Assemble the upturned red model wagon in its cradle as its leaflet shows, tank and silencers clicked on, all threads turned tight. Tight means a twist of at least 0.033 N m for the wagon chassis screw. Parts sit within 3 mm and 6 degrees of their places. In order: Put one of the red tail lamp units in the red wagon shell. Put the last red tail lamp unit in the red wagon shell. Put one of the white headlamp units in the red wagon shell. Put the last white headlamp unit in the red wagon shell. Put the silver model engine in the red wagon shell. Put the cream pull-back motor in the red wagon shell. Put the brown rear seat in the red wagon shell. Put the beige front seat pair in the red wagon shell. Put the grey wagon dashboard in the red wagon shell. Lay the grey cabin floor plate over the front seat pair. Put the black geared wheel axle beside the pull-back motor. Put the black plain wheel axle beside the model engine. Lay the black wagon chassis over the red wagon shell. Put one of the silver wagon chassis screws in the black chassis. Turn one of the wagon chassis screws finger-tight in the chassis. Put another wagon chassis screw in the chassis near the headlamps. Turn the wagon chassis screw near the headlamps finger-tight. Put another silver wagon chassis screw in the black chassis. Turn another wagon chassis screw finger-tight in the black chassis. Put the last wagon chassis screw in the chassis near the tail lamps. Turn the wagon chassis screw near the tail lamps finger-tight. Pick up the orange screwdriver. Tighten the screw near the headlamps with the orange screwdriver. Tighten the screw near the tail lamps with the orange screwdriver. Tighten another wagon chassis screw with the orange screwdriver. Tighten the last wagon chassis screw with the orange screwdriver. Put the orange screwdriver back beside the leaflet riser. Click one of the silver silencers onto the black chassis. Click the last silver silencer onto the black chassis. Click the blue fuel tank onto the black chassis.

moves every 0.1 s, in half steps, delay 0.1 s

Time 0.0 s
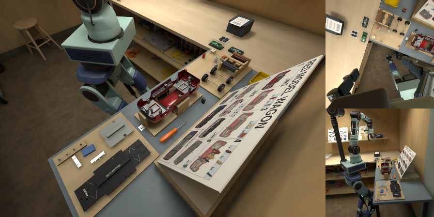C555 R544539440501600500479500402138e465455404

hold
B499501496
B497503487
B495507474
B493510461
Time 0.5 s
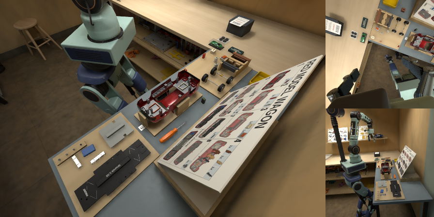C555 R545539437501600500475500403138e464455404

B491513450
B489515441
B487518433
B486519427
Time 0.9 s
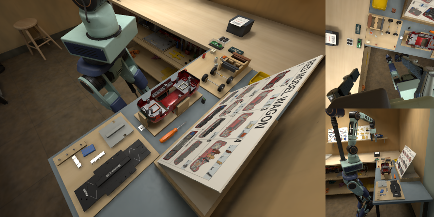C555 R546539424501600500458500409138e460455406

B487519426
B487519425
B487519427
B487518432
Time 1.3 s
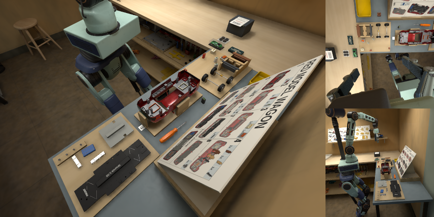C555 R544539407501600500439500421138e456455410

B489516439
B490514447
B492511458
B494507471
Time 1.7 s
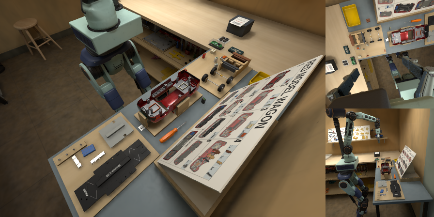C555 R540539396501600500427500432138e454455413

B497504483
hold
hold
hold
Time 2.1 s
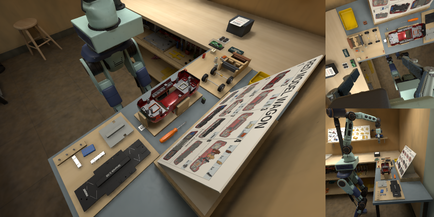C555 R539539394501600499425500434138e454455413

hold
R496518501500500500460
R490540500500502500460
R484570502500504500460
R478594503500506500460
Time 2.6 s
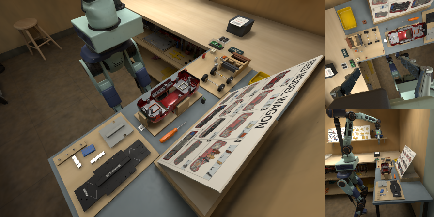C555 R538545394501600499424500435120e454455413

R476612501500506500460
R474620502500508500460
R474626504500508500460
R476624503500508500460
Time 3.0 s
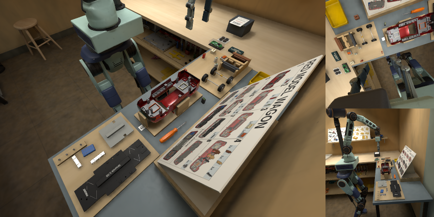C555 R532571395500600500421500439063e459457409

R480620503500508500466
R484616502500508500500
R488606501500506498500
R492590502500504498500
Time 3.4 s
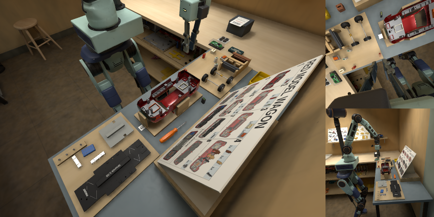C555 R529597395499600500417499444022e471464401

R498562500
R498542500
R500522500
R500508500
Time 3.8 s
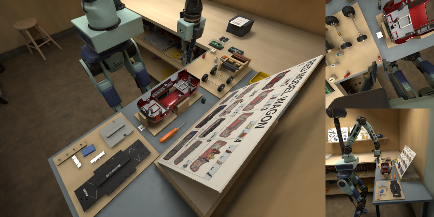C555 R528611396500600500417500445022e478469399

R500502500
hold
hold
hold
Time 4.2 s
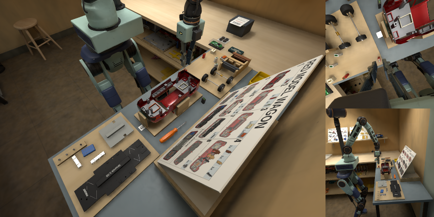C555 R528611396500600500417500445022e478469399

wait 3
R502520500
R504538499
R504542501
R502534500
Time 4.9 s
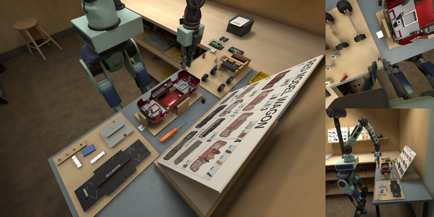C555 R529617395500600500417500445022e483472398

R500522500
hold
hold
R500500500500500500486
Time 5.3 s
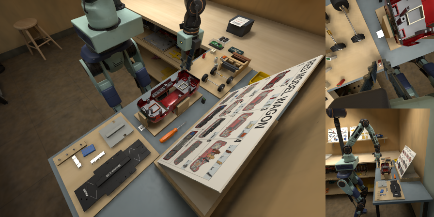C555 R529620395500600500417500445022e485474398

hold
hold
hold
hold
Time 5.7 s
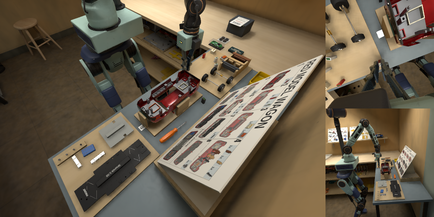C555 R529620395500600500417500445009e485474398

hold
R500482500
R500460500502500500500
R497432497507496496500e438466481
R497412488513494495500
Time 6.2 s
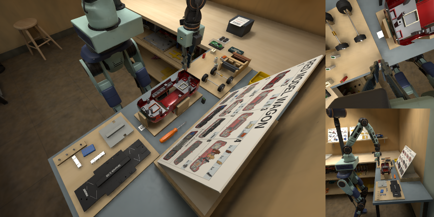C555 R529612395501600502417502444009e478469396

R496402472515492494500
R495408458517490494500
R489432433517490492500
R483460409517492492500
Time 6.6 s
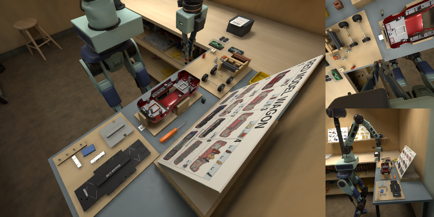C555 R526592383507599514422514439009e460463392

R483486407517492494500
R486502413513494495500
R491516441507496496500
R493522471
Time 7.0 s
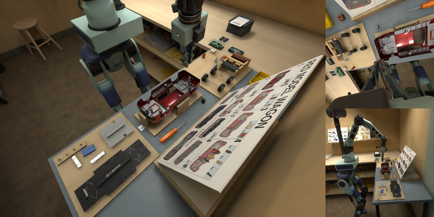C555 R523592368509597523425522437009e455468380

R497518488
R499510496
R502504500
hold
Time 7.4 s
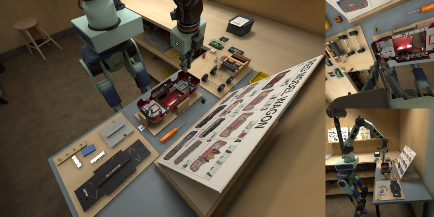C555 R522595367509597523425522437009e456469378

hold
hold
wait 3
R498514500
R498528502
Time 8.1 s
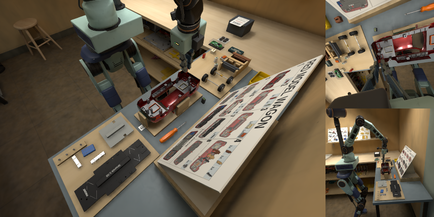C555 R523595367509597522425522437009e456470377

R498534502498500500500
R500530500
R500518500
R500508500
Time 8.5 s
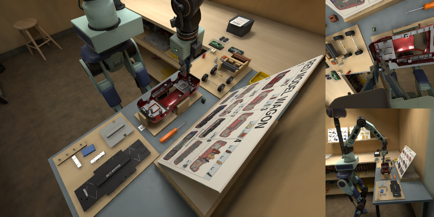C555 R522602367509597522425521437009e459472375

hold
hold
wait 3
R500502500
R500506498502498502500
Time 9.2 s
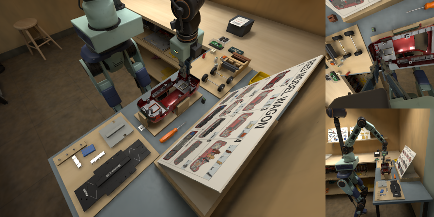C555 R522603367509597522425521437009e459472375

R502508500
R502508500500500500500
R500508502
R498506502
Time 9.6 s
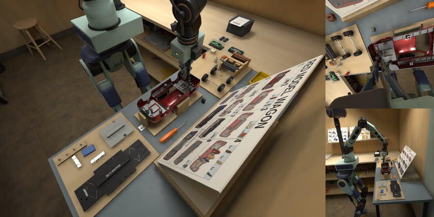C555 R523604367508597522426521436009e460474374

R500504498
R501502496
R501502496
R500502498497500497500
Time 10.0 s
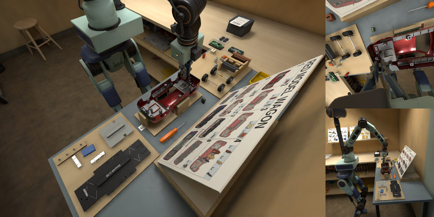C555 R523605367509597522426521436009e460474373

R496502501495500495500
R496502501493500495500
hold
R498502500
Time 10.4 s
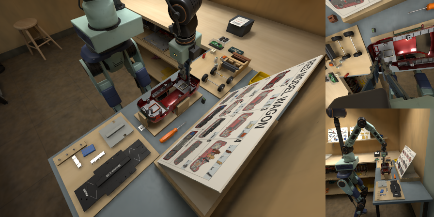C555 R523605367512597519427521436009e459472375

R498502500500500500500
hold
hold
R498500498500500500504
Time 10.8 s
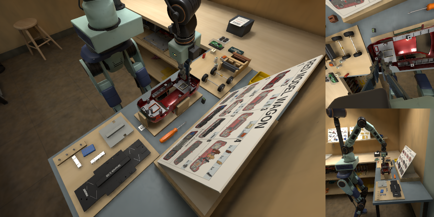C555 R522606367512597519427522436009e459472375

hold
hold
hold
hold
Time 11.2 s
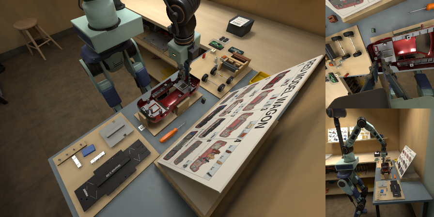C555 R522606367512597519427522436014e458472375

hold
R498482498
R498462500498498500508
R509450523496486499500
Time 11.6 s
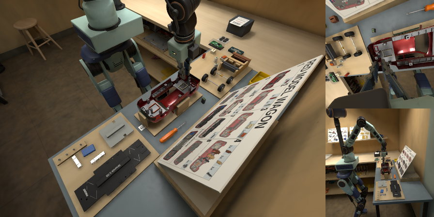C555 R522601367512598518427521435014e457470377

R526452551493470497500
R544470574491450496500e517488529
R554492590487434495500e533500519
R556502594487428495500e545506518
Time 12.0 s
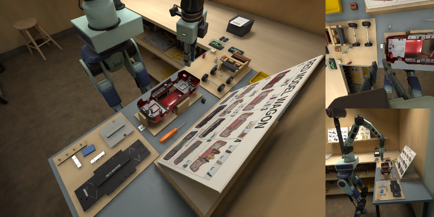C555 R531595382509599514455517412022e460467384

R555502596487426495500
R555500596489426496500
R557500598489424496500
R557504596489426498500
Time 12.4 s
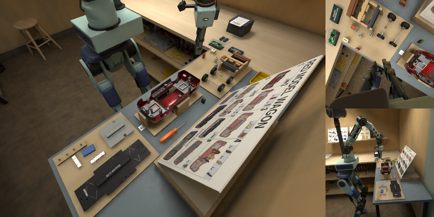C555 R543595403505600509510508401022e472470389

R557512596489426498500
R553528588492426500500
R547546581492428502500
R537566561494440501500
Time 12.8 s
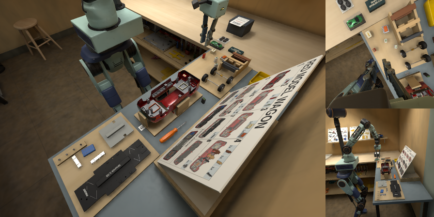C555 R555601422500600502562502422022e489479394

R524576542496454501500e562560510
R511566520498472498500e540546503
R503544505e521524501
R498524500500498498500e510510500
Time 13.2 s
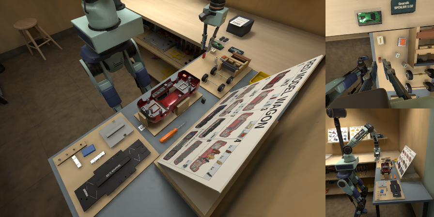C555 R559615428499600500579500438022e500490395

R500512498
hold
hold
hold
hold
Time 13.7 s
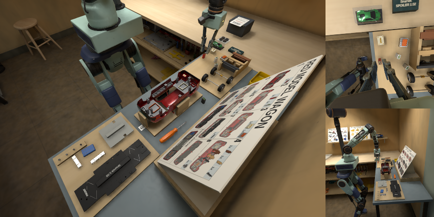C555 R559616428499600500579500438022e500490395

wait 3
R498508500500510498500
R498516500500520498500
R500518500500516498500
R500516500
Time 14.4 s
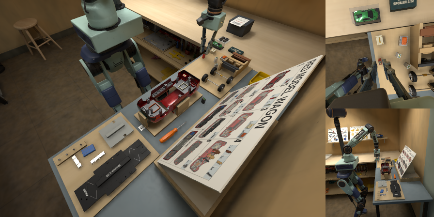C555 R558618428500600499573499431022e501491396

R500512500500502500500
hold
hold
R500500500500500500486
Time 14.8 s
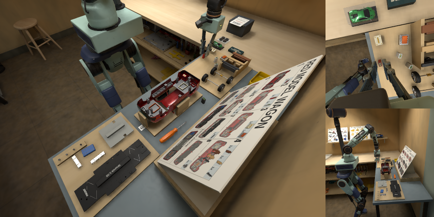C555 R559620428501600499572499430022e502491397

hold
hold
hold
hold
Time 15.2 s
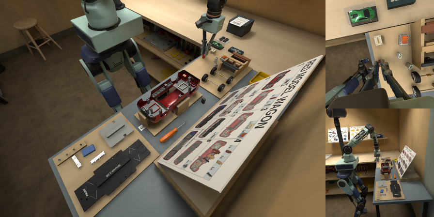C555 R558620428501600499572499430009e502491397

hold
R500482498
R499460496502504498500
R495430489503518497500
R491412477506534499500
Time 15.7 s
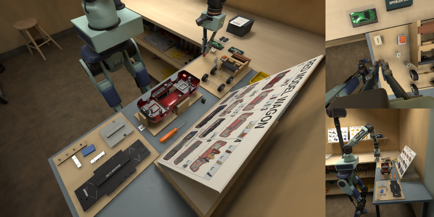C555 R558612427502600501567499426009e497486396

R483412455508550500500
R477422436511560502500
R470438421511562502500
R467456411511562502500
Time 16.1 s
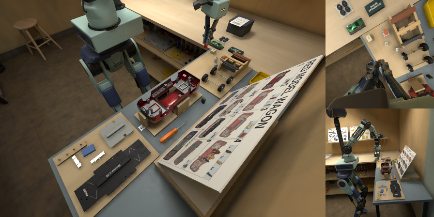C555 R554596416504600506537504407009e481473392

R464472404513564503500
R463484400513564505500e444490463
R463494400513562505500
R465498399513562505500
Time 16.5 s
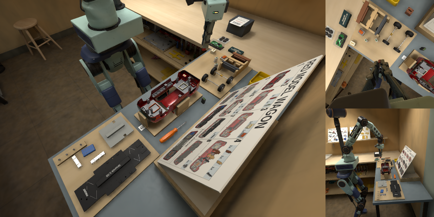C555 R545590395507599513489514402009e468470385

R465500399512560508500
R465502399512560509500
R462502398514560509500
R463504402512554508500
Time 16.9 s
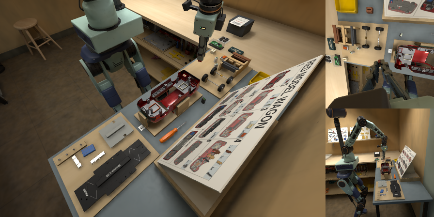C555 R537590373509598520445522419009e461471378

R470526423508538506500
R482550447505520505500
R491552471
R498540490498502500500
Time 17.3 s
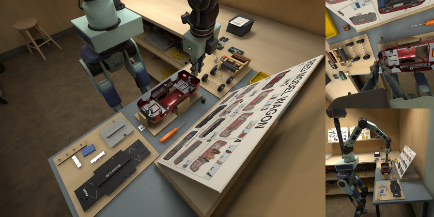C555 R531597357511596524426524437009e461477370

R500522502
R500510502
R500504498
hold
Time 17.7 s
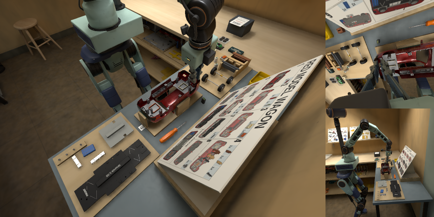C555 R531602357511597523426523437009e462478369

R500500500
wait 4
R500502502
R498508502
R499510504
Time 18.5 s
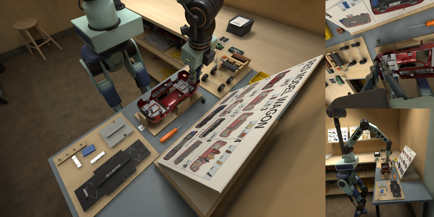C555 R531603357511597523426523437009e462479369

R499510504
R500508502
R500508502
R500506500
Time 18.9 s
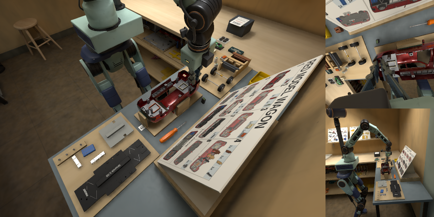C555 R531604358511597523426523437009e463479369

R500504498
R501502496
R500502498498500500500
R498502500495500497500
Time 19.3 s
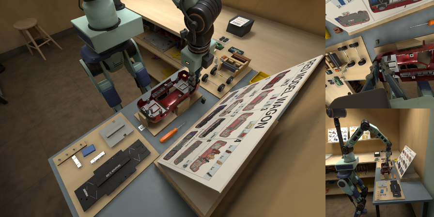C555 R531605357511597523426523437009e463480369

R498502500495500495500
R498502500495500495500
hold
hold
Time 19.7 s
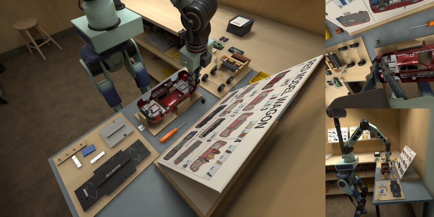C555 R531606358514597519427523436009e462478370

R500500500500500500504
hold
hold
hold
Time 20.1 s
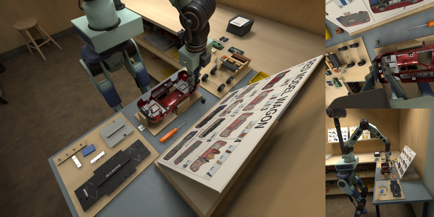C555 R531606358514597519427523436014e462478370

hold
R497482497e488492501
R496462499500504500509e482482510
R511450520502516502500
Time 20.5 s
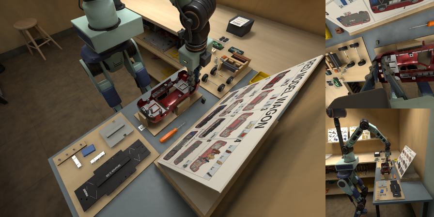C555 R530603357514597519427523436014e460476371

R532450550505532503500
R550470575509554502500
R559490587513574503500
R564500590515580503500
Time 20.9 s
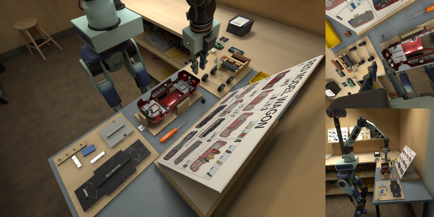C555 R538595370519596519410525464023e464470382

R567500594517582502500
R564500592521580501500
R564500592523580501500
R566502592525580502500
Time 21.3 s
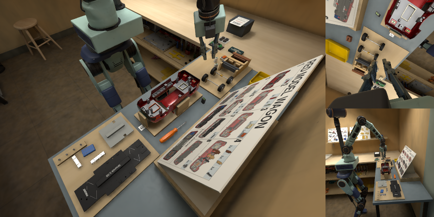C555 R555595393530594518409523534023e473468394

R564508590525578502500
R561526587527578500500
R558542581529576500500
R543564562527564500500
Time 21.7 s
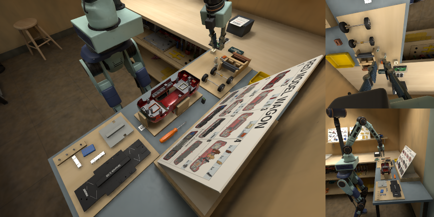C555 R567599410538591517438512577023e484471404

R528576541520550499500
R513568522512530499500
R504546507506512499500
R500526500
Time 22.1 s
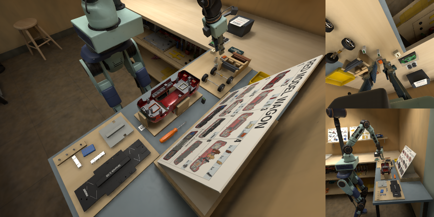C555 R573613418543589516465500594023e493479401

R500512498
R500504500
hold
R500502500
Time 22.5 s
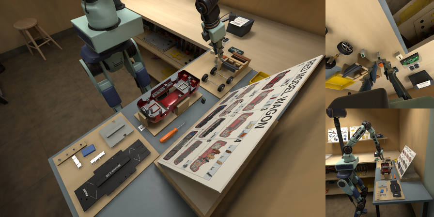C555 R573615418544588516466500594023e494481399

hold
hold
hold
hold
R500506500500496500500
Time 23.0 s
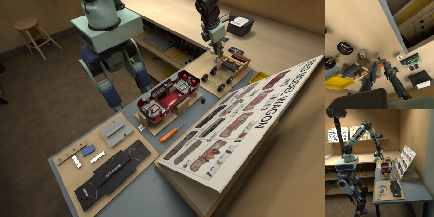C555 R573616418544588516465500594023e494481399

R498514502500494498500
R500516502
R500516500
R500510500
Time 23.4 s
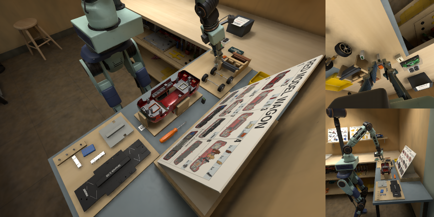C555 R573619418544588517463500593023e495484396

hold
hold
R500502500500500500485
hold
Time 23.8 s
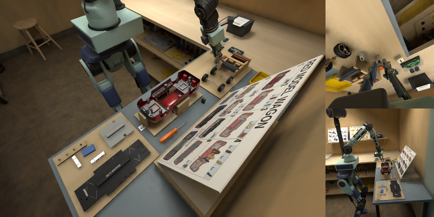C555 R573619418544588517463500593022e495484395

hold
hold
hold
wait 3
R500478500
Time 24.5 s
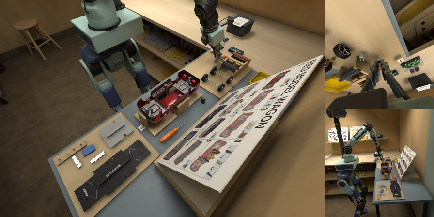C555 R573620418544588517463500593009e495484395

R497454497500502500500
R487424487498508502500
R478406474497514505500e443424573
R463406455495522507500e433426577
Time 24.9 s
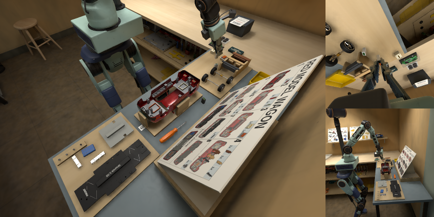C555 R571607416544589515467501594009e487472405

R446420436494530510500e433436575
R436444424494534510500
R427462416492534508500
R422480411491534506500
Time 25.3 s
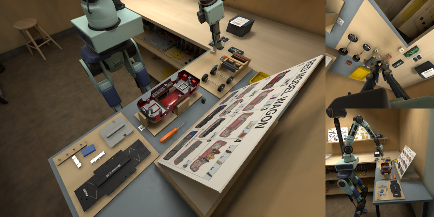C555 R559592402541591502488503599009e473461417

R422490409491534506500
R421498407491536506500
R422502409491536504500
R419502408490536500500
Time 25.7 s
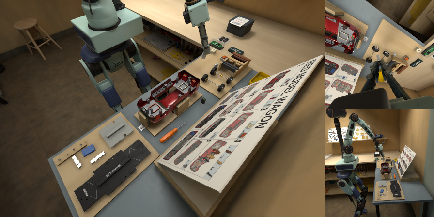C555 R541589382536592487514509599009e466458420

R419502408490534500500
R419500408490534500500
R419502406487536499500
R421502407487534497500
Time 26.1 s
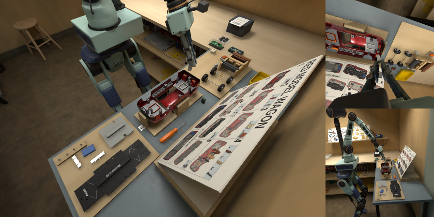C555 R524589363532590471539515591009e462456419

R422502409488534494500
R420502410488534492500
R419502408486532493500
R422502409488530492500
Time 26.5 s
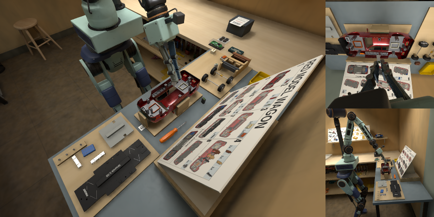C555 R504589340527585454564520575009e459456412

R423506413490526494500e486508450
R436524426493516495500e496516439
R452544443495510497500e498524420
R472552467e500526426
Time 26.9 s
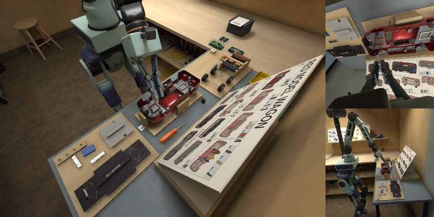C555 R491593325523582447574521564009e456459397

R490542492e504522448
R500524502e503514470
R500512502
hold
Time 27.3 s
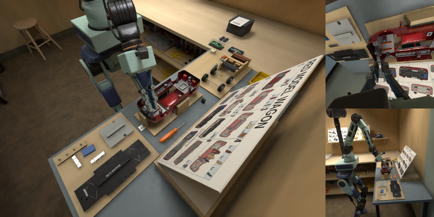C555 R489601323523581446575521563009e456463390

R500502500
hold
hold
hold
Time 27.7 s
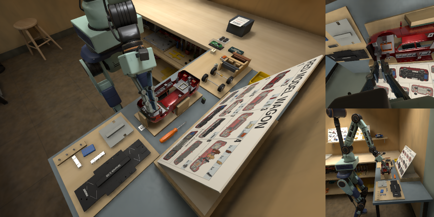C555 R488601323523581446574521563009e457463389

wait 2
R500502500500500498500
R500506500
R500510498500500498500
R500510498
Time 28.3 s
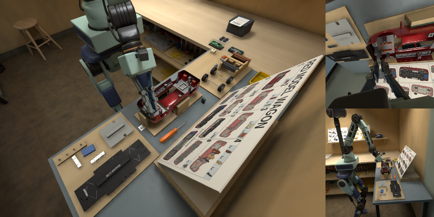C555 R489602323523581446575521563009e456464388

R500510498
R500508500
R500506500
R500504502
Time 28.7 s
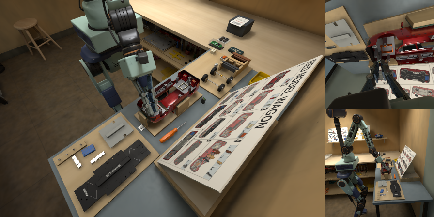C555 R488604323524581446575520563009e457465386

R501502504
R501500504502500502500
R502502502505498503500
R504502499505498503500
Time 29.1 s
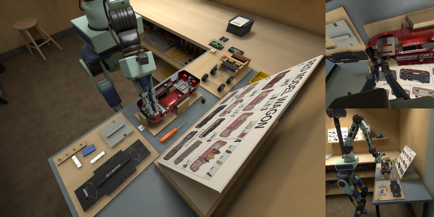C555 R488604323523581447575520563009e457465386

R503504497505500505500
hold
hold
hold
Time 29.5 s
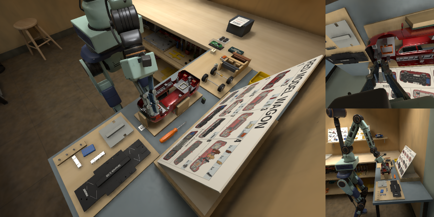C555 R489605322521583449574521564009e459465387

R500500500500500500504
hold
hold
hold
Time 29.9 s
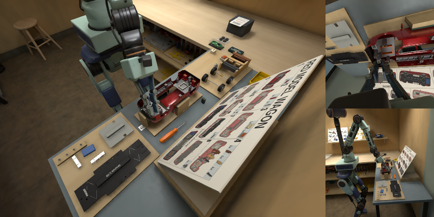C555 R489605323521583449574521564013e459465387

hold
hold
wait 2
R500500498
R499500496
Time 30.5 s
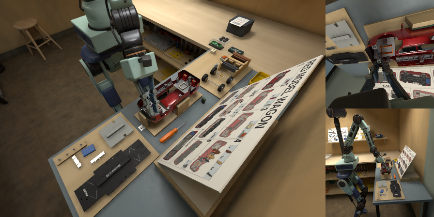C555 R489605323521583449574521564013e459465387

hold
hold
hold
R503480503
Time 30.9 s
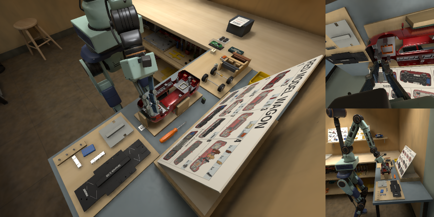C555 R489605322521583449574521564013e459465387

R508462508500500500509
R525454527502498502500
R543458545503494505500e513476573
R550470550504490509500e527484572
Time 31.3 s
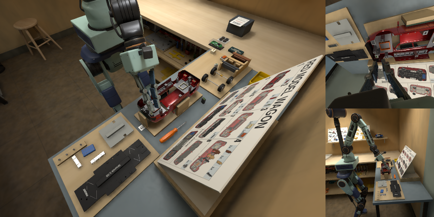C555 R494596328521584450572521566022e458460399

R548488548504488509500
R543500544504488509500
R543502545505488511500
R548500548507484511500
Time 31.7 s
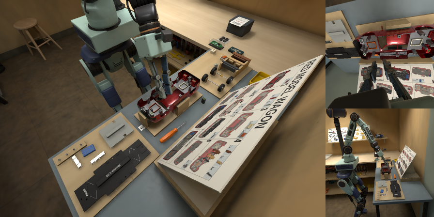C555 R503594337519587455565523572022e469460413

R550500550507484511500
R548500550507484513500
R561498562507478515500
R573500576510474516500
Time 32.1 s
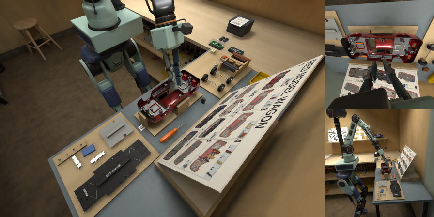C555 R514594348516591462553524581022e480465429

R578502581512474516500
R580502582512472516500
R578502581512470516500
R578500583513470513500
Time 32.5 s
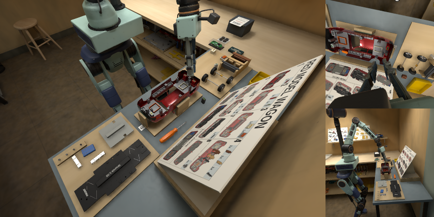C555 R532594366511596473531522592022e488471442

R578500583515472511500
R578502583515470511500
R581504584517470511500
R580506582517470511500
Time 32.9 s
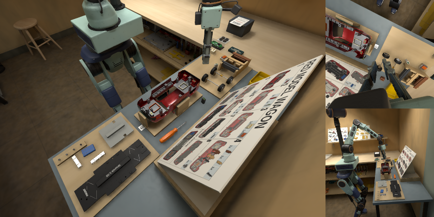C555 R549594384506599485508515599022e493477445

R578520579516470509500
R570540572516472507500
R556562557513478503500
R537578537508486500500
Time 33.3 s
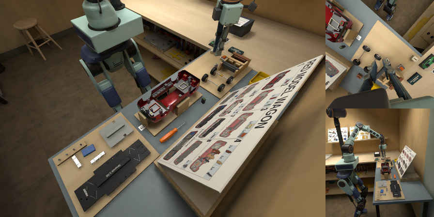C555 R565601401501600497486503599022e503487444

R519572518506492499500
R507554505
R502530498
R500514498
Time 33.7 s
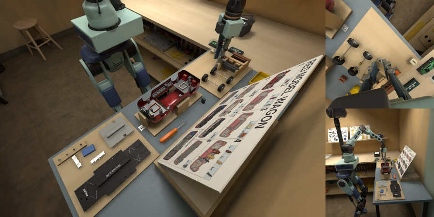C555 R569613404500600500481500598022e508493442

hold
hold
R498514502
hold
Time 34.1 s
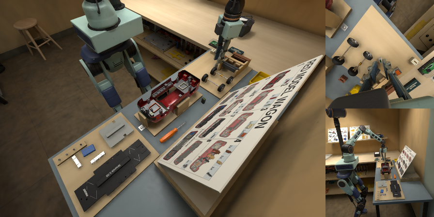C555 R569613404501600500481501598022e508493442

hold
hold
hold
R497512505
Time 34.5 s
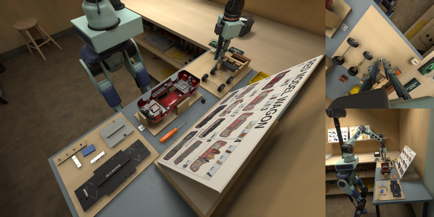C555 R569613404502600499481501598022e507493442

R497512505503500503500
R497518505
R497526503501498504500
R497528503
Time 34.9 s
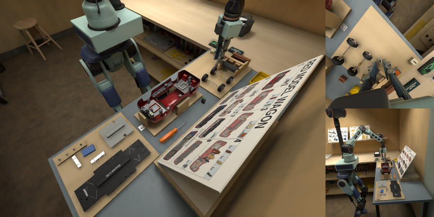C555 R569613404501600499480501598022e508493443

R497530503
R495532505
R495530507505500505500
hold
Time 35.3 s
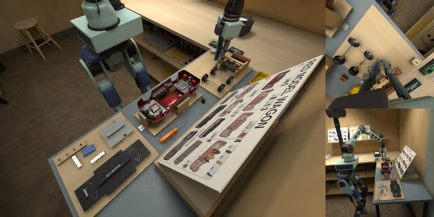C555 R569614403502600498480502598022e508493442

hold
hold
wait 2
R491522516506500507500
R490516521
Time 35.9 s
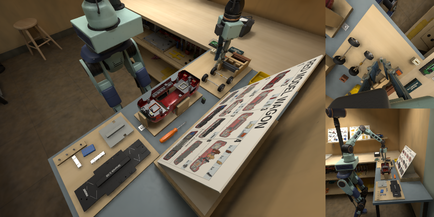C555 R569614403502600498481502598022e508493442

R490526519506502507500
R491540512
R491544512
R491546512508500506500
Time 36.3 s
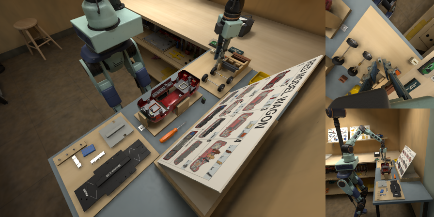C555 R569613405502600498482502598023e508493443

hold
hold
hold
hold
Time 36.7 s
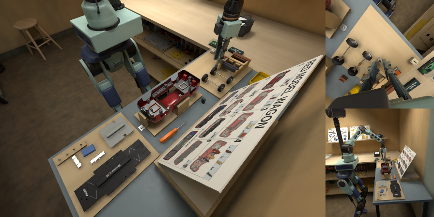C555 R569614405503600499482502598023e507493443

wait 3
R490544510509498510500
R490544510509494512500
R488550511509494512500
R489558513509496510500
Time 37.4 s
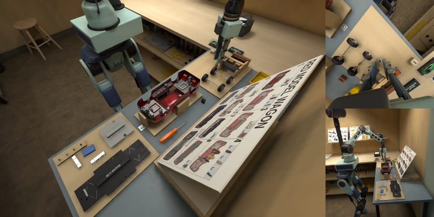C555 R569613405501600499480501598022e508493442

R489560513509496510500
R487562515
R488562519
hold
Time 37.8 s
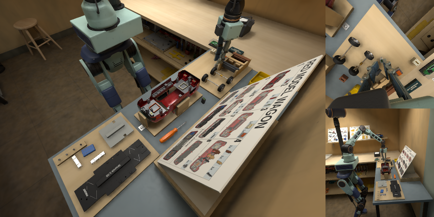C555 R569615402502600498480502598023e509494441

hold
hold
hold
hold
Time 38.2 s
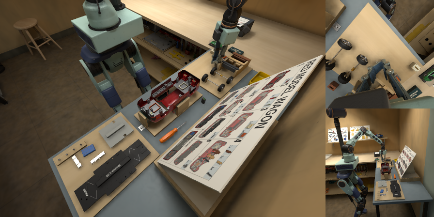C555 R568621407497600502478497597018e510498441

hold
R498504498
hold
hold
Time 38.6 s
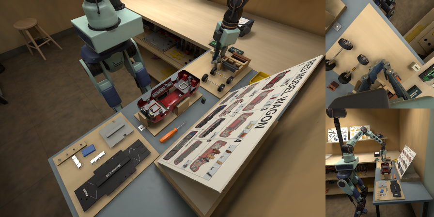C555 R568621406497600503478496597018e511498441

hold
R498488498500496500500
R498474498500486500500
R500472498500458498500
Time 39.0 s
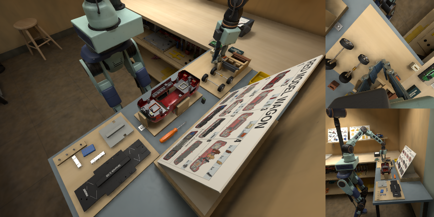C555 R568618406497600503473496596020e510495440

R500480498502430498500
R500484498502416498500
R498484500502416498500
R498484500502414498500
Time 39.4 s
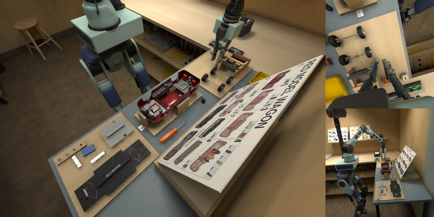C555 R567614406497600502424497565023e507490436

R498486498502414498500
R494488499502414498500
R490490500502412498500
R490498500502412498500
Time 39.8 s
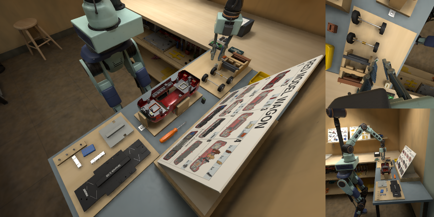C555 R566611406499600501400499504022e504485430

R488508501502414498500
R492514502502418498500
R496514501500426498500e498500484
R498514500500446498500
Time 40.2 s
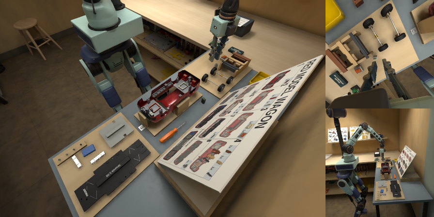C555 R564613406500600500416500446022e502484424

R498516500500466500500
R500512498500486500500
R500510502
hold
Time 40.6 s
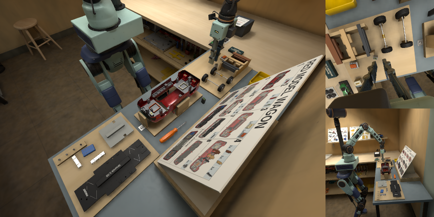C555 R564616406500600500425500433022e503485423

R500502500500500500500
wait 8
R500500502
hold
hold
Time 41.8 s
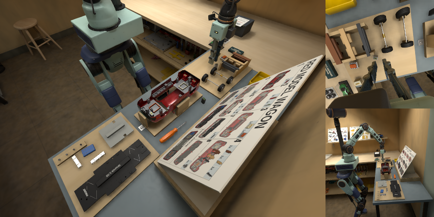C555 R564616406500600500425500433022e503485423

hold
R500488500
R500472500500500500540
R500458500500500500540
R500452500500500500540
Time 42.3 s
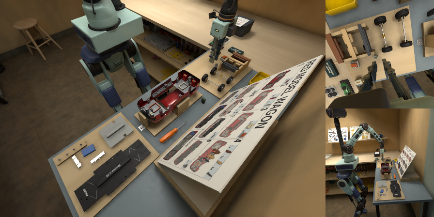C555 R564612406500600500425500433025e501482423

R500456500500500500540
R500466500500500500540
R500480500500500502540
R500490500500500502540
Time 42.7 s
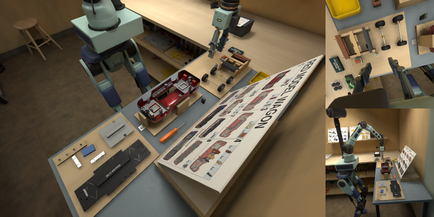C555 R564603406501600500425500433076e498479424

R502496500500500500527
hold
hold
hold
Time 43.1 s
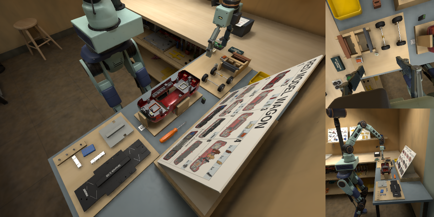C555 R564602406500600500425500433110e497478424

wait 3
R505496495500490500500
R510494490500476500460
R508508490500452500460
R506526492500428500460
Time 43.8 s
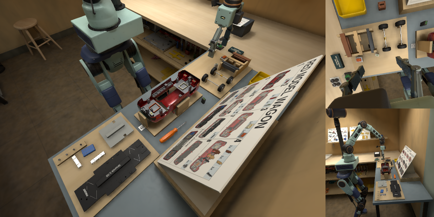C555 R566602405500600500440500420102e498479421

R505534497500418500460
R503532497502416500460
R500530498502422500460
R500530498500428500460
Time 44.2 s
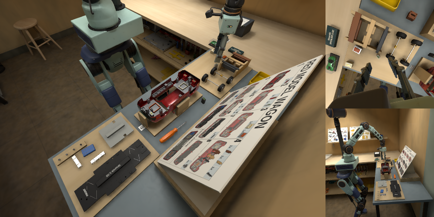C555 R567610404500600500498500400046e500483414

R498528502500448500472
R500524502500468498500
R500516500500486500500
R500508500
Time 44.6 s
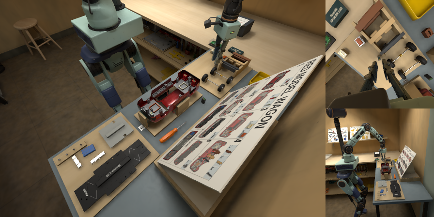C555 R567615404499600500526500403018e502486412

R500504500
hold
hold
hold
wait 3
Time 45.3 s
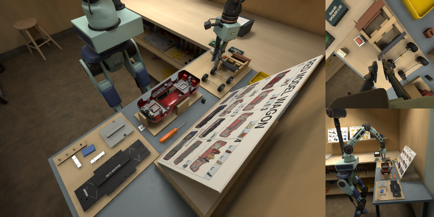C555 R566615404499600500525500403018e502486412

R502510500500498498500
R503518497499496496500
R502522498
R502518500500498498500
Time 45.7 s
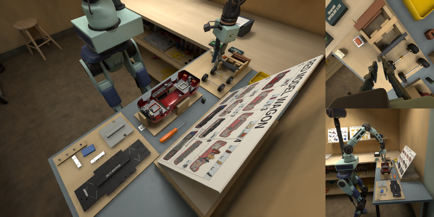C555 R567618404501600499527499404018e503487411

R502512500
R500506500
hold
hold
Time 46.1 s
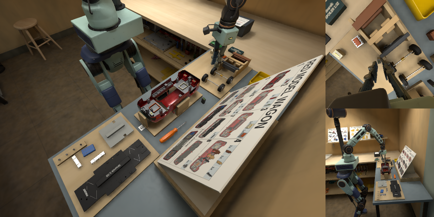C555 R567620404502600499527499404018e504488411

R500500500500500500489
hold
hold
hold
hold
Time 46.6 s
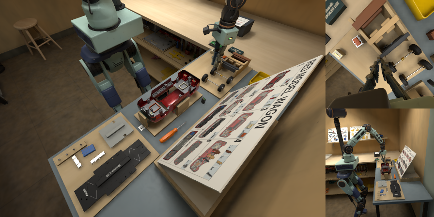C555 R567620404502600499527499404009e504488411

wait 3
R500496500
R498494500
R493494504
R489496507
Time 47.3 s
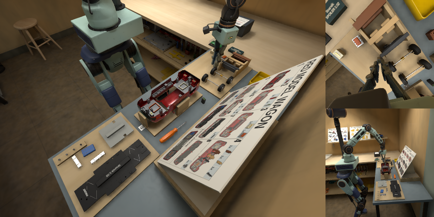C555 R566619404502600499527499404009e503487411

R486498511
R482500512
R484500510
R485502507
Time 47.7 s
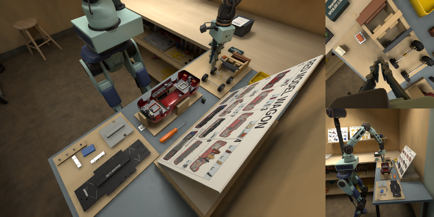C555 R563619406502600499527499404009e502485412

R491506506
hold
R500504500
R500502500
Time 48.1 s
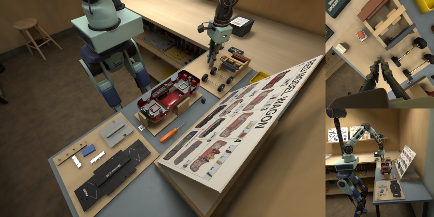C555 R562620407502600499527499404009e502485413

hold
R500500500500500500512
hold
hold
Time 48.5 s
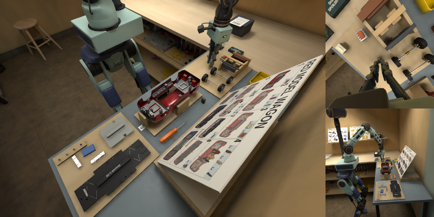C555 R562620407502600499527499404016e502485413

hold
hold
hold
R500484502
R502468502500500502500
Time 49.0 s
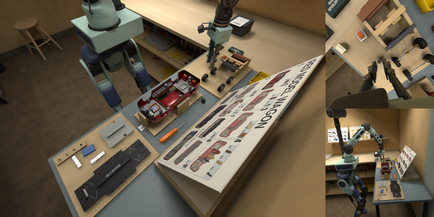C555 R562618407501600499527499404022e501484413

R511472504
R518488506
R513502505
R504504501
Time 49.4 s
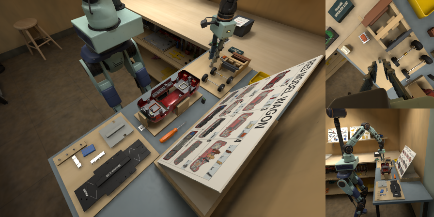C555 R565615408501600500527499404022e501484413

hold
R500502500
hold
hold
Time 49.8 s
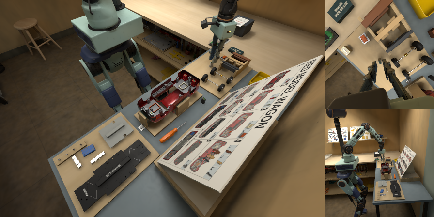C555 R565616408501600499527499404022e502485413

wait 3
R500508500
R500516498
R500518498500502500500
R502516500
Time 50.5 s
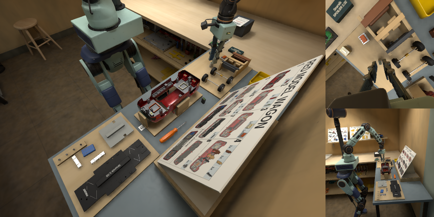C555 R565618408501600500527499404022e503486413

R502510500
R500506500
hold
hold
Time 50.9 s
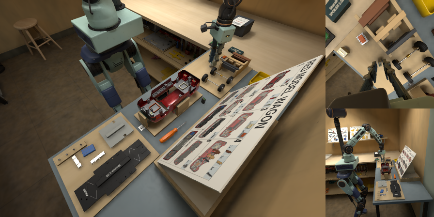C555 R565620408501600500527499404022e503487413

R500500500500500500486
hold
hold
hold
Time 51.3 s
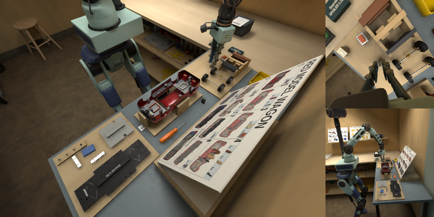C555 R565620408501600500527499404010e503487413

hold
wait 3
R500478500
R497454497500502500500
R489424486500508502500
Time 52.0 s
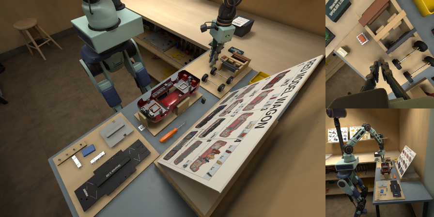C555 R565617408501600499526499404009e501484413

R474406475499516504500
R456408461499524504500
R440422446497530507500e445448502
R429442430498532509500e450458497
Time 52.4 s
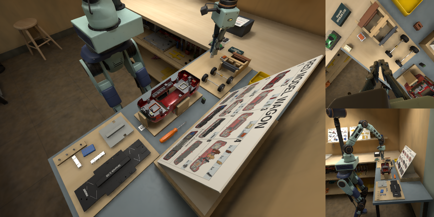C555 R557598401499600499513499401009e489472414

R421462424498532509500
R415480417496534509500
R415490417495534507500
R416496419495534507500
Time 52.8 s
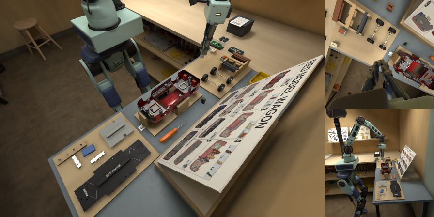C555 R537590382493600498484496401009e479466411

R414500419494532508500
R413500417494532508500
R415500417494534508500
R415500417494534508500
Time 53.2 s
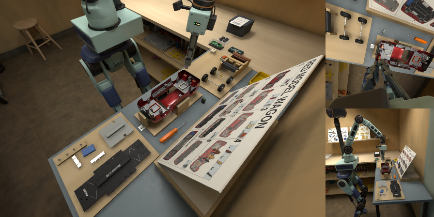C555 R520590366488599496463492407009e474464407

R416500419493532506500
R414500419491532506500
R416500419491530506500
R416500419491530506500
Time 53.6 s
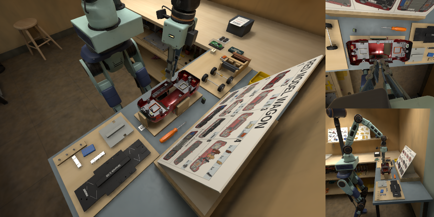C555 R501590348483598495442486420009e471464401

R418504420491528506500
R431524432493518504500
R449544448497510503500
R471550472
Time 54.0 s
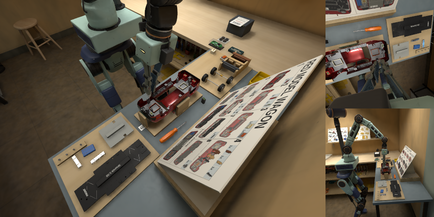C555 R484594332479598494429480432009e471467393

R490544492
R500528500
R502512502
R502504500
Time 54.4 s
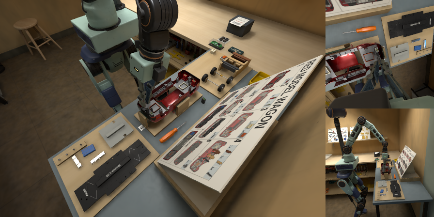C555 R482602330478597494429480433009e474470390

hold
hold
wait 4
R498502502
R497504505498502500500
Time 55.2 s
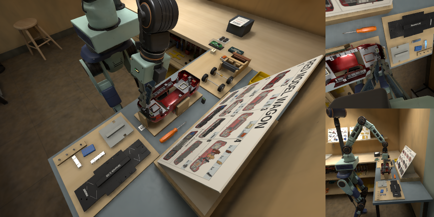C555 R482602330478597494429480433009e474470390

R495508503
R496508501
R496508501
R498506500
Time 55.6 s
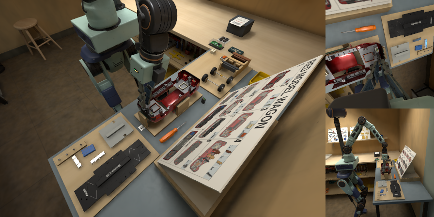C555 R481604330478597493428479433009e475471390

R500506500
R504504499
R504502499500500498500
R502500502497500497500
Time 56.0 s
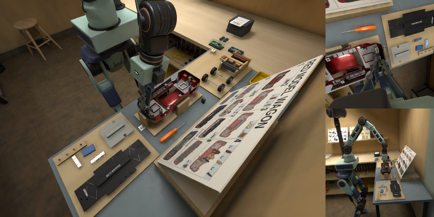C555 R482605330478597493428479434009e475471389

R498502502495500495500
R498502502495500495500
R498502502497500497500
hold
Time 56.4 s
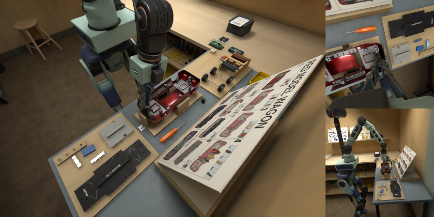C555 R481605331481598490428479434009e474470391

hold
R500500500500500500504
hold
hold
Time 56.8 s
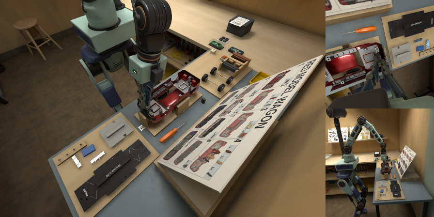C555 R481605331481598489428479434014e474469391

hold
hold
hold
R503482503
R510462508500500500529
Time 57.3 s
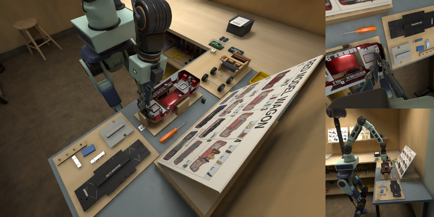C555 R482604331481598490428479434014e473469392

R531450528
R554452547
R570472564502502498500e509488547
R580492572503502495500
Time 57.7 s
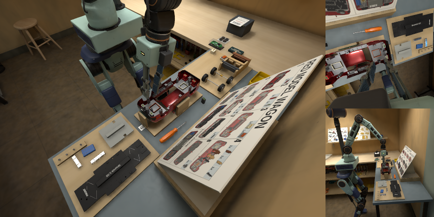C555 R494594342483598490427481435042e472464401

R583500577503504495500
R583500575503504495500
R585500575503504495500
R585502575503502495500
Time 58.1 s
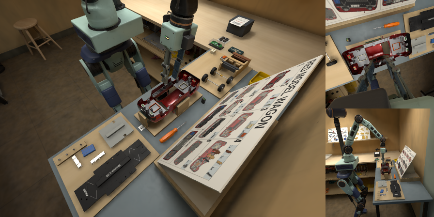C555 R511594357486599492425484436042e476465408

R582502573503502495500
R582500573503504495500
R583500575503504493500
R585500575503504493500
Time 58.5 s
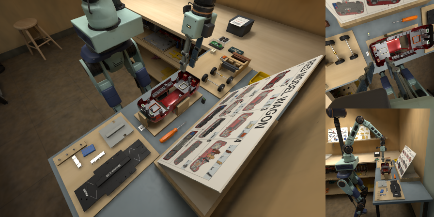C555 R532594375490599494422488438042e482467414

R583500575505502495500
R585500575505502495500
R582500573503504493500
R585500577503504493500
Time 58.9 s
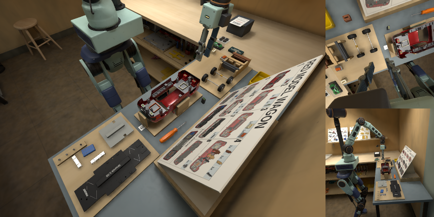C555 R549594390493600496421492440042e489471419

R583502575503502493500
R587502574503502493500
R584504573503504495500
R582512571503504495500
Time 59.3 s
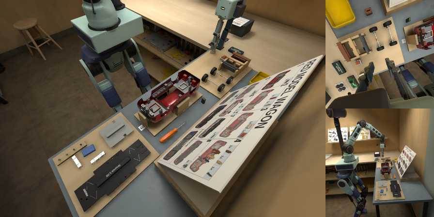C555 R567595406496600498419495442042e498478425

R578530570503502493500
R573550567503502493500
R554568547503502495500
R535578529501502496500e537556516
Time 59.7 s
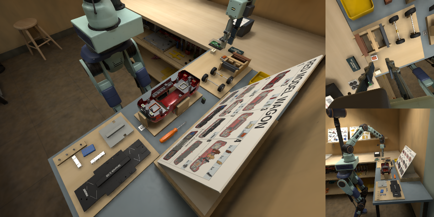C555 R583605420498600500418499443042e508491429

R517566512e525540513
R505546505e513522503
R500526498502500498500e506510499
R499512496
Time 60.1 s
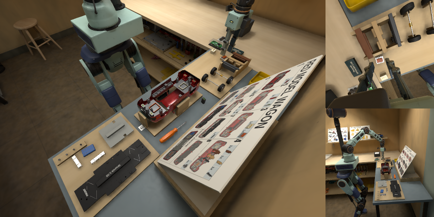C555 R585616422500600500417500444042e512498431

R500502498
R500502500
hold
R500500500
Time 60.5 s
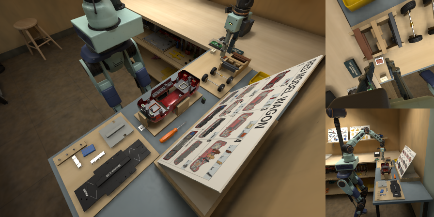C555 R585616422500600500417500444042e512498431

hold
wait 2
R500512500
R500526500498500498500
R500532500
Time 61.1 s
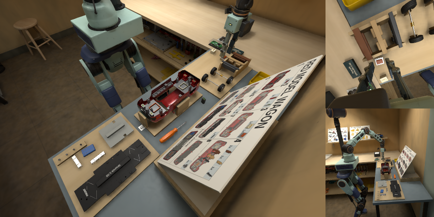C555 R585619422501600500417500444042e513499431

R498528500
R500516500
R500506500
hold
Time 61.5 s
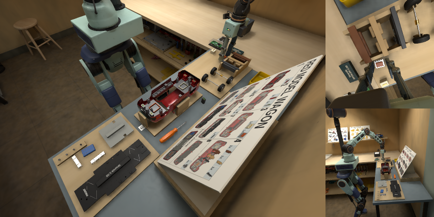C555 R585623422501600499417500444042e514501431

R500500500500500500484
hold
hold
hold
hold
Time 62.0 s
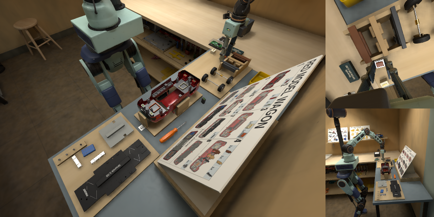C555 R585623422501600499417500444031e514501431

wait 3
R500498500
R498494500
R492494502
R484494504
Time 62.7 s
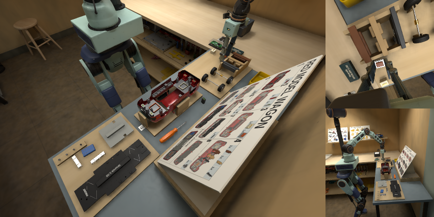C555 R584622422501600499417500444031e513500432

R481496506
R479498507
R479502507
R485504506
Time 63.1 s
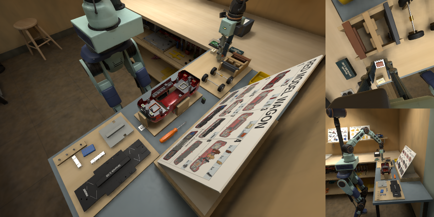C555 R579622424501600499417500444031e511497432

R489506505
hold
R498502500
R500502500
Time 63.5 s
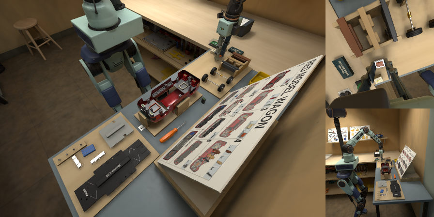C555 R578623424501600499417500444031e511496433

hold
R500502500500500500512
R500500500
hold
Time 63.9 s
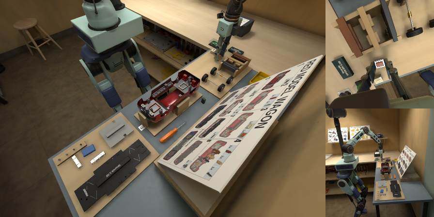C555 R578623424501600499417500444043e511496433

hold
hold
hold
R500488500500496500500
R500476500500488500497
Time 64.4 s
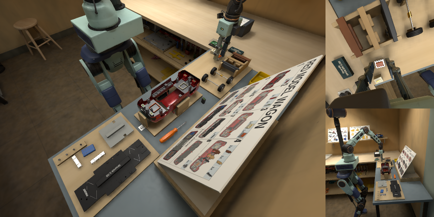C555 R578621424501600499419500441043e511496433

R500478500500462500500
R500490500500436500500
R500496500500426502500
R500494500500422502500
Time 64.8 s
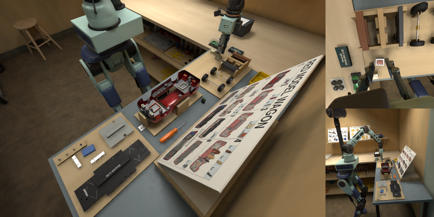C555 R578619424500600499454500411040e510494429

R500492500500420500500
R500492500500418500500
R500494500500420500500
R500494500500422500500
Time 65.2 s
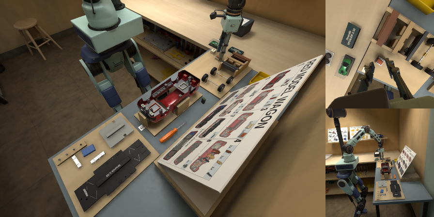C555 R578617424501600499507499400040e509493423

R500494500500426500500
R500496500500436502500
R500498500500454502500
R500500500502472500500
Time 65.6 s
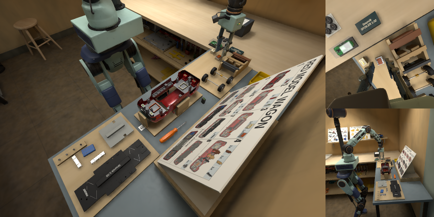C555 R578616424500600499552499415040e509493418

R500502500502486500500
R500504500500496500500
hold
hold
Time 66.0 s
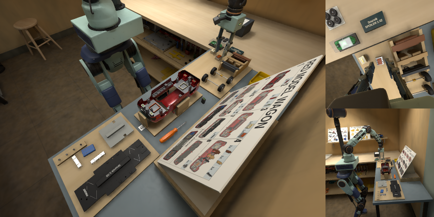C555 R578617424501600499558499418040e509493417

R500502500
hold
hold
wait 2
R500512500500502500500
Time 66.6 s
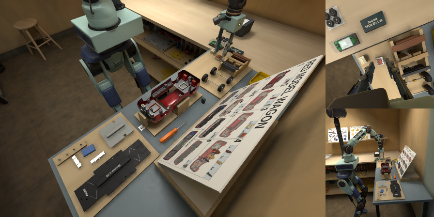C555 R578617424501600499557499418040e509493417

R498522498
R498528498500502500500
R500524500
R500514500
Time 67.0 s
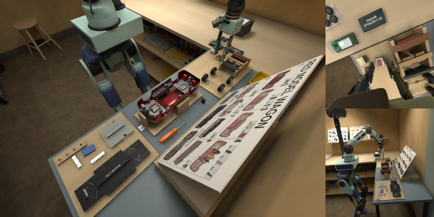C555 R578622424501600500556499417040e511496417

R500506500
hold
R502502500500500500483
hold
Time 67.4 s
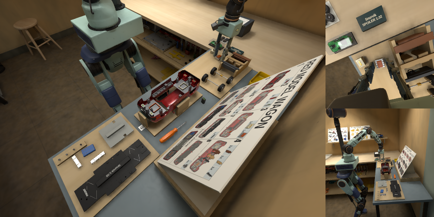C555 R578623424501600499556499417040e511497417

R500500500
hold
hold
hold
R500480500
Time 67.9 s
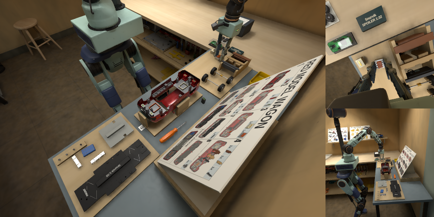C555 R578623424501600499556499417027e511497417

R497458497
R490430490
R481410480
R465408463502498502500
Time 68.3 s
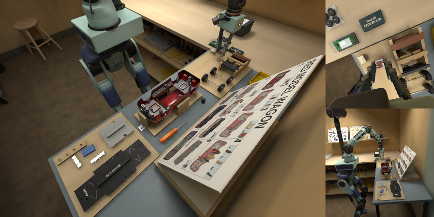C555 R577612422501600499556499417027e504487416

R451420448502496502500
R438440434502496502500
R432458427502496502500
R427474422503496503500
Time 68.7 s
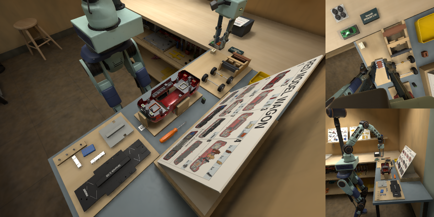C555 R565596410502600501558500419027e490474409

R424486419
R424494419500496502500
R424498419
R426500420502496502500
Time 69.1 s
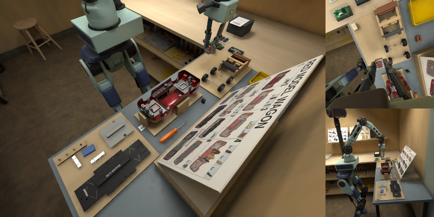C555 R548593393501600502561501421027e479468402

R426500418
R424500419502498502500
R424500419500496500500
R426500420500496500500
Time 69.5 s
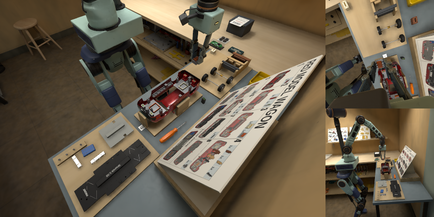C555 R531593375501600504562503422027e468465396

R426500418500496502500
R424500417502496502500e468498479
R424500421
R424500421500498502500
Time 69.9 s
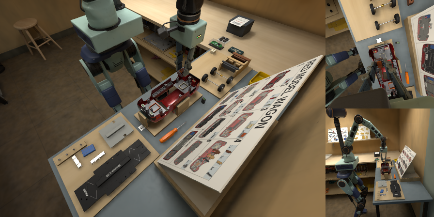C555 R512593355501600505565504424027e461464391

R426500418500496502500
R425500417
R427506422500498500500
R443530439500498500500
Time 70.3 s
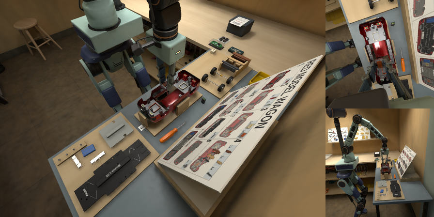C555 R497593339500600506566505425027e454465383

R462552458
R481554478
R495542495
R500524502
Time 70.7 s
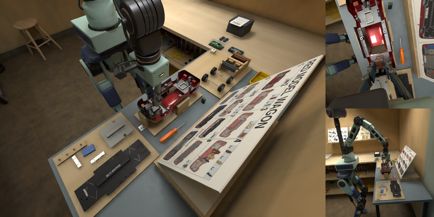C555 R490603331500600507567505426027e454471376

R500510500
R500504500
hold
hold
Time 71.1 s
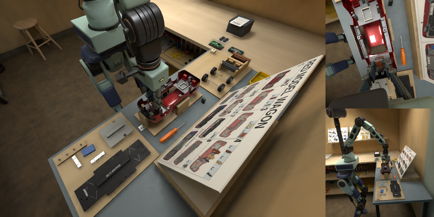C555 R490606331500600506567505426027e455471375

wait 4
R500502500
R500508498
R498510498
R500508498
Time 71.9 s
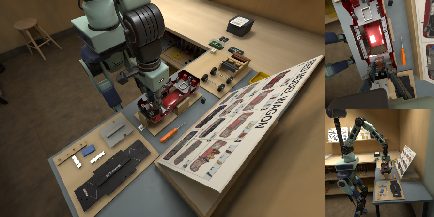C555 R490607331500600506567505426027e455472374

R500506500498502500500
R499504496
hold
R500500498496500499500
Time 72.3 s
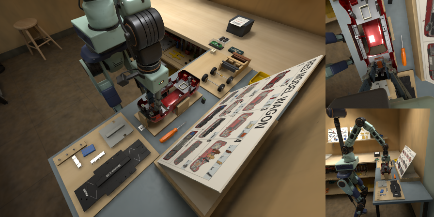C555 R490608331499600505566504425027e455472374

R500502500492500500500
R500504502492500500500
R500506502494500499500
R500508502
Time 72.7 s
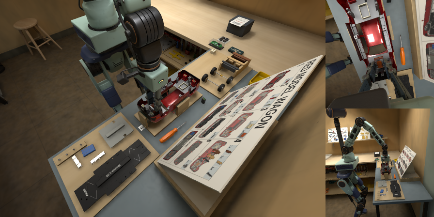C555 R490608331500600500566500425027e456471376

R500506502
R500504500
R500502500
hold
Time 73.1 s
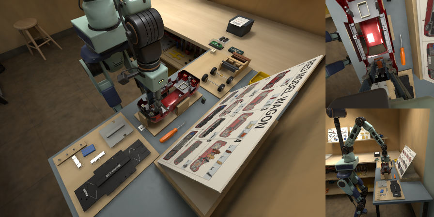C555 R490610331500600499566500425027e457471376

hold
R500500500500500500510
R500500500500500500506
hold
hold
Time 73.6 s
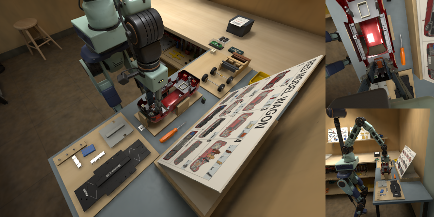C555 R490609331500600499566499425034e457471376

R500502500500500500497
hold
hold
R500480500
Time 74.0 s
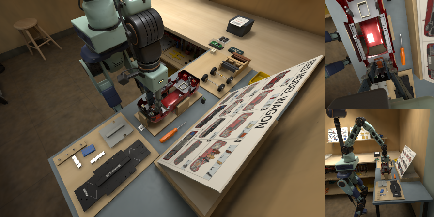C555 R490610331500600499566499425031e457471376

R500454502
R509426514
R524416532500500500503
R546440559
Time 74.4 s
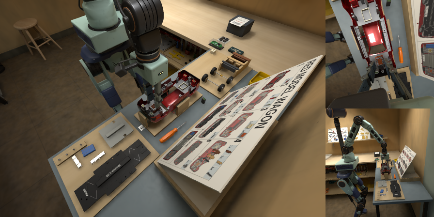C555 R491598333500600499566499425031e453464385

R562474582500498502500
R573494594
R572498592
R569500593502498500500
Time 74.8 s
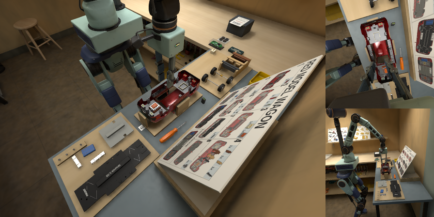C555 R505592351500600499567499426034e458461394

R571500595
R570502593
R570502593500498500500
R570500593
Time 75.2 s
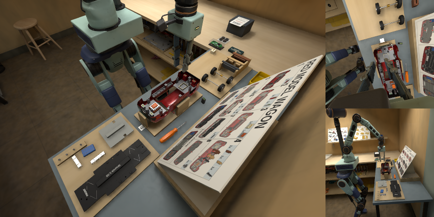C555 R521592371500600499568499426034e465462400

R573500594502498500500
R573502594502498500500
R572502592
R570500593502498500500
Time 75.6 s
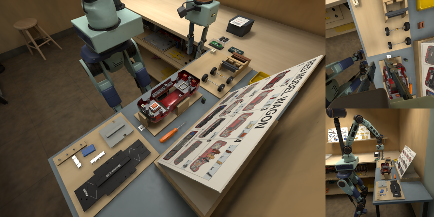C555 R538592392499600499569500427034e474464405

R571500595
R570502593500498500500
R570504593
R570510593502498498500
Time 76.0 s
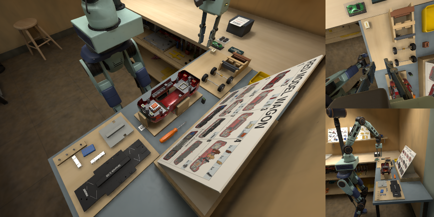C555 R554592413499600499570500428034e486470412

R570520591
R564540584500498498500
R559560577e563558543
R544578556502498498500e557558534
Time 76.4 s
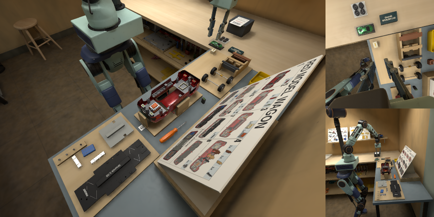C555 R568599432499600499571500429034e500481420

R529588536
R513574513
R503552505
R500526498
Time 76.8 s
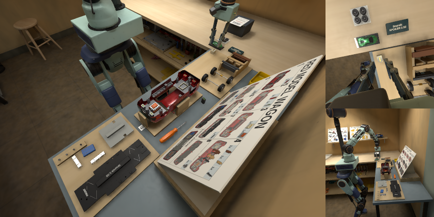C555 R574615439499600500571500430034e508491423

R500512498
R502504498
R500502498500500500500
hold
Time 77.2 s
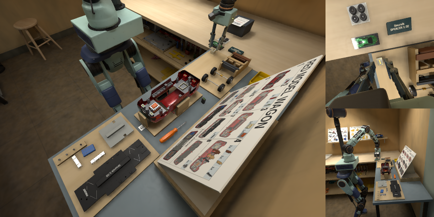C555 R574618439500600500571500430034e508492423

R500500500
hold
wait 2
R500510500
R502520502500500498500
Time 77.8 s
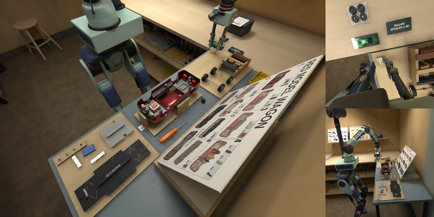C555 R574618439500600500571500430034e509493423

R502524502
R500520500
R500512498
R500506500
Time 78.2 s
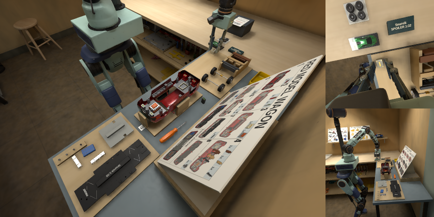C555 R574623439500600500571499430034e510495424

hold
R500500500500502500483
hold
hold
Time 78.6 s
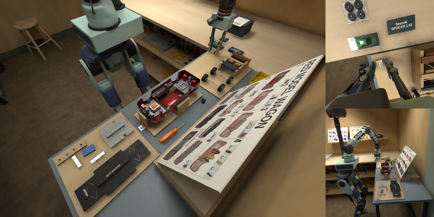C555 R574623439500600500571499429028e510495424

hold
hold
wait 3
R500480500
R497454497
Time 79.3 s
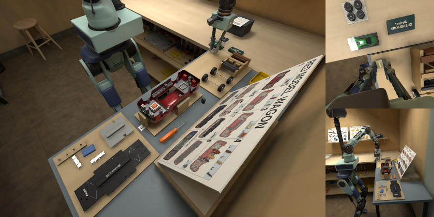C555 R574623439500600499571499429021e510494424

R491424486
R484406473502500500500
R469408454
R456422434503502503500
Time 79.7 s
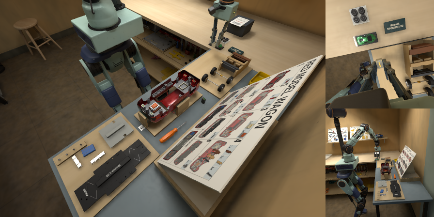C555 R572605435502600500571499429021e500481419

R449442419
R445460410503502503500
R440478407502502502500
R437488404502502502500
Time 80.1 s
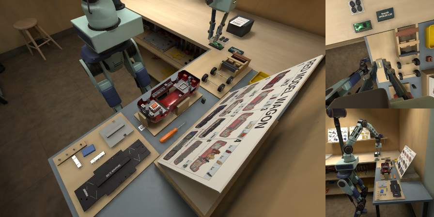C555 R560594417501600502569501428021e487471410

R436496402502502502500
R438500401502502502500
R438500401502502502500
R439500403502502502500
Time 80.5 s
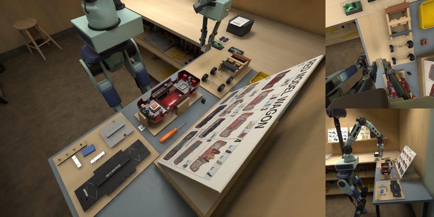C555 R545593395501600504569503427021e477467401

R436500402502502502500
R439500403502502502500
R436500402
R440504407502502502500
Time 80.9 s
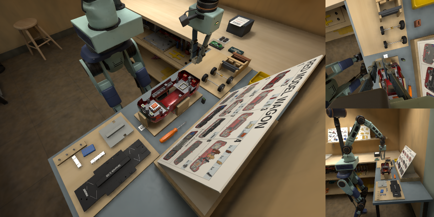C555 R531593374500600506567505426021e468466393

R450528423
R464552443
R483554471
R496544491
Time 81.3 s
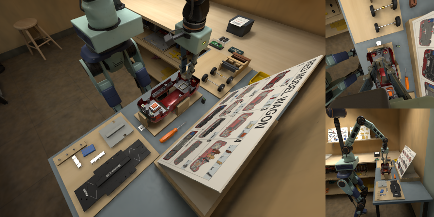C555 R521600359500600508567506426021e468470384

R500526500
R500510500
R500504500
hold
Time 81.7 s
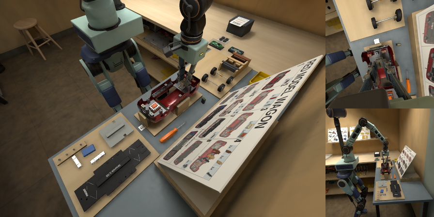C555 R521605358500600507567506426021e469471383

hold
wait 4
R498502500
R498506502
R498508502498500502500
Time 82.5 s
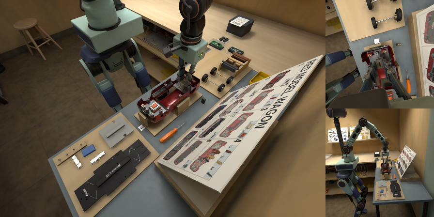C555 R521606358500600507567506426021e469472383

R498508500
R500506498
R499502496
R499502496498500498500
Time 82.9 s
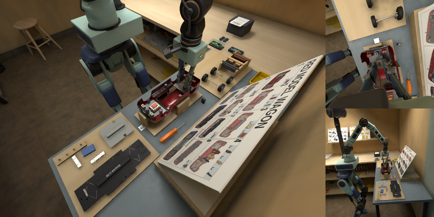C555 R521607358499600507567506426021e471472383

R500502498494500499500
R500504502489500498500
R499504504489502498500
R499506504
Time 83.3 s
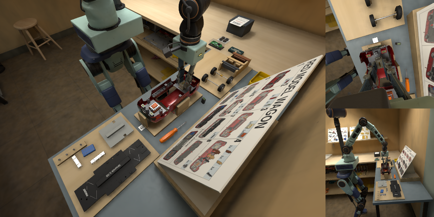C555 R521608358500600500566500425021e471471386

R498508502498500500500
R500508500
hold
hold
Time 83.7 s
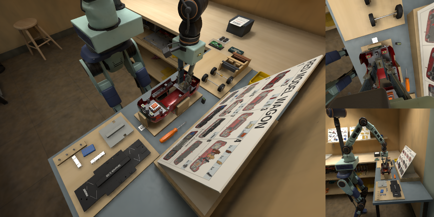C555 R521609359500600499566500425021e472471386

hold
R500500500500500500510
R500500500500500500506
hold
hold
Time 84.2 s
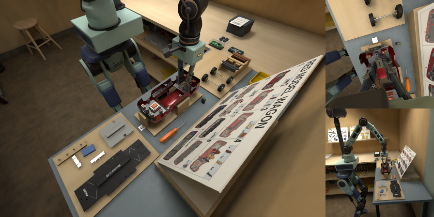C555 R521609359500600499566500425032e472471386

hold
hold
hold
hold
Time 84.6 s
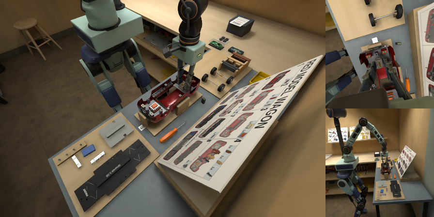C555 R521609359500600499566500425028e472471386

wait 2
R500480500
R502458502
R512432508500504500500
R529420518500512500497
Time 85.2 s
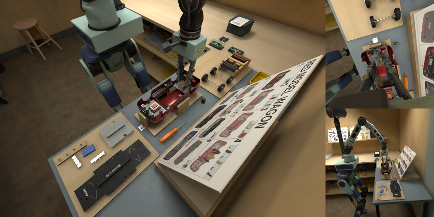C555 R522600359500600499565499424028e469467390

R556440538500526500500
R582470553500540502500
R594492563500550502500
R597500564500554500500
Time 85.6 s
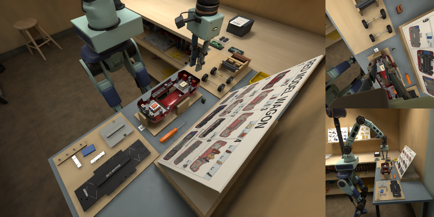C555 R540592371499600499537499407025e475467397

R594500563500554500500
R594500563500554500500
R594502563500554498500
R594502563500554498500
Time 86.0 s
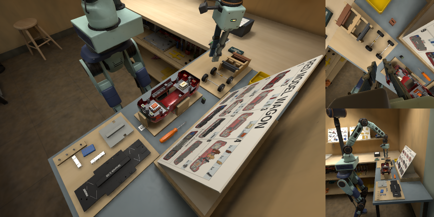C555 R559592383499600499502500400025e488474404

R592502561500554498500
R596500562500556498500
R596502562500554498500
R596506560500554498500
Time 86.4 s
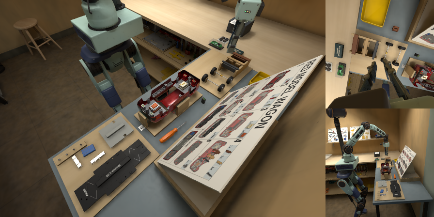C555 R582592399499600500457499410025e502485412

R591516559500554498500
R587532556500552498500
R570554546500542498500
R548570532500530498500
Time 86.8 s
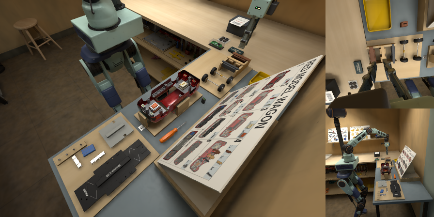C555 R598599409499600500430499428025e515504419

R526564515500516498500
R511548504
R504524499
R500510498
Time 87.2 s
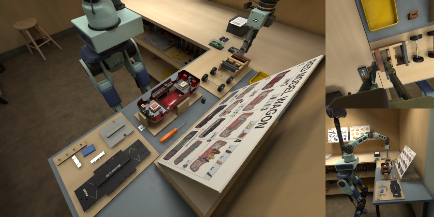C555 R601609411499600500425499434025e518513420

R500504498
hold
R500500500
hold
hold
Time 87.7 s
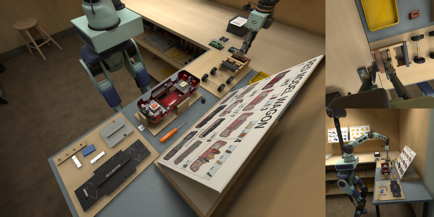C555 R601610411500600500425500433025e518513420

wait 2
R500506500500502500500
R498512500500502498500
R498514500
R500512500
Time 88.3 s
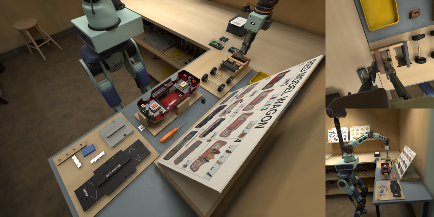C555 R601612411501600500425500434025e518513420

R500510500
hold
R500500500
R500500500500500500489
hold
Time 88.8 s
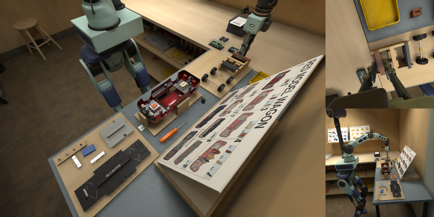C555 R601613411501600500425500434025e519513420

hold
hold
hold
hold
R500482500
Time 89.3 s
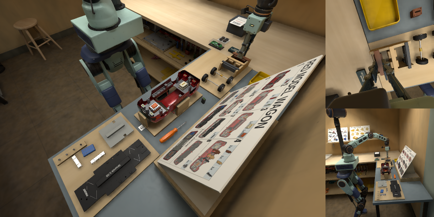C555 R601613411500600500425500434018e519513420

R498458498
R488428492
R478410485
R461406472
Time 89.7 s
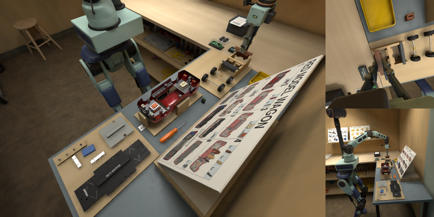C555 R598596408501600499425501434018e514503420

R442420462
R429436451
R420452445
R412468440e441432485
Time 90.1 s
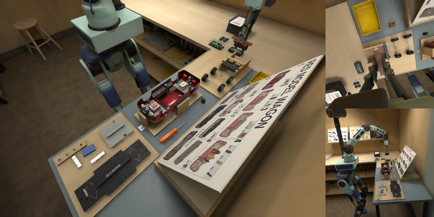C555 R584584399501600500425501434018e502484416

R408480439e442440487
R408490439
R408496437
R410500437
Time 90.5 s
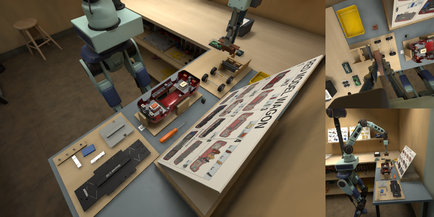C555 R561581384501600500425500434018e489472413

R408500437500500502500
R410500439
R410500439
R408500439
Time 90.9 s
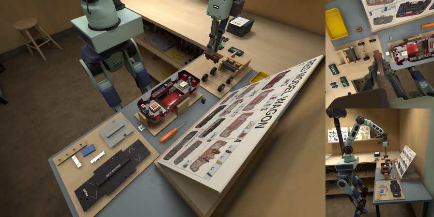C555 R543582372501600500425501434018e477465409

R408500439
R408500437
R410504439
R417520443
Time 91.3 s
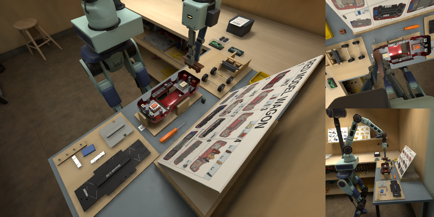C555 R523582359501600500425501434018e468461405

R429542451
R458568471
R483582489
R498570498
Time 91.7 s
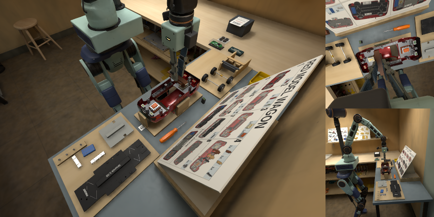C555 R512595352500600500425500434018e470464398

R500546502
R500524502
R500510500
hold
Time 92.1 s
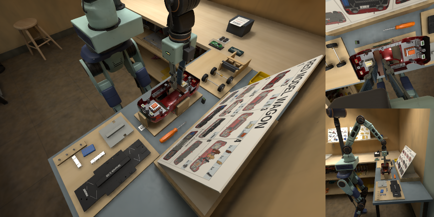C555 R512602352500600500425500434018e473467396

R500502500
hold
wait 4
R500502500
R500506500500498500500
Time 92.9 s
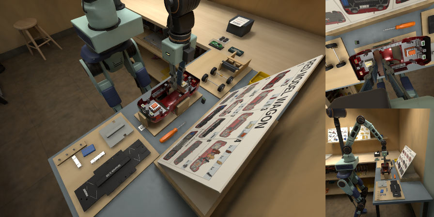C555 R512603352500600500425500434018e473467395

R500510500
R500512500
R502512500
R502510498500498500500
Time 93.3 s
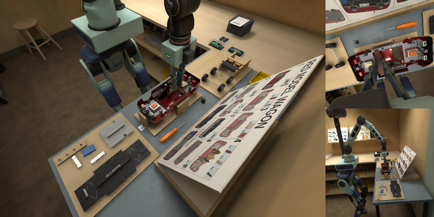C555 R513605352500600500426500433018e475468394

R502508498
R500508500
hold
R500504500
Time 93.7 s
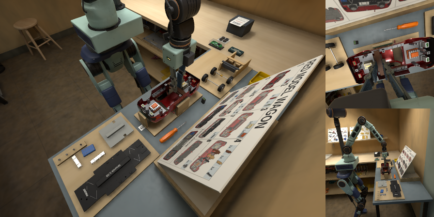C555 R513607352500600500426500432018e475469393

R500504500
R500506500
hold
R500504500500500502500
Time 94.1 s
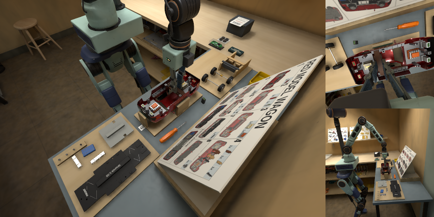C555 R513608352500600500426500432018e476470393

hold
R500500500
hold
hold
R500500500500500500510
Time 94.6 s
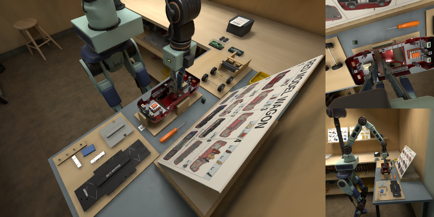C555 R513608352499600500426499432018e476470393

R500500500500500500504
hold
hold
hold
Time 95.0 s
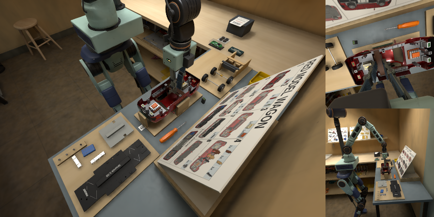C555 R513608352499600500426499432022e476470393

hold
R500478500
R505456503
R526442517
R551444534
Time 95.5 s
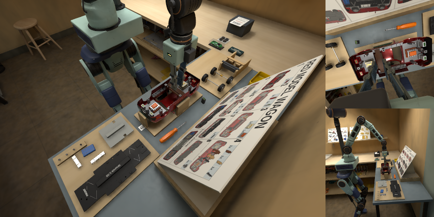C555 R515600353500600500426500433022e473467397

R577464550
R592488561500500500500
R599502566
R597502564
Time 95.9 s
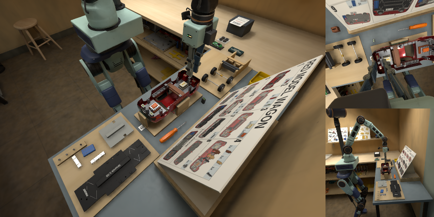C555 R537595367499600500426499433022e480468404

R599500564
R599500564e550528532
R599502566500502498500
R597502564
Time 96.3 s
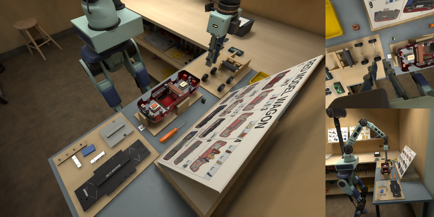C555 R556595379499600499426499433022e491475410

R596500562
R597500564
R597506564
R596512562
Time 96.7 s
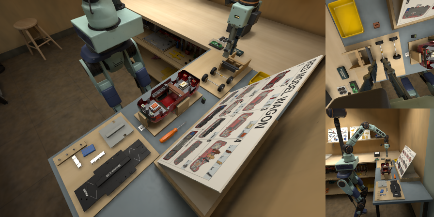C555 R577596393499600499425499433022e503485415

R582534553
R563556541
R536556523
R514544507
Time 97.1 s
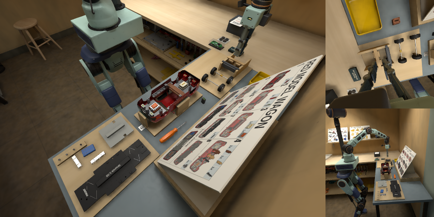C555 R591605402499600499425499433022e513500419

R502526502
R500512500
R500504498
R500502498
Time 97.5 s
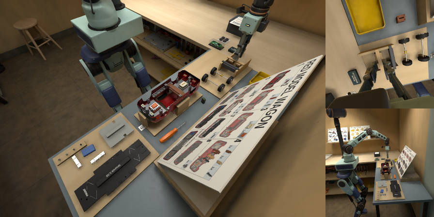C555 R592609403500600499425500433022e514502418

hold
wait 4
R498508500
R498516498500502498500
R500518498
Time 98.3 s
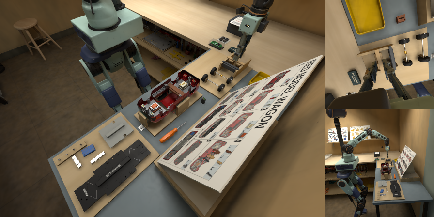C555 R592611402501600499425500434022e514502418

R500516500
R500510500
R500506500
R500502500500500500497
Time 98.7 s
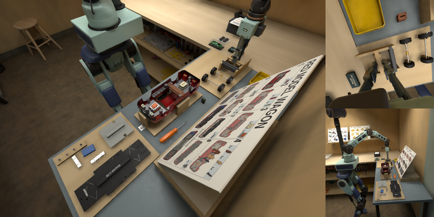C555 R592613402501600499425500434022e514503418

R500502500500500500490
R500502500500500500490
R500500500500500500496
hold
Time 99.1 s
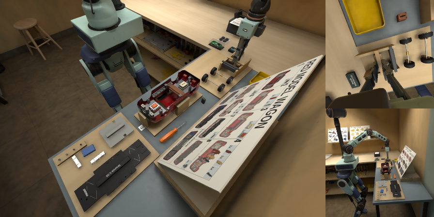C555 R592613402501600499425500434014e514503418

R500500500500500500496
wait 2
R500482500
R498460498
R488430492
R476412483
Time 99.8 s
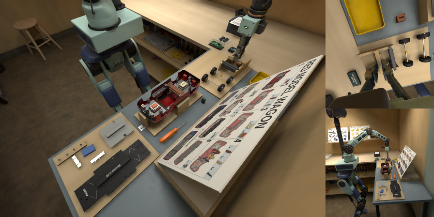C555 R591607402501600499425500434014e512498418

R458408471
R439422459
R427442449
R418460445
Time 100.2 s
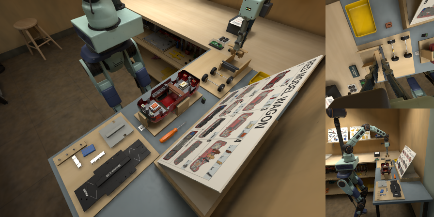C555 R580589395502600499425501434014e500482416

R412476440500498502500
R410486437
R408494437
R408498439
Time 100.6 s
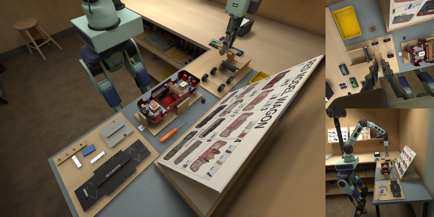C555 R558584380502600499426501433013e487471411

R410500440500500502500
R410500437
R410500437500500502500
R410500439
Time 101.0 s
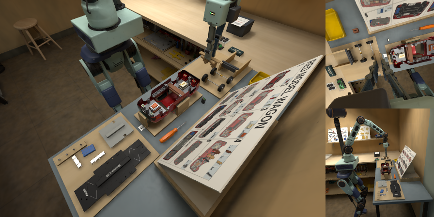C555 R541584368502600500426501433013e477465407

R408500437
R410500437
R410500439
R412504440
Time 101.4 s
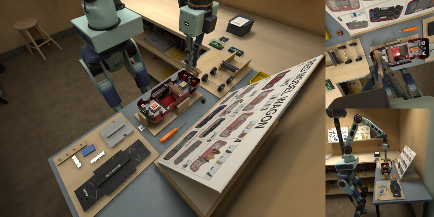C555 R518584353501600500426501433013e468462403

R422524446
R434550456
R464574476e525524468
R490582492
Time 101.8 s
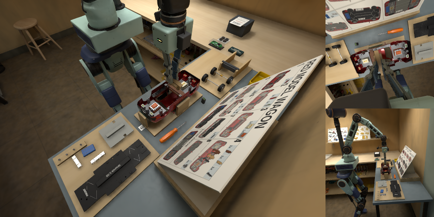C555 R504594344501600501426501433014e467464396

R500568500
R500544502
R500522502
R500512500
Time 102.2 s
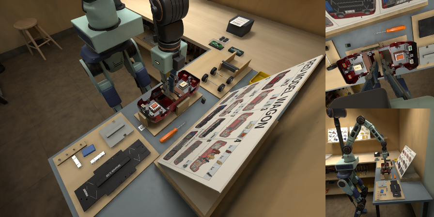C555 R504605344500600500426500433013e472469391

hold
R500502500
hold
hold
hold
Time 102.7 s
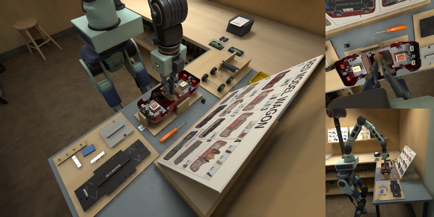C555 R504606344500600500426500433013e473469391

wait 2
R498500500
R497502503498500502500
R498504502
R500504502
R500504500
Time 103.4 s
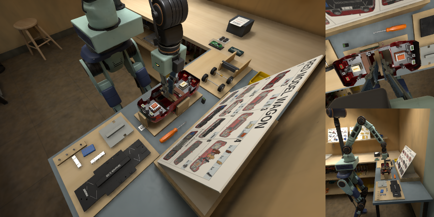C555 R504607344499600499426499433013e473469391

R500506500
R500506500
R500504500
R500504500
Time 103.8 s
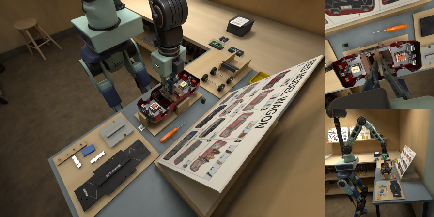C555 R504608344499600499426499433013e474470391

R500504500
hold
hold
hold
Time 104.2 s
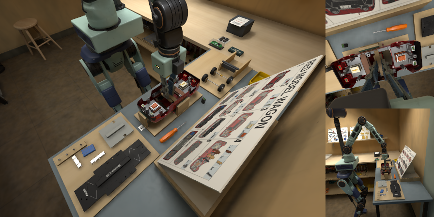C555 R504608344500600499426499433013e474470391

R500500500500500500510
R500500500500500500504
hold
R500500500
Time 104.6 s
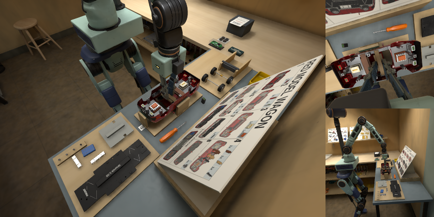C555 R504608344500600499426499433018e474470391

hold
hold
R500480500
R505458503
R524442517
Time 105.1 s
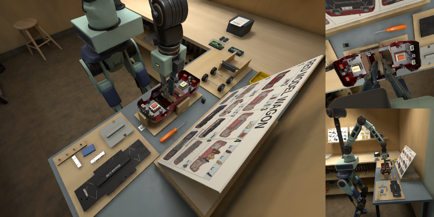C555 R505602345500600499426499433018e472468393

R551442534
R577462550
R591490559
R599502564
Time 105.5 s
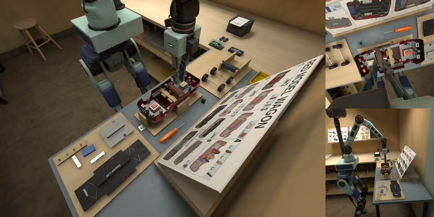C555 R519595354500600499426499433018e475466401

R599502564
R596500562
R597502564
R599502566
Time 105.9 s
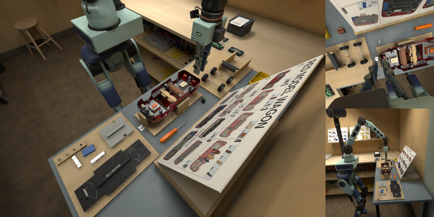C555 R541596368499600499426499433018e485470406

R599500564
R596500562
R596502562502500498500
R597506564
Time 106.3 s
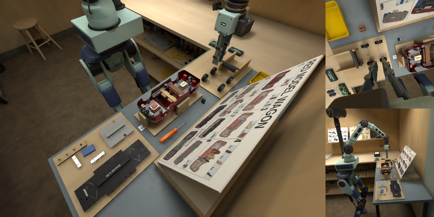C555 R563596382499600499426499433018e496478411

R594512561
R582534553
R560556540
R536558523
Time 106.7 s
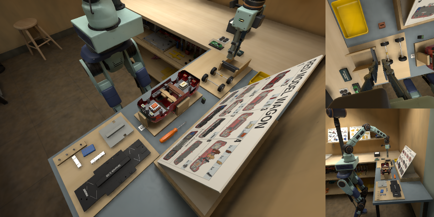C555 R581603394499600500426499433018e507491415

R514546507
R502526500
R498512498
hold
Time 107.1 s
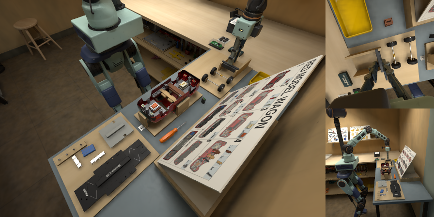C555 R583609395500600500426500433018e510495415

R500500500
hold
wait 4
R500508498
R500514498500502498500
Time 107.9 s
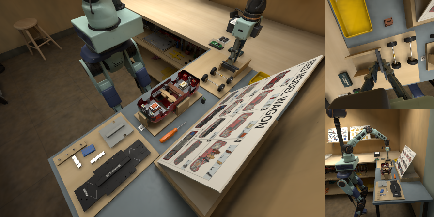C555 R583610394500600500426500433018e510495415

R500518500
R500516500
R500510500
R500506500
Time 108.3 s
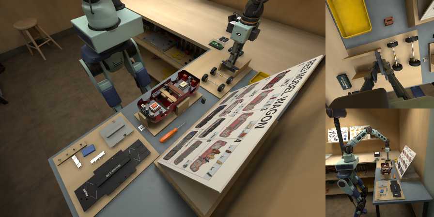C555 R583613394501600499425500434018e510497415

R500502500
R500500500500500500490
hold
hold
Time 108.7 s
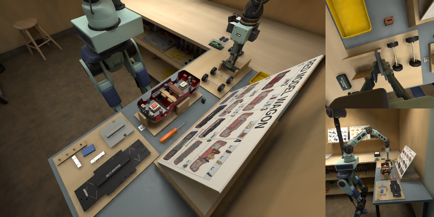C555 R583613394501600499425500434010e510497415

hold
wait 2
R500484500
R500460498
R495428495
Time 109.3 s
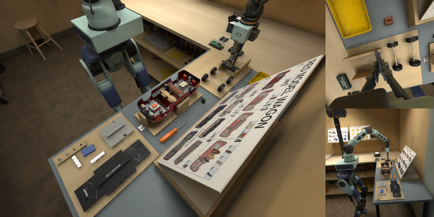C555 R583611394501600499425500434009e509495415

R488406491e467450510
R469402480
R452410470
R434428456
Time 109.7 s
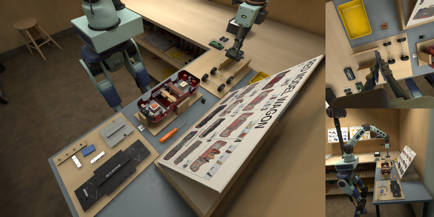C555 R578591391502600499425501434009e500482416

R424446448
R415464443
R410480440
R410490439
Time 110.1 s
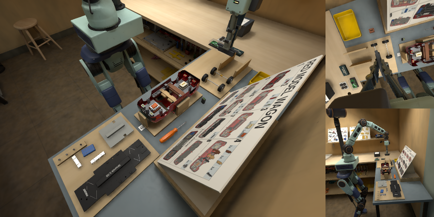C555 R560581380502600499425501434009e486470412

R410496439
R408498439
R406500437
R408500437
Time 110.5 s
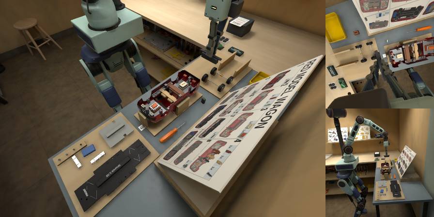C555 R537580365502600499425501434009e475464408

R408500439
R410500440
R410500440
R408508439
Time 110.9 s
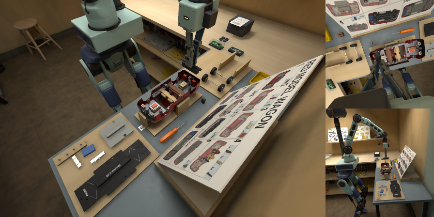C555 R519580353501600499425501434009e466461405

R413518442
R422542448500498502500
R437568457
R463584474498500502500
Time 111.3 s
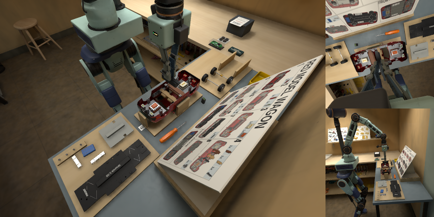C555 R501587341501600500426501433009e464462397

R486584491
R496568499
R498546500
R500524500
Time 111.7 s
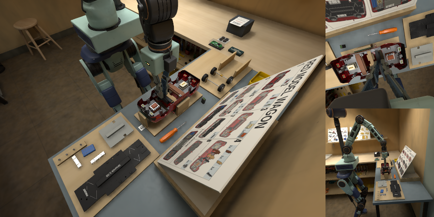C555 R498603339500600500426500433009e470468390

R500512502
hold
hold
hold
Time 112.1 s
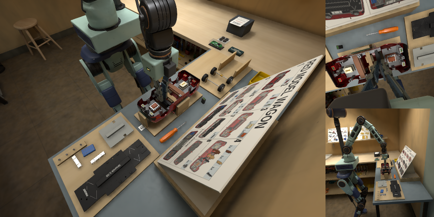C555 R498606339500600499426500433009e470469389

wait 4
R502502500e507502503
R502506500e511504502
R500508498
R500506498
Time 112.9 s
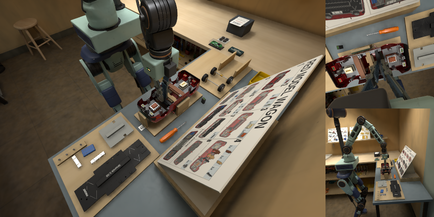C555 R498606339500600499426499433009e472469389

R500504500
R500504502
R500506502
R500506500
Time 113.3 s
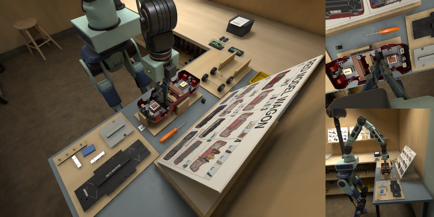C555 R498608339500600499426499433009e472470389

hold
hold
hold
R500500500500502500504
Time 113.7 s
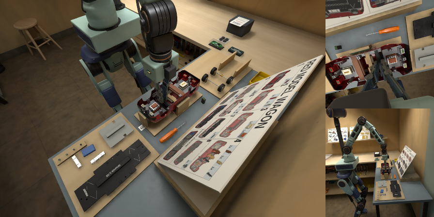C555 R498608339500600499426499433009e472470388

hold
hold
hold
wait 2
R500484500
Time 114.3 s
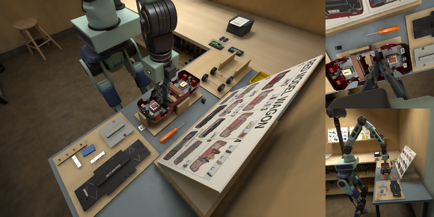C555 R498608339500600499425500434014e473470388

R498464498
R484444491500512500500
R465436479500526500512
R439456465500550500500
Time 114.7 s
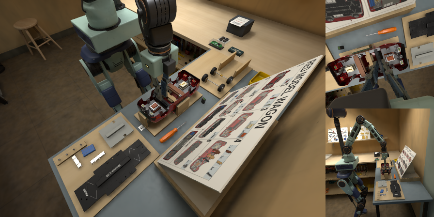C555 R495599337500600499421499439014e467465393

R416484454502572500500
R408500449502580500500
R408502449500580500500
R409506451500580502500
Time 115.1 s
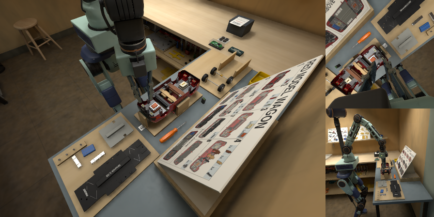C555 R477595327501600500401501487026e463465390

R408514449500582502500
R417532451500582500500
R425550458500580500500
R444564470498566502500
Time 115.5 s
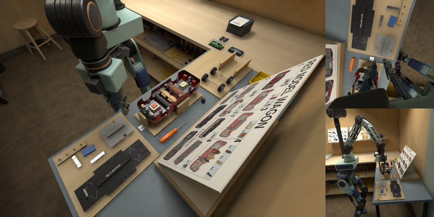C555 R456602316501600501416500555026e463472379

R465572481498552502500
R484560491498530500500
R495542497498512500500
R500522500
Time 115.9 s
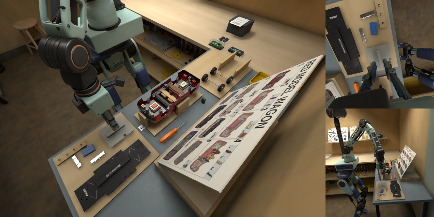C555 R451615313500600500433500575026e465479370

R500510500
hold
hold
hold
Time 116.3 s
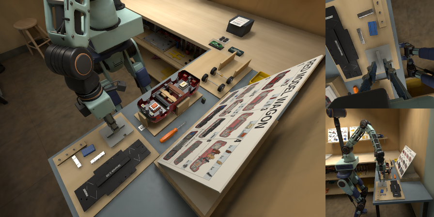C555 R451616313500600500433500574026e465480369

hold
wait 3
R498512500
R498524500
R498528500
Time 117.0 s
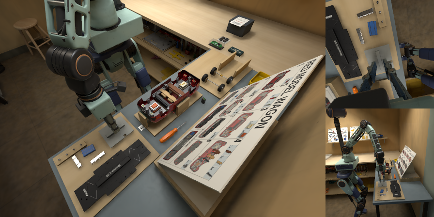C555 R451619313500600500433500574026e465481368

R498524500
R498516500
R500508500
hold
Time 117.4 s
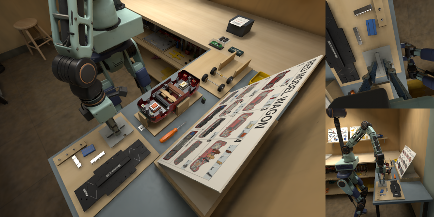C555 R450623313500600500433500574026e465484366

hold
R500500500500500500484
hold
hold
hold
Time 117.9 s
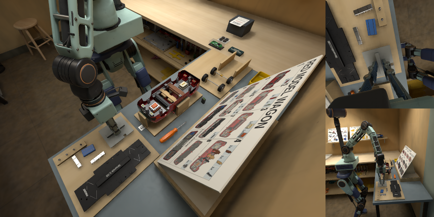C555 R450623313500600500433500574014e465484366

hold
hold
R502478500
R504454501
R514426509
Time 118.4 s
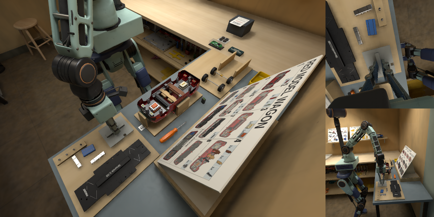C555 R451618313500600499433500574013e465481369

R526406517
R548404530
R569422540
R585446548e527472572
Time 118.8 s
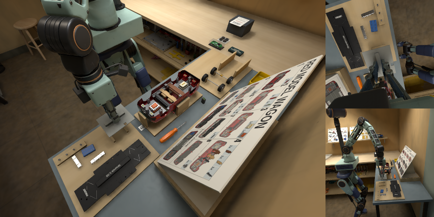C555 R459600318500600499433501574013e467469385

R595466554
R597484558
R600494561
R600498559
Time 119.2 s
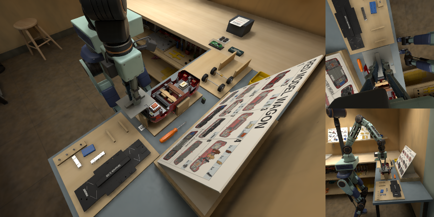C555 R479594330500600499433500574013e473466398

R599500557
R593508555
R583518549
R552528529
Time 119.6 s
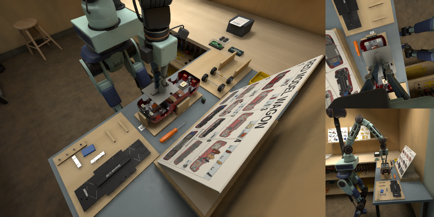C555 R501595342500600499433500574013e480467406

R521534512
R505524503
R500512500
hold
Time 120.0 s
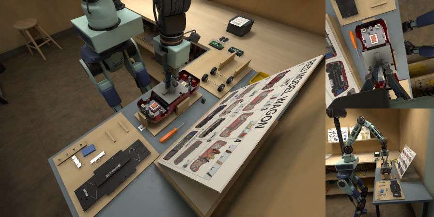C555 R506600345500600500433500574013e483470404

hold
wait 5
R500502500
R498508502
R498510502
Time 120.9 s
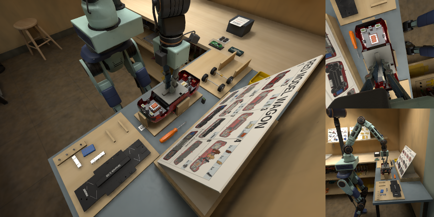C555 R506601345500600500433500574013e483470404

R498508502
R498506500
R500504500
R500504500
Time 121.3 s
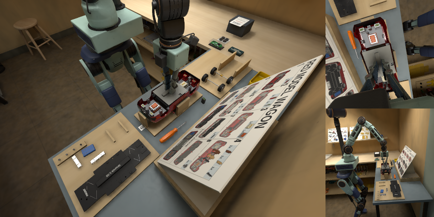C555 R505603346500600500433500574013e483470404

R500506500
R500510500
R500510500
R500508500
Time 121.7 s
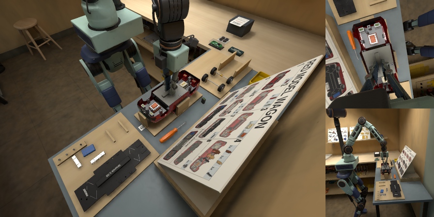C555 R506604346500600500433500574013e484471403

R500508500
R500508500
R500506500
hold
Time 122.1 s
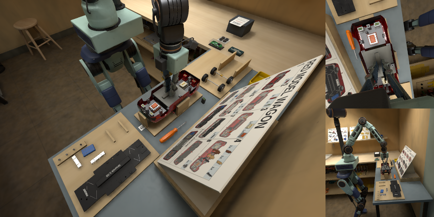C555 R506606346500600500433500574013e485472402

hold
R500500500500500500510
R500500500500500500506
hold
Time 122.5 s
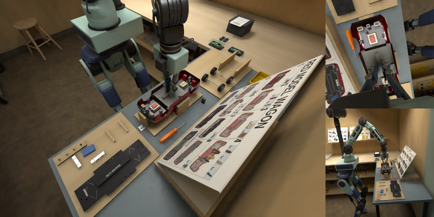C555 R506606346500600500433500574020e485472402

hold
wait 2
R500480500
R505460503500498500500
R529452518500486500500
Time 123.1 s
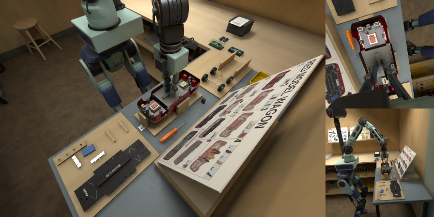C555 R506603346500600500433500574020e483470404

R558454536500472500500
R583470549500454500500
R595490556500440500500
R598500560500434500500
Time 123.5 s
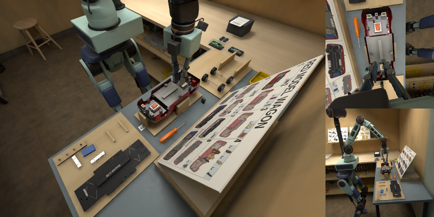C555 R520595354501600500416501554020e483468410

R597502558500432500500e531518518
R598500560502432500500e533522517
R600502559502432500500
R597504558500434500500
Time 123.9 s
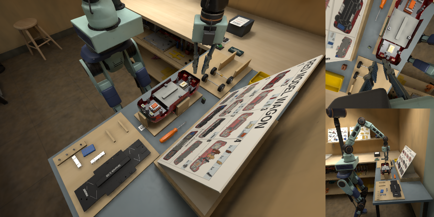C555 R544595368500600500400500499020e491473414

R597508558500434498500
R593524557502434498500
R586542552502436498500
R566562538502446498500
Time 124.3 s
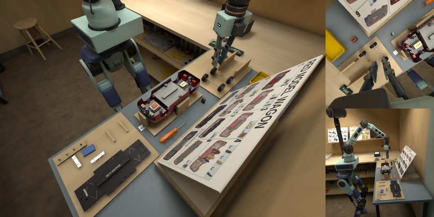C555 R562599379499600500410499456020e500482414

R545576527502458498500
R521568512500476498500
R507546505500490498500
R500524502
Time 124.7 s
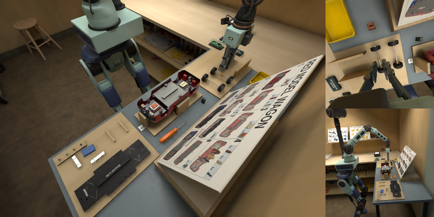C555 R571613384499600500425499433020e507492413

R500512498
hold
hold
hold
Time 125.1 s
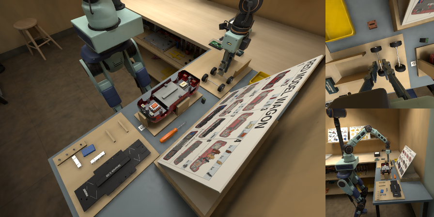C555 R571616384500600500426500433020e507492412

hold
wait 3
R500510500
R500520500
R502524500
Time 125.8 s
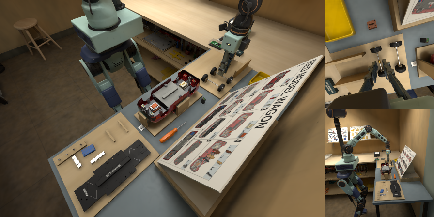C555 R571619384500600500426500433020e508494412

R502522500
R500514500
R500506500
hold
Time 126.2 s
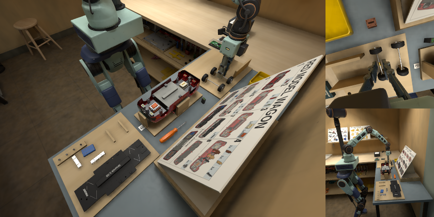C555 R571621384500600500426500433020e509495412

R500500500500500498487
hold
hold
hold
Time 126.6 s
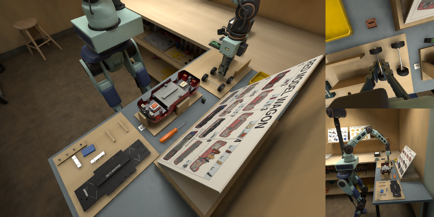C555 R571621384501600500426501433008e509495412

hold
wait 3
R500482500
R500458500
R493428497
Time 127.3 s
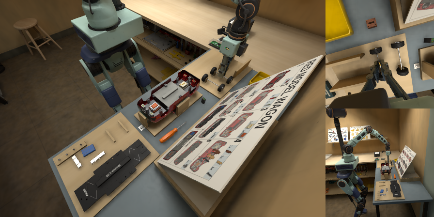C555 R571618384501600500426501433008e507493412

R486408493
R465408481
R442418470
R423438460500500502500
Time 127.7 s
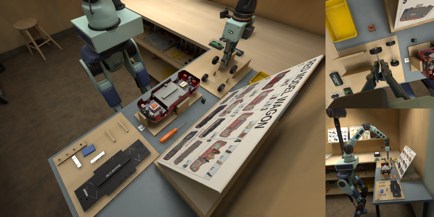C555 R566600381501600499426501433008e497479413

R412460457
R405480452
R403492452
R403498452501500504500
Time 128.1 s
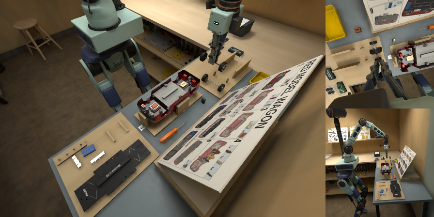C555 R546592372501600500426501433008e484469409

R402500451e462478488
R409508453
R422516463
R451526476
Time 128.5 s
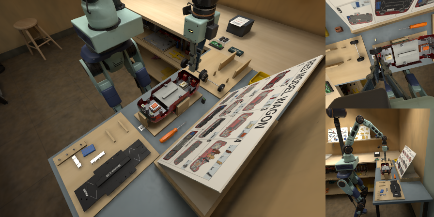C555 R525593361500600500426500433008e476465406

R477530489
R495524497
R500512500
hold
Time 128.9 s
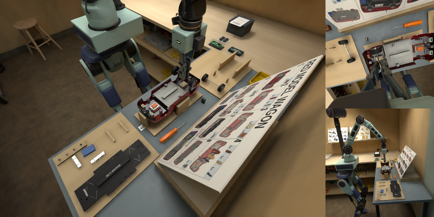C555 R520598359500600500426500433008e477466404

R500500500
hold
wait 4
R500504500
R500508500498500498500
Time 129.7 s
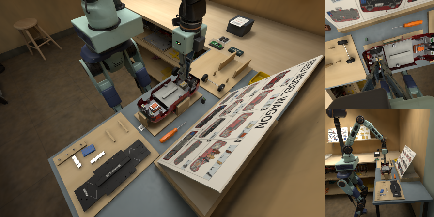C555 R520599359500600500426500433008e478467404

R502510500
R502510500
R500510498
R500512498
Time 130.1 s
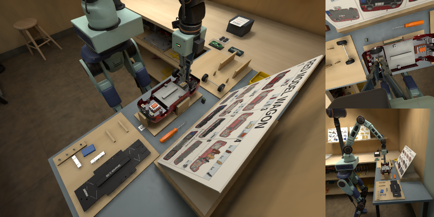C555 R521602359500600499426499433008e479467403

R500512500
R500510500
R500510500
R500510500
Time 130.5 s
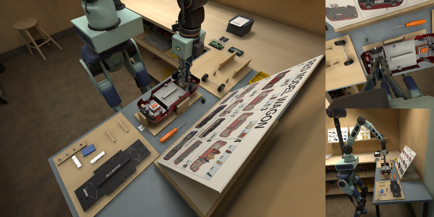C555 R521604359500600499426499433008e480469402

R500510500
R500512500
R500512500
hold
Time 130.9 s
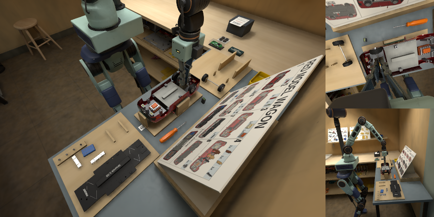C555 R521606359500600499426499433008e481470401

hold
hold
R500500500500500500508
hold
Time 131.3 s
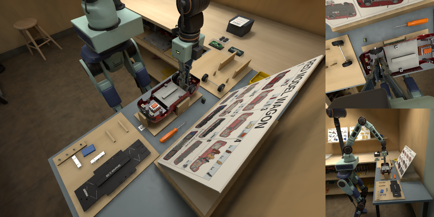C555 R521606359500600499426499433011e481470401

hold
hold
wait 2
R500480500
R507460503
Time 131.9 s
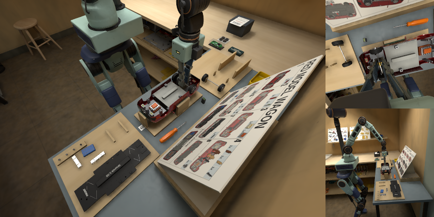C555 R521605359500600499426499433016e480469402

R536458514
R572466527
R596484535
R603500538502500500500
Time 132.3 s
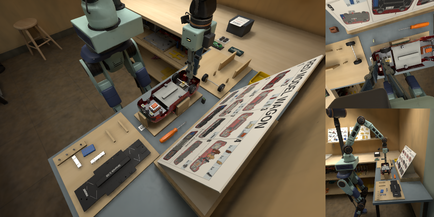C555 R537598365500600499426499433016e483469406

R605520537
R596538533
R576560528
R552572519
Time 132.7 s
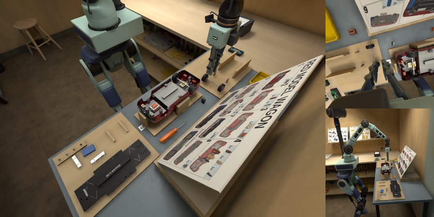C555 R556608372500600500426500433016e497480407

R527566510500502498500
R509546502
R500526500
R500512500
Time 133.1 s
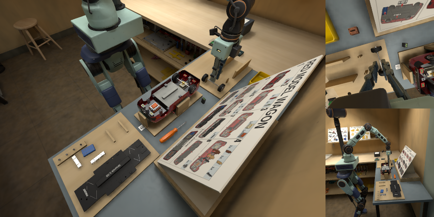C555 R558616372500600500425500434016e502488406

hold
hold
R500500498
hold
hold
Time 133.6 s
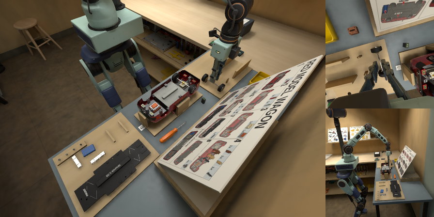C555 R558617372500600500425500434016e502488406

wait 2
R500508500
R498516498
R498520498
R500518498
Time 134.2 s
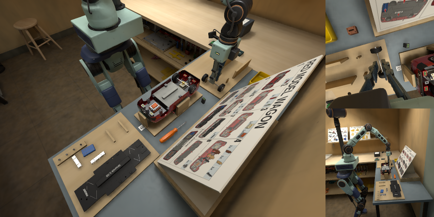C555 R558619372500600500425500434016e503489405

R500512500
hold
hold
R500500500500500500484
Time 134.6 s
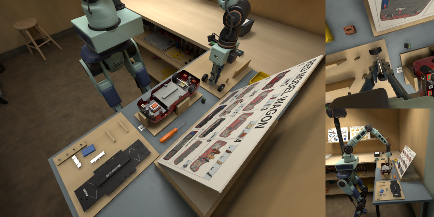C555 R558621372500600500425500434016e504490405

hold
hold
hold
hold
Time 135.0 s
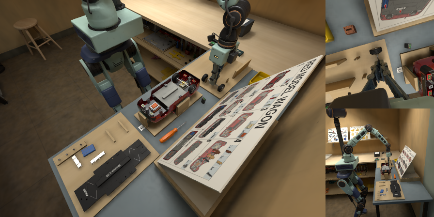C555 R558621372500600500425500434003e504490405

hold
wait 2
R500482500
R500460500
R495430497
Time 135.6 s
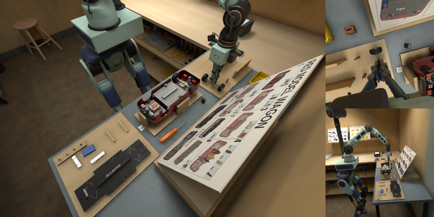C555 R558619372501600500425500434003e502488406

R486410491
R467406481
R448418469e449448503
R429438457e448454496
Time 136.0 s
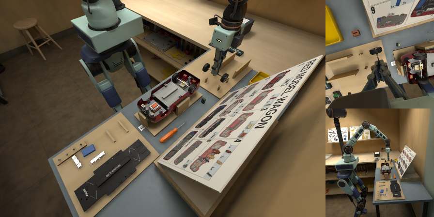C555 R553600369501600499425500434003e492476408

R417460449500498502500e448462487
R411478442
R409490443
R409496443
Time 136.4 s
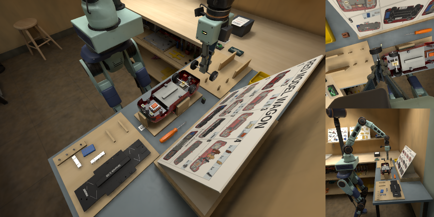C555 R532592356501600500426500433003e480468404

R407498443
R409500443
R407500443
R409500445
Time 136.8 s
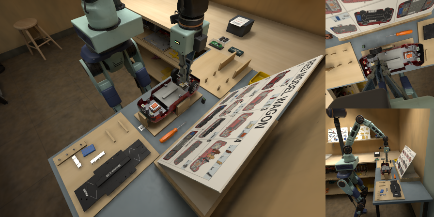C555 R514592345501600500426500433003e472465398

R409502445500500502500
R416510447
R428520455
R454528471
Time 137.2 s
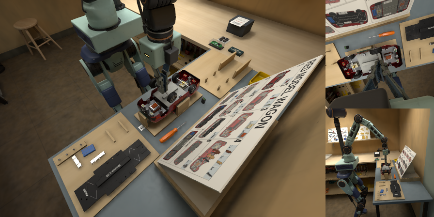C555 R494593334500600500426500433003e466465392

R481530490
R498522498
R500510500500500500500
R500502500
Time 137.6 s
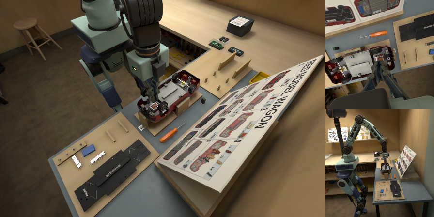C555 R490599331499600500426500433003e467467389

R500502500
hold
hold
hold
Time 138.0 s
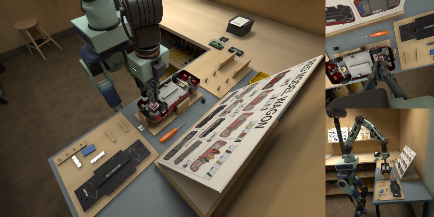C555 R490599331500600500426500433003e467467389

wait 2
R500502500
R500506500
R498510500
R498512500
R500512500
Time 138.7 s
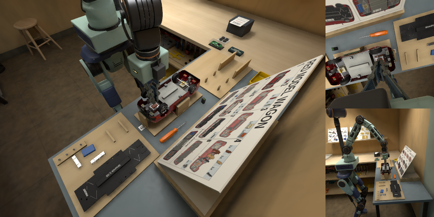C555 R490601331500600500426500433003e467468388

R500510500
R500510500
R500510500
R500512500
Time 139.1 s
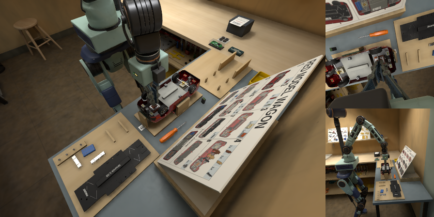C555 R490603331500600500426500433003e468469386

R500512500
R500512500
R500510500
R500508500
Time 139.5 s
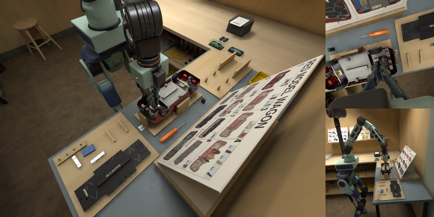C555 R490606331500600500426500433003e469470385

hold
hold
hold
R500500500500498500510
R500500500500500500505
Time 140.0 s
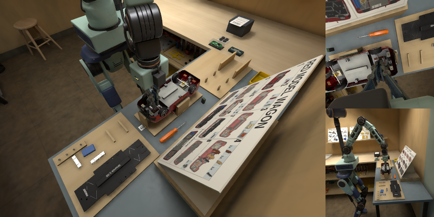C555 R490606331500600500426500433010e469470385

hold
hold
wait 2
R500480500
R497458495500502500519
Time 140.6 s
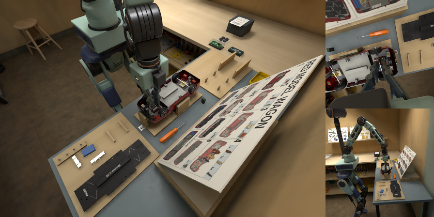C555 R490605331500600501426500433011e469470386

R480448468498518500500e489486513
R463456437500538500500e493500495
R451474413500556500500e499516469
R445492402500572500500e505530452
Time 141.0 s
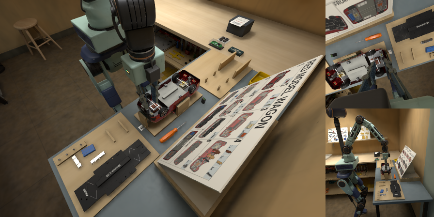C555 R484596322500600500414500449030e467469385

R442500400500576500500e508540445
R442502398500578500500
R439504397498578500500
R440510399498578500500
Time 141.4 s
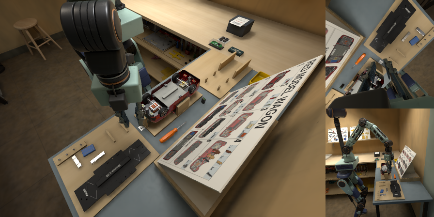C555 R471596300500600501400500505030e468480371

R445526404498578500500
R451546413498576500500
R460568433498566500500
R473580455496552499500
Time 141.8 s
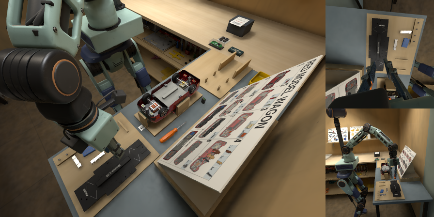C555 R459603280500600501419499559030e467497356

R486570476496532499500
R496550493498512500500
R500526500498502500500
R500512502
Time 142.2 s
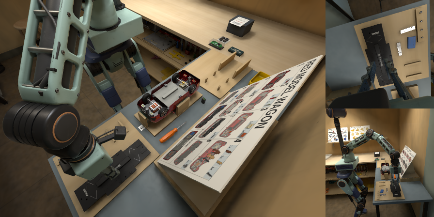C555 R456616276500600501433500574030e466505352

hold
hold
hold
hold
R500502500
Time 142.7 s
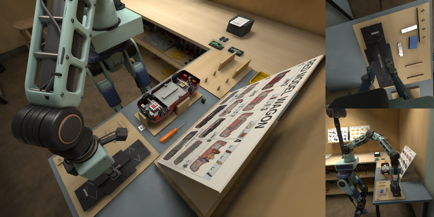C555 R456617276500600500433500574030e466504352

hold
R500500500
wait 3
R498508500500502500500
R497518503
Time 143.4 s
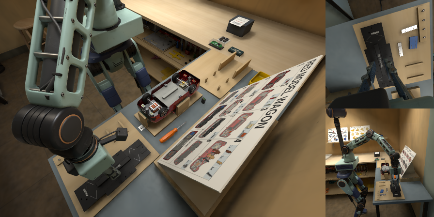C555 R456617276500600500433500574030e466505352

R497522503
R498518502
R500512502
R500506500
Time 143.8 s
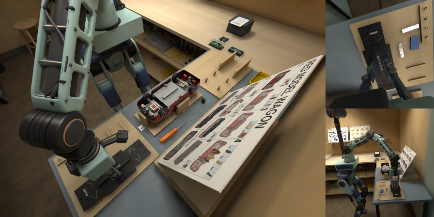C555 R456621276500600500433500574030e466506351

hold
hold
R502500500500500502483
hold
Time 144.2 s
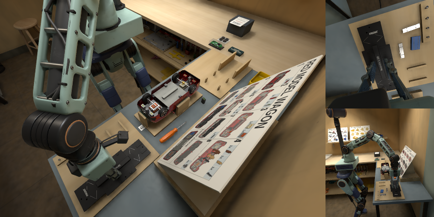C555 R456622276500600500433500575030e467507351

hold
R498500500
hold
hold
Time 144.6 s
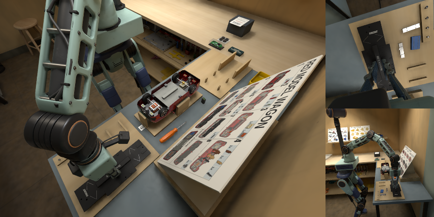C555 R456622276499600500433500574018e467507351

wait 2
R500480500
R501454504
R507422513
R513404528500500500500e512436544
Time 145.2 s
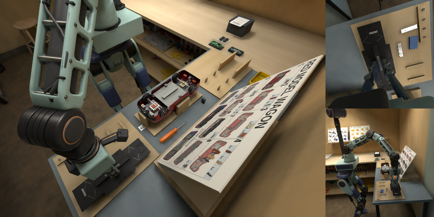C555 R456615277500600500433500574018e467501354

R525402548e520426559
R536412566
R543432582
R546452594
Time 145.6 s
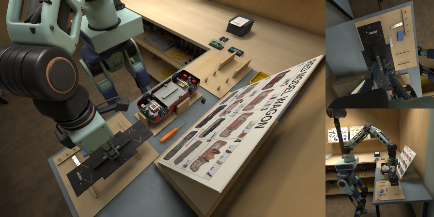C555 R462595288500600498433501575018e471484369

R552468601
R552480603
R553492605
R555498604502500500500
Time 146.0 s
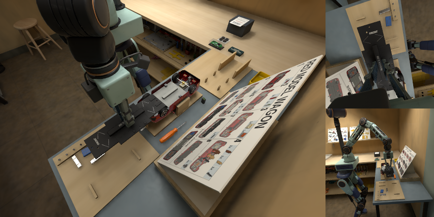C555 R474589310500600499433501575018e474471388

R554500602
R553500605
R553500607
R552500603e494478565
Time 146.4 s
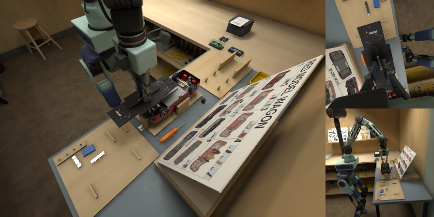C555 R486589333500600499433501575018e473464403

R551508595e498484556
R542516583e501492541
R527528555
R512532524
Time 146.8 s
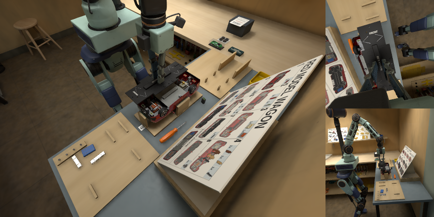C555 R496592353500600499433501574018e473462413

R503524505
R500512500
hold
R500500500
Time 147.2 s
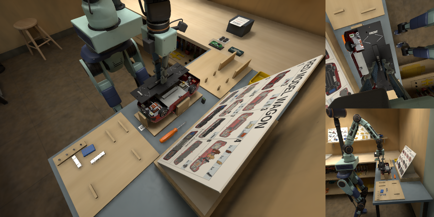C555 R497596354500600500433501575018e475463412

hold
R500500500
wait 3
R512500489
R523500476
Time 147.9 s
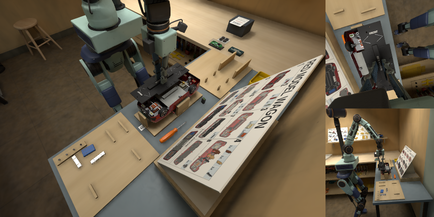C555 R498596353500600499433501575018e476464411

R533502466502498502500
R537504463
R529512473
R515518486
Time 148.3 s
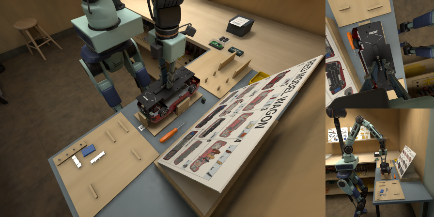C555 R504597347499600501433499574018e483469407

R505514495
R502506498
hold
hold
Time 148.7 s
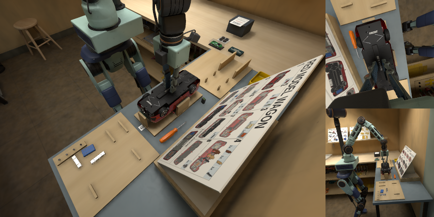C555 R506600345500600500433500574018e484470406

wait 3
R500502500
R498504498
R498506498
R500504500
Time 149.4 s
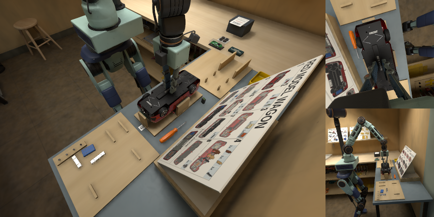C555 R505601345500600500433500574018e484470405

R500504500
R500504500
R500504500
R500504500
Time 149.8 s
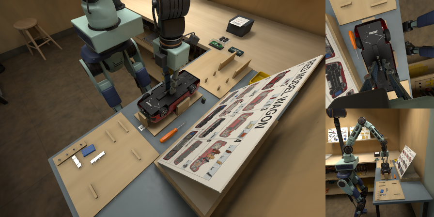C555 R506602345500600500433500574018e485471405

R500504500
hold
hold
R500500500500500500500
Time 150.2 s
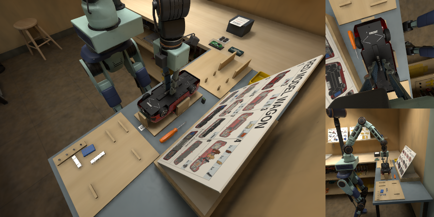C555 R506602345500600500433500574018e485471404

hold
R500500500500500500510
R500500500500500500508
hold
hold
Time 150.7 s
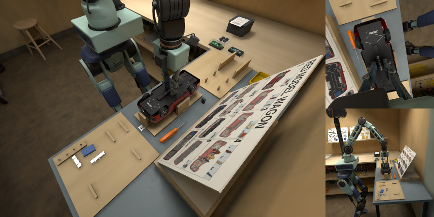C555 R506602345500600500433500574026e485471404

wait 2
R498482498
R488466492500496500491
R460464478500480500500
R428476461500460500500
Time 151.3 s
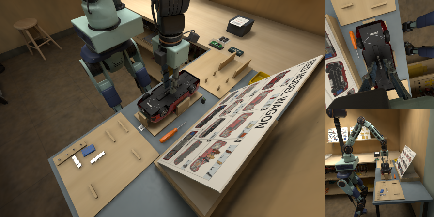C555 R503598344500600500430500572019e481468405

R409488451502440500500
R404496450502426500500
R404500448500420500500
R404500448500416500500
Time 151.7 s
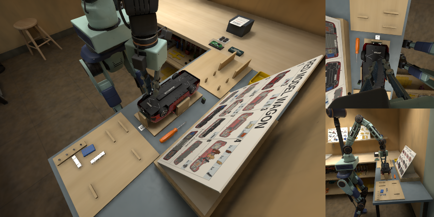C555 R484595334500600501405500532017e469465395

R404500448500416500500
R404500448500418500500
R404498448500416500500
R406500450500416500500
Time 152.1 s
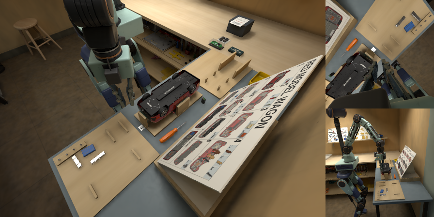C555 R459595321500600501407500462017e457465385

R404500448500416498500e451510458
R404502448500418498500
R406510448500418500500
R407522452498418500500
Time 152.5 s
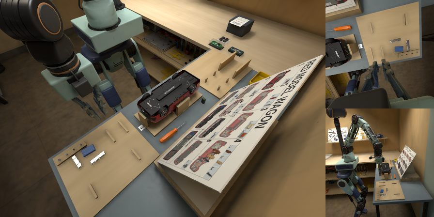C555 R441595311500600501441501419017e445469375

R416540454498418500500
R423556460498422500500
R444574470500438500500
R465578483500458498500
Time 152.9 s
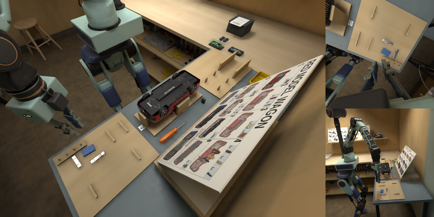C555 R422606302499600501496501400017e433478363

R486564493498478500500
R495544497496492501500
R500524500
R500510502
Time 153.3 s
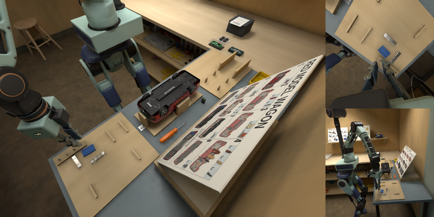C555 R419619300500600500511500401017e430483358

R502502500500500500500
hold
R500500500
hold
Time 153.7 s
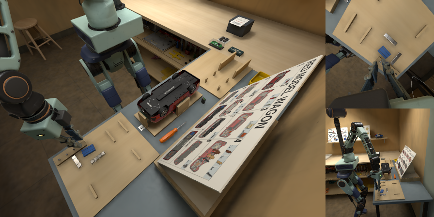C555 R419619300500600500511500401017e430484358

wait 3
R500508498
R500516498498500500500
R500520498
R500518500
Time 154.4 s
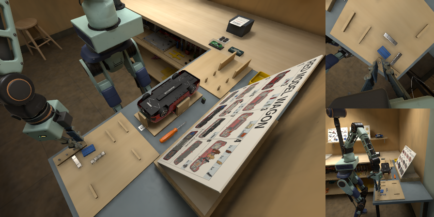C555 R419622300500600500511500401017e430485357

R500512498
R500506500
hold
hold
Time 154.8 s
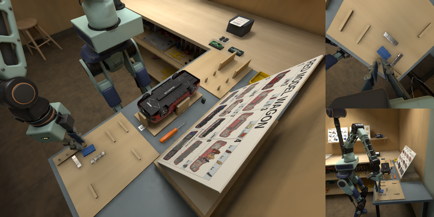C555 R419623300500600499511500401017e429486356

hold
R500500500500500498483
hold
hold
hold
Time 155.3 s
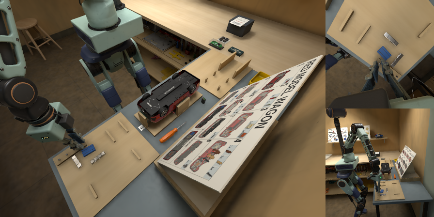C555 R419623300500600499511499401006e429486356

hold
hold
hold
hold
R500482500
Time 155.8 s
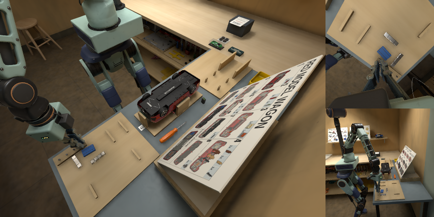C555 R419623300500600499511499401005e429486356

R502460500500496500500
R509432504500486500500
R521412510500472500500
R541408517500452502500e517446556
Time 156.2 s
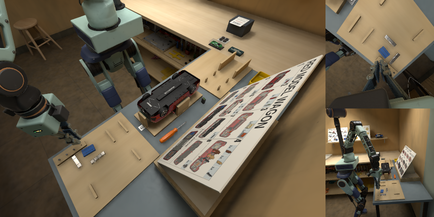C555 R421610301500600499522498402005e429477363

R559416525502436502500e519450557
R577436534502428500500e516458552
R587452540502424500500
R596470542502422500500
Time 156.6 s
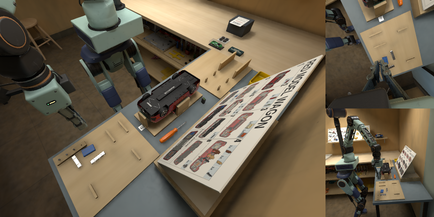C555 R440594309500600499574499432005e433468375

R598482543502422500500
R598492543502424500500
R601498545500424500500
R600500543500426500500
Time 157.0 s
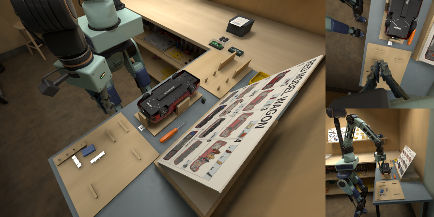C555 R459592317499600499597501477005e438464380

R602500544502424498500
R601502545502424500500
R598502543502424500500
R598500543502426500500e516510488
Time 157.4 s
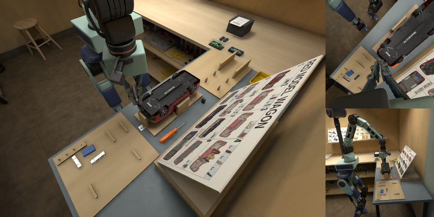C555 R484592328499600500591501542005e443465380

R601500545502426498500e502516473
R601502545502426498500e497526460
R598502541502430498500e499534453
R589510539502446498500e504544448
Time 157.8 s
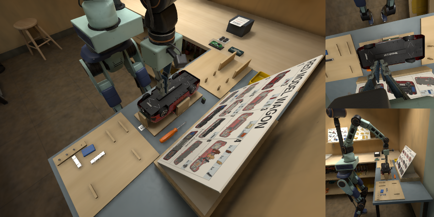C555 R506593337499600500556501583005e444470373

R575520534500466498500e510548444
R548528522500482498500e507544451
R522532507e500536465
R504522501e497522480
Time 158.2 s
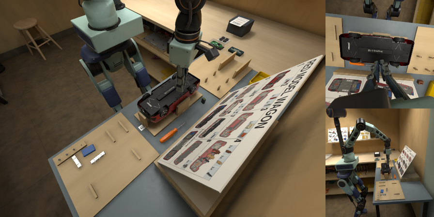C555 R515598341499600500546501589005e446480363

R500510500e498508492
R498504502500500500500e502502498
Re502500500
R500502500
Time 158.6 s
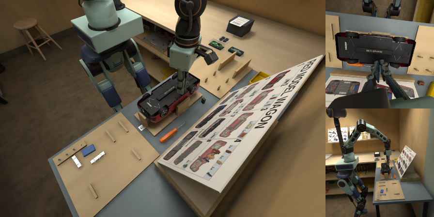C555 R515599341500600500546501589005e446481361

hold
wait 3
R500500498
R496500493
R496500493
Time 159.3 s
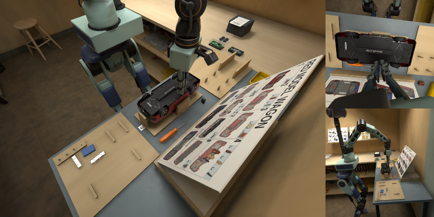C555 R515600340500600500546501589005e445481361

R499502496500502498500
R500504500
R500504500500500500500
R500502500
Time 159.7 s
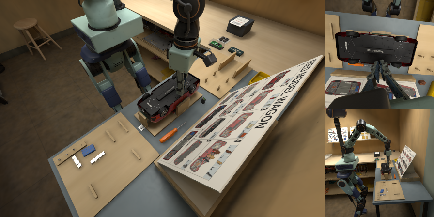C555 R515600340500600499547500588005e445481361

R500502500
hold
R500502500
hold
R500502500
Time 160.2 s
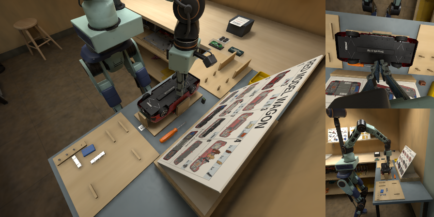C555 R515601340500600500547500589005e445481361

R500502500
R500504500
R500504500
R500504500
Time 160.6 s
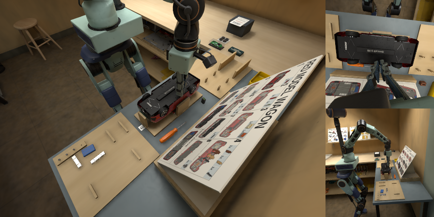C555 R515601340500600500547500589005e445482360

R500504502
hold
hold
hold
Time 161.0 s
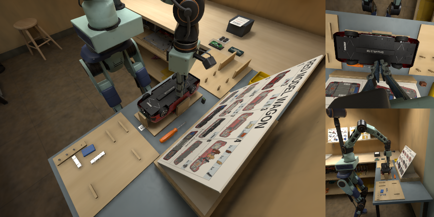C555 R515602340500600500547500589005e446482360

R500500498500500500510
R500500498500500500506
R500500500
hold
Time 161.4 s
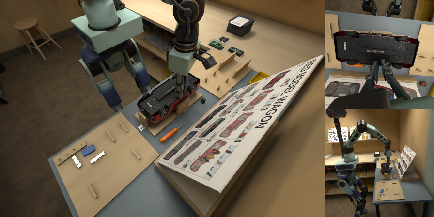C555 R515602340500600500547500589012e446482360

R502498500
R500494498
R500492500
hold
R500498500500500500488
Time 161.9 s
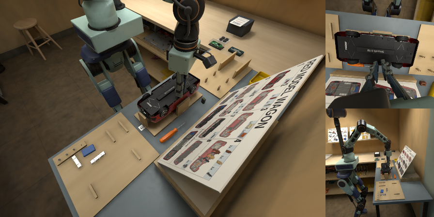C555 R515601340500600500546500589012e445481361

hold
hold
hold
R500504500
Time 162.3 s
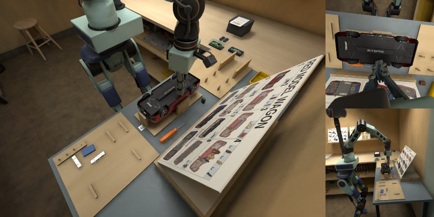C555 R515601340500600500547500589000e445481361

R500506500
R500510500
R498512502
R497512503500526500500
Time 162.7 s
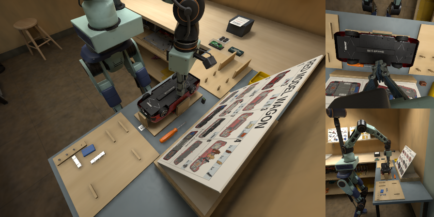C555 R515602339501600499547500589000e446482360

R495512505500572502500
R497512503500604502500
R497512503502614502500
R497512503502618502500
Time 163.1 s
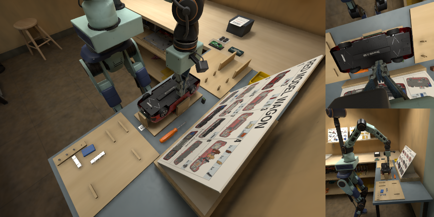C555 R515602339501600499592499539000e450478365

R497512503500614502500
R497512503500614502500
R497512503500614502500
R498512500500614502500
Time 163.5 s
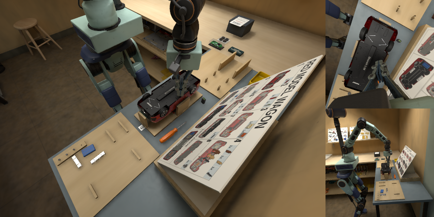C555 R515602340501600499590498456000e456474372

R498512500500616502500
R498512498502618502500
R496512499502618502500
R496512499500614502500
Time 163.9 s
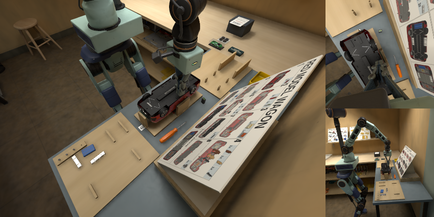C555 R515602340501600500523499403000e463472378

R496512499498614502500
R496512499500614502500
R495512497500616502500
R493512497500618502500
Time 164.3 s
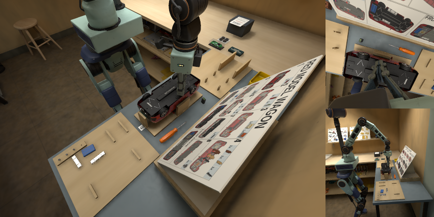C555 R515602340501600499451500413000e469471383

R493512497500616502500
R493512497500614502500
R496512499500616502500
R496512499500616502500
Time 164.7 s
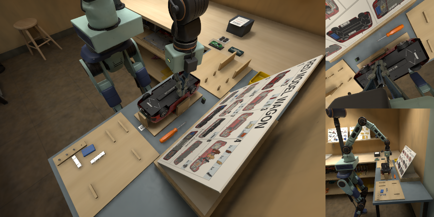C555 R515602340501600499402501481000e474471389

R496512499500618502500
R496512499500616502500
R495512497500616502500
R495512497500616502500
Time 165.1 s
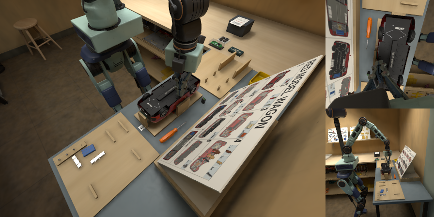C555 R515602340501600500422501563000e480472394

R495512497500616502500
R496512499498616502500
R498512498498616502500
R498512498500618502500
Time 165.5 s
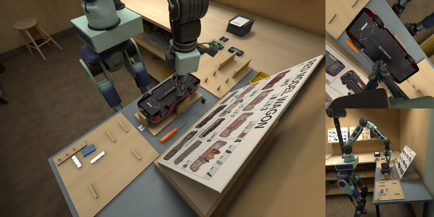C555 R515602340501600500498501600000e487474400

R497512497500614502500
R497512497498614502500e530520522
R497512497498616502500e532522523
R497512497498590502500e534524525
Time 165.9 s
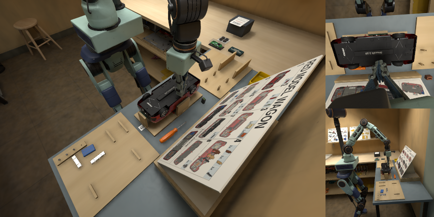C555 R515602340501600500575500566000e492477405

R497512497498542502500e524518515
Re512510506
R497512497500502500500
hold
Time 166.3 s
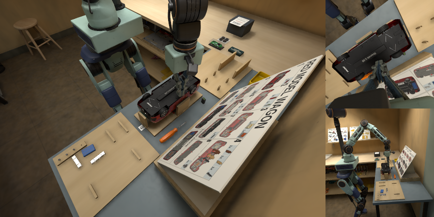C555 R515602340501600500591499541000e495479407

hold
R495492495e505502513
R484472491498494502511e502496518
R452466480500472502500e479480497
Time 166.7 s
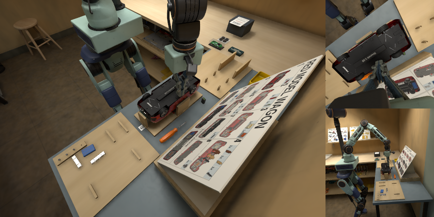C555 R513599339500600499590500543000e495478409

R420474465500446500500e456470467
R403488454500422500500
R401496455500404500500
R402500457500396502500
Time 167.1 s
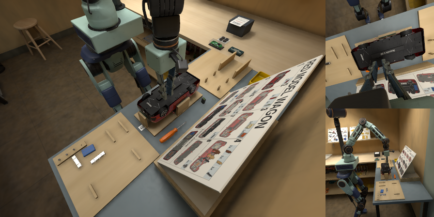C555 R497596332500600499563500578017e483472400

R401498455500394500500
R406500458500394500500
R402500457500392500500
R403500454500394500500
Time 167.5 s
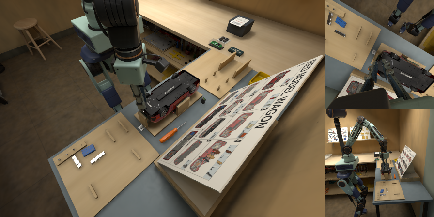C555 R472596321501600500478501598017e469468388

R403500454500394500500
R404500456498394500500
R404500456498392500500
R406500456500394500500
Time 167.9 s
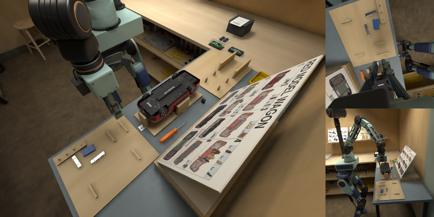C555 R453596313500600499420501560017e454468378

R406502456500396500500
R404508456498394500500
R406516458498396500500
R413532458498396500500
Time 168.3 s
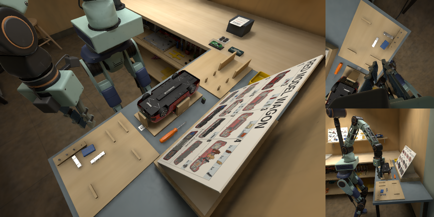C555 R432597303500600500401500484017e439472370

R417550461500398500500
R436570472500416500500
R459582481498440500500
R479574490498466500500
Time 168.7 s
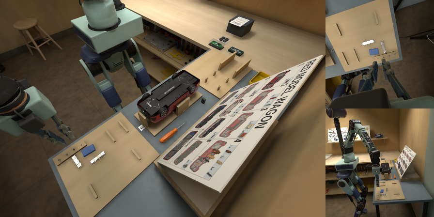C555 R416609296500600501434501425017e425483359

R493550497498486500500
R498526500
R500512502
hold
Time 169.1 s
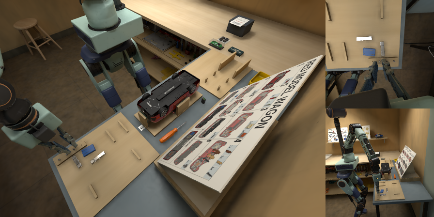C555 R414619295500600500442500418017e424487356

hold
hold
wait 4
R500508498
R500516498
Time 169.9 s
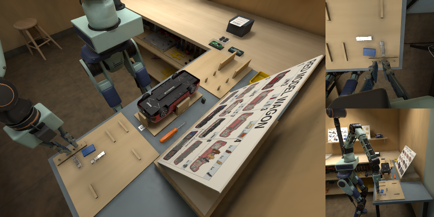C555 R414619295500600500442500418017e424487356

R500518500
R500516500
R500510500
R500506500
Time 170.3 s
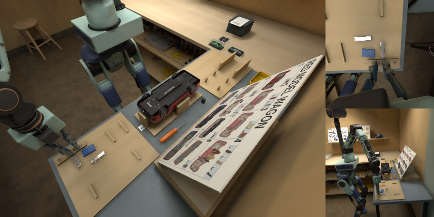C555 R414623295500600500442500418017e424489354

R500502502498502500500
hold
R502500500500500500500
R500500498
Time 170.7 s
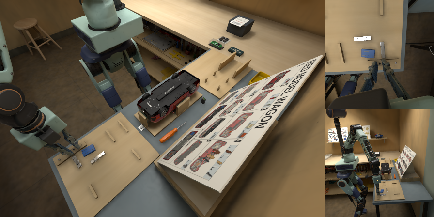C555 R414623295500600499441499419017e424489354

hold
hold
R500500500500500500483
hold
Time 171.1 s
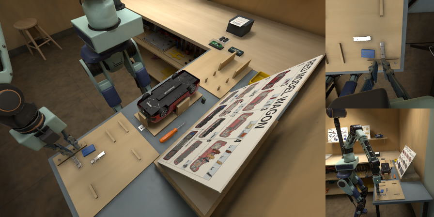C555 R414623295500600499442500419017e424489354

hold
hold
hold
hold
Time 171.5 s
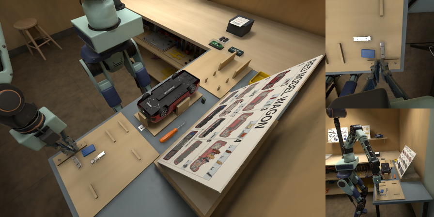C555 R414623295500600499442500419005e424489354

hold
hold
R500480500500498500500
R502454502500492500500
R513424505500468500500
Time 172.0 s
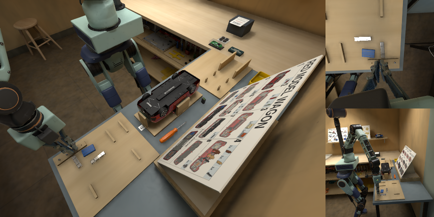C555 R414619295500600499444499417005e424486357

R525408511500438500500
R541408519502414500500
R555424526502402500500
R569444531502396500500
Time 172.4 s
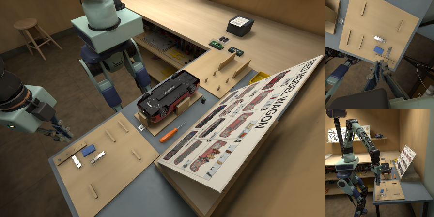C555 R423600299500600499500499400005e423474368

R578458536502394500500
R582472537502396500500
R589482537500394500500
R589490541500394500500
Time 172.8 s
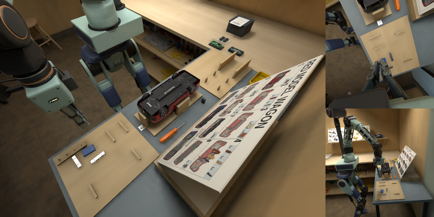C555 R441593307499600499573500431005e425469375

R587496542502398500500
R589500539502398498500
R589502539502396498500
R589500541502394500500
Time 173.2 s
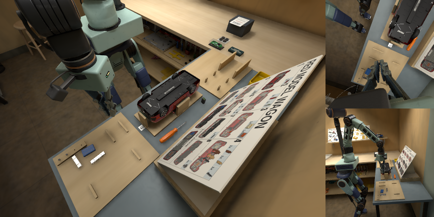C555 R463592316499600499599501514005e427468376

R589502541502396500500
R587510540502410498500e496520472
R580518537502428498500e482534457
R552526523502456498500e482536457
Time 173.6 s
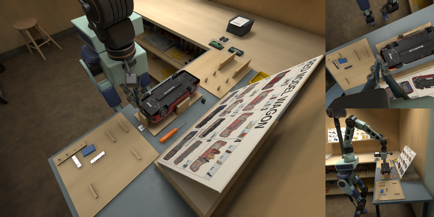C555 R480594324499600500575501566005e427472370

R525532511502482498500e485534462
R507524503e486524474
R500512500e489514488
R500504500e495506495
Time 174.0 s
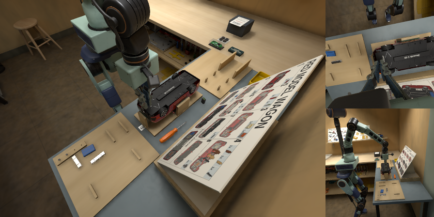C555 R483599325500600500570500572005e424477364

R500502500e500502498
hold
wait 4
R500500500498498500500
R498502500
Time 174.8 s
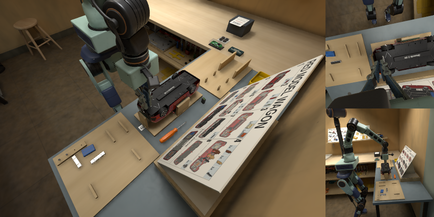C555 R483599325500600500570500572005e424477364

R496504501498498500500
R498504500
R500502500
R500502500
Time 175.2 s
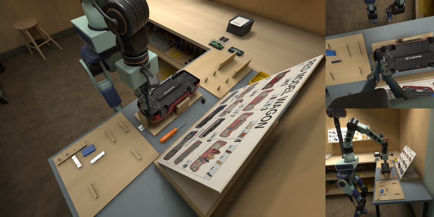C555 R483600325500600499569501573005e425477364

R500502500
R500502500
R500502500
R500504500
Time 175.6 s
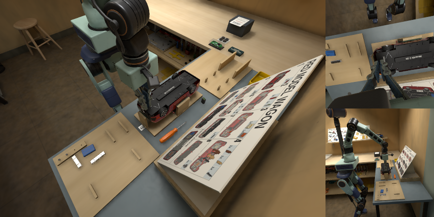C555 R482601325500600499569501573005e425477364

hold
hold
hold
hold
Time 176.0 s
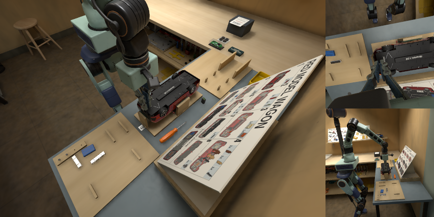C555 R482601325500600499569501573005e425477364

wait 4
R500498500
R500496500
hold
R502500502
hold
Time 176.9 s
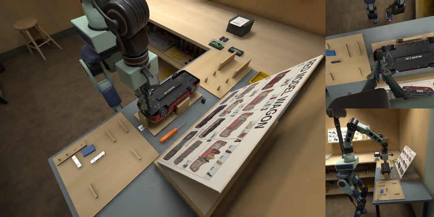C555 R483600325500600499569501573005e425477364

R502502500
R500504500
R500504500
hold
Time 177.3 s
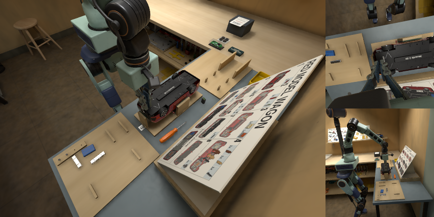C555 R483601325500600499569501573005e425477364

hold
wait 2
R500502500
hold
R498502500
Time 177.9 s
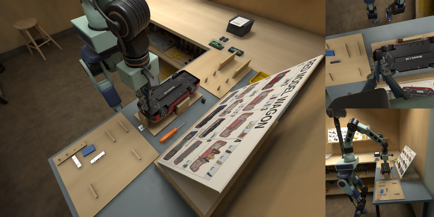C555 R483601325500600499569501573005e425478364

R498502498
R500502498
R500502498
R500504498
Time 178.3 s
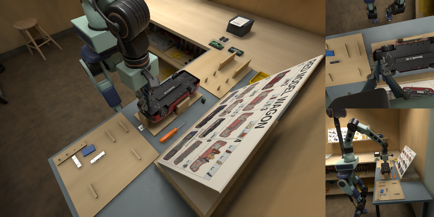C555 R483602325500600499569501573005e425478364

hold
R498502498
hold
hold
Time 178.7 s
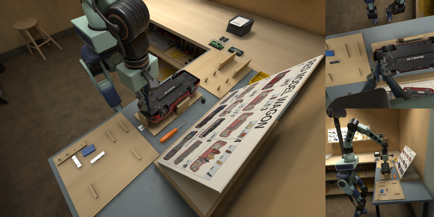C555 R482602325500600499569501573005e425478363

hold
R500500500498500500510
R500500500500500500506
R500500500
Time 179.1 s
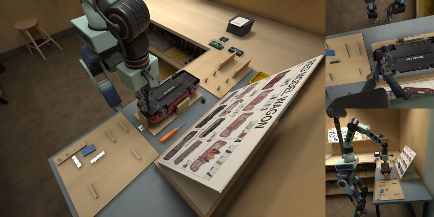C555 R482602325499600499569501573012e425478363

hold
R500496500
R500492502498502500500
R500490502
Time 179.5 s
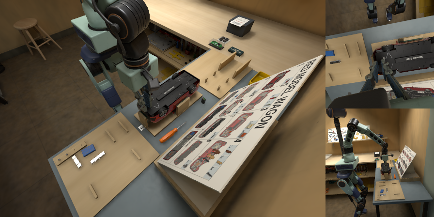C555 R482601325499600499569501572012e425477364

hold
R500500498500500500488
hold
hold
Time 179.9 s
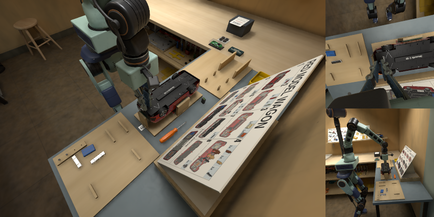C555 R482601325499600498569502572000e425477364

hold
R500502500
R500506500
R500508502
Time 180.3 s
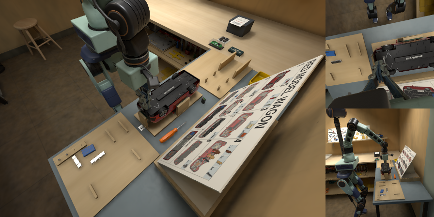C555 R483601325499600498569502572000e425477364

R502510502
R502512502500526500500
R502512502502572498500
R502512502502604498500
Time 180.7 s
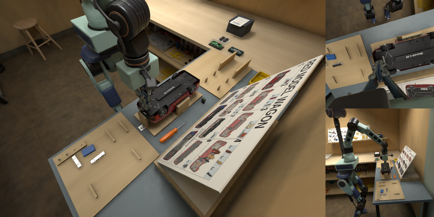C555 R483602325500600498585501553000e428476365

R500512502500614500500
R500512502500614500500
R500512502500614500500
R500512502502616500500
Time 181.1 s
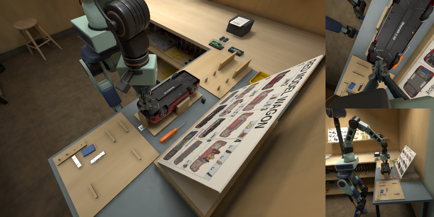C555 R483602325500600498595499470000e436472370

R500512502502616500500
R500512502500616500500
R500512502500614500500
R500512502502616500500
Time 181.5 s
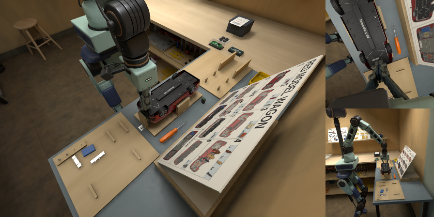C555 R483602325500600498528498404000e443469374

R500512502502616500500
R500512502500614500500
R500512502500614500500
R500512502500618500500
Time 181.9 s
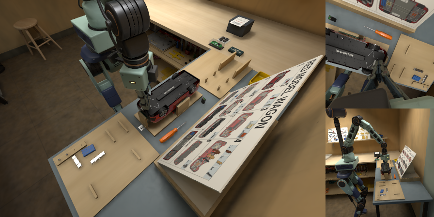C555 R483602325500600498446498416000e450468377

R500512502500614500500
R500512502500616498500
R502514502500618498500
R502514502500614500500
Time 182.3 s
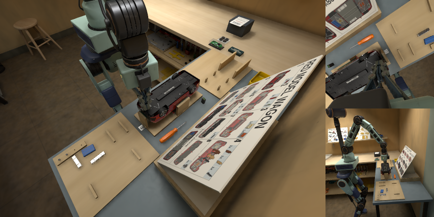C555 R483602325500600498401500488000e457468381

R502514502500614500500
R502512500500614498500
R502512500500616498500e528508506
R502512500500614500500
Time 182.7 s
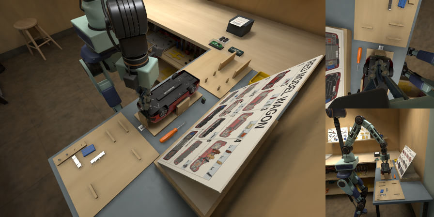C555 R483602325500600498420501559000e464468384

R500512500500616498500
R500512500500618498500
R500512498500616500500
R500512498500614500500
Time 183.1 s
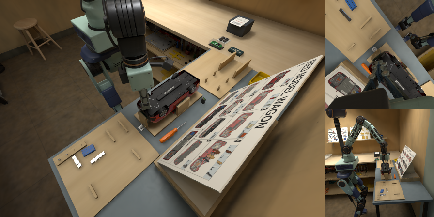C555 R483602325500600499503501600000e471470387

R500512498500616500500
R500512498500616500500
R500512498498616500500
R500512498498618500500
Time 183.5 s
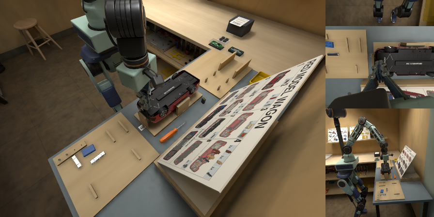C555 R483602325500600498572501570000e478472391

R498512498500616500500
R500512498500590500500
R500512498500542502500
R500512498500512502500
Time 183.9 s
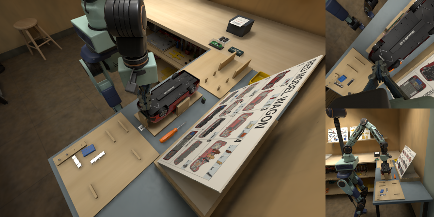C555 R483602325500600499599500515000e485476393

hold
hold
R497494497500498500500
R490476494500492500511
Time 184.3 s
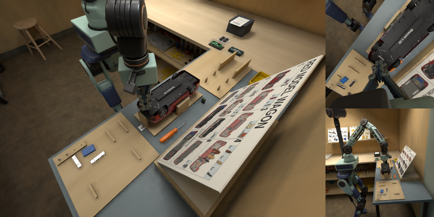C555 R483601325500600499599501515000e485475394

R463468484500466500500
R436470472500436500500
R428484465500416500500
R433494468500406502500
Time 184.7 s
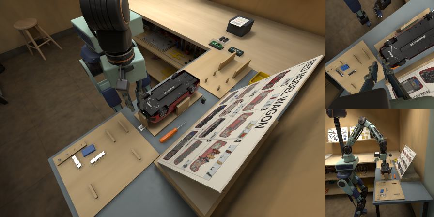C555 R471596320500600498584501554017e475471390

R436500470500400502500
R438500469500402502500
R436500470500402500500
R438500471500402500500
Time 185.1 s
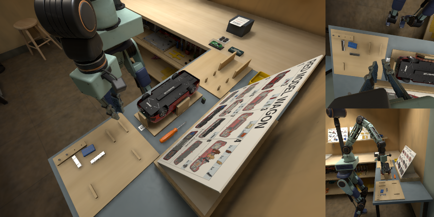C555 R457596313500600499524501597017e463469381

R436500470500400500500
R436500470500400502500
R436500470500400502500
R438500469500402500500
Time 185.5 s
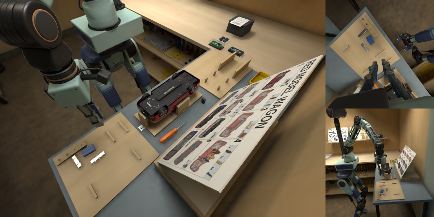C555 R443595307499600499451501587017e451470375

R436502472500402500500
R436502472500400500500
R438506469500402500500
R438510469500400500500
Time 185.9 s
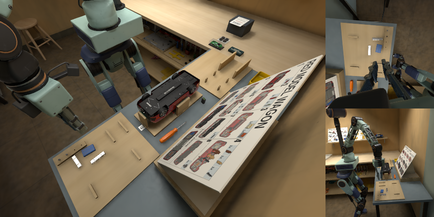C555 R428596300500600499405500531017e439472369

R438518471500400500500
R442526472500402500500
R447536475498400500500
R454548478498404500500
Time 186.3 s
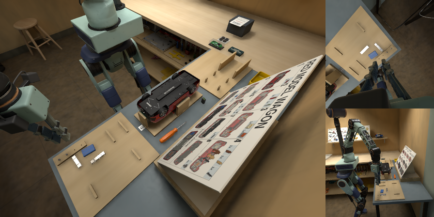C555 R415602294500600500410500456017e426478363

R463562482498416500500
R472572486500430500500
R484562493500458500500
R495542497498482500500
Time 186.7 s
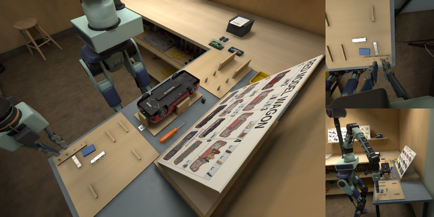C555 R409616291500600500443500418017e417487356

R500522500
R500510500
R500504500
hold
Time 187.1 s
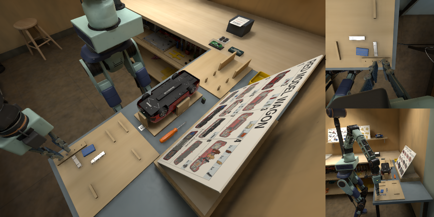C555 R409619291500600499445499417017e417489355

hold
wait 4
R500510500
R500518500
R500520500
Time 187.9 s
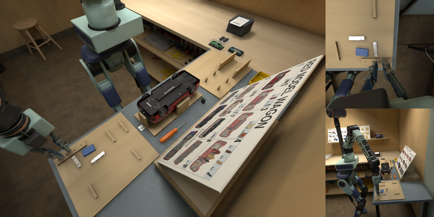C555 R409621291500600500444499417017e417490354

R500516500
R500512500
hold
hold
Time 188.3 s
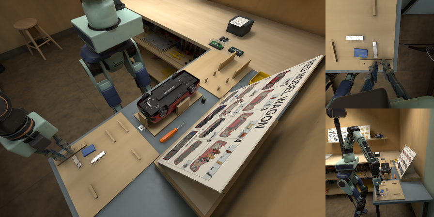C555 R409623291500600499444499417017e416492354

R500500500
hold
hold
R500500500500500500483
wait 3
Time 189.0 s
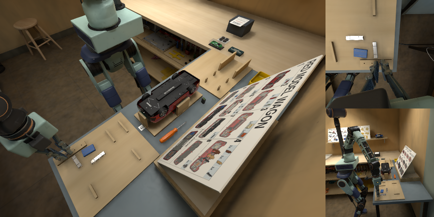C555 R409623291500600499444499417006e416492354

hold
hold
hold
hold
R500480500
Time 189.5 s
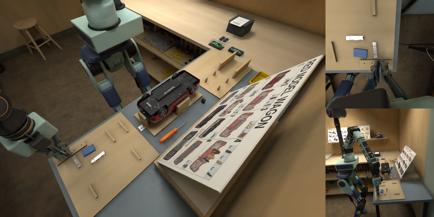C555 R409623291500600499444499417005e416492354

R502456502500496500500
R510426508500480500500
R522406514502462500500
R539404528502438500500
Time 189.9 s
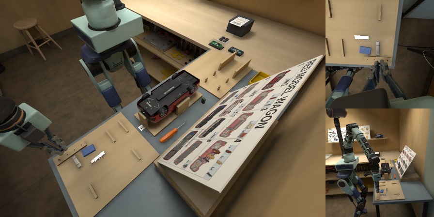C555 R411609293500600499457499410005e417482360

R559416542502418500500
R574438553502410500500
R586454560502404500500
R591472565502402500500
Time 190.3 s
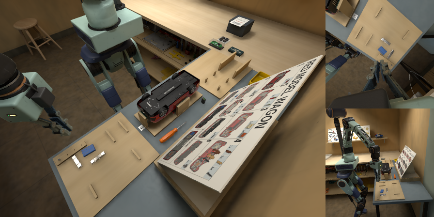C555 R427594303499600499523499403005e420470373

R593486567502402500500
R593496565502404500500
R593500567502404498500
R593500567502404498500
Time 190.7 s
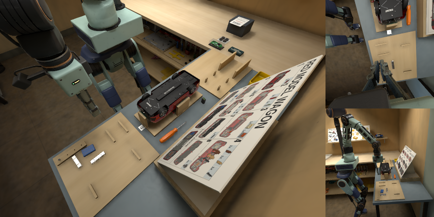C555 R448592318499600499583500445005e423465380

R591500565502406500500
R594500569504404499500
R594500569503404497500
R593500567502402498500
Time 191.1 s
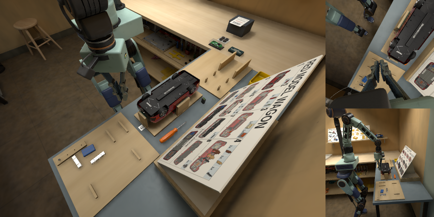C555 R469592333499600500599501514005e427463382

R593500567502404498500
R593500567502406498500
R593502567502410498500e503524460
R586508560502432498500e502536448
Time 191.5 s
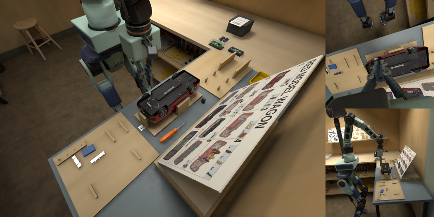C555 R490592347499600500565501576005e431465378

R571516551502454498500e523532458
R549528536502474500500
R522534515
R505526503
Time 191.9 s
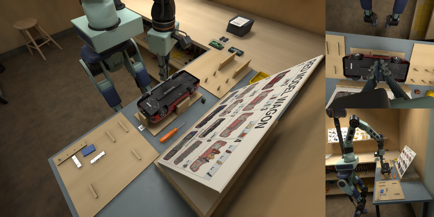C555 R501598355499600501546500589005e436471370

R500510500500500498500
R500502500
R500502500
hold
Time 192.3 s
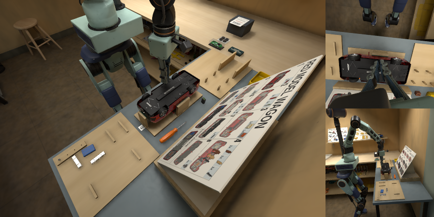C555 R501599355500600500546500589005e436472370

hold
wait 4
R500504500498500498500
R500506500
R500504500
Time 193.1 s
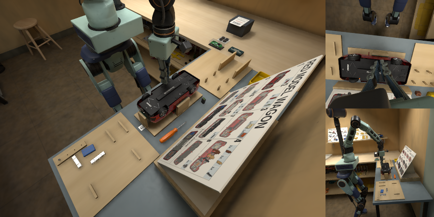C555 R501600355500600499546500589005e437472370

hold
R500502500
R500504500
hold
R500502500
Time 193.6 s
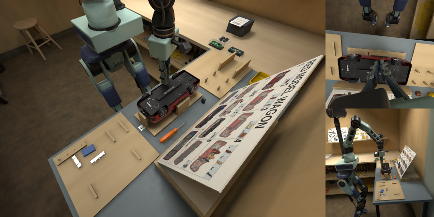C555 R501601355500600499546500589005e437472370

R500502500
hold
R500502500
R500504500
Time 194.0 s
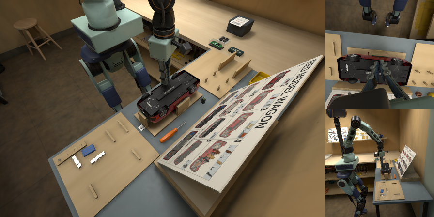C555 R501601355500600499546500589005e437472370

R500504500
R500504500
R500504500
R500504500
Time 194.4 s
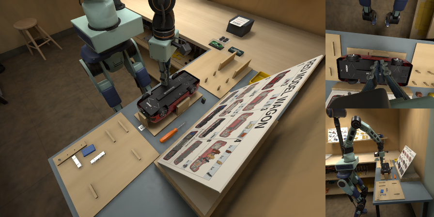C555 R501602355500600499546500589005e438472369

hold
hold
hold
R500500500500502500510
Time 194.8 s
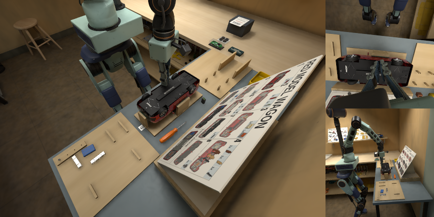C555 R501602355500600499546500589005e438473369

R500500500500502500506
hold
hold
hold
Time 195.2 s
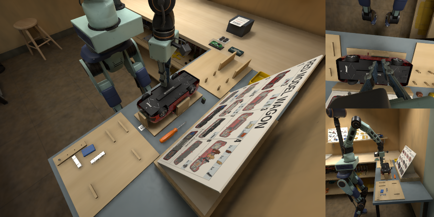C555 R501602355500600499547500588016e438472369

R500496500
R500492500498500500500
R500492500
R500496500500500500488
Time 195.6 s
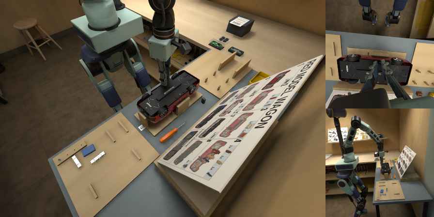C555 R501601355500600498547501588012e438472370

hold
hold
hold
hold
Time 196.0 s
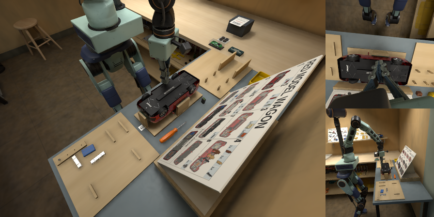C555 R501601355500600499547501588000e437472370

R500504500
R500506500
R500508500
R502510500500504500500
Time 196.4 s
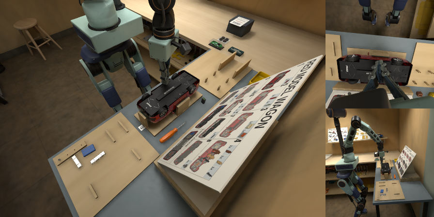C555 R501602355500600499547501588000e438472370

R502508500500540500500
R502510500500584500500
R502508498500608500500
R502508498500614500500
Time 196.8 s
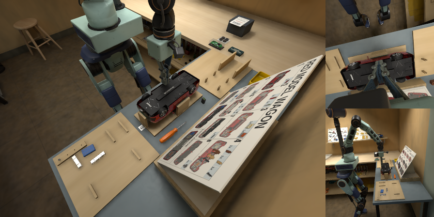C555 R501602355500600499585500553000e442469374

R502508498500614500500
R502510498498616500500
R502510498498618500500
R502510498500614500500
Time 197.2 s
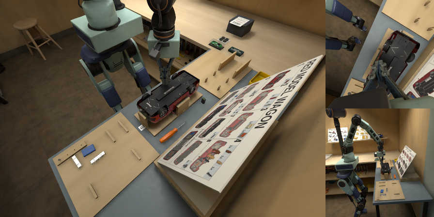C555 R501602355500600499595499470000e449466380

R502510498500616500500
R502510498498618500500
R502510498498616500500
R500510498500614500500
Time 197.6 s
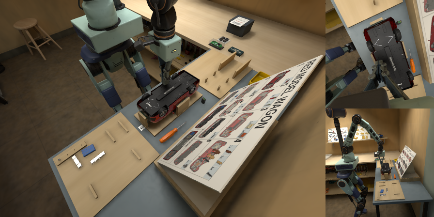C555 R501602355500600499528499404000e454464386

R500510498500614500500
R499510496500614500500
R499510496500616500500
R499510496498616500500
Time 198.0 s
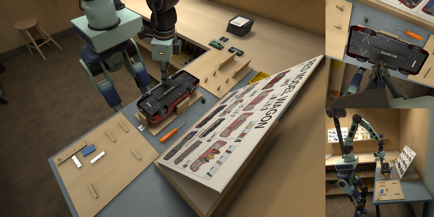C555 R501602355500600500454500411000e459463390

R502508498498616500500
R500510498498616500500
R500510498500616500500
R499510496500616500500
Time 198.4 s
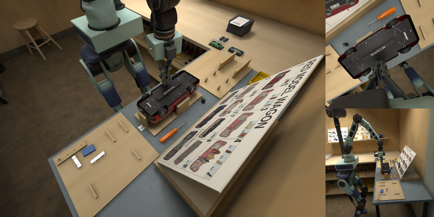C555 R501602355500600499401500488000e464463395

R501510496498614500500
R501510496498614500500
R499510496498616500500
R499510496498618500500e522506515
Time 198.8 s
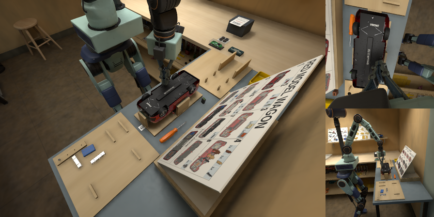C555 R501602355500600500427500568000e469463400

R501510496498616500500
R501510496498616498500
R501508496498614498500
R499510496498616500500
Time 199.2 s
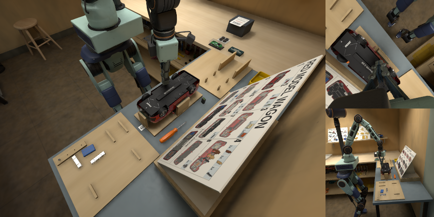C555 R501602355501600499494501600000e474464404

R500510498498614500500
R502510498498614500500
R502510498500616500500
R502510498500612500500e549524536
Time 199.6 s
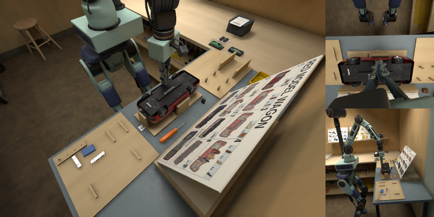C555 R501602355500600499573500569000e480466410

R501508496498574500500e545522535
R501508496496530501500
hold
hold
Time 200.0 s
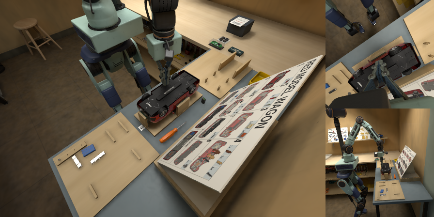C555 R501602355500600499591500541000e485469414

R499490494500498500500e502500510
R489472488500494500511e496494517
R461466472500476500500
R429474451500452502500
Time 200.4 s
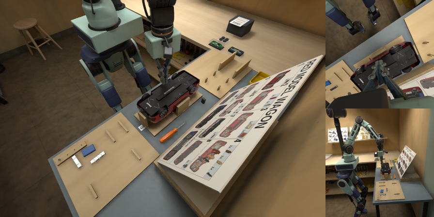C555 R495596350500600498585501553009e483467415

R414488438500426502500
R414498440500408500500
R415500442500398502500
R417500441500398502500
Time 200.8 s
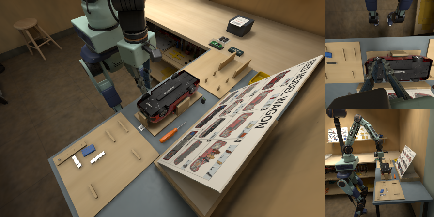C555 R478596339500600499540501592017e472464402

R416500439500396500500
R417500441500396500500
R416498439500396500500
R417500441500396502500
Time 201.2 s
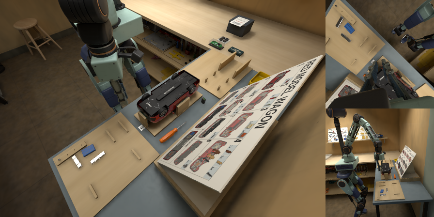C555 R459595325500600500463501593017e461464389

R414500440498396500500
R414500440500396500500
R414500440500396500500
R419502441498398500500
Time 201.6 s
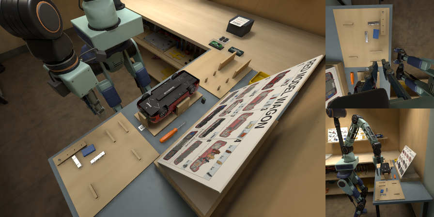C555 R438595311500600500405500531017e448467378

R417502441498396500500
R416502439500396500500
R417508441500398500500
R417516441498396500500
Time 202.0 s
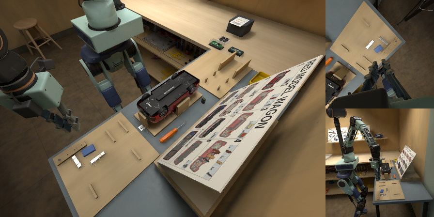C555 R421596299500600500407500463017e434473368

R422534444498398500500
R429552449498404500500
R446572461498422500500
R466582475498446500500
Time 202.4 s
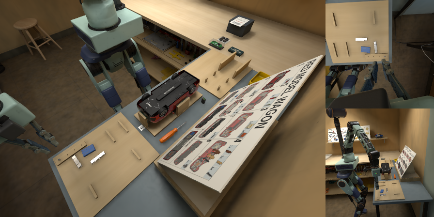C555 R405607289500600500453500412017e420485358

R485570487498470500500
R495550495498488500500
R500526500
R502510500
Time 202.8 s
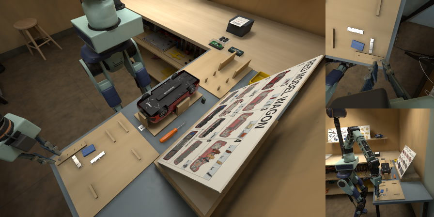C555 R403618287500600500466500406017e416492353

hold
R500502500
hold
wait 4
R502508500
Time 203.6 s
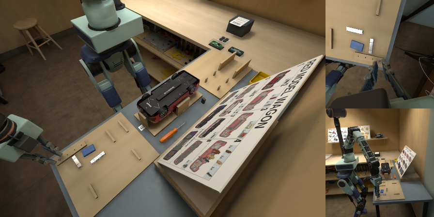C555 R403619287499600500465499406017e416492353

R504516499500498500500
R504520499
R502518498
R500512500
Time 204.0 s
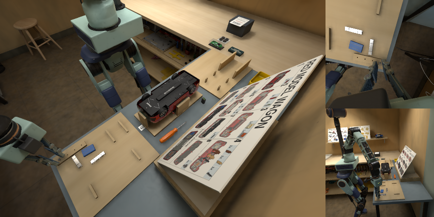C555 R404623287499600500466499406017e416495352

R500506500
hold
hold
hold
R500500500500500500483
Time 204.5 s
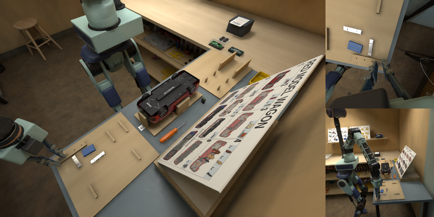C555 R404623287499600500466499406017e416495351

hold
hold
hold
hold
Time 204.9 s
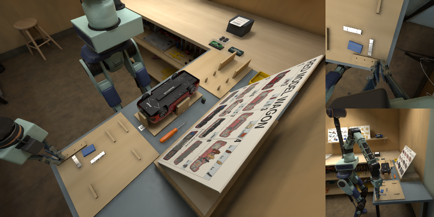C555 R404623287499600500466499406005e416495351

hold
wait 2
R500480500
R502456502500498500500
R510428506500490500500
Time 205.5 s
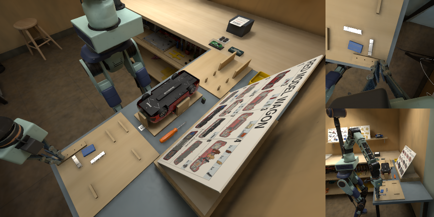C555 R404619287499600499467499406005e417492353

R520410514500478500500
R539406526502460500500
R558416538502444500500
R574436547502434500500
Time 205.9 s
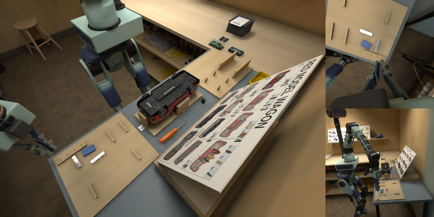C555 R410601291499600499489499401005e419478364

R582456553502430500500
R589472558502426500500
R592484561502426500500
R594492561502428500500
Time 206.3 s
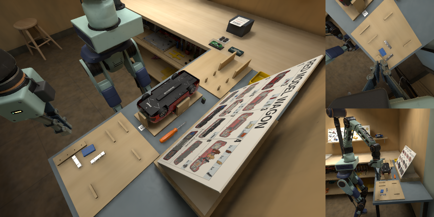C555 R429592303499600499542499409005e424469374

R594498563502426498500
R594500563502424498500
R594500561502426500500
R596500560502426500500
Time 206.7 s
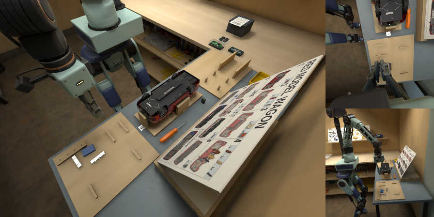C555 R450592316500600499584500446005e429465380

R594498561502428498500
R594500563502426498500
R592500561502428500500
R594500563502426500500
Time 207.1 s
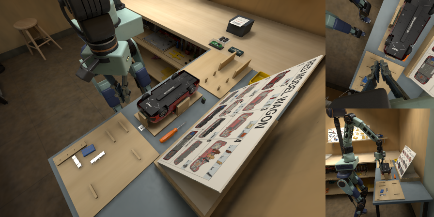C555 R471592329500600499600500500005e434463382

R594500563502426498500
R594500563500426498500
R592500561500426498500e534506494
R592500561502426498500
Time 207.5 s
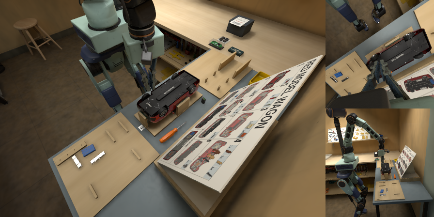C555 R495592344500600499580501560005e440464382

R592500561502428500500e523524468
R594500561502432500500e517538449
R593500559502440498500e520546442
R589508556500454498500e537542455
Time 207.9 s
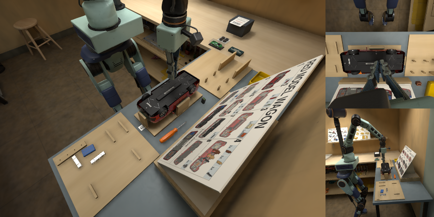C555 R513592356499600500545500589005e446471372

R575518549500472498500
R546528531500486498500
R519532512
R505524503502500498500
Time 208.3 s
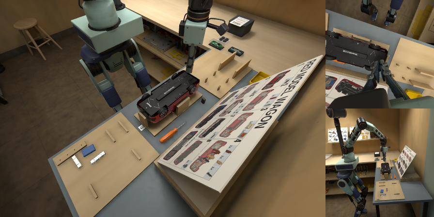C555 R527596364500600499527501596005e455477368

R500512500
hold
R498502500
hold
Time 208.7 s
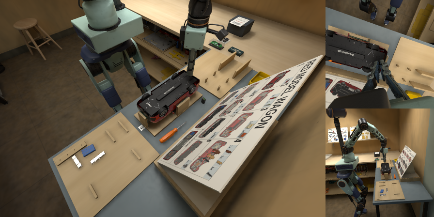C555 R527599365501600500527500596005e455478367

hold
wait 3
R500502500
R502506500498498500500
R502508500
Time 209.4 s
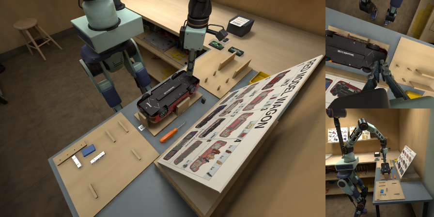C555 R527599364500600500526500596005e455478367

hold
R498504500
hold
R500502500
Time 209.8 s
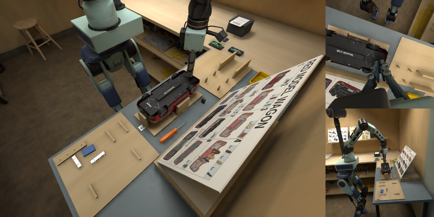C555 R527600365500600499526501597005e456478367

hold
R500502498
R500504500
hold
R500502500
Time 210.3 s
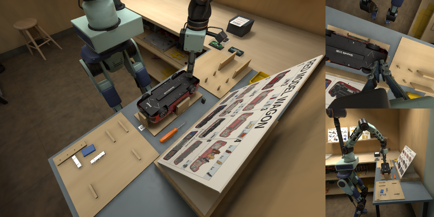C555 R527601365500600499526501597005e456479367

hold
R500504500
R500504500
R500506500
hold
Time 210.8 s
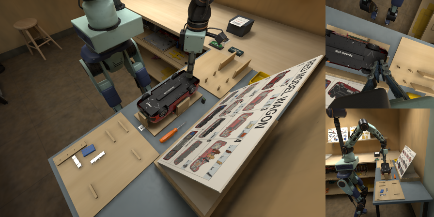C555 R527602364500600499526501597005e457479366

hold
hold
R500500500500500500510
R500500500500500500506
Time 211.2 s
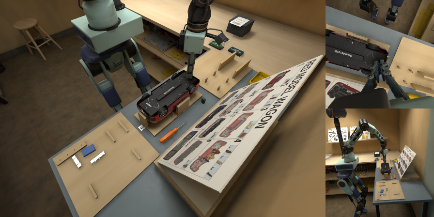C555 R527602364500600499526501597005e457479366

hold
hold
R500500500
R500494500
R500490500
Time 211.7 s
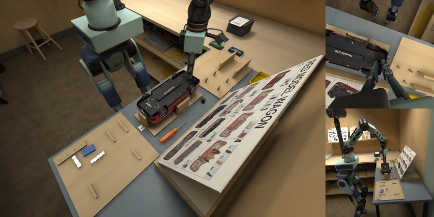C555 R527602364500600499526501597012e456479366

R502492500
R502498500500500498488
hold
hold
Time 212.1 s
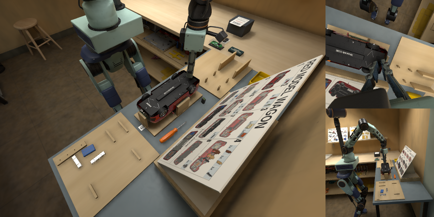C555 R527601364501600499526501597002e456478367

hold
hold
R498504500
R498508500
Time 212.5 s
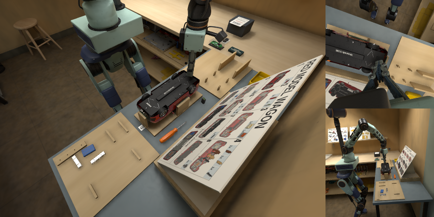C555 R527601364501600499526501597000e456478367

R500510498
R500510498500508500500
R498512498500548502500
R498512498500590502500
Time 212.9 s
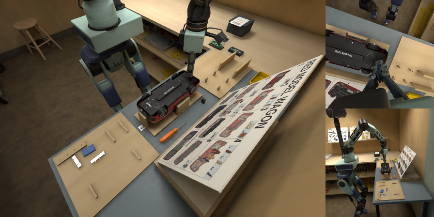C555 R527602364501600499533501594000e457478368

R498512498500610500500
R497512497500616500500
R497512497500618502500
R497512497500616502500
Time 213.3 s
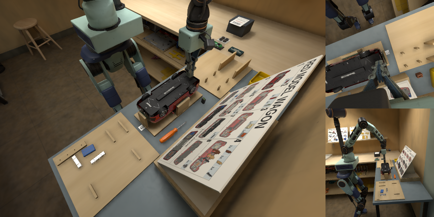C555 R527602365502600499591499541000e462473375

R497512497500616502500
R497512497500616502500
R497512497500616502500
R497512497500616502500
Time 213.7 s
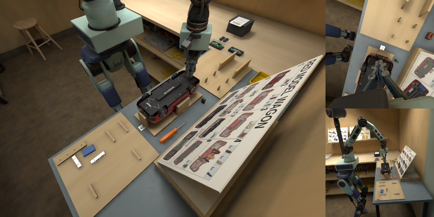C555 R527602365501600500590499456000e466470383

R497512497500616502500
R495512497500616502500
R495512497498614502500
R495512497500614502500
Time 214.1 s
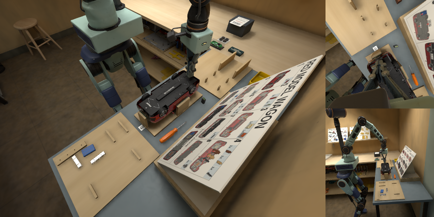C555 R527602365502600500524499403000e471469390

R495512497500614502500
R495512497500616502500
R495512497500616502500
R495512497500616502500
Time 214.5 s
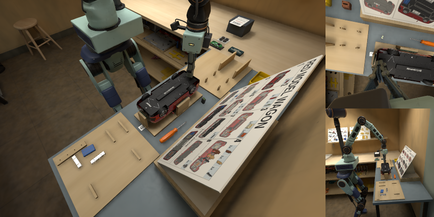C555 R527602365501600500434501425000e475468396

R495512497500616502500
R495512497498616502500
R497512497498616502500
R497512497500616500500
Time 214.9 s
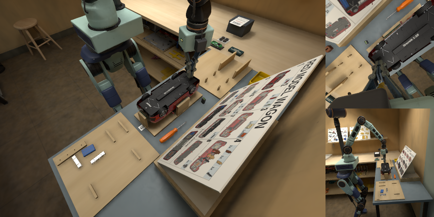C555 R527602365501600499400501502000e479468402

R497512497500618500500
R497512497500616502500
R497512497500614502500
R497512495498616502500
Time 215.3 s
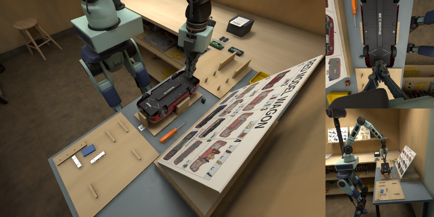C555 R527602365501600500429501571000e484469408

R497512495498616500500
R499512496498616500500
R499512496500614502500
R500512498500616502500
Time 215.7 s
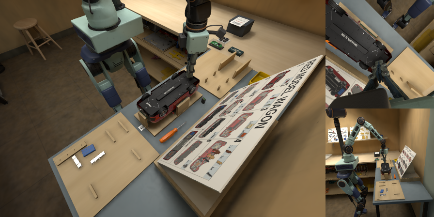C555 R527602365501600500519500598000e488471415

R500512498498614500500
R499512496498608500500e534524539
R501510496500568500500e530522532
R501510496498526502500e518516514
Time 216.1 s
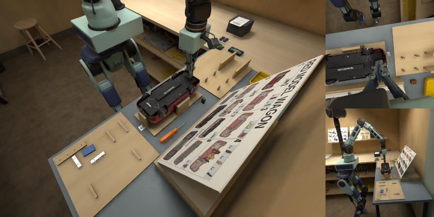C555 R527602365502600500577499564000e494475423

Re509508504
R499512496498500500500
hold
hold
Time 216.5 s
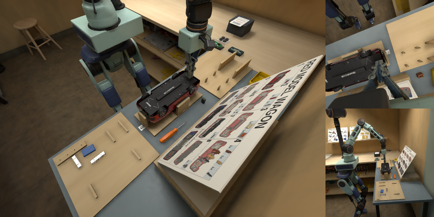C555 R527602365501600499580499560000e494475423

R500492498500498502500e503504514
R498474492500492502527e498500519
R490466467500468500500e492492492
R477470437500444500500
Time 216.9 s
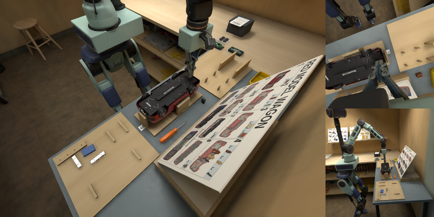C555 R526598363501600499576500565006e493474424

R470486415502430502500
R469496409502422502500
R468500405502418502500
R466500405504418501500
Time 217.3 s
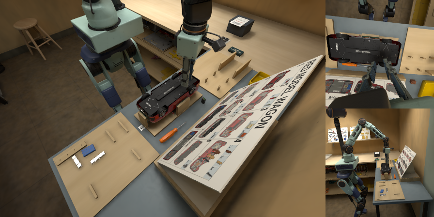C555 R519595342499600501523499597027e491475407

R466502405504418499500
R466500405503418497500
R466500403502418498500
R469506409502424498500
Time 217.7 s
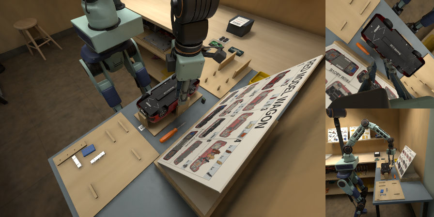C555 R512595323498600503470496595027e487480389

R473532426502444500500
R478560448502468500500
R488580474500486498500
R494584493498496498500
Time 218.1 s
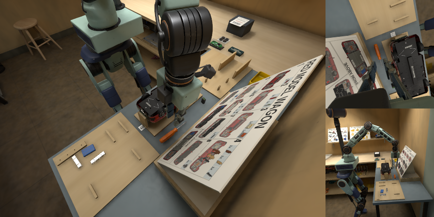C555 R506604309497600505438494578027e486489376

R497566505
R499546504
R500526502
R500512500
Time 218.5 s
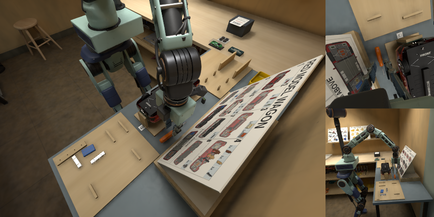C555 R505618309497600504437495578027e488494373

hold
R500500500
hold
hold
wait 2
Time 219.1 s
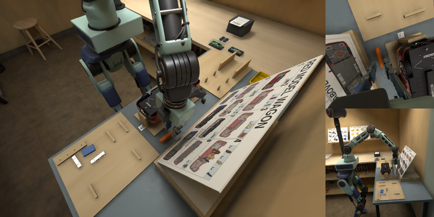C555 R505618309497600504437495578027e488494373

hold
R500504502
R503506505500502500500
R501514506
R500520502500502500500
R498520500
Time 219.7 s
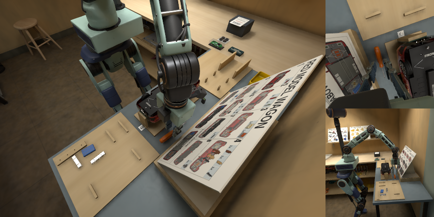C555 R506621310497600504438495578027e488496372

R500518500
R500512500
R500508500
hold
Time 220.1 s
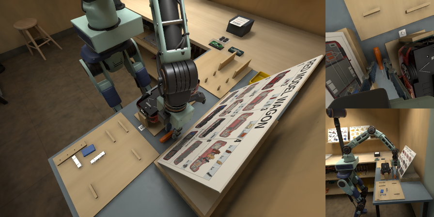C555 R506624310497600504439495579027e489497372

R500502500
hold
R502500498500500498500
R500502498501500494500
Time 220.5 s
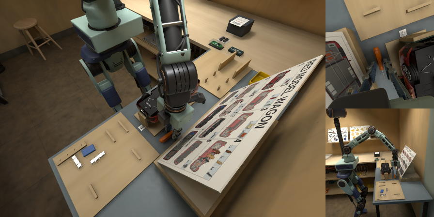C555 R506624310498600504439496579027e489497371

R498502498503500487500
R498502498513500476500
R497502497521500466500
R497504495528500459500
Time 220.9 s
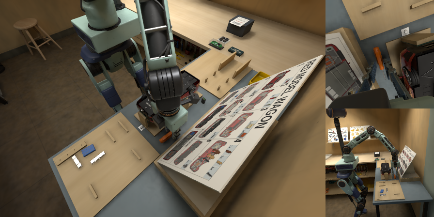C555 R505625309518597514438500579027e478497363

R497504497533502456500
R497504497533502457500
R497504497530500462500
R500502498520500471500
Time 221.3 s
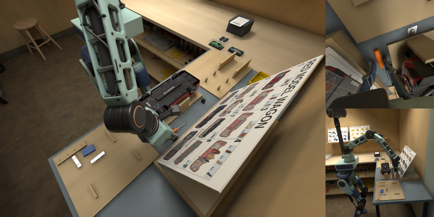C555 R504626309542584533438500579027e461507348

R498500498512500483500
R500500500506500492500
R500502500502500498481
hold
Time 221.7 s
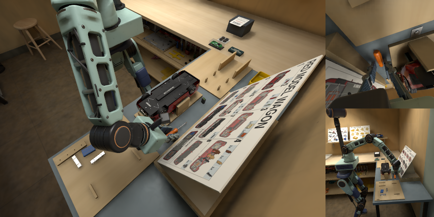C555 R504626308549579538438500579025e457512345

hold
hold
hold
hold
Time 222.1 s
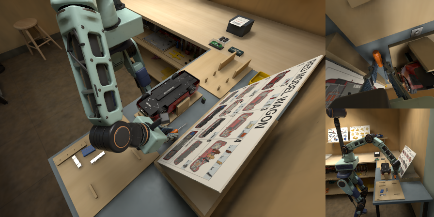C555 R504626308549579538438500579020e457512345

R500478500
R500452500
R500418500
R500396500497500505500
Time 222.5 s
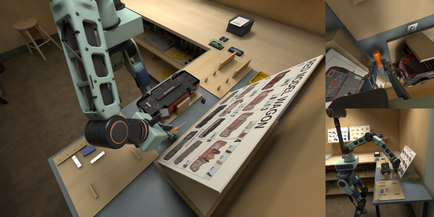C555 R504616308549579537439501579020e456504348

R500384498489498515500
R496384499479498525500
R477390499471496535500
R453406501470496540500
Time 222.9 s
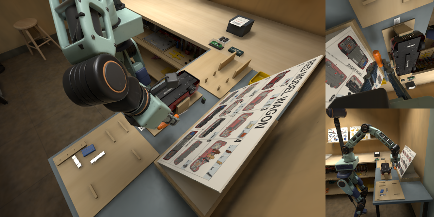C555 R502591308534591525438502578020e461483364

R420438500468496540500
R391472500468496540500
R377492499468498540500
R379504501469498542500
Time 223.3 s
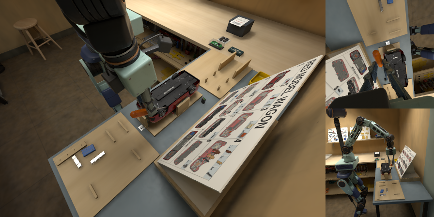C555 R480582309505600502436502577020e461469382

R407532507472496539500
R437560510477496532500
R471566509484498520500
R498556511494500510500
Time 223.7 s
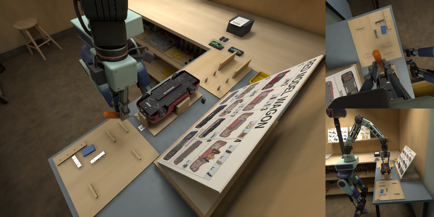C555 R466592310483597485434500575020e468468388

R511532512
R516512515
R513498513
R512496509502500498500
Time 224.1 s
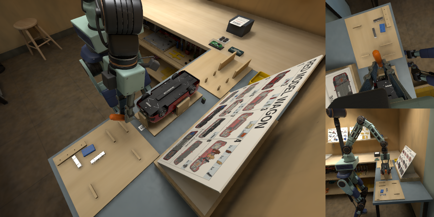C555 R469596313482597484434500575020e471469388

R512492508505500495500
R512490509506500492500
R515488513508500490500
R516488515510500490500
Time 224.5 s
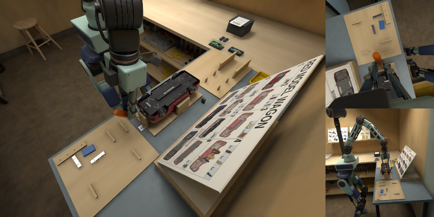C555 R471594315486598488434500575020e468468388

R518488514510500490500
R516490517510500490500
R519492518510500490500
R518494516510500490500
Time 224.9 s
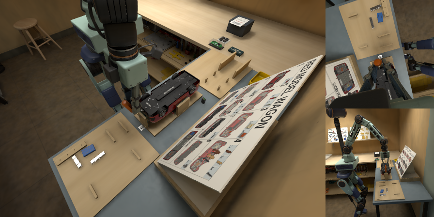C555 R475592319494600495434500575020e465466388

R515496513508500490500
R513498511506500492500
R508498508505500495500
R508498506503500495500
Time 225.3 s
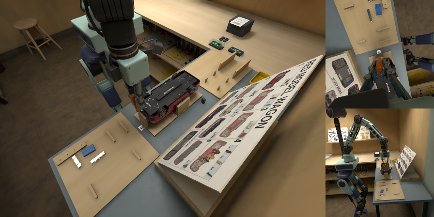C555 R478591321499600500434500575020e463466388

hold
hold
R498498498502500500500
R495496495
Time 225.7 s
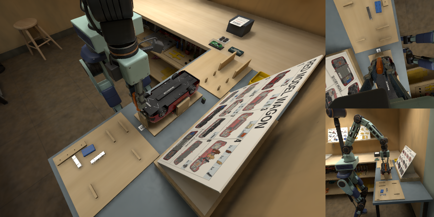C555 R478591321500600501434500575020e462466387

R492484494
R492476494
R495482497
R500494498
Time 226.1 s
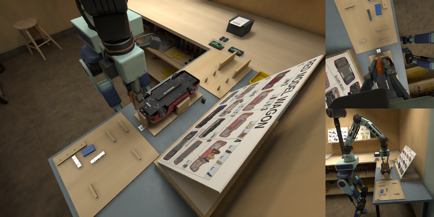C555 R477587320500600500434500575020e461465388

hold
R500500500
R500496500
R500480500
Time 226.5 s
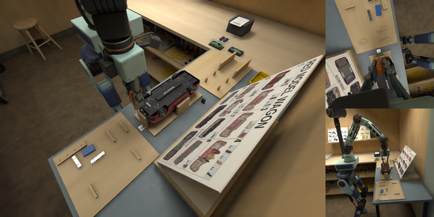C555 R477587320500600501434500575020e461465388

R500464500500494500500
R500460500500466500500
R500464500500436500500
R500476500500414500500
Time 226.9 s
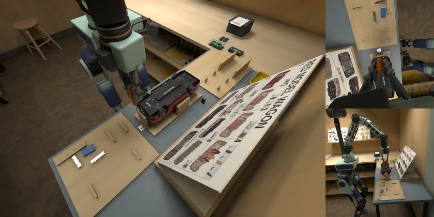C555 R477578320500600500413500549020e457462391

R500488500500402500500
R500492500500398500500
R500494500500394498500
R502494502502394498500
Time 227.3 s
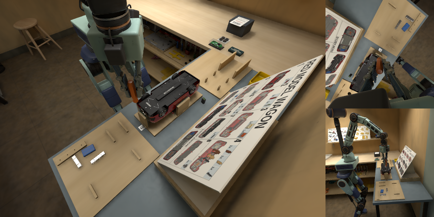C555 R477577320500600500402500482020e453461391

R505494503500396500500
R505496503500396500500
R505498505500396500500
R507498503500394498500
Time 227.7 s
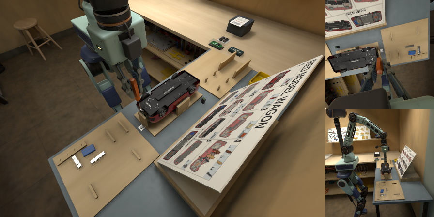C555 R478576321500600500453500412020e449461390

R507498503500394498500
R505500505500394500500
R505500505500394500500
R507500505500396500500
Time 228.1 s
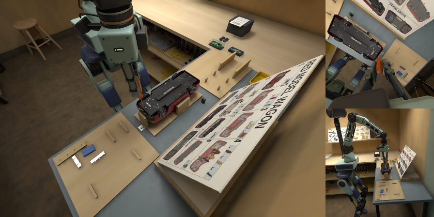C555 R479576322500600500520500402020e446460389

R507500505500394500500
R507500505500396500500
R505500503500394498500
R505500503500396498500
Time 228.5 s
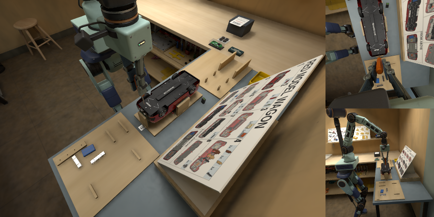C555 R481576322500600499585500448020e443461388

R507500505500396500500
R507500505500394500500
R507500503500398500500
R505500503502424500500e495502497
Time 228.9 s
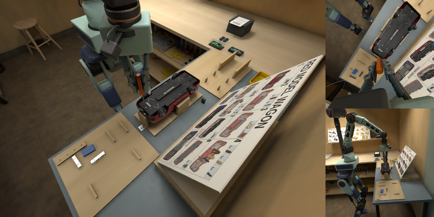C555 R482576323500600499597500523020e440461386

R503500503502446500500
R503502503500456500500e472506484
R503502503500458500500e438516463
R502502502502460498500e426526453
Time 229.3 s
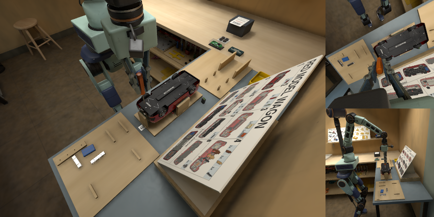C555 R483576324499600499582501557020e434463382

R505502503502464498500e430534453
R507502503500474500500e448530463
R504504499e472518478
R502504500e487510487
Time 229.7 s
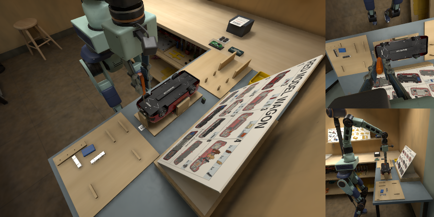C555 R483577324500600500570501572020e423469375

Re488508492
hold
hold
hold
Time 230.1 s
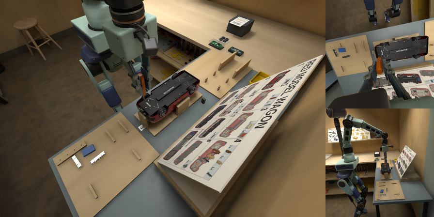C555 R483577324500600500570500571020e421470374

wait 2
R500506498e494506493
R501512496498500500500e491512486
R501512496e491512486
R500508498e491508490
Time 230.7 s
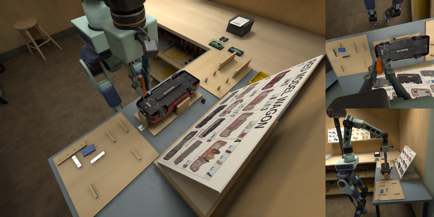C555 R484579323499600499570501571020e420472371

R498508500
R500508500
R500506500
R500504500500508500500
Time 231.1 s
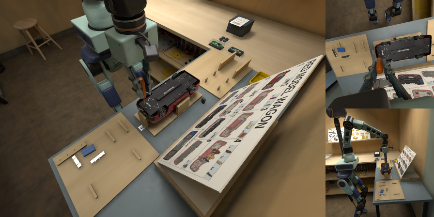C555 R484581323500600499570501571020e419473370

R498502498500548500500
R495500497500590500500
R493500497500610500500
R491500498498612500500
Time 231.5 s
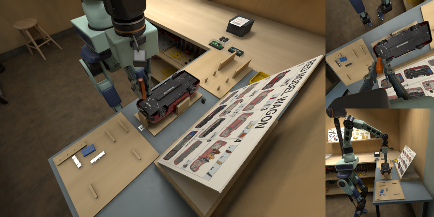C555 R483581323500600499598501522020e424469373

R492498500498612500500
R492498502500614500500
R493500504500614500500
R493500506500612500500
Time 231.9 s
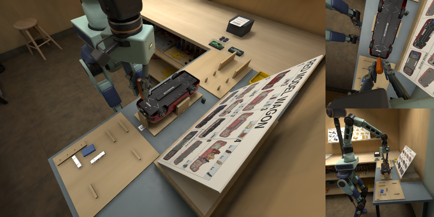C555 R481581323500600499580500440020e431465379

R495500505498612500500
R495500507500614500500
R497500507500614500500
R499500506500614500500
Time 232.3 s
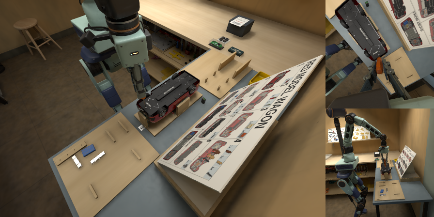C555 R480581325500600499517499401020e436462384

R502500508500614500500
R504500507500612500500
R506500507500614500500
R505500505500612500500
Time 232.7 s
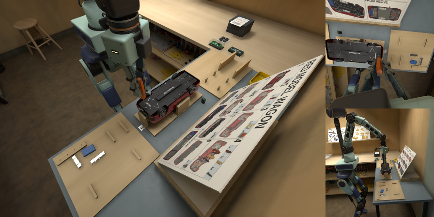C555 R481581326500600499428499431020e442461387

R507500503500616500500
R507500503500616500500
R508500500498612500500e514500507
R508500498498614500500
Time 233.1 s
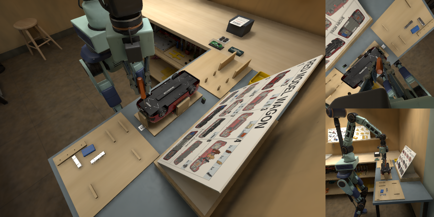C555 R482581327499600499401499511020e446460389

R505500497500614498500
R507500496500614498500
R505500495500612500500
R503500493500612500500
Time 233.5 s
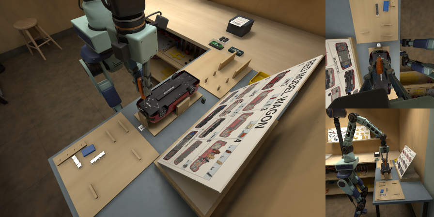C555 R484581326500600499435501576020e451461390

R503500493498616500500
R502500491498614500500
R500500492500612500500
R496500493500614500500
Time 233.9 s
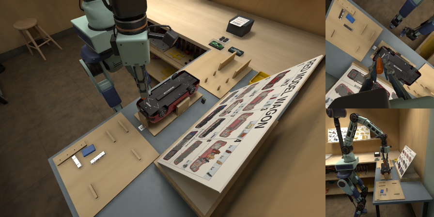C555 R484581325500600499516501599020e455462391

R494500493498614500500e513502503
R497500495498610500500
R495500497500582500500
R498502498500558500500e534506515
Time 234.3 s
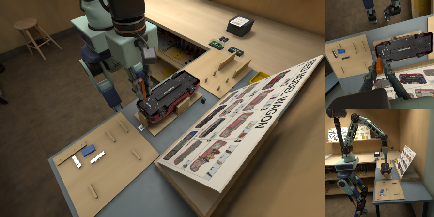C555 R483581323499600499583501555020e458462392

R496502499500546500500e566514528
R498502498500542500500e584522534
R498502498498542502500e592532536
R500498498498528502500e568528528
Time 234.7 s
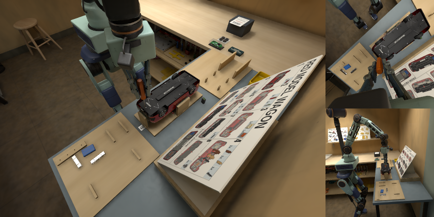C555 R482581323500600500598500519020e474466399

R500498498498512502500
hold
hold
hold
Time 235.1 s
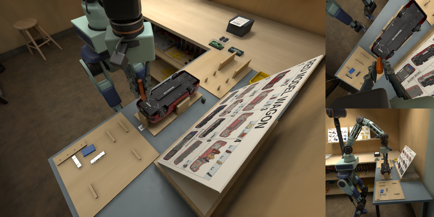C555 R482581323499600499599501513020e478468400

hold
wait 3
R500488502e501498506
R503480505502492500500e507498513
R505486505502452500500e504500509
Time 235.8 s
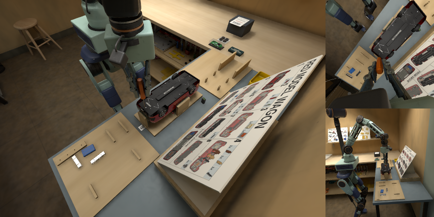C555 R483579323500600499599501516020e479468402

R507496503500408500500e489494498
R507500505502388500500
R505500505502388500500e458480487
R503500505500388500500
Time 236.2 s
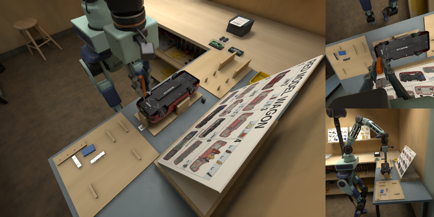C555 R484579324499600500551501586020e474465400

R502498508500388498500
R502500510500388498500
R500500508502386500500
R499500506502386500500
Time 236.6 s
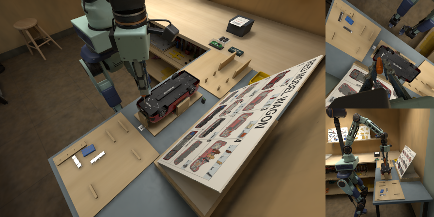C555 R484579326500600499478500598020e466462399

R497500507500386500500
R495500507500386500500
R493498506500386500500
R493500504502386500500
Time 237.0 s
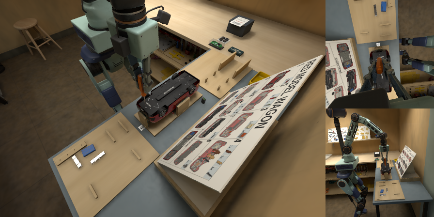C555 R483578327500600499407500536020e460461398

R492500502502388500500
R492500500502386500500
R494500499500386500500
R493500497500386500500
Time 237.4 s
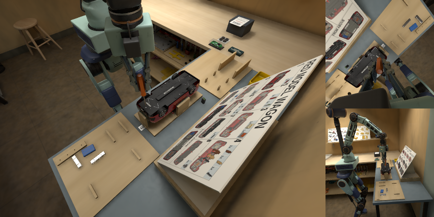C555 R482579327500600500407499462020e455460396

R493500497500386500500
R495500495500386500500
R496500493500386500500
R498500492502386500500
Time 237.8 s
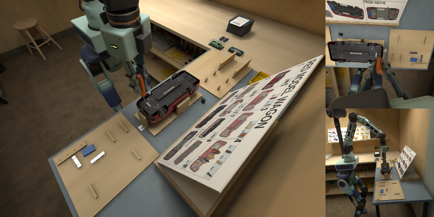C555 R481579326499600499469499405020e451460394

R498500492502386500500
R500500492500386500500
R505500493500384498500
R505500495500386498500
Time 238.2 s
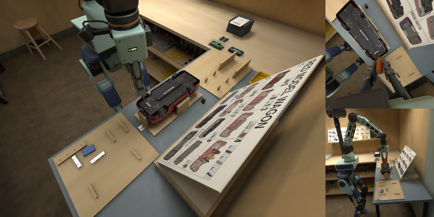C555 R481579325500600500553500415020e448460390

R505500495500388500500
R507500494500386500500
R507500496500386500500
R508498500500386500500
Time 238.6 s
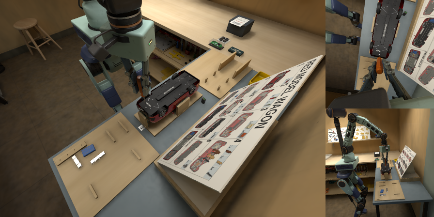C555 R482579324499600499599501485020e445461388

R507498503500392498500e490502494
R504500501502416500500
R502502502502442500500e470508478
R503502503502454500500e438516461
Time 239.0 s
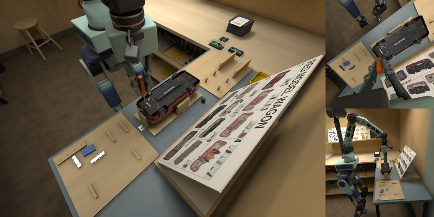C555 R483579324499600500586501552020e441462385

R502500502500458500500e421524452
R502498500500464498500e428528455
R504498501500472498500e442526464
R502498502500484498500
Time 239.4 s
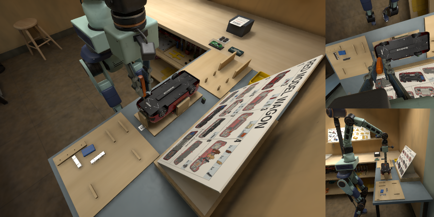C555 R484578324499600499572501570020e426467376

R502500500500494500500e487508489
hold
hold
hold
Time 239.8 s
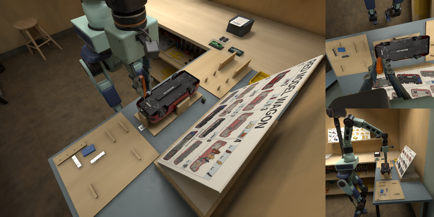C555 R484579324499600499570501572020e424468375

R500500500
R498502498e492506494
R498506498e492508492
R500508498
R502506500
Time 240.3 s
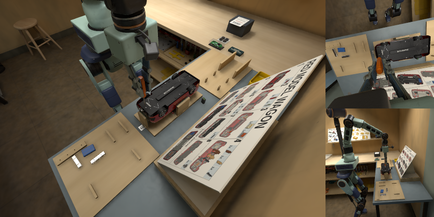C555 R484580324499600499570501572020e423469373

R500506500
R498506500
R498504498500508500500
R498502498500548500500
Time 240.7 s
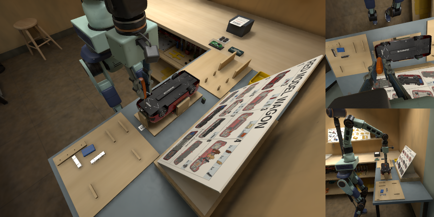C555 R483581324499600499571501570020e424470373

R495500497500592500500
R493500497498610500500
R491500498498614500500
R492500500498612500500
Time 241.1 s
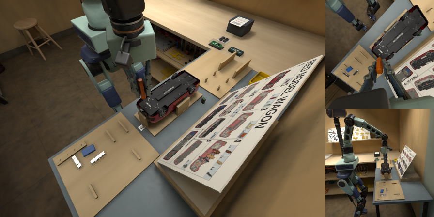C555 R482581323500600499599500490020e429466378

R492498502500612502500
R493498504500614502500
R493500504500612500500
R495500505498614500500
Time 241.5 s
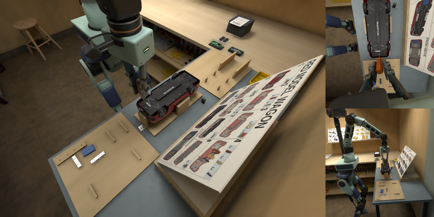C555 R480581324499600499565500424020e435463382

R497500507498612500500
R500500508498616500500
R498500509500614500500
R500500508500614500500e515496511
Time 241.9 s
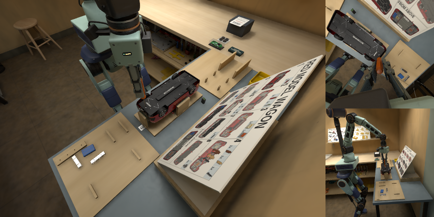C555 R480581325499600499485499401020e440461386

R504500507500614500500
R505500505500616500500
R505500505500614500500
R507500505500614500500
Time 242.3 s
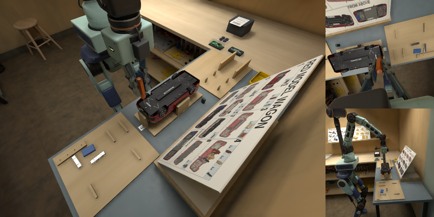C555 R481581327499600499414499449020e444460389

R507500503498612500500
R508500500498614500500
R508500498500614500500
R507500496500616500500
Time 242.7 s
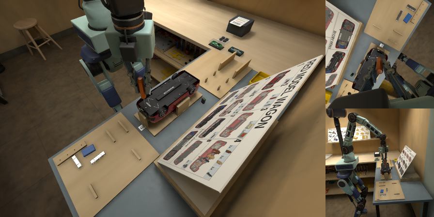C555 R483581327499600500409500542020e449460391

R507500496498612500500
R505500495498614500500
R505500493498614500500e515504501
R502500491498614500500
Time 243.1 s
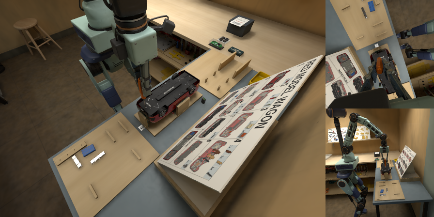C555 R484581326499600499462500593020e453461391

R500500492498616500500
R501500494500616498500
R498500492500614498500
R494500493498614500500
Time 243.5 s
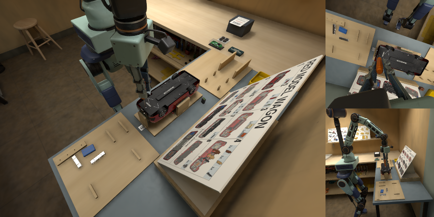C555 R484581324500600499547501588020e458462392

R495500495498608502500
R497500497500584500500
R497500497500560500500e527506508
R496502499500548500500e556514522
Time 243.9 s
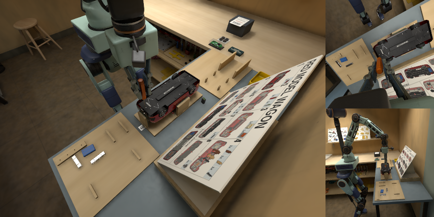C555 R483581323499600499591501542020e463463394

R496502501500546500500e581524533
R498500498498542502500e590532535
R499498496498526502500e561526523
hold
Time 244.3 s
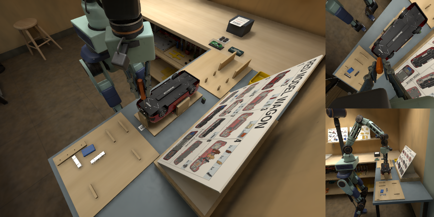C555 R483581323499600499599501514020e478468400

hold
hold
hold
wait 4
R501490504
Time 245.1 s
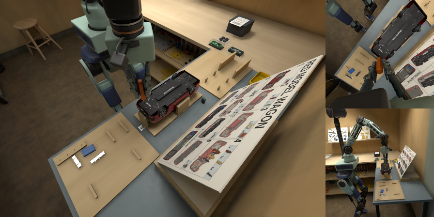C555 R482581323499600499599501514020e479468400

R503480505502492498500e503496514
R505484505502452500500e506500509
R507496503500410500500e489494498
R505502505500390500500
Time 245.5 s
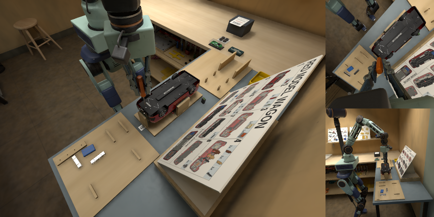C555 R484578324500600500588501548020e478467402

R503500505500388500500e458480487
R505498505500386500500
R504500507502386500500
R502500510502388500500
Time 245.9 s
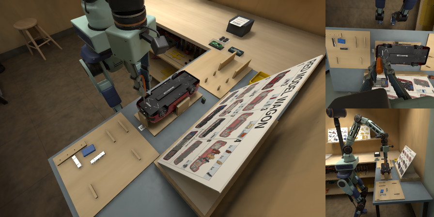C555 R484578325499600499532501595020e470464399

R500500508502386498500
R498500509502386498500
R497500507500386500500
R495500505500386500500
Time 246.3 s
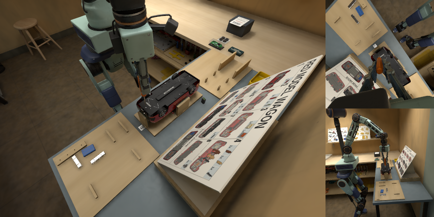C555 R484579327500600500439500579020e463461398

R495498505502388500500
R493500504502388500500
R492500502500386500500
R492500502500386498500
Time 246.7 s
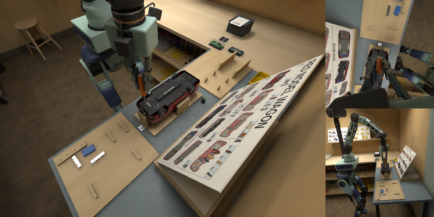C555 R483579328499600500401499515020e458460397

R494500499502388500500
R493500497502388500500
R495500495500386500500
R495500495500384498500
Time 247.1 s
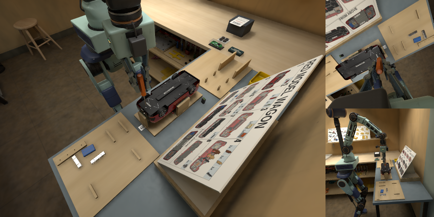C555 R481579327500600500432500427020e453460395

R496498493500386500500
R498498492500388500500
R499500494500388500500
R500500492500384500500
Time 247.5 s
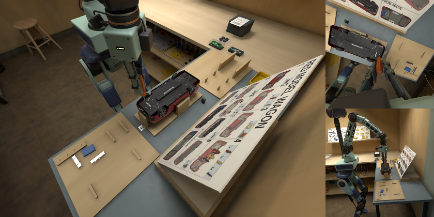C555 R481578326499600500501500400020e450460392

R502500491502386498500
R505500493502386500500
R505500495500386500500
R507500496500386498500
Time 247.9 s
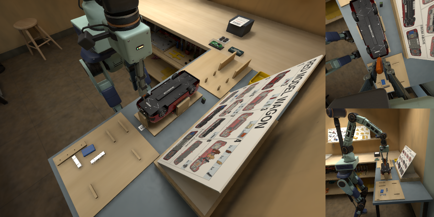C555 R481578324499600500577501436020e447461389

R508500498500386498500
R506500499500388498500e492504492
R506500501500392500500
R507500503500418500500
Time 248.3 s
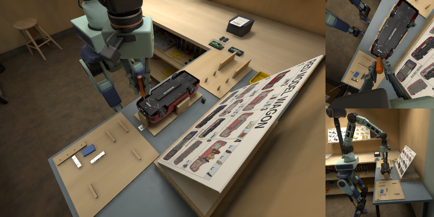C555 R483578324500600500599500517020e444461387

R503502503500442500500e466508479
R503502503502454500500e435516459
R500500500502458500500e420524448
R504498499502464498500e428528453
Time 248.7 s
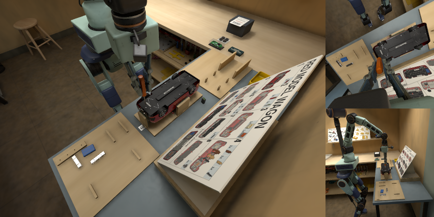C555 R483579324499600500579501561020e433464380

R504498501500472498500e442528464
R502498502500484498500
Re488508491
hold
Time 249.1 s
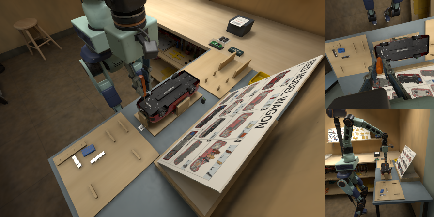C555 R484578324500600500570500571020e424468375

R500500500500500502500
hold
hold
R501502496498500500500e495504495
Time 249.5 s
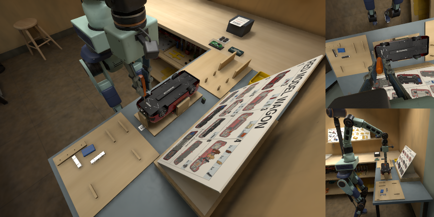C555 R484578324499600500570501571020e425468375

R501504494e492506492
R499506496e494506493
R498506498
R500506500
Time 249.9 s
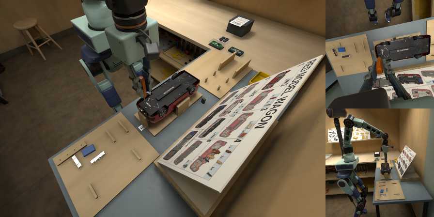C555 R484579323499600499570501571020e423470373

R500506500
R500506500
R500504498500506500500
R498502498498546500500
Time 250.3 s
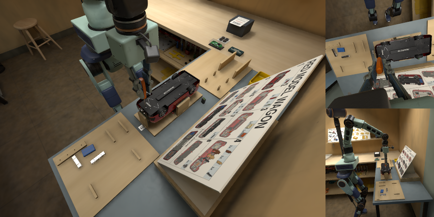C555 R484581323499600499571501570020e424470373

R495500497498592500500
R493500497498610498500
R491500498500612498500
R492500500500614500500
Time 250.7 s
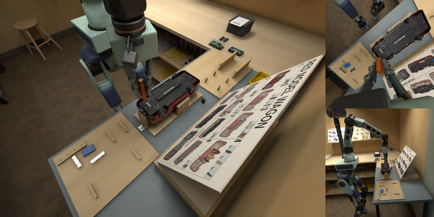C555 R482581323500600498599501512020e429466378

R492500502500612500500
R493500504498612500500
R493500506500614500500
R495498507500612500500
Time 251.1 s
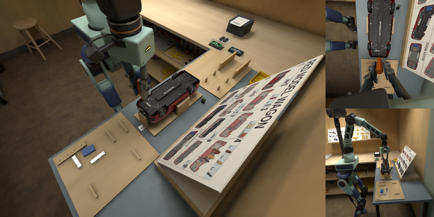C555 R481581324500600499565499424020e435463382

R497500505500612500500
R497500507500614500500
R500500508500614500500
R502500508498616500500
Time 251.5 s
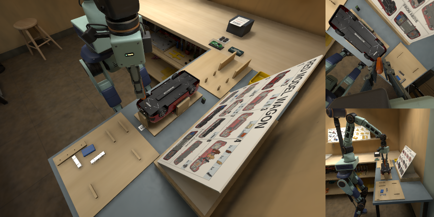C555 R480581325500600499485499401020e440461386

R502500508500614500500e515496511
R504500507500612500500e514498507
R505500503500614500500
R509500502500614500500
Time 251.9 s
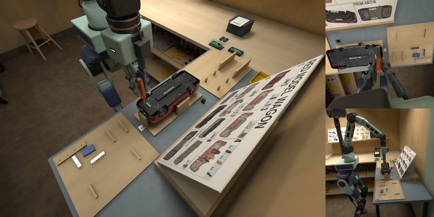C555 R481581326499600499421499439020e444461389

R509500502498612500500
R506500501498614500500
R506500501498616498500
R507500496500614498500
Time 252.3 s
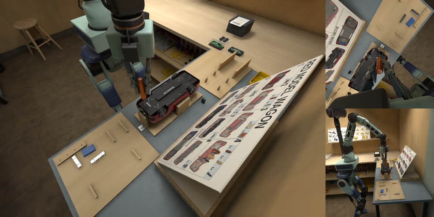C555 R483581327499600499402499520020e449460391

R507500496500614500500
R505500495500612500500
R505500493498614500500
R502500491498614498500
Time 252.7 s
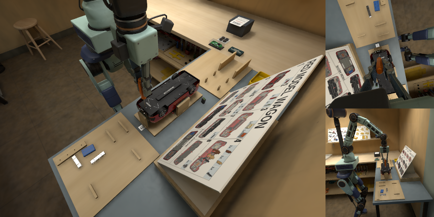C555 R484581325499600499462501593020e454461391

R502500491498614498500e515504503
R498500492498616500500e515504501
R496500493500614500500
R497500495500614498500
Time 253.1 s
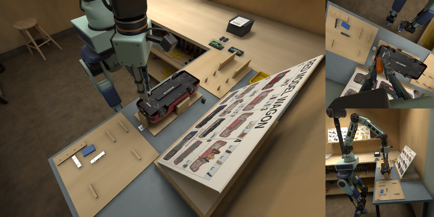C555 R484581324499600499537502593020e458462392

R495500495498608500500
R497500497498584500500
R498500498500558500500e527506510
R496502499502548500500e556514522
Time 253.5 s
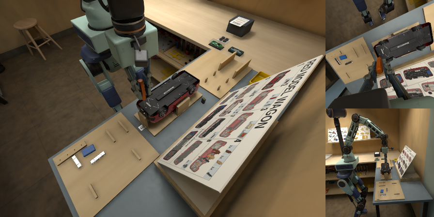C555 R483581323499600499591501542020e462463394

R496502501500546500500e583526532
R500500498498542500500e590532535
R500498498498526502500e559524523
hold
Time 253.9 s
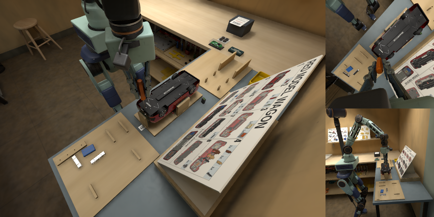C555 R483581323500600499599500515020e478468400

hold
hold
hold
hold
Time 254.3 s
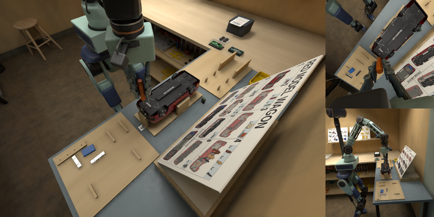C555 R482581323499600499599501514020e478468400

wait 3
R503490503
R504480507502492498500e503496514
R504484507502452500500e504498509
R507496505502408500500e487494499
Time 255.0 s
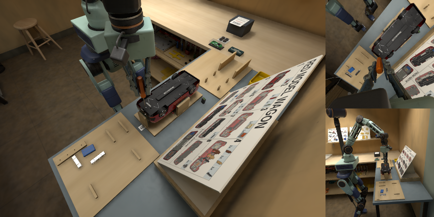C555 R483578324500600499595501530020e478467402

R507502503500390500500
R505500503500386500500e458482487
R504498507500386500500
R503498505500388500500
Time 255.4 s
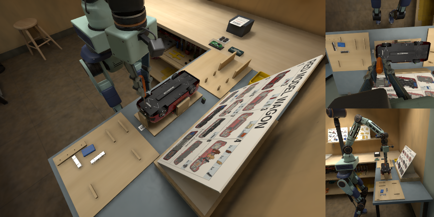C555 R484579325499600499530501595020e471464400

R502500508502386500500
R500500508502388500500
R497500507502388500500
R495500507500388500500
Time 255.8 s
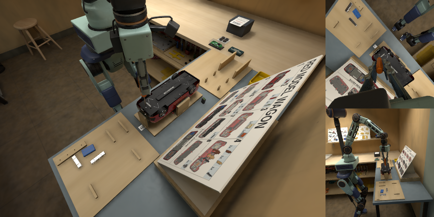C555 R484578326500600499457500590020e464462398

R495500505500386500500
R495500505502386500500
R495500503502384500500
R494500501500386500500
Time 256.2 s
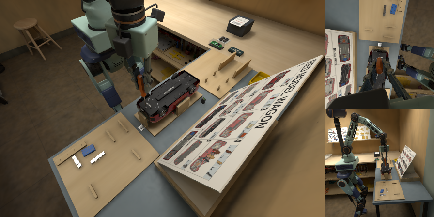C555 R483579327500600500403500525020e459460397

R492500500500386500500
R492500500502388500500
R493500497502386500500
R495500495500386500500
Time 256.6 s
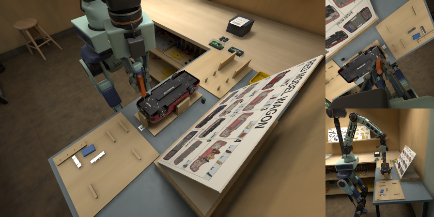C555 R481579327500600500424500435020e454460395

R497500495500386500500
R497500495500384500500
R497500495500386500500
R501500494500388500500
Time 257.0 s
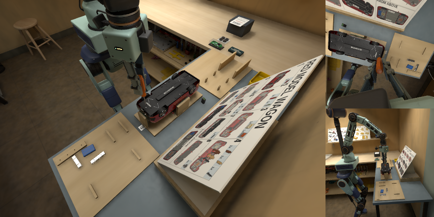C555 R481579326499600499491499400020e450460393

R503500493500386500500
R503500493500384500500
R503498493500386500500
R505500495502386500500
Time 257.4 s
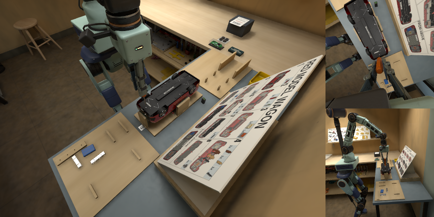C555 R481578324499600499570500428020e447461390

R507500496502386500500
R505500497500386498500
R506500501500386498500
R507500503500392500500
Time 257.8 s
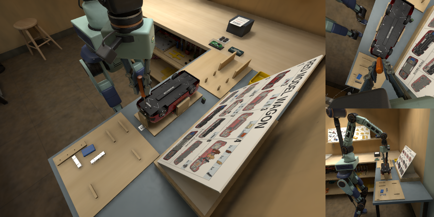C555 R483579324500600499600500507020e444461387

R506500501500414500500
R504500501502442500500e475506481
R501502504502456500500e447514465
R500500502500458500500e424524454
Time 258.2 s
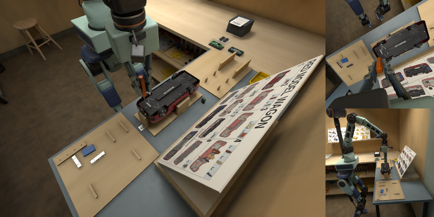C555 R484579324499600500583501555020e437463383

R502498500500464498500e428528455
R504498499500472498500e442528462
R504500501500484500500
R502500502500494500500e488508491
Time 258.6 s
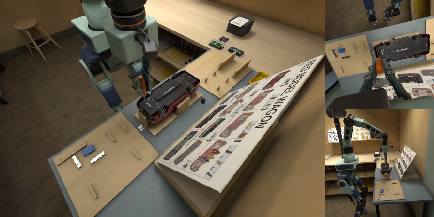C555 R484579324500600499570501571020e425468375

hold
hold
hold
R496500499
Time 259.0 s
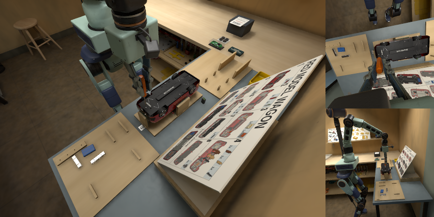C555 R484579324500600499569501572020e424468375

R492502500e489504496
R494504499
R498506500
R502506502
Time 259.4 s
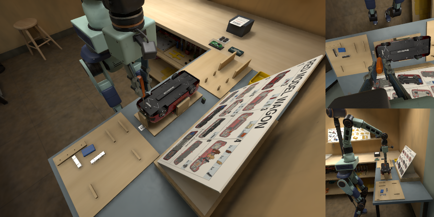C555 R483579324500600499570501572020e423469374

R500506500
R500506500
R500506500500508500500
R498502498500548500500
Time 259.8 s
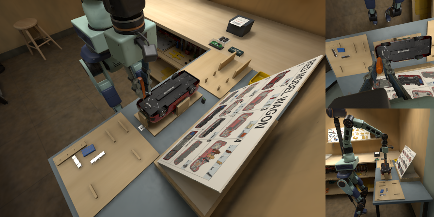C555 R483581324500600499574501567020e423469374

R495500497500592500500
R495500497500612500500
R493500497500612500500
R492498500498612500500
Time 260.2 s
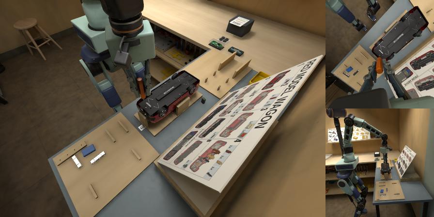C555 R481581323500600499600500491020e429466378

R492498502498616502500
R495500503500614500500
R495500503500614500500
R495500505500612500500
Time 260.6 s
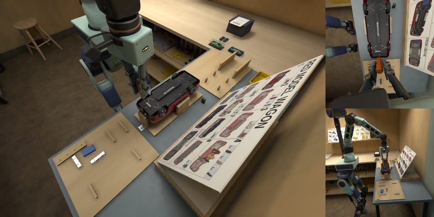C555 R480581324500600499557499418020e435463383

R497500505500612500500
R497500507500616502500
R497500507500616502500
R502500508500612500500e513494513
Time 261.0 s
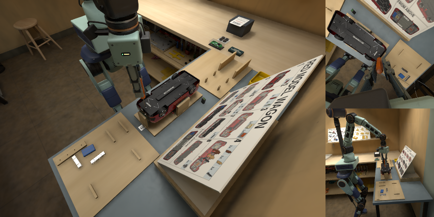C555 R480581326500600499474499403020e440461386

R502500508500614500500e513496511
R503500505500614500500e517496512
R507500503498614500500
R507500503498616500500
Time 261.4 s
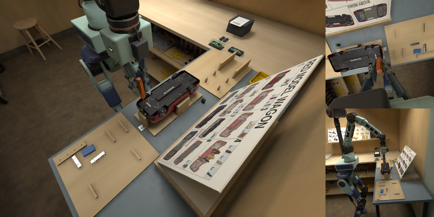C555 R481581327500600499415499447020e444460389

R507500503500614500500
R506500501500616500500
R506500499500616500500
R506500499500612500500
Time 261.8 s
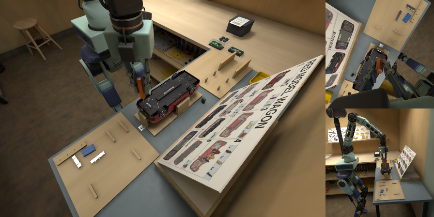C555 R482581327500600499405500532020e449460391

R505500497500612500500
R505500495498614500500
R505500493498614500500
R503500493498614500500e515502501
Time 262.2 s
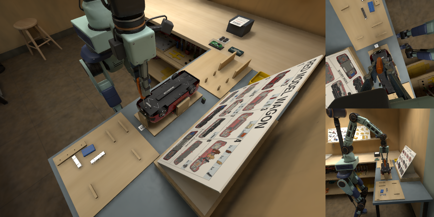C555 R483581326499600499474501596020e453461392

R501500494500612500500
R498500492500612498500
R498500492498614498500
R497500495498614500500
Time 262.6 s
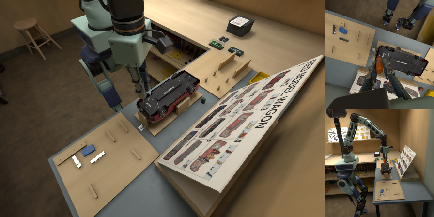C555 R483581324500600499547501588020e457461393

R497500495500608500500
R497500497500584500500
R496500499500560500500e525506509
R496502501500546500500e552512521
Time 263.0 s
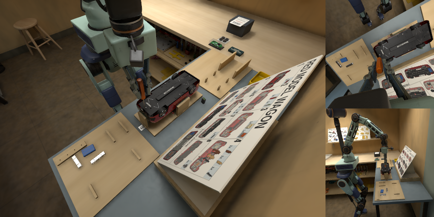C555 R482581324500600499591500542020e461462394

R498502500500544502500e579524531
R500498498500542502500e590532535
R499496496498528500500e563524523
hold
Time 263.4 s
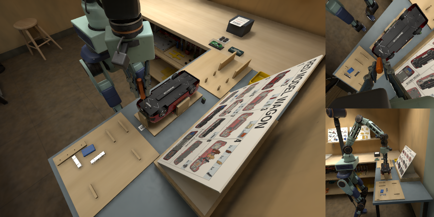C555 R482581324500600499599500514020e477467400

hold
hold
hold
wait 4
R504490501502500502500
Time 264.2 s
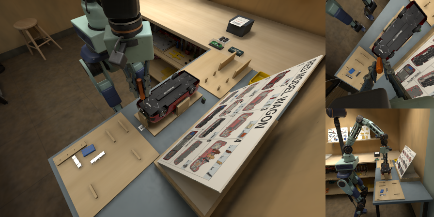C555 R482581323500600499599501514020e478467400

R506480501502490502500e510506508
R506486501502450502500e510504508
R509496502502408500500e489496498
R507500505502390500500e469484491
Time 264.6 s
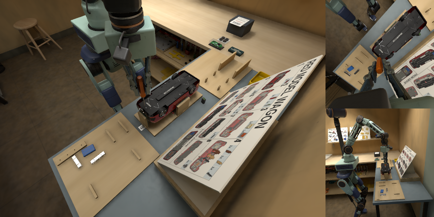C555 R483578324499600500592501539020e478468401

R503500505502388498500
R503498505502388498500
R504500507502386498500
R502500508502386498500
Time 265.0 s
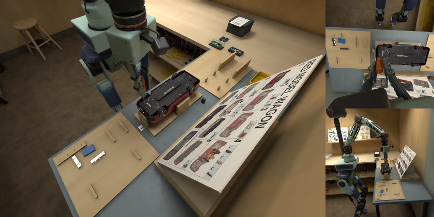C555 R484578325499600500530500595020e470464399

R499500506502388498500
R497500507502386500500
R497498507500388500500
R495498507502388498500
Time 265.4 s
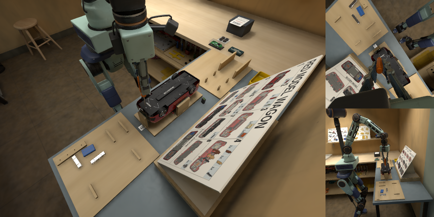C555 R484578326499600500438499579020e463462398

R495500505502386498500
R494500501502386500500
R494500501502386500500
R494500501502386500500
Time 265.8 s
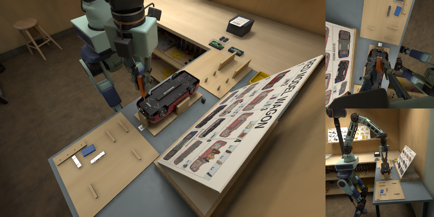C555 R483578327499600500401499515020e458460396

R492500500502386498500
R493500497502388498500
R495500495500386498500
R497500495500386498500
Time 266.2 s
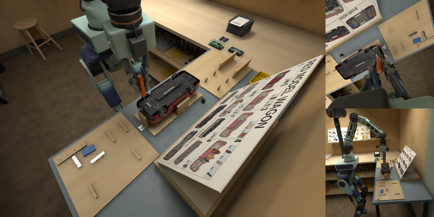C555 R481578327499600501425500434020e454460394

R497500495502386500500
R498500492502386500500
R498500492500388498500
R501500494500384498500
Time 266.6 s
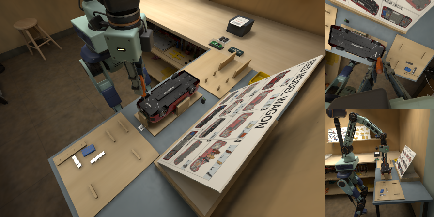C555 R481578325499600501501501400020e450460391

R503500495502386498500
R505500495502386500500
R505500495500384500500
R505498497500384498500
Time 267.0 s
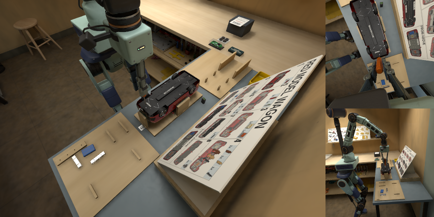C555 R481578324499600501577501437020e447461388

R505500497502388498500
R506500499502386498500
R506500501502392498500
R505500503500416500500
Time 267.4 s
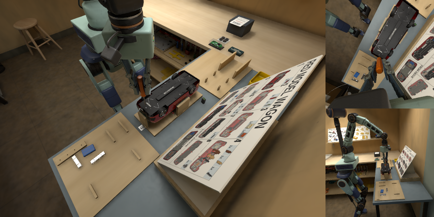C555 R483578324499600500598501518020e443462386

R505502503500444500500e474506483
R503502503502454500500e442516464
R500500502502458498500e423526452
R502498500502464498500e428530455
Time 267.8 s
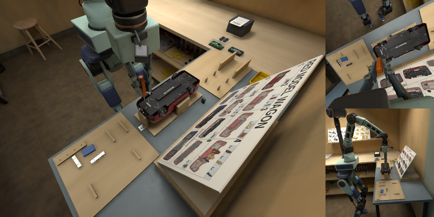C555 R483579324498600500581501559020e432465379

R504498501500472498500e442530460
R504498499500484500500
R500500500500494500500e487508489
R502500502
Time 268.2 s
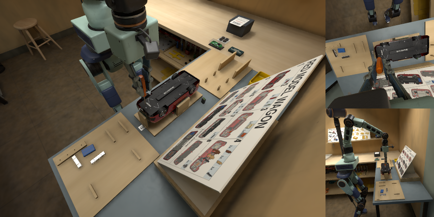C555 R484578324499600500569501572020e424469374

hold
hold
R498502498
R497504497498500498500e489504496
R498506498
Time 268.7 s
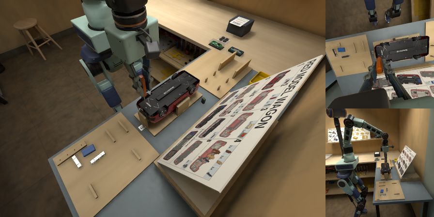C555 R484579324499600500569501572020e423469373

R498506500
R502506500
R502508500
R500506500
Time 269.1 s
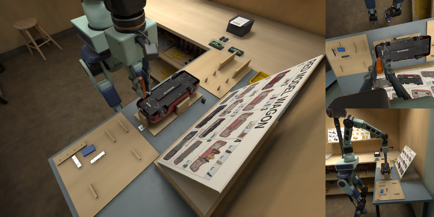C555 R483580324500600499569501572020e423470373

R498504500500508500500
R496502499500548500500
R495502497500590500500
R495500497500610500500
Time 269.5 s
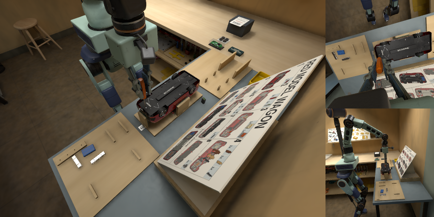C555 R483581323500600499585501553020e425468375

R493498497500614500500
R492498500500614500500
R492500502500614500500
R493500504500614502500
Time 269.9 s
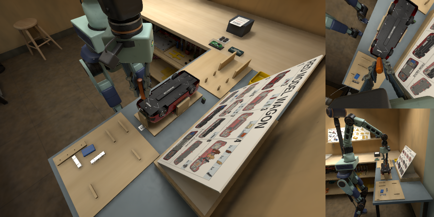C555 R481581323500600499595500470020e432465380

R495500503500616502500
R495500505498612502500
R495500507498614500500
R497500507500614500500
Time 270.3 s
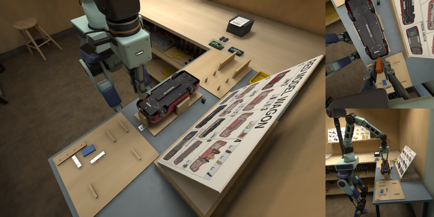C555 R480581324499600499538499408020e438462384

R499500506500614500500e515496511
R501500506500612500500
R502500508500612500500
R504500507500612500500
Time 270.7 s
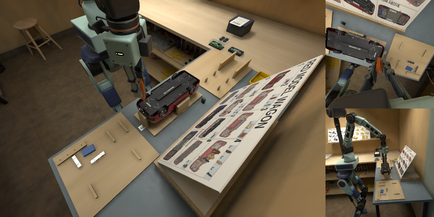C555 R480581326500600499445499416020e441461387

R505500505500614500500
R507500503500614500500
R507500503500614500500
R508500500498614500500
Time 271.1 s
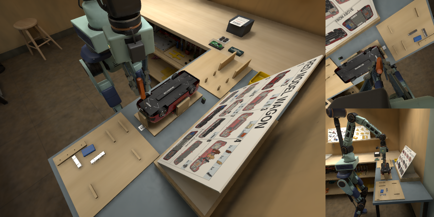C555 R481581327500600499403500477020e446460389

R508500498498614500500
R505500497500612500500
R505500497500614500500
R505500495498614500500
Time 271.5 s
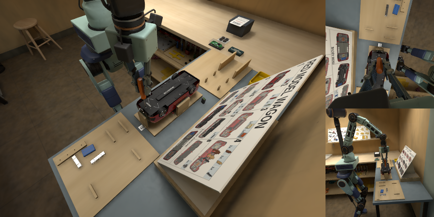C555 R483581326500600500419500559020e451461391

R505500495498616500500e515502503
R503500493498614500500
R500500492498612500500
R498500492500614500500
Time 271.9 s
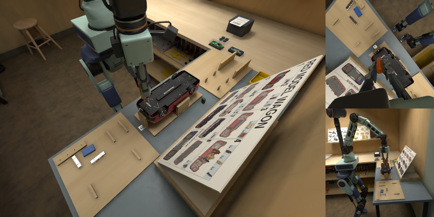C555 R484581325500600499493501600020e455461392

R498500492498616500500
R496500493498614500500
R496500493498610500500
R495500495498584500500
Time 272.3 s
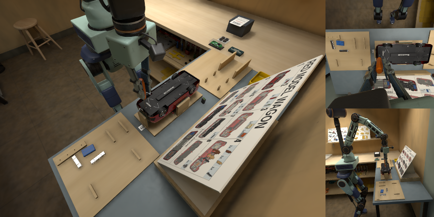C555 R483581324500600499572501569020e460462393

R495502497498558500500e521504510
R496502499498546500500e550512521
R496502499498546502500e583524532
R498502498498542502500e592532534
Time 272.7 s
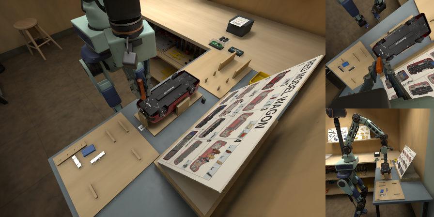C555 R482581323501600500595499530020e470465397

R500500498498526502500e561526523
hold
R498500498
hold
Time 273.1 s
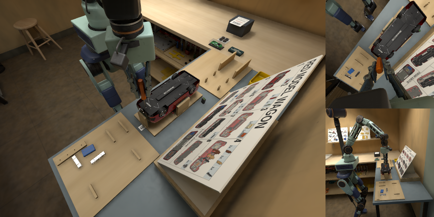C555 R483581323500600499599500514020e477468400

hold
hold
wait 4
R500492500
R501484504498490502500e505498511
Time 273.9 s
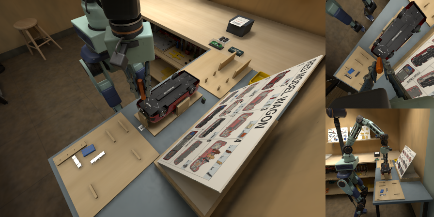C555 R482581323500600499599500515020e477467400

R505488505500450502500e506500509
R507496505502408500500e491496498
R507500505502392500500
R505500505502388500500e458482487
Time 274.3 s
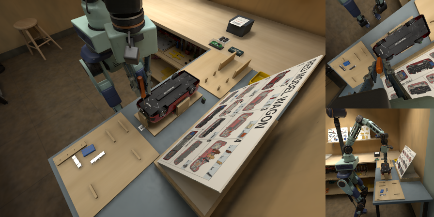C555 R483579324499600500575501566020e475466401

R504500507500388500500
R503498505500386498500
R502498508502386498500
R500500508502386500500
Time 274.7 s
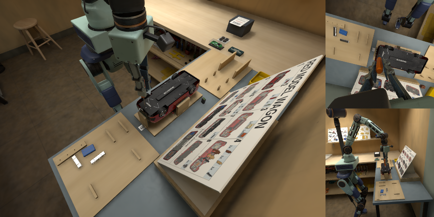C555 R484579325500600499509501600020e467463398

R499500506502386500500
R497500507500386500500
R495500507500386500500
R495500505502386500500
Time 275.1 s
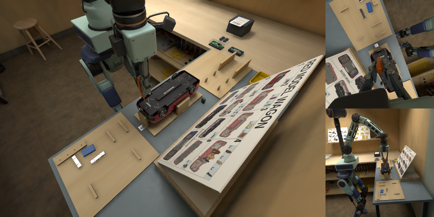C555 R484579327500600499430500572020e461461397

R495500503502386500500
R492500502502388498500
R492500500500386498500
R491500498500386500500
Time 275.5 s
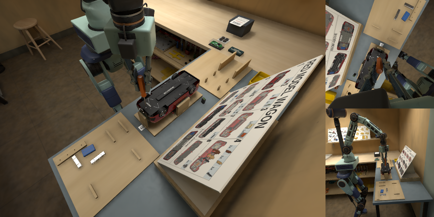C555 R482579327500600500400500493020e456460395

R493500497500386500500
R495498497500386500500
R495498495500384500500
R497500495500386500500
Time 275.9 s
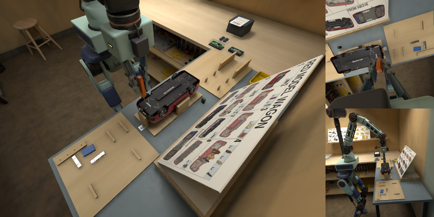C555 R481579326500600500450499413020e452460393

R499502494500388500500
R500500492500388500500
R500500492500386500500
R503500493502386500500
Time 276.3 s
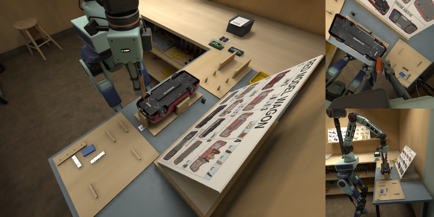C555 R481579325499600499523500403020e448460391

R505500495502388498500
R505500495500386498500
R505500497500386498500
R508500498500386500500
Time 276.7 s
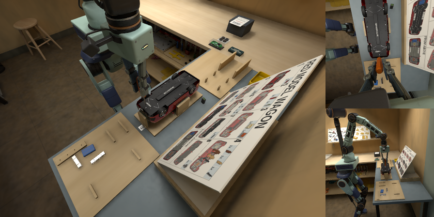C555 R481579324500600500589500455020e445461388

R508500498500386500500
R506500501500390498500
R504500501500416498500
R503500503500444500500e478504485
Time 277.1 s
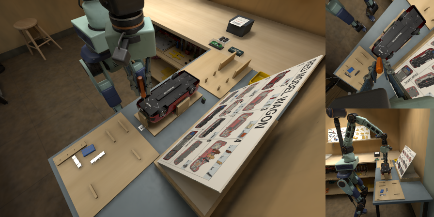C555 R483579324500600499592500540020e442462385

R503502503502456500500e449514466
R502500502502458500500e425526451
R502498500500464498500e428530455
R502498500500472498500e442528464
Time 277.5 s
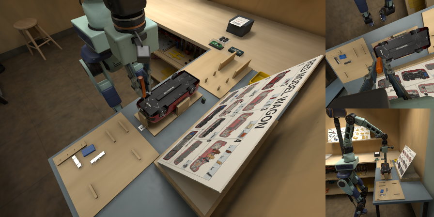C555 R483579324499600500577501564020e428466377

R502498502500484500500e466520475
R502500500500494500500
hold
hold
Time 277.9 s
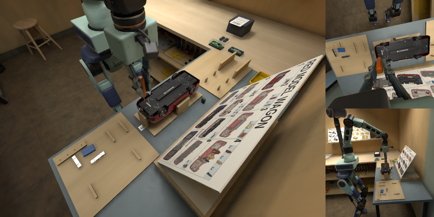C555 R484579324500600499569501572020e424469374

hold
hold
R500502498e492506494
R500504498e490506492
R498506498
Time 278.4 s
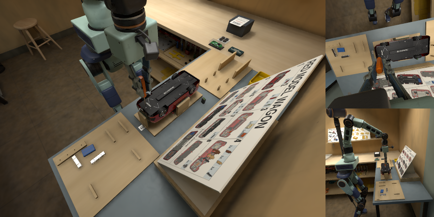C555 R483580324500600499570501572020e423470373

R500506500
R502506500
R500506500
R500506500498506500500
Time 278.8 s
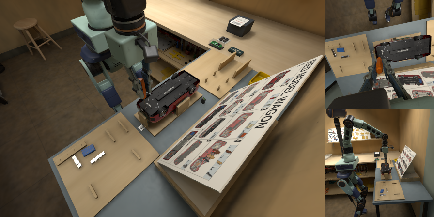C555 R484581324500600500570500572020e423470373

R498504498498548500500
R495500497500592500500
R493500497500610500500
R492500500500614500500
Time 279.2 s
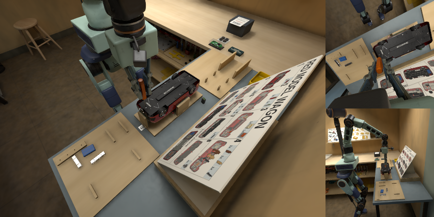C555 R482581323500600499597500523020e427467376

R492500502500616500500
R495500503500612502500
R495500503500612502500
R495500503500614500500
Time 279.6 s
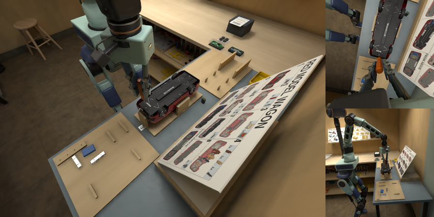C555 R481581323500600499586499450020e434464381

R495500505500614500500
R495500507500612500500
R497500507500614502500
R499500506502614500500
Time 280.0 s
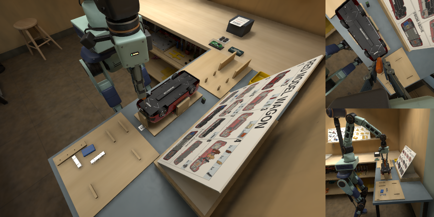C555 R480581325500600499517499401020e439462385

R501502506500612500500
R502502508500612500500e515496511
R504502507500612500500e514498509
R505502505502614500500e518498508
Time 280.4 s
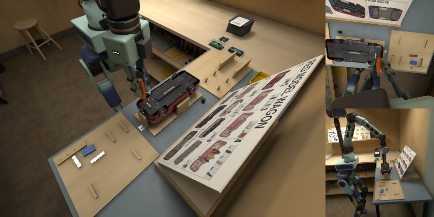C555 R481581326500600498437499423020e443461388

R507502503502616500500
R507502503500616500500
R506502501500614500500
R506502499500614500500
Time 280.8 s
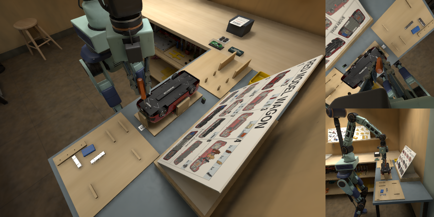C555 R482582327500600499400500499020e448460390

R507502496500614500500
R507502496500614500500
R505502495500614500500
R503502493500614500500
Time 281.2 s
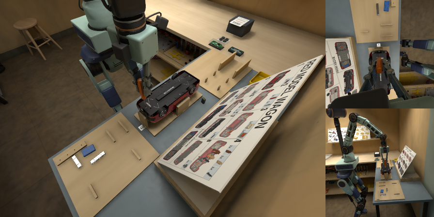C555 R484582326500600499435500576020e453461391

R503502493500612500500e513502503
R501500494498614500500
R500500492498616500500
R498502492500614500500
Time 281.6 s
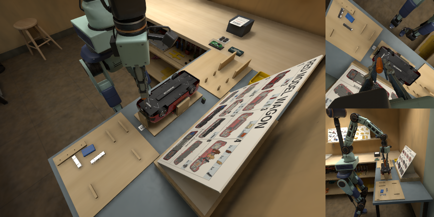C555 R484582325500600499526501597020e456462392

R496502493500614500500
R495500495498610500500
R495500497498586502500
R497502497500558502500
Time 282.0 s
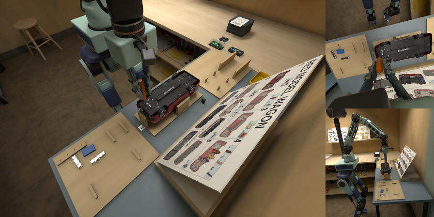C555 R483582324500600499583500556020e461462393

R496502499500548500500e547512518
R496502499498546500500e582522535
R498502498498542502500e590532537
R500500498499524504500e563526525
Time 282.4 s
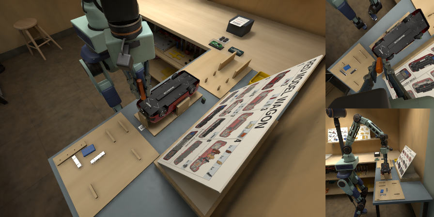C555 R482582323501600500598499521020e474466398

R502500498498508502500
hold
hold
hold
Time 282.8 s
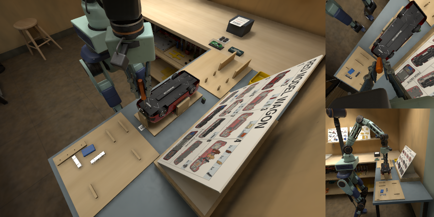C555 R482582323500600499599500514020e477468400

hold
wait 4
R500492502
R503484503500490500500e507500511
R505488505502450500500e510502508
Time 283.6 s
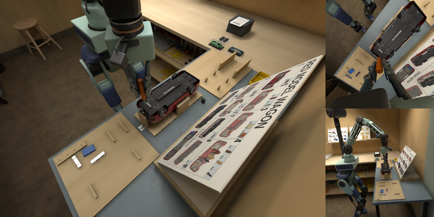C555 R483580324500600499599500517020e478467401

R507498505502410502500
R507502503500392500500
R503498503500388498500
R504498507500386500500
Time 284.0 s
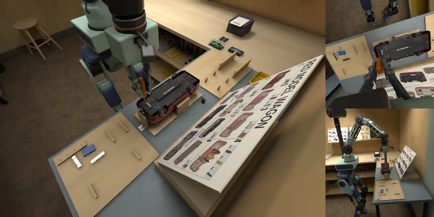C555 R484580324500600500560500580020e473465400

R504500507500386500500
R502500508502386500500
R500500508502386498500
R498500509502388498500
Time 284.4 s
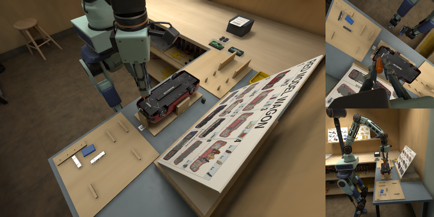C555 R484580326500600500467500595020e466463398

R495500507500386500500
R495500505500384500500
R495498505502384500500
R493500504502386500500
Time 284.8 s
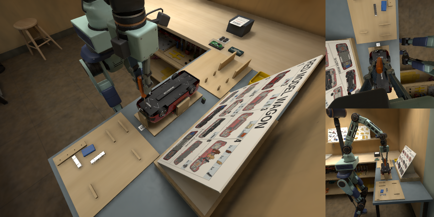C555 R483579327500600500411500546020e460461397

R492500502500386500500
R494500499500388498500
R494500499500386500500
R493500497500386500500
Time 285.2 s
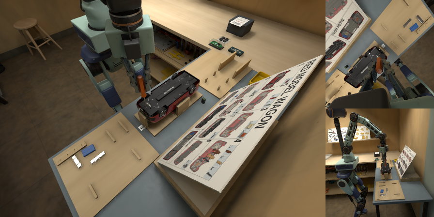C555 R482580327500600500407500462020e455460395

R495500495500386500500
R494500493502386500500
R496500493502386500500
R499500494500388498500
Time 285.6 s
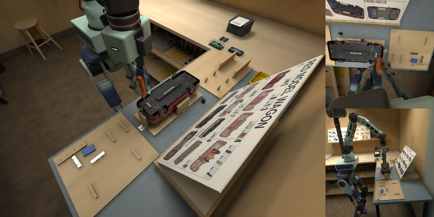C555 R481580326500600500480500402020e452460392

R501500494500388498500
R501498494500386500500
R503500493500386500500
R505500493500384500500
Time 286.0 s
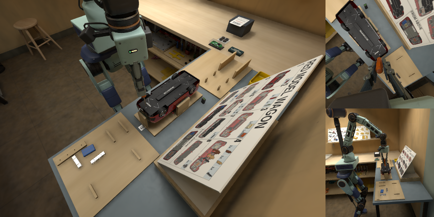C555 R481580325500600500553500415020e448461390

R505500495500388498500
R507500496500386498500
R508500498500384498500
R508500500500388500500
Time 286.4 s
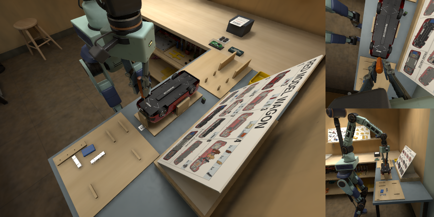C555 R482580324500600500599500486020e444461387

R506500501500392500500
R504500501500418500500
R502500502502444500500e474506485
R503500503502456500500e447514467
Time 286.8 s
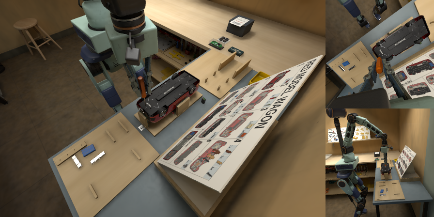C555 R483580324499600500586501552020e441462384

R502500502502458498500e424524454
R502500500500464498500e428528455
R502498502500472498500e442528464
R502498502500482500500
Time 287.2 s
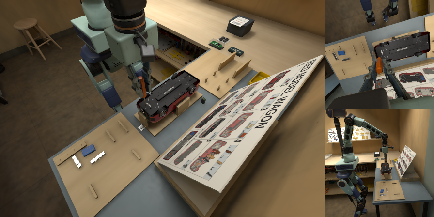C555 R484580324500600500572500570020e426468376

Re487508489
R502500502
hold
hold
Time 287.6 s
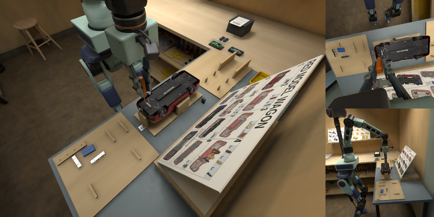C555 R484579324500600500570501572020e424469374

R500502498
R497502497e493506495
R499504496498500500500e491506496
R500506498
R500506500
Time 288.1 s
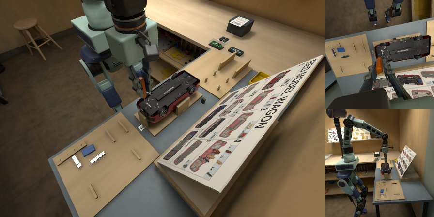C555 R483580324499600499570501572020e423470373

R500506500
R498506500
R498506500500508500500
R498502498500548498500
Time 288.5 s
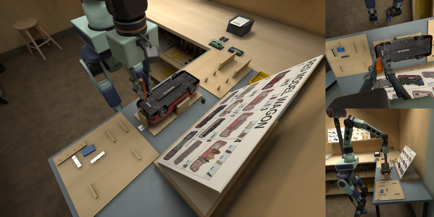C555 R483582324499600499570501571020e423470373

R495500497500592500500
R493502497500612500500
R494502499500614500500
R494502501500614500500
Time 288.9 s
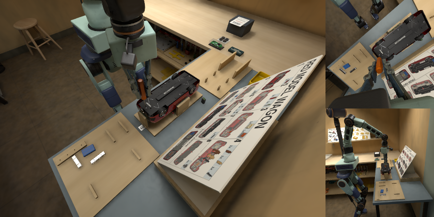C555 R482582323500600499600500501020e429466377

R494502501500614502500
R495502503500614502500
R495502505500614500500
R495502505500614500500
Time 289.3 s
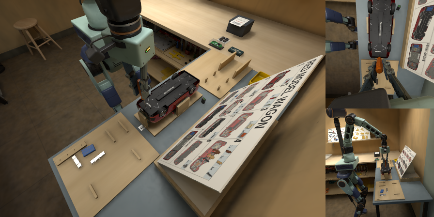C555 R481582324500600499565499424020e435463382

R497502507500614502500
R497502507500612502500
R499502506500612500500
R499502506500612500500
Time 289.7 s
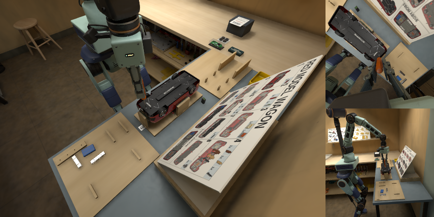C555 R480582325500600498495498400020e440461386

R504502507500612502500e516496509
R503502505500614502500
R503502505500616500500
R505502503500614498500
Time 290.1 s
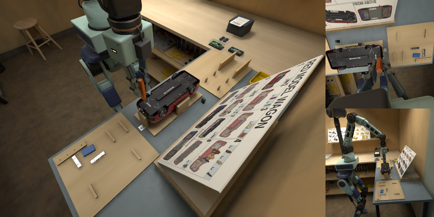C555 R481582327499600499421499439020e444461389

R507502503500614500500
R508502500500616500500
R508502498500614500500
R507502496500612498500
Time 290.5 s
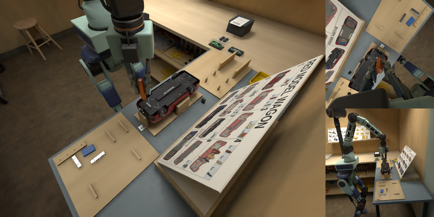C555 R483582327499600499405500532020e449461390

R505502495500612498500
R505502495498616498500
R505502493498614500500
R502502491498614500500
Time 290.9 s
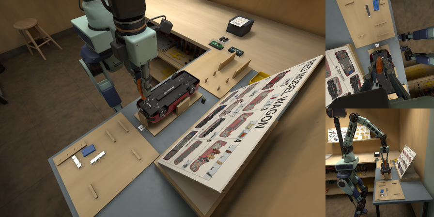C555 R484582326500600499454501589020e454461392

R500502492500612500500e515504503
R500502492498614498500e513504503
R498502492498612500500
R496502493498614500500
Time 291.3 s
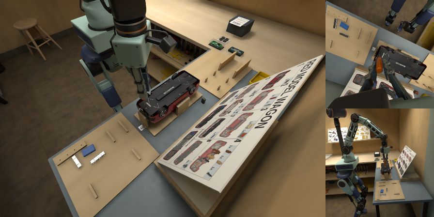C555 R484582324500600499546501589020e458462392

R494502493498610500500
R495502495498584500500
R497502497498558500500e523504511
R496502499498548502500e552510521
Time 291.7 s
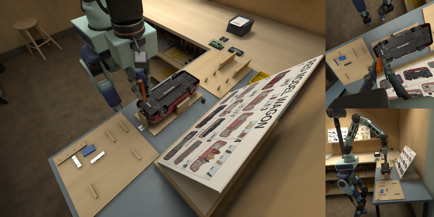C555 R483582323500600499589500546020e462463394

R496502499498546502500e581522533
R498502498498542502500e588532535
R500500498498526502500e561526525
hold
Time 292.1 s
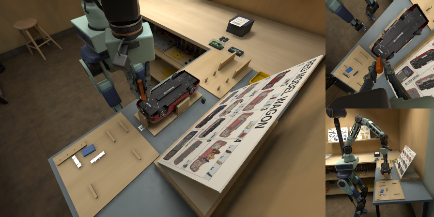C555 R482582323500600499599500514020e477468400

hold
hold
hold
hold
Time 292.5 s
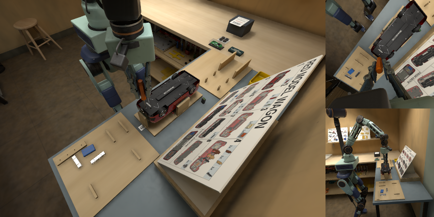C555 R482582323500600499599500514020e478468400

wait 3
R500494500
R502488502502492500500e506500507
R507490505502450500500e505502505
R507496505500408502500e489494498
R505500503500390500500
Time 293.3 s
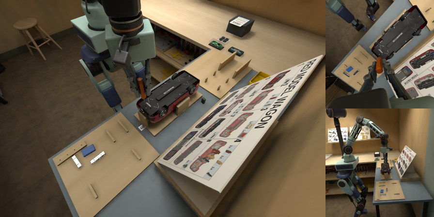C555 R483580324500600500592501539020e477467401

R505500503502388498500
R505500505502388498500
R504498507500386500500
R500498508500386500500
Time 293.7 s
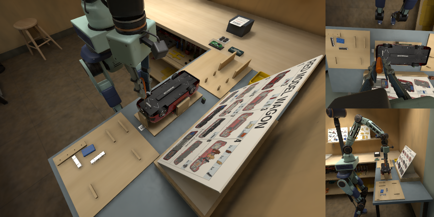C555 R484580325500600500531500595020e470464398

R500500508500386498500
R498500509502386498500
R497500507502386500500
R497500505500386500500
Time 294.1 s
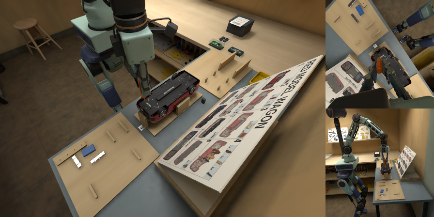C555 R484580326500600500447500585020e463462397

R495500505500386500500
R493498504500386500500
R492500502502388500500
R494500499502386500500
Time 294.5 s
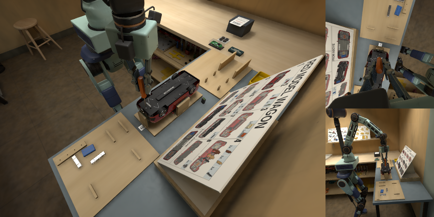C555 R483580327500600499401500515020e458461395

R494500499502386500500
R493500497500386498500
R493500495500386498500
R495500495500386500500
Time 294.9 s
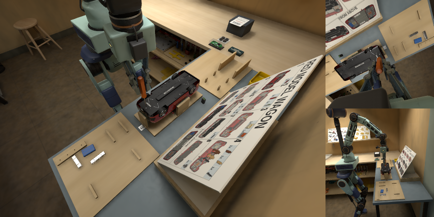C555 R481580327500600500425500434020e453460393

R497500495500386500500
R499500494500388500500
R501500494500386500500
R501500494500386500500
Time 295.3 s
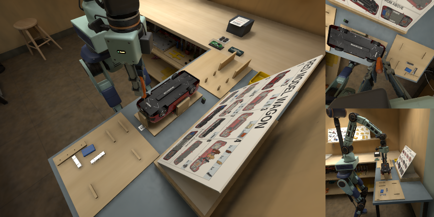C555 R481580325499600500501500400020e450460391

R503500493502384500500
R505500493502386498500
R505500495500384498500
R505500497500386498500
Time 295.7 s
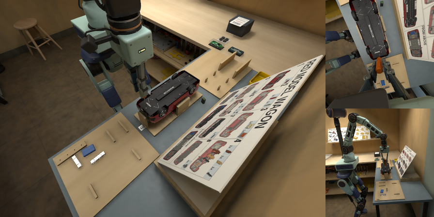C555 R481580324500600500577500437020e446461388

R506500499500386500500
R508500498500388500500
R508500500500390498500
R504500501500416498500
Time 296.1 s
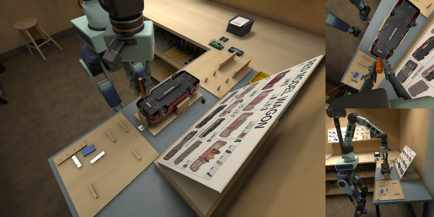C555 R483580324500600500596501527020e442462385

R502500502502442500500e476506485
R503500503502454500500e449516466
R502502502502458500500e426526453
R502498500500466498500e431528456
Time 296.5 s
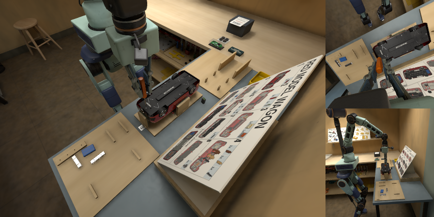C555 R484580324499600500580501559020e432465379

R502498500500474498500e445526465
R502498502500484500500
Re488508491
hold
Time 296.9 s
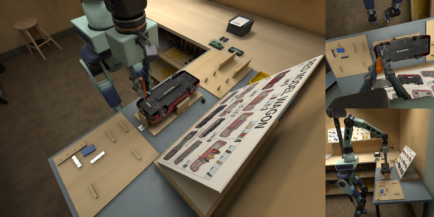C555 R484580324500600500569501572020e425469374

hold
hold
R498502500
R495502497498500500500e491504496
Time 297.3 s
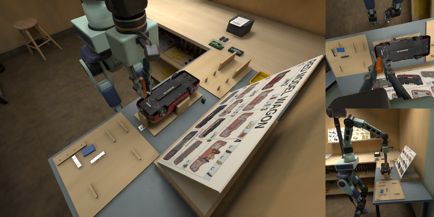C555 R484580324500600500570501572020e424469374

R497504497
R500506500
R500508500
R498506500
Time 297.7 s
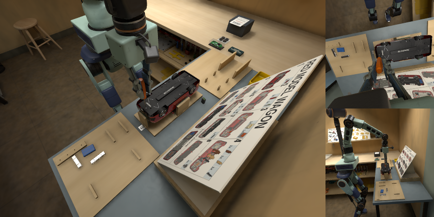C555 R483581324499600499570501572020e423470373

R498506500
R500504500500508500500
R498504498500548500500
R495504497500592500500
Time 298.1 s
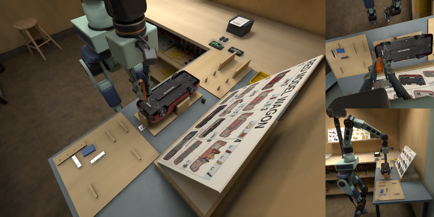C555 R483582323500600499580501560020e424469373

R493504497500610500500
R492504500500616502500
R492504502500614502500
R493504504498616502500
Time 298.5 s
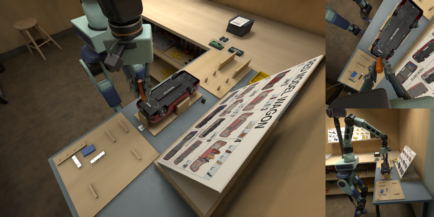C555 R481582323500600499595499470020e430466378

R495504505498616502500
R495504505500616502500
R495504505500616500500
R497504507500616500500
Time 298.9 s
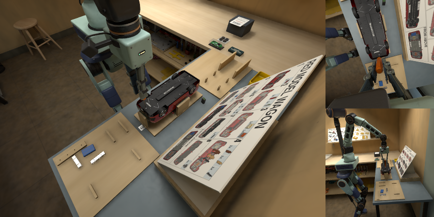C555 R480582324500600499539499408020e436463383

R499504506500614502500
R500504508500616502500
R502504508500616500500
R504504507500614500500e516498509
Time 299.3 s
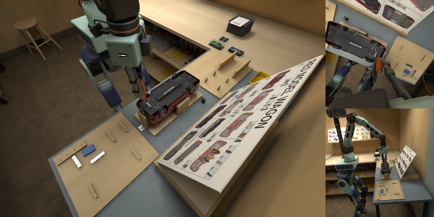C555 R480582326500600498464499407020e442461387

R505504505500614500500
R505504503500616500500
R507504503500618500500
R506504501500616500500
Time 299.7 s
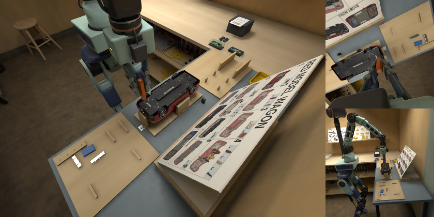C555 R482582327500600499406499467020e446461389

R506504499500616500500
R506504499500618500500
R507504496500616500500
R507504494498616500500
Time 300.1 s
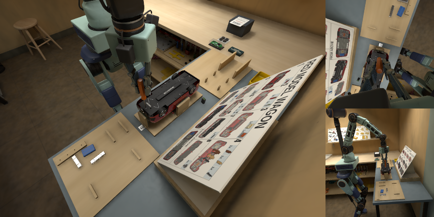C555 R483582327500600499414500551020e451461390

R505504495498614500500
R505504495500614500500
R503504493500616500500
R500504492500614500500e516504500
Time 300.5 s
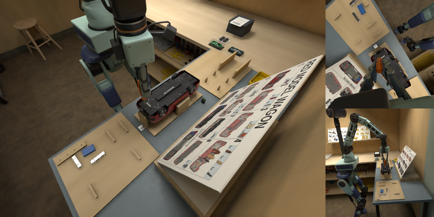C555 R484582325500600499484500599020e456462392

R498504492498614500500e515504501
R498504492498616500500
R496504493498616500500
R494504493498610500500
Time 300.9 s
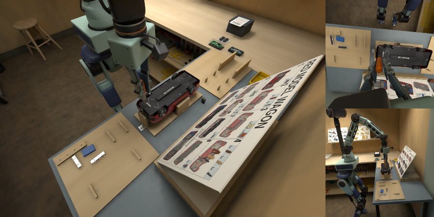C555 R483582324500600499573501569020e459462392

R495504495498584500500
R495504497500558500500e525506509
R496506499500550502500e552512519
R496506499498548502500e581524531
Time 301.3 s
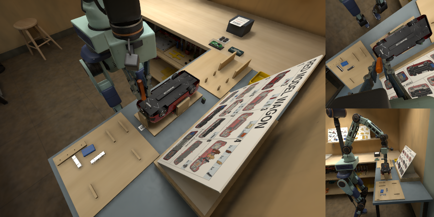C555 R482582323501600500595499533020e466464395

R498504498498542502500e590532535
R500504498497522503500
hold
R500504498498500502500
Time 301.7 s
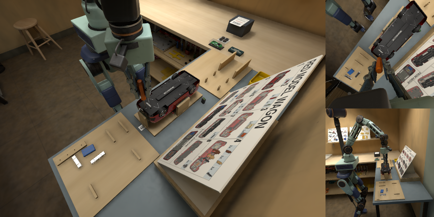C555 R482582323500600499599500514020e477468399

hold
hold
R498496498e508504506
R500490498500492500500e513504511
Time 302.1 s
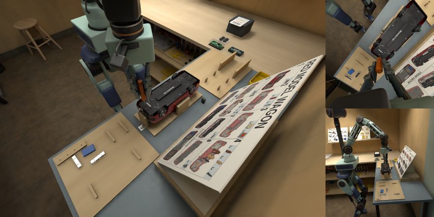C555 R482582323500600499599500514020e478468400

R504490499500452500500e508502508
R507496503500408502500
R505500505500390502500
R505500505500386500500
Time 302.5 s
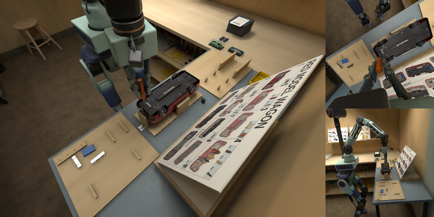C555 R483581324499600499568501573020e476467400

R505500505500388498500
R504500507502388500500
R502500508502384500500
R500500508500384500500
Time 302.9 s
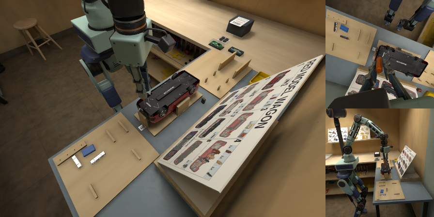C555 R484581325500600499499501600020e468464398

R498500509500388500500
R497498507500386500500
R495500505502386500500
R493500506502386500500
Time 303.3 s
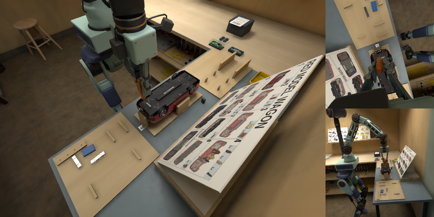C555 R483581326500600499424501565020e462462397

R493500504500384500500
R494500501500388500500
R494500499500388502500
R494500499500386502500
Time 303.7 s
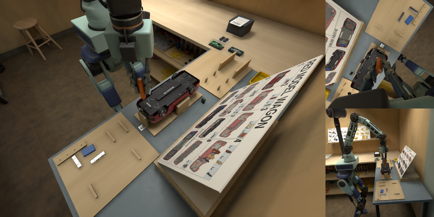C555 R482581327499600499404499473020e457461395

R493500497500384500500
R493500495500386500500
R495500495502388500500
R497500495502386500500
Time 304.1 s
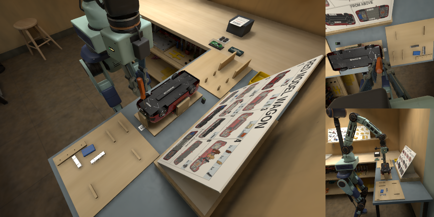C555 R480581326500600499449499414020e452460393

R498500492500386500500
R501500494500388500500
R501500494500386500500
R503500493500384500500
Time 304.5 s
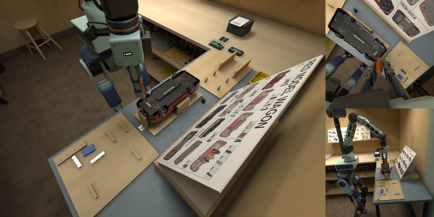C555 R480581325499600499532499405020e449461390

R505500493500384500500
R505498495500386500500
R505498497500386500500
R506500499500386500500
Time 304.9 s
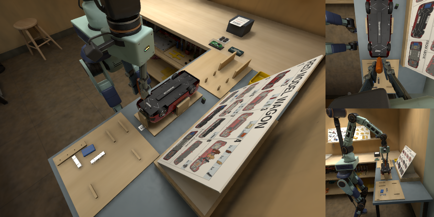C555 R481581323499600499593500464020e445461387

R508502498500386500500
R508500500500390500500
R504500501502412500500
R503500503502440500500e473506482
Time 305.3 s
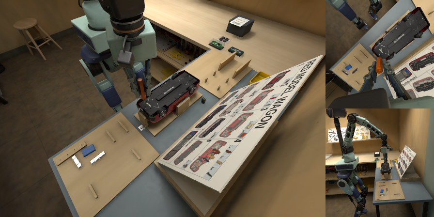C555 R483581323499600499592501540020e442462384

R503502503502452500500e445514465
R502502502500456500500e426526455
R502498500500464498500e429528459
R502498502500476498500e450524468
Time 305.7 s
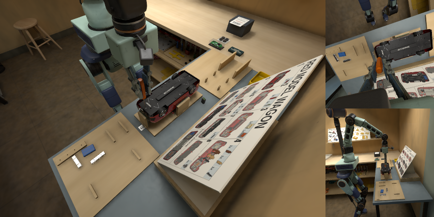C555 R483581324500600499572501569020e428467377

R502500502
hold
R502498500500498500500
hold
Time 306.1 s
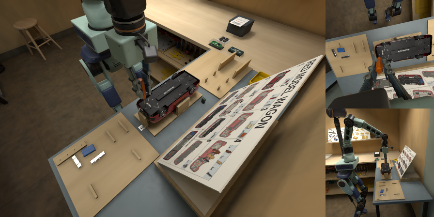C555 R483581324500600499569501572020e425468375

R500500500
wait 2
R500502500e494506493
R500506500e489510488
R500508500502502500500
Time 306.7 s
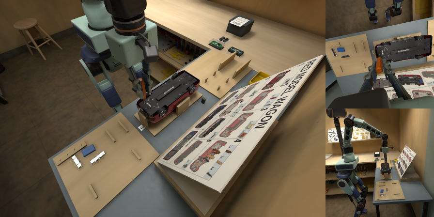C555 R483581324500600499569501572020e424469373

R500508502
R500504500500500500500
R498504500500506500500
R496504499500548500500
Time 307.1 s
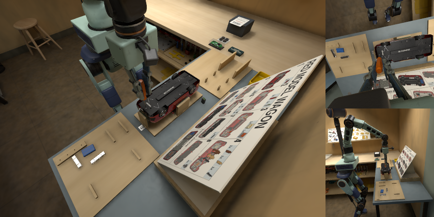C555 R483582324500600499570501571020e424470373

R495504497500592500500
R494506499500610502500
R494506499500616502500
R492506502500616500500
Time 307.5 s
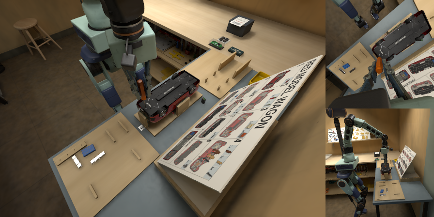C555 R482582323500600499600500501020e430466377

R492506502500616500500
R493504504500616502500
R495504503500614502491
R495504505498614502491
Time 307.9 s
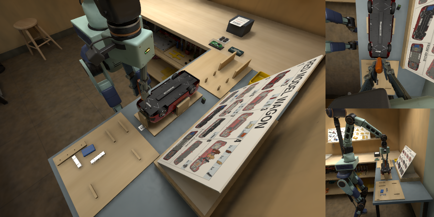C555 R481582324500600500573500431018e436463382

R495504507498614500491
R497504507500614500500
R499504506500616500500
R501504506500616502500
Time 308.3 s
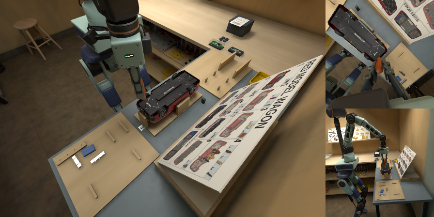C555 R480582325500600499496499400018e441461386

R504504507500616502500
R503504505500614500500e516500507
R505504505500614500500
R507504503500614500500
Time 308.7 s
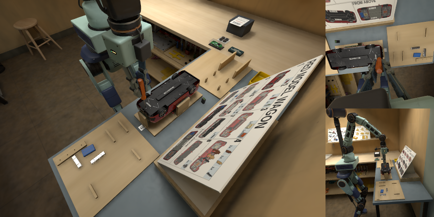C555 R481582327500600499414499449018e445461389

R506504501500614500500
R506504499500614500500
R508504498500612500500
R507504496500614500500
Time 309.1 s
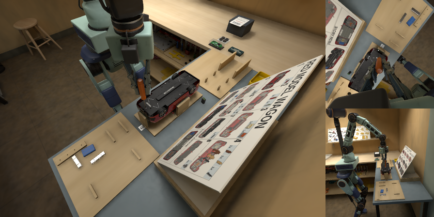C555 R482582327500600499402500522018e450461390

R507504496500614500500
R505504495500614500500
R505504493500616500500
R502504491500614500500
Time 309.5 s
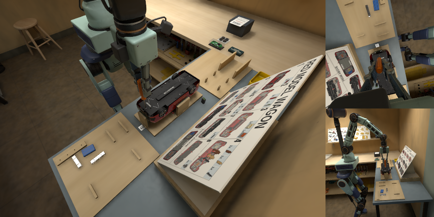C555 R484582326500600499453500589018e455462391

R500504492498614500500
R498504492498612500500e515504503
R498504492498616500500
R496504493498616500500
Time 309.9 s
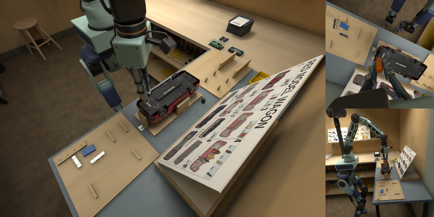C555 R484582325500600500537500593018e459462392

R494504493498610500500
R495504495498588500500
R495506497500562502500e529506510
R495506497500552502500e556514520
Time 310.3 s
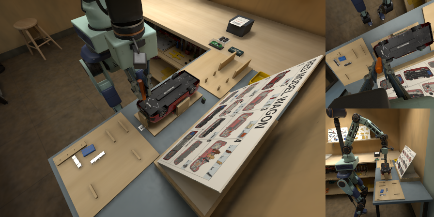C555 R483582323500600500592500540018e464463394

R496506499498550502500e585528532
R498504498498540502500e586532534
R500504498497520503500
R500504498498504502500
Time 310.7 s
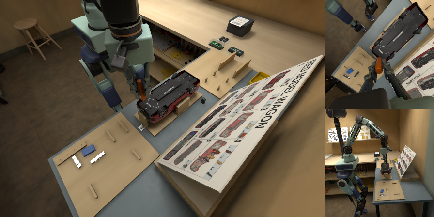C555 R482583323500600500599500513018e478468399

hold
R500504498
R500500498
R500492498498500500500e508502508
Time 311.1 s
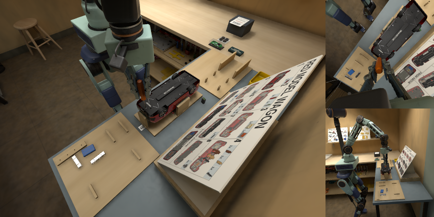C555 R482583323500600500599500513018e478468399

R500488500498480500500e515506513
R505494503500434502500e503500505
R507500503500398502500
R505500503500386500500
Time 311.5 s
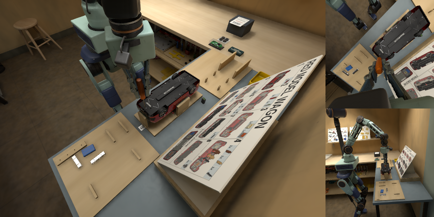C555 R483581323499600499584501553017e478468400

R505498505502386500500
R506500507502386500500
R504500507500388500500
R500500508500388498500
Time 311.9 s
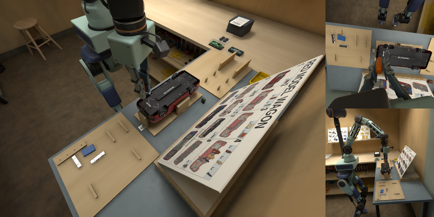C555 R484581324499600499525501597017e470464398

R498500509502386500500
R497500507502386500500
R499498506500384500500
R495500507500386500500
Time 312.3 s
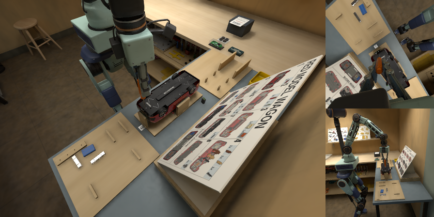C555 R483581326500600499442501581017e463462397

R493500506502388500500
R492500502502386500500
R494500499500388500500
R494500499500386500500
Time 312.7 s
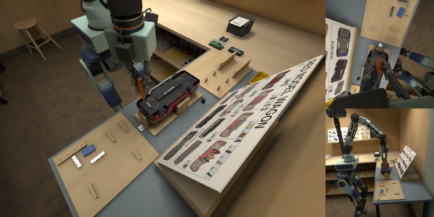C555 R482581327500600499400500508017e458461395

R494500499500384500500
R493500497500386500500
R495500495500388500500
R495500495500386500500
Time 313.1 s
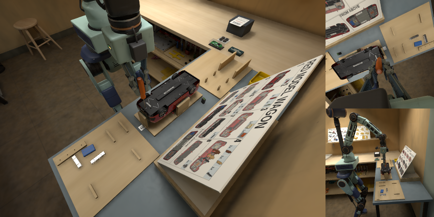C555 R481581326500600499430499429017e453460393

R497500495500386502500
R498500492500384500500
R500500492500386500500
R501500494500386500500
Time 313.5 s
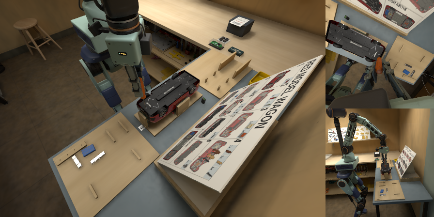C555 R480581325500600499508499400017e449461390

R503500495500384500500
R505500495500386500500
R507498494500384500500
R507498494500386500500
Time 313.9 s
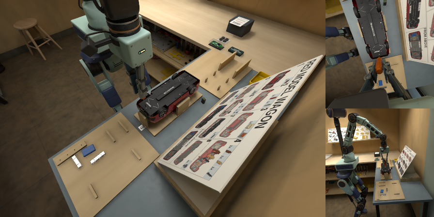C555 R481581324499600499588500452017e446461387

R508500498500386500500
R506502501502386500500
R506500501502400500500
R504500501500426500500
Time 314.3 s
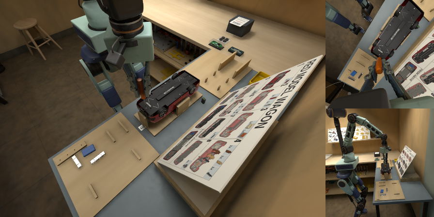C555 R482581323500600499595501532017e442462384

R503502503500446500500e466508479
R503502505502454500500e433520460
R500500500502458498500e424528454
R502498500500468498500e438526461
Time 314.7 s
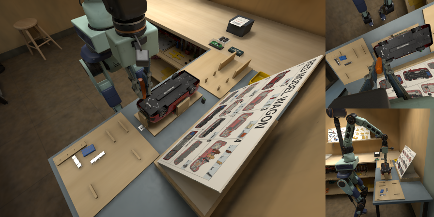C555 R483581324499600499578501562017e430466378

R504498501500482500500e459520472
R502500500500494500500
R500500500
hold
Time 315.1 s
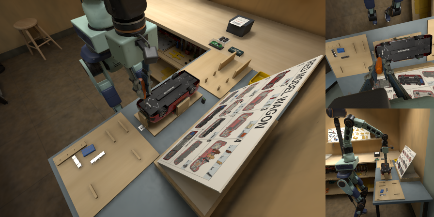C555 R483581324500600499570501571017e425469374

hold
R500500500500498500500
hold
hold
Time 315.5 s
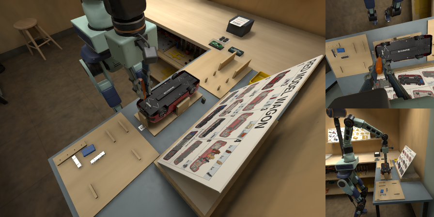C555 R483581324500600499570501572017e425469374

R502504502
R502508502e492508492
R500508500e487510489
R500506500e487510489
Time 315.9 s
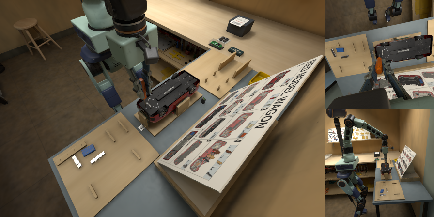C555 R483582324500600499570501572017e424470373

R500508500e490508490
R500508500500508500500e488510491
R495510497500548498500e495504497
R493510495500590498500e513490511
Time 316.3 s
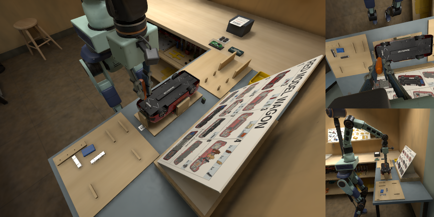C555 R483582324500600499580501560017e422471372

R493510497500612500500
R492510500500614502500
R492510500500616500500
R490510502500618500500
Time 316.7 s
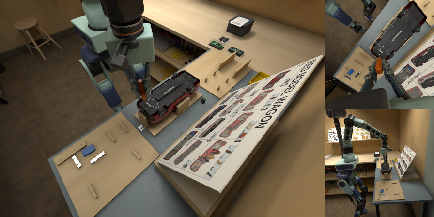C555 R482582323501600499598499481017e428467377

R491510504500618502500
R493510506500616502500
R495510507500614502500
R496508509500616500500
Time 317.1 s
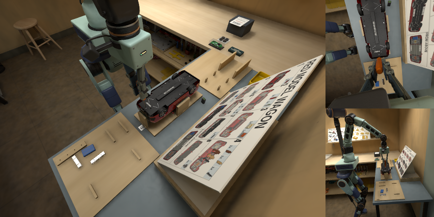C555 R480583324500600499548499412017e434463382

R498508509500616500500
R500508508502618500500
R502508508502618502500
R504508507502616502500
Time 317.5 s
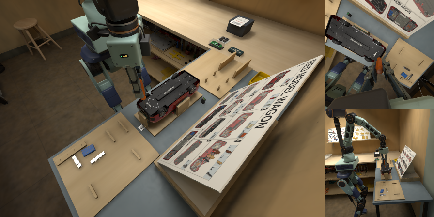C555 R480583326501600498475498403017e440461386

R504508507500616500500
R506508507500616500500
R507508505500616500500
R509508502502616500500
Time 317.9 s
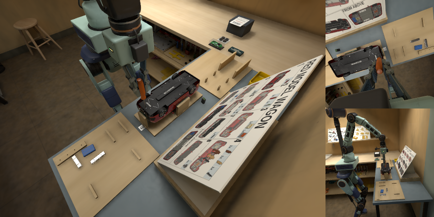C555 R481583327500600498410499456017e445460389

R508508500502618498500
R508508498500618498500
R507508496500616500500e518504500
R507508494500616500500
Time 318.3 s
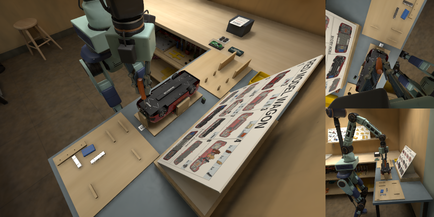C555 R483583327500600498409501541017e450461390

R505508493500616498500
R504508491500614498500
R502508491500614500500
R500508492500616500500
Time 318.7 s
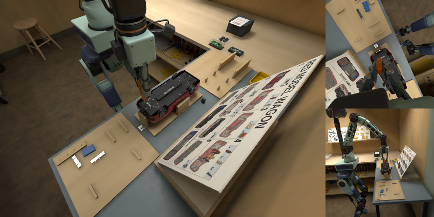C555 R484583326500600499483501599017e455462391

R498508492500616500500
R498508490500616500500
R496508491500614500500
R494508493498610500500
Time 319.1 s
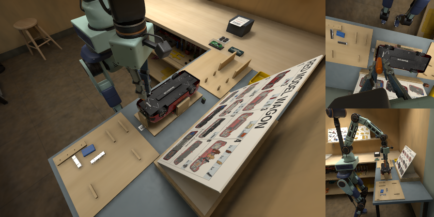C555 R484583324500600499555500583017e460463392

R495508495498588500500
R495508497498562500500
R496510499500552500500e550512519
R495508497500546500500e581524531
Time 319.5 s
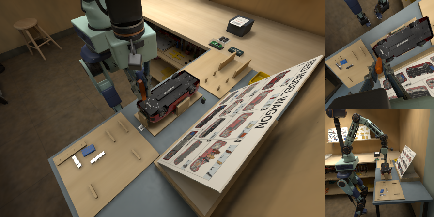C555 R483583323501600499593500537017e465464395

R498508498498536502500e577526530
R500506498497524505500e558524522
R500506498498512502500
hold
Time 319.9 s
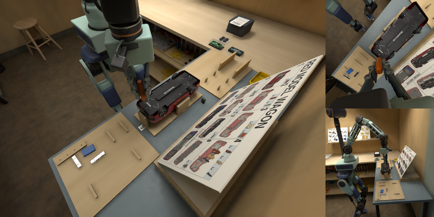C555 R482583323500600499599500515017e477468399

hold
hold
R502488502498496502500e509500514
R508472506498486502500e503492522
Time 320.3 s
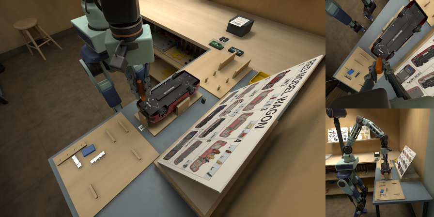C555 R482583323500600499599500514017e477468400

R522474517500452500500e484484520
R531486526500416500500
R529496526500398500500
R526498523500392500500
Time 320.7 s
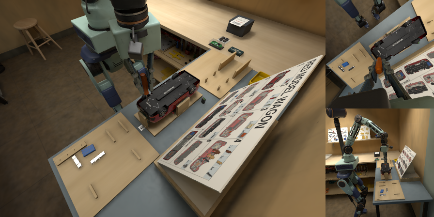C555 R487578327500600498583501556017e473464404

R521500520502394500500
R521500518502394500500
R521500518500394500500
R519500518500392500500
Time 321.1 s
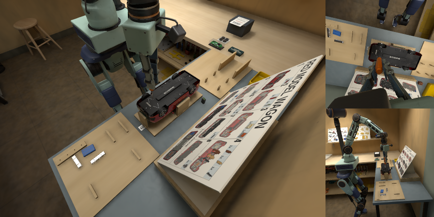C555 R492578332500600499516501599017e467462403

R519500518500392500500
R519500518500394500500
R521500518500392500500
R521500518502392500500
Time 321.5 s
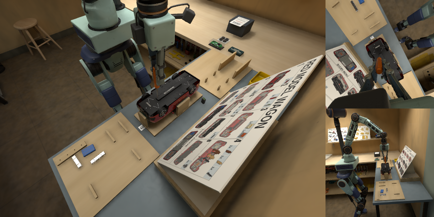C555 R496578336500600499439501579017e463460403

R521500518502392502500
R521500518500392500500
R521500520500392500500
R519500518500394500500
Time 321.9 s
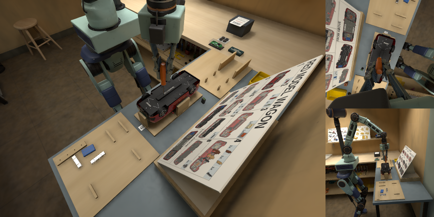C555 R501578340500600499400500509017e461460402

R521500518502392500500
R521500518502392500500
R519500518500392500500
R519500518500394500500
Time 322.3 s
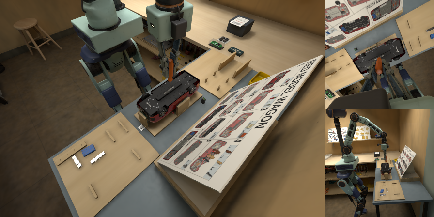C555 R506578344500600499433499426017e459459401

R521500518500392500500
R521500518502392500500
R521500518502392500500
R519500518500394498500
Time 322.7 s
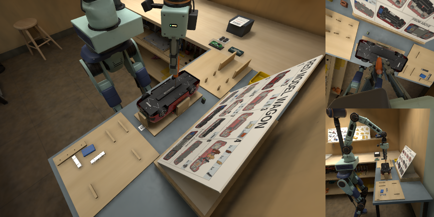C555 R510578348500600500508500400017e458460399

R519500518500394498500
R519500518500394500500
R521500518502392500500
R521500518502392500500
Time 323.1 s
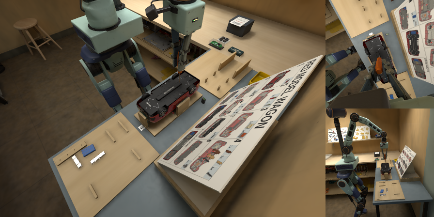C555 R515578352500600500578500438017e457460397

R521500518500392498500
R521500518500392498500
R519500518500394500500
R521500518502394500500e502504491
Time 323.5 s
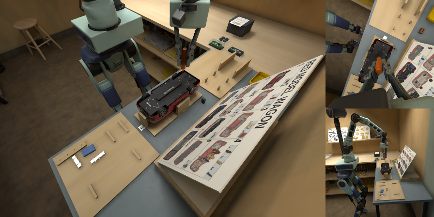C555 R519578356500600500599500514017e456461395

R521500518502392500500
R521500520500396498500
R518500516500418498500
R516500515502440500500
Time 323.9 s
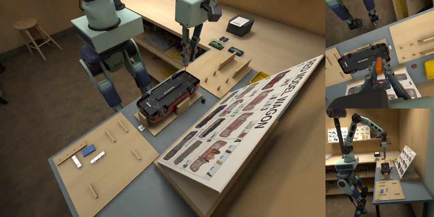C555 R523578359500600500567500574017e457462393

R514502515502448500500e486514458
R516504515500452500500e472524432
R518506514500462500500e481530437
R518510516502474498500e492526455
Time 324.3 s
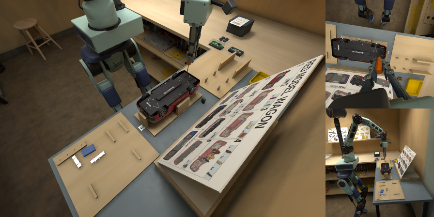C555 R527579362500600500535500594017e453466382

R510510510e496516472
R502506502500498500500e498510482
R500502500500500500500e497508486
Re496506491
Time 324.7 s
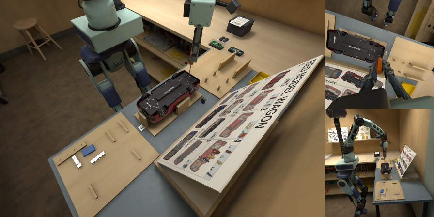C555 R529580364500600500527500596017e452469377

hold
hold
hold
R502500502498500500500
R502498502496500499500e499502496
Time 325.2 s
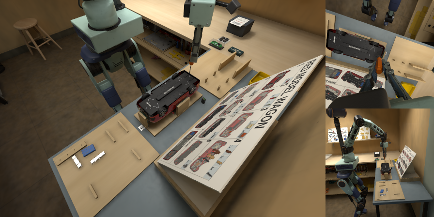C555 R529580364500600500527500596017e452469377

R502502502e495506489
R500506500e497510488
R500506500e500508492
R500506500
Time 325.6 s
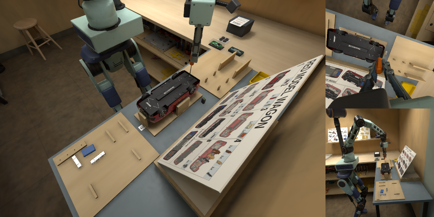C555 R529581364501600498527502596017e451471374

R500506500
R500506500500508500500
R499506496500548500500
R497506495500592500500
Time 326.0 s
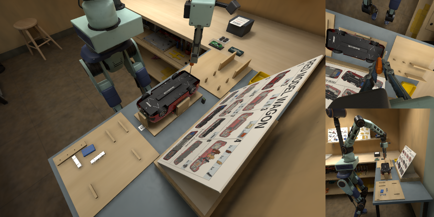C555 R529581364501600498534502594017e452470376

R495508495500612500500
R493508495500616500500e520478543
R491506498500618500500
R492506500500616500500
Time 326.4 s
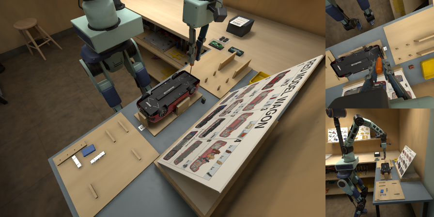C555 R528581363501600499592499539017e455465384

R490508500500614502500
R490508502500618502500
R491508504500618502500
R491508506500616502500
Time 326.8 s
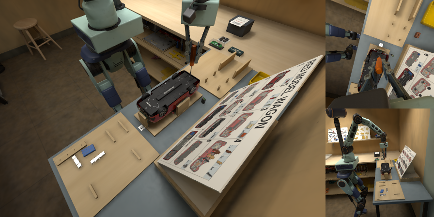C555 R527581363501600498589498454017e458462391

R494508508500614502500
R494508510500616502500
R496508509502616502500
R498508509502614500500
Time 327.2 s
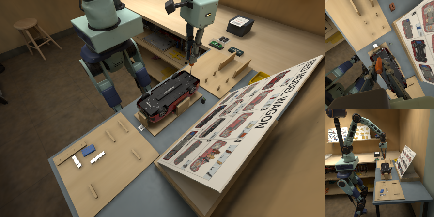C555 R526582365501600497523497403017e460461397

R500508508502614500500
R502508510502616500500
R504508507502614500500
R506508507502614500500
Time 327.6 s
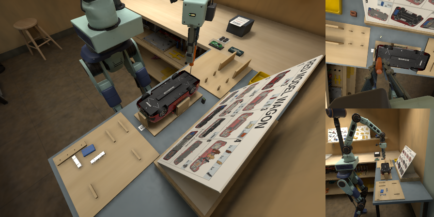C555 R526582366501600497441498419017e463460402

R505508505502618500500
R507508505502616498500
R507508503502614498500
R508508500502616498500
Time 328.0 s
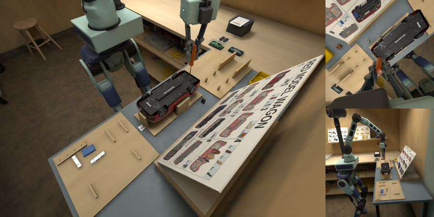C555 R527582367500600497400500494017e467460405

R508508498502614498500
R507508496502614498500
R507508494500614498500
R505508495500618498500e512504509
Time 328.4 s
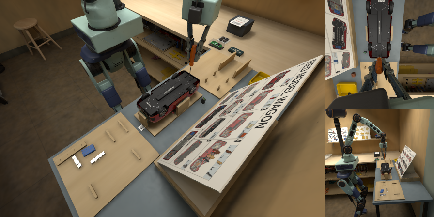C555 R529582366500600499430501572017e470461408

R503508493500614498500
R502506491500614498500
R500508492500616498500
R498508492498610498500
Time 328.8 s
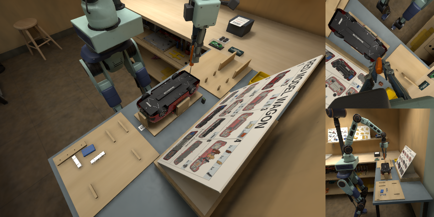C555 R529582365500600499509501600017e473462411

R499508494498588498500
R497508495498560500500e531510536
R497508495498550500500e552522564
R497508497498546502500e563532580
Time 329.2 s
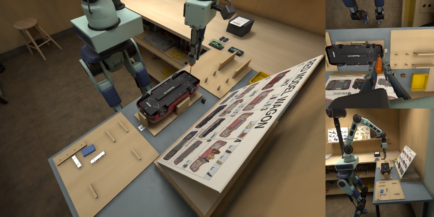C555 R529582364501600500564499577017e478464419

R499508496497542503500e566542581
R502506498497526503500e545530555
R502506498
hold
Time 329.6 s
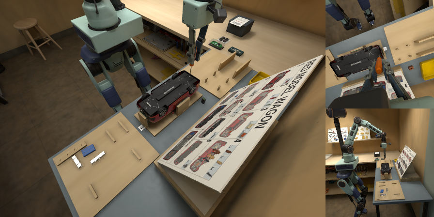C555 R528582364500600499581500559017e487469429

hold
R500498498
R500492498498494500500e499502515
R502492502498454500500e501502514
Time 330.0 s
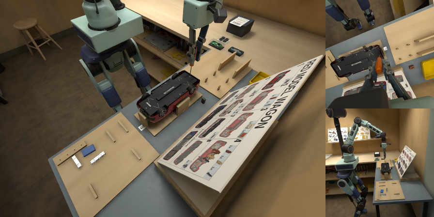C555 R528581363500600499580501560017e487470430

R505496505500408500500e491492496
R505498505500390500500
R501500506500386502500e467476464
R500500508500384502500
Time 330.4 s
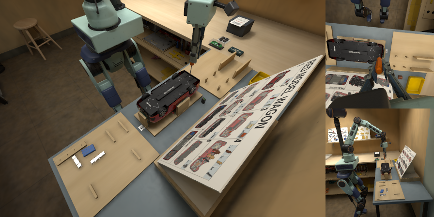C555 R529581364500600498526502596017e483467426

R500500508500386500500
R498500509500386500500
R497500507500386502500
R497500505500388502500
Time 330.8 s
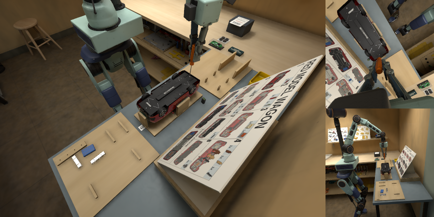C555 R529581366501600498443502582017e477463421

R495500505500388502500
R491498504500386502500
R490500502500388502500
R494500499502386502500
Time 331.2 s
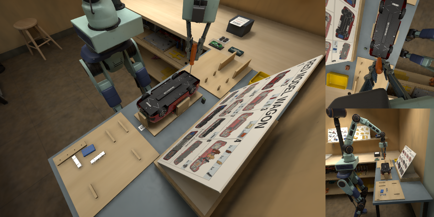C555 R527581367500600498400500509017e473461416

R494500499500386502500
R493500497500388500500
R495500495500386500500e489498488
R494500493500386502500
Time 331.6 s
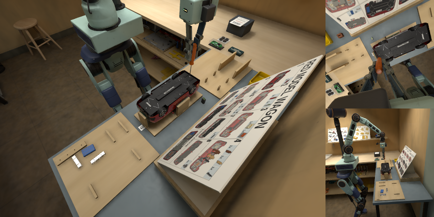C555 R526581366501600498428499430017e469460412

R497500495500386502500
R499500494500384502500
R499500494500386502500
R501500494500388500500
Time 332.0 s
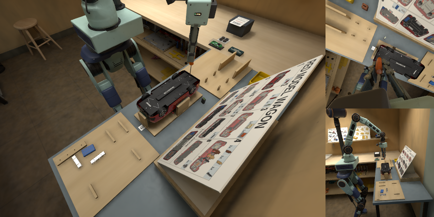C555 R525581365500600498518499402017e467460408

R503500493500386500500
R505500493500384500500
R507500494500388502500
R507500496498386502500
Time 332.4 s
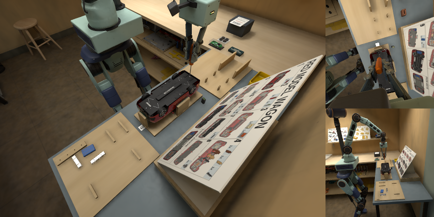C555 R526581364500600499581499441017e466461404

R508500498500386500500
R506498499500386500500
R506500501500386500500e495502487
R507500503500386500500
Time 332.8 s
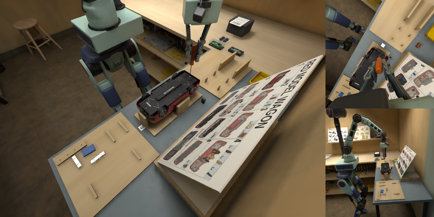C555 R528581363500600498594500533017e464461400

R507500505500390500500
R505500503500414500500
R503500503500440502500
R501502504500454502500e480510455
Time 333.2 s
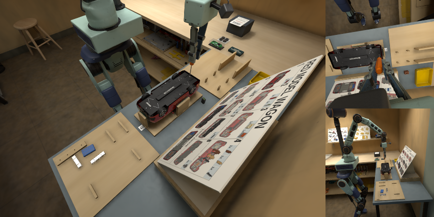C555 R529581364501600498558501581017e463462397

R501502504500456502500e460518425
R500498500502464500500e461522429
R502498502502474498500e469520446
R502500502500486498500
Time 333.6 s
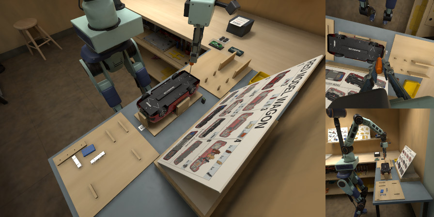C555 R529581364500600498531502595017e455466383

R500500502500496500500
hold
hold
hold
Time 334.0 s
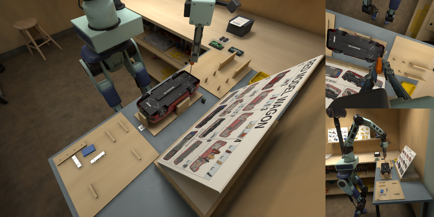C555 R529581364501600498528502596017e455466382

R500502498502500502500e497508486
R500504498e496510481
R500506498e496508484
R500506500e497508488
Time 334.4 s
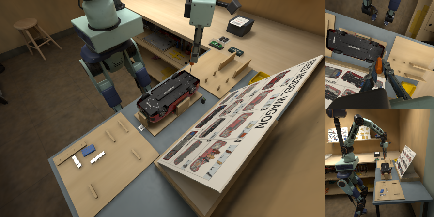C555 R529581364500600499528501596017e454468379

R498506500
R498504498500508500500
R497506497500548500500
R497506495500590502500
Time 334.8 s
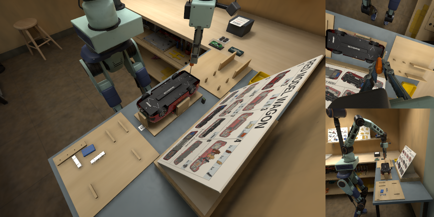C555 R529582364500600500534500594017e454468380

R495506495500610502500
R493506497498614502500
R491506498498616502500
R492506500498616502500
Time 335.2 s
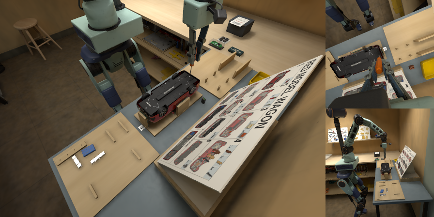C555 R528582363501600500592499539017e457465386

R492506500500616502500
R492506502500614502500
R493506504501614504500
R493506506501616504500
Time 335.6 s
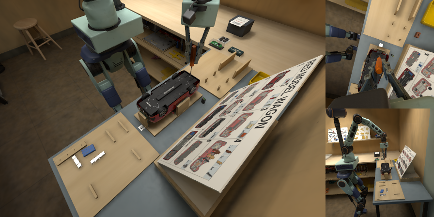C555 R527582363501600500589499455017e459463392

R494506508500616502500
R494506510500614502500
R498506509500614502500
R500506508502614502500
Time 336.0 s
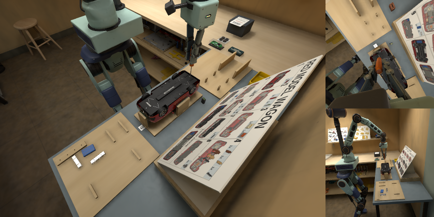C555 R526582364501600499523499403017e462461398

R500506508502616502500
R502506508502616502500
R504506507500614502500
R506506507500616500500
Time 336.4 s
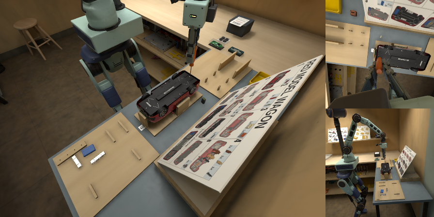C555 R526582366500600499432499427017e465461402

R505506505502614500500
R507506503502616500500
R506506501500616500500
R506506501500616500500
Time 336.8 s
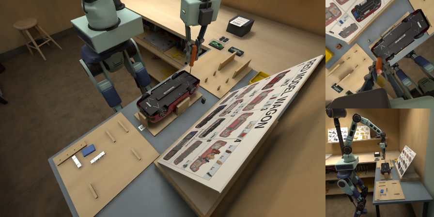C555 R527582366500600500400500494017e468461406

R506506499500614500500
R507506496500614500500
R505506495498616500500
R505506493498618500500
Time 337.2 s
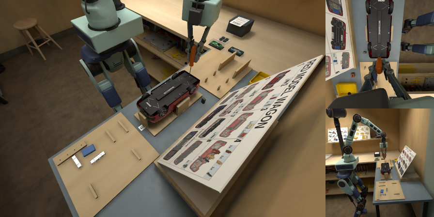C555 R529582366500600500430500571017e472462409

R503506493498616500500
R500506492498616500500
R498506492498616500500
R498506492498610500500
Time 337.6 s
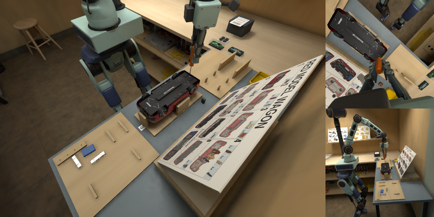C555 R529582364500600501520499598017e475463413

R497506495498588500500
R497506497498562502500e517506521
R497508497498552502500e539516544
R497508497498550502500e560530573
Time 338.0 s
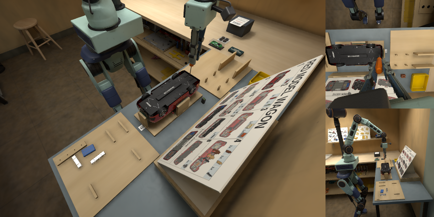C555 R529582364501600501564499577017e479464418

R497506497497542503500e563538578
R500504498497524503500
Re518514523
hold
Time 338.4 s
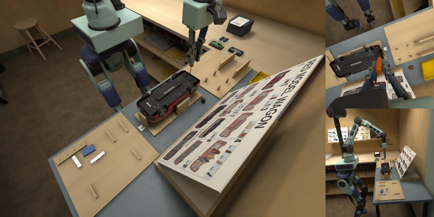C555 R528582363500600500581500559017e487469428

hold
R500496500
R500490500500494500500e503502512
R502490502500454500500e503502512
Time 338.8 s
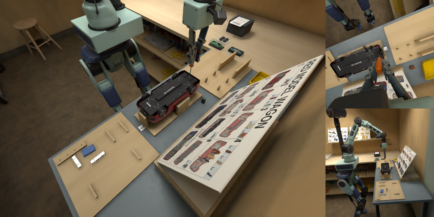C555 R528582363500600500580500559017e488470429

R505496505500410500500e490492494
R503500505500390500500
R501498504500388500500
R501498506500386500500
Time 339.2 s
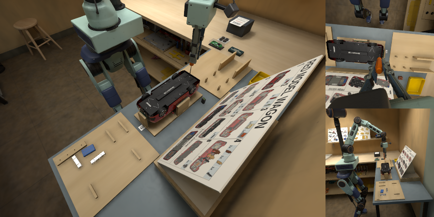C555 R529581364500600499516501599017e484467426

R502500508502384500500
R498500509502386500500
R495500505502388500500
R495500505500386500500
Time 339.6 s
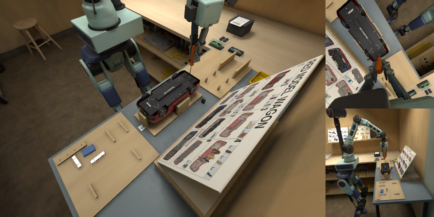C555 R529581366500600500443500582017e478464420

R495500503502388500500
R495500503502388500500
R494500501502386500500
R494500499500386500500
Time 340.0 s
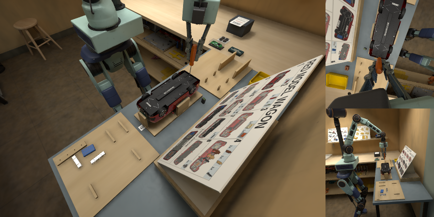C555 R528581366500600500400500510017e474462415

R494500499500388500500
R493500497502386500500
R495500495502386500500
R497500495500386500500
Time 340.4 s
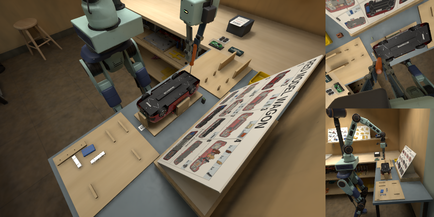C555 R526581366500600500428500431017e470461411

R497498495500384500500
R499498494500386500500
R499500494502388500500
R501502494502386500500e494500485
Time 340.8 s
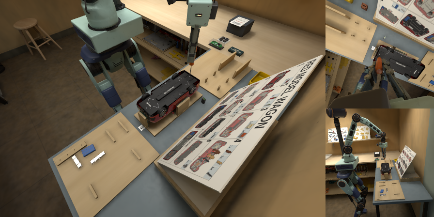C555 R526581365500600499507499400017e467461407

R503500493500386498500
R505500495500386498500
R505500495500384500500
R505500497500386500500
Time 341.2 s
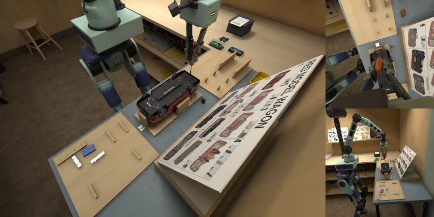C555 R526581363500600499587500450017e466461403

R506500499500386500500
R506500501500388500500
R508500500502386500500
R507500503502384500500
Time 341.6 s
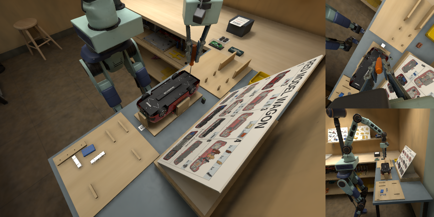C555 R528581363500600499597500523017e464462398

R505500503502390500500e493502487
R503500503500416498500
R503500503500444500500e487504480
R501500504500454500500e475512452
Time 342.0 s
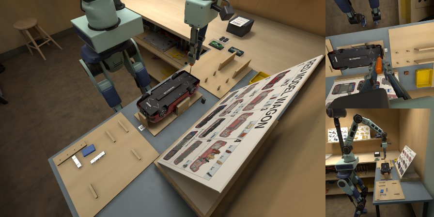C555 R529581364500600499558500582017e462462395

R500502502502456500500e461520429
R500500502502464500500e464522430
R500498502502474500500e471522443
R502498502500486500500
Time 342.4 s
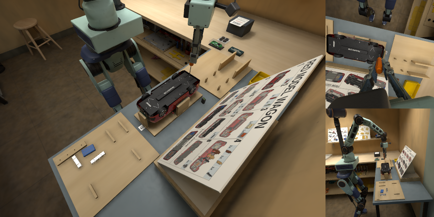C555 R529581364500600500531500595017e455467381

hold
R500500502
hold
hold
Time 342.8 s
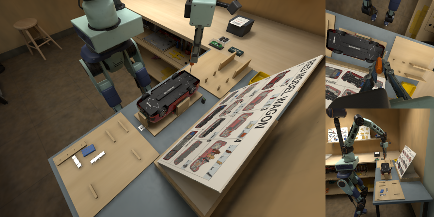C555 R529581364500600500528501596017e455467381

hold
R500504500e493506487
R500508498500500498500e492510483
R500510498
R500506500
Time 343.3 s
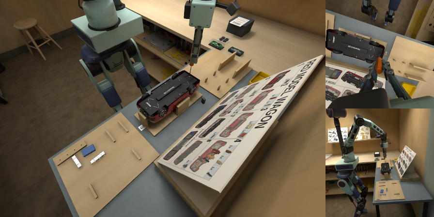C555 R529582364501600499528501596017e454468378

R498506502
R498506500502506500500
R498508498502548502500
R497508497502592502500
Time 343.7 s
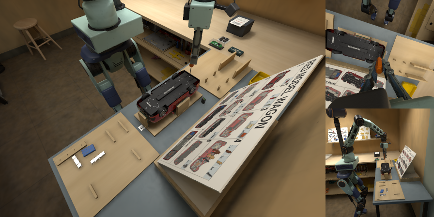C555 R529582363501600500542500591017e454468379

R495508497500610502500
R493508497500614502500
R491508498500616502500
R492508500500614502500
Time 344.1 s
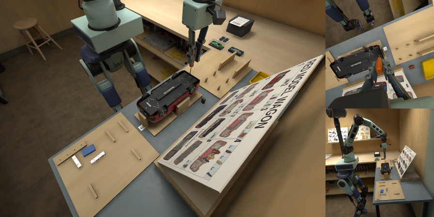C555 R528582363501600500592499539017e457465386

R492508502500616502500
R492508502500616502500
R493508504500618502500
R493508504500616502500
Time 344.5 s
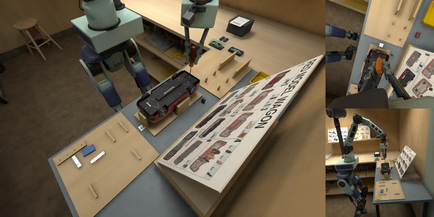C555 R526582363502600500584498446017e459462392

R495508505500616502500
R497508507500616502500
R497508507500616502500
R499508506502616502500
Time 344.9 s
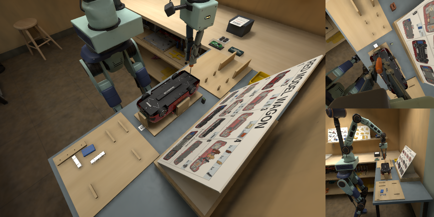C555 R525583364501600499523499403017e462461398

R501508506502616502500
R503508505500614502500
R503508505500614502500
R505508505500614500500
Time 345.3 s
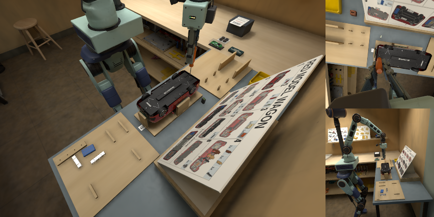C555 R526583366501600499440500420017e465461402

R505508503500614500500
R506508501500618500500
R506508499502616500500
R508508498502616500500
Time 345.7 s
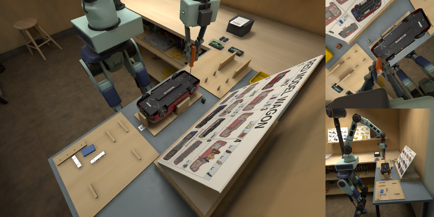C555 R527583366501600499400501493017e468461406

R507508496500616502500
R507508496500614502500
R505508495500614500500
R503508493498618500500
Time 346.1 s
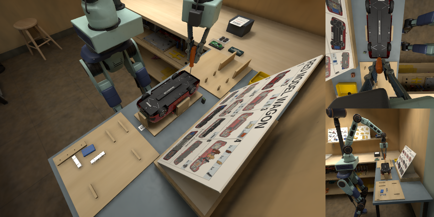C555 R529583366500600500430500571017e472462409

R502508491498618500500
R500508492498616500500
R498506492500616500500
R498506492500612500500
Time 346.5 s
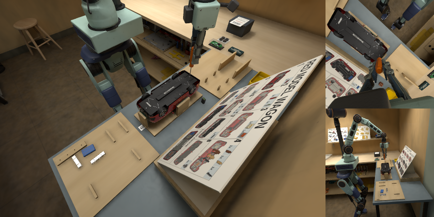C555 R529583364501600500520500598017e475463413

R499506494500588502500
R499508496498566502500
R497508497498554502500e534514541
R495508497498546500500e552526566
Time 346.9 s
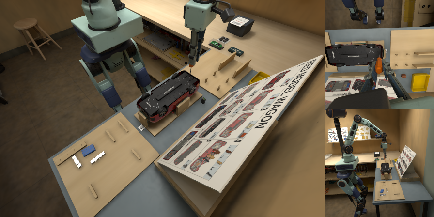C555 R528583363501600500565499576017e479465418

R498506498498536500500e552530564
R500506498497524503500e539526546
hold
hold
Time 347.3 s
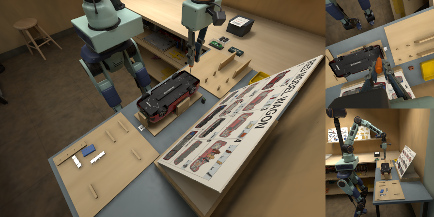C555 R528583363501600500581499559017e487469427

hold
R497490497498494500500e501500514
R495476495498482500500e496498517
R489476496500448500500e482488500
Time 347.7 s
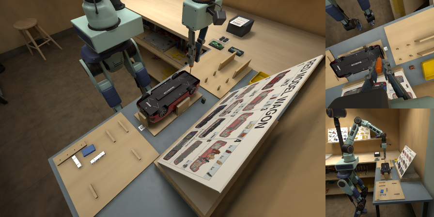C555 R527580363500600499577500564017e486469429

R483488496500414500500e471480480
R482496494500396500500e466476467
R487498495500392500500e465476463
R488498494500392500500e468482466
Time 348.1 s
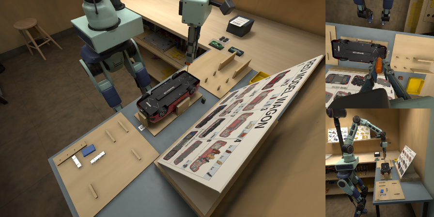C555 R524579362500600499525500597017e479464423

R487500497500392500500e471486472
R487500497500392500500e474488477
R489500496500392500500
R489500496502390500500
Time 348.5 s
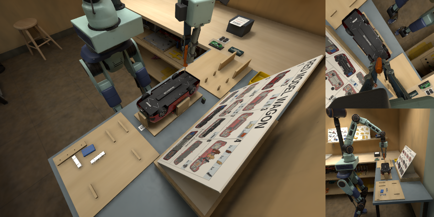C555 R522579361500600499446501584017e473461418

R487500495502392500500
R487500495500394500500
R489500496500392500500
R487500497500392500500
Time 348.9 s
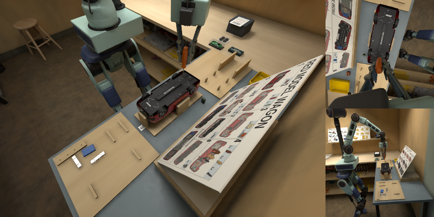C555 R519579360500600500402500518017e469460413

R487500497500390500500
R487498497500392500500
R488500494500392500500
R488502494502392500500
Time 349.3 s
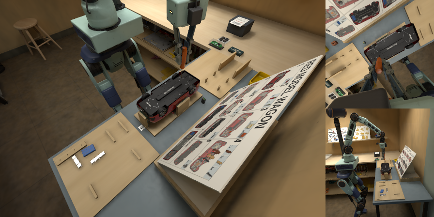C555 R516579359500600499427500432017e464458410

R487500497502390500500
R487498497500392500500
R487500497500390498500
R488500494500390500500e489498496
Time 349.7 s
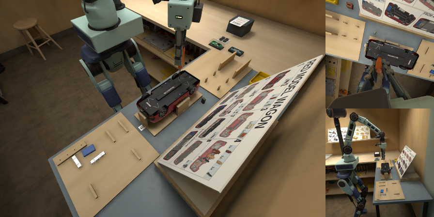C555 R513578358500600500491500400017e461458407

R488500494500392500500
R489500496500392500500
R487500495500392498500
R487500497500392498500
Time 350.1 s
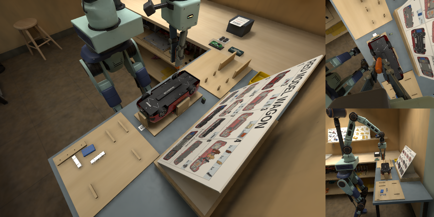C555 R511579357500600500567500426017e458457406

R487500497500392500500
R489500496500392500500
R489500496502392500500
R487500495500392500500
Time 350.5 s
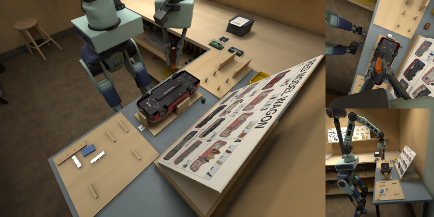C555 R508579356500600500600500499017e455457404

R487500495500398498500
R491500498500424500500
R494500499500456500500
R496502499500472500500e489500488
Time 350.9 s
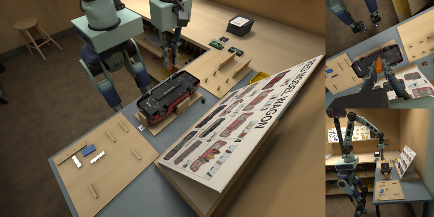C555 R506579355500600500580500560017e453457403

R494502499502472500500e473502471
R495500497502472500500e462506458
R496500499500474500500e457510455
R496500499500474500500e454512451
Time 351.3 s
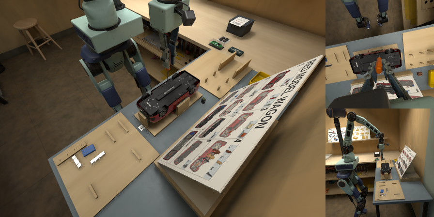C555 R504579355500600500566500575017e445458395

R491504498502470500500e447518440
R489506496502468498500e442526435
R493506495500478498500e457522455
R500504500
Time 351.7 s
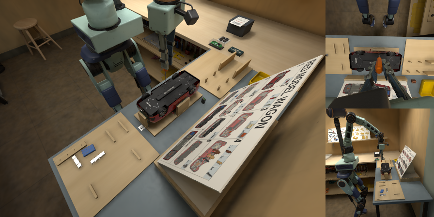C555 R502580354500600500549500587017e434462384

Re493508485
R500502502
hold
hold
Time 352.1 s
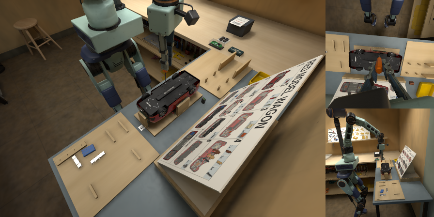C555 R502580354500600500547500588017e433463382

hold
R500504498e495506489
R499506496e492510483
R500508498e495508489
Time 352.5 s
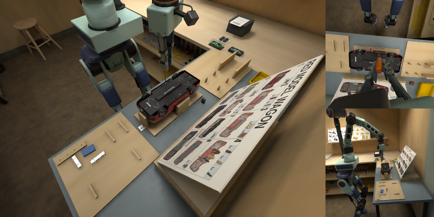C555 R502581354500600500547500588017e432464380

R500506500
R500504500
R498504500500508500500
R497504497500548500500
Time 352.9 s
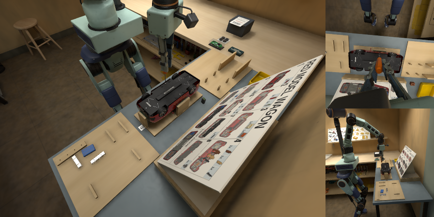C555 R502582354500600500548500588017e433465380

R495504495500592502500
R495506495498610502500
R493506497498616502500
R493504497498616502500
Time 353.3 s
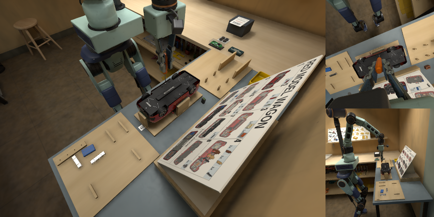C555 R501582353501600501596499529017e437461386

R494506499498616502500
R492506500498616502500
R492504502498614502500
R495504503498616502500
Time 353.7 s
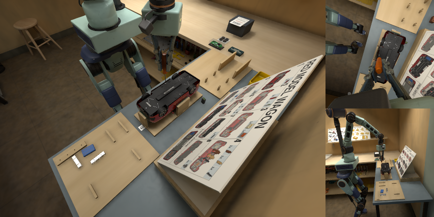C555 R500582353501600500589499454017e442459392

R495504503498614502500
R495504505498614502500
R497506505500618502500
R499504504500618502500
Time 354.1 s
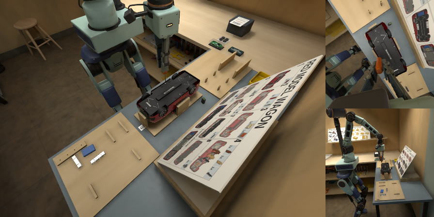C555 R499582355501600500513500401017e445457397

R499504504500616502500
R501506506498614502500
R503506505498616502500
R505504503500614502500
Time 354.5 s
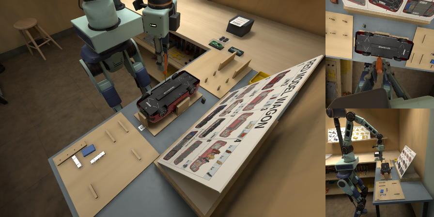C555 R499582356500600500440500420017e448457401

R504504501500616500500
R504506501498616500500e509500502
R506506499498614502500
R505506497498616502500
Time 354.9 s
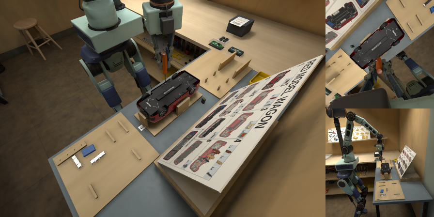C555 R501582357500600500400500494017e450456402

R505506497498616500500
R503506495498616500500
R505504495500616500500
R505504493500616502500
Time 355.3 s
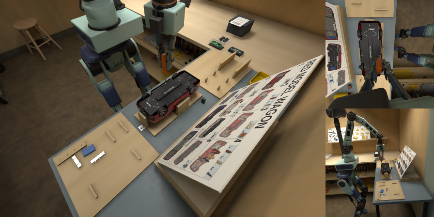C555 R502582356500600500430500571017e453457403

R503504493498616502500
R500504492498616500500
R500504492498618500500
R498504492498614500500
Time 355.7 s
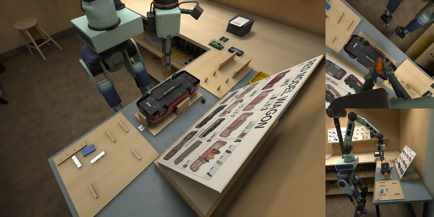C555 R502582355500600501521499598017e456457404

R498506492498610502500
R496506493498582500500e527504520
R497506495498550500500e541506538
R500506498497534503500e549508542
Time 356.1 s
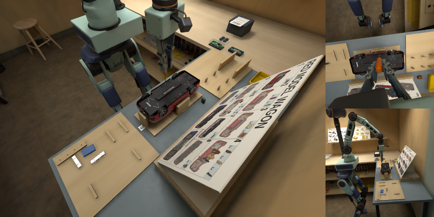C555 R502582354501600501571498570017e461458409

R500506498497532503500e553512545
R497506497498532500500e555516545
R497504497498532500500e555520545
R499504496497532503500e558524546
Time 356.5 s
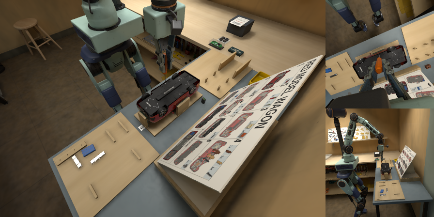C555 R501582354501600501586498551017e472461418

R501504496497522503500e543520533
hold
hold
hold
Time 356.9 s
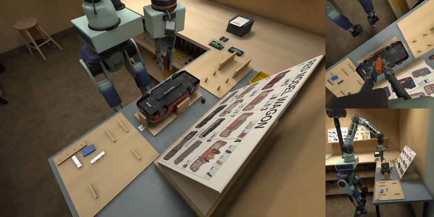C555 R502582353500600501592499540017e477463421

R500496498498502500500e504500509
R500492498498494500500e508502517
R502492502498454500500e505502511
R505496505500410500500e487492495
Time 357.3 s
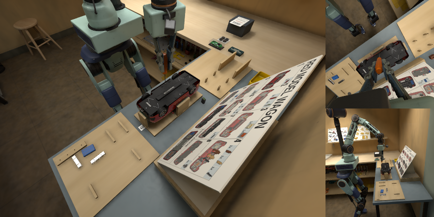C555 R502581353500600500585500553017e478463423

R505500505500390500500
R501500504500388500500
R501500506502386500500
R500500508502384498500
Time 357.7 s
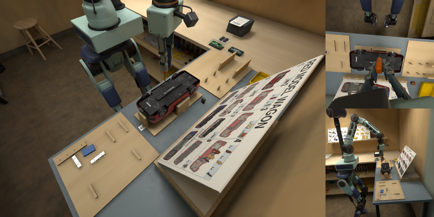C555 R502581354499600500527500596017e472460419

R499500506500384498500
R497498507500386498500
R497498507500386500500
R495500505500386500500
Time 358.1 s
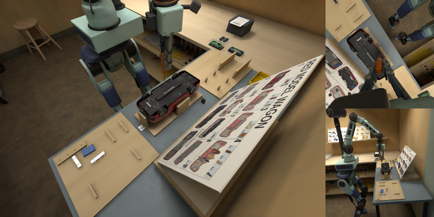C555 R502581356500600499444501583017e465458416

R495500503502388500500
R494500501502386500500
R494500501500386500500
R492500502500386500500
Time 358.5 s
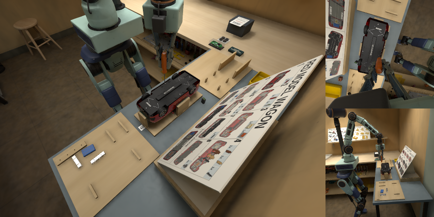C555 R501581356500600500400500500017e460457413

R494500499500386500500
R495500495500388500500
R495500495500386500500
R497500495500384500500
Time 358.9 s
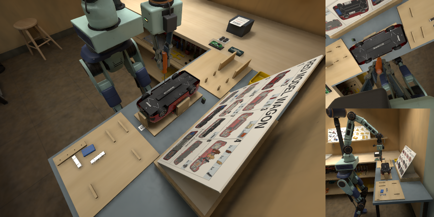C555 R499581356500600500436500423017e458456410

R499500494500386500500
R498500492500386500500
R500500492502384500500
R503500493502386500500
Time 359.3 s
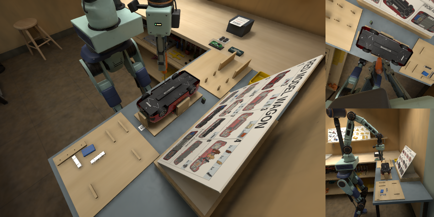C555 R499581355500600500506500400017e456456408

R503500495500386498500
R503500495500388498500
R505500497500386498500e499502494
R507500496500386500500
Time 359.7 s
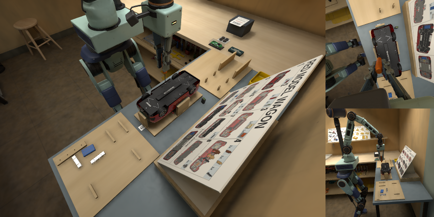C555 R500581353500600500587500450017e455456406

R508500498500386500500
R506500501500386500500
R505500503500386498500
R505500503502394498500
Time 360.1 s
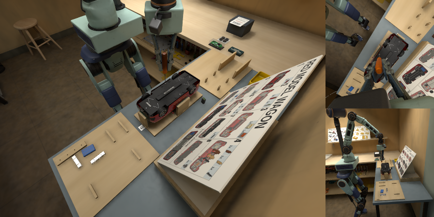C555 R501581353500600500597500523017e454457404

R503500503502420500500e483502479
R503502503500452500500e467504464
R500500502500466500500e457506456
R500500502502470500500e456510453
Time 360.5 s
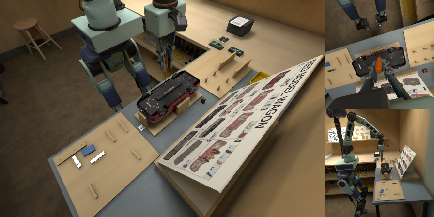C555 R502581354500600499572501569017e447457397

R502500502502468500500e453514449
R502498502500470498500e456516451
R502498502500474498500e459516456
R502500502502478500500e469518462
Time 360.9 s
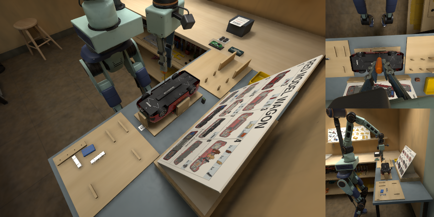C555 R502581354500600499555500584017e438461387

R502500502502488500500
R500500502500496500500
hold
R500500500
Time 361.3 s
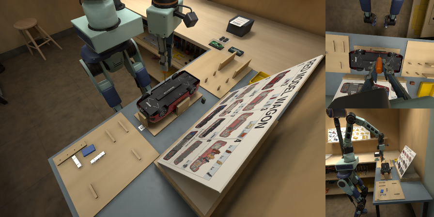C555 R502581354500600500548500588017e436462385

hold
hold
Re496502493
R502504502
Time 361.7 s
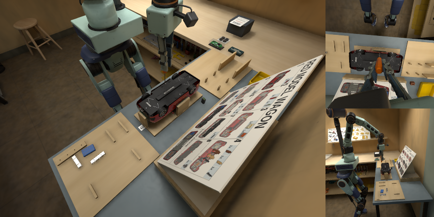C555 R502581354500600500548500588017e436462384

R504506499498500500500e497508486
R504508499e494510485
R500506500e495508487
R500504500e493506487
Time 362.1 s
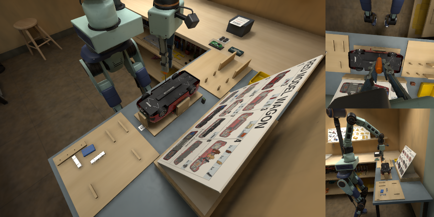C555 R503582354500600499548501588017e435464381

R500506500500508500500e491508486
R497506497500548500500e500502500
R495506495500590498500
R495506495500610500500
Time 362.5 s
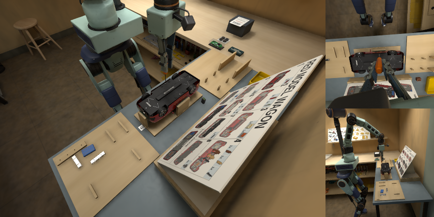C555 R502582353500600500575500567017e435463382

R493506497498616500500
R493506497498616500500
R492506500498616500500
R492506500500616502500
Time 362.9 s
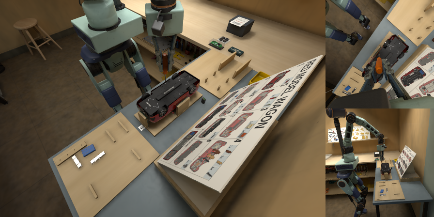C555 R501582353501600499599499485017e440460389

R492506502500614502500
R493506504498614502500
R495506505498616502500
R495506507500616500500
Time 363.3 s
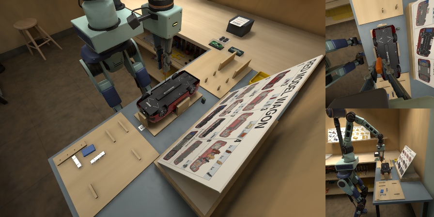C555 R499582354500600499554499416017e444458395

R497506507500618500500
R500506508500616500500
R502506508500616502500
R504506507500616500500
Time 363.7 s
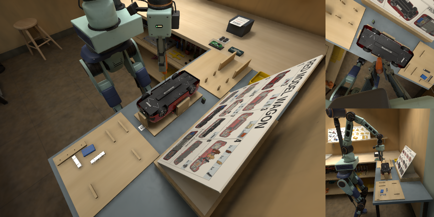C555 R499582356500600499470499405017e447457399

R505506505500616500500
R505506505500616500500
R507506503500614500500
R508506500500616498500
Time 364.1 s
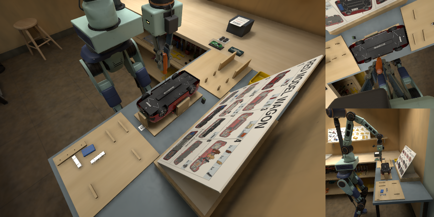C555 R500582357500600499408499461017e450457402

R508506500500616498500
R508506498500616500500
R508506498500616500500
R507506496500616500500
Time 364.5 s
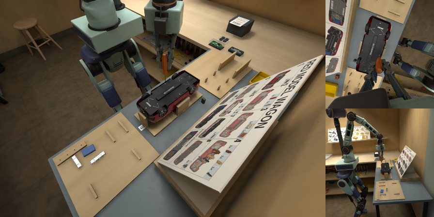C555 R502582357500600500411500546017e453457403

R507506494498614498500
R505506493498616498500
R504506491500616498500
R502506491500618500500e510502498
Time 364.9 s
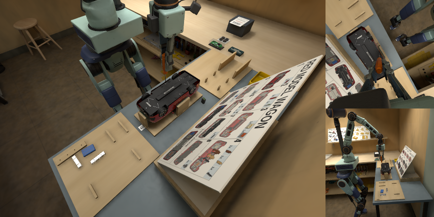C555 R503582356500600500477500597017e455457404

R502506491498616500500
R498506492498614500500
R496506493498612498500
R497506495498580500500e530502524
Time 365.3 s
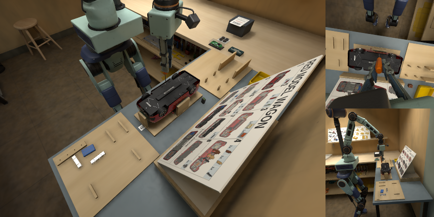C555 R502583354500600500564500577017e457457405

R499506494498550500500e548506538
R499506496498536500500e553510545
R499506496496534501500e554514547
R499506496496534501500e556518547
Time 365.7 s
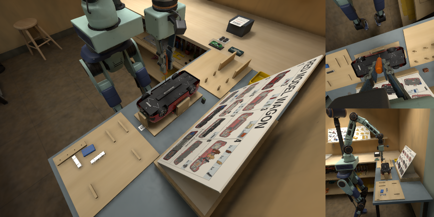C555 R502583354501600500581499558017e467459414

R499506496497534503500e558522546
R499506496496530501500e555524545
R499504496496518501500
hold
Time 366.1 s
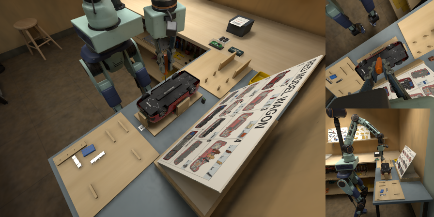C555 R502583354500600500591500541017e477463421

hold
hold
R500498498498502500500e506504509
R500490498498494500500e510506516
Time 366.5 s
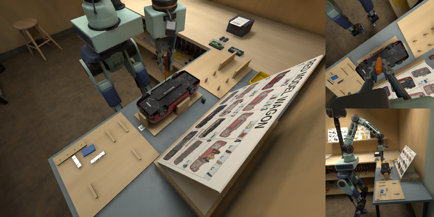C555 R502582353500600499592500540017e478463422

R504490501500454500500e505502511
R505496505500410500500e486492493
R505500505500388500500
R503500505500386500500
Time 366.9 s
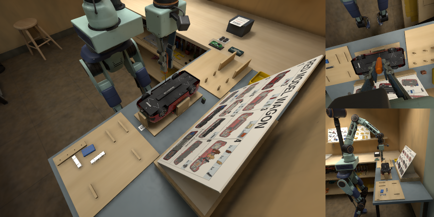C555 R503581354500600499556501583017e475462422

R502500508500386500500
R502500508500386500500
R500500508502386500500
R497500507502386500500
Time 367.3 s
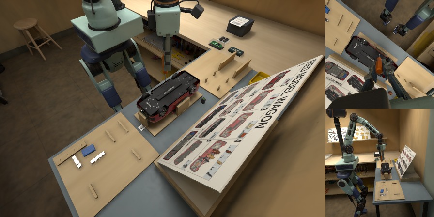C555 R503581356500600499472501596017e468459417

R495500505500388500500
R495500505500386500500
R493500506500386500500
R493500504500388500500
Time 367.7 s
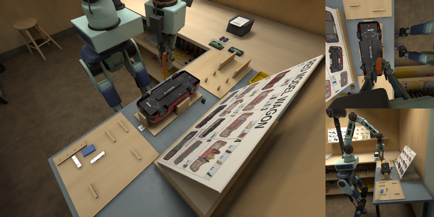C555 R502581357500600499409501541017e463457414

R492500502500388500500
R494500499500386502500
R493500497500386502500
R493498497500386500500
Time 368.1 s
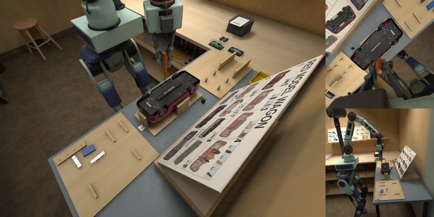C555 R500581357500600499410499457017e459456412

R493498495502386500500
R495500495500386500500
R498502492500384500500
R498500492500386500500
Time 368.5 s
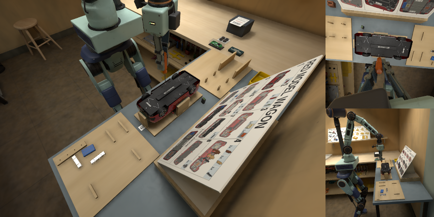C555 R499581355500600499475499403017e456456409

R500500492500386502500
R503500493500386500500
R505500495500388500500
R505500495500388500500
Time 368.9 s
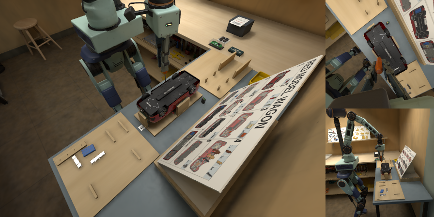C555 R500581354500600499557499418017e455456406

R505500495500386500500e501502494
R507500496500386500500
R508500498500386500500
R508500498500384500500
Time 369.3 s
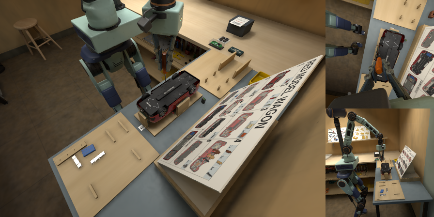C555 R501581353499600499600500491017e455457405

R506500501500386500500
R505500503500394500500
R503500505502420500500e483502481
R503500503502452500500e470504468
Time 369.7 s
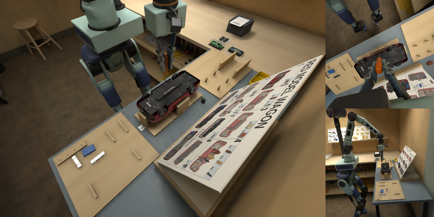C555 R502581354500600499576501565017e452457402

R500500502502466500500e460506458
R500500502502470500500e456508453
R502500502502470498500e456512451
R504500501500470498500e456516451
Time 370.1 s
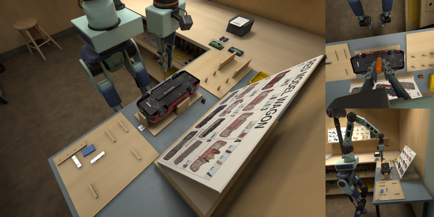C555 R502581354500600500561500579017e443459392

R503500503500472500500e461518454
R501498504500478500500e469516462
R502498502500488500500
R500500500
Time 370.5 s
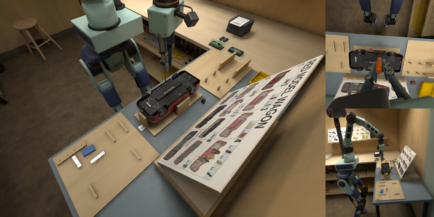C555 R503581354500600499548501588017e437462385

hold
hold
hold
R500504500
R500508500e493508487
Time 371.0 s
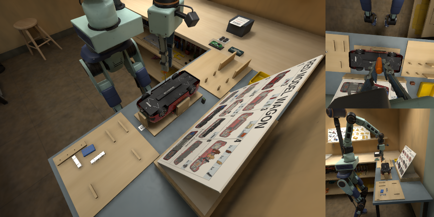C555 R503581354500600499548501588017e437462384

R500508500
R500506500
R500506502
R500506500500506500500
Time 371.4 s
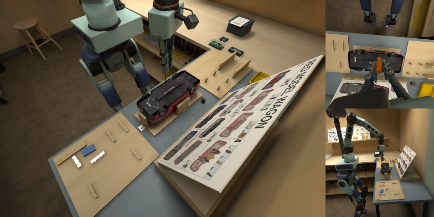C555 R503583354500600499548501588017e436463383

R497506497500548500500
R495506495500592500500
R495506495500610500500
R493506497498614500500
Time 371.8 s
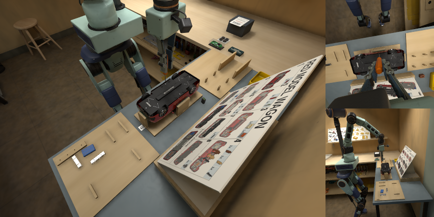C555 R502583353500600500582500558017e439461386

R494506499498616500500
R492506500498618500500
R492506502500616500500
R493506504500616502500
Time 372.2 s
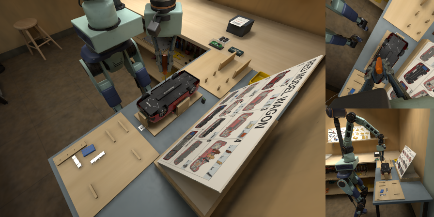C555 R500583353501600499597499475017e443459393

R495506505498614502500
R495506507498614502500
R495506507500616500500
R497506507500616500500
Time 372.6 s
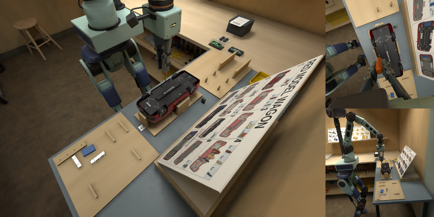C555 R499583354500600499544499410017e446457398

R500506508500616500500
R502506508500614500500
R504506507500616500500
R505506505500616500500
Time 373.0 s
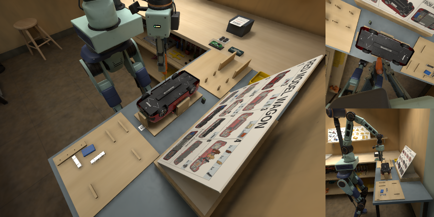C555 R499583356500600499460499408017e449456401

R507506505500618500500
R507506503500616500500
R509506502500616498500
R508506500500616498500
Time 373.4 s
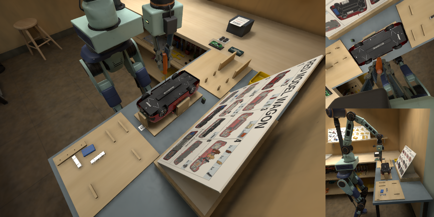C555 R500583357500600499404499472017e451456403

R508506498500616500500
R509506496500614500500
R507506494498614500500
R507506494498616498500e510502500
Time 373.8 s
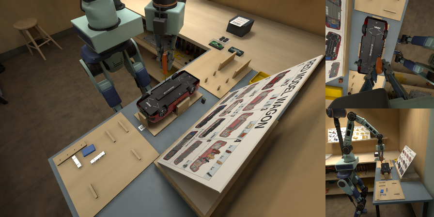C555 R502583357500600500416500555017e455457404

R505506493498616498500
R502506491500616498500
R502506491500616500500
R500506492500618500500
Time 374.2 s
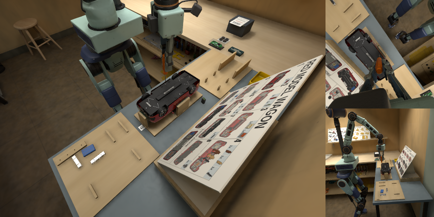C555 R503583355500600500488501599017e457457405

R498506492498614500500
R496506493498608500500
R497506495500582500500e522504517
R497506497500552500500e540506532
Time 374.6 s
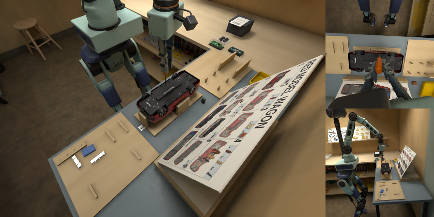C555 R502583354500600500568500573017e460458407

R498506498498540502500e553510543
R500506498498538502500e561516550
R500506498498536500500e561520552
R500506498496530501500e556522547
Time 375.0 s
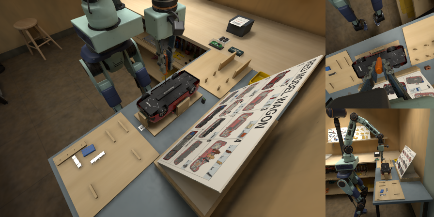C555 R502583353501600501586499551017e471460417

R500504498496524501500e548520538
R500504498498514502500
hold
R500506498498502500500
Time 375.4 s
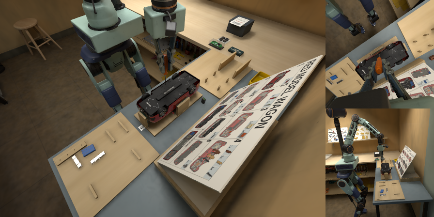C555 R502583353500600500591500541017e478463421

hold
hold
R501490496498492500500e503502512
R503478495498480500500e506504519
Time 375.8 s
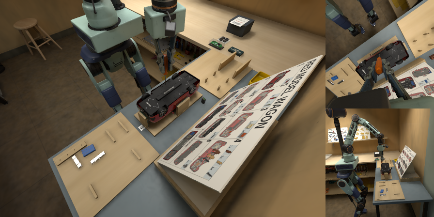C555 R502583353500600500591500540017e478463422

R509480494500448500500e507504511
R510490491500416500500e496498491
R510496490500398500500
R506498492500394500500
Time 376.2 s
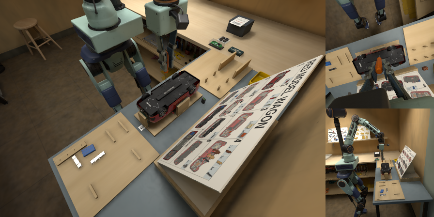C555 R503579352500600499563501578017e477463421

R506500492500396500500
R509500494500396500500
R507498494500396500500
R505498495500396500500
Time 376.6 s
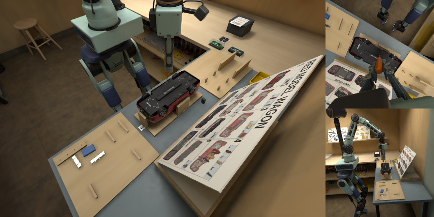C555 R505579350500600499478501598017e472461416

R506500492502394500500
R508500492502394500500
R507500494500396500500
R505500495500396498500
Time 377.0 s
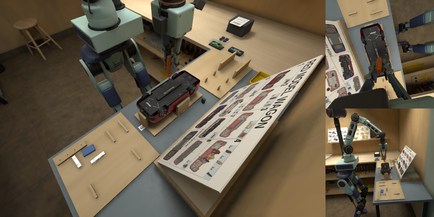C555 R506579348500600500420500560017e469460411

R507500494500396498500
R506500492500396500500
R506500492500394500500
R507500494500394500500
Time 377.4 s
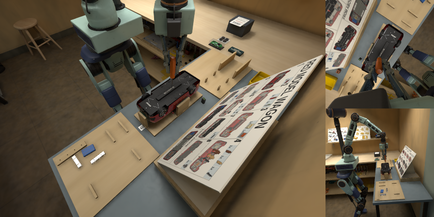C555 R508579347500600499401500485017e466460407

R507500494500396500500
R507500494500394500500
R507500494500394500500
R506500492500394500500
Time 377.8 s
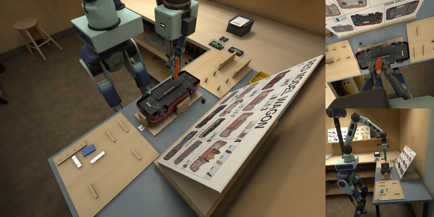C555 R509579345500600499450500413017e464460403

R506500492500394500500
R507500494500396500500
R507500494500394500500
R507500494500394500500
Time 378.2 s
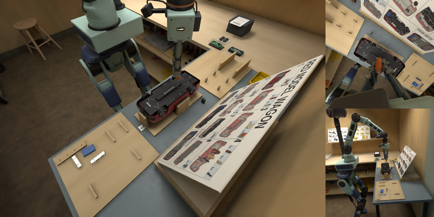C555 R511579344500600500519500402017e463461399

R506500492500396498500
R506500492500394498500e497504486
R506500492500394500500
R509500494500396500500
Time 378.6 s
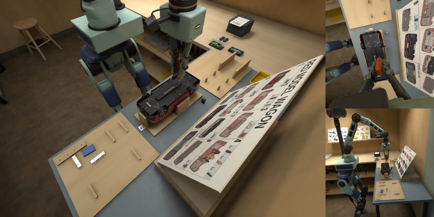C555 R512579343500600500583500445017e461461396

R507500494500394500500
R507500494502394498500
R507500494502396498500
R506500492500400498500
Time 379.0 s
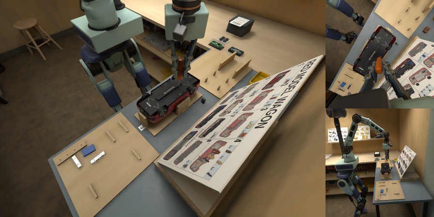C555 R514579341500600500595500532017e459463391

R505500495500422500500
R503502497500444500500e487508478
R503502497500456500500e467512456
R503502497500456500500e448522434
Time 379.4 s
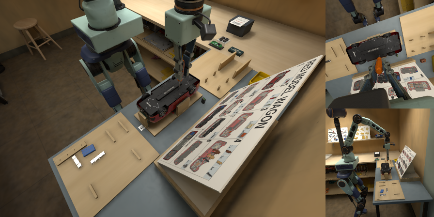C555 R515580340500600500572500570017e455464385

R507502494502460498500e444532425
R508504492502464498500e448540426
R507504494500478498500e465534446
R504504499e484520473
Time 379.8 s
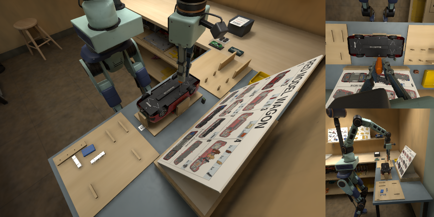C555 R516580338500600500548500587017e444472371

R503504503500498500500e493510487
Re496508491
hold
hold
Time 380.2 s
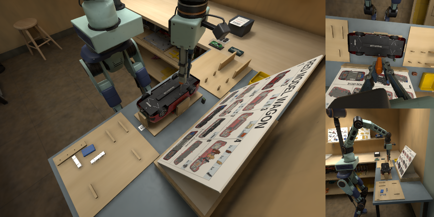C555 R516581339500600500548500588017e443473369

hold
R498502498
R498504498e494506491
R498506500e493510485
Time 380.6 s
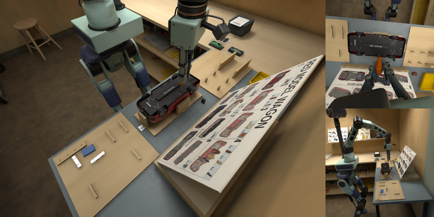C555 R516581338500600500548500588017e442474368

R500506500e495510487
R500506502e498508492
R500506502500508502500e502504498
R498506498500550500500e510492508
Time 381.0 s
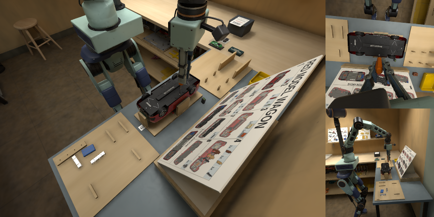C555 R516582338500600499550501587017e442475367

R495506497500592500500
R493506497500610500500
R493506497500614502500e529478536
R492506500500614502500
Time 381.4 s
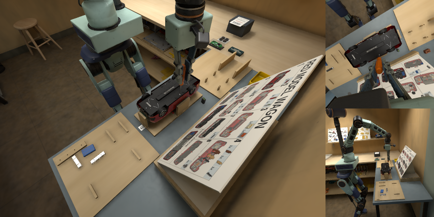C555 R515582338501600499596500529017e446470373

R492506500500618502500
R492506502500618502500
R493506504500616502500
R493506506498616502500
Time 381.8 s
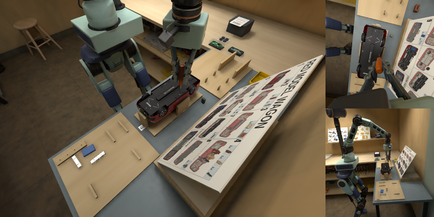C555 R513582338501600500577499437017e450467379

R494506508498616502500
R495506507500616502500
R495506507500616502500
R498506509500616502500
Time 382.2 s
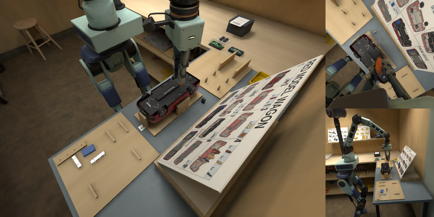C555 R512582339501600499512499401017e454464386

R500506508500616502500
R502506508500616502500
R503506505502616502500
R505506505502616502500
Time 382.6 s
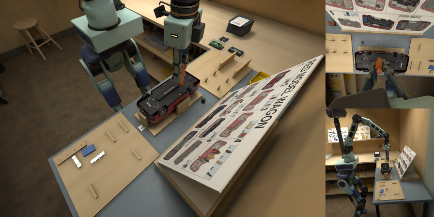C555 R513582341501600500424500435017e459463390

R505506505500616502500
R507506503498614502500
R506506501500616500500
R506506499500616500500
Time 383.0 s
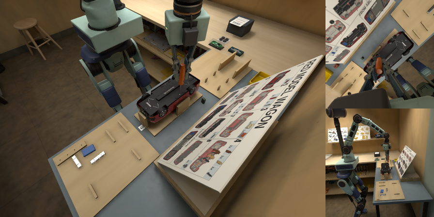C555 R515582342500600499400500504017e463463394

R505506497500618500500e518504508
R507506496500616502500
R505506495500616502500
R505506493498616500500
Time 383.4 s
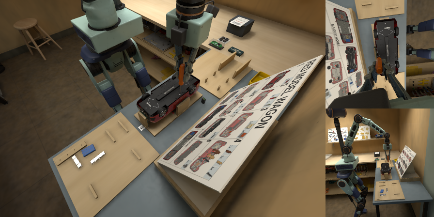C555 R516582341500600500439500579017e468464396

R503506493498616500500
R500506492500616500500
R500506490500616500500
R498506490498616502500
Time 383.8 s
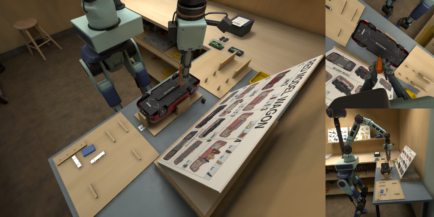C555 R516582339501600500521500598017e472465399

R496506493498610502500
R495506495498588500500
R495506497498566500500e525508521
R495508497498554502500e552520537
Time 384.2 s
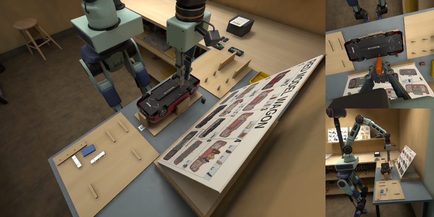C555 R515582338501600500578499563017e477466403

R497508497499552504500e579538558
R499506496498540502500e574540555
R500506498497518503500
hold
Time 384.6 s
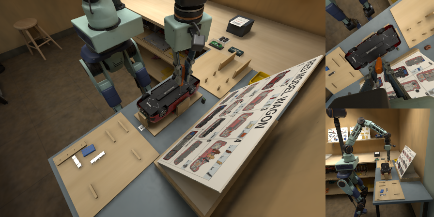C555 R515582338500600500592499540017e489472411

R500506498
hold
R500502498
R500494498498502500500e507504511
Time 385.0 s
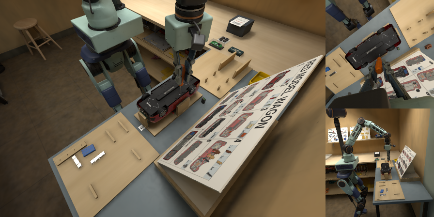C555 R515582338500600500592500539017e489472412

R502490498498478500500e514508517
R505494503500430500500e501500506
R508498506500396500500
R505500505500388500500
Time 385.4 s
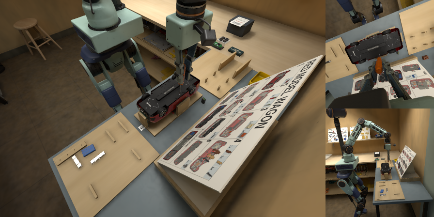C555 R516581338500600499565501576017e488472412

R504500507500388500500
R502500508500388500500
R500498508500386500500
R498498509502384500500
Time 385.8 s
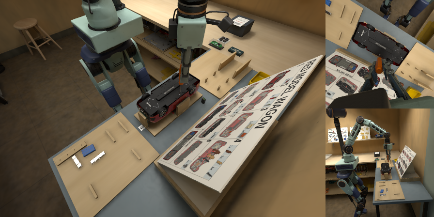C555 R516581340500600499484501599017e482468409

R497500507502388500500
R495500505502386500500
R493500506500384500500
R493500506500388500500
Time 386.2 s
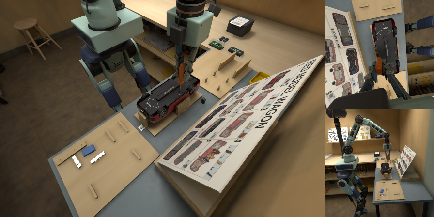C555 R515581341500600499409500542017e475465405

R493500504500388500500
R492500502502386500500
R492500500502384500500
R493500495500386500500
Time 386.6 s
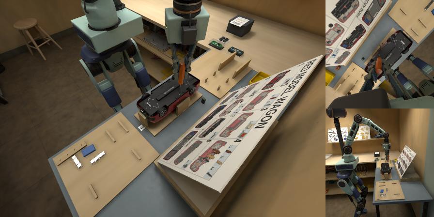C555 R513581342500600500409500458017e470463401

R495500495500388500500
R495500495500386500500
R496500493500386500500
R496500493500386500500
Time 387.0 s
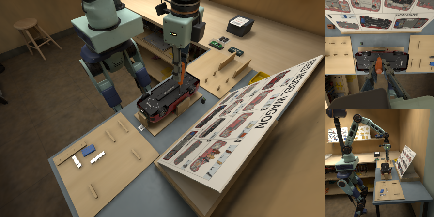C555 R512581340500600499463499407017e465463397

R498500492500386500500
R500500492500386500500
R503500493500384500500
R505500493502384500500
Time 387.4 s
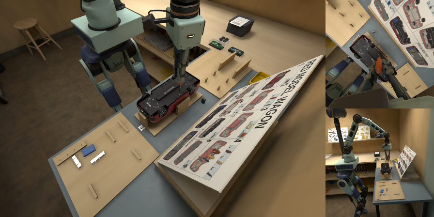C555 R512581339500600499548499412017e462463393

R505500495502388500500
R507500496500386500500
R508500498500386498500
R508500500500386498500e491504486
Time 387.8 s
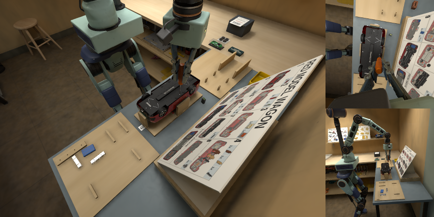C555 R514581338500600499598500479017e459464388

R508500500500386500500
R509500502500386500500
R505500503500400500500
R502500502500426500500
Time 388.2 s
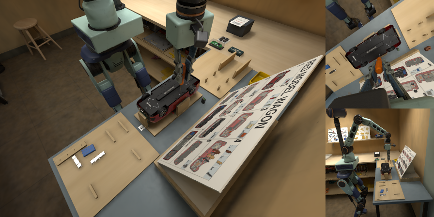C555 R515581338500600499582501558017e456465385

R503500503502444500500e475508471
R503502505502450500500e455520447
R500500502500462500500e448526442
R502498500500472498500e456526451
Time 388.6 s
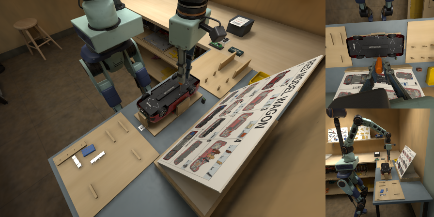C555 R516581339500600499552501585017e448469375

R502498500502484498500
Re491508488
R500500502
hold
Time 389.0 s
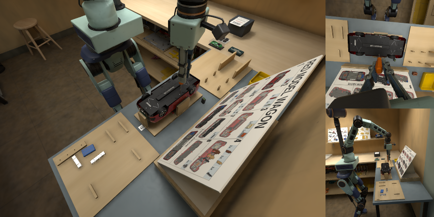C555 R516581339501600500548500588017e445471372

hold
R498504502498500502500e499504494
R498506502e496506491
R498506502
R498506500
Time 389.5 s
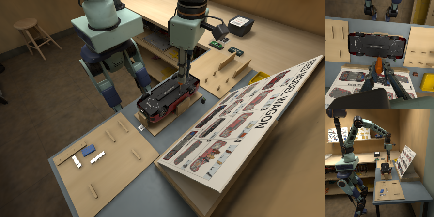C555 R516582339500600499548501588017e444472371

R500508500
R500508500500508500500
R498510498500548500500
R495510497500590500500
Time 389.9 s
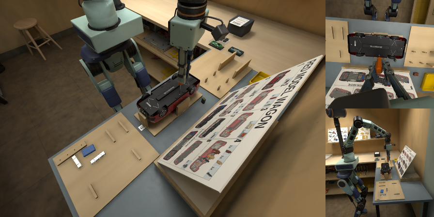C555 R516582339500600499554501584017e445471372

R495510497500610500500
R493510497500616500500
R492510500498616502500
R492510500498616502500
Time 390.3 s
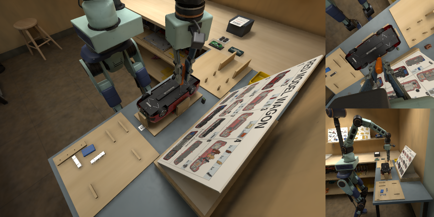C555 R515582338501600499598499518017e449468378

R492510502498616502500
R492510502500614502500
R493510504500616502500
R493510506500614502500
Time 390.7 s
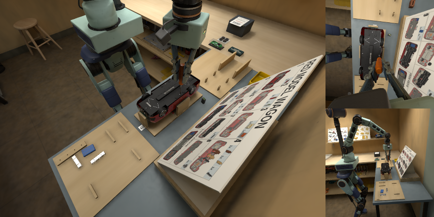C555 R513582339501600499570499429017e453465383

R495510507500616502500
R495510507501616504500
R497510507501616504500
R499510506500616502500
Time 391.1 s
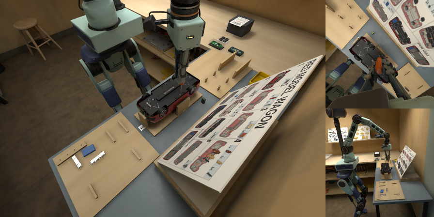C555 R513582340501600499502499400017e457463389

R499510506500618502500
R501510506500618502500
R503510505500616502500
R503510503500616502500
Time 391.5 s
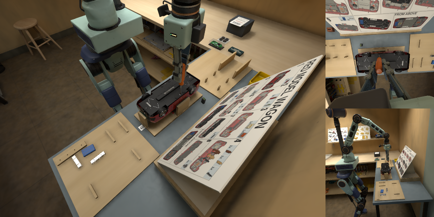C555 R514582341500600498417499444017e462463393

R504510501502614500500
R504510501502616500500
R504510499500616500500
R506510499500616502500
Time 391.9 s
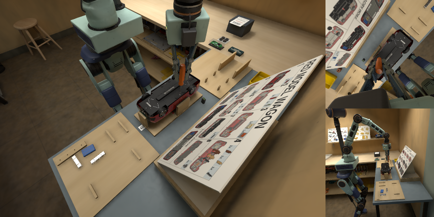C555 R515582341500600499403501526017e466463396

R503510497500616502500
R503510495500616500500
R501510496498614500500e518506508
R501510494498616500500
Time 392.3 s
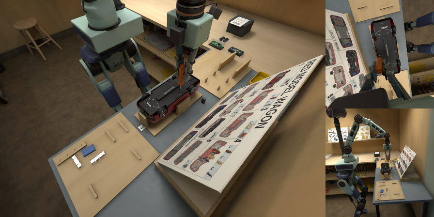C555 R516582341500600499447501585017e471464399

R500510492500616500500
R500510492500614500500
R498510492498616500500
R497510495496612501500
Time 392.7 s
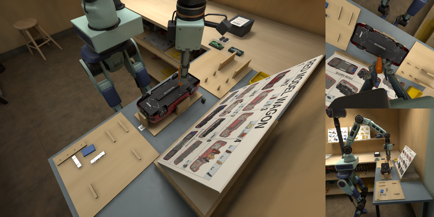C555 R516582339500600500532500595017e475466401

R497510495496588501500
R497510495498566500500
R495510495498556502500e542518529
R495512495498554502500e577538556
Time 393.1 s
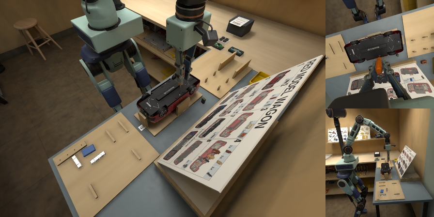C555 R515582339501600500580499559017e480468405

R499508496497540503500e573540557
Re540524532
R500508498497504503500
hold
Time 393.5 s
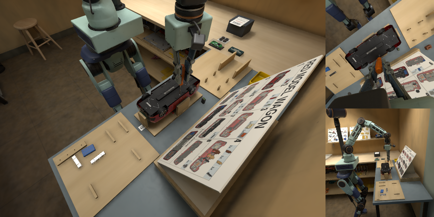C555 R515582339500600500592500540017e489472412

hold
R499502496
R499494496498502500500e507502511
R502492500498472500500e512506516
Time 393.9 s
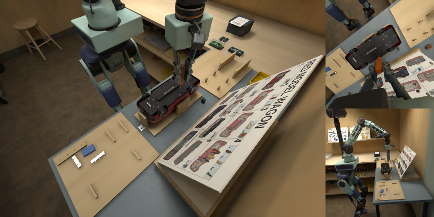C555 R515582338500600499592501539017e490473413

R505494505500424500500e499498504
R505498505500396500500
R503500503502386500500
R501500506502386500500e463478474
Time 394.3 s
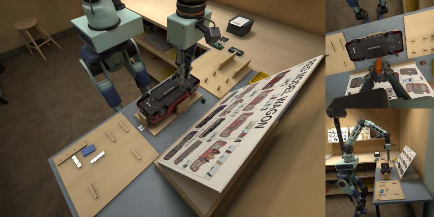C555 R516581339500600499555501584017e487470412

R501500506500386500500
R501500506500386500500
R499500506500386500500
R497500507500386500500
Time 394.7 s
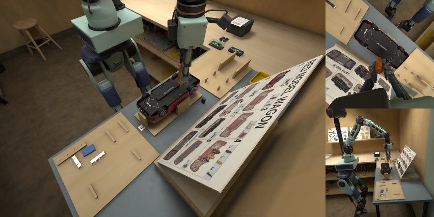C555 R516581340500600499462501592017e479467407

R495498507502384500500
R497498505502384502500
R495500503500386502500
R494500501500388500500
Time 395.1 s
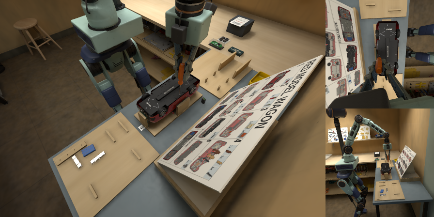C555 R515581341499600499405500530017e474464404

R492500502502386500500
R494500499502388500500
R495500497500388500500
R495500495500384500500
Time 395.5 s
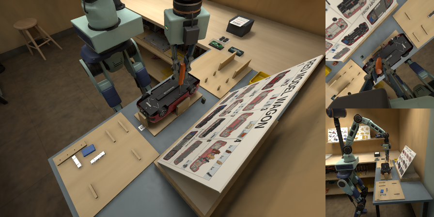C555 R514581341500600499415499447017e468463400

R495500495500384502500
R497500495500386502500
R499500494502386500500
R501500494502386500500
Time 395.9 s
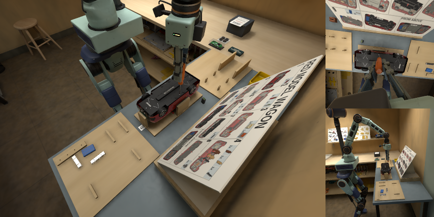C555 R513581340499600499476499403017e464463396

R501500494500386500500
R501500496500388500500
R503500495500386500500
R505502495500386500500e493504485
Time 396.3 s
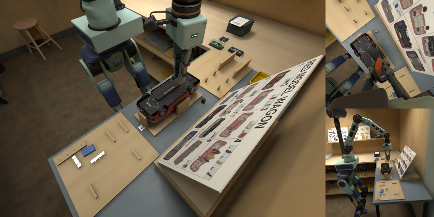C555 R513581339499600499558499419017e461463391

R505500497502384500500
R506500499500384500500
R506500499500386500500
R506500501502388500500
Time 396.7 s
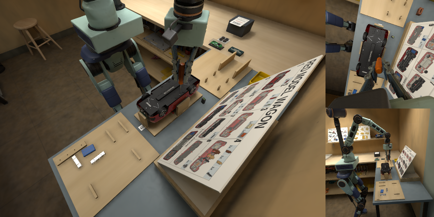C555 R514581338500600499600500492017e459464388

R507500503502384500500
R505500503500402500500
R503500503500432500500
R501500504500448500500e483506481
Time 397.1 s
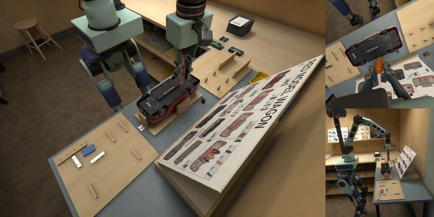C555 R516581339500600499574501568017e456465384

R500502502502454500500e461518454
R500500502502462500500e449526440
R502498500500472500500e455526447
R502498500500482500500
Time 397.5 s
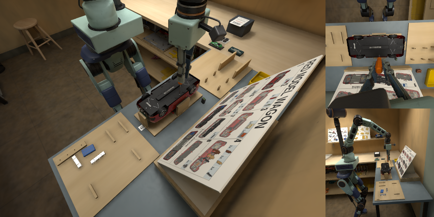C555 R516581339499600499553501585017e447470374

hold
R500500502
hold
hold
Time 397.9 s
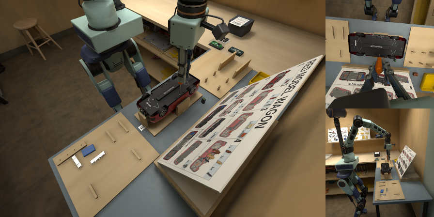C555 R516581339499600499548501588017e446470373

R500504500e491506490
R500506500500500498500e488510484
R500508500e489510486
R500506502e493510487
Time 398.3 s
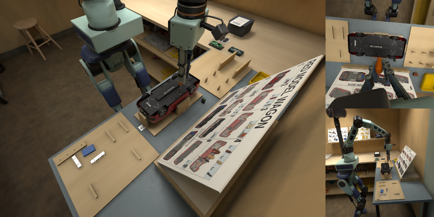C555 R516582339500600499548501588017e444472371

R500506500e495510487
R500508500502508500500e493510485
R498508498502548500500e499504496
R495508497502590500500
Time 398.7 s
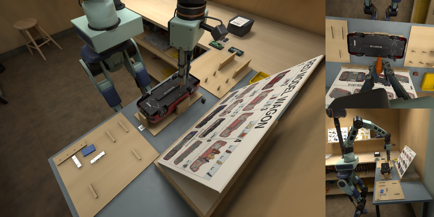C555 R516582339500600499554501584017e443473369

R493508497502610500500
R493508497500616502500
R494508499500614502500
R492508500500614502500
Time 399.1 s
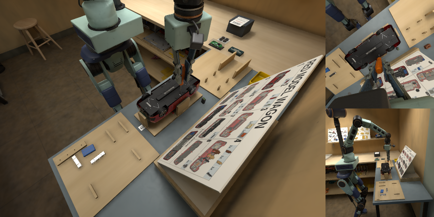C555 R515582338501600499598499518017e447469375

R492508502500616502500
R493508504501616504500
R493508506501616504500
R493508506500616502500
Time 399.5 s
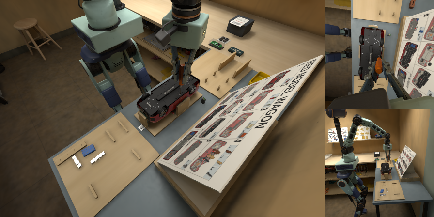C555 R514582338501600499577499437017e452466381

R494508508500616502500
R496508509502616502500
R498508509502616502500
R498508509502616502500
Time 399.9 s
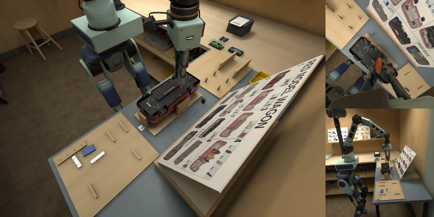C555 R513582340501600498501498400017e455464387

R500508508502616502500
R502508508502616502500
R504508507502616502500
R505508505504616501500
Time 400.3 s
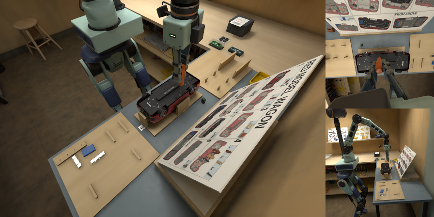C555 R514582341501600498418499443017e460463392

R505508503504616501500
R505508503502616500500
R507508503500614500500
R506508501502616500500
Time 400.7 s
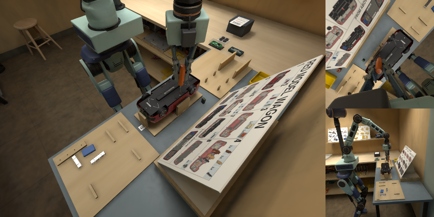C555 R515582341501600498401501515017e465463395

R505508497502616500500
R505508495502614500500
R503508495502618500500
R503508495500616500500
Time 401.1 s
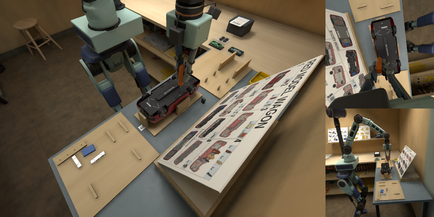C555 R516582341501600500447501585017e469464398

R501508494500616500500
R501508494500614502500
R498508492500616502500
R497508495498610502500
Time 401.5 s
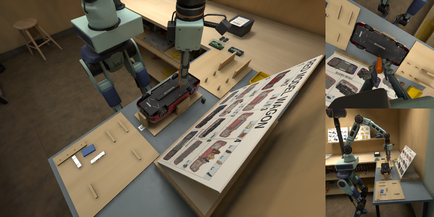C555 R516582339501600500531500595017e474466401

R495506495498590500500
R495508497498568500500e522508517
R495508497500558502500e544518533
R498504498500546502500e562528545
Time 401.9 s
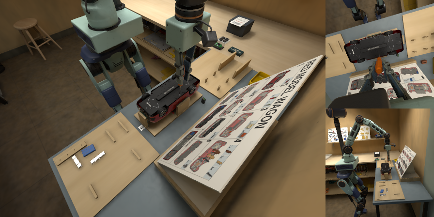C555 R515583338501600500581499559017e480468405

R500504498498534502500e562530545
R500504498498520502500e544524533
hold
R500504498498502500500
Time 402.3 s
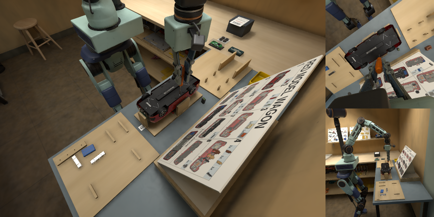C555 R515583338501600500591499541017e489472412

hold
hold
R500496500500502502500
R500490500500494502500e507504511
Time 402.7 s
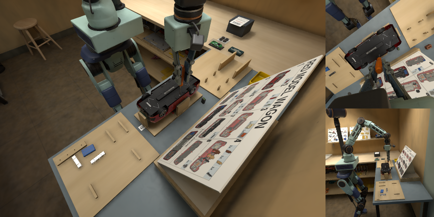C555 R515583338501600500592500540017e489472412

R504490499500460500500e509506512
R507496503500422500500e496496499
R505500503500404500500
R503500503500402500500
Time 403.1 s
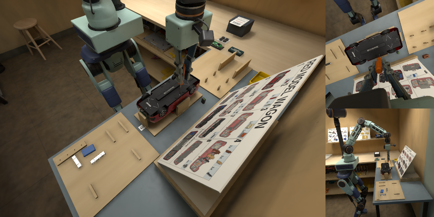C555 R516582339500600500569500572017e488471412

R501498506500402498500
R501500506500402498500
R501500506500402500500
R501500506500402500500
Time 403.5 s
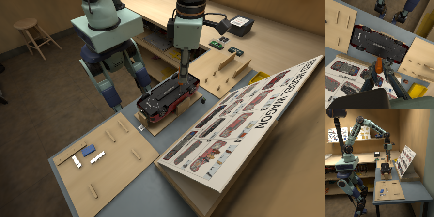C555 R516582340500600499493501600017e482468408

R499500506500400500500
R497498505500402500500
R495500505500404500500
R495500505500404500500
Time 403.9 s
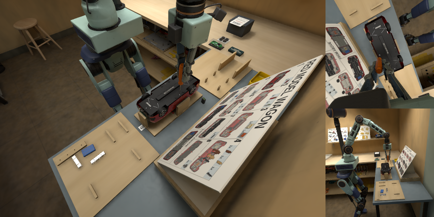C555 R516581341500600499427501568017e476465405

R495500503500410500500
R496500501500424500500
R498500500500446500500
R498500500500468500500
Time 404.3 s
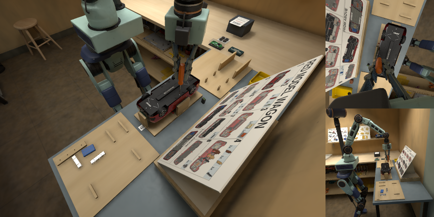C555 R515582342501600499402501521017e472464403

R500500500500486500500
R500500500
hold
hold
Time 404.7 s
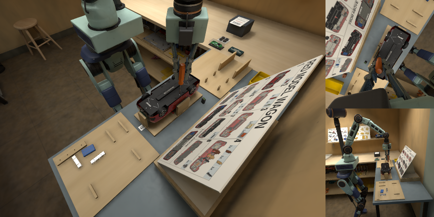C555 R515582342501600499401501512017e472464403

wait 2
R500502500
R500504500500498500500
R500506502
R498506500
R500506500500508500500
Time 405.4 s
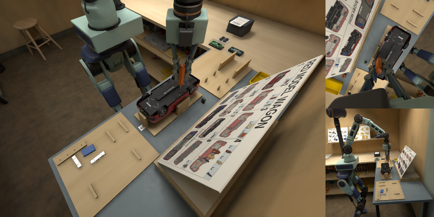C555 R515582342501600499401501511017e472464402

R502504500500550500500
R503502497500592502500
R505502497500612502500
R503502495500616502500
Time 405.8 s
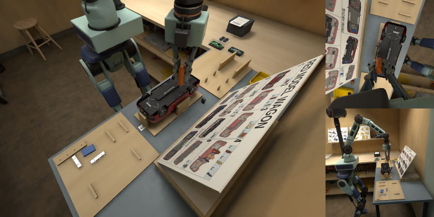C555 R515583341501600500416501554017e476465404

R503502495500614500500
R501502496500612500500
R501502494500614502500
R501502494500616502500
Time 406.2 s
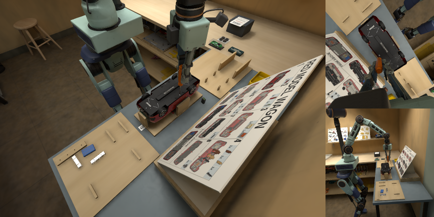C555 R516583340501600500499500600017e482468408

R499502494498614500500
R499502494498614500500
R497502495500604500500
R497502495500592500500
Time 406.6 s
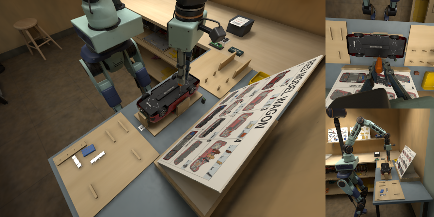C555 R516583339501600499568500574017e488471412

R497502497500562500500e529522520
R500502498500536500500e531524520
R500502498498514502500
hold
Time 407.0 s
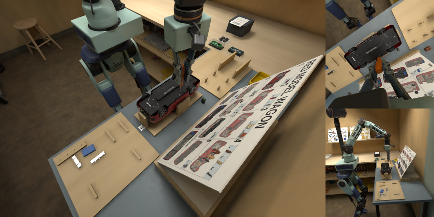C555 R515583339501600500592499540017e493475415

R500500498500500500500
hold
hold
hold
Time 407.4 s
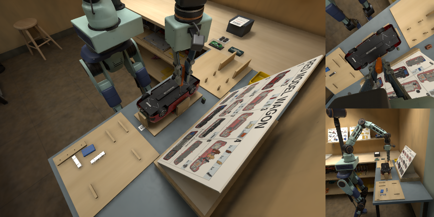C555 R515583339500600500592500540017e493475415

hold
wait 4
R500496502e504502509
R499492506498494500500e508504517
R502494508500458500500e500498510
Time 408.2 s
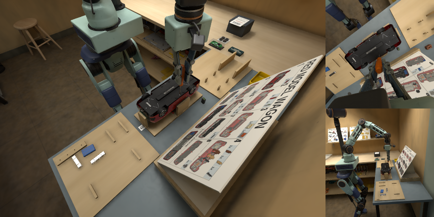C555 R515582339500600499591500542017e494475417

R503498505500422502500
R503500503500406502500
R503500503500404500500e464474476
R503500505500400500500
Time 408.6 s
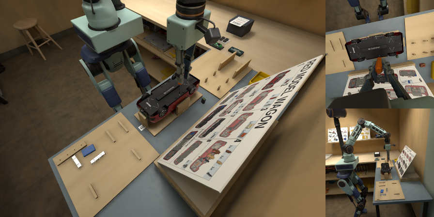C555 R516582340499600499547501589017e489472414

R501500504500400500500
R501500506502402500500
R499500506502402500500
R499500504502402500500
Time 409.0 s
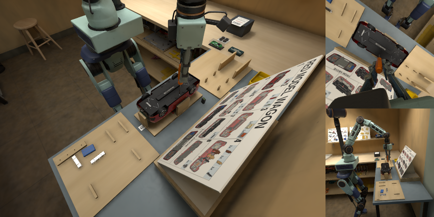C555 R516582341500600500482500598017e482468410

R497500505500400498500
R497498505500402498500
R495498505500404500500
R497500503500412502500
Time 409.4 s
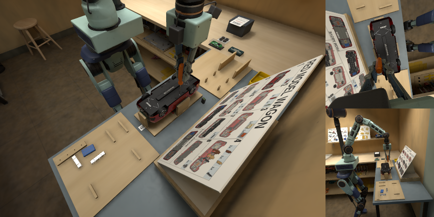C555 R515582342500600499415501553017e476465406

R496502501500424502500
R498500500502446500500
R498498500502468500500
R500498500500484500500
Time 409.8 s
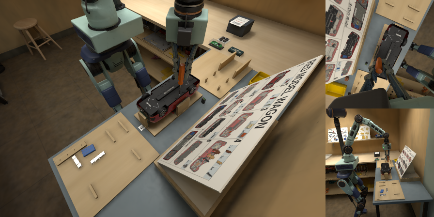C555 R515582342500600500401500513017e474464404

R500500500
hold
hold
hold
R500502498500500498500
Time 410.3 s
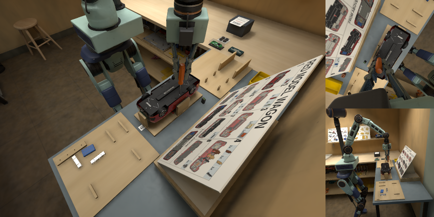C555 R515582342500600500401500510017e474464404

R499504496498500498500
R500506498
R500506500
R500506500
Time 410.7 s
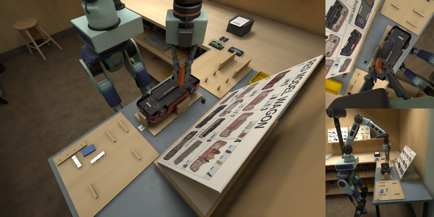C555 R515583342501600499401501510017e474464404

R500506498500508500500
R502506500500548500500
R504506499502592500500
R503506497502614500500e534514521
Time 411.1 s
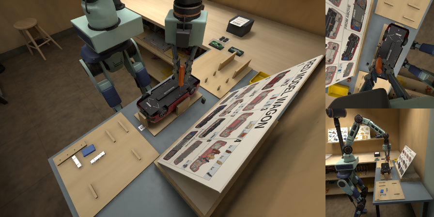C555 R515583341501600499416502554017e476465405

R503506495500614500500
R503506495500616500500
R503506495502616500500
R501506494502616500500
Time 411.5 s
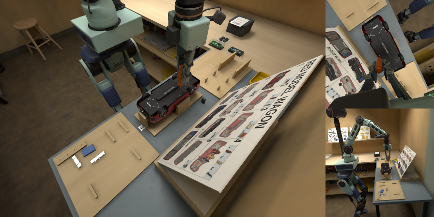C555 R516583340501600499476501597017e483468409

R501506494500616500500
R499506494500616500500
R499506494500616500500
R497504495500606500500
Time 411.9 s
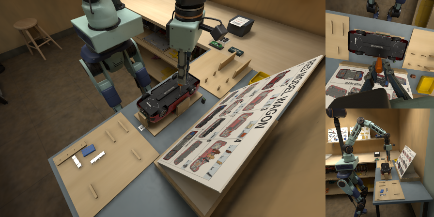C555 R516583339501600499559500581017e489472413

R497504497500592500500
R497504497500566500500
R500504498500534500500
R500504498500516500500
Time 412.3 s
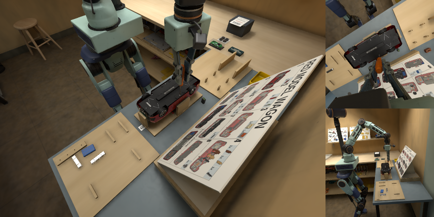C555 R515583339501600499591499543017e493475416

hold
hold
R500486498500498500500
R500472492502492498500
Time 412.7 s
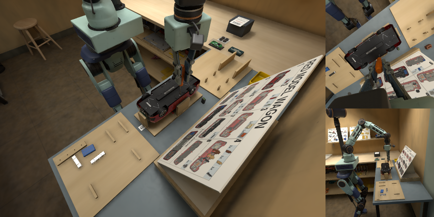C555 R515582339501600499592500540017e493475416

R495472468506464490500
R489484443511436483500e475498419
R488494429513420475500e470506398
R488500431509414469500
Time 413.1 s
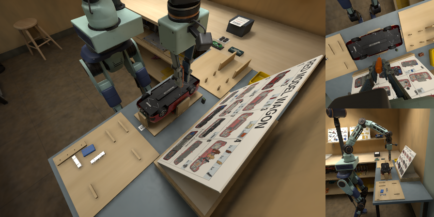C555 R513578328511599508567487573017e488475401

R490508437505414466500
R491518443502414463500
R493538461499416459500
R495554477494418456500
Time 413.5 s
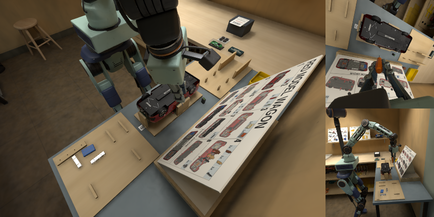C555 R511584316529593525495476597017e480481379

R500562492491420453500
R502566500489424453500
R500574500488434456500e477554437
R500580500489448461500
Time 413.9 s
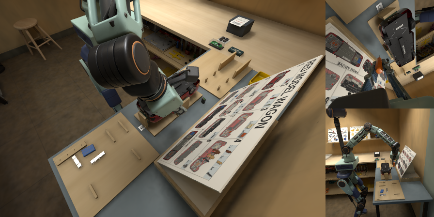C555 R511597315540584536445491583017e473491364

R500572502493470477500
R500556502
R500536502
R500524498
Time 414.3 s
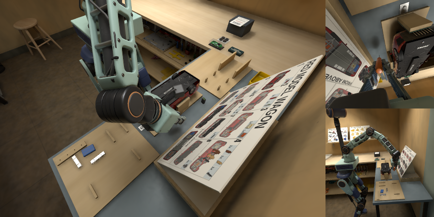C555 R511610315544581539434500575017e472500357

R495516495495500503500
R492512494492500508500
R490514492491502512500
R490516490489500515500
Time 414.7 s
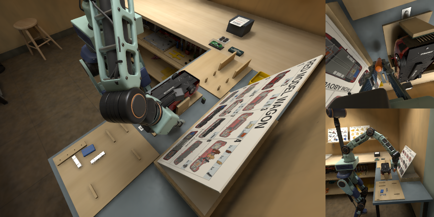C555 R510613314540585535434500575017e474500358

R490520492487500515500
R490522492485500516500
R492522494487500515500
R492524494487500515500
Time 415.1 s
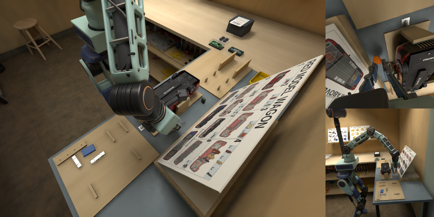C555 R508617312531591527434500575017e478499362

R493522495489500513500
R497516497492500508500
R498512498494500508500
R498510498497500505500
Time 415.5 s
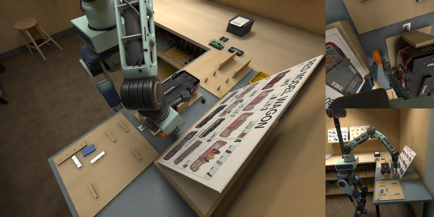C555 R507621311524595520434500575017e481499364

R497508497505500495500
R495510495513500485500
R492512494518500479500
R495510495519500477500
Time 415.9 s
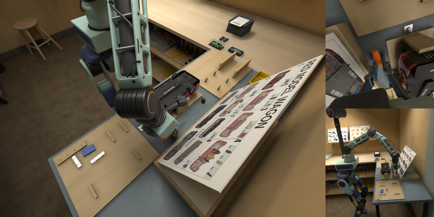C555 R505623311532590528434500575017e476503358

R497510495517500478500
R497508495514500482500
R498506498510500490500
R500504500505500495513
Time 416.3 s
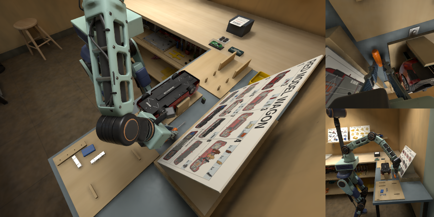C555 R505625310543582538434500575017e469511350

R500500500502500498500
R500500500
hold
hold
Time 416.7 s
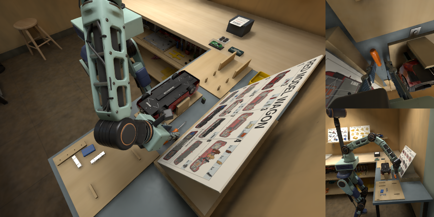C555 R505625310544581539434500575030e469512350

hold
R500482500
R500458500
R500428500
R498406498e500442529
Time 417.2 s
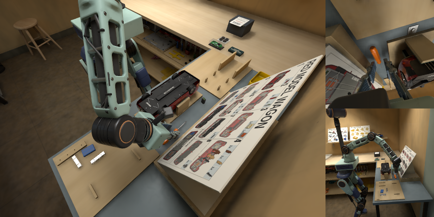C555 R505616310544581538434501575030e468506352

R480404494498500502500
R458418487497500505495
R427454478492500510500
R403484469486500518500
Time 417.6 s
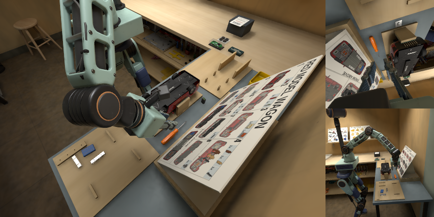C555 R498600308542583536434501575027e465494357

R395500464482498521500
R393502465482498521500
R393502465483500522500
R394502467483500522500
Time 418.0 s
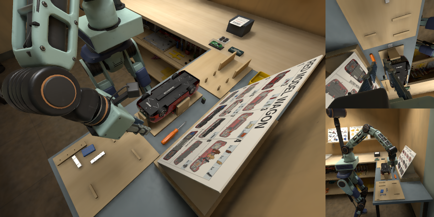C555 R471599299526594523434500575025e462490359

R396504466480498521500e497492505
R393512465481500523500
R400530467483500522500
R409548472483500522500
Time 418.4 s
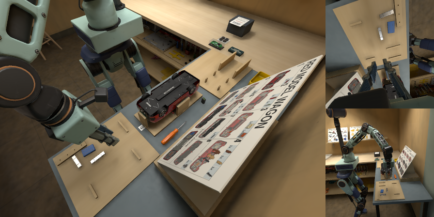C555 R451601293513599511434500575025e460489359

R431566477484500518500
R456576486487500515500
R478568493492500510500
R495548497
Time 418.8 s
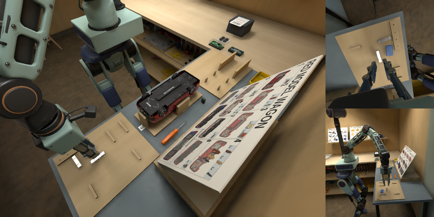C555 R437617289500600501434500575025e461495355

R500526500
R500512500
hold
hold
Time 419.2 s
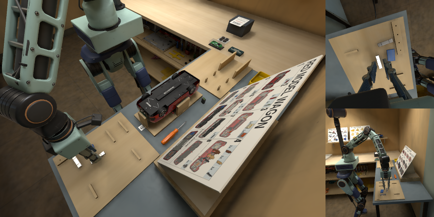C555 R437621289500600500434500575025e461497354

hold
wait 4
R502508500500494500500
R504516499500490500500
R503520497498492500500
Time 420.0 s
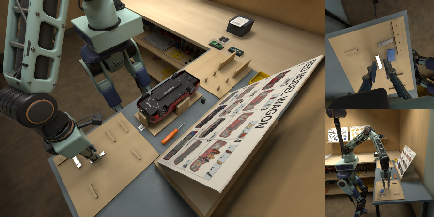C555 R438622288500600500431500572025e461498353

R502518498
R500512500500498500500
hold
hold
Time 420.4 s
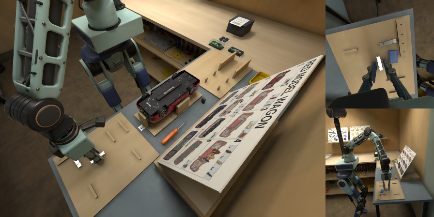C555 R438625288500600500429500571025e461499352

R500500500500500500481
hold
hold
hold
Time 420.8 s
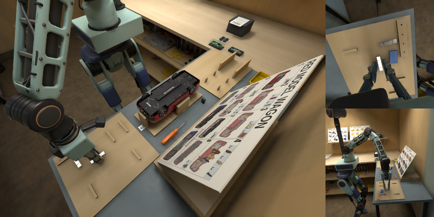C555 R438625288500600500429500571013e461499352

hold
hold
hold
hold
R500482502
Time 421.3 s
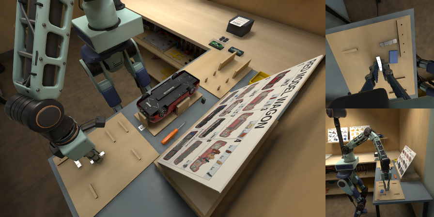C555 R438625288500600500429500571012e461499352

R502460502
R510430506
R522412514
R539408526502502500500
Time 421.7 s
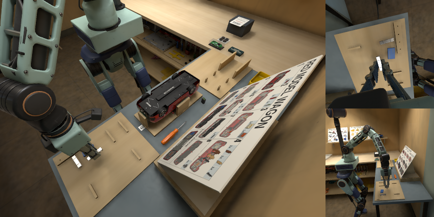C555 R441608290500600499430501571012e462490359

R552416537
R566432546502502502500e536452566
R578450554e539460565
R587466558502502500500e538464565
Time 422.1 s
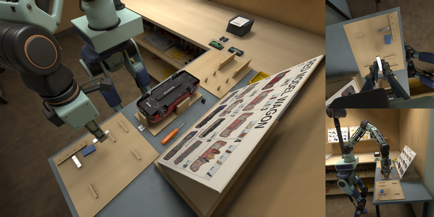C555 R454596299500600499430500572012e469479373

R588478560
R588488562502502500500
R590496563
R590500563500502500500
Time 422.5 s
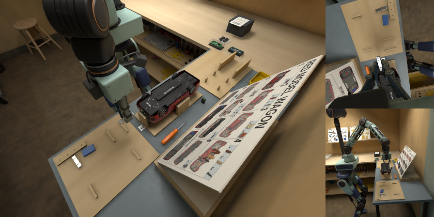C555 R474592313500600499431500573012e476473386

R590500561500504500500
R590500561
R588500562502502500500
R590500563
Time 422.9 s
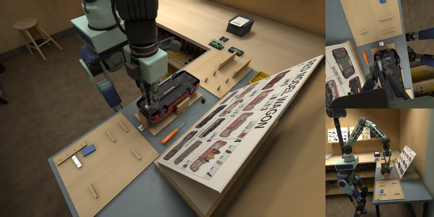C555 R496592328500600499433500574012e481471397

R590502561
R583510557500502500500
R568520548e531514530
R544528531e526518515
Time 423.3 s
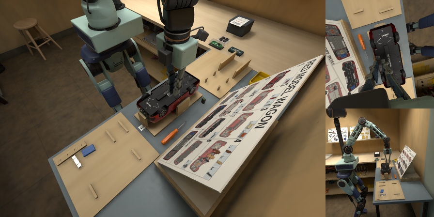C555 R512595338499600499434500575012e488473405

R520532514e516516498
R503524503e508510492
R500510498
hold
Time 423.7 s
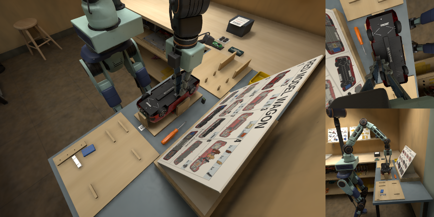C555 R515599340500600500434500575012e490475405

R500502500
hold
hold
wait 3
R500506500500498500500
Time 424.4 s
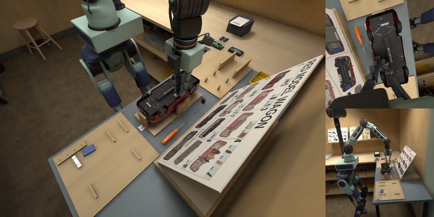C555 R515600340500600500434500575012e490475405

R500510502
R498510502
R500508500
R500506500
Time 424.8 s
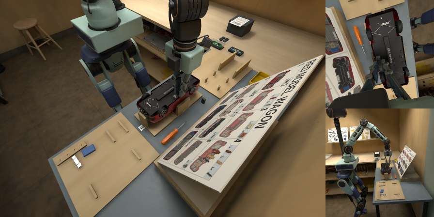C555 R515602340500600499433500574012e491476404

R498506500
R498508500
R498512502
R498516502
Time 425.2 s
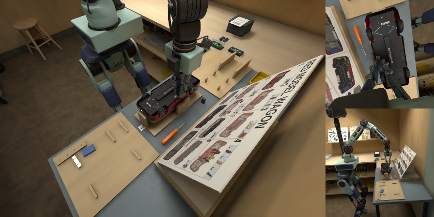C555 R515602340501600500433501575012e491476404

R497522503
R495522503
R495524505
R495526505
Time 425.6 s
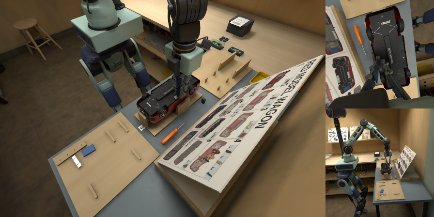C555 R515603340501600499433502575012e491476404

hold
hold
R495520503502500502500
R497514503500500500500
R498508500
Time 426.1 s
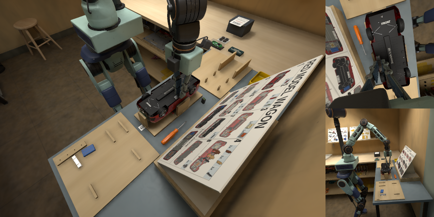C555 R515603340502600499433502575012e491476404

R500502500500500500510
R500502500502500500509
hold
hold
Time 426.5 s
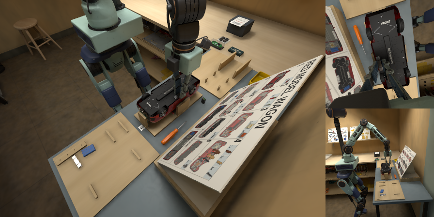C555 R515603340502600499433502575021e490476404

hold
hold
R498482498
R493466495500498500500
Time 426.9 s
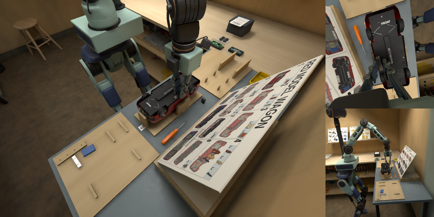C555 R514600340502600499433502574021e490475404

R464462477500490500500
R433468460500480500500
R410482447500470500500
R405494446500460502500
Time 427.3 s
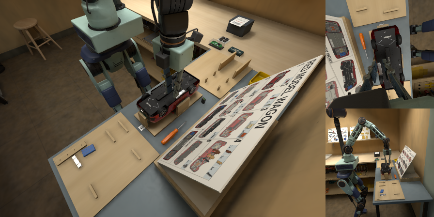C555 R502594333502600499424502564021e482470400

R405500442500452502500
R405500442500452500500
R405500444498452500500e463502453
R405498442498452502500
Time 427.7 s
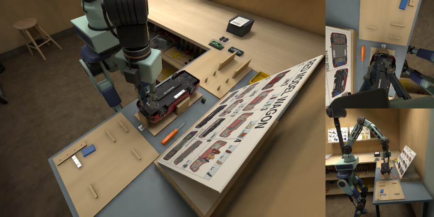C555 R480594320501600499406502533021e472470389

R407500441500452502500
R405502444500452500500
R405500444498452500500
R405498442498452500500
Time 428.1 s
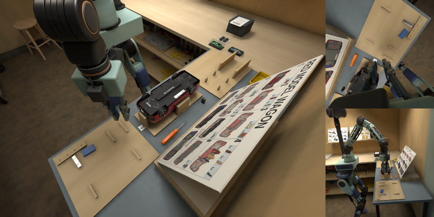C555 R459594308501600500400501497021e462471378

R405502442500450500500
R405506442500452502500
R405514442498452500500
R410526447498452500500
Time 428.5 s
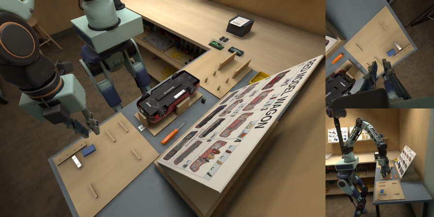C555 R438596295500600500408501461021e450477367

R417546451498454500500
R428566455498456500500
R448580469498464500500e470556449
R469582480498476500500
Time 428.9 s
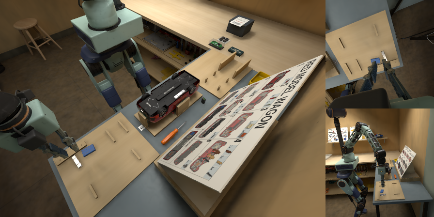C555 R421611286500600501427501432021e440488355

R486568491498488502500
R495546497
R500526500
R502512502
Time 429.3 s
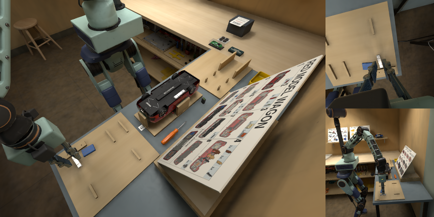C555 R420620285499600500429500430021e439495350

hold
hold
R500500500
hold
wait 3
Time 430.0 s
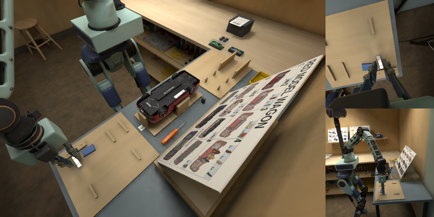C555 R420621285499600500429500430021e439495350

R498508500
R496516501500500498500
R496520501
R498518500
R500512500
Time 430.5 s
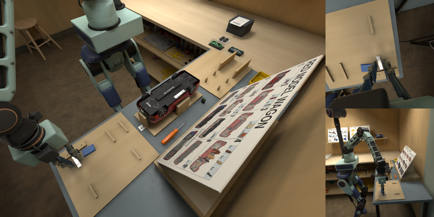C555 R419624285500600500429500430021e438497349

R500506500
hold
hold
R500500500500500500485
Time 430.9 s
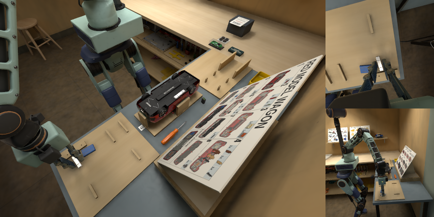C555 R419625285500600500429500430021e438497348

hold
hold
hold
hold
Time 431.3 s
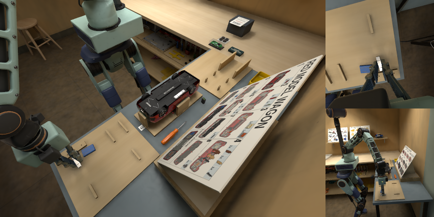C555 R419625285500600500429500430012e438497348

hold
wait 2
R500480500
R502458502500498500500
R510430508500490500500
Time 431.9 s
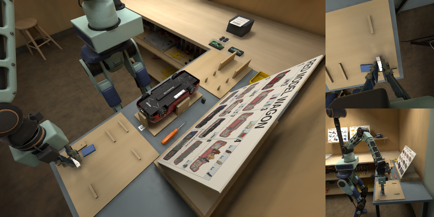C555 R420620285500600499429500429012e438494350

R521410518500480500500
R536404533500470500500
R551416546502462500500
R566434557502456502500
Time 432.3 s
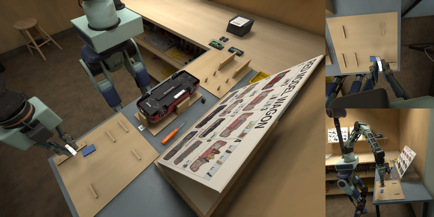C555 R427601292500600499446499416012e440479362

R574452565502454502500
R580468570502454500500
R582482571502456500500
R582492573502456500500
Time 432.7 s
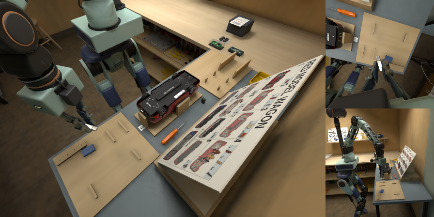C555 R444593306500600499478499403012e444468375

R585496575502456500500
R585498575502456500500
R583500575502456500500
R582500573502456500500
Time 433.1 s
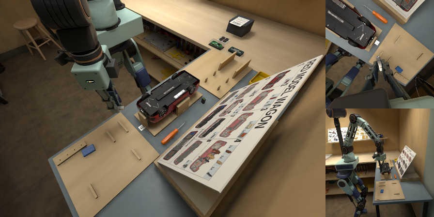C555 R463593323500600499511499401012e448463385

R584500573502456500500
R585500575500454500500e523490536
R585502575500456500500e524492533
R583500575502456500500
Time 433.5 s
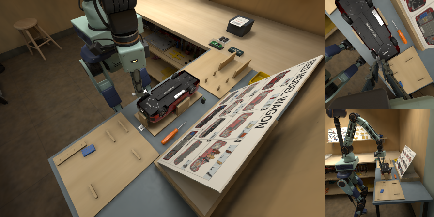C555 R485593341499600499548499412012e453460393

R580502572502460500500
R574510565502470498500
R566518557502480498500
R541528536502490500500
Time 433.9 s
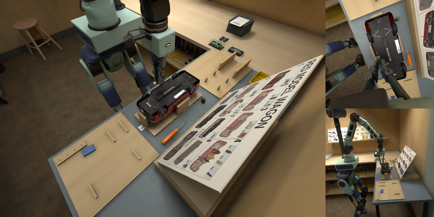C555 R500596354500600499565500424012e458460396

R518532516502496500500
R505524503
R498512500
hold
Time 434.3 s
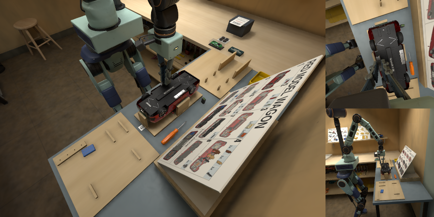C555 R501600355500600500566500425012e461462394

hold
hold
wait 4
R500506500498498500500
R500508498498496498500
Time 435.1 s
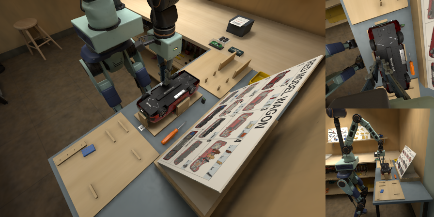C555 R501601355500600499566500425012e461462394

R500508498498498498500
R500506500
R500506502
R500506500
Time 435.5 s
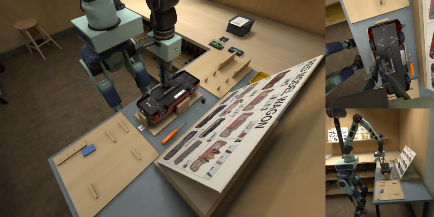C555 R501602355500600499567499425012e462463393

R500508500
R502512498
R502516498
R503520497
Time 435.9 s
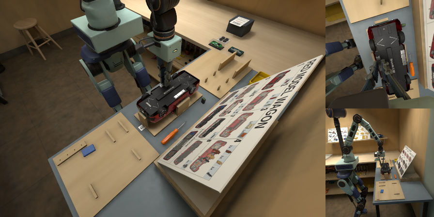C555 R501603355500600499567499425012e462463393

R503522497
R505522495
hold
hold
hold
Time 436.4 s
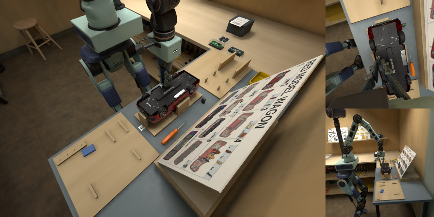C555 R501603355500600499567499426012e462463392

R503518495
R503514497
R502508498
R502504500500500500510
R500504500500500500509
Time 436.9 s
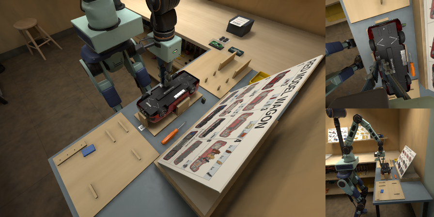C555 R501602355500600499567499425015e462463393

R500504500
hold
hold
hold
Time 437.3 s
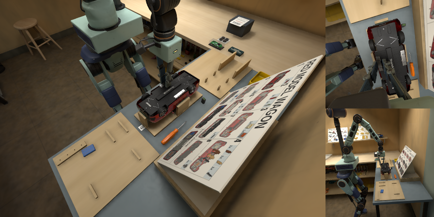C555 R501603355500600499567499425021e462463393

R500498502
R498492502
R498490502498498498500
R498490502
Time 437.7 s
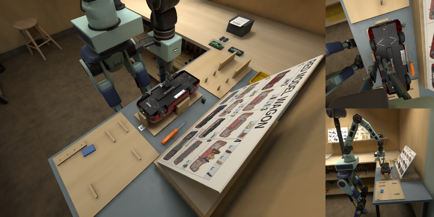C555 R501601355501600498567498426021e461462394

hold
hold
R500502500500500500479
hold
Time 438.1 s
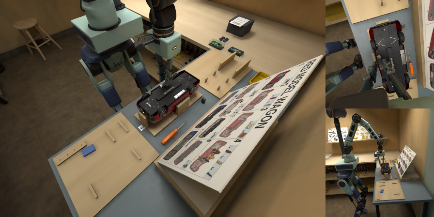C555 R501600356501600498567498426019e461462395

R500500500
hold
hold
R500502500
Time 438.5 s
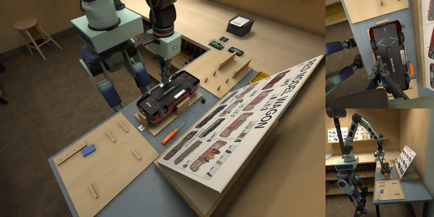C555 R501600356501600498567498426000e461462395

R500504500
R500506500
R500506500
R500508500
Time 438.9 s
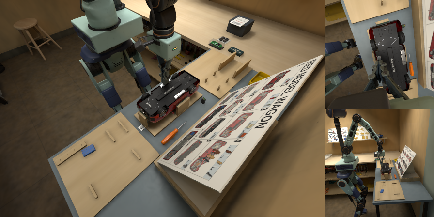C555 R501601356501600498567498426000e461462394

R502512498
R502516498
R503522495
R503526495
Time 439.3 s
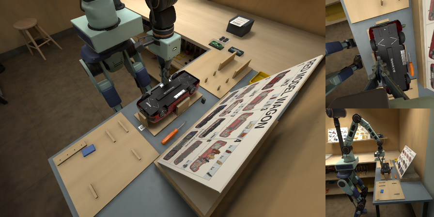C555 R501601356501600498567498426000e461462394

R505528495
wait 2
R503526495
R503522495
R502516498
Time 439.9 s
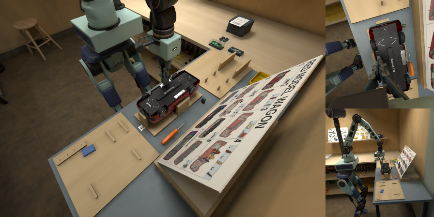C555 R501601356501600498567498426000e461463394

R502512498
R500506500
R500502500
R500498500
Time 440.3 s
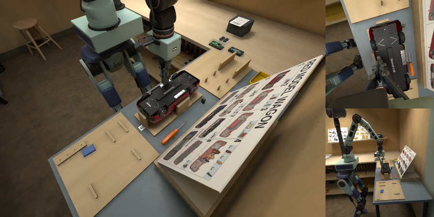C555 R501601356501600498567498426000e461462394

R500496500
R500496500
R500498500
hold
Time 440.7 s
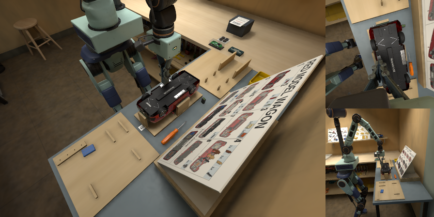C555 R501601356501600498567498426000e461462395

hold
R497482497500502500500
R490466490500504500540
R463466472500514500540
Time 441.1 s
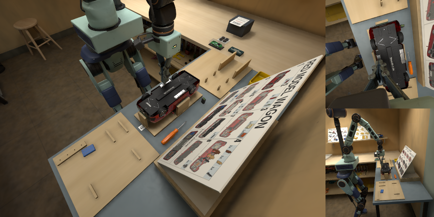C555 R499596354501600498565497424000e458460397

R437478449500526500540
R423490433502540500540
R418496430502552500539
R416500429502556500500
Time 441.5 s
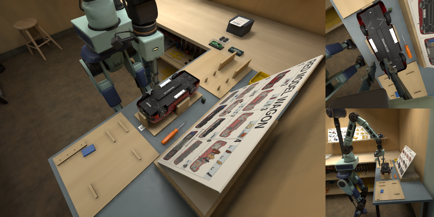C555 R484594342501600499542498409045e452460394

R416500429500556500500
R416502431500556500500
R416502429500556502500
R418500430500556502500e498516466
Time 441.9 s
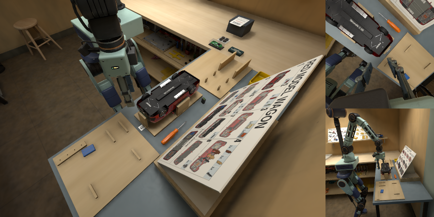C555 R463594325501600499495499400056e449462387

R418502430500556500500
R418504429500556500500
R414508427500556502500
R418518430500556502500
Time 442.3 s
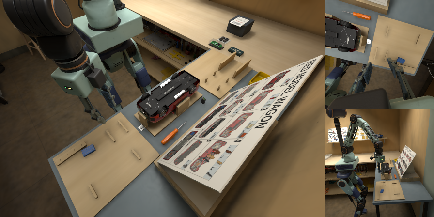C555 R446594311501600500458500409056e447467378

R424530435498556502500
R426550439498556502500
R437566447500552500500
R457578465500540500500
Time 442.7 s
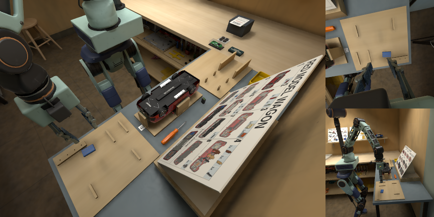C555 R429607297501600501423501437056e444478364

R472582478498528502500
R490566490496514501500
R497544497496506501500
R500524500
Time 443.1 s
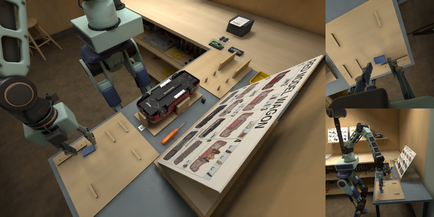C555 R427619295500600500416500445056e443487355

R502512502
hold
hold
R500500500
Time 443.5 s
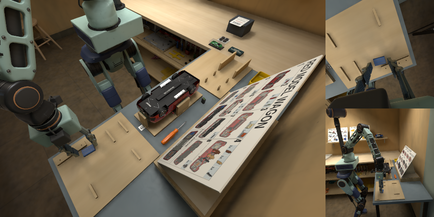C555 R427620295500600500416500445056e443488355

hold
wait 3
R502508498
R502516498500498500500
R502518500
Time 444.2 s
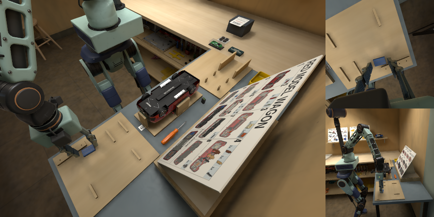C555 R427623295500600500417500444056e443489354

R500516500500498500500
R500512500
hold
hold
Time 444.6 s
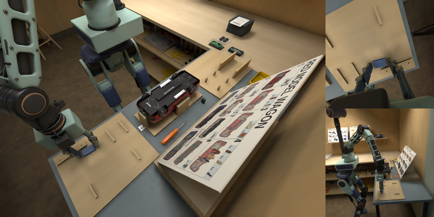C555 R427625295500600500417500444056e443491353

R500500500500500500478
hold
hold
hold
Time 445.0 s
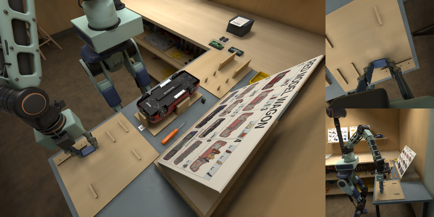C555 R427625295500600500417500444044e443491353

hold
hold
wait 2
R500480500
R502458502500502500500
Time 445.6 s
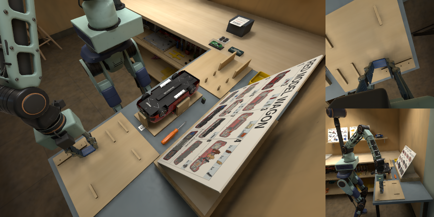C555 R427623295500600500417500444043e443490354

R510428506500508500500e518460533
R522410515502516500500
R541406528502526500500
R556416538502534500500
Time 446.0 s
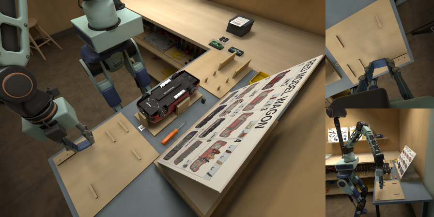C555 R432605298501600499411500454043e448478364

R568434548502536502500
R580450555502538502500
R586468560502538502500
R588480564502540500500
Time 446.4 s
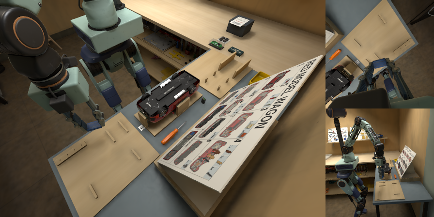C555 R447594308500600499403500478043e457469379

R593490565502540500500
R591496565502538500500
R591500565502538500500
R590500563500538500500
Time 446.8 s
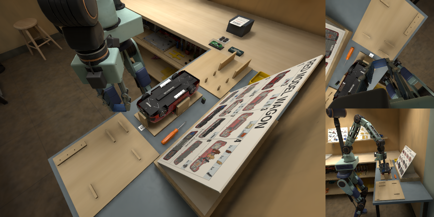C555 R469592324500600500401500511043e464465391

R593500565500540500500
R590498563502540500500e536498549
R590498563502538500500
R591500565502538500500
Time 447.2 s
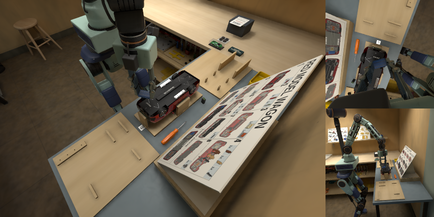C555 R490592338500600500408500540043e472464402

R590500563500540500500
R592500563500540500500
R593500565502538500500
R588502562502534498500
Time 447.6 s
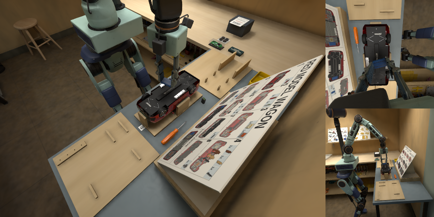C555 R510592352499600500424499565043e480466412

R583510559500526498500
R573518551500516500500
R546528532502510500500
R520532514
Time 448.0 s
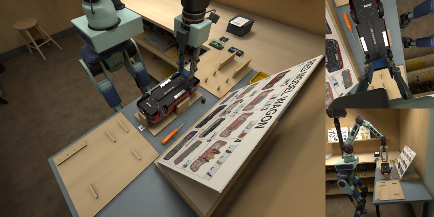C555 R525595362499600500434499575043e487470418

R504524501
R500512500500500498500
hold
hold
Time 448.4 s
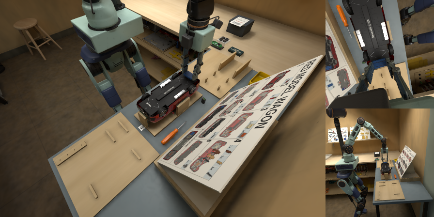C555 R526599363500600501434500575043e489471417

hold
hold
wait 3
R498506500500498500500
R498512502
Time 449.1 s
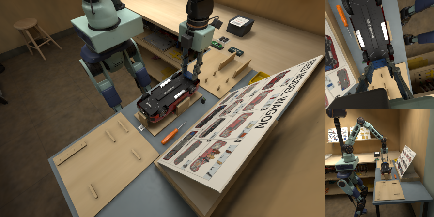C555 R526600363500600501434500575043e489471417

R498512502
R500508502
R500506500502500500500
R500506498
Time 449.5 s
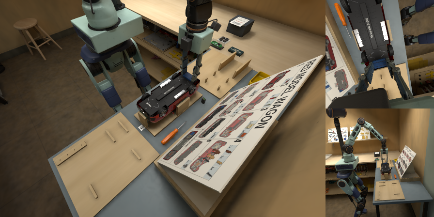C555 R526602364501600502434499575043e490472416

R500506498
R498510498
R498514498
R497518497
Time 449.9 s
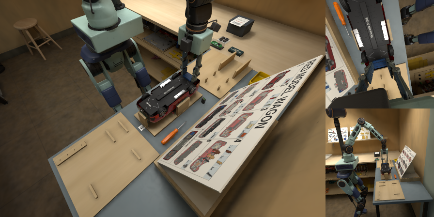C555 R526602364501600502434500575043e490472416

R497522497
R497522497
R497524497
hold
hold
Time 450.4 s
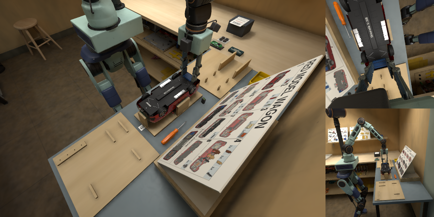C555 R526602364501600501434500575043e490472416

R497518497
R498514498500500500500
R498510498
R500504500500500500510
R500504500500500500509
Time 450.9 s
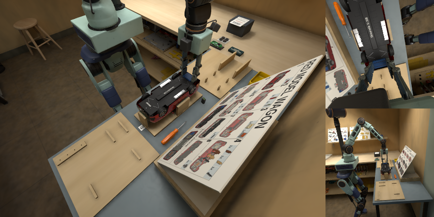C555 R526602364501600501434500575043e489472416

hold
hold
hold
hold
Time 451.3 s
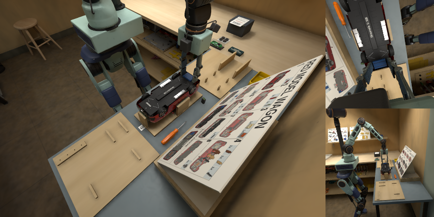C555 R526602364501600501434500575052e490472416

hold
R500484500e496496509
R500462500
R495434505
R484416512500498500518
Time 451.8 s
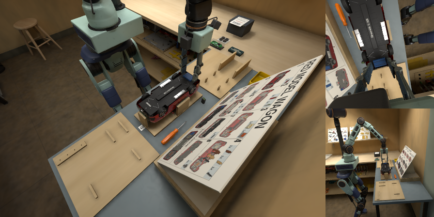C555 R526597364501600501434500575052e485468419

R461416527
R441432540
R434448544
R438464541
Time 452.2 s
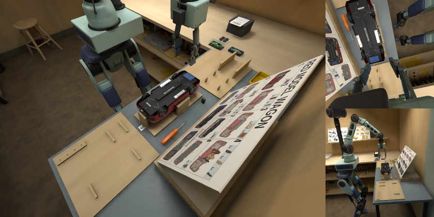C555 R517580370502600500433501574070e466457424

R454478531
R471486519
R488494509
hold
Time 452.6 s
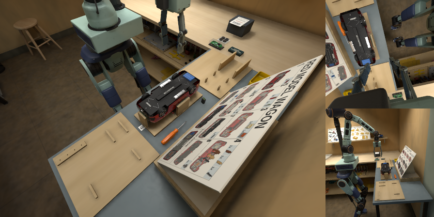C555 R508575376502600500433501574070e454454425

R500502502
hold
hold
hold
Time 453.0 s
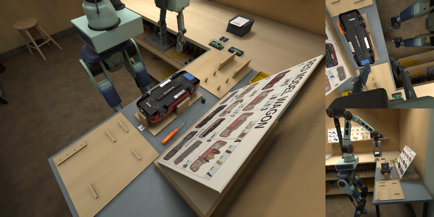C555 R508575377502600501433500574070e455454425

hold
hold
hold
hold
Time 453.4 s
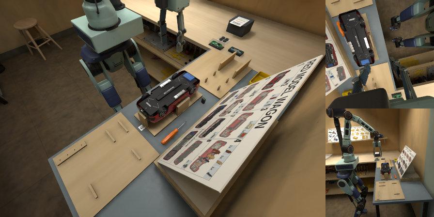C555 R508575377501600501433500574070e455454425

hold
hold
hold
hold
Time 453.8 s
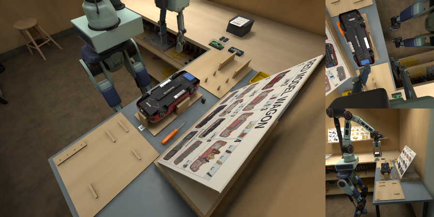C555 R508575377501600501433500574070e455454425

done
